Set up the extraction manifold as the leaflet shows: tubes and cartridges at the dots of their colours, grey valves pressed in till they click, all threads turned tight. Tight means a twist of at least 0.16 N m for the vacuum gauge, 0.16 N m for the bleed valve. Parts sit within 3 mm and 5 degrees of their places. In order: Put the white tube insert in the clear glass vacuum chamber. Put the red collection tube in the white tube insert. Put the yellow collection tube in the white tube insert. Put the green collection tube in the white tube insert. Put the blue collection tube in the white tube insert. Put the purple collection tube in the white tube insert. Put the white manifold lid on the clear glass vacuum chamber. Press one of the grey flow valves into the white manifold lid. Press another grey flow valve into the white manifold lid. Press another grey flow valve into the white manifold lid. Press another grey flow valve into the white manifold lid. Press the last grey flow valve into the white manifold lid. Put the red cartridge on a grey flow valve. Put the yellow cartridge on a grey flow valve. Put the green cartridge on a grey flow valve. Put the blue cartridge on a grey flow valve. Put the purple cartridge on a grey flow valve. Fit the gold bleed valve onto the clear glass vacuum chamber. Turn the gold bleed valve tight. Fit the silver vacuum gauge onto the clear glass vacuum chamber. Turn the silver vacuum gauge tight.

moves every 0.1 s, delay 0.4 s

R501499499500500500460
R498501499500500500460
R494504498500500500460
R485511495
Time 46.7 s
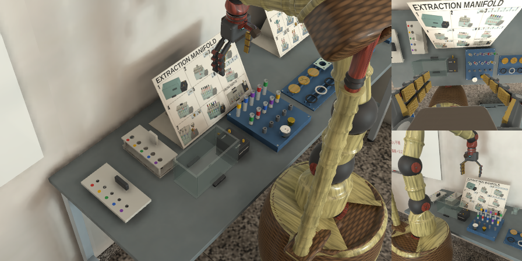C548 R530777573501600500567500574132e590679492

R474518492500500501460
R465524490500501501460
R459527489500501501460
R457530487500501501460
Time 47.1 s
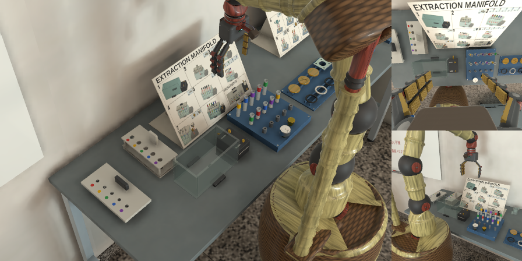C548 R528779573501600499567500574124e589679492

R457531486500501501460
R457530487500501501460
R457529488500501501463
R458530487
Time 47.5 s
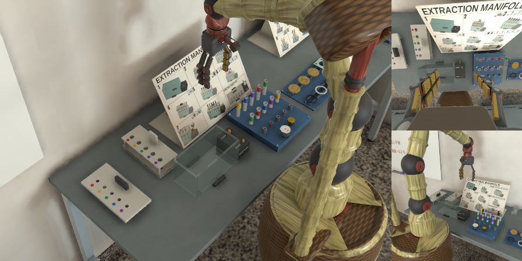C548 R513789569501600499568500573089e582681497

R457530487500500502500
R458531488
R458531488
R459532488
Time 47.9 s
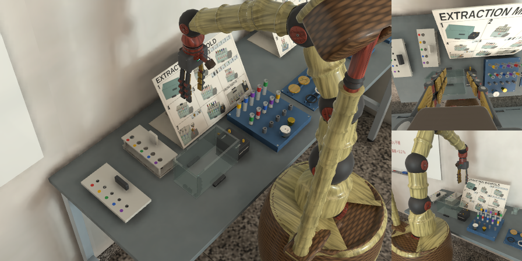C548 R495802563501600500569499572052e570686503

R460533488
R464534490
R470534492
R481528495
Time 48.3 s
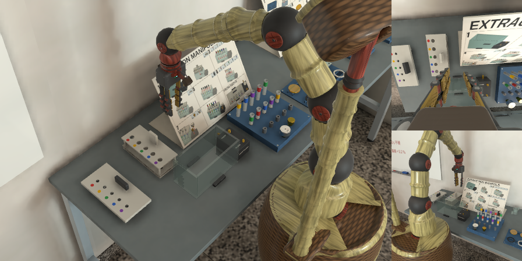C548 R477816558501600500569500572038e556693508

R492520498
R500510500
hold
hold
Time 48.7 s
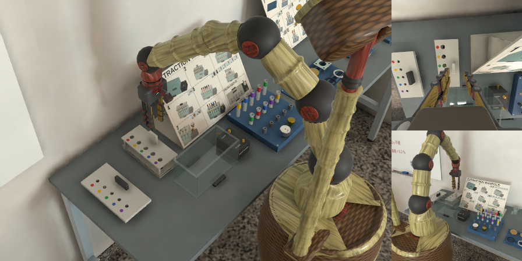C548 R463830554501600500569500572038e542702511

R501498500
hold
R501501500
R501505499
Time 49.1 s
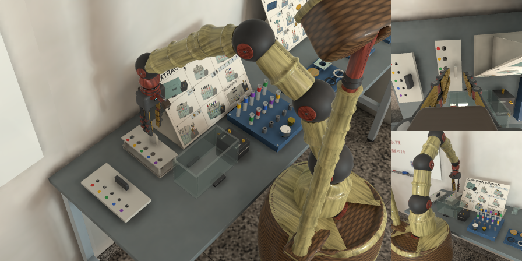C548 R462835554500600500569500572038e539705512

R502511498
R502516498
R502516498
R501512499500500500462
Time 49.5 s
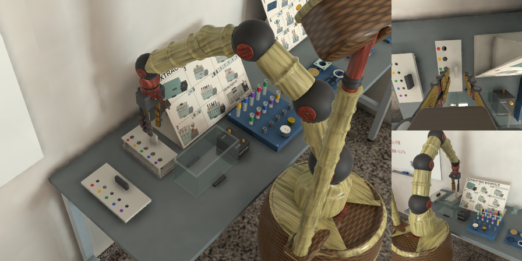C548 R462835553500600500569500572038e538705512

R501507500
R502502500
hold
hold
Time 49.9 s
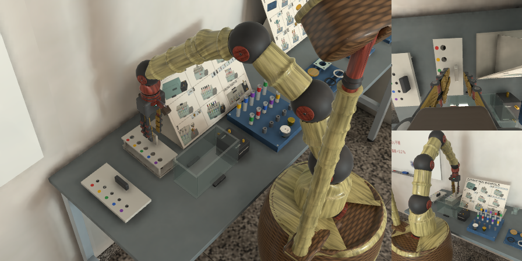C548 R462842553500600500569500572038e536707513

hold
hold
hold
hold
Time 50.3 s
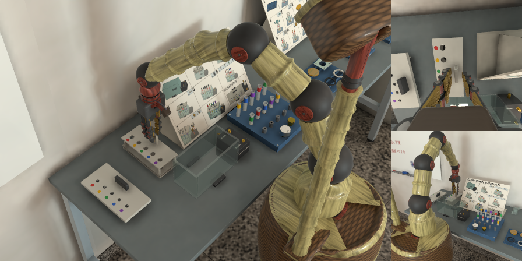C548 R462843553500600500569500572025e535708513

hold
hold
hold
R501497500
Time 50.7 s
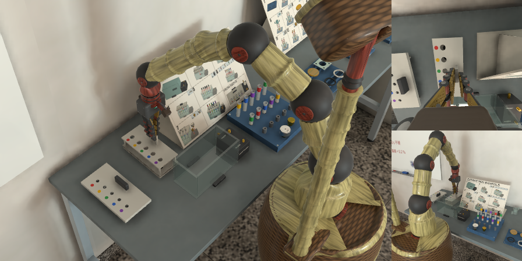C548 R462843553500600500569500572010e535708513

R501491500
R501482500
R502467500
R503454500500499500500
R502445500500497501500
R501445500500494500500
R501453500500488500500
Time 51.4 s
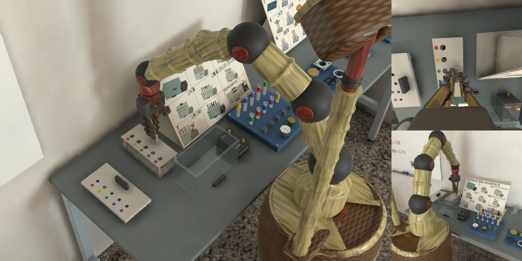C548 R462841553500600500569500572010e536707513

R502462499500483500500
R507470497500481500500
R513473495500481500500
R520478492500480500500
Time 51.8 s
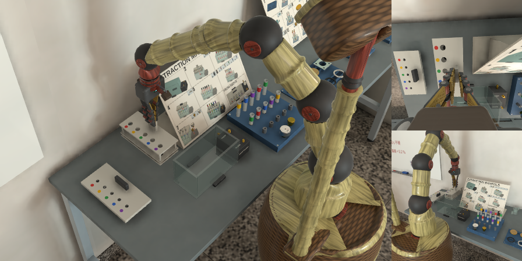C548 R462822553500600500566500575010e543700509

R524482490500480500500
R527487489500480500500
R527490489499481500500
R527492489499481500500
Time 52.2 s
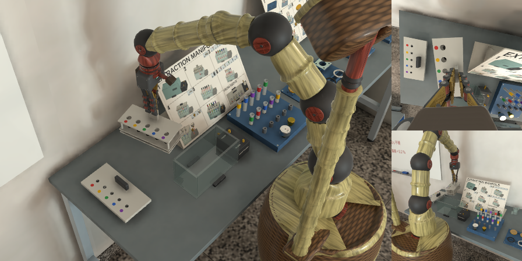C548 R464809552501600500545500589010e549695506

R527493489499480500500
R527493489500480499500
R528494489500480499500
R528495488500481500500
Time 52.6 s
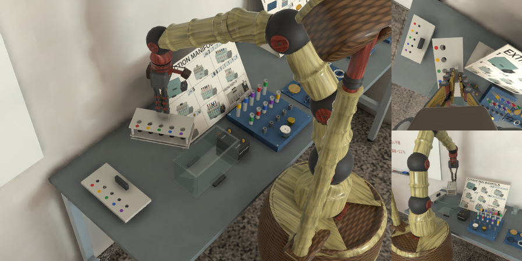C548 R474804547500600500518500598010e558689501

R528496488499481500500
R528496488500480500500
R527497489500480499500
R527497489500480499500
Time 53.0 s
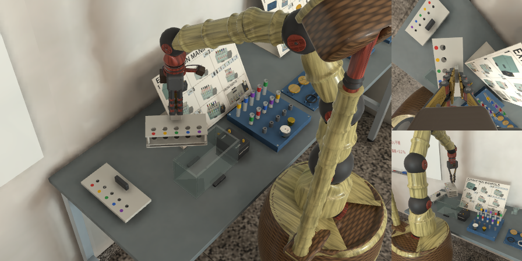C548 R485802543500600500489500599010e567686497

R528498489499481499500
R528499488499481500500
R529500488499481500500
R530502487500481500500
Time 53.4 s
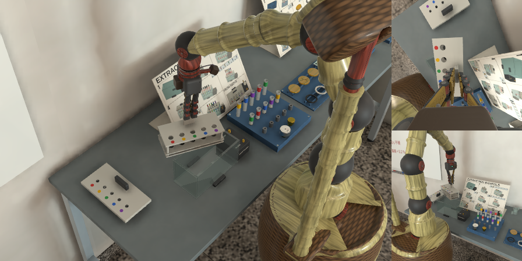C548 R496802538500600500462500592010e577683491

R530505488500484499500
R522507491500490499500
R513508495
R505505498499499500500
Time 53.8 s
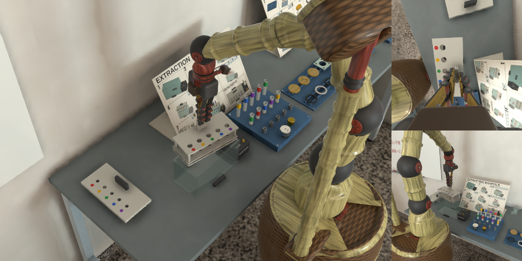C548 R507802534500600500438500578010e586681487

hold
R502497500500500500500
hold
hold
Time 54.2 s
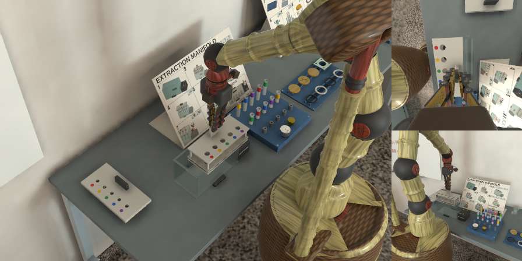C548 R515805530500600500426500568010e591681483

hold
hold
hold
hold
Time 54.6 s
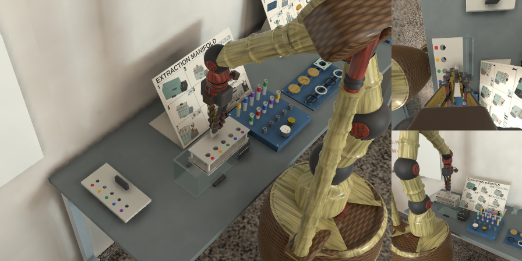C548 R516806530501600500426501567010e591681483

hold
R501498500
R497499502
R492500505
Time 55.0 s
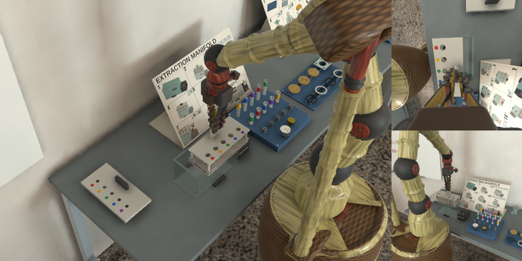C548 R516806530501600500426501567010e591681483

R485501510499500499500
R480503512
R481505512
R486506508
R494506504
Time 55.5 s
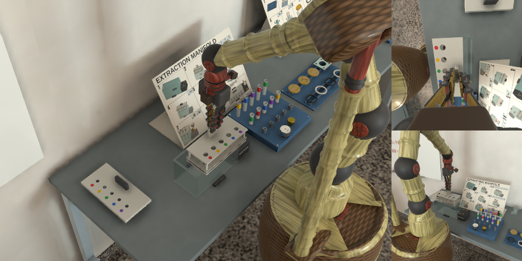C548 R513807531501600500426501567010e589681484

R499507501
R502507500
R502506500
hold
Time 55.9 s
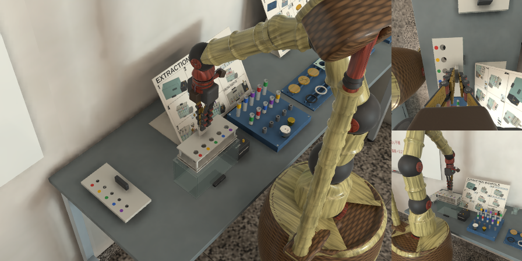C548 R505810535502600499426502567010e581683490

hold
hold
hold
R501501500
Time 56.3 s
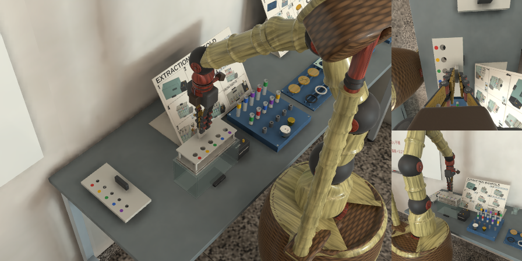C548 R505813535501600499426502567010e579683491

R501506500
R501514500
R501522501
R502529501
R502531500
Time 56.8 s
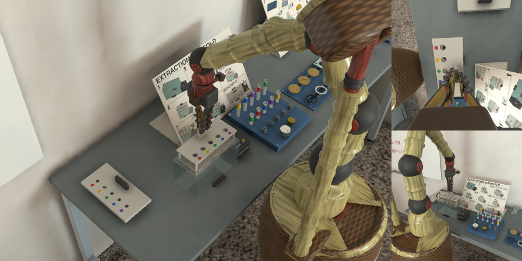C548 R505814535501600499426502567010e578684491

R502532500
R500532500
R501528500
R501521500
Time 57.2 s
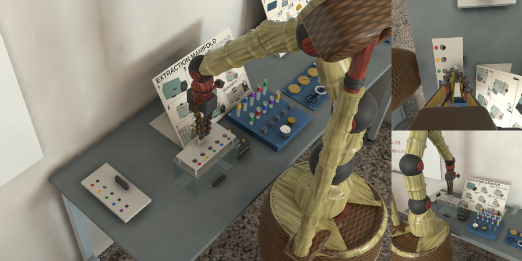C548 R505823535502600499426502567010e573686494

R501514500
R501508501
R501504501
hold
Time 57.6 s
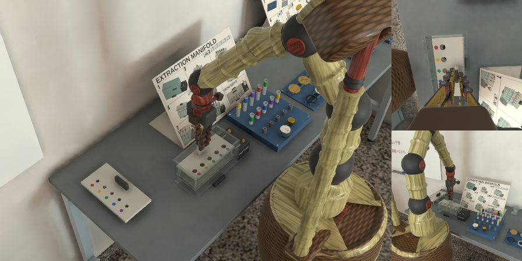C548 R505836535502600499426502567010e566690499

hold
hold
R501501501499500501510
R501501501499500501505
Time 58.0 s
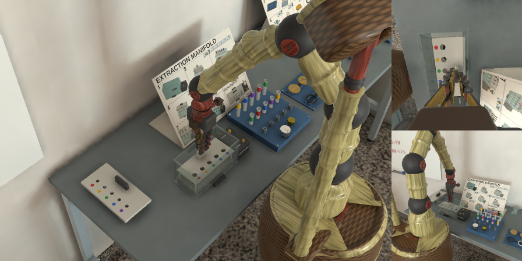C548 R505841535502600499426502567010e563692500

hold
hold
hold
R501501500499500500500
hold
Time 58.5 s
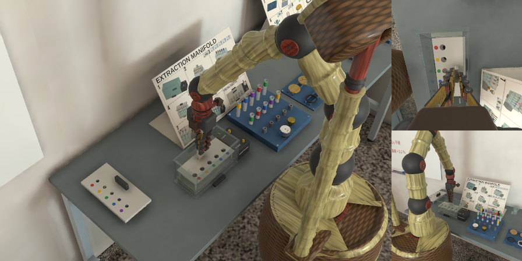C548 R505841535502600500426501567010e563692500

hold
hold
hold
R501497501
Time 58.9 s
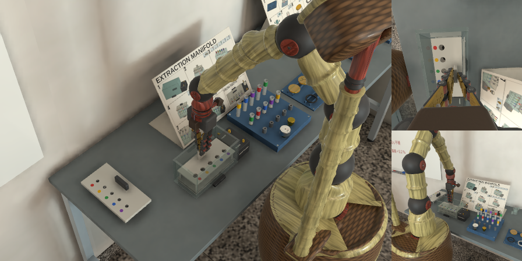C548 R505841535501600499426502567015e563692501

R501490500
R501480501500500500515
R502470501
R509471508
R518479520
R526488534
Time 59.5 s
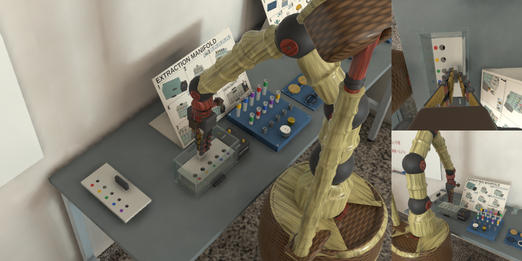C548 R505841535502600499426502567014e563692500

R531493544
R534496548
R536498548
R536499547
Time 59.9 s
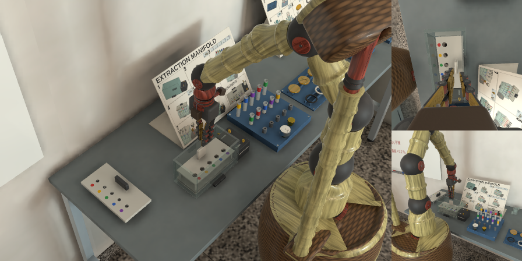C548 R508831539501600499426502567018e570688498

R536500547
R536500547502500500500
R536501547
R535501547
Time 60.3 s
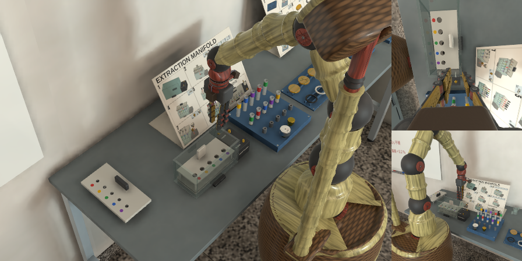C548 R520829558501600498426502567030e574688504

R535502547
R535502548502499499500
R535502548
R535502547
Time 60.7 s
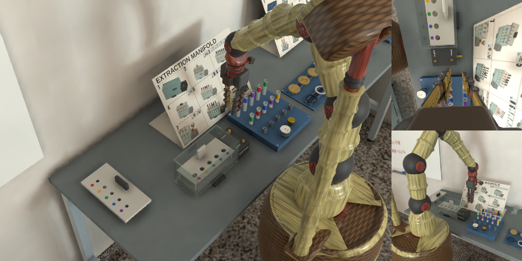C548 R534829577500600498426501567030e577690512

R535503547
R532506543
R527509537
R519511525
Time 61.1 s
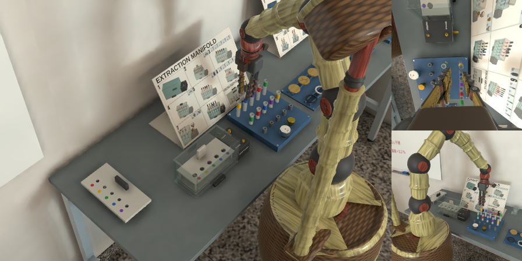C548 R548831597500600499425501567030e580693523

R510512512
R503509502
R500504499
hold
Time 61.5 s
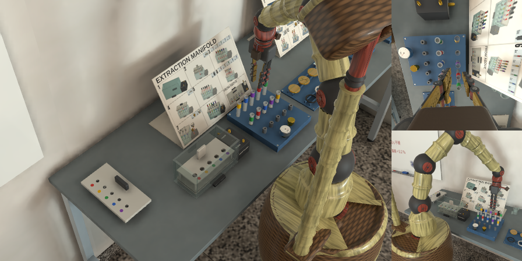C548 R560834615500600499425501567030e583699535

hold
hold
R500500499
R499504498
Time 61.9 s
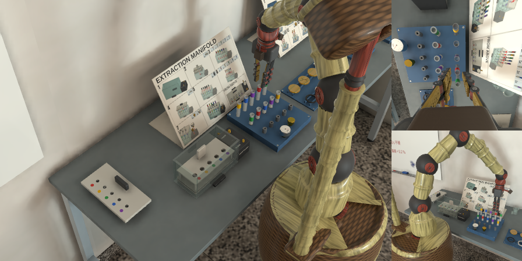C548 R563838618500600500425500567030e583701539

R498508498
R498513499
R499513500501500500500
R500511499
R500505498501500500470
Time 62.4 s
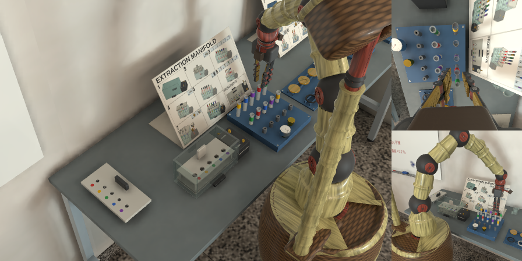C548 R563839618500600500425500567030e583702539

R500501498
hold
hold
hold
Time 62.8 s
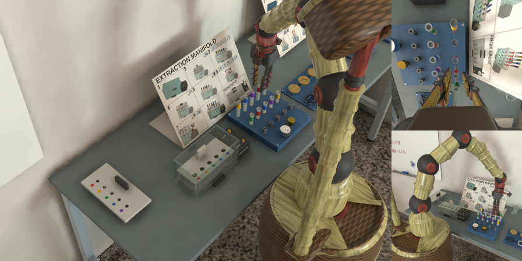C548 R562844619500600500425500567030e582704542

hold
hold
hold
hold
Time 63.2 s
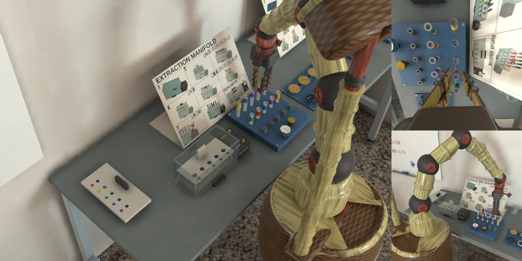C548 R562845618500600501425500567027e582705542

hold
hold
hold
R500495498
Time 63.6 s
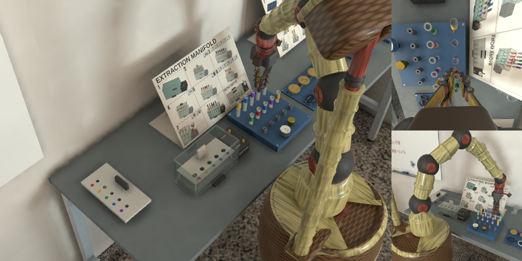C548 R562845618500600501425500567014e582705542

R500489498
R500476499
R500462499
R500450497
R499445494
R494446487
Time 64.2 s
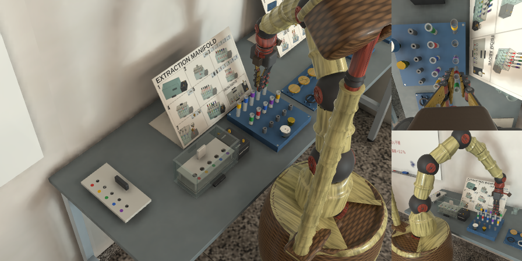C548 R562844618500600501425500567014e582704541

R486452476
R479462465
R474472456
R472482452
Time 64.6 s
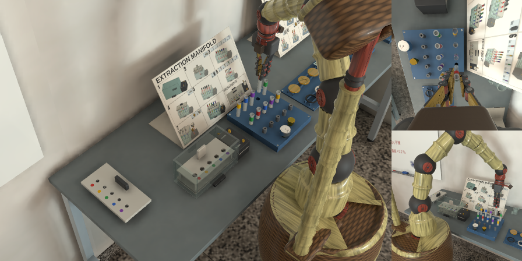C548 R562826618500600501425499567014e585696533

R470488450
R470493449
R470497448
R470500448
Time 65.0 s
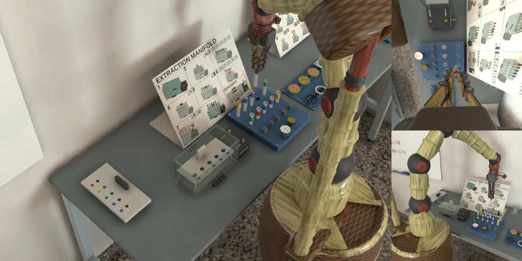C548 R555810606501600502426499567014e585689518

R470501449499500501500
R470503449
R470504449
R470505449
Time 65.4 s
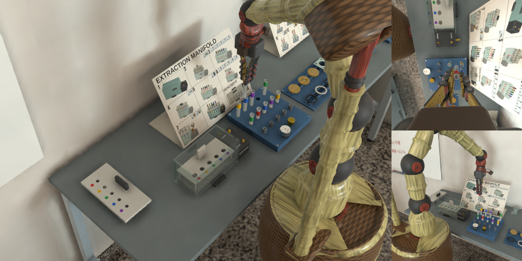C548 R543807585501600502426500567014e585684504

R470506449
R471507449498500502500
R471507450
R471508450
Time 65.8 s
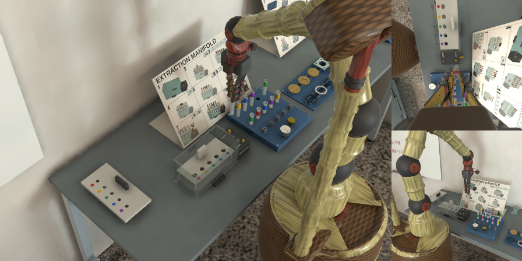C548 R530808565501600502426499567014e586683494

R471509450
R471511450
R471513450
R475518456
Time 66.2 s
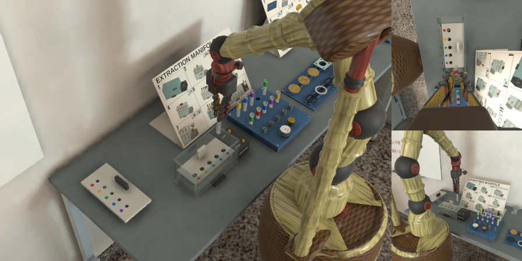C548 R518811544500600502426499567014e586682489

R480523465
R488523477
R495519489
R500512498
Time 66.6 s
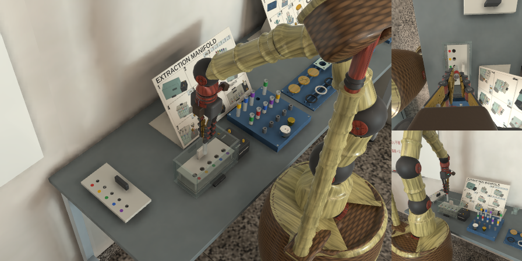C548 R507815524501600502426499567014e583683486

R502505500
hold
hold
hold
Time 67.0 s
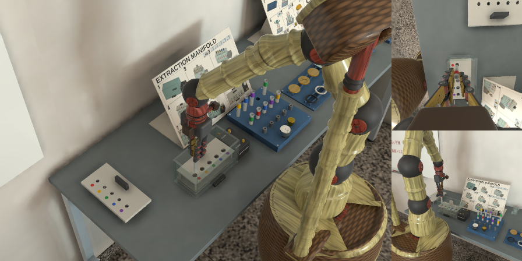C548 R500824514500600501426499567014e575685487

hold
hold
hold
hold
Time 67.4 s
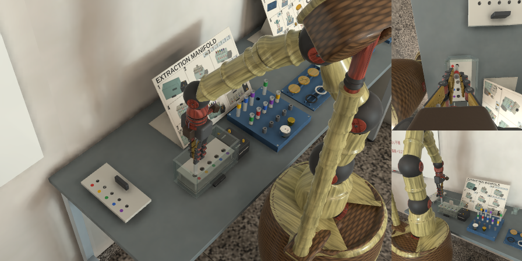C548 R501826514500600501426499567014e575686487

hold
R501500501
R500503502
R500508503
R501513502
R501517501
R501520501
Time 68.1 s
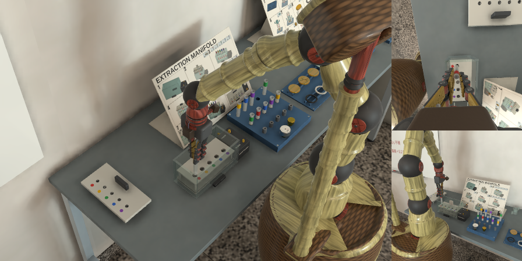C548 R500826514500600501426499567014e574686487

R501521500
R502521500
R501517500
R502513500
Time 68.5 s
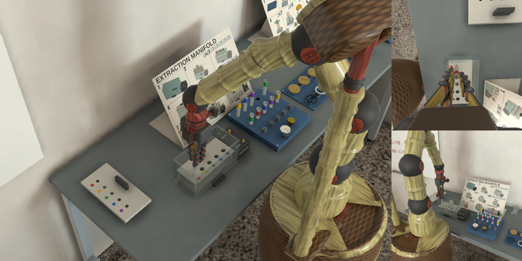C548 R500832515500600501426500567014e570688489

R502507500
hold
hold
R501500500500500500510
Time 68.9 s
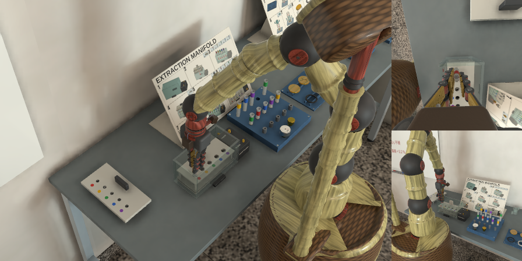C548 R500841515500600501426499567014e564691491

R501500500500500500508
hold
hold
hold
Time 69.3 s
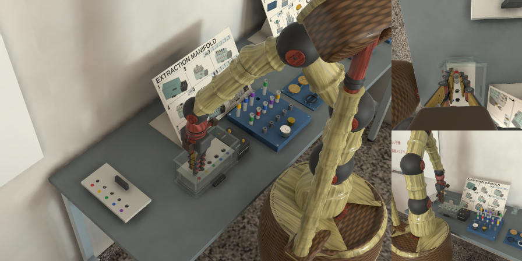C548 R500842515500600501426499567014e563692492

hold
hold
hold
hold
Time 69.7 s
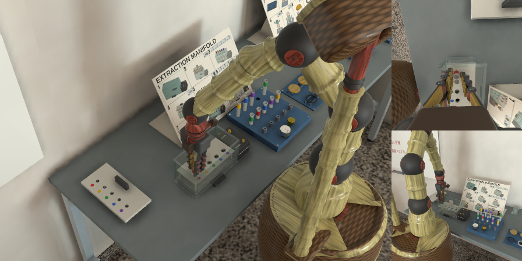C548 R500843515500600501426499567023e563692492

hold
R501495500
R501490500
R502482501500500500508
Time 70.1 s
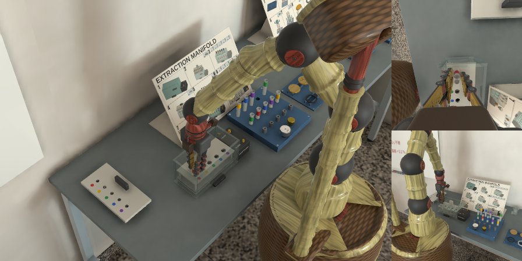C548 R500843515500600501426499567022e563692492

R503473502
R507469509
R513471521
R520479534
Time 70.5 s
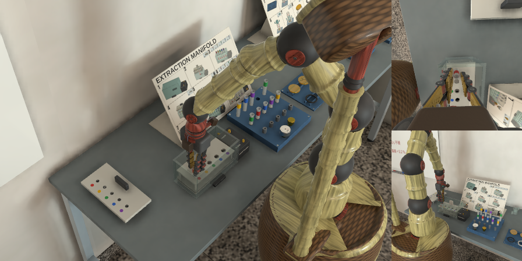C548 R500841515500600501426499567022e564691491

R524488543
R526495548
R526499549
R527501549
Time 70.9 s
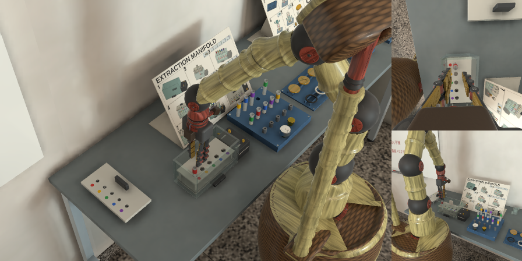C548 R502831518500600501426499567030e572687490

R527503549
R527504549
R528505548501500499500
R527506548
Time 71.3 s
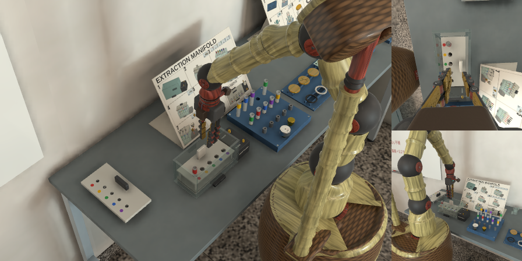C548 R511828537499600500426500567030e576687494

R527507548
R527508549
R527509548
R527511547501500499500
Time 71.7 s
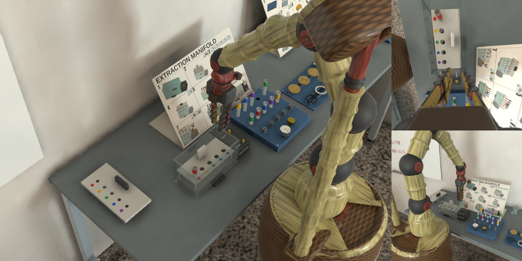C548 R521830557499600499426500567030e576688502

R526514546
R522517540
R516520529
R510520516
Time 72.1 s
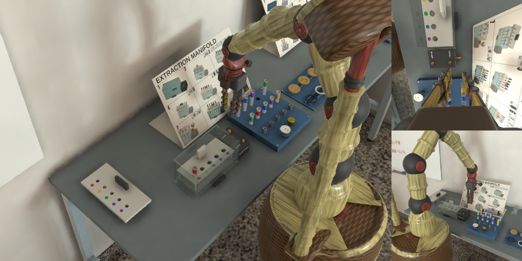C548 R532833577499600499426500567030e575692514

R505516506
R501510501501500500471
hold
hold
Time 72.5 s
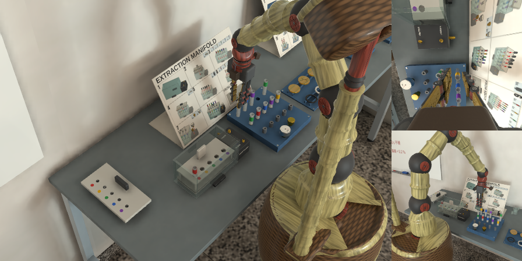C548 R540840593500600499426501567030e575697526

hold
hold
R500499499
hold
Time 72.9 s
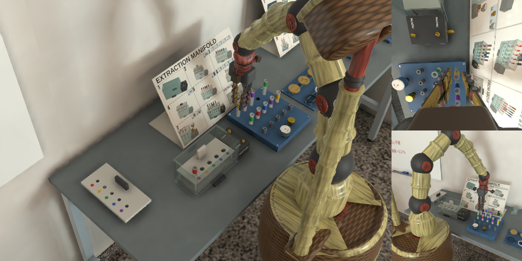C548 R541845595500600499426500567030e574700530

hold
hold
hold
hold
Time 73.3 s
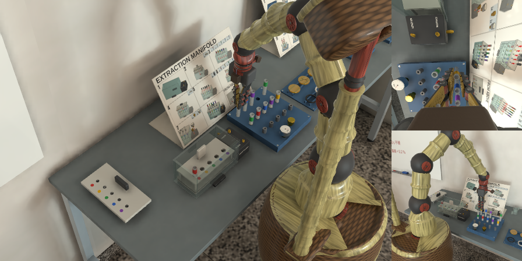C548 R541845595500600500426500567014e574700529

hold
R501496499
R501491498
R500480499
R500467498
R499456495
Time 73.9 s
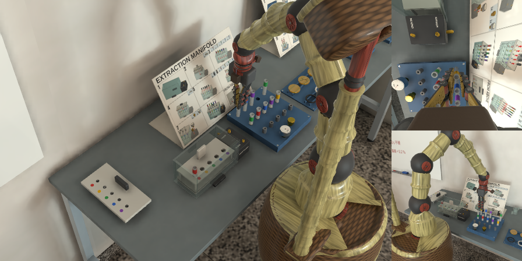C548 R541845595500600500426500567013e574700529

R496450489
R492451481
R487457471
R482465462
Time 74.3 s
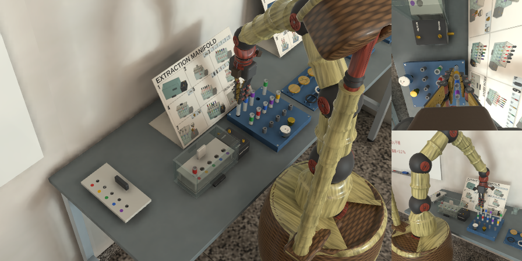C548 R541836595500600500426500567013e576697526

R479473455
R477481452
R477487450
R477491450
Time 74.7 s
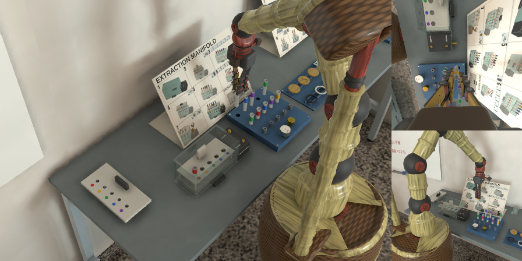C548 R537818586500600501426499567013e580689513

R477495450
R476498450
R476500449
R476503450
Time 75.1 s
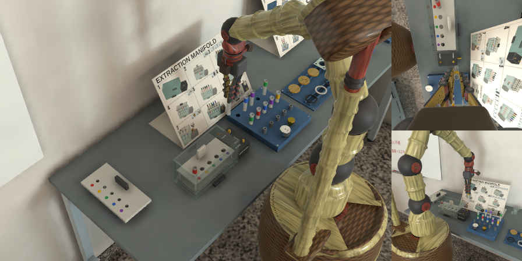C548 R528810567501600501426500567013e583684499

R477506450499500501500
R478510451
R479515452
R482521459
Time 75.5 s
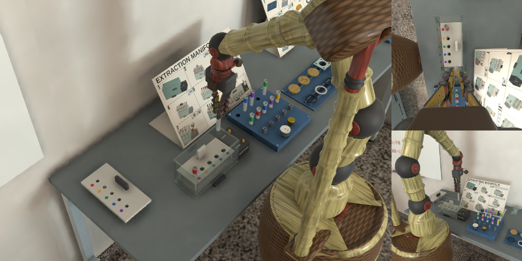C548 R518810547501600501426500567013e585683491

R487527471
R493527483499500501500
R498521493
R501512498
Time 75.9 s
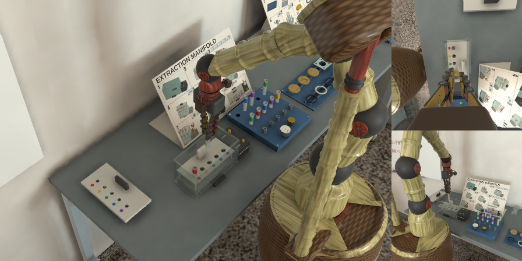C548 R509815527501600502426499567013e584683487

R502505500
hold
hold
hold
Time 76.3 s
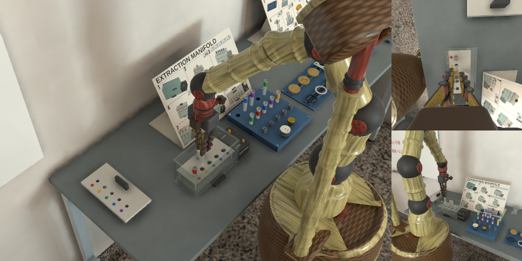C548 R506825521500600501426500567013e578685488

R502500500
R502504500
R502509500
R502514500
R501518500
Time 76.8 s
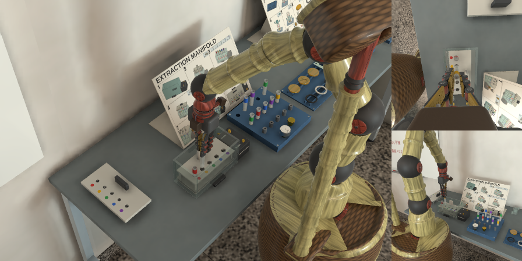C548 R506826521500600501426500567013e577686488

R501521500
R501521500
R502520500
R502517500
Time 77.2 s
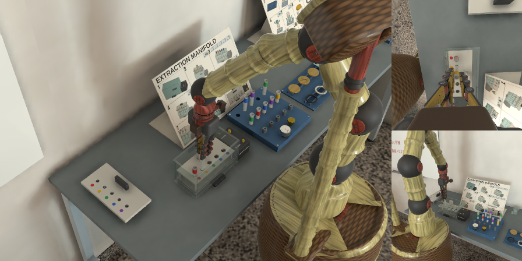C548 R506831521500600501426500567013e575687490

R502512500
R502506500
hold
hold
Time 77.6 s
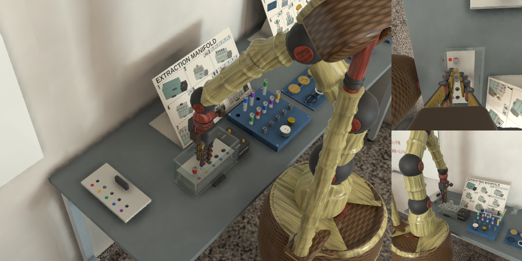C548 R506840521500600501426500567013e569690492

hold
R501499500500500500510
R501499500500500500508
hold
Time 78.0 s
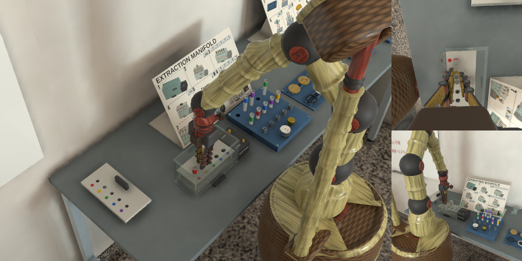C548 R506843521500600501426500567013e566691493

hold
hold
hold
hold
hold
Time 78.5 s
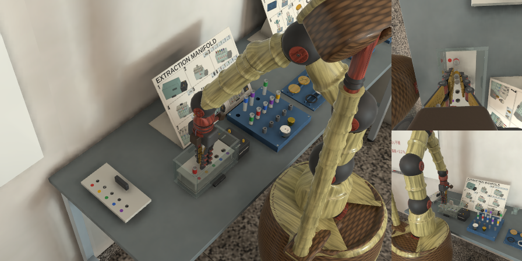C548 R506843521500600501426500567016e566691493

hold
hold
hold
R501497500
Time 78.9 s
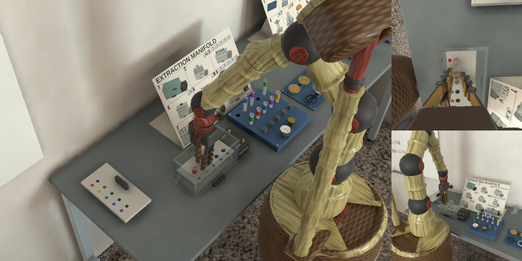C548 R506843521500600501426500567021e566691493

R501492500
R502485502500500500509
R506476507
R512471515
R520474529
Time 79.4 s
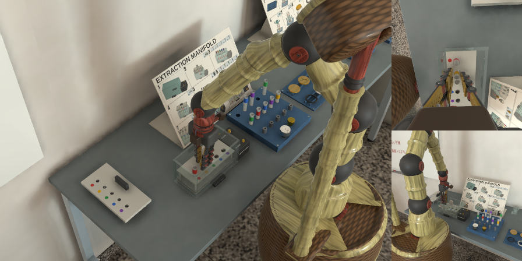C548 R506842521500600501426500567021e566691493

R526483541
R529490547
R530494549
R531497548
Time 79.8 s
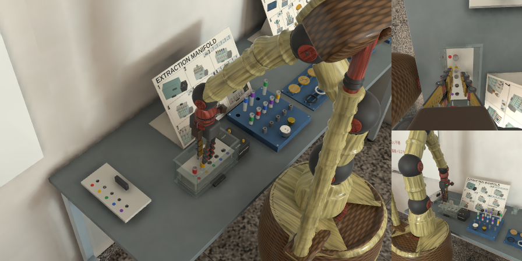C548 R508834524500600501426499567022e573688492

R532499548
R532500548
R531501549
R531501549
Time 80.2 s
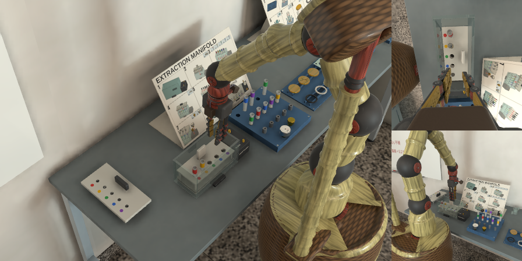C548 R518830542499600500426500567031e578687495

R531502548
R531503548
R531503548
R531503548
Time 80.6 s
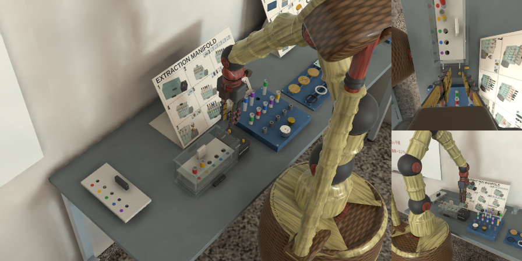C548 R530830561499600499426500567031e579688503

R531504548501500499500
R531505548
R530505548
R530505547
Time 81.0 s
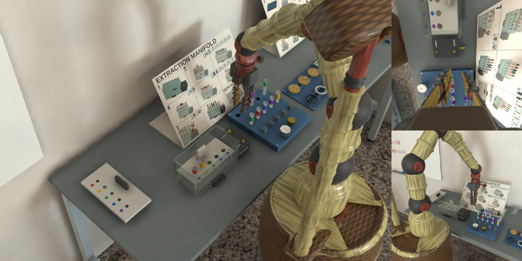C548 R542831581499600499426500567030e580691513

R530507547
R529509546
R527512543
R521516533
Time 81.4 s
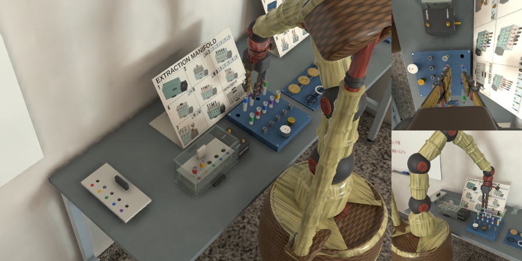C548 R554833601500600499426500567031e582695526

R514518521
R506516509
R501512502501500499470
R499506499
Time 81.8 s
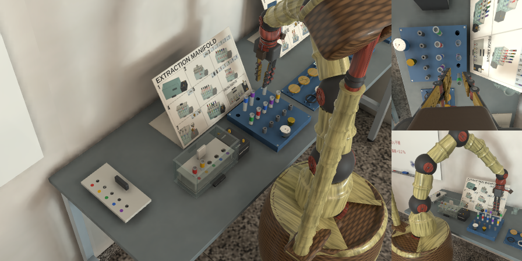C548 R566837620500600499426500567030e585702540

hold
R500499499
hold
hold
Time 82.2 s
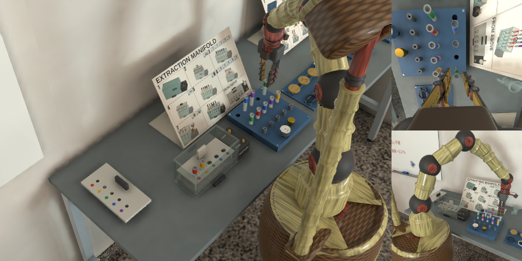C548 R569844626500600499426501567030e585707546

hold
hold
hold
hold
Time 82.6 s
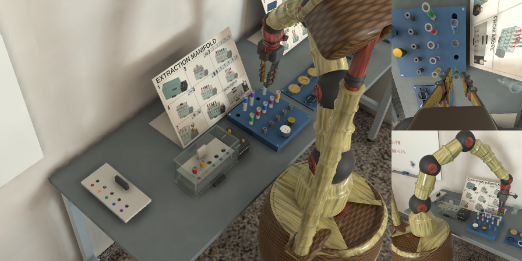C548 R569845626501600500426501567020e585708547

hold
hold
R500497498
R500491498
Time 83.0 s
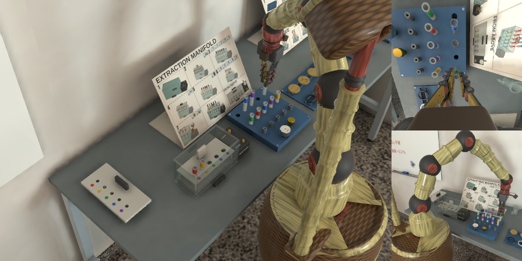C548 R569845626501600500426501567013e585708547

R500482498
R500468498
R499457496
R494449488
R487451477
R481457466
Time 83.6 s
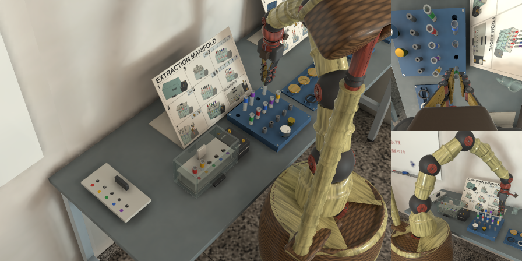C548 R569842626501600500426501567013e585706545

R477466459
R474474454
R472480452
R471485451
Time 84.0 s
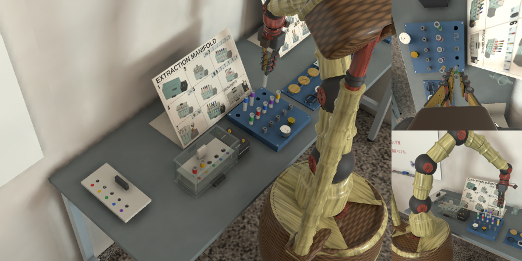C548 R567824622500600500426500567013e586698534

R471488450
R471491449
R471493449
R471495449499500501500
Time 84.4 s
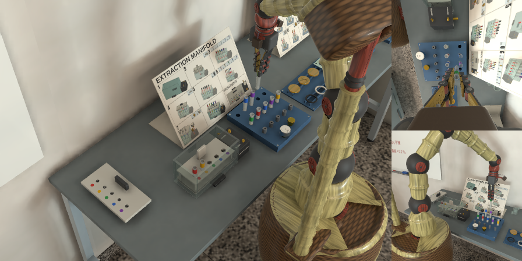C548 R557813604501600501426500567013e586689518

R471496449
R471498449
R471499449
R471501450
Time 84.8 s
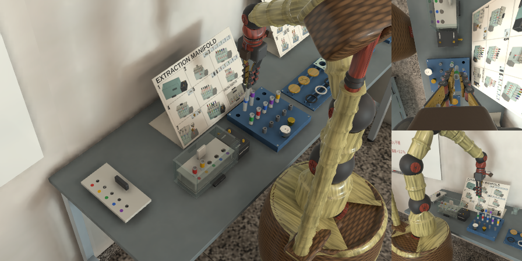C548 R545809584501600501426500567013e586685504

R471502450499500501500
R471505450
R471508450
R473514451
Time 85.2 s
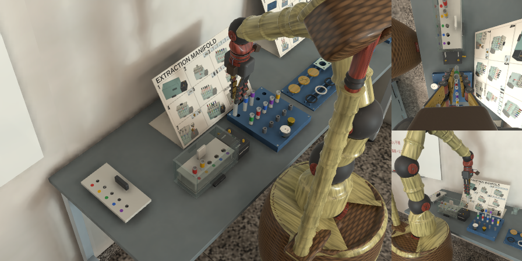C548 R533809564501600501426500567013e588683493

R475520456
R481527466
R488530478
R495525489
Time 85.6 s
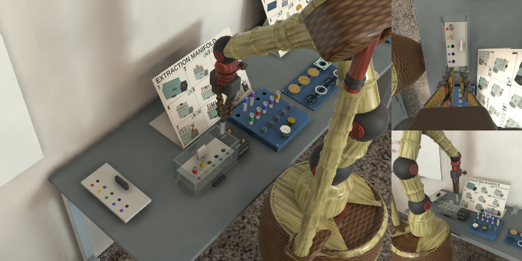C548 R522811543501600501426500567013e588683487

R499517497
R501507500
R502502500
R502499499501500501500
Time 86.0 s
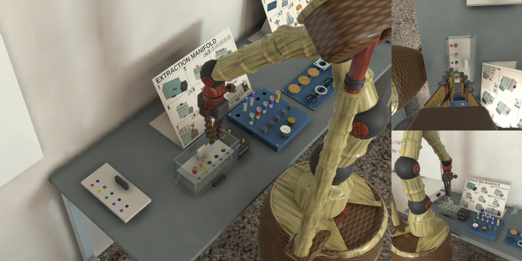C548 R513821529501600501426500567013e583684488

hold
R501499500
hold
R501503501
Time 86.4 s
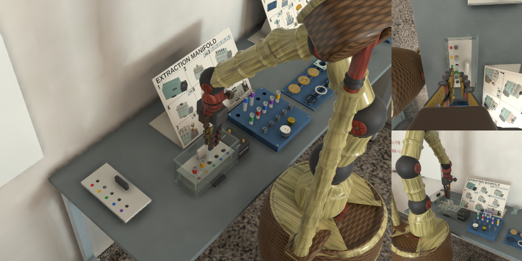C548 R513826528500600500426500567013e580685489

R501507500
R502513500
R501516500
R501520500
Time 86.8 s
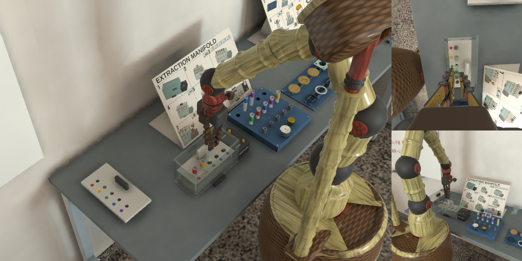C548 R513826528500600501426499567013e581686489

R501521500
R502521500
R501518501
R502513500
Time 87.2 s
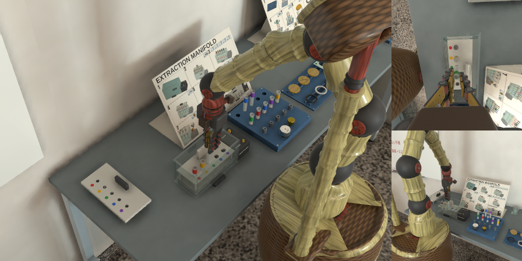C548 R513831528500600501426499567013e577687491

R502508500
R501503500
hold
hold
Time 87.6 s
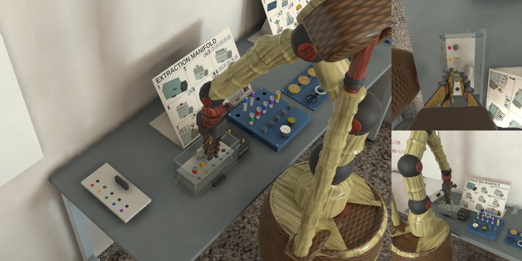C548 R513840528500600501426499567013e572690494

R502499500500500500510
R502499500500500500508
hold
hold
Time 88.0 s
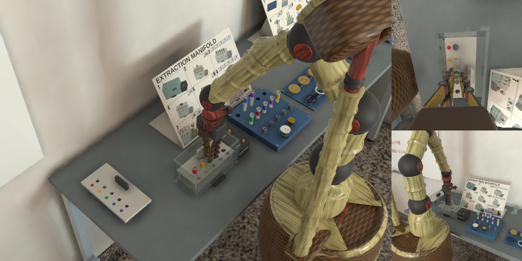C548 R513842528500600501426499567013e570691495

hold
hold
R501498500
hold
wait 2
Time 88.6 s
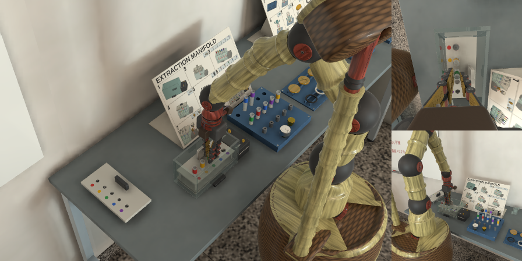C548 R513843528500600501426499567021e570691495

R501495500
R501489500500500500509
R503481503
R506474508
R511474519
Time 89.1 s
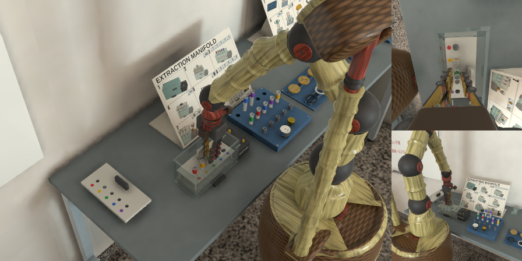C548 R513842528500600501426499567021e570691495

R518479533
R523488544
R525494549
R525499549
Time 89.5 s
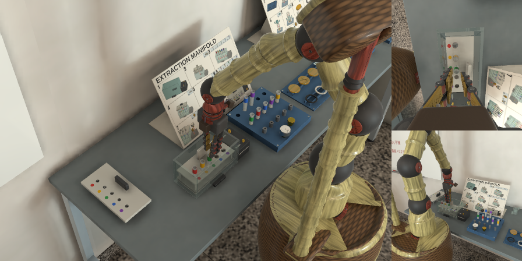C548 R514835530500600501426499567024e574689493

R525501549
R525502549
R526504549
R526505549501500499500
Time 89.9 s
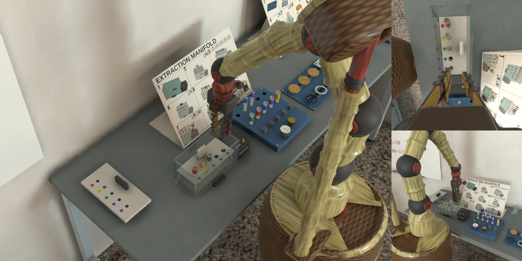C548 R522830548500600500426500567030e578687496

R525506549
R525506549
R525508548
R525509547
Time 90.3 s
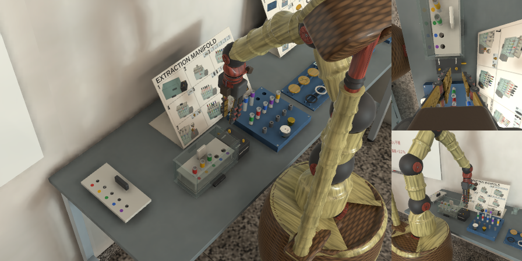C548 R531832568500600500426500567030e578689506

R524512545
R520514538
R514517527
R507516514
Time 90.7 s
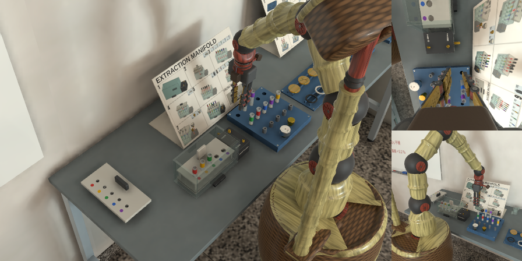C548 R541835588500600500426500567030e577693518

R503514504501500500470
R500508499
R500504498
hold
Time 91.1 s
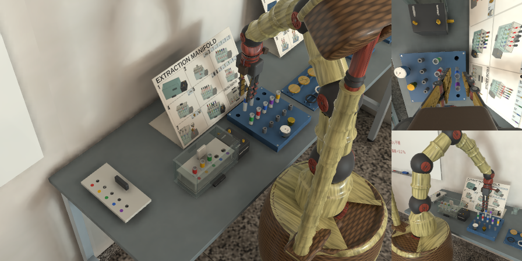C548 R548842602500600500426500567030e578699530

hold
hold
hold
hold
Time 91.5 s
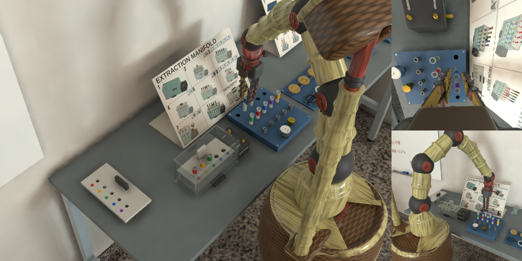C548 R548845603500600500426500567025e577701533

hold
hold
R500497498
R500491498
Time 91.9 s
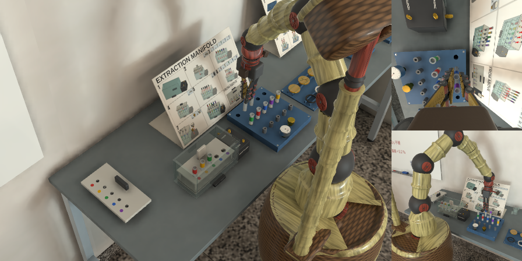C548 R548845603500600500426500567014e577701533

R500482499
R500469499
R499458496
R496451488
R491451477499500499500
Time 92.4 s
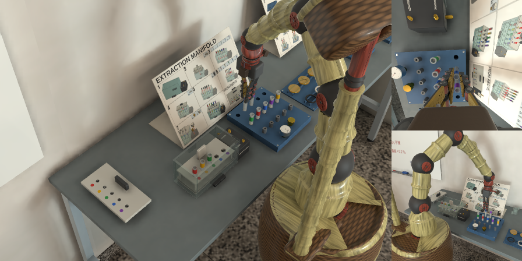C548 R548843603500600500426500567014e577701532

R486458466
R481466458
R479475452
R478480449
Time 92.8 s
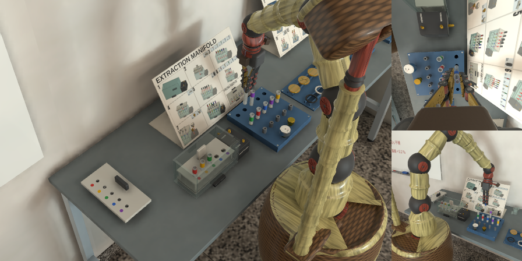C548 R547827600500600501426499567014e580694524

R478484448499500501500
R478488448
R478491448
R477494447
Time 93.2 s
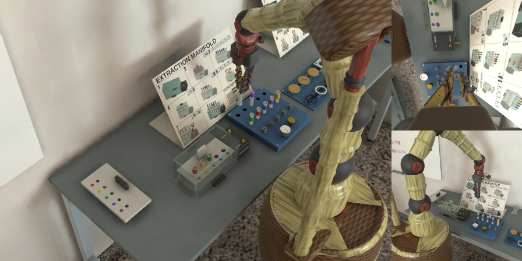C548 R540814583501600501426500567014e583687508

R477498447
R478504448
R479513452
R482521458
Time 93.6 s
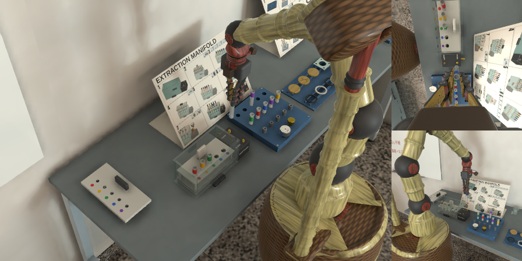C548 R531810562500600501426499567014e587684494

R487530470
R494533482
R498527492
R501516498
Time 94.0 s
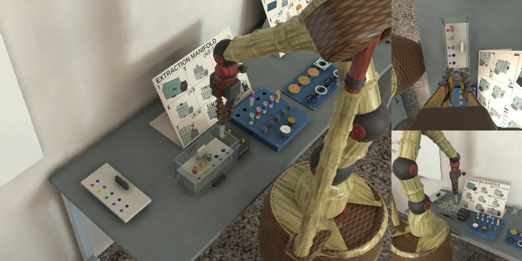C548 R522813542501600502426500567014e589683487

R502507499
hold
hold
hold
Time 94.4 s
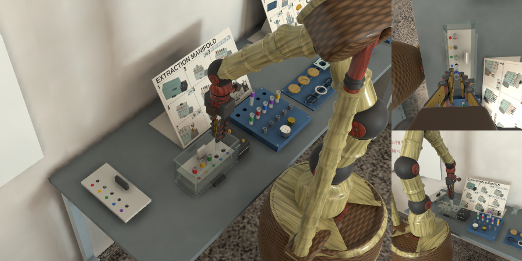C548 R519824535500600500426500567014e583685490

R501500501
R501503501
R502507501
R502512500
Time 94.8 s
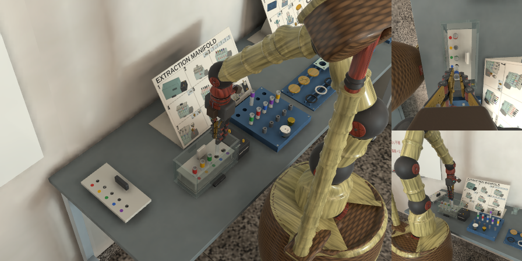C548 R519826535500600500426500567014e583685490

R502517500
R501520500
R501522500
R501520500
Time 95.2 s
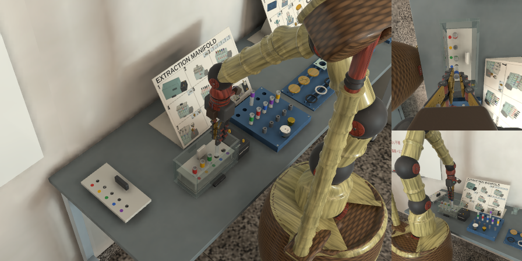C548 R519828535500600500426500567014e581686491

R502518500
R502513500
R501508500
R501503500
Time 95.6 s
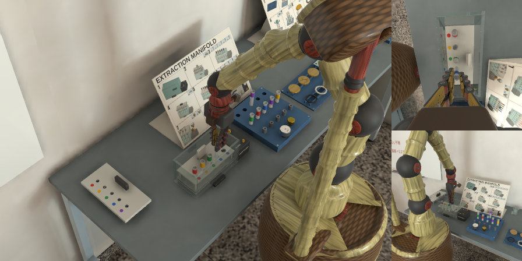C548 R519837535501600500426500567014e576688495

hold
hold
R502498500500500500510
R502499500500500500507
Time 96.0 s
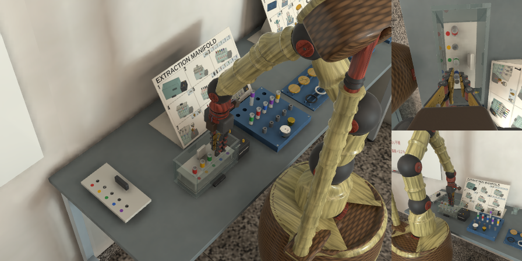C548 R519842535500600500426500567014e573691497

hold
hold
R501498500
hold
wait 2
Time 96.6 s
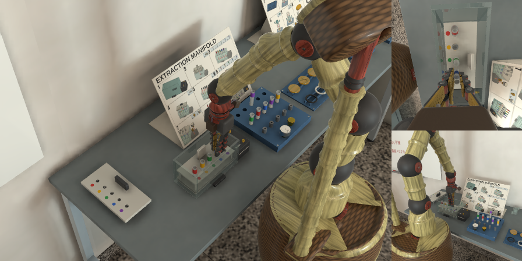C548 R519843535500600500426500567016e572691497

hold
hold
hold
R501497500
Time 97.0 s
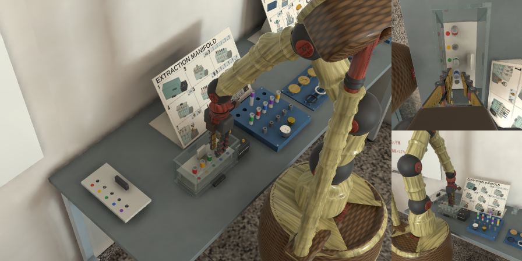C548 R519843535500600500426500567023e572691497

R502492500
R502485500500500500509
R503476502
R505472508
R512475522
R520484536500500500500
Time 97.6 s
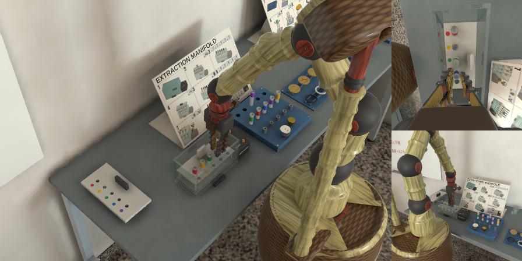C548 R519842535500600500426500567021e573690497

R524491547
R525496551
R527499551
R527501550
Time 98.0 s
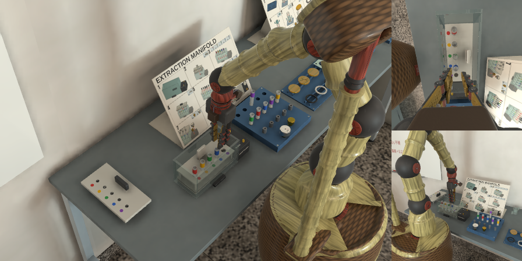C548 R521832539500600501426500567029e579687494

R527502550
R527503551
R527504551501500499500
R526506551
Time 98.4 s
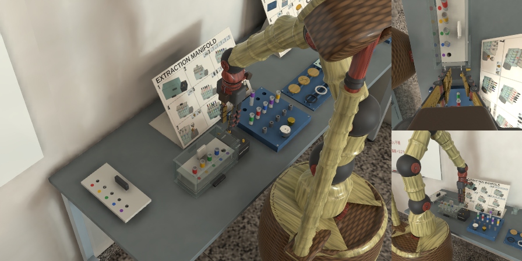C548 R530830559499600500426500567030e580688501

R526507550
R526508550
R526510548
R524513545
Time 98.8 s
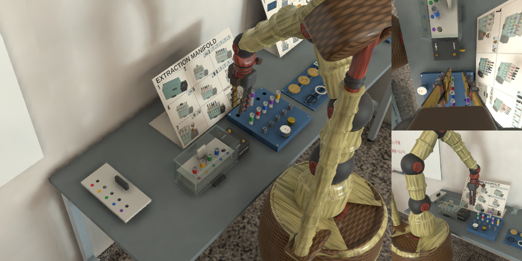C548 R540832579499600499426500567030e579691513

R518517534
R511519522
R505518509
R501513501501500499470
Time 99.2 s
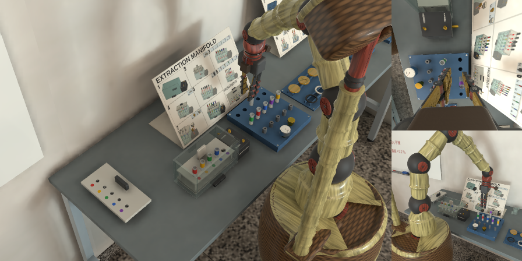C548 R550835600500600499426500567030e580697527

hold
R500500499501500500500
R500499499
hold
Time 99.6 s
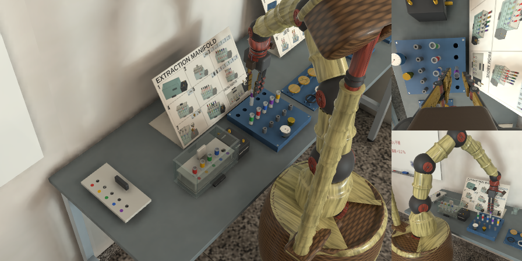C548 R555843611500600499426501567030e580703537

hold
hold
hold
hold
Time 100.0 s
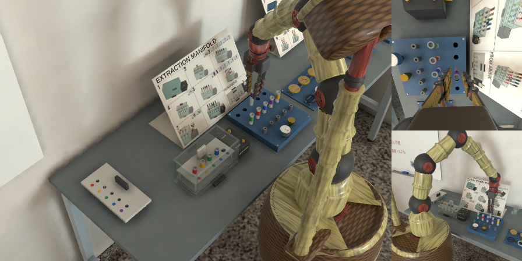C548 R555845610500600500426500567025e580703537

hold
hold
hold
R500496499
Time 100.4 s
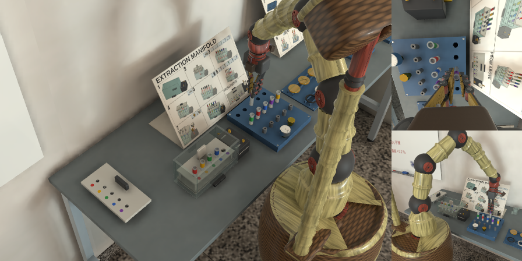C548 R555845610500600500426500567014e579704537

R500491499
R500484498
R500476498
R499470495
R495469486
R490471474
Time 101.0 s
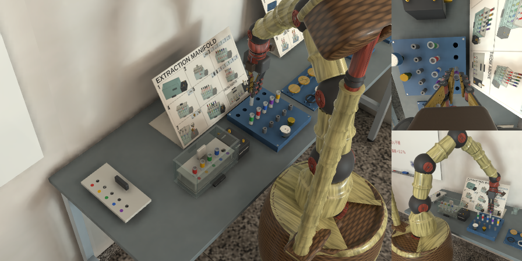C548 R555844611500600500426500567013e580703537

R484474462
R480475455
R478478452
R479479451
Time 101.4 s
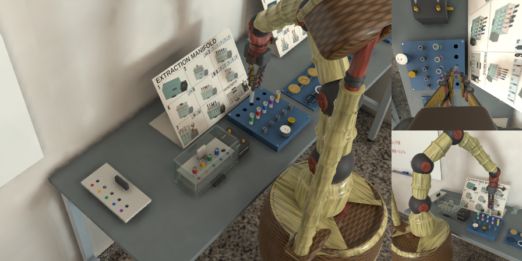C548 R554834609500600500426500567013e581698530

R479480451499500501500
R479480451
R479480451
R479480451
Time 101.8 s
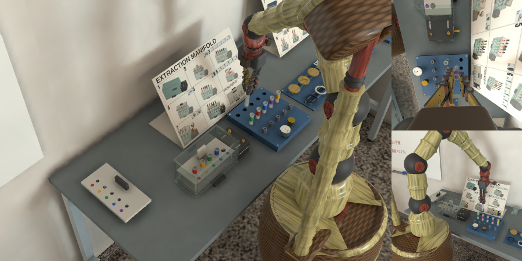C548 R547824592501600501426500567013e582691515

R479480451
R479481451
R479487452
R481496456
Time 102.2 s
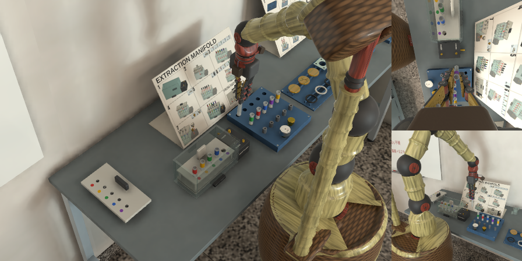C548 R539816572500600501426499567013e585685500

R486510466
R491522478
R496532490
R499534497
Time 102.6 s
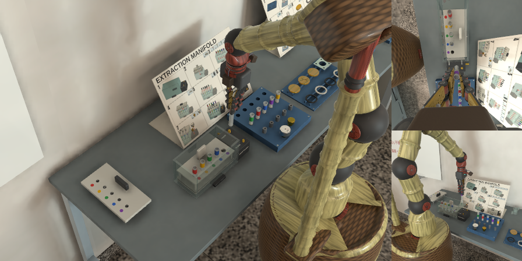C548 R530809552500600502426499567013e591683487

R501527499
R502516500
R502506499
hold
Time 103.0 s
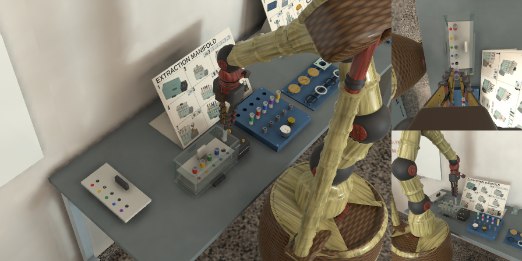C548 R525817542500600501426500567013e588684488

hold
hold
R501500501
R501503501
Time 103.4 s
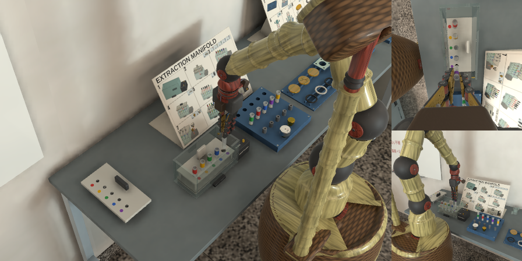C548 R525826542500600500426500567013e584685491

R502507501
R502512500
R502517500
R501520500
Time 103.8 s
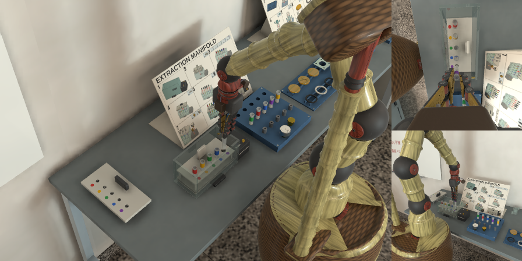C548 R525826542500600501426500567013e584686491

R501521500
R502521500
R502519500
R501513500
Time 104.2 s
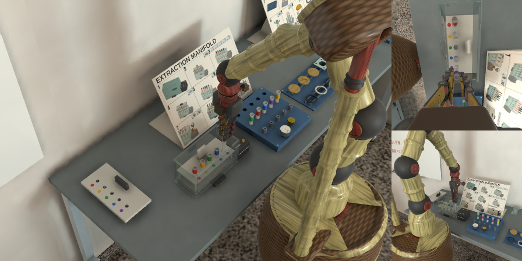C548 R525831542500600500426500567013e581687494

R501508499
R501502500
hold
hold
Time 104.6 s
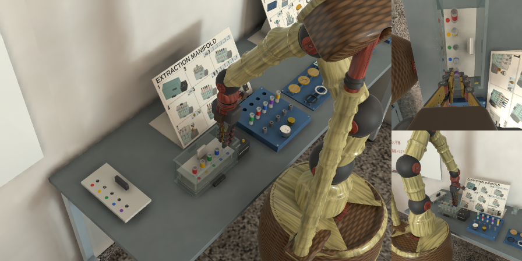C548 R525840542500600500426500567013e576690498

hold
R501499500500500500510
R501499500500500500508
hold
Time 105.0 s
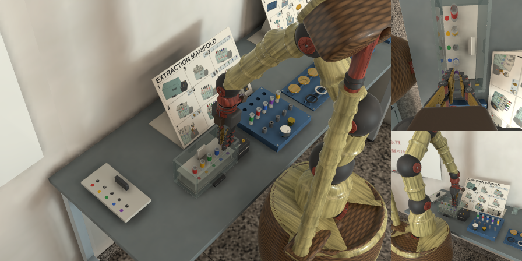C548 R525843542500600500426500567013e575691499

hold
hold
hold
hold
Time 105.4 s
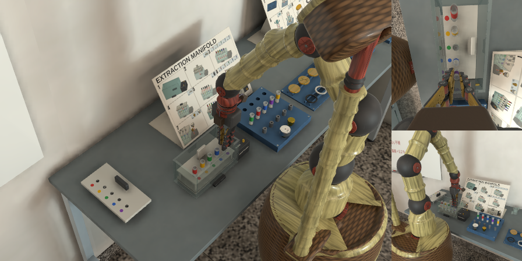C548 R525843542500600500426500567014e575691499

hold
hold
hold
hold
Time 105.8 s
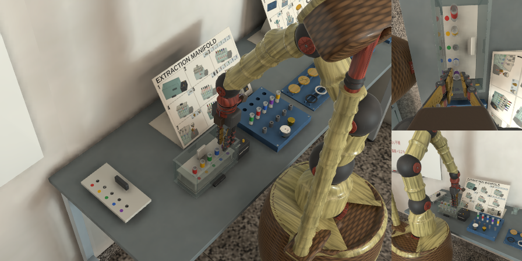C548 R525843542500600501426500567021e575691499

hold
R502494500
R502487500500501501521
R499475499500504501500
R497465498500508500500
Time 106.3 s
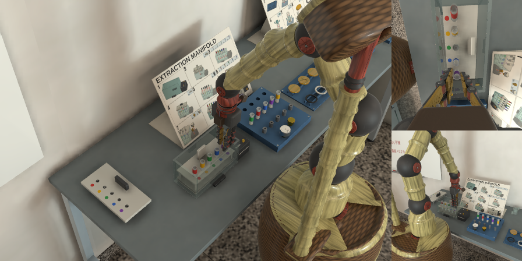C548 R525843542500600501426500567021e575691499

R487464494500513500500
R476470491499517500500
R467480488499519500500
R462487486499520500500
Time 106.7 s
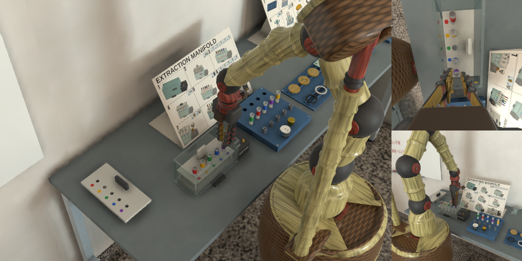C548 R525836542499600501428499570024e578689497

R461494485499520500500
R461497485499520500500
R461500485499519501500
R461502485499519501500
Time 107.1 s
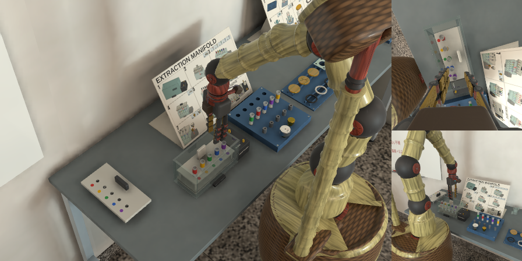C548 R514826538500600501447499585043e580686492

R461504485499520501500
R461505485500520501500
R461506485500520501500
R461506485500520502500
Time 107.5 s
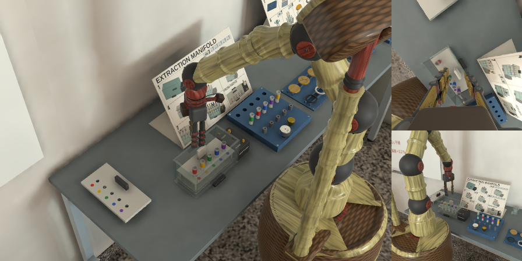C548 R498825532501600501472500596043e571688494

R461507485499520502500
R462507486499519501500
R462508486499519501500
R462508485500520501500
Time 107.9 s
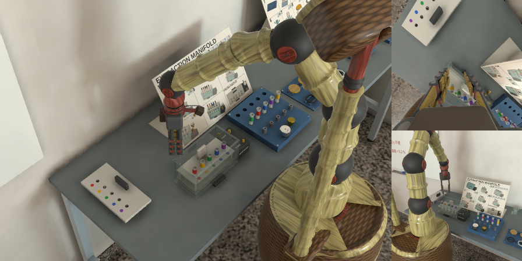C548 R481828525501600501500499600042e559692495

R462509485500520501500
R462509486500520501500
R462510486499519501500
R463511486499519502500
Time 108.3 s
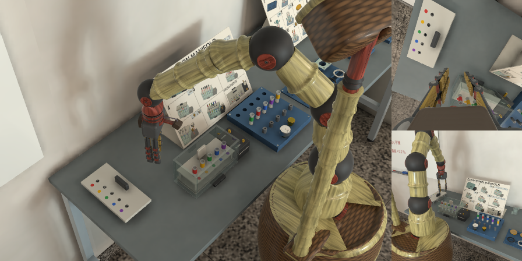C548 R465831519501600500527500596043e547697495

R464515486500517502500
R467518487500514501500
R477519491500509501500
R490516496
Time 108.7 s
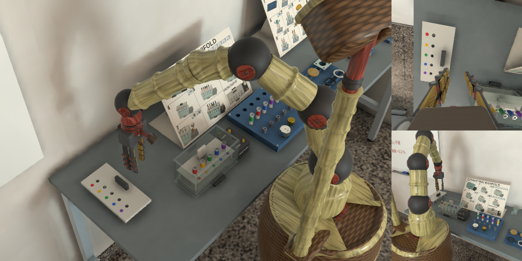C548 R449836513501600500553499585043e535705494

R500509499
hold
R502498500
hold
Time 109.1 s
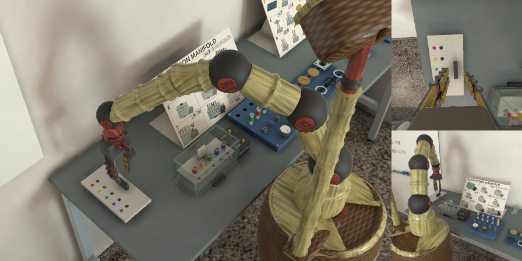C548 R437844508501600500567499574043e524714493

hold
R501503500
R502509500
R503517500
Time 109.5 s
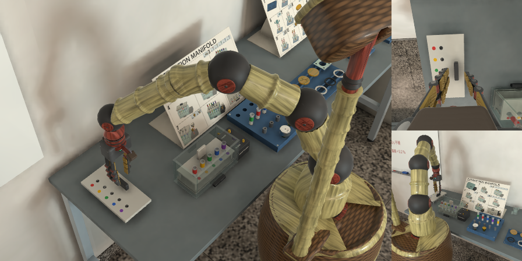C548 R437845508500600500567500574043e523715493

R502522500
R502520500
R501514500500500500460
R501506500500500501460
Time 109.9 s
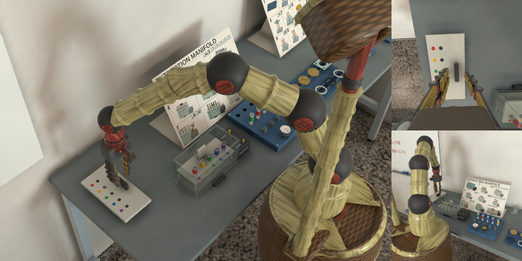C548 R437848508500600500567500574043e522716493

R502501500500499501460
hold
R502498500500500500500
R501499500500500500462
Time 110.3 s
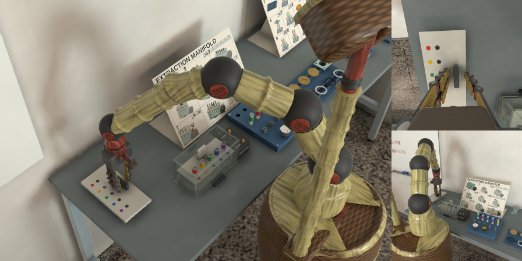C548 R437856508500600500567500574043e519720493

hold
R501498500500500500500
hold
hold
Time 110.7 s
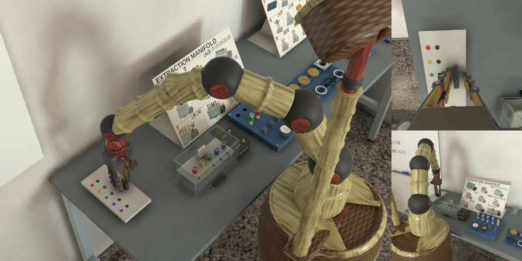C548 R437857508500600500567500575027e519720493

hold
hold
R502495500
R502489500
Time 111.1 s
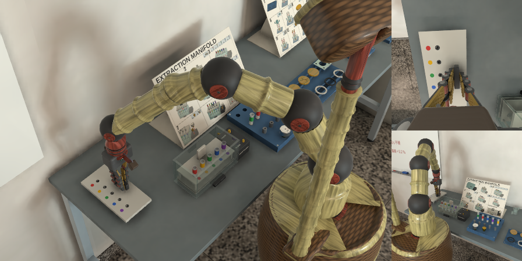C548 R437857508500600500566500575014e519720493

R501478500
R501463500
R502450500
R502442500499497500500
R505445501499493500500
R510453504500487500500
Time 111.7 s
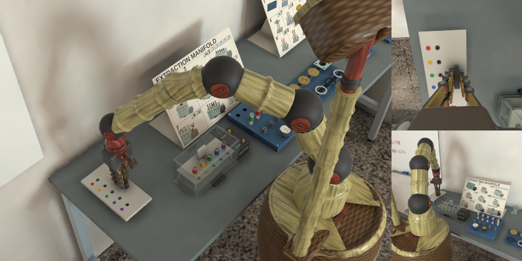C548 R437854508500600500566500575014e520718493

R517463507500482500500
R523471509500480500500
R528476511500480500500
R531481512500480500500
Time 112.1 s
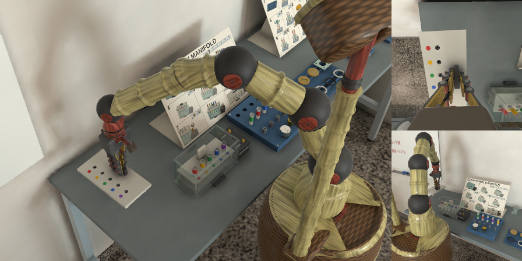C548 R438833508500600500563500578014e528709492

R532484512500480499500
R532488512500481499500
R532490512500481500500
R534491513500480500500
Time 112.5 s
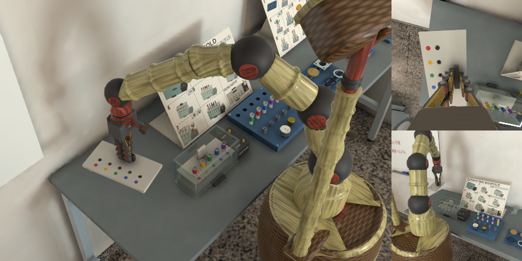C548 R446822512499600500540500592014e538701492

R534491513500480500500
R535492513500480499500
R534494513500480499500
R534495514500480499500
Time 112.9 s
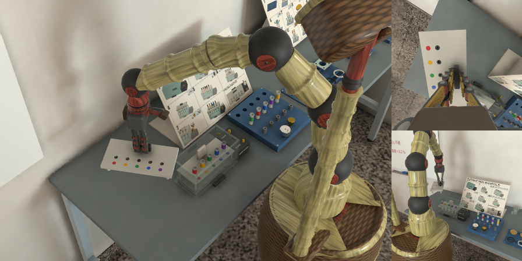C548 R458817517500600500513500599014e548695493

R534495513500481500500
R534495513500481500500
R534496513500480500500
R534497513500480499500
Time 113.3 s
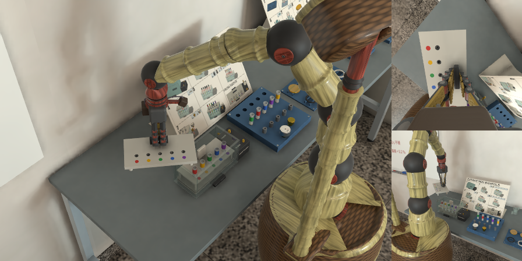C548 R472815522500600500484500599014e558691493

R534498514500480499500
R534500513500481499500
R533504513500482500500
R530509511501485500500
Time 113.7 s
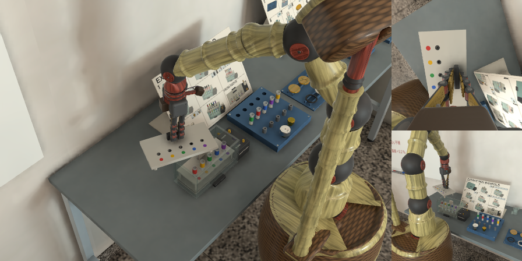C548 R485814528499600499457500590014e567688493

R524513509501488499500
R514514505500493499500
R505511502
R501504500
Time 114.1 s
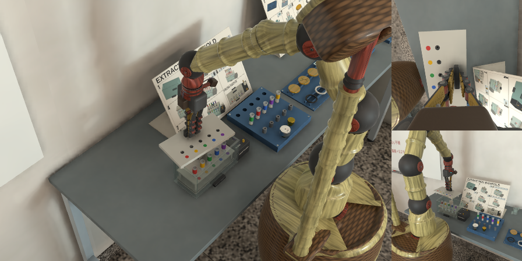C548 R498815533499600499434500575014e575686492

hold
hold
R502497500
R501498500
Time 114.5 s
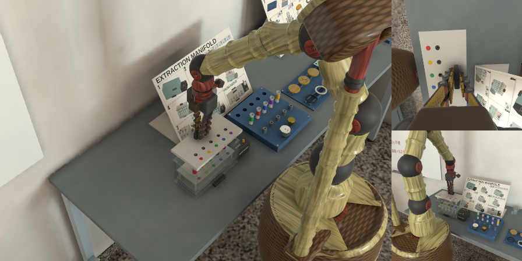C548 R504821536500600499425500567014e575687493

R501500500
R501502500
R501503500
R502503500
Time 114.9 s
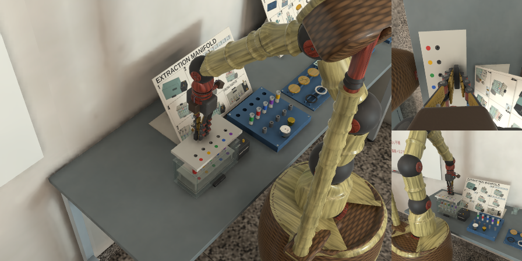C548 R504822536500600500426500567014e575687493

R502503500
R502503500
R501503500
R501503500
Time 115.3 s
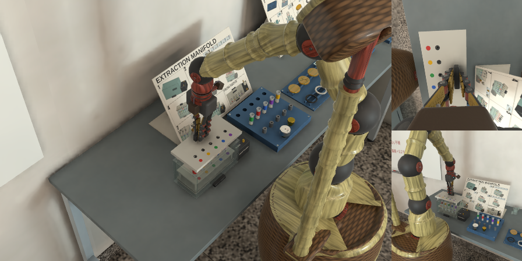C548 R504823536500600499426500567014e574687494

R501503500
R502503500
R502503500
R502503500
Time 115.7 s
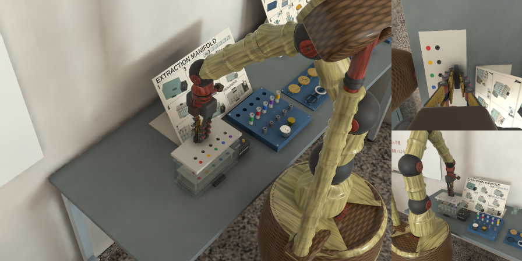C548 R504826536500600499426500567014e573688494

R502503500
R501503500
R501503500
R501503500
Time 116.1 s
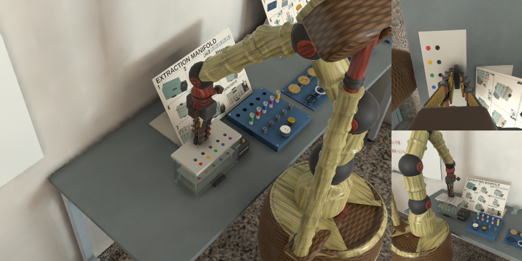C548 R504828536500600499426500567014e572689495

R502503500
R502502500
hold
R502499500500500500500
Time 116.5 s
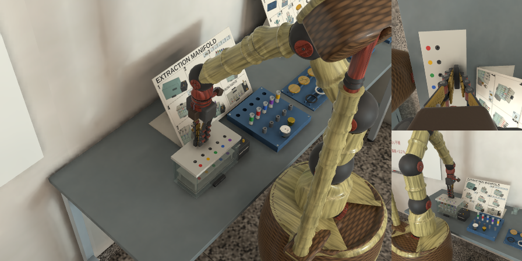C548 R504830536500600499426500567014e571689496

hold
hold
R501499500500500500514
hold
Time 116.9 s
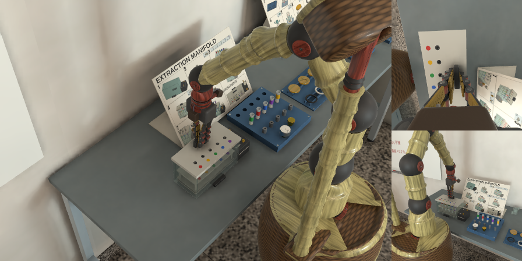C548 R504832536500600499426501567014e570690497

hold
hold
hold
R502499500
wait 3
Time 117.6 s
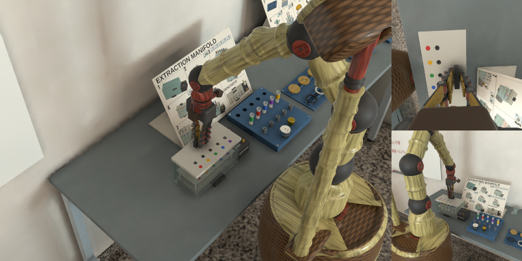C548 R504832536500600499426501567020e569690497

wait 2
R501496500
R501491500
R504483501500500500496
R509474504
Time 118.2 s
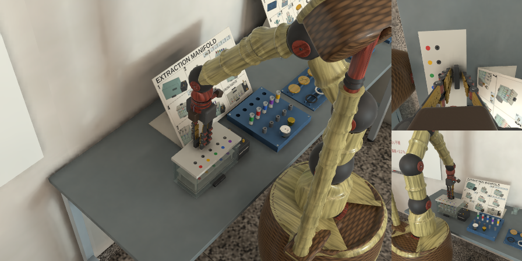C548 R504832536500600499426501567028e570690497

R516472509
R527477515
R537489521
R543500526
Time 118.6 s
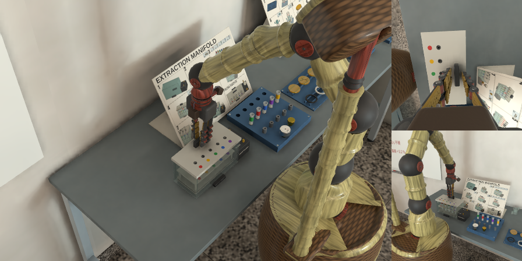C548 R505828536500600499426501567028e571689496

R546509527
R546515527
R546519526
R545521525
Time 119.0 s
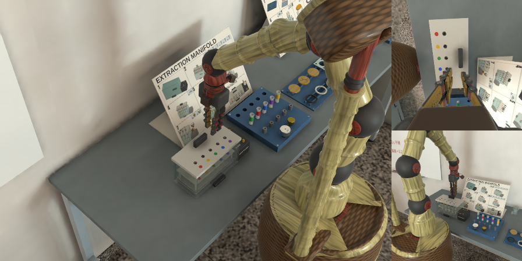C548 R516820543499600499426501567024e580686493

R544522525
R544524525502500499500
R543526525
R542528523
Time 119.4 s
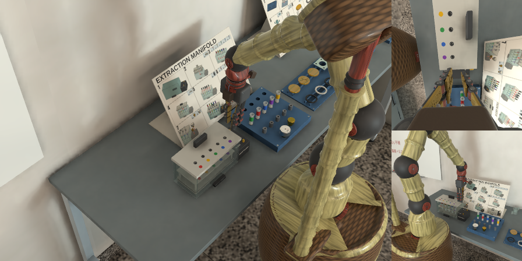C548 R534827554499600498426501567024e584686496

R539531522
R536534520
R530535517
R519533511
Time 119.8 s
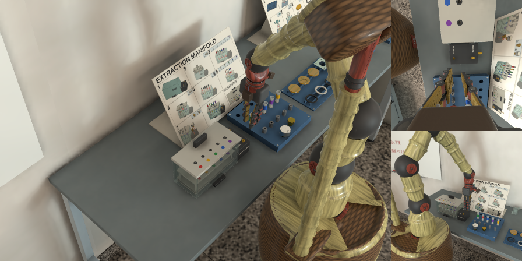C548 R551837564499600499426500567024e585689503

R509528505
R503520500
R501512499502500500476
hold
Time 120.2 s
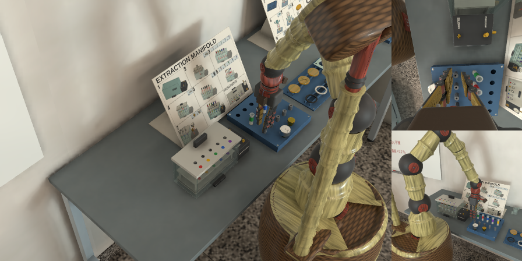C548 R564851572499600499426500567024e585694515

hold
hold
hold
hold
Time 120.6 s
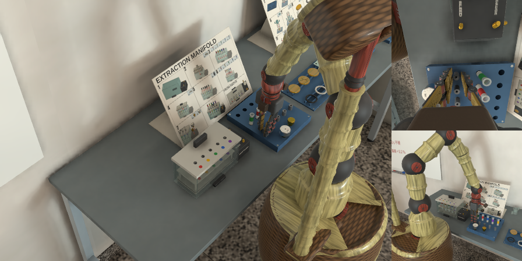C548 R565859573499600500426500567024e584699522

hold
hold
hold
hold
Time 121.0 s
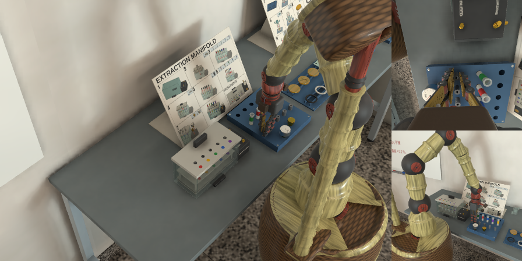C548 R565859573500600500426500567015e584699522

R500497499
R500490499
R499480498
R496466495
R491456490
R483451483
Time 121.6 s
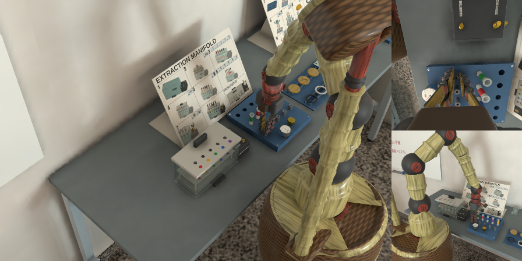C548 R565858573500600500426500567014e584699522

R474454476
R467461469
R463469466
R460475464
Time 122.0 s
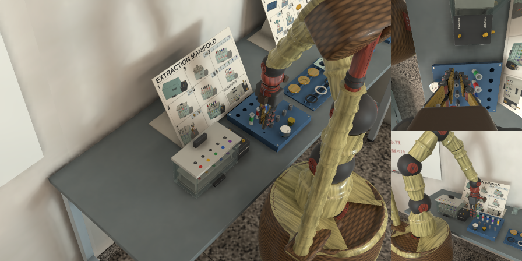C548 R563845571499600501426499567014e586693512

R459480462
R458484461
R458489460
R457491460498500501500
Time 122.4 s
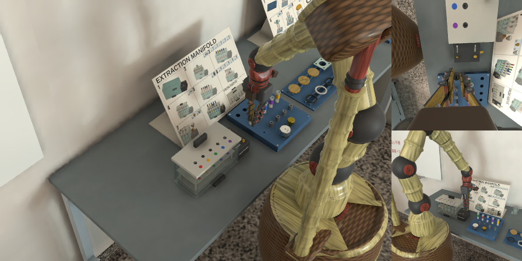C548 R549830559500600502426499567014e589687496

R456493460
R456495460
R456497460
R457498460
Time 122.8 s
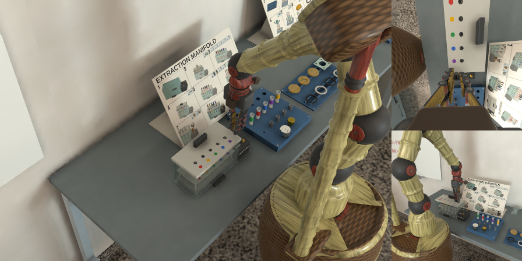C548 R532824543501600502426500567014e589685489

R459499462
R464503466
R473506474
R485510485
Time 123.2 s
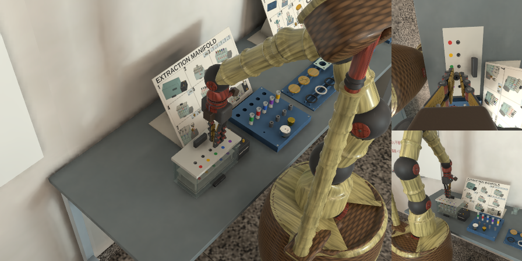C548 R514823527501600502426500567014e584685487

R495510495
R501506499
hold
hold
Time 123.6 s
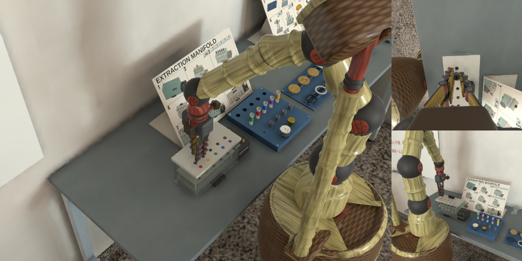C548 R501825515501600501426500567014e576686487

hold
hold
hold
hold
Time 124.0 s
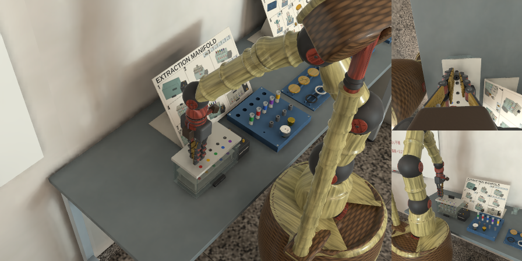C548 R500827514500600500426500567014e574687488

hold
hold
R501499500
R501501501
R501504501
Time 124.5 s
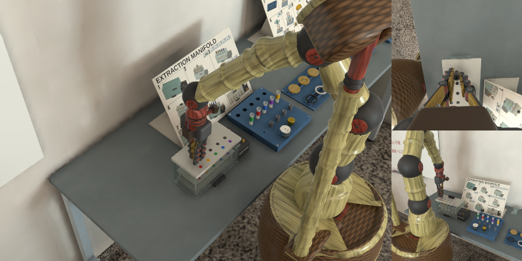C548 R500827514500600500426500567014e574687488

R502505501
R502506500
R503507500
R503508500
R502512500
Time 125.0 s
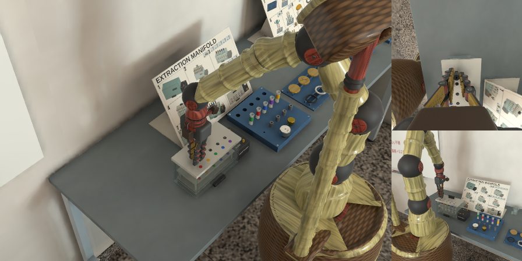C548 R500829514500600500426500567014e573687488

R501509500
R502510500
hold
R502507500
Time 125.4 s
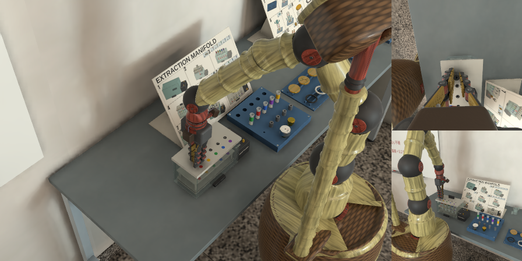C548 R500831514500600500426500567014e571688489

R502503500
R501500500
R501497500
hold
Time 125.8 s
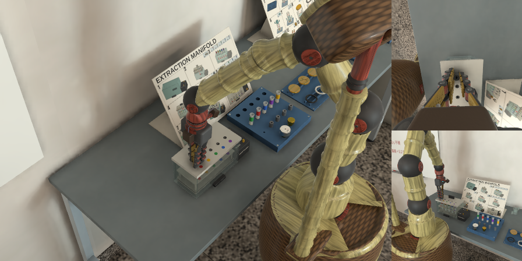C548 R500832514500600500426500567014e570689489

R502497500
hold
hold
R501497500500500500510
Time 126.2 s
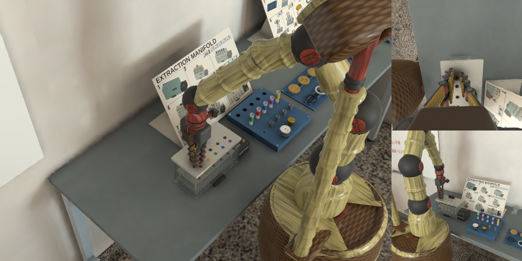C548 R500832514500600500426500567014e571689489

hold
hold
hold
R502498500
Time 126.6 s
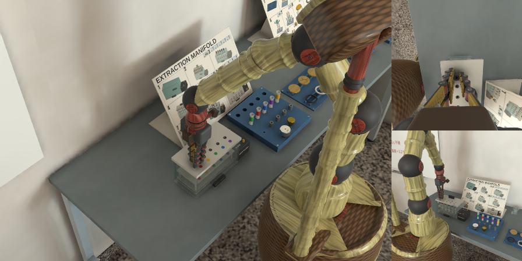C548 R500832514500600500426500567014e571688489

hold
hold
hold
R502497500
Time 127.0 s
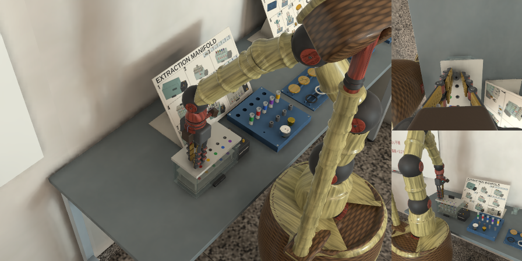C548 R500831514500600500426500567024e571688489

R502491500
R504483502
R510475508
R519473516
R531481527
R541492535
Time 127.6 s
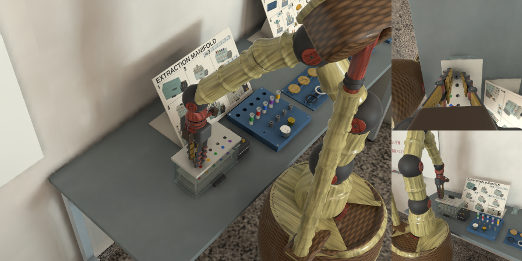C548 R500829514500600500426500567024e572688488

R545501540
R545506540
R545509540
R545511539
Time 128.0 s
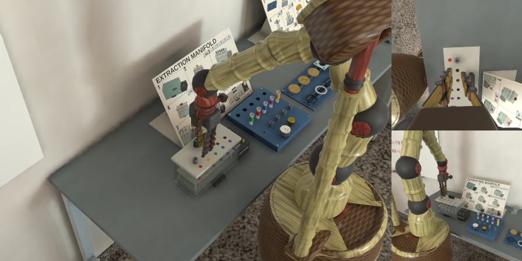C548 R509821522500600500426500567024e581685487

R545513539
R545514539
R545515539
R545516539
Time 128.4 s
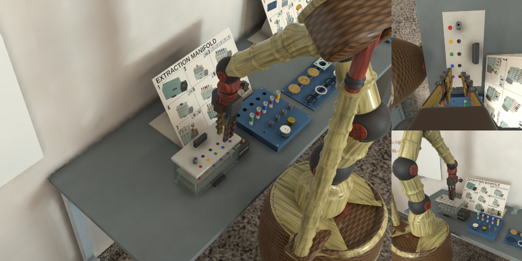C548 R526824539499600499426500567024e587685488

R544518538
R543520538
R542522537
R541526535501500498500
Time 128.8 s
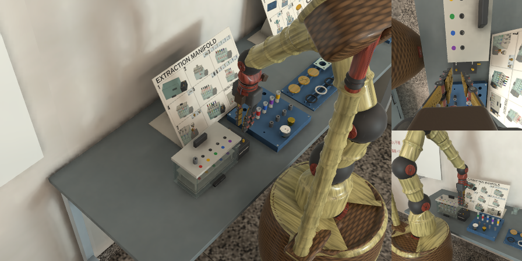C548 R544830555499600499426500567024e587686494

R538532533
R532536528
R522537518
R512532510
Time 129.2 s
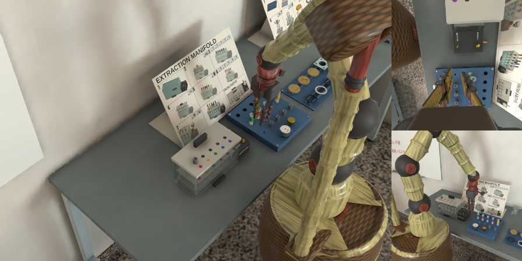C548 R560839570499600498426500567024e587689506

R505524503
R501515500502500499476
R500506498
R500501498
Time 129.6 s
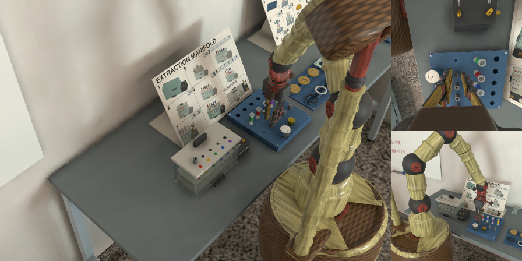C548 R571853580500600498426501567024e587696522

hold
hold
hold
R500499499
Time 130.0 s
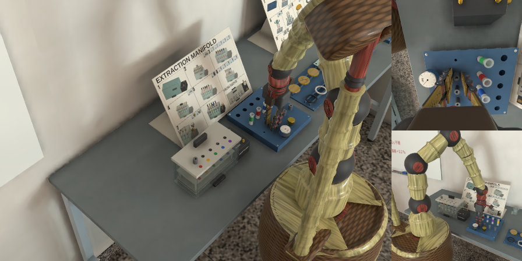C548 R572859581501600500426501567022e586700527

hold
hold
hold
R500497499
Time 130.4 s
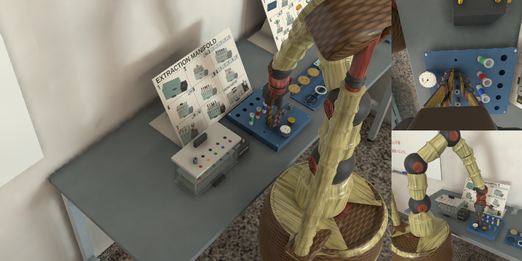C548 R572859581501600500426501567014e586700527

R500491499
R499481498
R497467495
R491457490
R482453482
R473457474
R466463469
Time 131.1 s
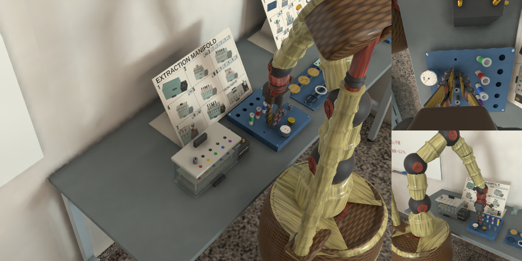C548 R572856581501600500426501567014e587699525

R462470465
R459476463
R458481462
R457485461
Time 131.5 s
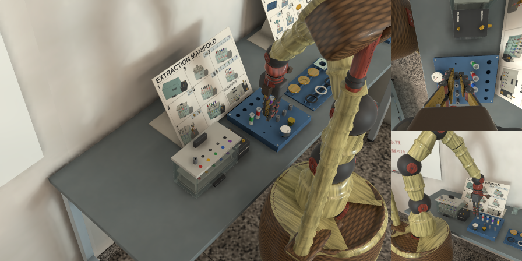C548 R566839575501600501426500567014e588690509

R457487460
R457489460
R457491460
R456493460
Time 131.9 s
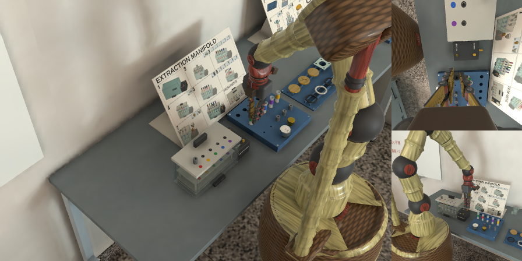C548 R550829560502600501426501567014e588686496

R456495460498500502500
R456496460
R459498462
R464500467
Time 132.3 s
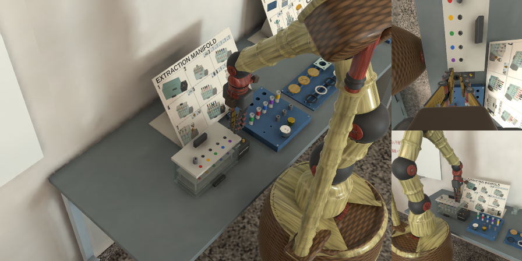C548 R532824544502600501426501567014e587685490

R472504474
R484508485
R495510494
R501506499
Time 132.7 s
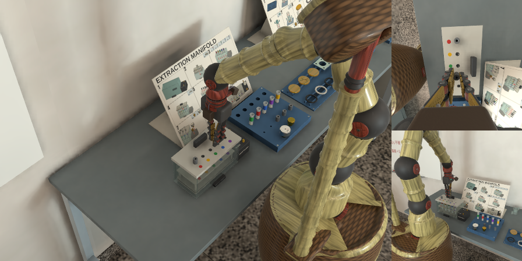C548 R514823528502600501426500567014e583685488

hold
hold
hold
R501499500
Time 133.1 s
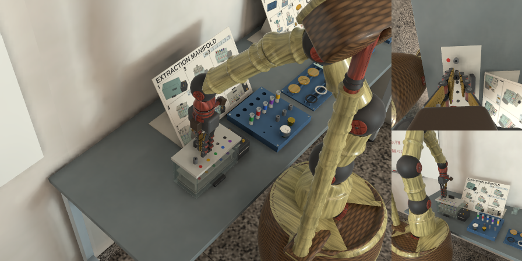C548 R507826521501600500426501567014e577686489

R501502501
R501504501
R502505500
R502506499
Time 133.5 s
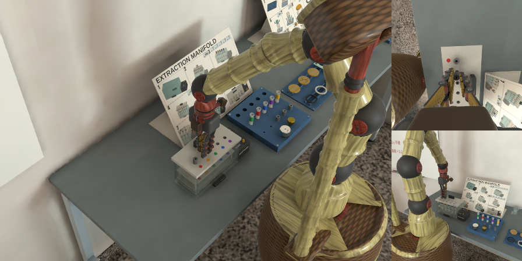C548 R507827521501600500426500567014e577686489

R503507499
R503508500
R502509500
R502509500
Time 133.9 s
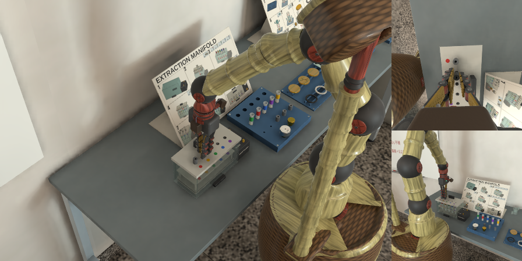C548 R507829521501600500426501567014e576687489

R502511500
hold
R502507500
R502503500
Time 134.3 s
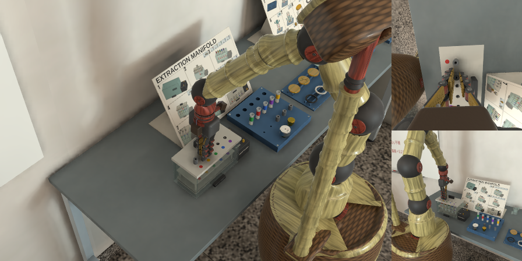C548 R507831521500600500426500567014e574688490

R502500500
R501497500
hold
hold
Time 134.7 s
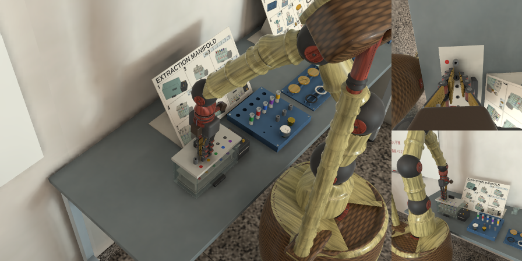C548 R507831521500600500426500567014e573688491

hold
R502497500500500500510
hold
hold
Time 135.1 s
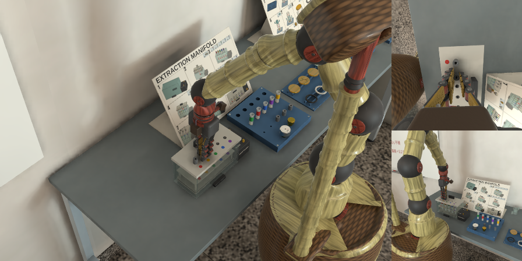C548 R506831521501600500426501567014e574688490

hold
hold
hold
hold
hold
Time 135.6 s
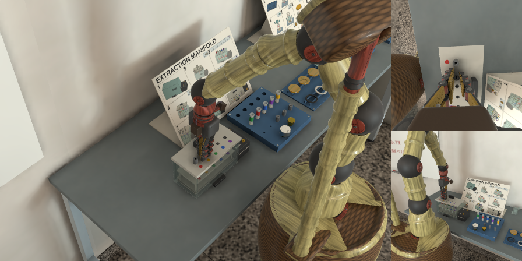C548 R507831521501600500426501567016e574688490

R502497500
R502490500
R504483502
R509476507
R518476515
R530484527
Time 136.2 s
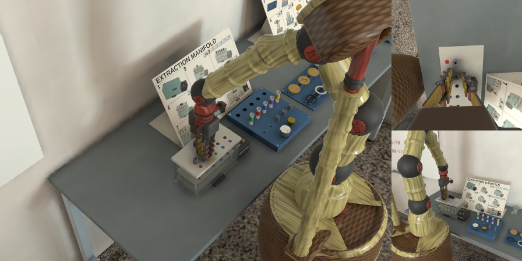C548 R507831521501600500426501567024e574688490

R541496535
R545504539
R545509540
R544512540
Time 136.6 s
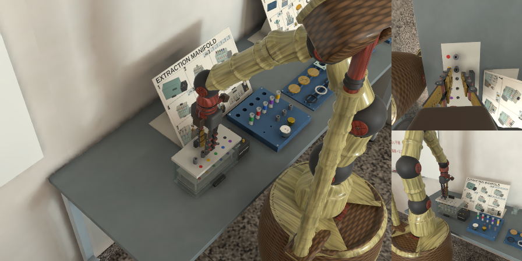C548 R509823524500600500426500567024e581685488

R544513539
R545514539
R545515539
R545516539
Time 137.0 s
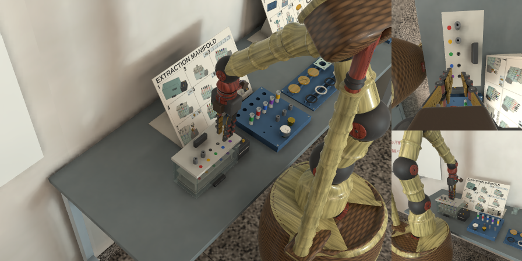C548 R526824539500600499426501567024e586685489

R544517538
R543517538
R543518538
R543520538
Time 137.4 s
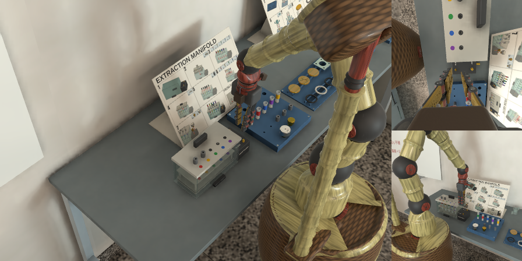C548 R543830555499600498426501567024e587686496

R542524536
R539528534
R534531530
R525532521
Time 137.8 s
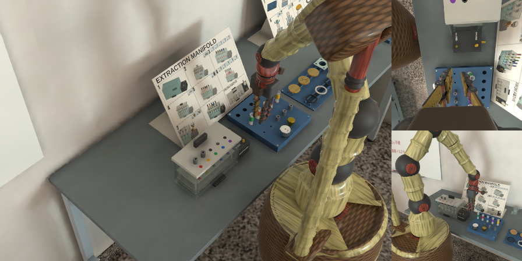C548 R560837571499600498426501567024e587689507

R514530511
R506523504
R501515500502500499476
hold
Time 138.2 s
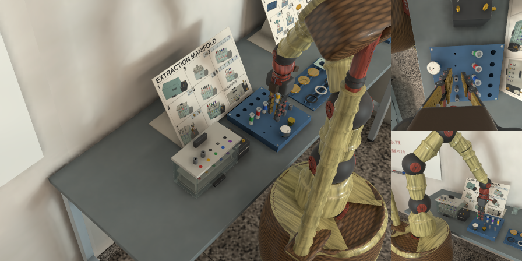C548 R575848585499600498426501567024e590696523

R500501498
hold
hold
hold
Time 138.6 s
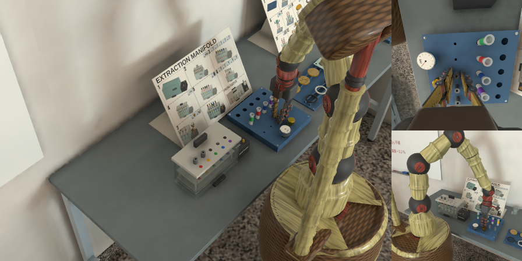C548 R579858589500600499426501567024e590702531

hold
hold
hold
hold
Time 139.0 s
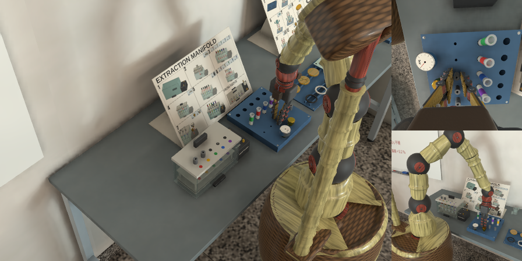C548 R579859588500600500426500567018e590702531

hold
hold
R500496499
R500491499
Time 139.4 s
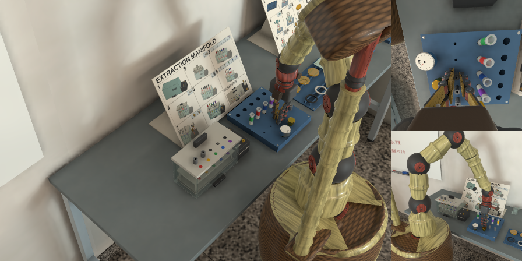C548 R579859589500600500426500567014e590702532

R498482497
R494469493
R488459488
R479457479
R470461472
R464468466
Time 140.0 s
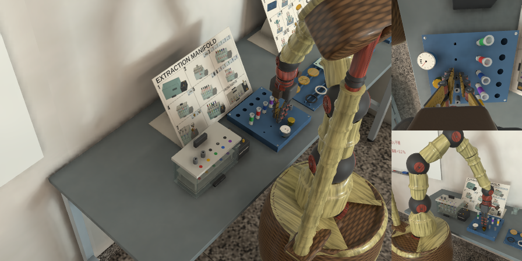C548 R579856588500600500426500567014e590700529

R461473465
R460478463
R459481462
R458484461
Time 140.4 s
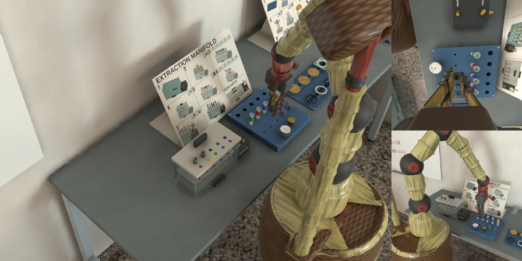C548 R571840581501600501426500567014e589692514

R457485461
R458488460
R458489461
R458490461
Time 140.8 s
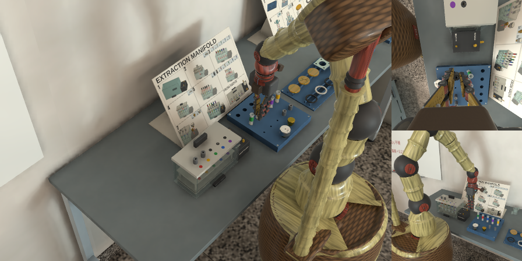C548 R555831567501600501426500567014e588687500

R457491461
R457493461
R459495462
R464499467
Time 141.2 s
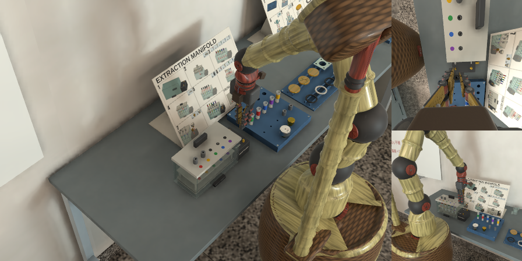C548 R538826551502600501426500567014e587685492

R473504474
R485509485
R495509495499499501500
R501506500
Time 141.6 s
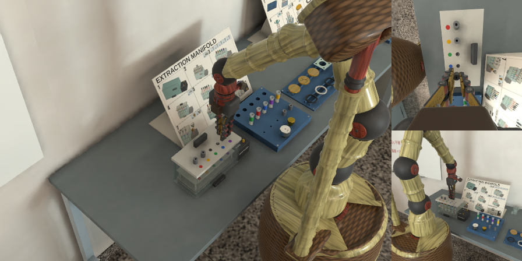C548 R521823535502600501426500567014e585685489

hold
hold
hold
hold
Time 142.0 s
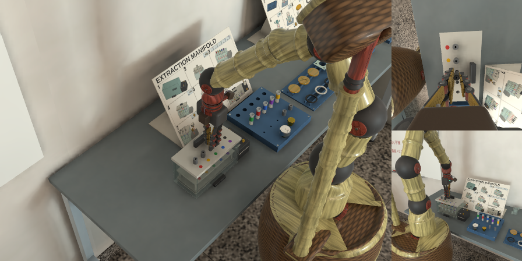C548 R513826528501600500426501567014e580686490

R501501500
R501504500
R501506500
R502506500
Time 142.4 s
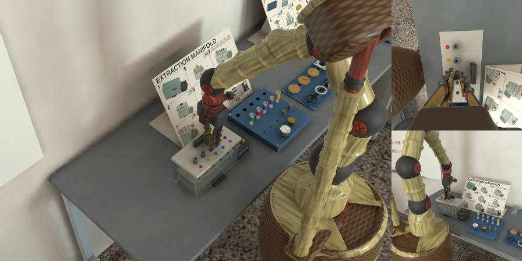C548 R513827528501600500425500566014e580686490

R502507500
R503508499
R502509499
R502509500
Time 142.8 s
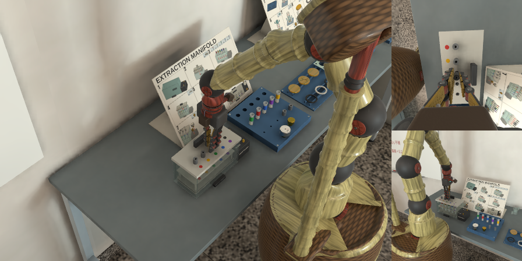C548 R513829528501600500425501566014e578687490

R502511500
hold
R503506500
R503502500
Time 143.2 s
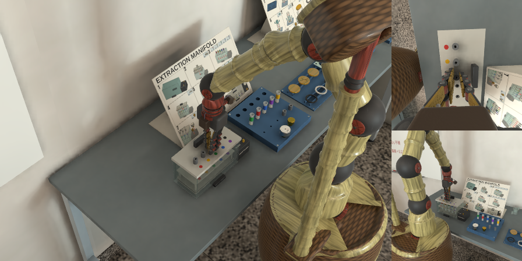C548 R513831528501600500425500566014e577687491

R503499500
R502497500
R502496500
hold
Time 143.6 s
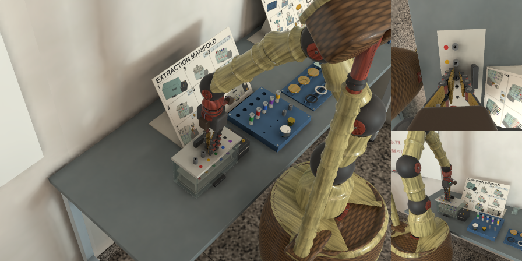C548 R513832528501600500425500566014e576688492

hold
hold
hold
R501497500500500501510
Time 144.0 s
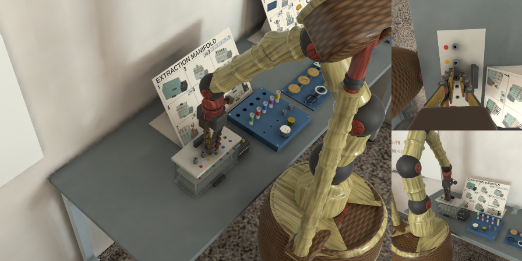C548 R513832528501600500425501566014e577687491

hold
hold
hold
hold
R502499500
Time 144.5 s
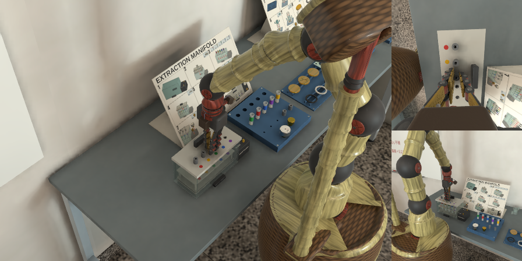C548 R513831528501600500425501566014e577687491

hold
hold
hold
R502497500
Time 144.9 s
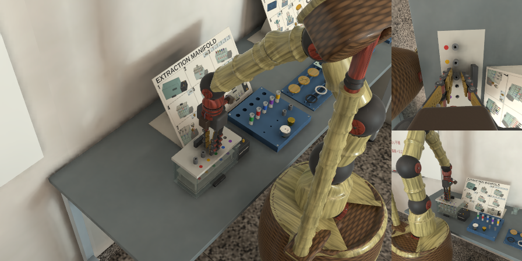C548 R513831528500600500425500566024e577687491

R502491500
R504483502
R511476509
R521475518
R532482528
R541494535
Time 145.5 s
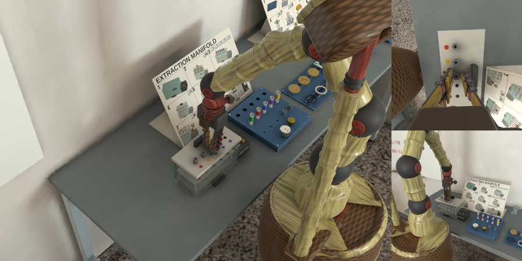C548 R513830528500600500425500566024e578687491

R545503540
R545508541
R545512540
R545515539
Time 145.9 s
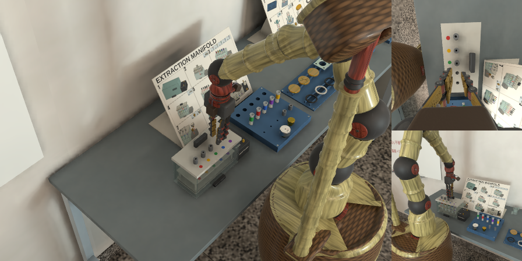C548 R520822535500600500425500566024e586684488

R544516538501501498500
R544516538
R544517538
R544519538
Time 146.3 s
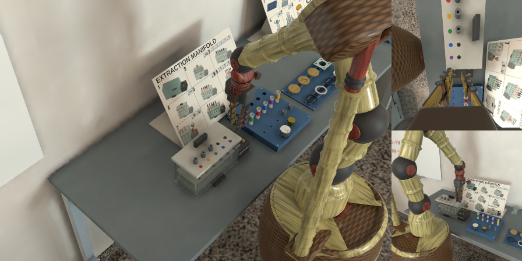C548 R537824551499600499425500566024e588685492

R543520538
R543520538
R542521538
R542523536
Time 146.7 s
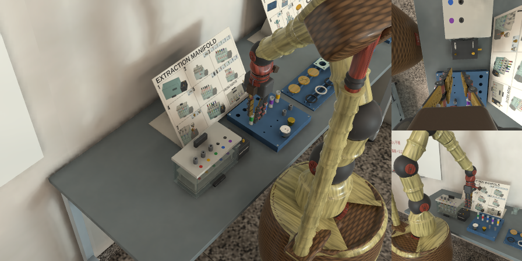C548 R554831567500600498426501567024e588687502

R540527534
R536530530
R525532521
R514529511
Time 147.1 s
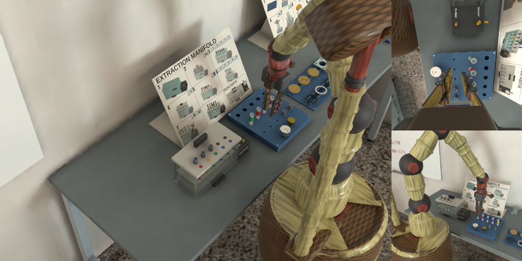C548 R571840583499600498426501567024e589692516

R505522503
R501514500501500499476
R500506498
R500501498501500500500
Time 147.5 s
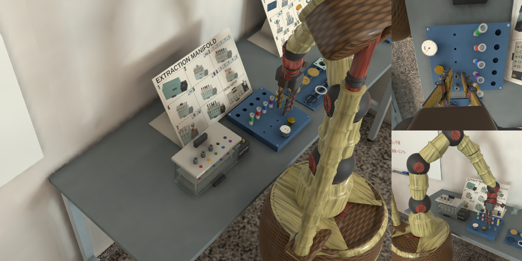C548 R585852595499600498426501567024e593700531

hold
R500499499
hold
hold
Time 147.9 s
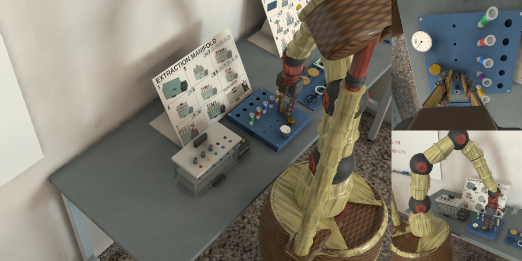C548 R586859596500600499426501567024e593704536

hold
hold
hold
R500497499
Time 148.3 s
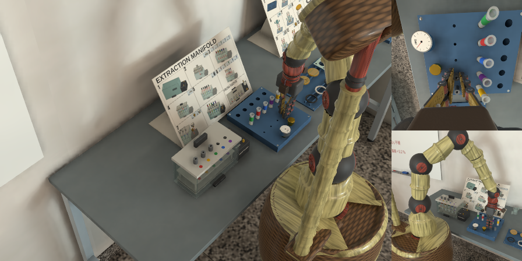C548 R586859596500600499426501567015e593704536

R500491499
R499482497
R493470491
R484463484
R474463475
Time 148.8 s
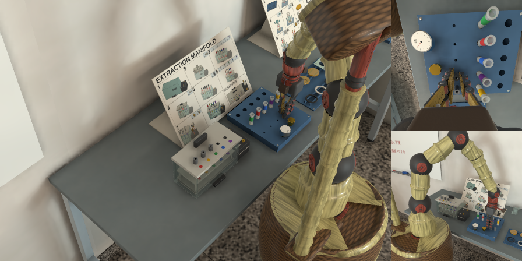C548 R586859596500600499426501567014e593704536

R466468469
R462473465
R461476464
R460479462
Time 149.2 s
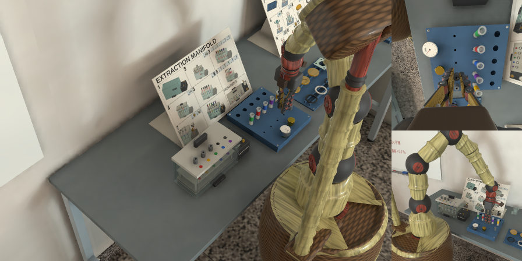C548 R582847592500600500426500567014e592698527

R460481462
R459483462
R459484462
R458484462
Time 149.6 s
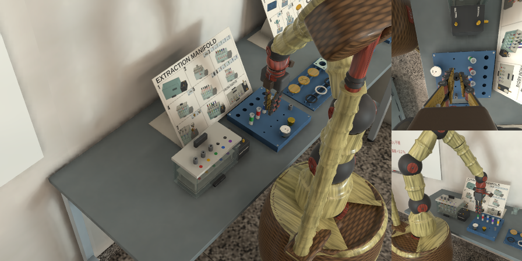C548 R567836578501600501426501567014e589691512

R458485462
R458487461
R458487461
R458488461
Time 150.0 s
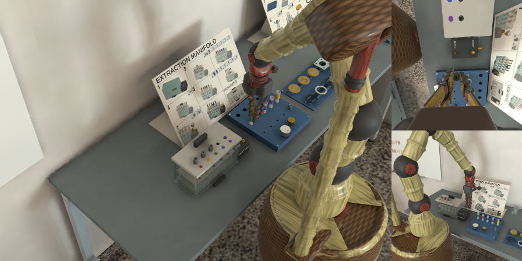C548 R550830563501600501426500567014e587687500

R460491463
R465498468
R473503475
R486509486
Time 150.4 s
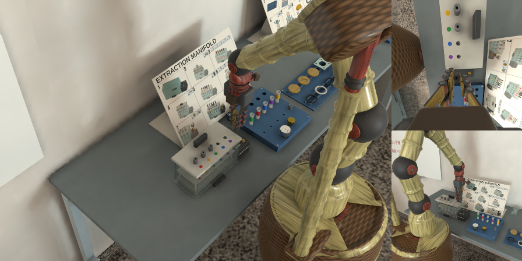C548 R533825548502600501426501567014e587685492

R496510495
R501507500
hold
hold
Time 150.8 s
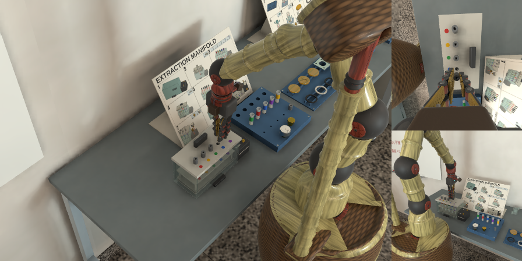C548 R520824535501600501426501567014e584685490

hold
R501500500
R501503500
R502505500
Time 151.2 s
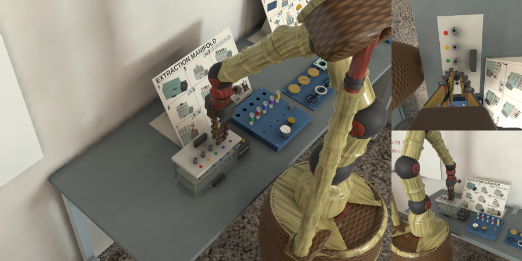C548 R519827535501600500426501567014e582686491

R502506500
R502506500
R502507499
R502509499
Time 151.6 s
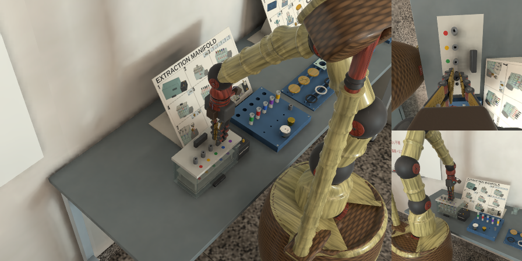C548 R519828535501600500426501567014e581686491

R502509499
R502511500
R502512500
R502509499
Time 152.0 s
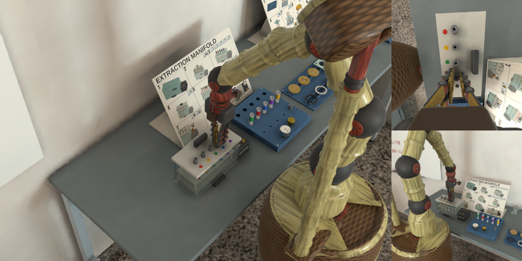C548 R519831535501600500426501567014e579687492

R502504499
R502501499
R502497500
R501496500
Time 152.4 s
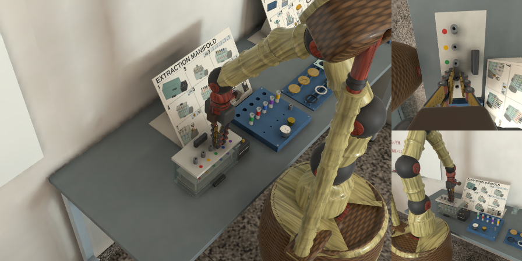C548 R519832535500600500426500567014e578687493

hold
hold
hold
R502497500500500501510
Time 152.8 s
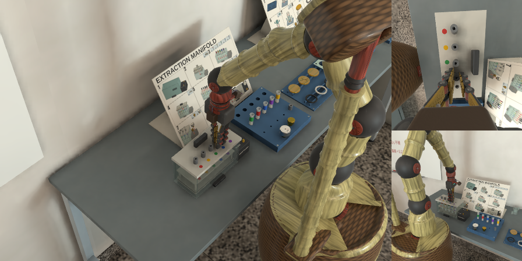C548 R519832535501600500426501567014e579687493

hold
hold
hold
hold
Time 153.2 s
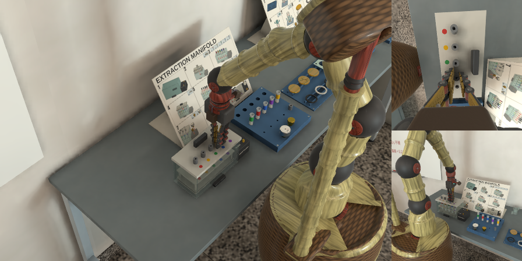C548 R519831535501600500426501567014e579687493

hold
hold
hold
R501497500
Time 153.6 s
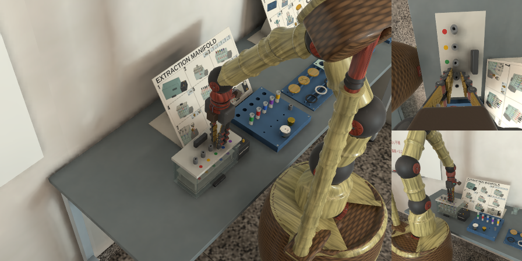C548 R519831535500600500426500567024e579687492

R502492500
R503485501
R509477505
R516475513
R528482525
R537494533
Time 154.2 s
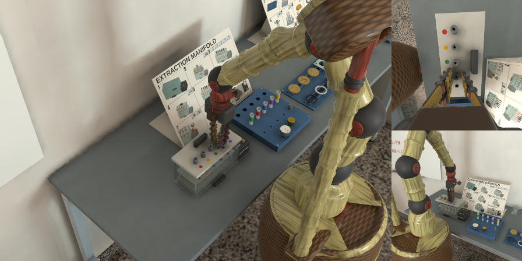C548 R519830535500600500426500567024e580687492

R541503538
R542507538
R542510537
R542511536
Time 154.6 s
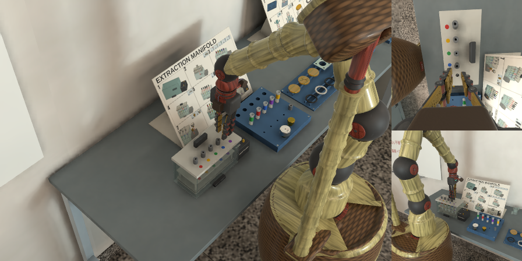C548 R525822540500600500426500567024e586684489

R542512536
R541513537
R541514537
R541515537
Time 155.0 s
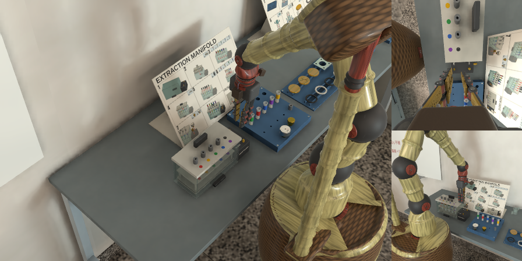C548 R541825555499600499426500567024e588685493

R541516536
R540516535
R540516535
R540517535
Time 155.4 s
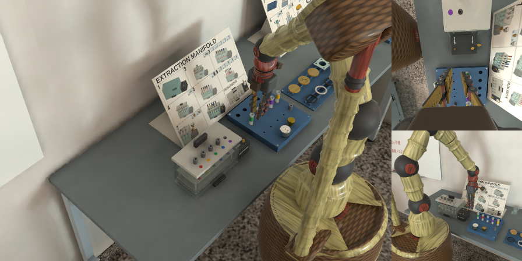C548 R557830571499600499426500567024e588687503

R540518535
R538521534
R535525531
R529529525501500498500
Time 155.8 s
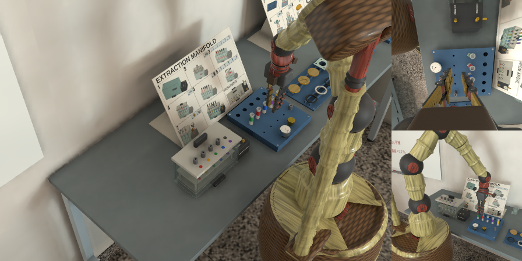C548 R573837585499600498426500567024e590691516

R518530515
R508527507
R502521501
R500513499501500500476
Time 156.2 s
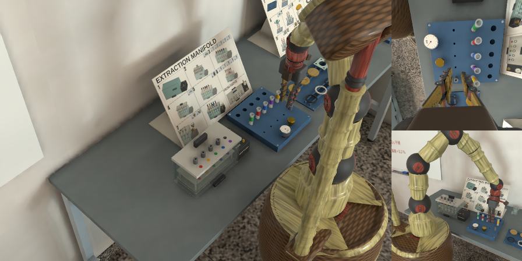C548 R588846600499600498426500567024e595698530

R500505498501500500500
R500500499
hold
hold
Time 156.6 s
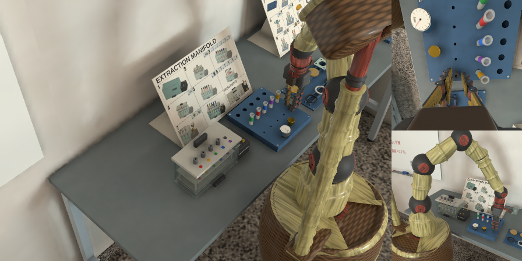C548 R593857604500600499426501567024e596705540

hold
hold
hold
hold
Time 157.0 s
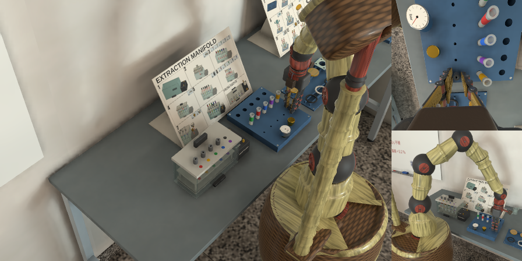C548 R593859604500600499426501567022e596706540

hold
R500497498
R500491498
R498482497
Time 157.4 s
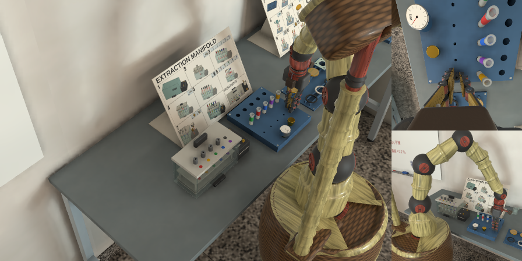C548 R593859604500600499426501567014e596706540

R491472491
R482467482
R472467473
R464471467
R461475464
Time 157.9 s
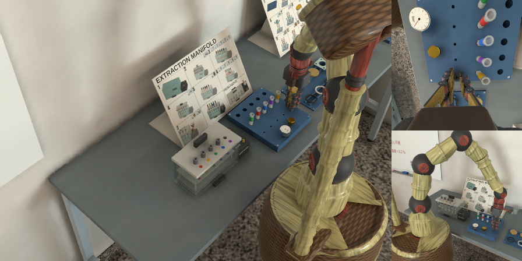C548 R593856604500600499426500567014e596704538

R460478463
R460481462
R459482462
R459483462
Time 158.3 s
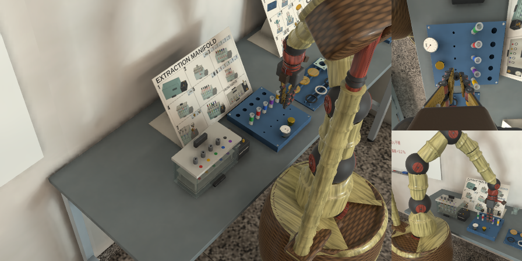C548 R583844594501600500426500567014e592696525

R459484462
R458485462
R458485462
R458486461
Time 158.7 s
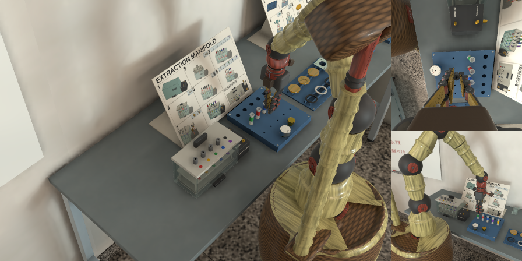C548 R566836580501600500426501567014e588690511

R459486461
R459488461
R460489464
R466493469
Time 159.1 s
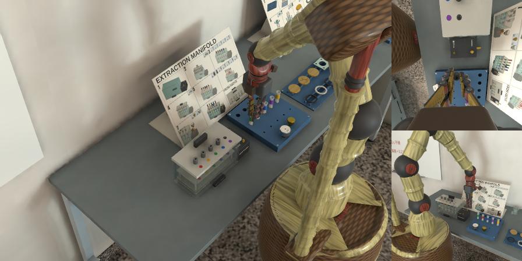C548 R550830564502600501426501567014e587687499

R474497477
R486504487
R495507495
R501506499
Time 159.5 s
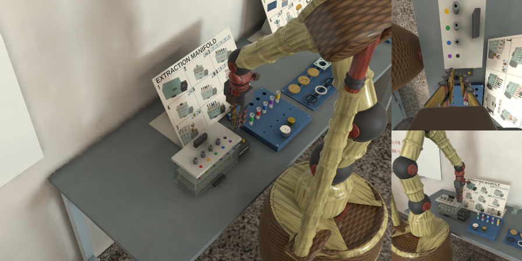C548 R533825549502600501426501567014e586685492

hold
hold
R501498500
R501499500
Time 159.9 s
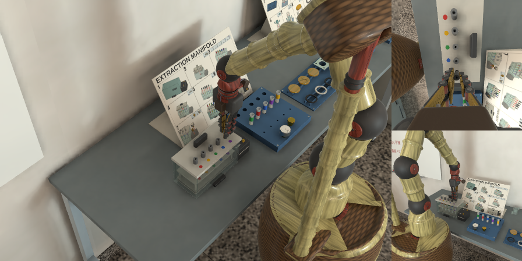C548 R526826542501600500426501567014e584686492

R501501501
R501504500
R501506500
R502506500
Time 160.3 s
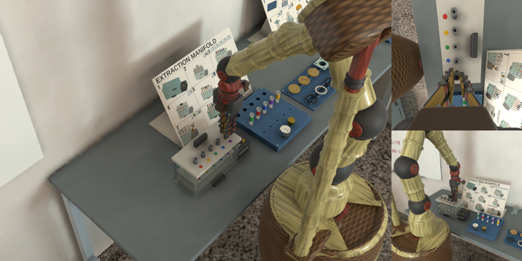C548 R526827542501600500426501567014e583686492

R502507500
R503508499
R502509499
R502510499
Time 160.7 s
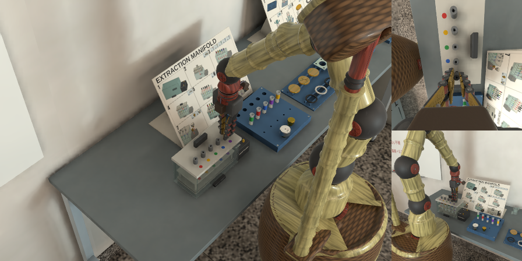C548 R526829542501600500426501567014e582686493

R502512499
hold
R503507499
R503503499
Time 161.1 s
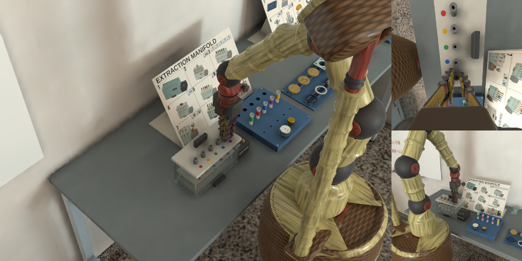C548 R526831542500600500426500567014e581687494

R502500500
R502497500
hold
hold
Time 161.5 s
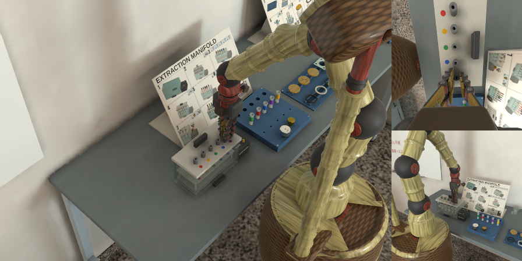C548 R526831542500600500426500567014e580687495

R502497500500500500510
hold
hold
hold
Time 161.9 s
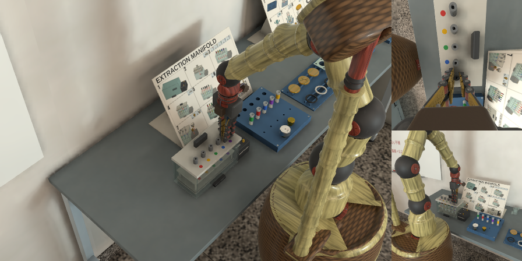C548 R526831542501600500426501567014e581687494

hold
hold
hold
hold
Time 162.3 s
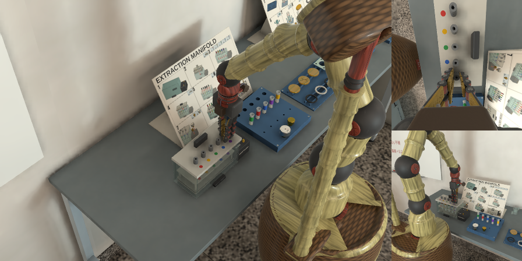C548 R526831542501600500426501567019e581687494

R501497499
R502491499
R503484501500500501506
R506476506
R511475515500500500500
R521485528
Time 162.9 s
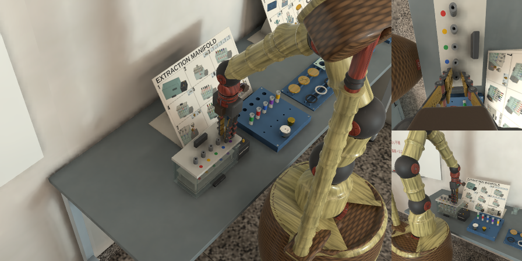C548 R526831542501600500426501567024e581687494

R529500539
R532510545
R533516546
R534520545
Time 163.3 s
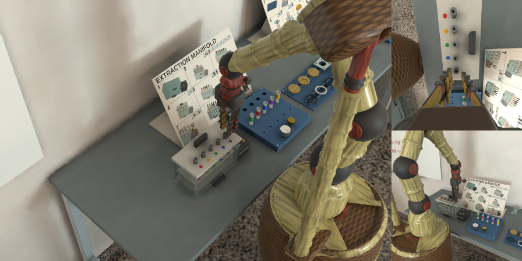C548 R528823545500600500426500567026e586685491

R534522544
R533523544
R532525544
R531528542
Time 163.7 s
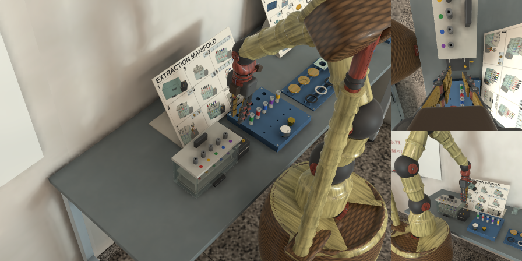C548 R539826562500600499426501567030e585686499

R527531536
R519533525
R511530514
R505523504
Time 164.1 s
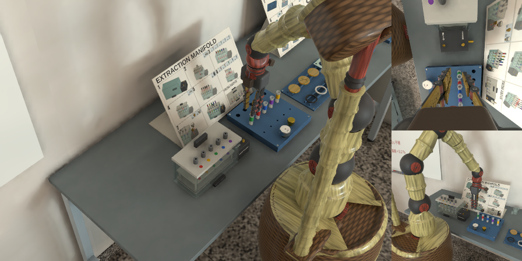C548 R552835580500600498426501567030e583691514

R501514500502500500470
R500506498
hold
R500499499
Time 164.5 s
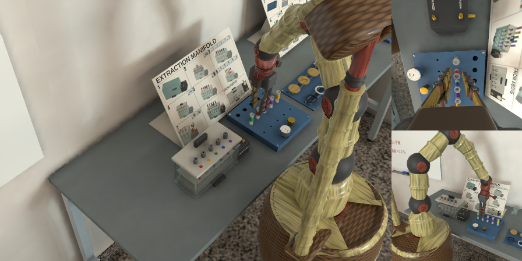C548 R560849591500600498426501567030e582699528

hold
hold
hold
hold
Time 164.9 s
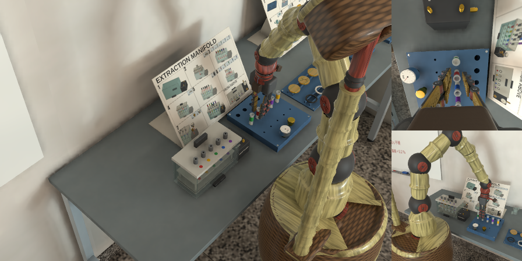C548 R560853592500600500426500567030e582701530

hold
hold
hold
hold
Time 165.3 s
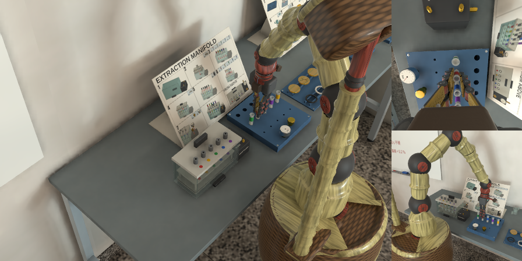C548 R560853592500600500426500567014e582701530

R500496499
R500491499
R500482499
R500469498
R499457497
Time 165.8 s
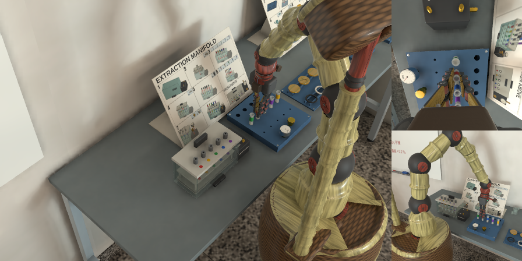C548 R560853592500600500426500567013e582701530

R495450491
R490449485
R482454476
R476460468
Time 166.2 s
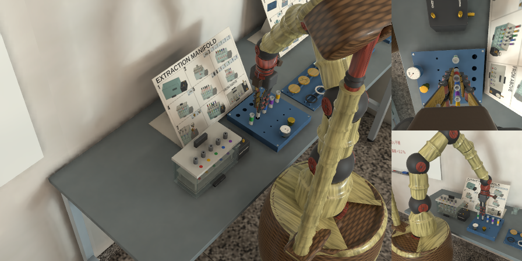C548 R560844592500600500426500567013e583698526

R472468462
R469473460
R468479458
R467482456
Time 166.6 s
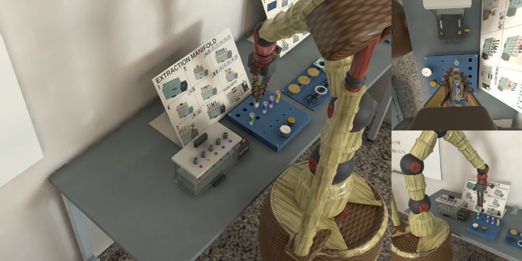C548 R555825585500600501426500567013e586689512

R467484456
R467486456
R466489456498500502500
R466491455
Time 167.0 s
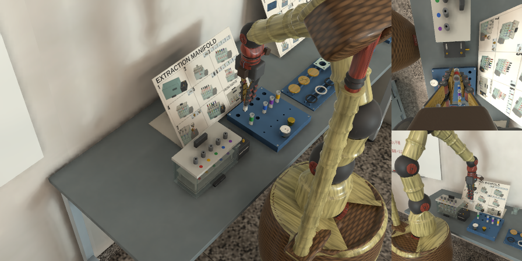C548 R543815569501600501426500567013e588685497

R466492455
R466493455
R466494455498499501500
R466494456
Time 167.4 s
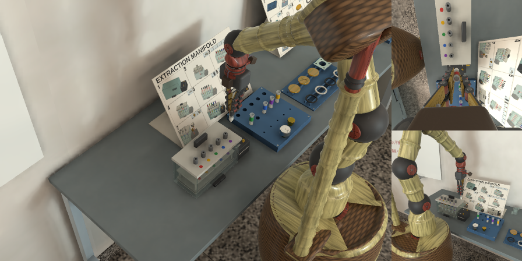C548 R529810551500600501426500567013e590683489

R466496456498500502500
R468498457
R472502462
R479505471
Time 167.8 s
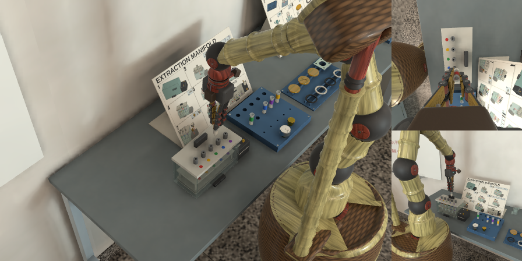C548 R515808533500600501425500567013e590682485

R489509484
R497510495
R501506500
hold
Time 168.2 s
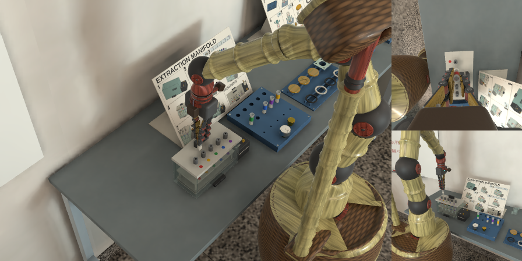C548 R502808517499600500426499567013e587682484

hold
hold
hold
hold
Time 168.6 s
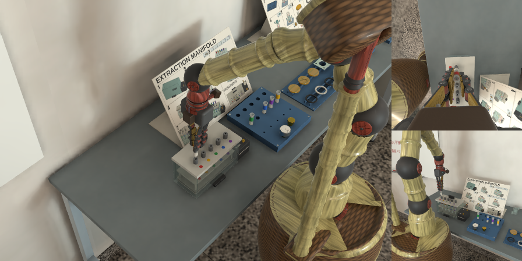C548 R500811515498600499426500567013e584683484

hold
hold
hold
R502499500
R502502500
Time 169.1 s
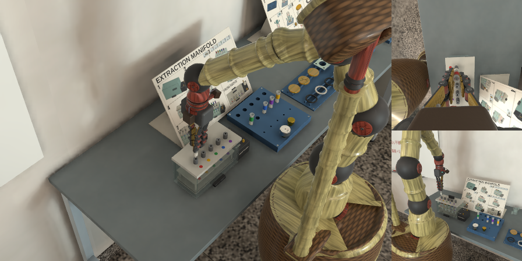C548 R500811514498600499426500567013e584683484

R502505501
R502508501
R502508501
R502508500
R502508500
hold
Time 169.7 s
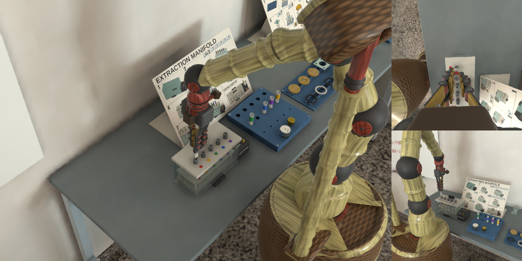C548 R500812514499600499426500567013e583683485

hold
R502499500
hold
R502499500500500500515
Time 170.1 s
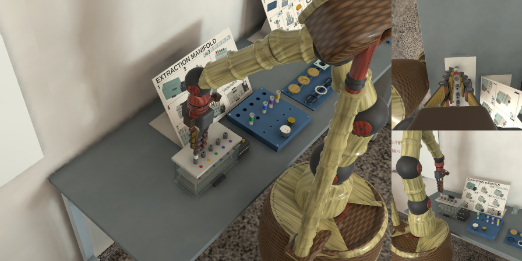C548 R501816515499600499426500567013e581684485

hold
hold
hold
hold
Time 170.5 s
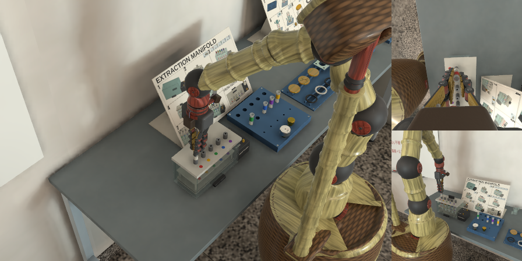C548 R501816515498600499426499567013e581684485

hold
hold
hold
hold
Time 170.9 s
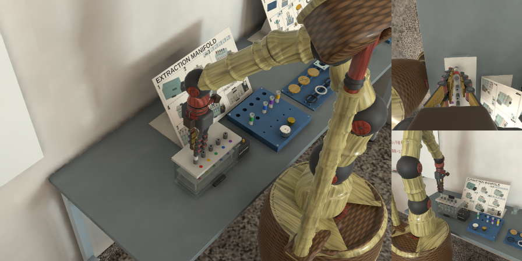C548 R501817515499600499426500567019e581684486

hold
R501497500
R501491500
R502483501500500500503
R505474504
R511470510
R521476523
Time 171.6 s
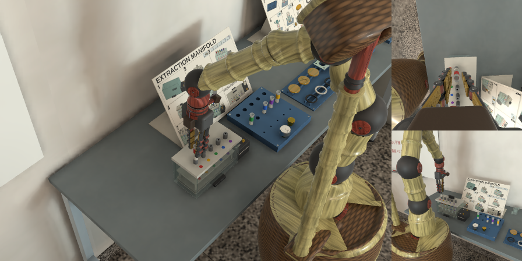C548 R501816515499600499426500567028e581684486

R530487535500500500503
R536499542500500499503
R537506545501500499503
R538511545501500499503
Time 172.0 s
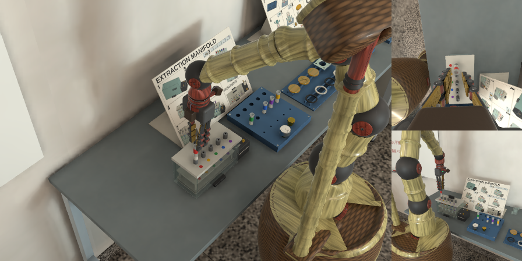C548 R502808516499600499426500567028e586683484

R538513544
R538514544
R538515544
R538517544502500499500
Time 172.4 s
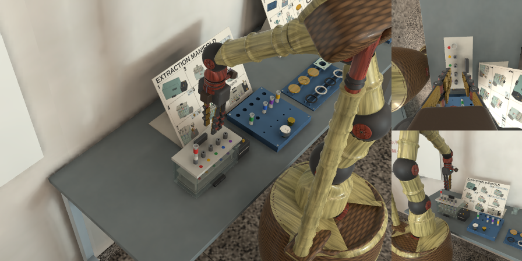C548 R515806532499600498426500567031e591682484

R538518544502500498500
R537517544
R537517544
R538518543
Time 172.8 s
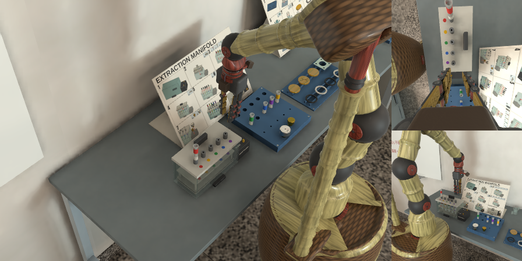C548 R529812550498600498426500567031e590683488

R538518543
R537518543
R536519543
R536520543
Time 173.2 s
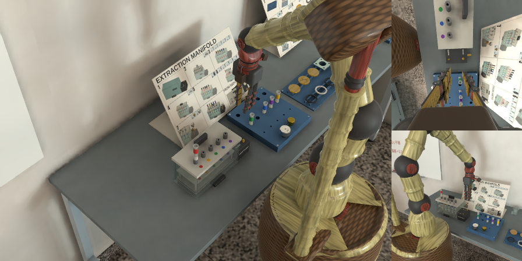C548 R543819568499600498425500567031e587685498

R536521542
R536522542
R535523541
R533526539
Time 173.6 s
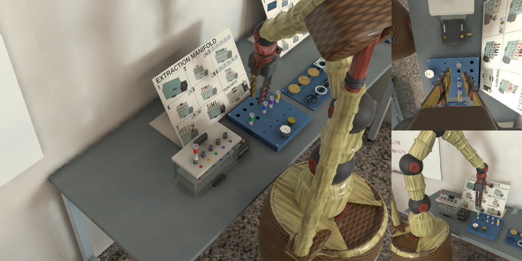C548 R558827586499600499426500567031e587689512

R530529535
R521532524
R512530513
R504524503
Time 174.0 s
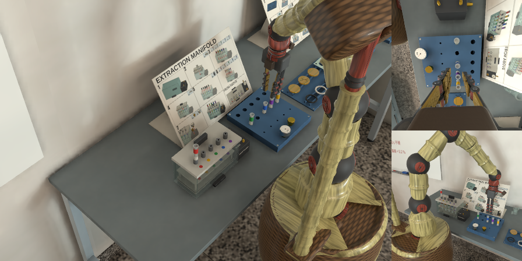C548 R572836604499600498425500567031e589696528

R501515500502500499469
R500507499
hold
hold
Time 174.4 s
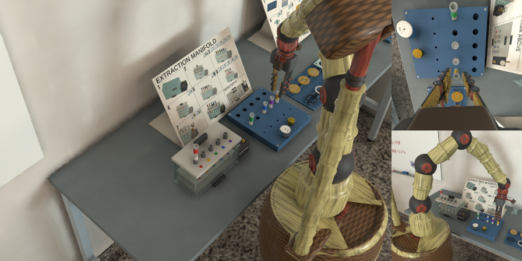C548 R581848615499600498425500567031e591705541

hold
hold
hold
hold
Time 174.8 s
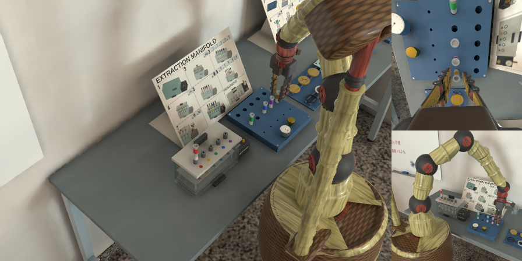C548 R581853615500600500425500567031e591707543

hold
hold
hold
hold
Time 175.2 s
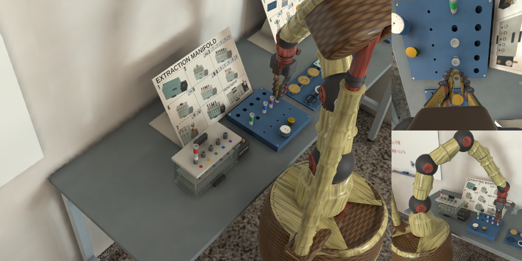C548 R581853615500600500425500567013e591707543

R500497498
R500491498
R500481498
R500466498
R499455497
R494447491
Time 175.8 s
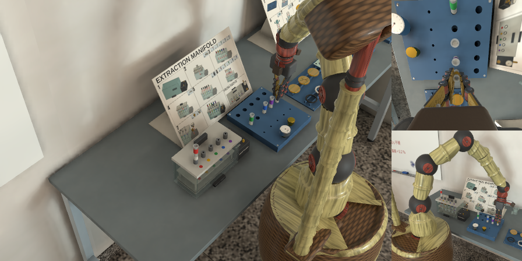C548 R581853615500600500425500567013e591707543

R487447482
R478453472
R471462463
R467471458
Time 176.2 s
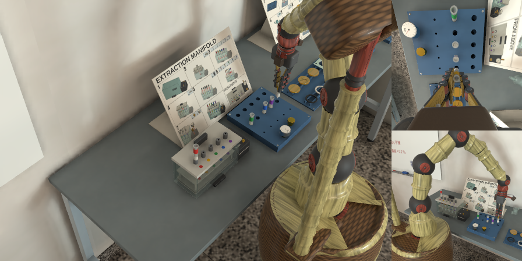C548 R581839614500600501426500567013e591701537

R465475457
R464480455
R463483454
R463486453
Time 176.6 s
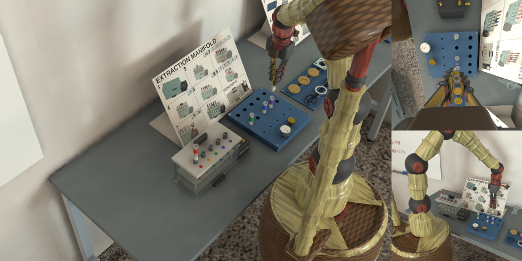C548 R572821603500600501426500567013e590691521

R463488453
R463489453
R463491453
R463492453
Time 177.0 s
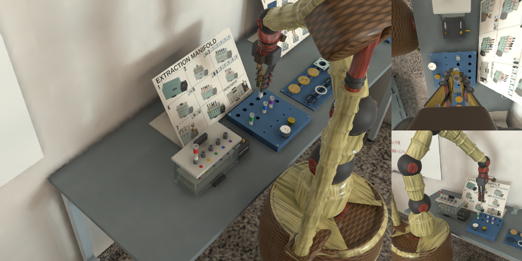C548 R557814585501600501426500567013e589686505

R463493453
R462493453
R462494453
R463495452
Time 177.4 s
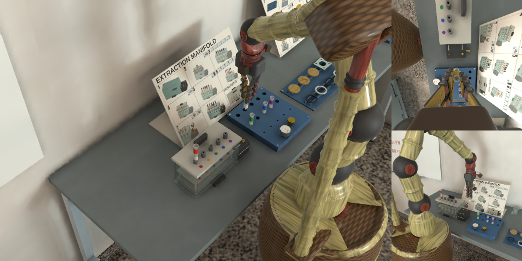C548 R542810566501600501426500567013e590683493

R463496453498500501500
R463497453
R464498455
R468501459
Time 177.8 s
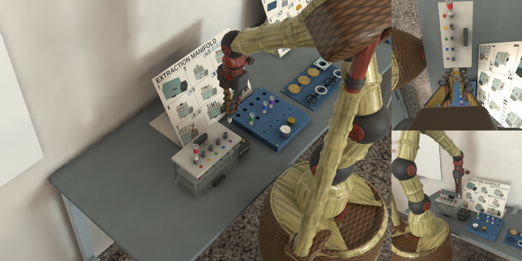C548 R527808547501600502426500567013e591682486

R474504467
R485508481
R495509492
R500506499
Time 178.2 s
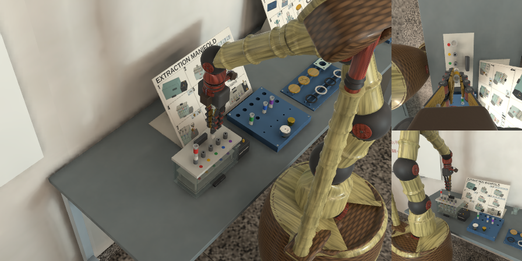C548 R512807529502600501426500567013e590682484

R502502500
hold
hold
R501499500
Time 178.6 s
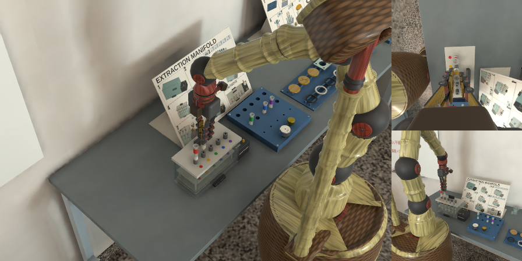C548 R507811521501600500425501567013e586683485

R501502500
R502505500
R502508500
R502508500
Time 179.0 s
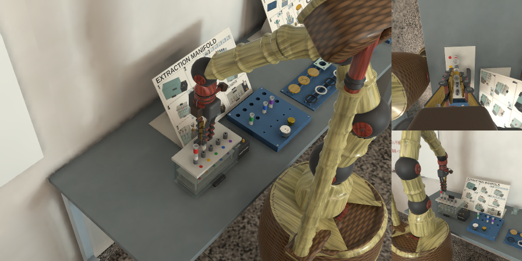C548 R507811521501600500426500567013e586683485

R501507500
R502508500
hold
hold
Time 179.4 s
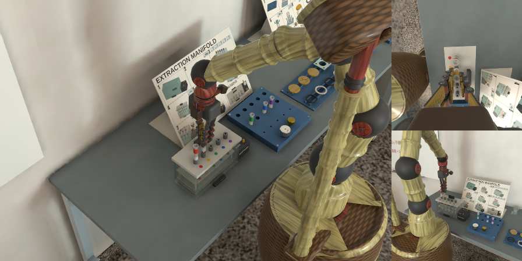C548 R507814521501600500426501567013e585683485

R502499500500500500515
hold
hold
hold
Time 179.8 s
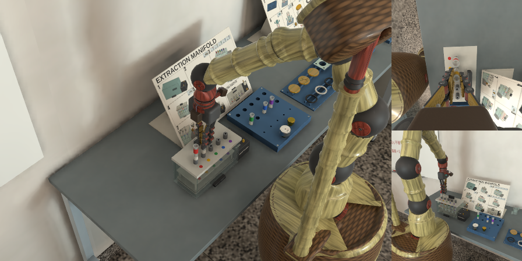C548 R507816521501600500426501567013e583684486

hold
R501498500
hold
hold
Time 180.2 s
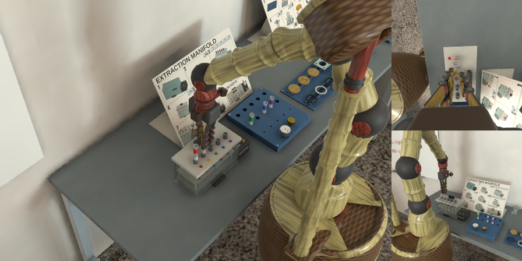C548 R507816521501600500426501567017e583684486

hold
R502495500
R502489500500500500503
R502480501500500501503
R503471502500500501503
R509473509500500500503
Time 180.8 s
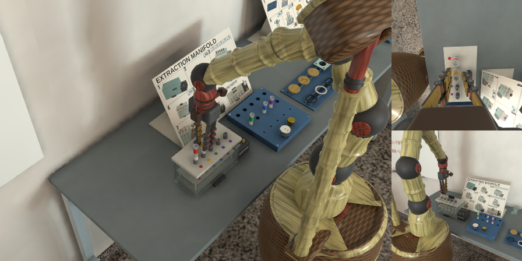C548 R507816521501600500426501567028e583684486

R516483519500500500503
R524498530
R529509538
R532517541
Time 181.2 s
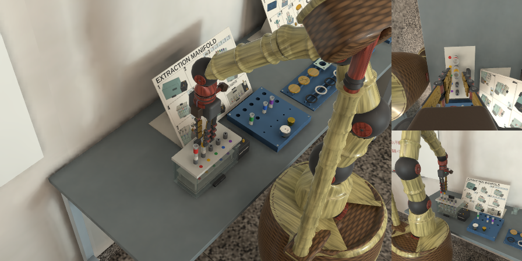C548 R507809522500600500426500567028e587683484

R532521541501500499500
R532523539
R531525538
R531525539
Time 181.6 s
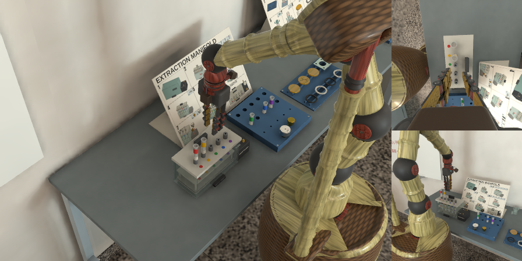C548 R515807533500600499426500567031e590682485

R531526539501500500500
R531527538
R530528537
R530529537
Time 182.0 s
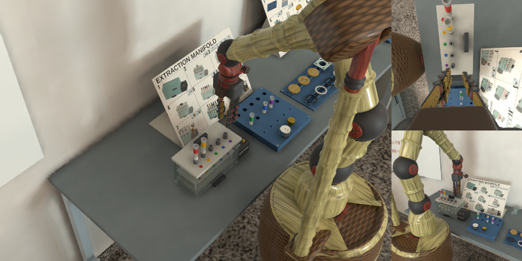C548 R527817549500600499426501567031e587684491

R529530537
R528532535
R526533533
R521532526
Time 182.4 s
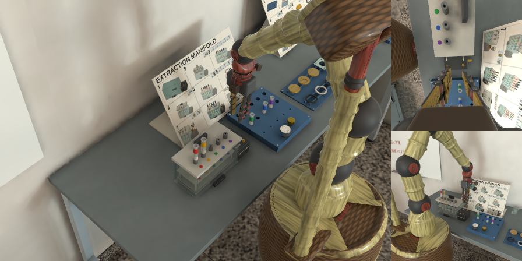C548 R539828564500600498426501567031e583687502

R514530517
R507524508
R503517502502500499469
R501509499
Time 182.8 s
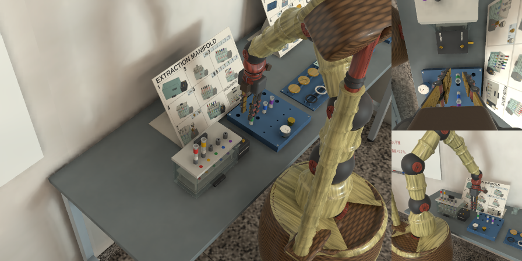C548 R549841579500600498426501567031e581694517

hold
hold
hold
hold
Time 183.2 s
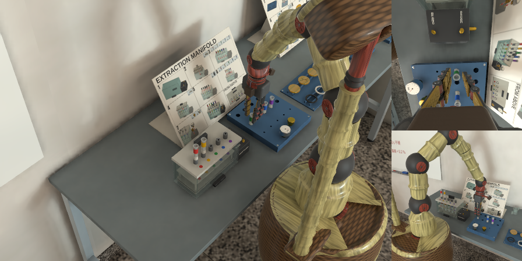C548 R553852584500600499426501567031e579699525

hold
hold
hold
hold
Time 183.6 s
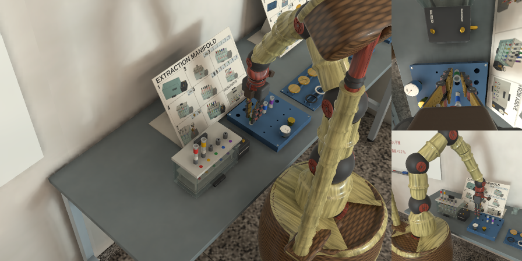C548 R553853584500600500426500567017e579699526

R500497499
R500491499
R500482499
R501467498
R499454496
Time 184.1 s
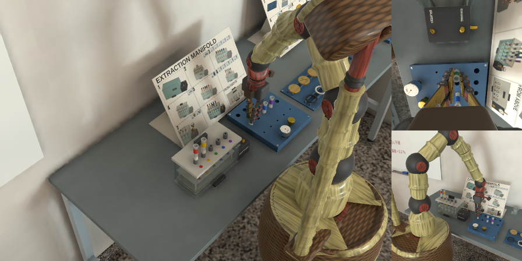C548 R553853584500600500426500567013e579699526

R495446490
R489445483
R482450474
R476456466
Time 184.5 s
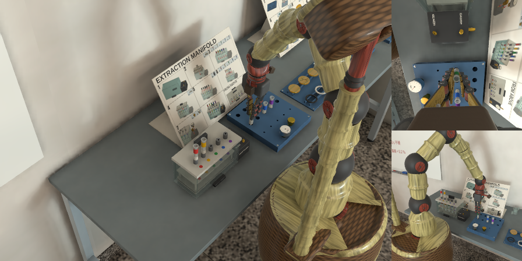C548 R553846584500600500426500567013e580696521

R471464460
R469471456
R467478454
R466482453
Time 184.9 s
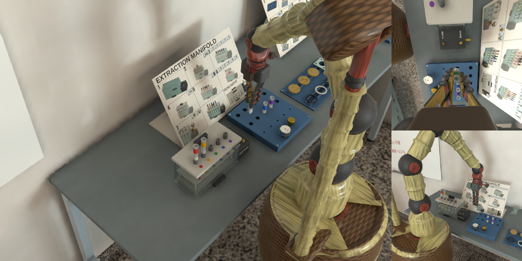C548 R549825578500600501426500567013e585688506

R465485452
R466489451
R466492451
R467494453
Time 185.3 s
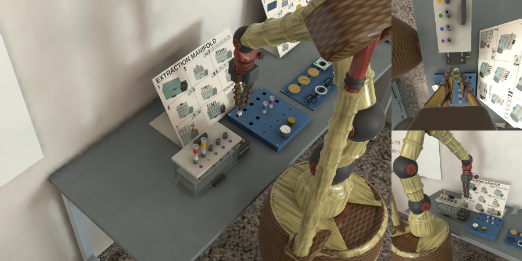C548 R537813561501600501426500567013e589684492

R471497459
R478501468
R488506482
R496508493
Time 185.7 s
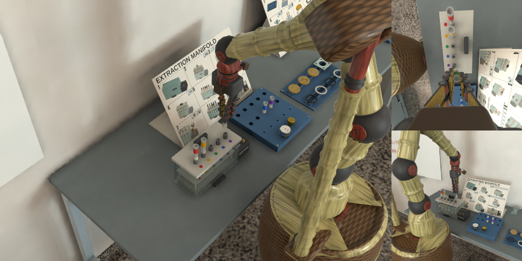C548 R523808542501600502426500567013e591682485

R500506498
hold
hold
hold
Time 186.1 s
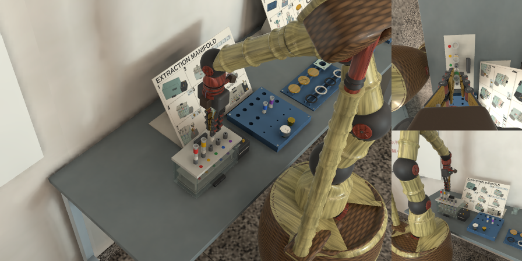C548 R513809529501600501426500567013e589683484

R502500500
R502504501
R502507501
R502508500
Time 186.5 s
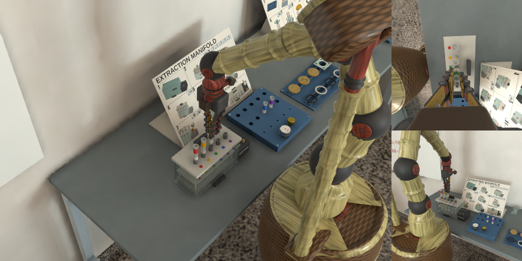C548 R513811528501600500426500567013e588683485

R501507500
R501507500
R502506500
hold
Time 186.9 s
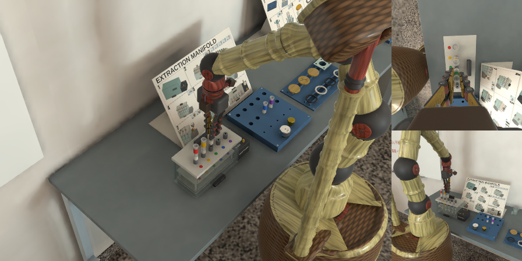C548 R513813528501600500426501567013e587683485

hold
R502498500500500501515
hold
hold
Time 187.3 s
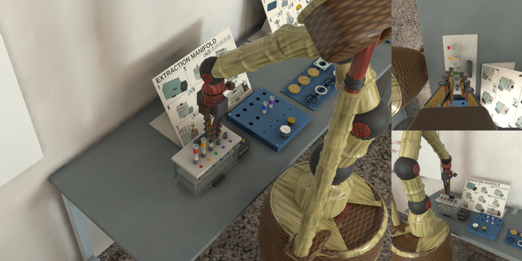C548 R513816528501600500426501567013e585684486

R501499500
hold
hold
hold
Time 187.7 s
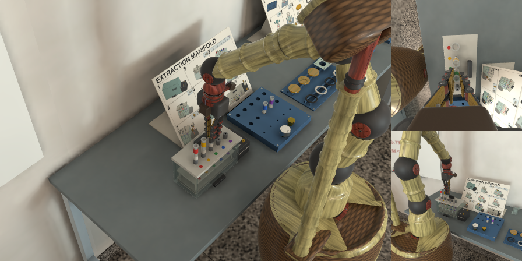C548 R513816528500600500426500567013e586684486

hold
R502497500
R502491500
R502484501500500500503
R504476503
R509474509
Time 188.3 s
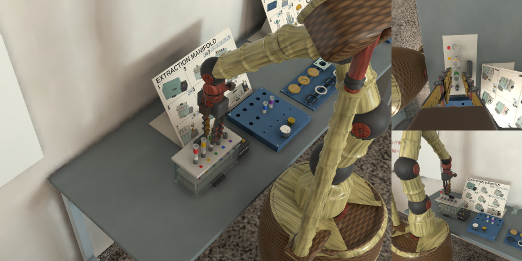C548 R513816528500600500426500567028e586684486

R519483522
R528497535
R533508542
R535514544
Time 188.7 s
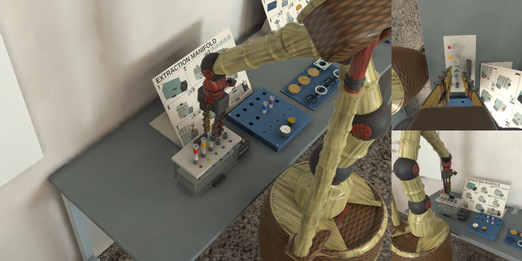C548 R513811529500600500426500567028e589683485

R535518543
R535521543
R535522542
R535522543
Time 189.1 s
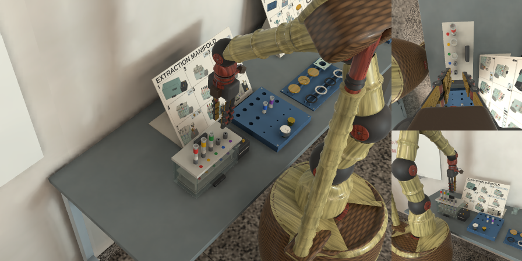C548 R522808541500600499426500567031e591682485

R535523542
R534524542
R534524542
R534525541
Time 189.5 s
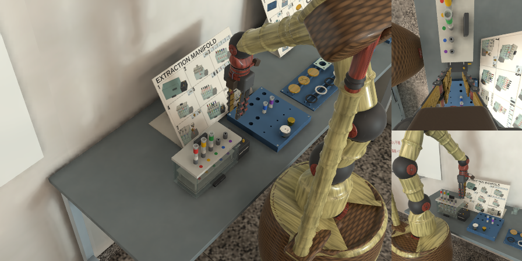C548 R536817558499600499426501567031e588684493

R533526540
R532528539
R530531538
R527534533
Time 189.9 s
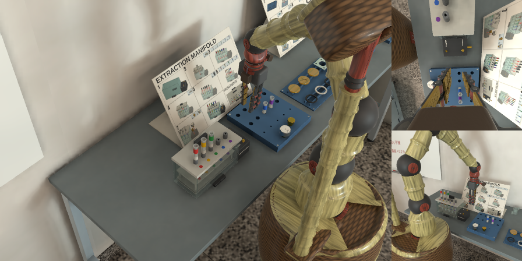C548 R549826576499600498426501567031e585688506

R519534524
R512530514
R505522505
R501515500502500499469
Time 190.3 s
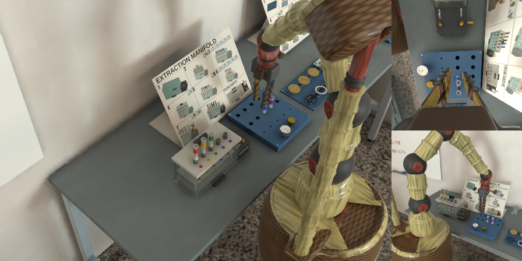C548 R562838592499600498426500567031e585694522

R500507498
hold
hold
R500498499
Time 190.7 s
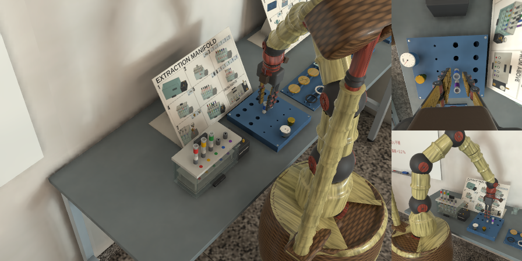C548 R567851600500600499426501567031e585702533

hold
hold
hold
hold
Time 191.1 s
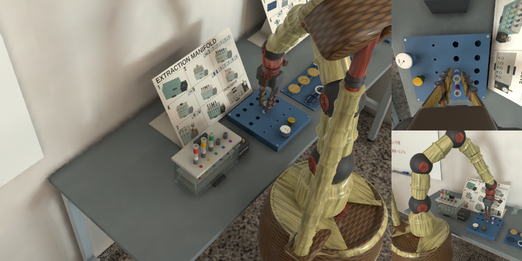C548 R567853599500600500426500567022e584702534

hold
R500497499
R500491499
R500483499
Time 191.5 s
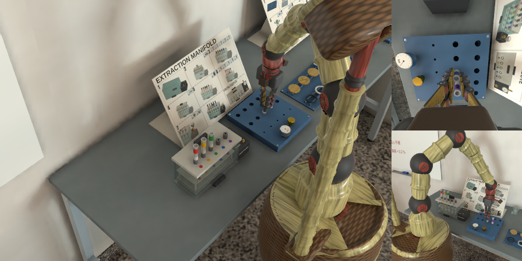C548 R567853599500600500426500567013e584702534

R500471498
R498461495
R491456485
R482457475
R475463466
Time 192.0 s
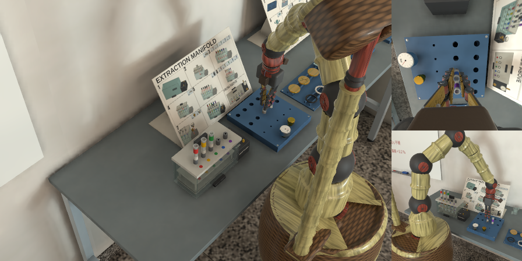C548 R567850600500600500426500567013e585701532

R471468462
R469472459
R469475457
R468477456
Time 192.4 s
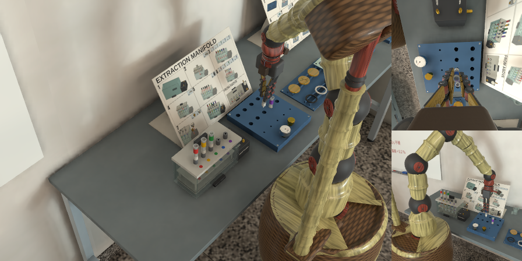C548 R564834595500600501426500567013e586693520

R468479456
R467480456
R467482455498500501500
R467482455
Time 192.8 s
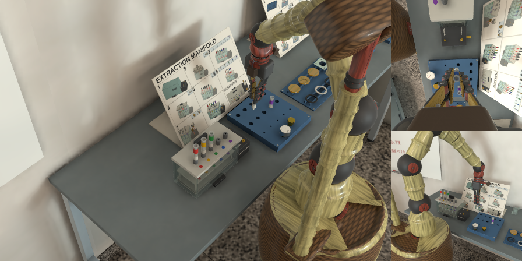C548 R552822579501600501426500567013e587687504

R468483455
R467484456
R468487457
R473493463
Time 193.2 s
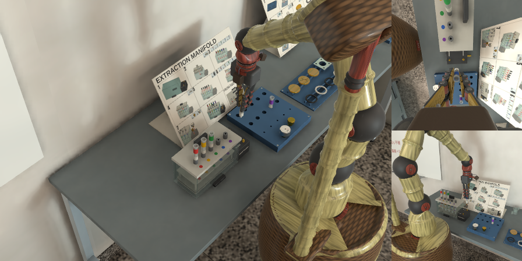C548 R538815561501600501426500567013e589684492

R480499471
R489506484
R496509494
R501507499
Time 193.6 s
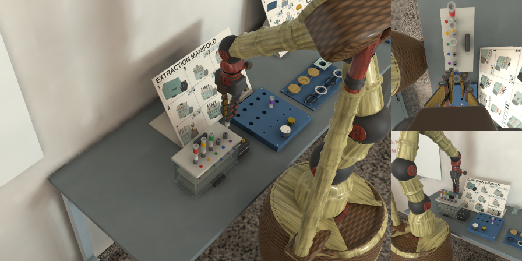C548 R525808543501600501426500567013e592682485

hold
hold
hold
R501500500
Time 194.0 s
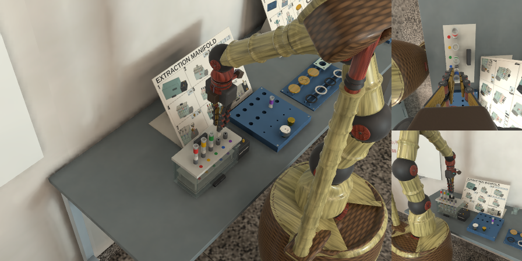C548 R519810535501600500426500567013e590683485

R501503501
R502505500
R502507500
R502508500
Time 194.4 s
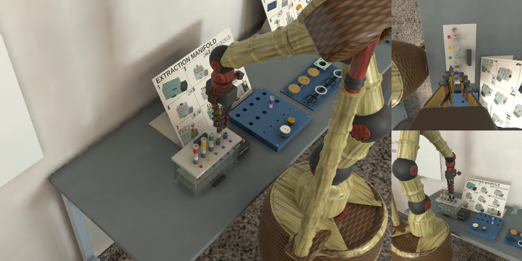C548 R520811535500600500426500567013e590683485

R501507500
R501506500
R502503500
hold
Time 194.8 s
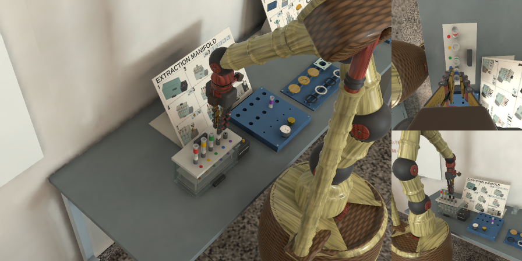C548 R520813535501600500426501567013e589683486

hold
R501499500500500500515
hold
hold
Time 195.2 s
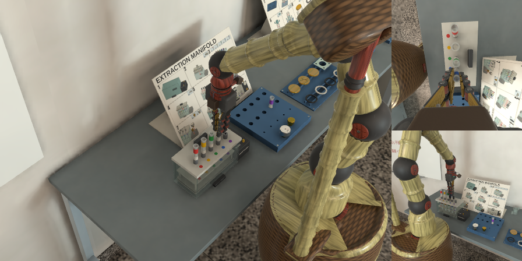C548 R519816535501600500426501567013e588684487

hold
hold
hold
hold
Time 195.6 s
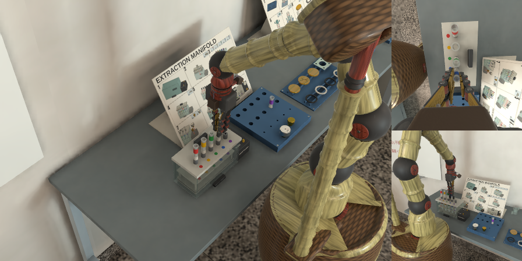C548 R520816535501600500426500567013e588684487

hold
R502497500
R502491500
R502484501500500500503
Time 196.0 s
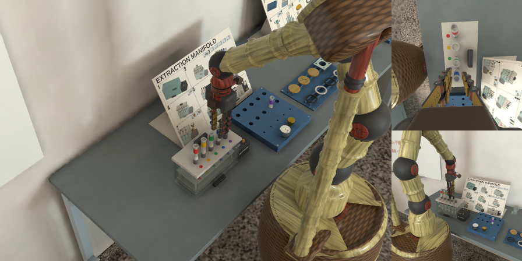C548 R519816535501600500426500567028e588684487

R505475504
R509472510
R519479522
R528493534500500500503
R534506542
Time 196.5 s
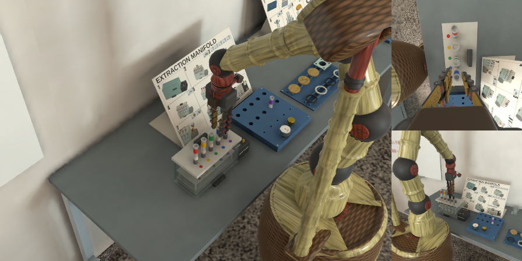C548 R520814535501600500426500567028e589683486

R535514544
R536519544
R536520544
R535522543
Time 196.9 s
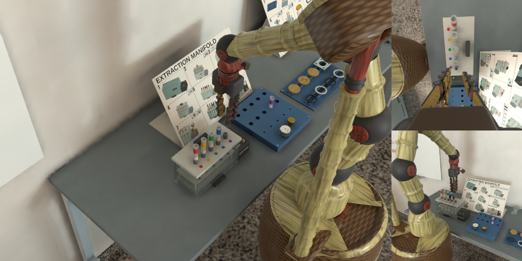C548 R526806543500600500426500567031e593682484

R535523542
R535524542
R535525542
R534526542
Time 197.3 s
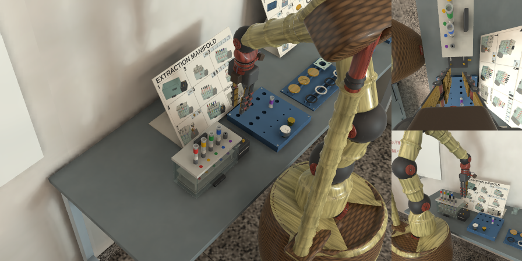C548 R539813561499600499426500567031e590683492

R533526541
R533528540
R532530539
R531533537
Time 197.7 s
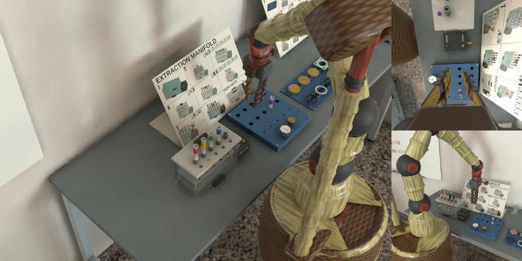C548 R553823579499600499426500567031e587687505

R527534534
R520534524
R512530514
R505523505
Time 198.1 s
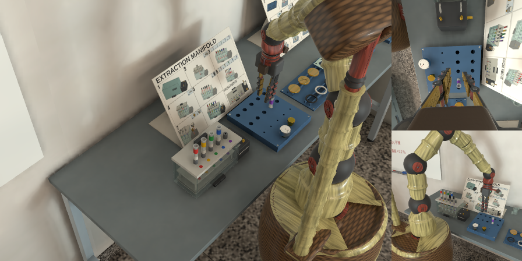C548 R565835596499600499426501567031e587694522

R501515500501500499469
R500507498
hold
hold
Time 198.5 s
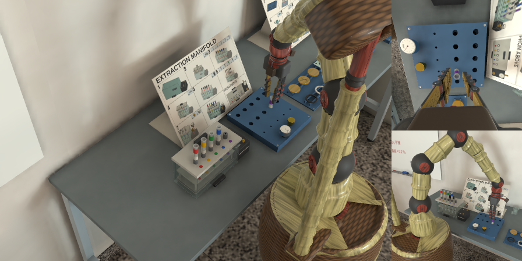C548 R574848607499600499426501567031e588702536

hold
hold
hold
hold
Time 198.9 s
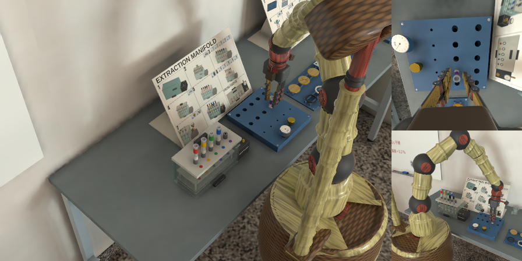C548 R574853607500600499426501567031e587705539

hold
hold
hold
hold
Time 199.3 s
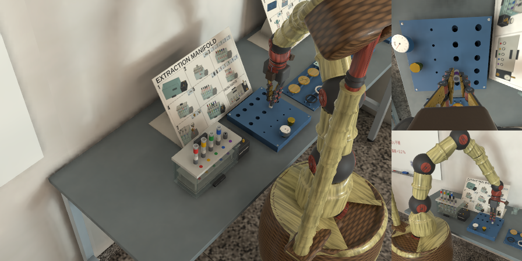C548 R574853607500600499426501567013e587705539

R500497499
R500491499
R500483499
R500472498
R498464494
R489462484
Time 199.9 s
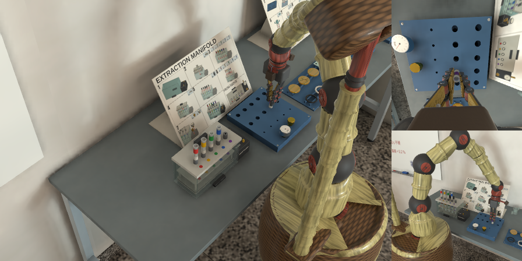C548 R574853607500600499426501567013e587705539

R480464472
R473467464500500500500
R470470460
R469474458
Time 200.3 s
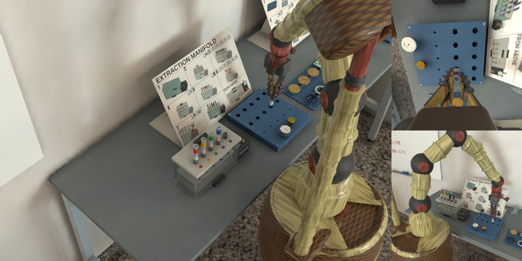C548 R574843607500600500426500567013e588700533

R468476457
R468477457
R468478456
R468479456
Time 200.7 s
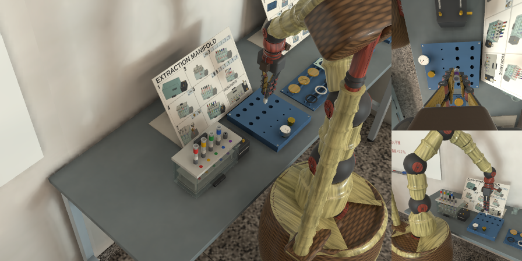C548 R564830594501600501426500567013e587691517

R467479456
R467479456
R467480456
R468482455
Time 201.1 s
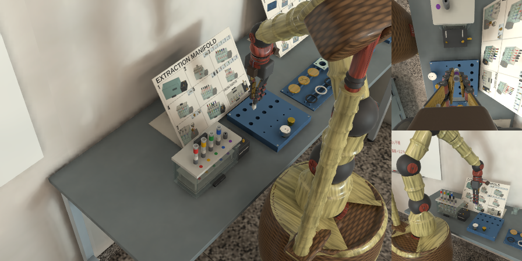C548 R551821577501600501426500567013e588686502

R468484457
R473489463
R479495472
R489504484
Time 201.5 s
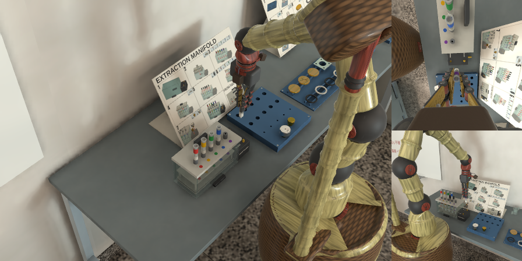C548 R538813559501600501426500567013e590683490

R496508494
R501507499
hold
hold
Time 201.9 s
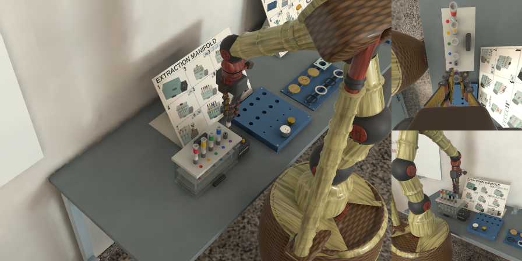C548 R527808544501600501426500567013e592682484

hold
R501499500
R501502500
R502505500
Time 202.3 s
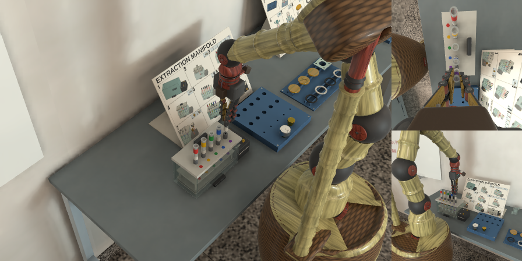C548 R526811542501600500426501567013e591683485

R502508500
R502508501
R501507500
R502506500
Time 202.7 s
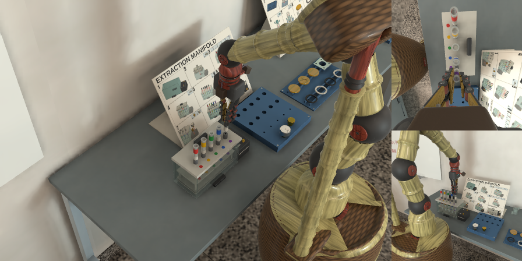C548 R526811542501600500426500567013e591683485

R502503500
hold
hold
R502499500500500500515
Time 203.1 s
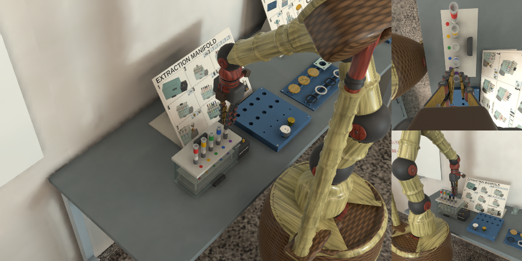C548 R526815542501600500426501567013e589683487

hold
hold
hold
hold
hold
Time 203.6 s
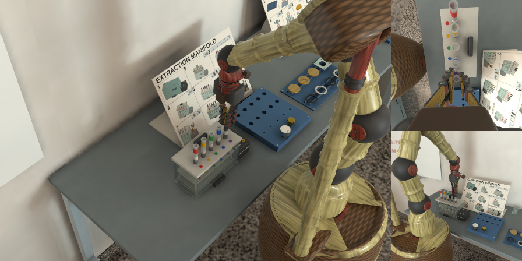C548 R526816542500600500426500567013e589683487

hold
hold
R501497500
R501492500
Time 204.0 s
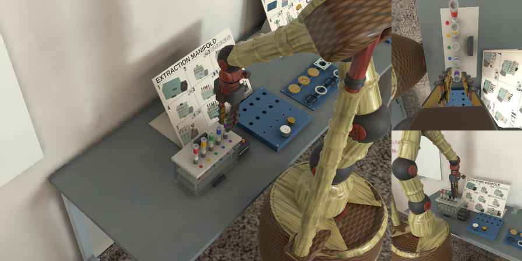C548 R526816542501600500426500567028e589683487

R502485500500500500516
R505477501
R510473505
R522481513
R534496521
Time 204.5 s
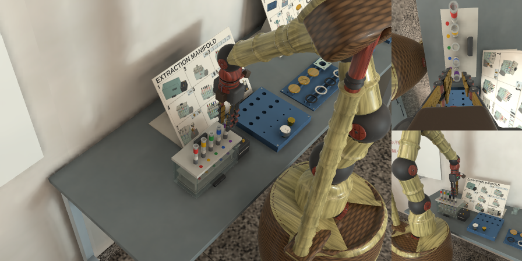C548 R526815542501600500426500567028e589683487

R542509526500498500500
R544516527500495500500
R545521526500491499500
R545523526501488499500
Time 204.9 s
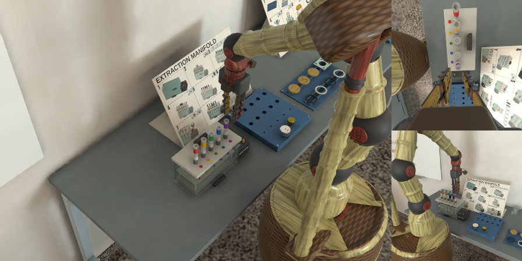C548 R531807545500600500426500567034e594682483

R544525526501486499500
R544526525501485499500
R543527525501485499500
R543527525501485499500
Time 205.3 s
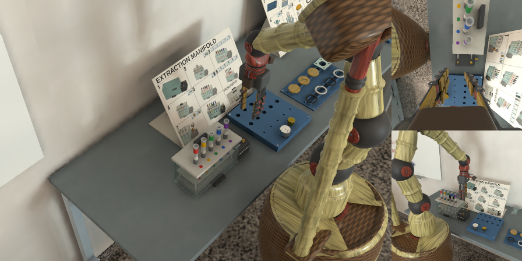C548 R548814556500600499420501560044e595683485

R542527524501486499500
R542528524502486499500
R541529524502486499500
R540530523501487499500
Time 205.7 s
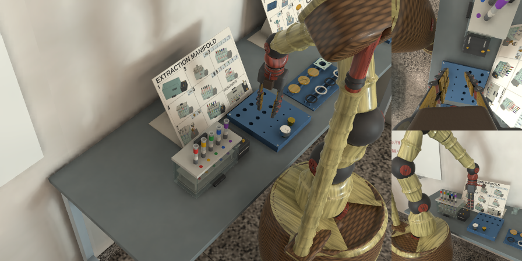C548 R565825567499600499410500543044e593685493

R535530520501492498500
R528529516
R517522508501499499500
R507515502
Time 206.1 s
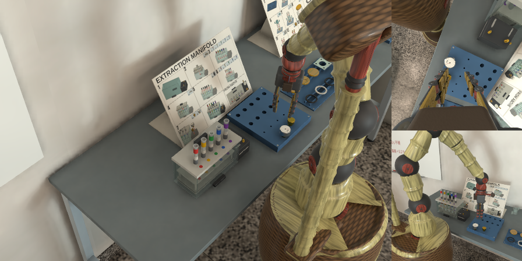C548 R581836577499600499403499524044e594689506

R501507499
hold
hold
hold
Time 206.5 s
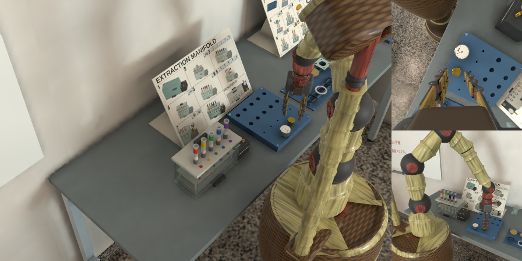C548 R591847583499600499402499519044e596694519

R501501499
R500505499
R500511498
R500515498
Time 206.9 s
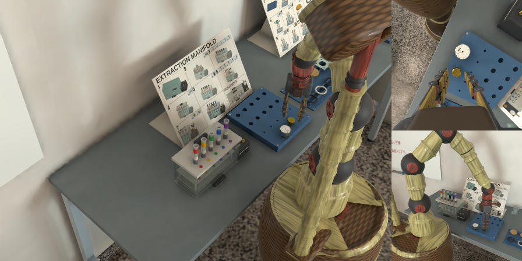C548 R591848583500600499402500519044e596695521

R500515499
R500511500501500499460
R500506499500500499460
R500501498500500500460
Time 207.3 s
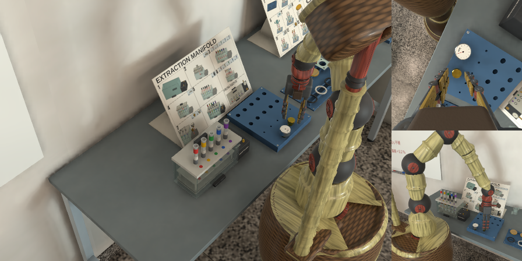C548 R591852583500600499402500519044e596696523

hold
R500498498501500500460
R500498498501500500465
R500499498500500500500
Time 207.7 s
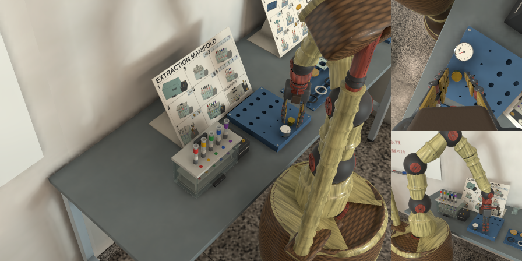C548 R591857583501600499402501519044e595699527

hold
hold
hold
R500497499
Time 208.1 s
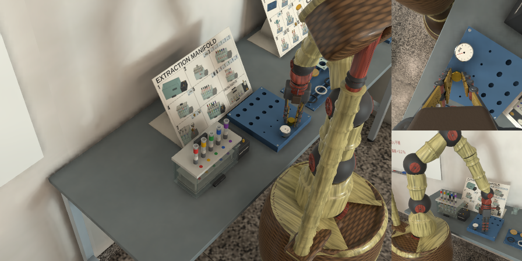C548 R591856583500600500402500519027e595699526

R500492499
R498484498
R493472494500499500500
R485464490500497500500
R473463483500492500500
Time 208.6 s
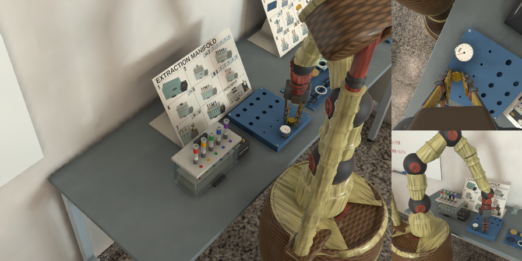C548 R591856583501600499402501519026e595699527

R463470477500487500500
R456480473499484501500
R453489472499484501500
R452496471499484501500
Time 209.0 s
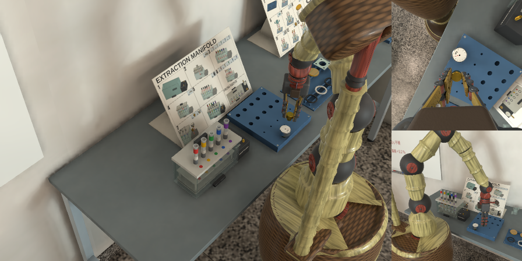C548 R587845581501600500401501516026e595694518

R451500471499483502500
R451502470499483502500
R453503472499484502500
R460505475499487502500
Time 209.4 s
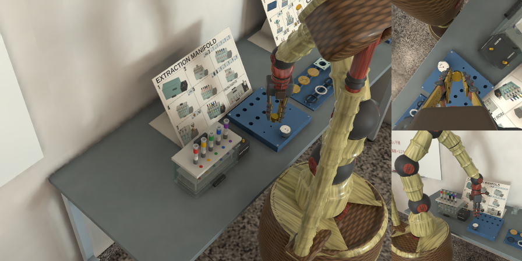C548 R569838570502600500400502495026e591689506

R470508480499490502500
R484510489
R494510496500498501500
R500506500
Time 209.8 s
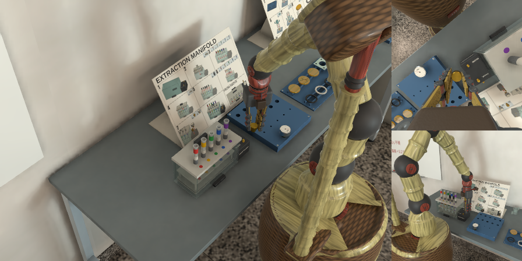C548 R550840559501600500404501473026e585689502

hold
R501499500
hold
hold
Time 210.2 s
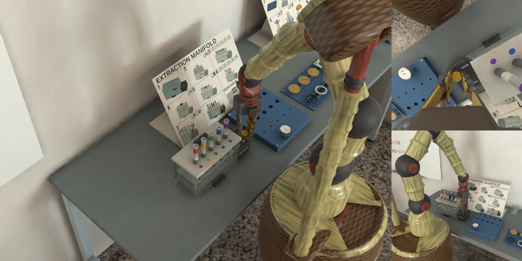C548 R544844555500600500406500466026e581690503

hold
hold
hold
hold
hold
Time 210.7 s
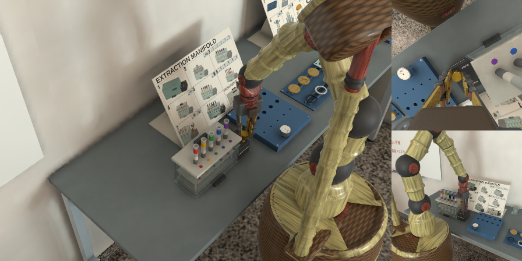C548 R544844555500600500406500466026e581691504

R501499500
R501501500
R501504500
R501505499
R501506499
R501506499
R501505500
R502503500
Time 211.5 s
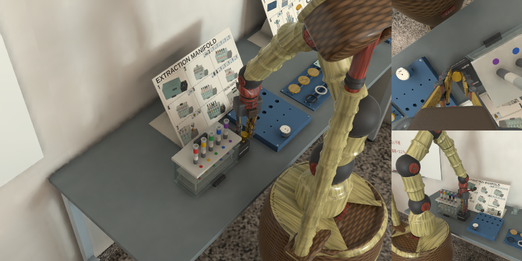C548 R544846555500600500406500466026e580691505

R502503500
hold
hold
R502503500500522500500
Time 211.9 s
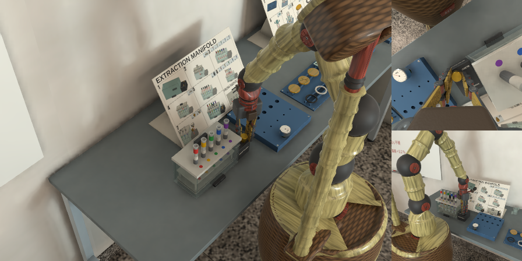C548 R544848555500600500406500466026e579692506

R502503500500545500500
R502503500500557500500
R502503500499558500500
R502503499499559500500
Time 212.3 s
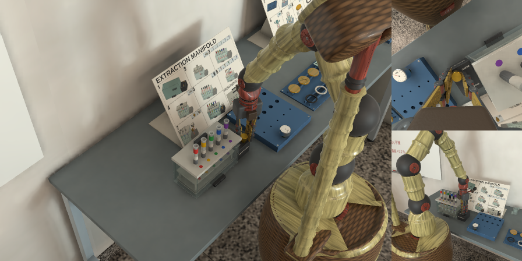C548 R544848555500600500405500468026e579692507

R502503499500559500500
R502503499500559500500
R502503499500559500500
R502503499500559500500
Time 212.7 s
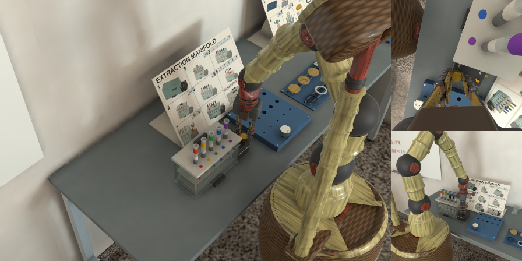C548 R544848555500600499410500544026e579693507

R502503499500558501500
R502503499500558501500
R501503499499559500500
R501503499499559500500
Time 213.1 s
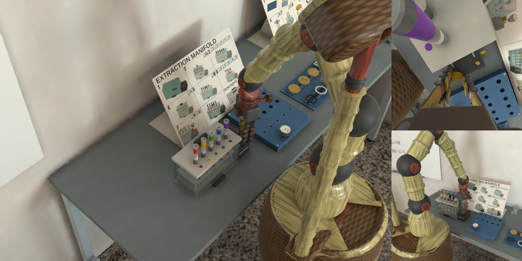C548 R544848555500600500471500596026e579692507

R501503499499559500500
R501502499500558501500
R501502500500558500500
R501501500500559500500
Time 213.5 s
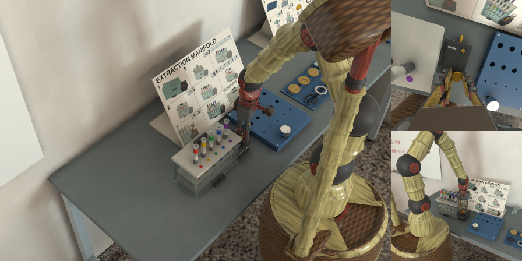C548 R544848554500600499550500586026e579692507

R501501500500559500500
R501501500500559501500
R501500500500558501500
R501500500500559500500
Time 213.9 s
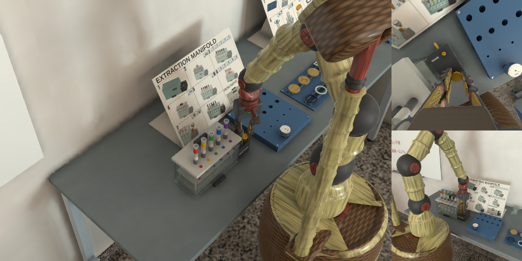C548 R544848554500600499597500523026e579692507

R501499501500559500500
R501499501500559500500
R501498501500558500500
R501498501500558501500
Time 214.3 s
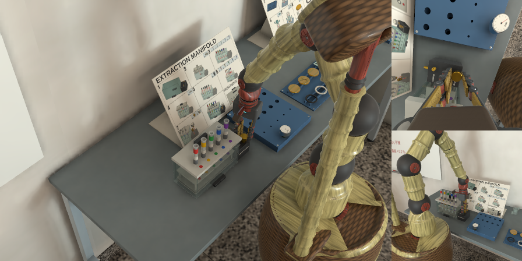C548 R544848554500600500583500444026e579692507

R501497501500558501500
R501497501500559500500
R502497501500555500510
R502497501500536500507
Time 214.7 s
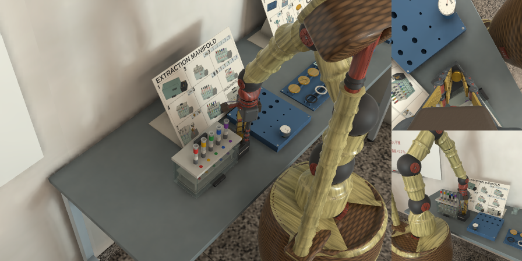C548 R544848554500600500516500401026e579692507

hold
hold
hold
R501499499
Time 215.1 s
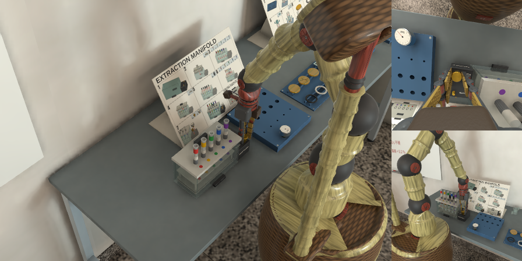C548 R544848555500600500441500419026e579692507

R500499499500496500500
R500499499500477500500
R501499499500456500500
R502498499500445500500
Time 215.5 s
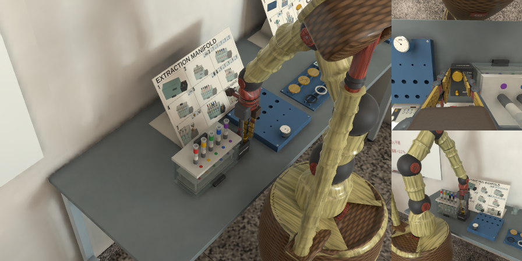C548 R544848555500600500437500422033e579692507

R502498499500443500500
R501498499500442500500
R501499499500442500500
R501499500500442500500
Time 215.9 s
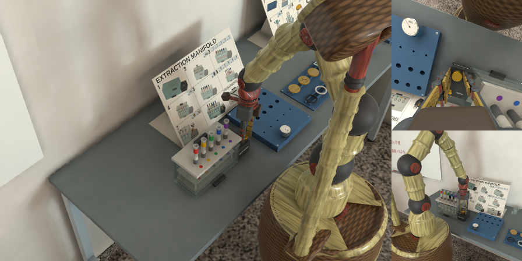C548 R544848555500600500473500404033e579692507

R501499500500442500500
R501499500500442500500
R501499500500442500500
R502499500500442500500
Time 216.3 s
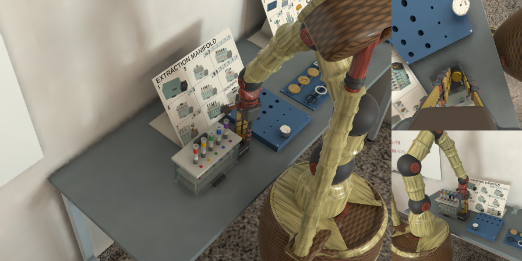C548 R544848555500600500552500414033e579692506

R501498499500442500500
R501498499500442500500
R501498500500442500500
R501499500500442500500
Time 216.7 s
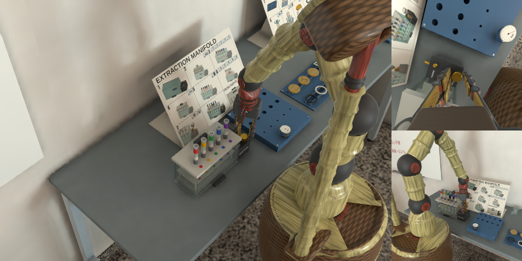C548 R544848555500600499598500480033e579692507

R501499500501442501500
R501499500501442501500
R501498500500442500500
R501499499500442499500
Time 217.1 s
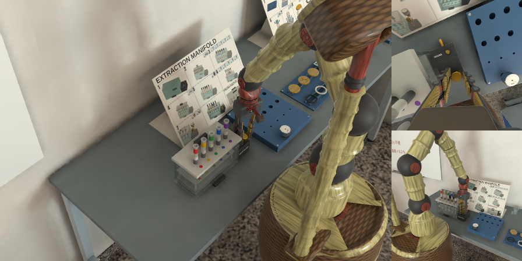C548 R544848555500600499582500558033e579692507

R501499499500442500500
R501499500501442500500
R501498500501442500500
R501498499500442500500
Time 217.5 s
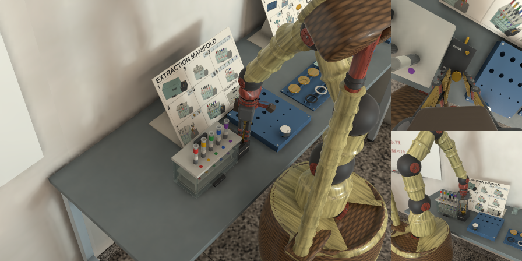C548 R544848555500600499513501599033e579692507

R501499499500442500500
R501499500500442500500
R501499500500442500500
R501498500500442500500
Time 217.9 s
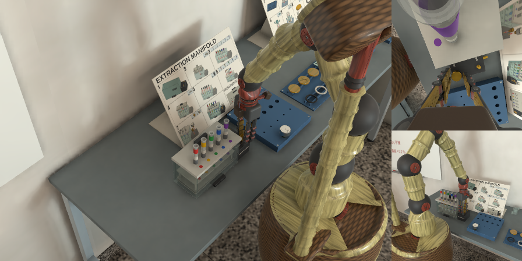C548 R544848555500600500436500577033e579692507

R501499499500446501500
R501498499500465501500
hold
hold
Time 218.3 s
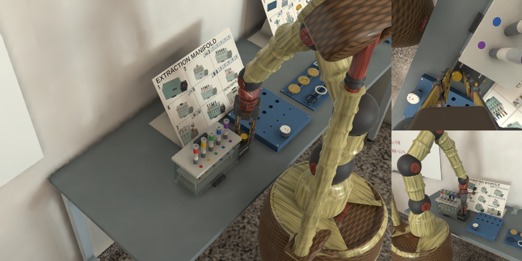C548 R544848555501600499400501506033e579692507

R501499500500500500500
hold
R501499500500500500467
hold
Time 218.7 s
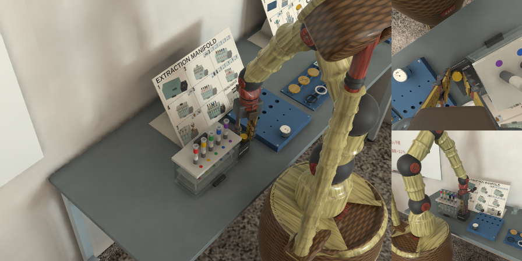C548 R544848555500600499406500466033e579692507

hold
hold
hold
hold
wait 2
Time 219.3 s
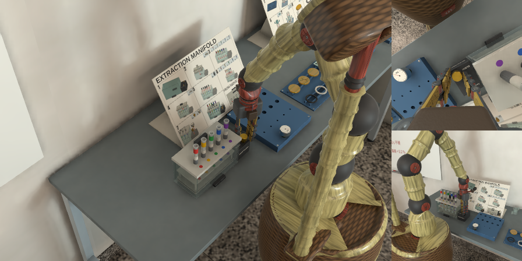C548 R544848555500600499406500466033e579692507

R502499500500504500500
R502499500500523500500
R502499500500544500500
R501499499500556500500
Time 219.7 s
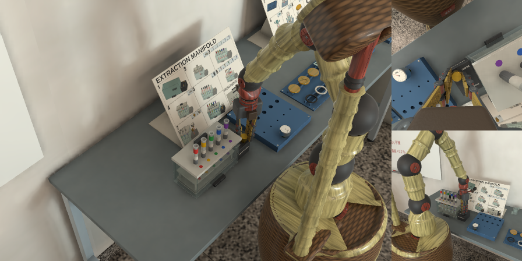C548 R544848555500600499406500465026e579692507

R501499499500558500500
R501499499500558500500
R501499500499558500500
R501499500499558500500
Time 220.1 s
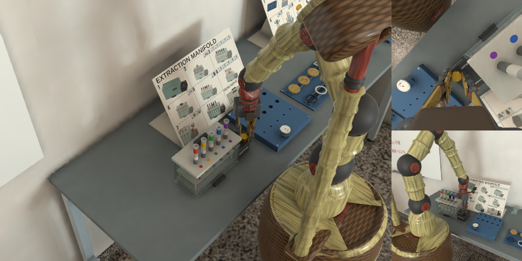C548 R544848555500600499400500495026e579692507

R501499500499558500500
R501499500500558500500
R501499500500558500500
R501499500499558500500
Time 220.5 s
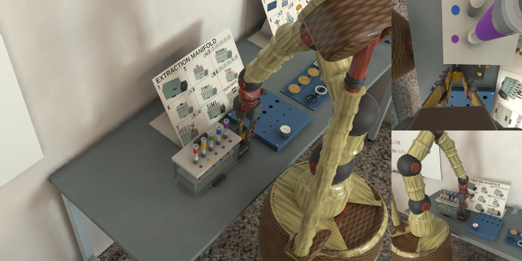C548 R544848555500600500428500570026e579692507

R501499500499559501500
R501499500500559501500
R501499500500558501500
R501499500499558501500
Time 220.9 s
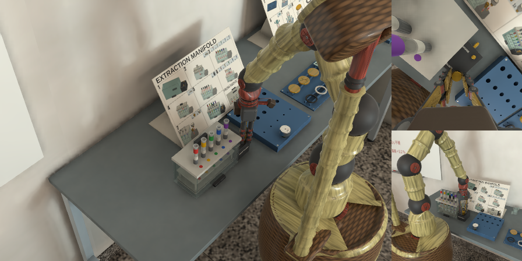C548 R544848554500600500502500600026e579692507

R501499501500558501500
R501499501500558501500
R501499501500558501500
R501499501500558501500
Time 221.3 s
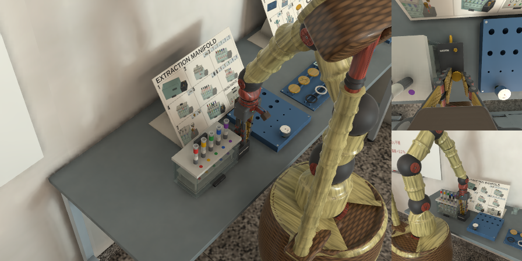C548 R544848554500600500575500566026e579692507

R501499501500558501500
R501499501500558501500
R501499501500558500500
R501499501500558500500
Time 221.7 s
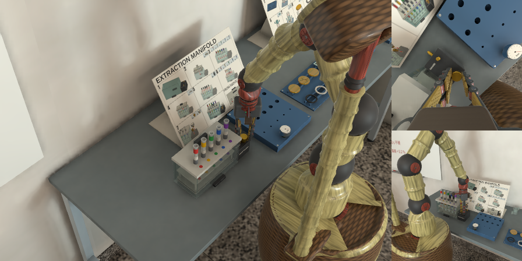C548 R544848554500600499600500491026e578692507

R502499501500558500500
R502499501500559500500
R502499501500558500500
R502499500500558500500
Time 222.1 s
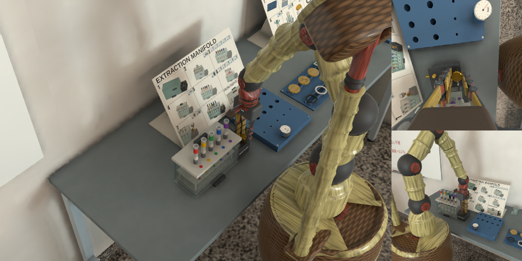C548 R544848554500600499561499421026e578692507

R502499500500554500510
R502499500500536500507
hold
hold
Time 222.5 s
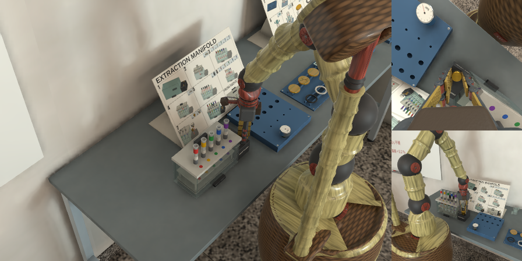C548 R544848554500600500483499401026e578692507

hold
hold
R501498500500496500500
R501498500500477500500
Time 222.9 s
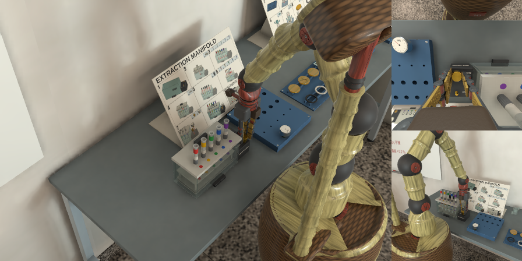C548 R544848555500600500436500423029e578692507

R501498499500456500500
R501499499500445500500
R501499499500443500500
R501499500500442500500
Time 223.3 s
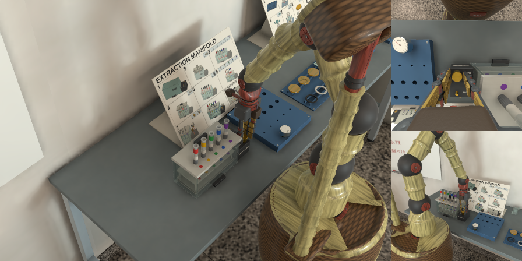C548 R544848555500600500438500422033e578692507

R501499500500442500500
R501499500500442500500
R501498499500442501500
R501498499500442501500
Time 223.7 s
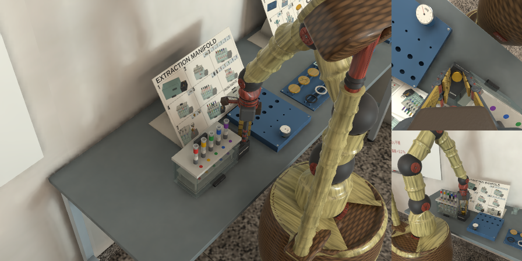C548 R544848555500600500502500400033e578692507

R501498499501442500500
R501499500501442500500
R501499500500442500500
R501499500500442500500
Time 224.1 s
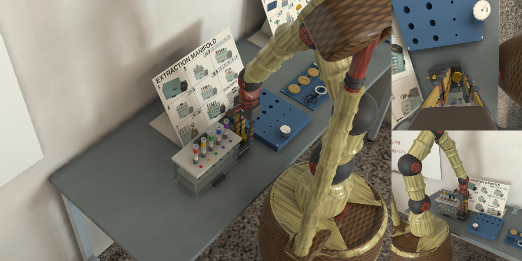C548 R544848555500600499575500433033e579692507

R501498500500442500500
R501498500501442500500
R501499500501442500500
R501499499500442500500
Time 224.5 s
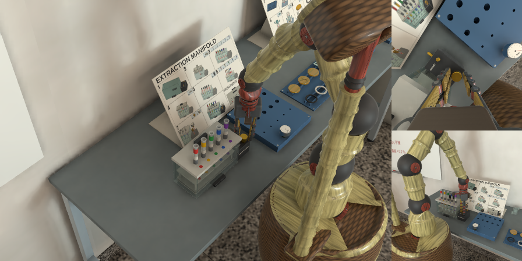C548 R544848555500600499600500509033e579692507

R501499499500442500500
R501498500500442500500
R501499500501442500500
R501498500501442500500
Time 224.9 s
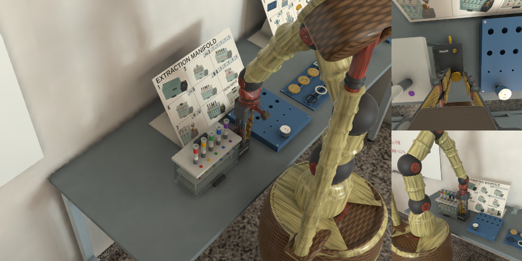C548 R544848555500600500561500579033e579692507

R501499499500442500500
R501498499500442500500
R501499500500442500500
R501499500501442500500
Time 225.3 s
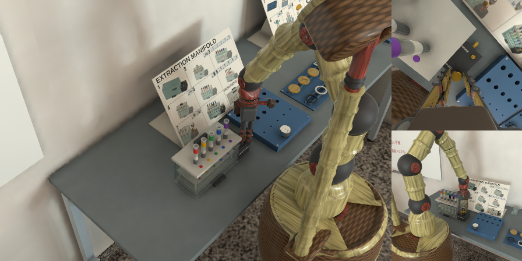C548 R544848555500600499484501599033e579692507

R501499500500442500500
R501498499500442500500
R501498499500446501500
R501499499500465501500
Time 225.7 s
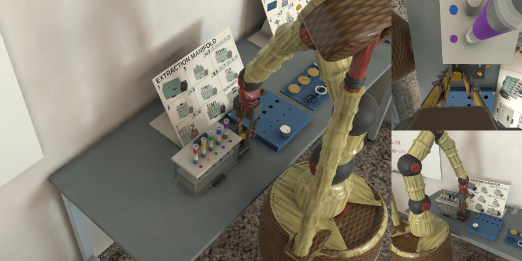C548 R544848555500600499417501555033e579692507

R501499500500486500500
hold
hold
hold
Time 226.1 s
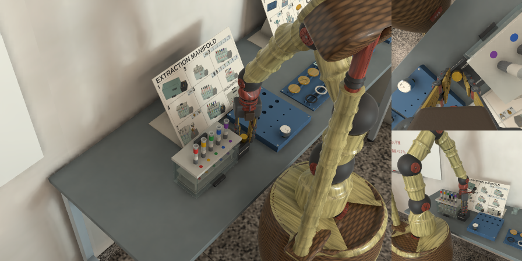C548 R544848555500600500402500478033e579692507

hold
R502498499
R502497499
hold
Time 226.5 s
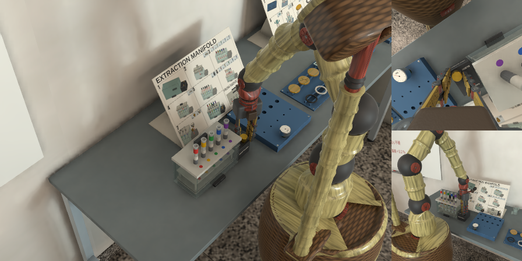C548 R544848555500600499406500466033e578692507

hold
hold
R501499499500500500467
hold
hold
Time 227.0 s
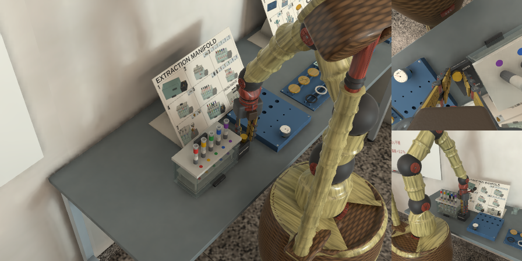C548 R544848555500600499406500467033e579692507

R501498500
hold
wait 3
R502498500500512500500
R502498500500534500500
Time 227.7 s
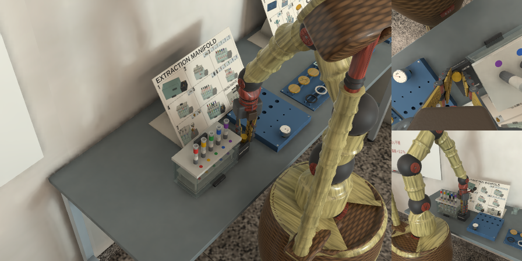C548 R544848554500600499406500467027e579692507

R502498500500551500500
R502498500500557500500
R503498500500558500500
R503498500500559500500
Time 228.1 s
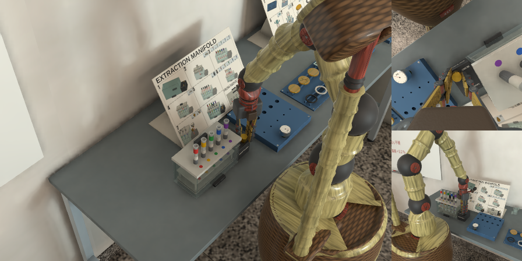C548 R544848554500600499404500472026e579692507

R503498500500559500500
R503498500500559500500
R503498500500559500500
R503498500499559500500
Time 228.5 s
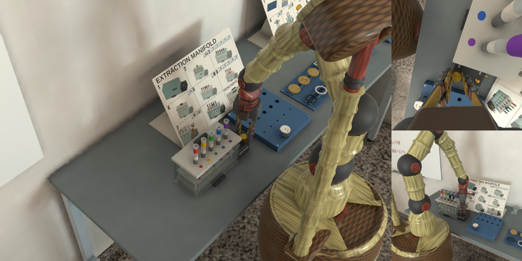C548 R544848554500600500410500545026e579692507

R503498500499558500500
R503498499500558500500
R503498499499558500500
R503498499499559500500
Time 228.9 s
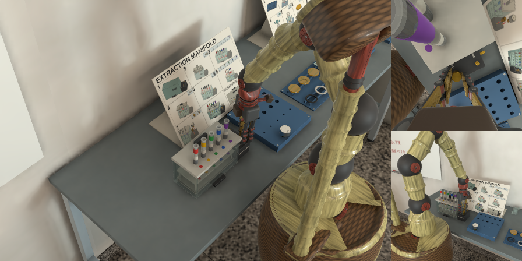C548 R544848554500600500472500596026e579692507

R503498499499559500500
R503498499499559500500
R503498499499558500500
R502498499499558500500
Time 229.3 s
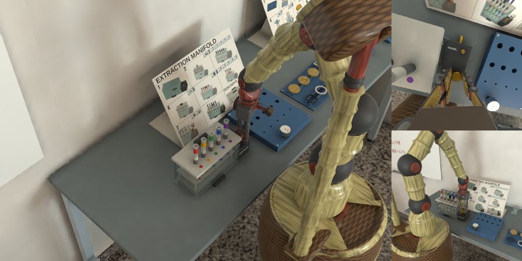C548 R544848555500600500551500586026e579692507

R502498499499559500500
R502498499499559501500
R502498499499559501500
R502498499500559500500
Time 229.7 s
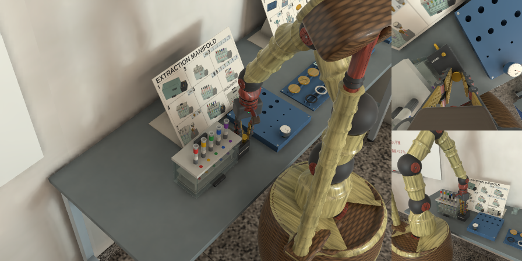C548 R544848555500600500598500522026e579692507

R502498499500559500500
R502498499500558500500
R501498500500558500500
R501498500500558500500
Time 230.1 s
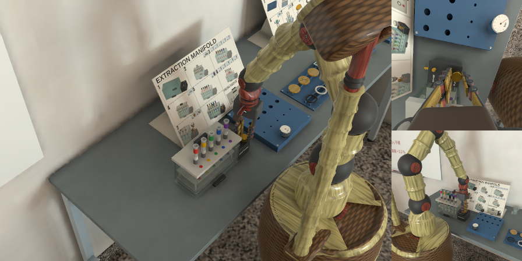C548 R544848555500600499582500443026e579692507

R502498500500559500500
R502498500500558500500
R502498500500546500510
R502498500500524500507
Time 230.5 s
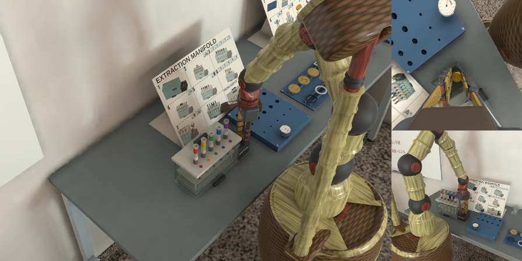C548 R544848554500600500515500401026e579692507

hold
hold
hold
hold
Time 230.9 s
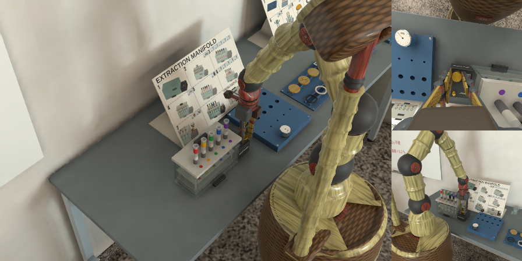C548 R544848554500600500442500419026e579692507

R500499500500488500500
R500499500500466500500
R501499500500449500500
R501499499500443500500
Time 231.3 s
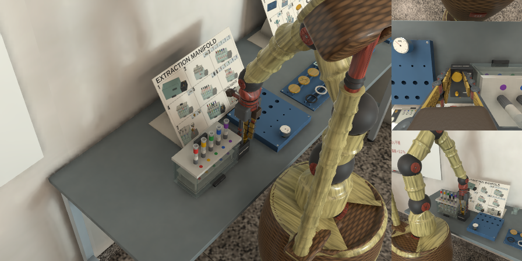C548 R544848554500600500437500422034e579692507

R501499499500443500500
R501498499500443500500
R501498500500443500500
R501498500500443500500
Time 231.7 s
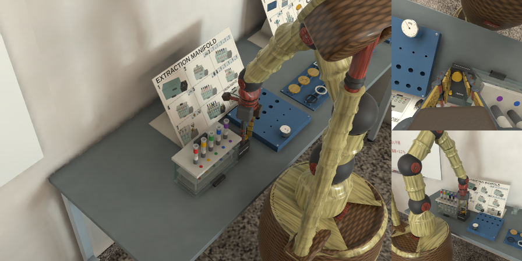C548 R544848555500600500472500404034e579692507

R501499500500442500500
R501499500500442500500
R501499499500443500500
R502499499500443500500
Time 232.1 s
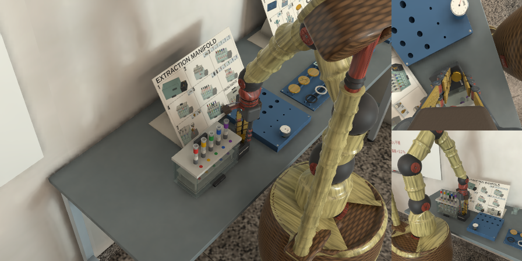C548 R544848554500600500550500414034e579692507

R502499499500442500500
R501498500500442500500
R500498500500443500500
R501499500500443500500
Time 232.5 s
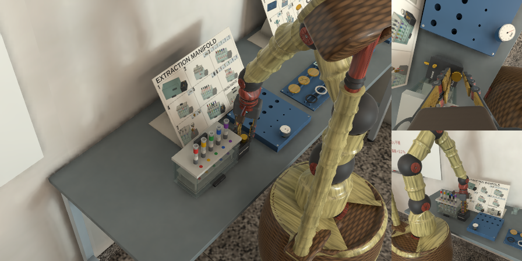C548 R544848555500600500597500477034e579692507

R501499500500443500500
R501499500500442500500
R501498499501442500500
R501499499501443501500
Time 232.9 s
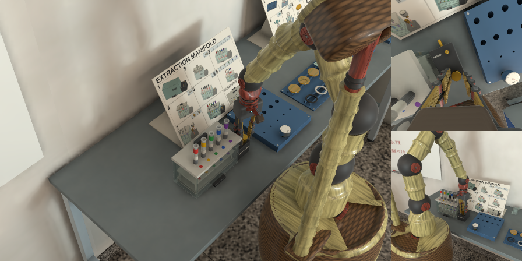C548 R544848554500600499583500555034e579692507

R501498499500443500500
R501498500500443500500
R501498500500442500500
R501499500500443500500
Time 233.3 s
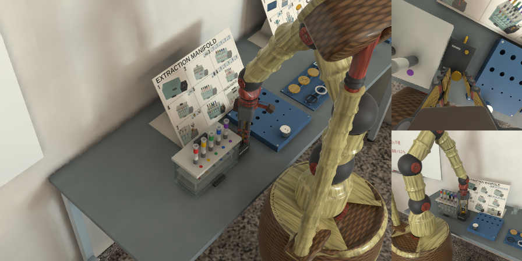C548 R544848555500600499517501599034e578692507

R501499500501455500500
R501499499501476500500
hold
hold
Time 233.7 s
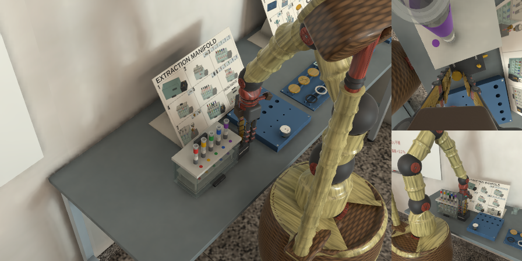C548 R544848554500600499440501580034e579692507

hold
R501498500500500500467
hold
R501499500
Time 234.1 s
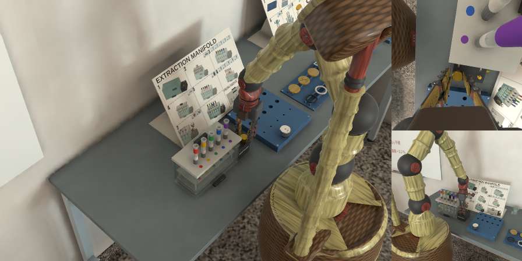C548 R544848554500600500413500549034e579692507

hold
hold
hold
hold
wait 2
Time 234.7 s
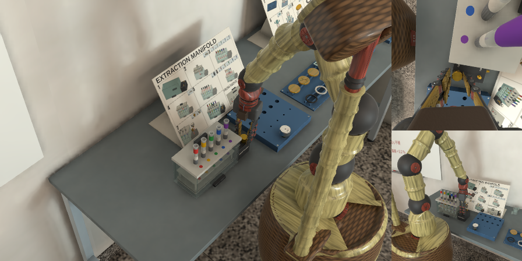C548 R544848554501600500413501549033e579692507

hold
R502498499499510500500
R502498499499526500500
R502498499499538500500
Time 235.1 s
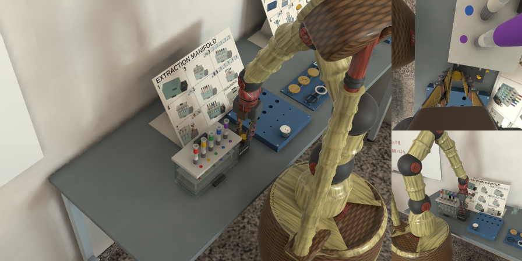C548 R544848555500600500413500549027e579692507

R502498499500542500500
R502498499500543500500
R501498499499544500500
R501498499499543500500
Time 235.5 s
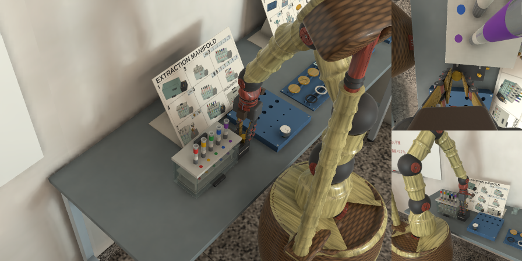C548 R544848555500600500422500562027e579692507

R501498499500539500500
R501498499500533501500
R501498500500526501500
R501498500500520500500
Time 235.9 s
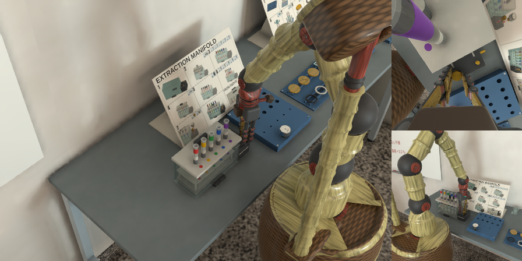C548 R544848555500600500471500596027e579692507

R501498500499516500500
R501498500500513500500
R502498500500510500500
R502498500500508500500
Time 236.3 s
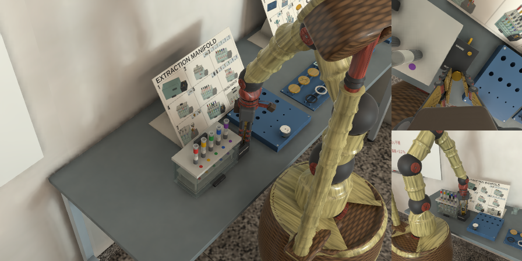C548 R544848554500600500518500598027e579692507

R502498500500505500500
R502498500500503500500
R502498500500503500500
R502498500500503500500
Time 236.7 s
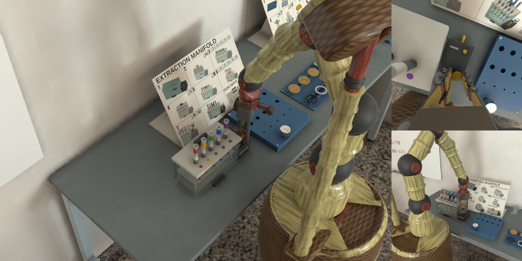C548 R544848554500600499536501593026e579692507

R502498500500503500500
hold
hold
R502498500500501500510
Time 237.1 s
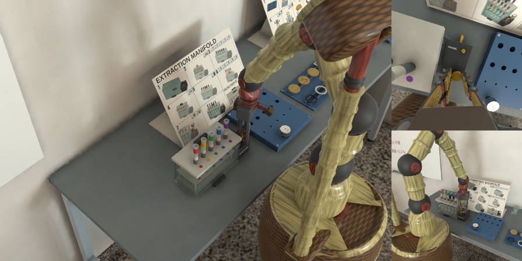C548 R544848554500600499541501591026e579692507

R502498500500501500508
hold
hold
hold
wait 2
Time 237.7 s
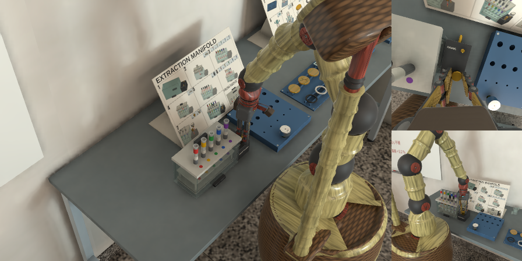C548 R544848554500600499543501590026e579692507

hold
R500496499
R501491499500499500500
R502482500500495500524
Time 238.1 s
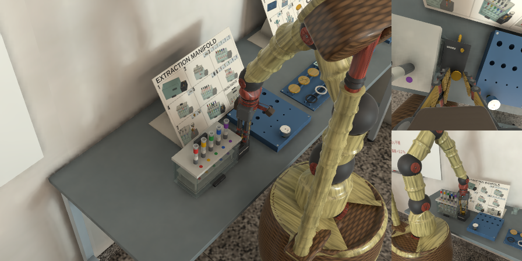C548 R544848555500600499544501590034e579692507

R505474501500490500500
R511473503500486500500
R521479506500484500500
R528488509500482500500
R532495511500482500500
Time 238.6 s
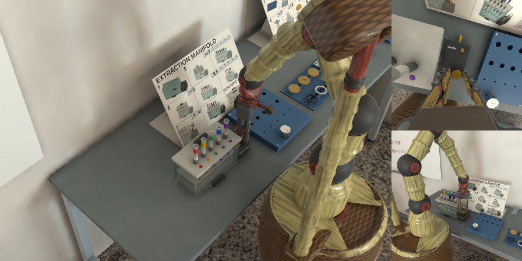C548 R544845555500600499541501591034e580690505

R533500512500482499500
R533503511500482499500
R533505511500481499500
R533506511500481499500
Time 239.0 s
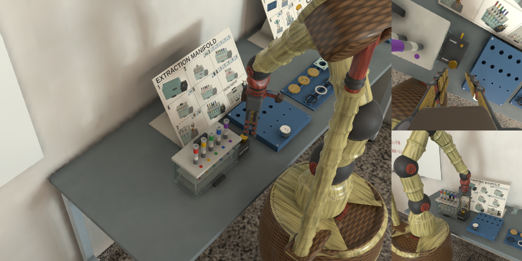C548 R551837557500600499521501598052e587687499

R533506511501482499500
R533507511501482499500
R532508510501482499500
R530510510500484499500
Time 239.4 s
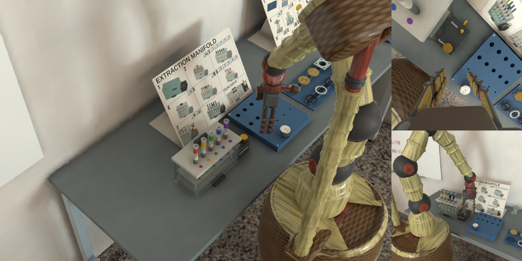C548 R564838562499600499495501600058e590687501

R524511507500488499500
R514512504500493499500
R505509501
hold
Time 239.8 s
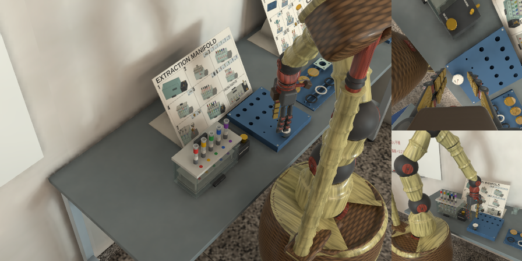C548 R577841566499600499469501595058e593688505

hold
hold
hold
hold
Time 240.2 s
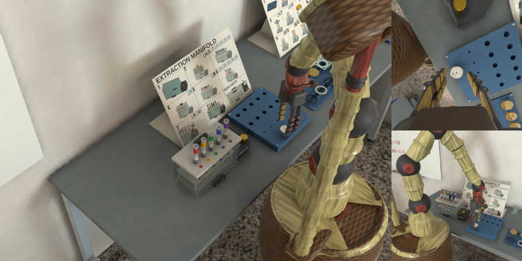C548 R583846569500600498458502591058e594691511

hold
hold
hold
R500501499
R500504499
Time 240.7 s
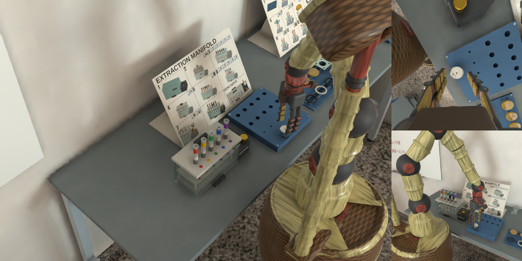C548 R583846569500600498458502591058e594691511

R500509499
R500513499501500500500
R501515499
R501512499
R501507499501500500460
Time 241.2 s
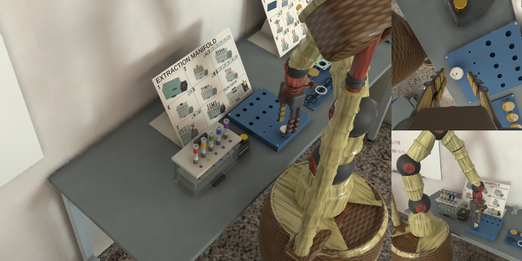C548 R583847569500600498458502591058e593691512

R500502499501500500460
R500499498500500500460
hold
R500498499500500500460
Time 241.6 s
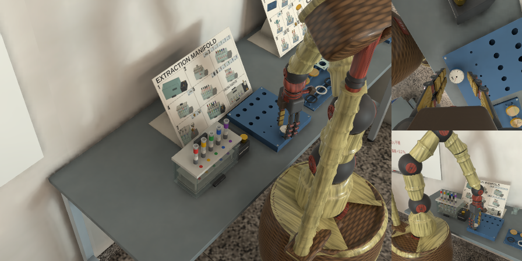C548 R583853569500600499458501591058e593694516

R500499499500500500460
R500499499500500500460
R500499499500500500490
R500499499500500500490
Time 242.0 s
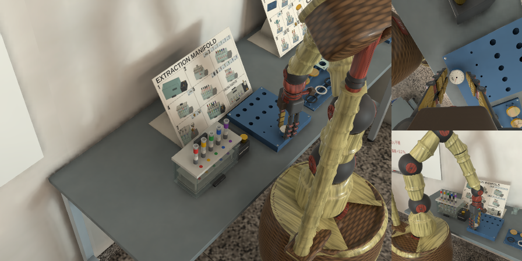C548 R583854569501600499458501591047e592694517

R500499499501500500490
hold
hold
hold
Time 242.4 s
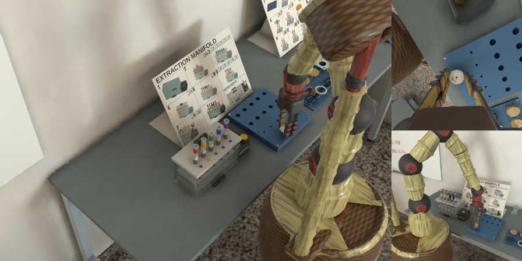C548 R583854569501600499458501591040e592694517

hold
R500496499
R498490499
R489483498
R474477497
R460475497
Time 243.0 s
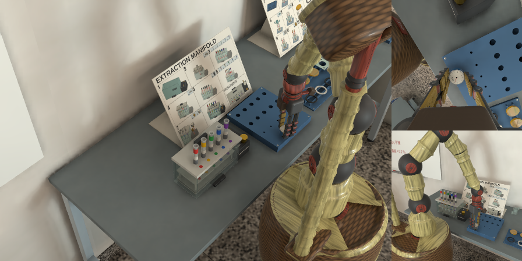C548 R583854569501600500458501591040e592694517

R450476497499501501500
R444479497499503502500
R442482497499505502500
R442484496500507501500
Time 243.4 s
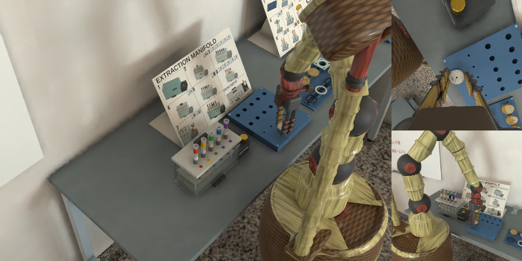C548 R579848568501600500458500591040e591692512

R442487496500508501500
R446492497500507502500
R456500497499506502500
R469507498499504502500
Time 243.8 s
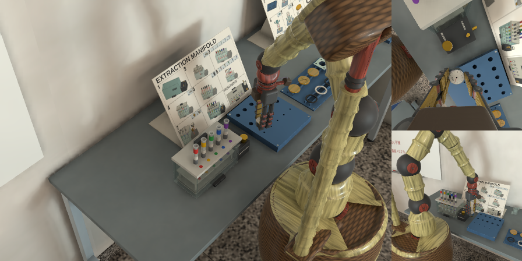C548 R557840567501600500462501592040e585690508

R485511499500503501500
R496510500
R502505500
hold
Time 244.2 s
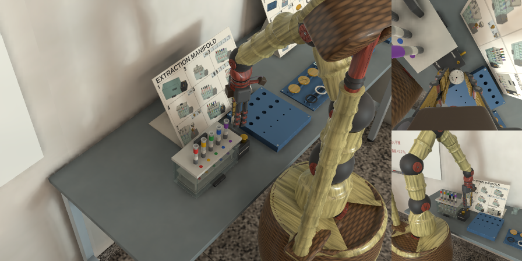C548 R535837566501600500471500596040e577691509

hold
hold
R500499500
R500501500
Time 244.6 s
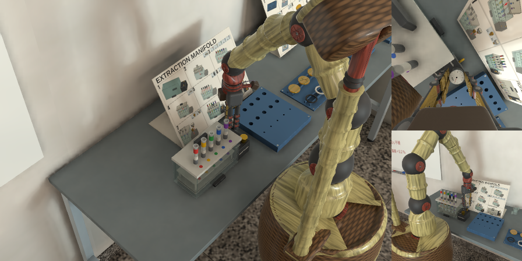C548 R531842566501600500473500596040e574693511

R501503500
R502505500
R501506500
R501506499
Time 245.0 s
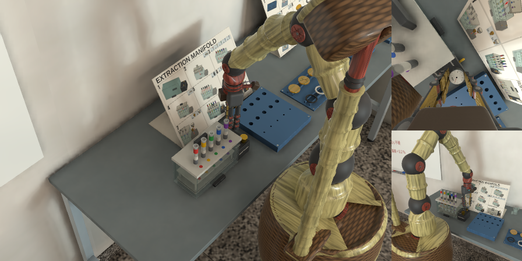C548 R531842566501600500474500596040e573693511

R502506499
R502504499
R502504499
hold
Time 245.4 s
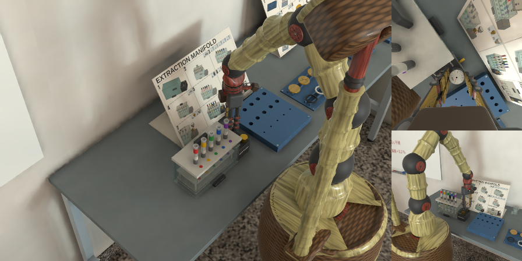C548 R531844566501600500473500596040e572694513

hold
R502504499500522500500
R502504499500545500500
R502504499500557501500
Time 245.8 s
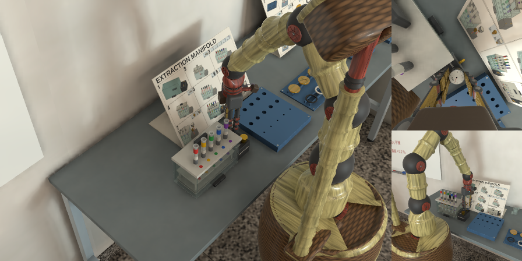C548 R531845566501600500474500596040e572694514

R502504499500557501500
R502504499500557501500
R502504499500558500500
R502504499500558500500
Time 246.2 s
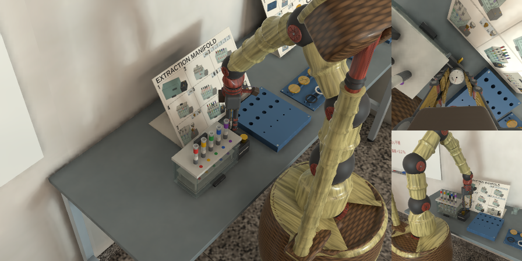C548 R531845566501600500502500600040e572695514

R502504499500558501500
R502504499500558501500
R502504499500558501500
R502503499500558501500
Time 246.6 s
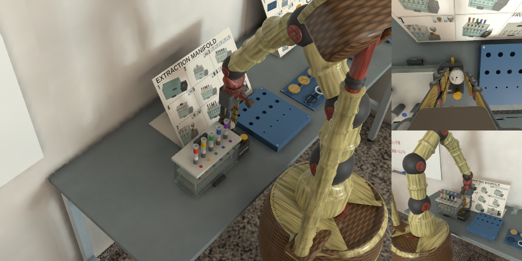C548 R531845566500600500574500568040e572695514

R502503499500558501500
R502502500500558501500
R502501500500558501500
R502500500500558501500
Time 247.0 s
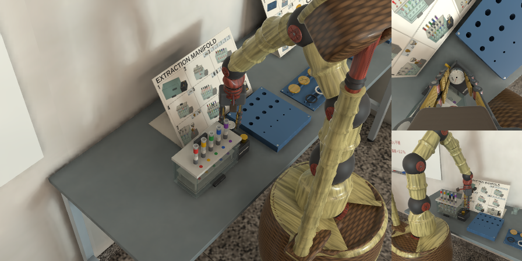C548 R531845566501600500600499493040e572695514

R502500500500558501500
R502499500501558501500
R502498500501558500500
R502497500501557500500
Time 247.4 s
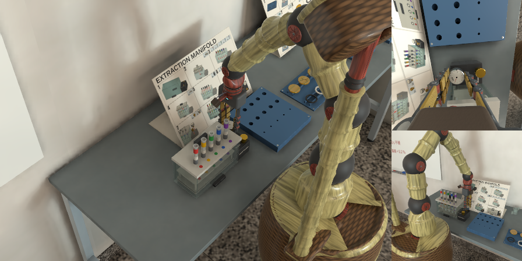C548 R531845566501600500564499423040e572695514

R502497500501553500510
R502497500501535500506
R502497500501515500500
hold
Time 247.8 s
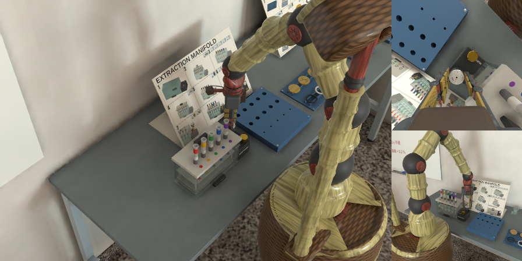C548 R531845566500600499488499401040e572695514

hold
hold
R500499499500496500500
R500499500500477500500
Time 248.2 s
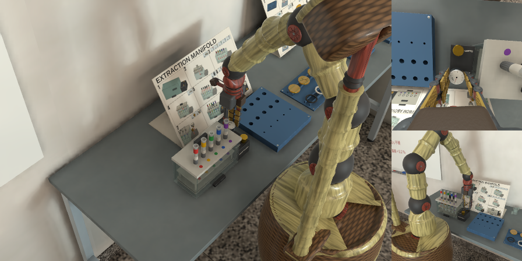C548 R531845566500600500441500419042e572694513

R501499500500456500500
R501499500500445500500
R501498499500442500500
R501498499500442500500
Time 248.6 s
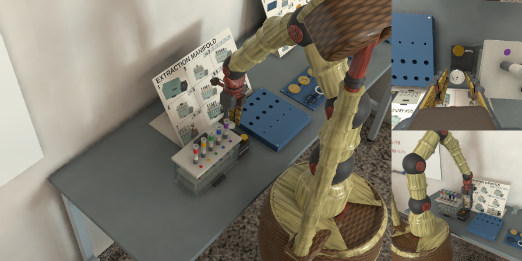C548 R532845566500600500442500419046e572694513

R501498500500442500500
R501499500500442500500
R501499500500442500500
R501499499500442500500
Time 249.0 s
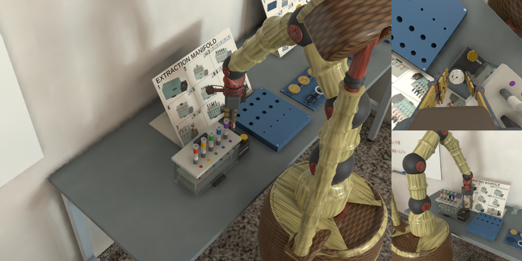C548 R531845566500600500508500400046e572694513

R501499499500442500500
R501499499501442500500
R501498500501442500500
R501498500500442499500
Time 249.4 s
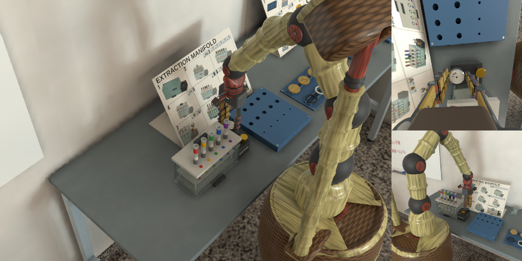C548 R531845566500600500578500438046e572694513

R501498500500443499500
R501499500500443500500
R501499499500442500500
R502499499500442500500
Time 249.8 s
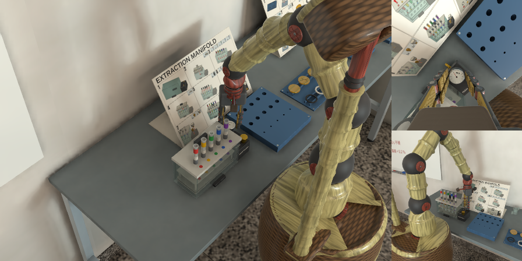C548 R531845566500600500599500515046e572694513

R501499499500442500500
R501498500500442500500
R501498500500442500500
R501499500501442500500
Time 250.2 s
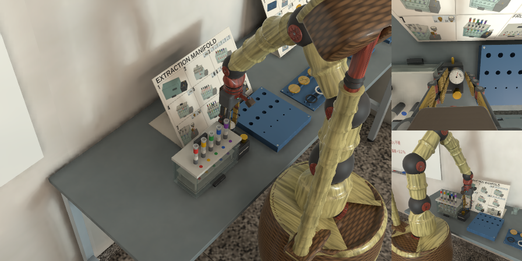C548 R531845566500600500557500582046e572694513

R501499500501442500500
R501499499500442500500
R501498499500442500500
R501499499500443500500
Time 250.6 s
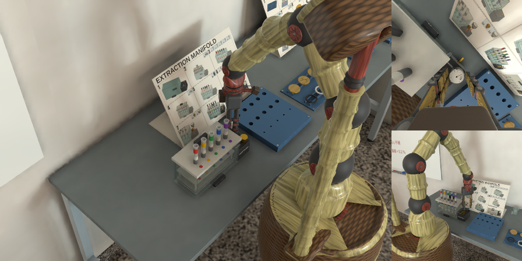C548 R531845566500600499478501598046e572694513

R501498500500443500500
R501498500500442500500
R501498500501445500500
R501499499501465500500
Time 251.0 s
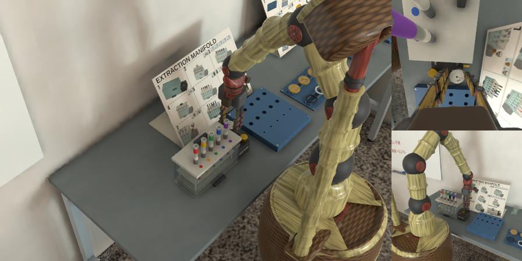C548 R531845566500600500414500551046e572694513

R501499499500486500500
hold
hold
R501499500500501500460
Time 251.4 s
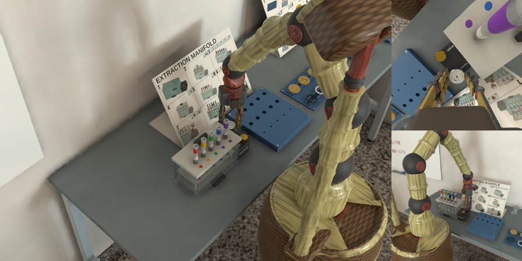C548 R531845566500600500404500473046e572694513

R501498499500500500460
R501498499500500500460
hold
hold
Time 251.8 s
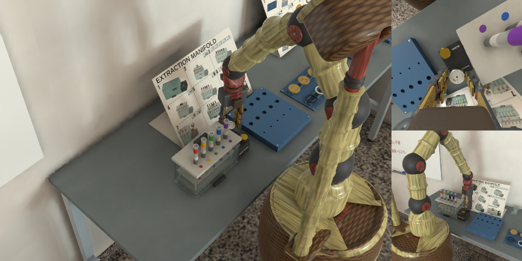C548 R531845566500600500408500461046e572694513

R501499500500500500460
R502499500500500500490
R502499500500500500490
R501499500500504500490
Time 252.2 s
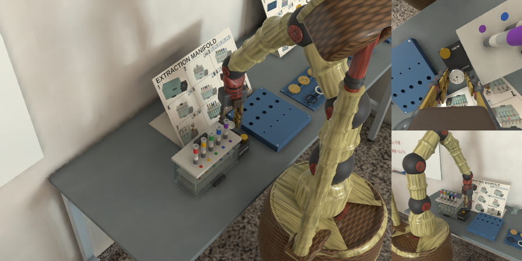C548 R531845566500600500408500462042e572694513

R501499500500523500500
R501499500500544500500
R502499500500555500500
R502499500500557500500
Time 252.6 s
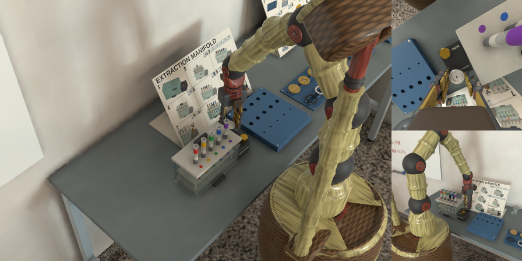C548 R531845566500600500408500462040e572694513

R502499500500558500500
R502499500500558501500
R502499500500558501500
R502499500500558500500
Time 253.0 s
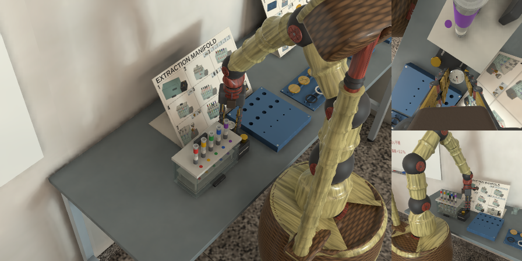C548 R531845566501600500402501521040e572694513

R502499500500558500500
R502499500500558500500
R502499500500559500500
R502499500500559500500
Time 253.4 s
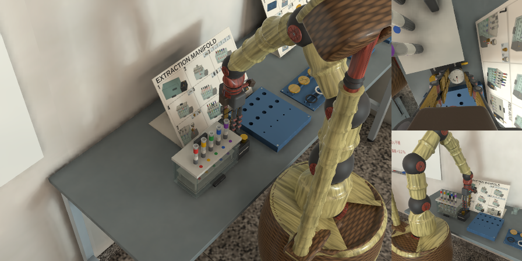C548 R531845566501600499449501586040e572694513

R502499500500558500500
R502499500500558500500
R502499500500558500500
R502499500500558500500
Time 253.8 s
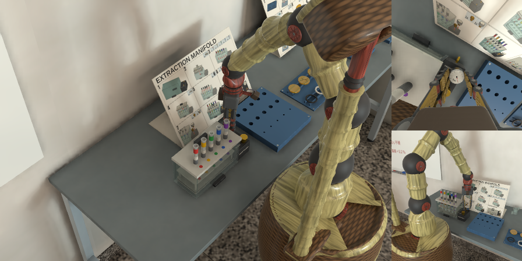C548 R531845566500600499529501596040e572694513

R502499500501558500500
R502499500501558500500
R502499500500558500500
R502499500500558500500
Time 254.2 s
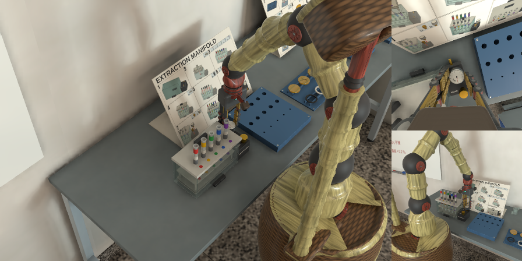C548 R531845566500600499590500544040e572695514

R502499500500558500500
R501499500500558500500
R501499500500558500500
R501499500500558501500
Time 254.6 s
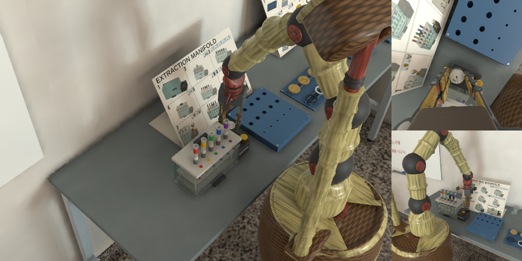C548 R531845566500600500594500465040e572695513

R501499500500558501500
R501499500500558500500
R501499500500558500500
R501499500500554500510
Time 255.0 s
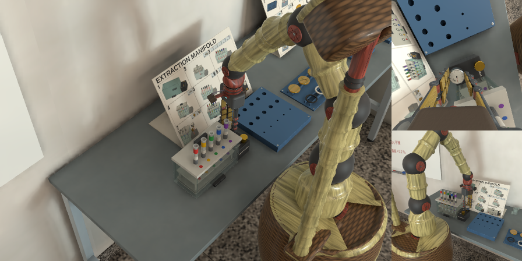C548 R531845566500600500538500408040e572695513

R501499500500535500506
R501499500500515500500
hold
hold
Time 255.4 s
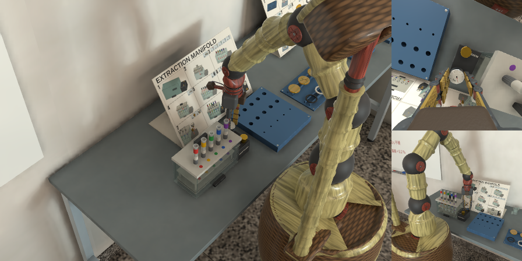C548 R531845566500600500459500409040e572695513

hold
R502498499501496500500
R502498499501477500500
R501499499500456500500
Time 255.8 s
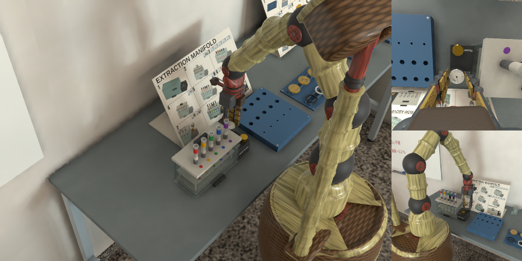C548 R531845566500600500440500420046e572695514

R501499500500444500500
R501499500500442500500
R501498500500442500500
R501498499500442500500
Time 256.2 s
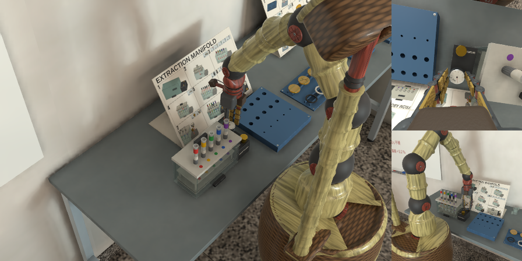C548 R531845566500600500457501410047e572694513

R501499499500442500500
R501499499500442500500
R501499500500442500500
R501498500500442500500
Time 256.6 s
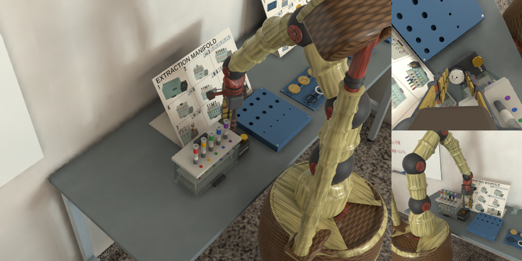C548 R531845566500600500537500407047e572694513

R501499500500442499500
R501499500500442499500
R501499500500442500500
R501498499500443500500
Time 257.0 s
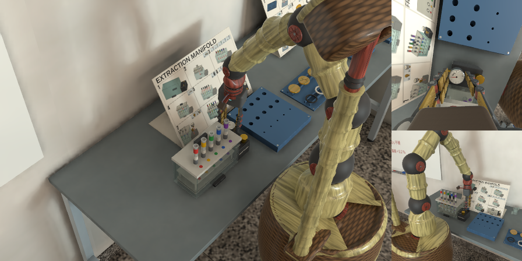C548 R531845566500600500593500464047e572695513

R501498499500443500500
R501498499500442500500
R501499500500442500500
R501499500500442500500
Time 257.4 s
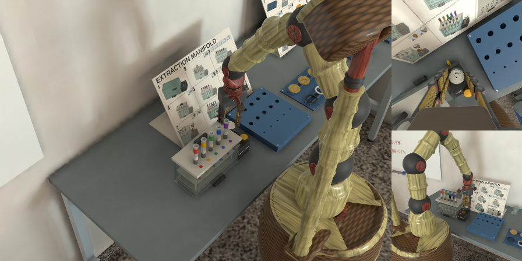C548 R531846566500600500590500543047e572695514

R501499500500442500500
R501498500500442500500
R501498499501442500500
R501498499501442500500
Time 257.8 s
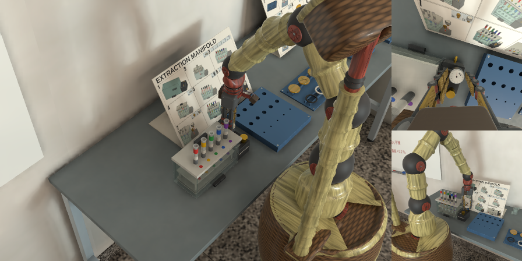C548 R531846566501600500530500595047e572695514

R501499499500442500500
R501499500500442500500
R501499500500443500500
R501498500500443500500
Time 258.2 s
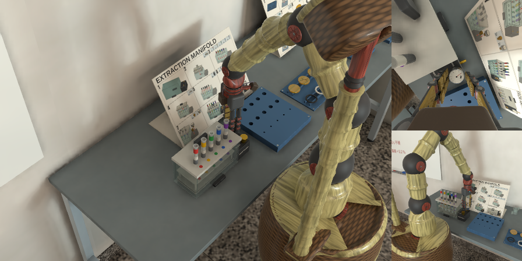C548 R531845566501600500451500587047e572695513

R501498499500442500500
R501498499500445500500
R501499499500465500500
R501499500500486500500
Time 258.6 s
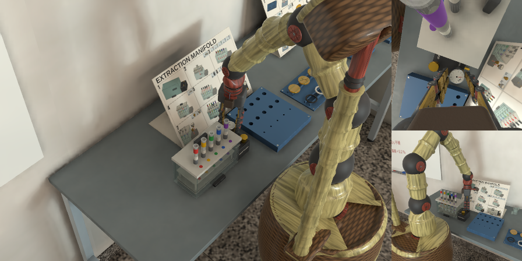C548 R531846566500600500403501524047e572695513

hold
hold
R501498499500501500460
R501498499500500500460
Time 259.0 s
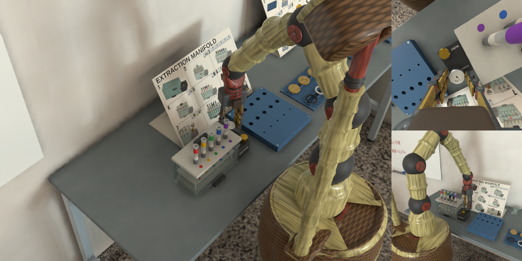C548 R531845566501600500407500463047e572695513

R501498499500500500460
R501499500
R501499500500500500460
R502499500500500500490
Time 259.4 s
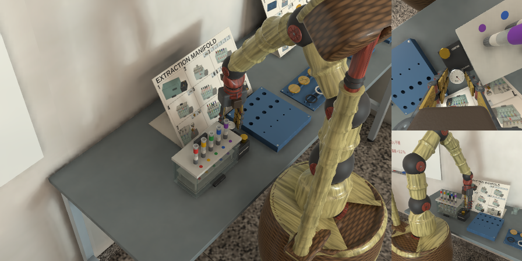C548 R531845566501600500407500463047e572695513

R502499500500500500490
R502499500500500500490
R502499500500504500500
R502499500500523500500
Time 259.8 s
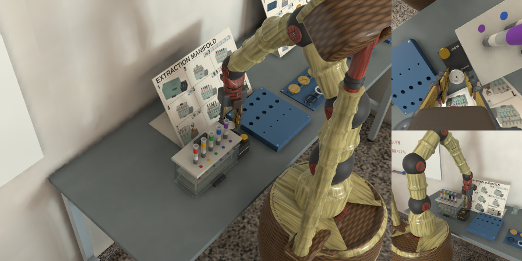C548 R531845566501600500407500462041e572695513

R502499500500544500500
R502499500500556500500
R502499500500558500500
R502499500500558500500
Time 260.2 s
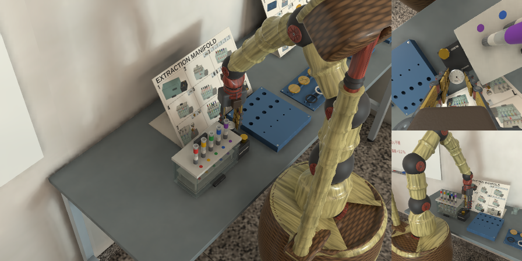C548 R531845566501600500406500467040e572695513

R502499500500559500500
R502499500500559500500
R502499500500559500500
R502499500500558500500
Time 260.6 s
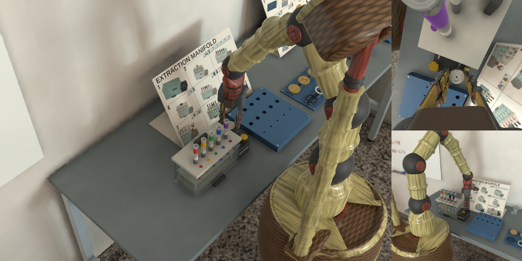C548 R531845566501600500409501541040e572695513

R502499500500558500500
R502499500500559500500
R502499500501559500500
R502499499501559500500
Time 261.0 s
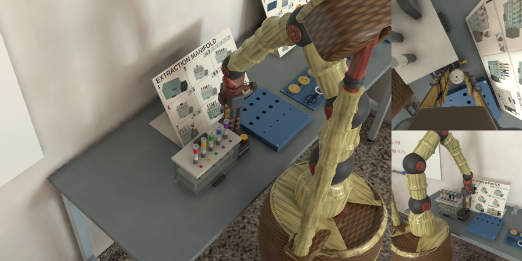C548 R531845566501600499468501595040e572695514

R502499499500559500500
R502499499500558500500
R502499499500558500500
R502499499500558500500
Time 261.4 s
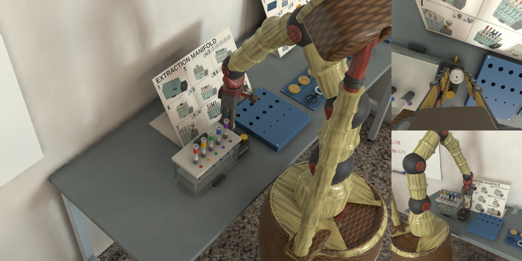C548 R531845566500600499547500588040e572695514

R501499499500558500500
R501499499500558500500
R501499499500558500500
R501499500500558500500
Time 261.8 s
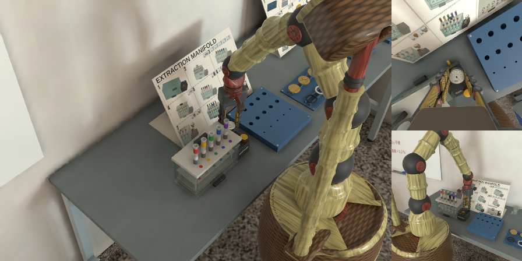C548 R531846566500600499597500525040e572695514

R501499500500558500500
R501499500500558500500
R501499500500558500500
R501499500500558500500
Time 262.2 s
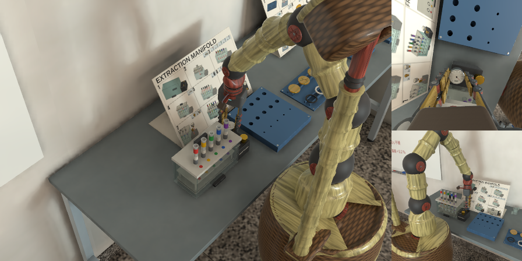C548 R531846566500600500584500446040e572695513

R501499500500558500500
R501499500500558500500
R501499500500554500510
R501499500500535500506
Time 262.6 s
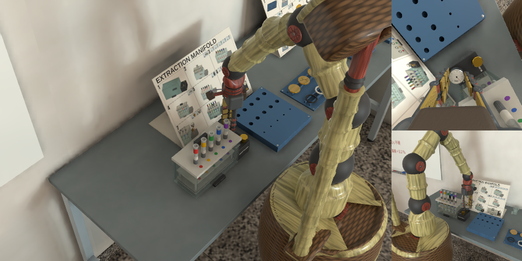C548 R531846566500600500518500402040e572695514

R501499500501514500500
hold
R502499500500500500500
hold
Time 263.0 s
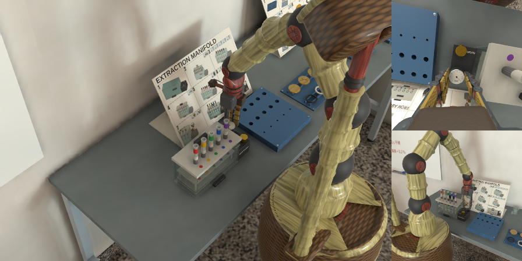C548 R531846566501600500444500417040e572695514

R501499500500496500500
R501498500500478500500
R501498499500458500500
R501498499500447500500
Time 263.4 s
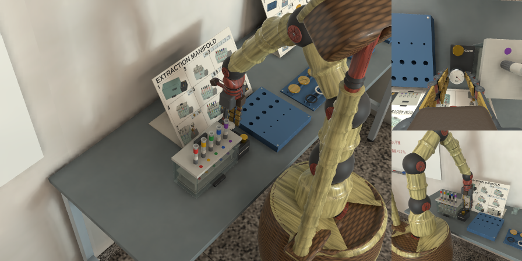C548 R531846566501600500440500420046e572695513

R501499499500444500500
R501499500500444500500
R501499500500445500500
R501498500500445500500
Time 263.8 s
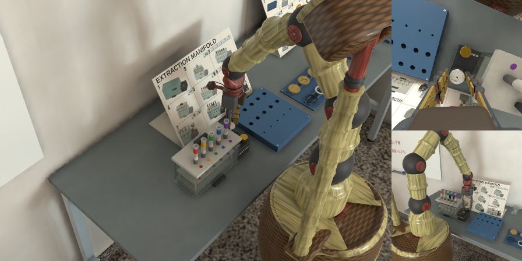C548 R531846566501600500475500403046e572695514

R501498499500444500500
R501498499500444500500
R501499500500445500500
R501499500500445500500
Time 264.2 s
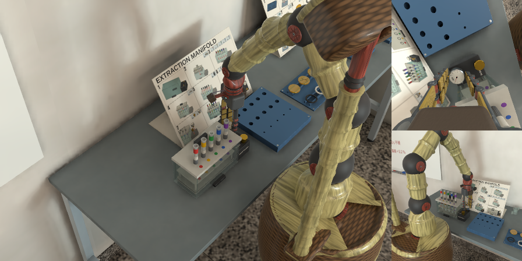C548 R531846566500600500550500414046e572695514

R501499500500444500500
R501499499500444500500
R501499499500445500500
R501498500500445500500
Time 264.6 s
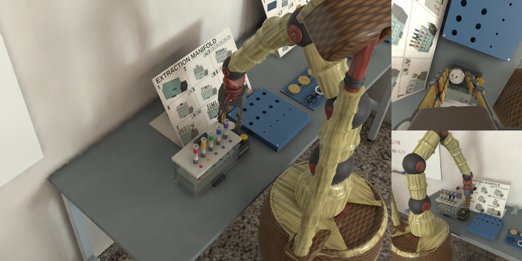C548 R531846566500600500597500475046e572695513

R501498500500444500500
R501498500500444500500
R501499499501448500500
R501499500501466500500
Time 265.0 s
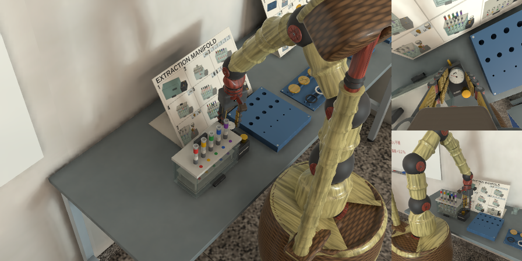C548 R531846566500600500586500551046e572695514

hold
hold
hold
R501498499500500500460
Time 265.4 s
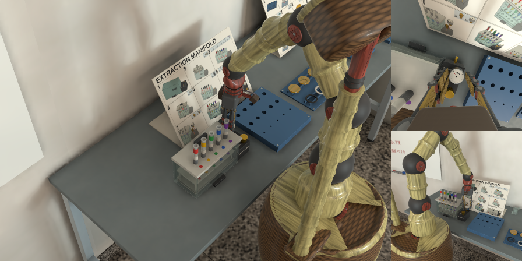C548 R531846566500600500529500596046e572695514

R501498499500500500460
R501498499500500500460
R501499500
hold
R501499500500500500460
R501499500500500500490
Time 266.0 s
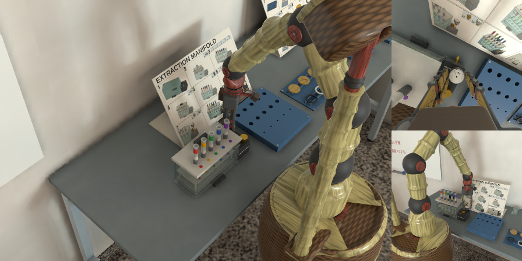C548 R531846566500600500524500597046e572695513

R501499500500500500490
R501499500500511500490
R501499500500531500500
R501499500500547500500
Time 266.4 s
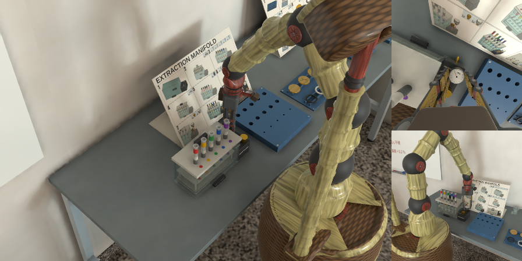C548 R531846566500600500524500597041e572695514

R501499500500552501500
R501499500500552501500
R501499500500552501500
R501499500500553501500
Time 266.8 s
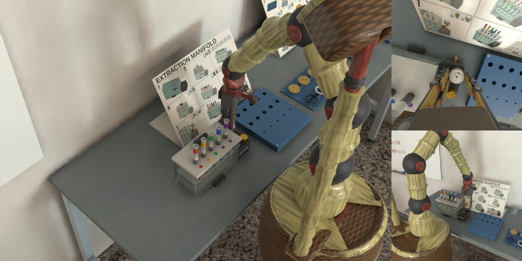C548 R531846566501600500549500587040e572695514

R501499500500553501500
R501499500500553501500
R501499500500552501500
R501499500500552501500
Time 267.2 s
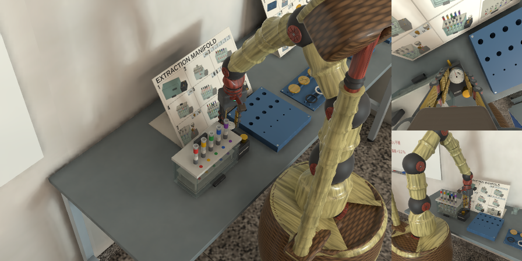C548 R531846566501600500595500531040e572695514

R502499500500553501500
R502499500501553501500
R502499500501553500500
R502499500501549500500
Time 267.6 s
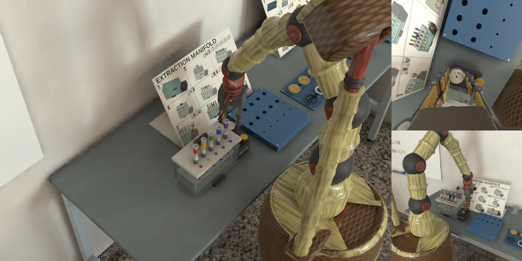C548 R531846566501600500591499458040e572695514

R502499500501542500500
R502499500501534500500
R502499500501526500500
R502499500501520500500
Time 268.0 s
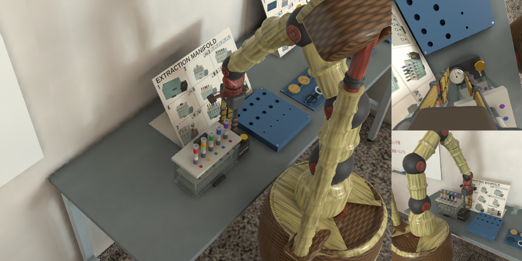C548 R531846566500600499538499408040e572695514

R502499500501516500500
R502499500501513500500
R502499500501510500500
R502499500501507500500
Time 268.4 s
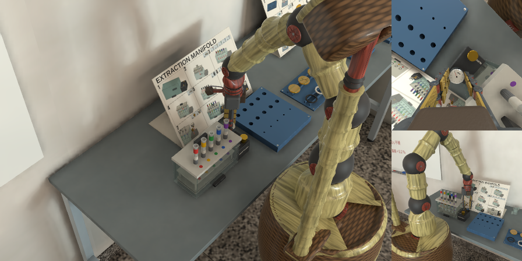C548 R531846566500600499494499400040e572695514

R502499500501505500500
R502499500501503500500
R502499500501503500500
hold
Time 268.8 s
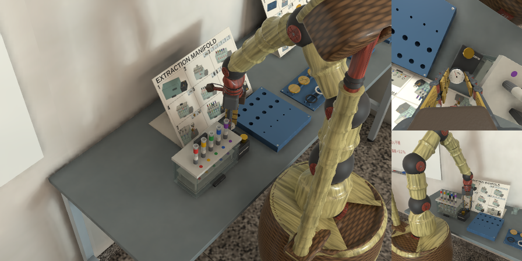C548 R531846566500600500478500403040e572695514

R502499500500503499500
hold
hold
hold
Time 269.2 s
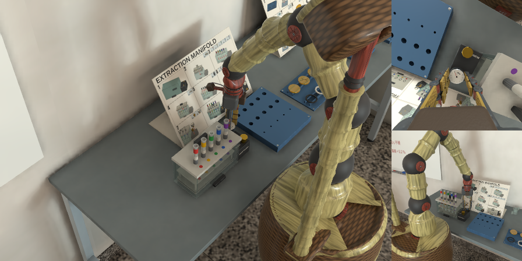C548 R531846566500600500473500404040e572695514

R502499500501500500510
R502499500501500500507
hold
hold
hold
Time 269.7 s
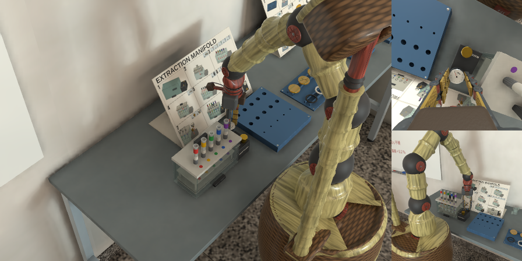C548 R531846566500600500471500404040e572695514

hold
R501498499500500500500
hold
hold
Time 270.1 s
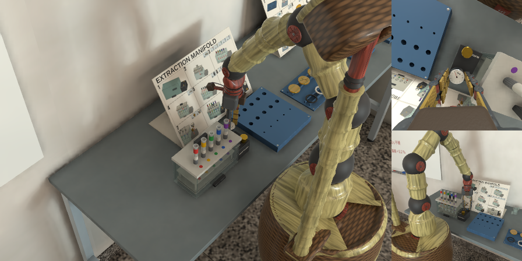C548 R531846566500600500471500404046e572695514

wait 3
R501496500
R501491500
R501482500
R503472499
R508463500
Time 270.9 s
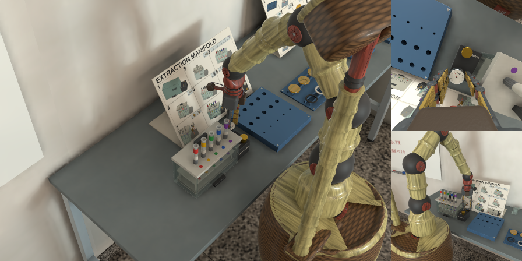C548 R531846566500600500471500404047e572695513

R516457502
R521457504
R522462504
R519471503
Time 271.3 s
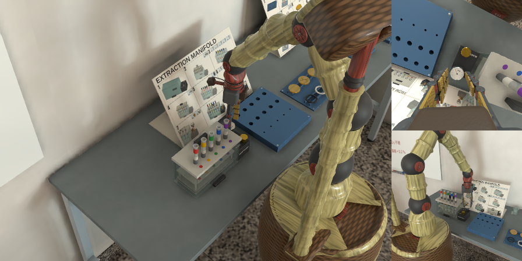C548 R532838566500600500471500404048e575692510

R513481503
R507489501
hold
hold
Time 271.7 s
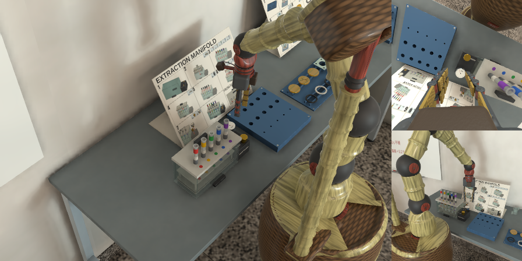C548 R540822567500600500471500404047e584686501

hold
hold
hold
hold
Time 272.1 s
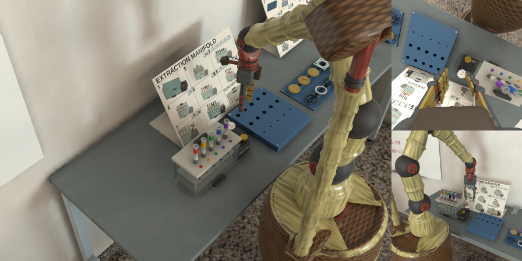C548 R542818568500600500471500404047e587685498

hold
hold
hold
hold
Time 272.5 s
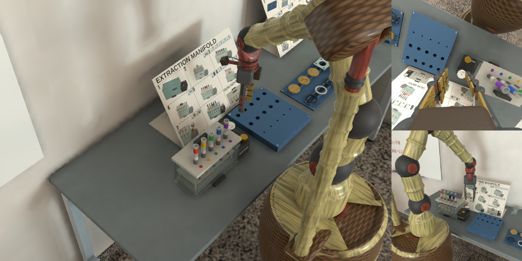C548 R542818568500600500471500404047e587685498

hold
hold
hold
hold
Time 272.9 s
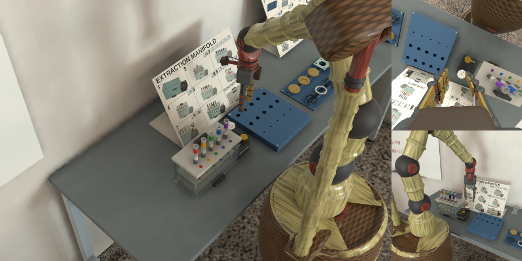C548 R542818568500600500471500404047e587685498

done
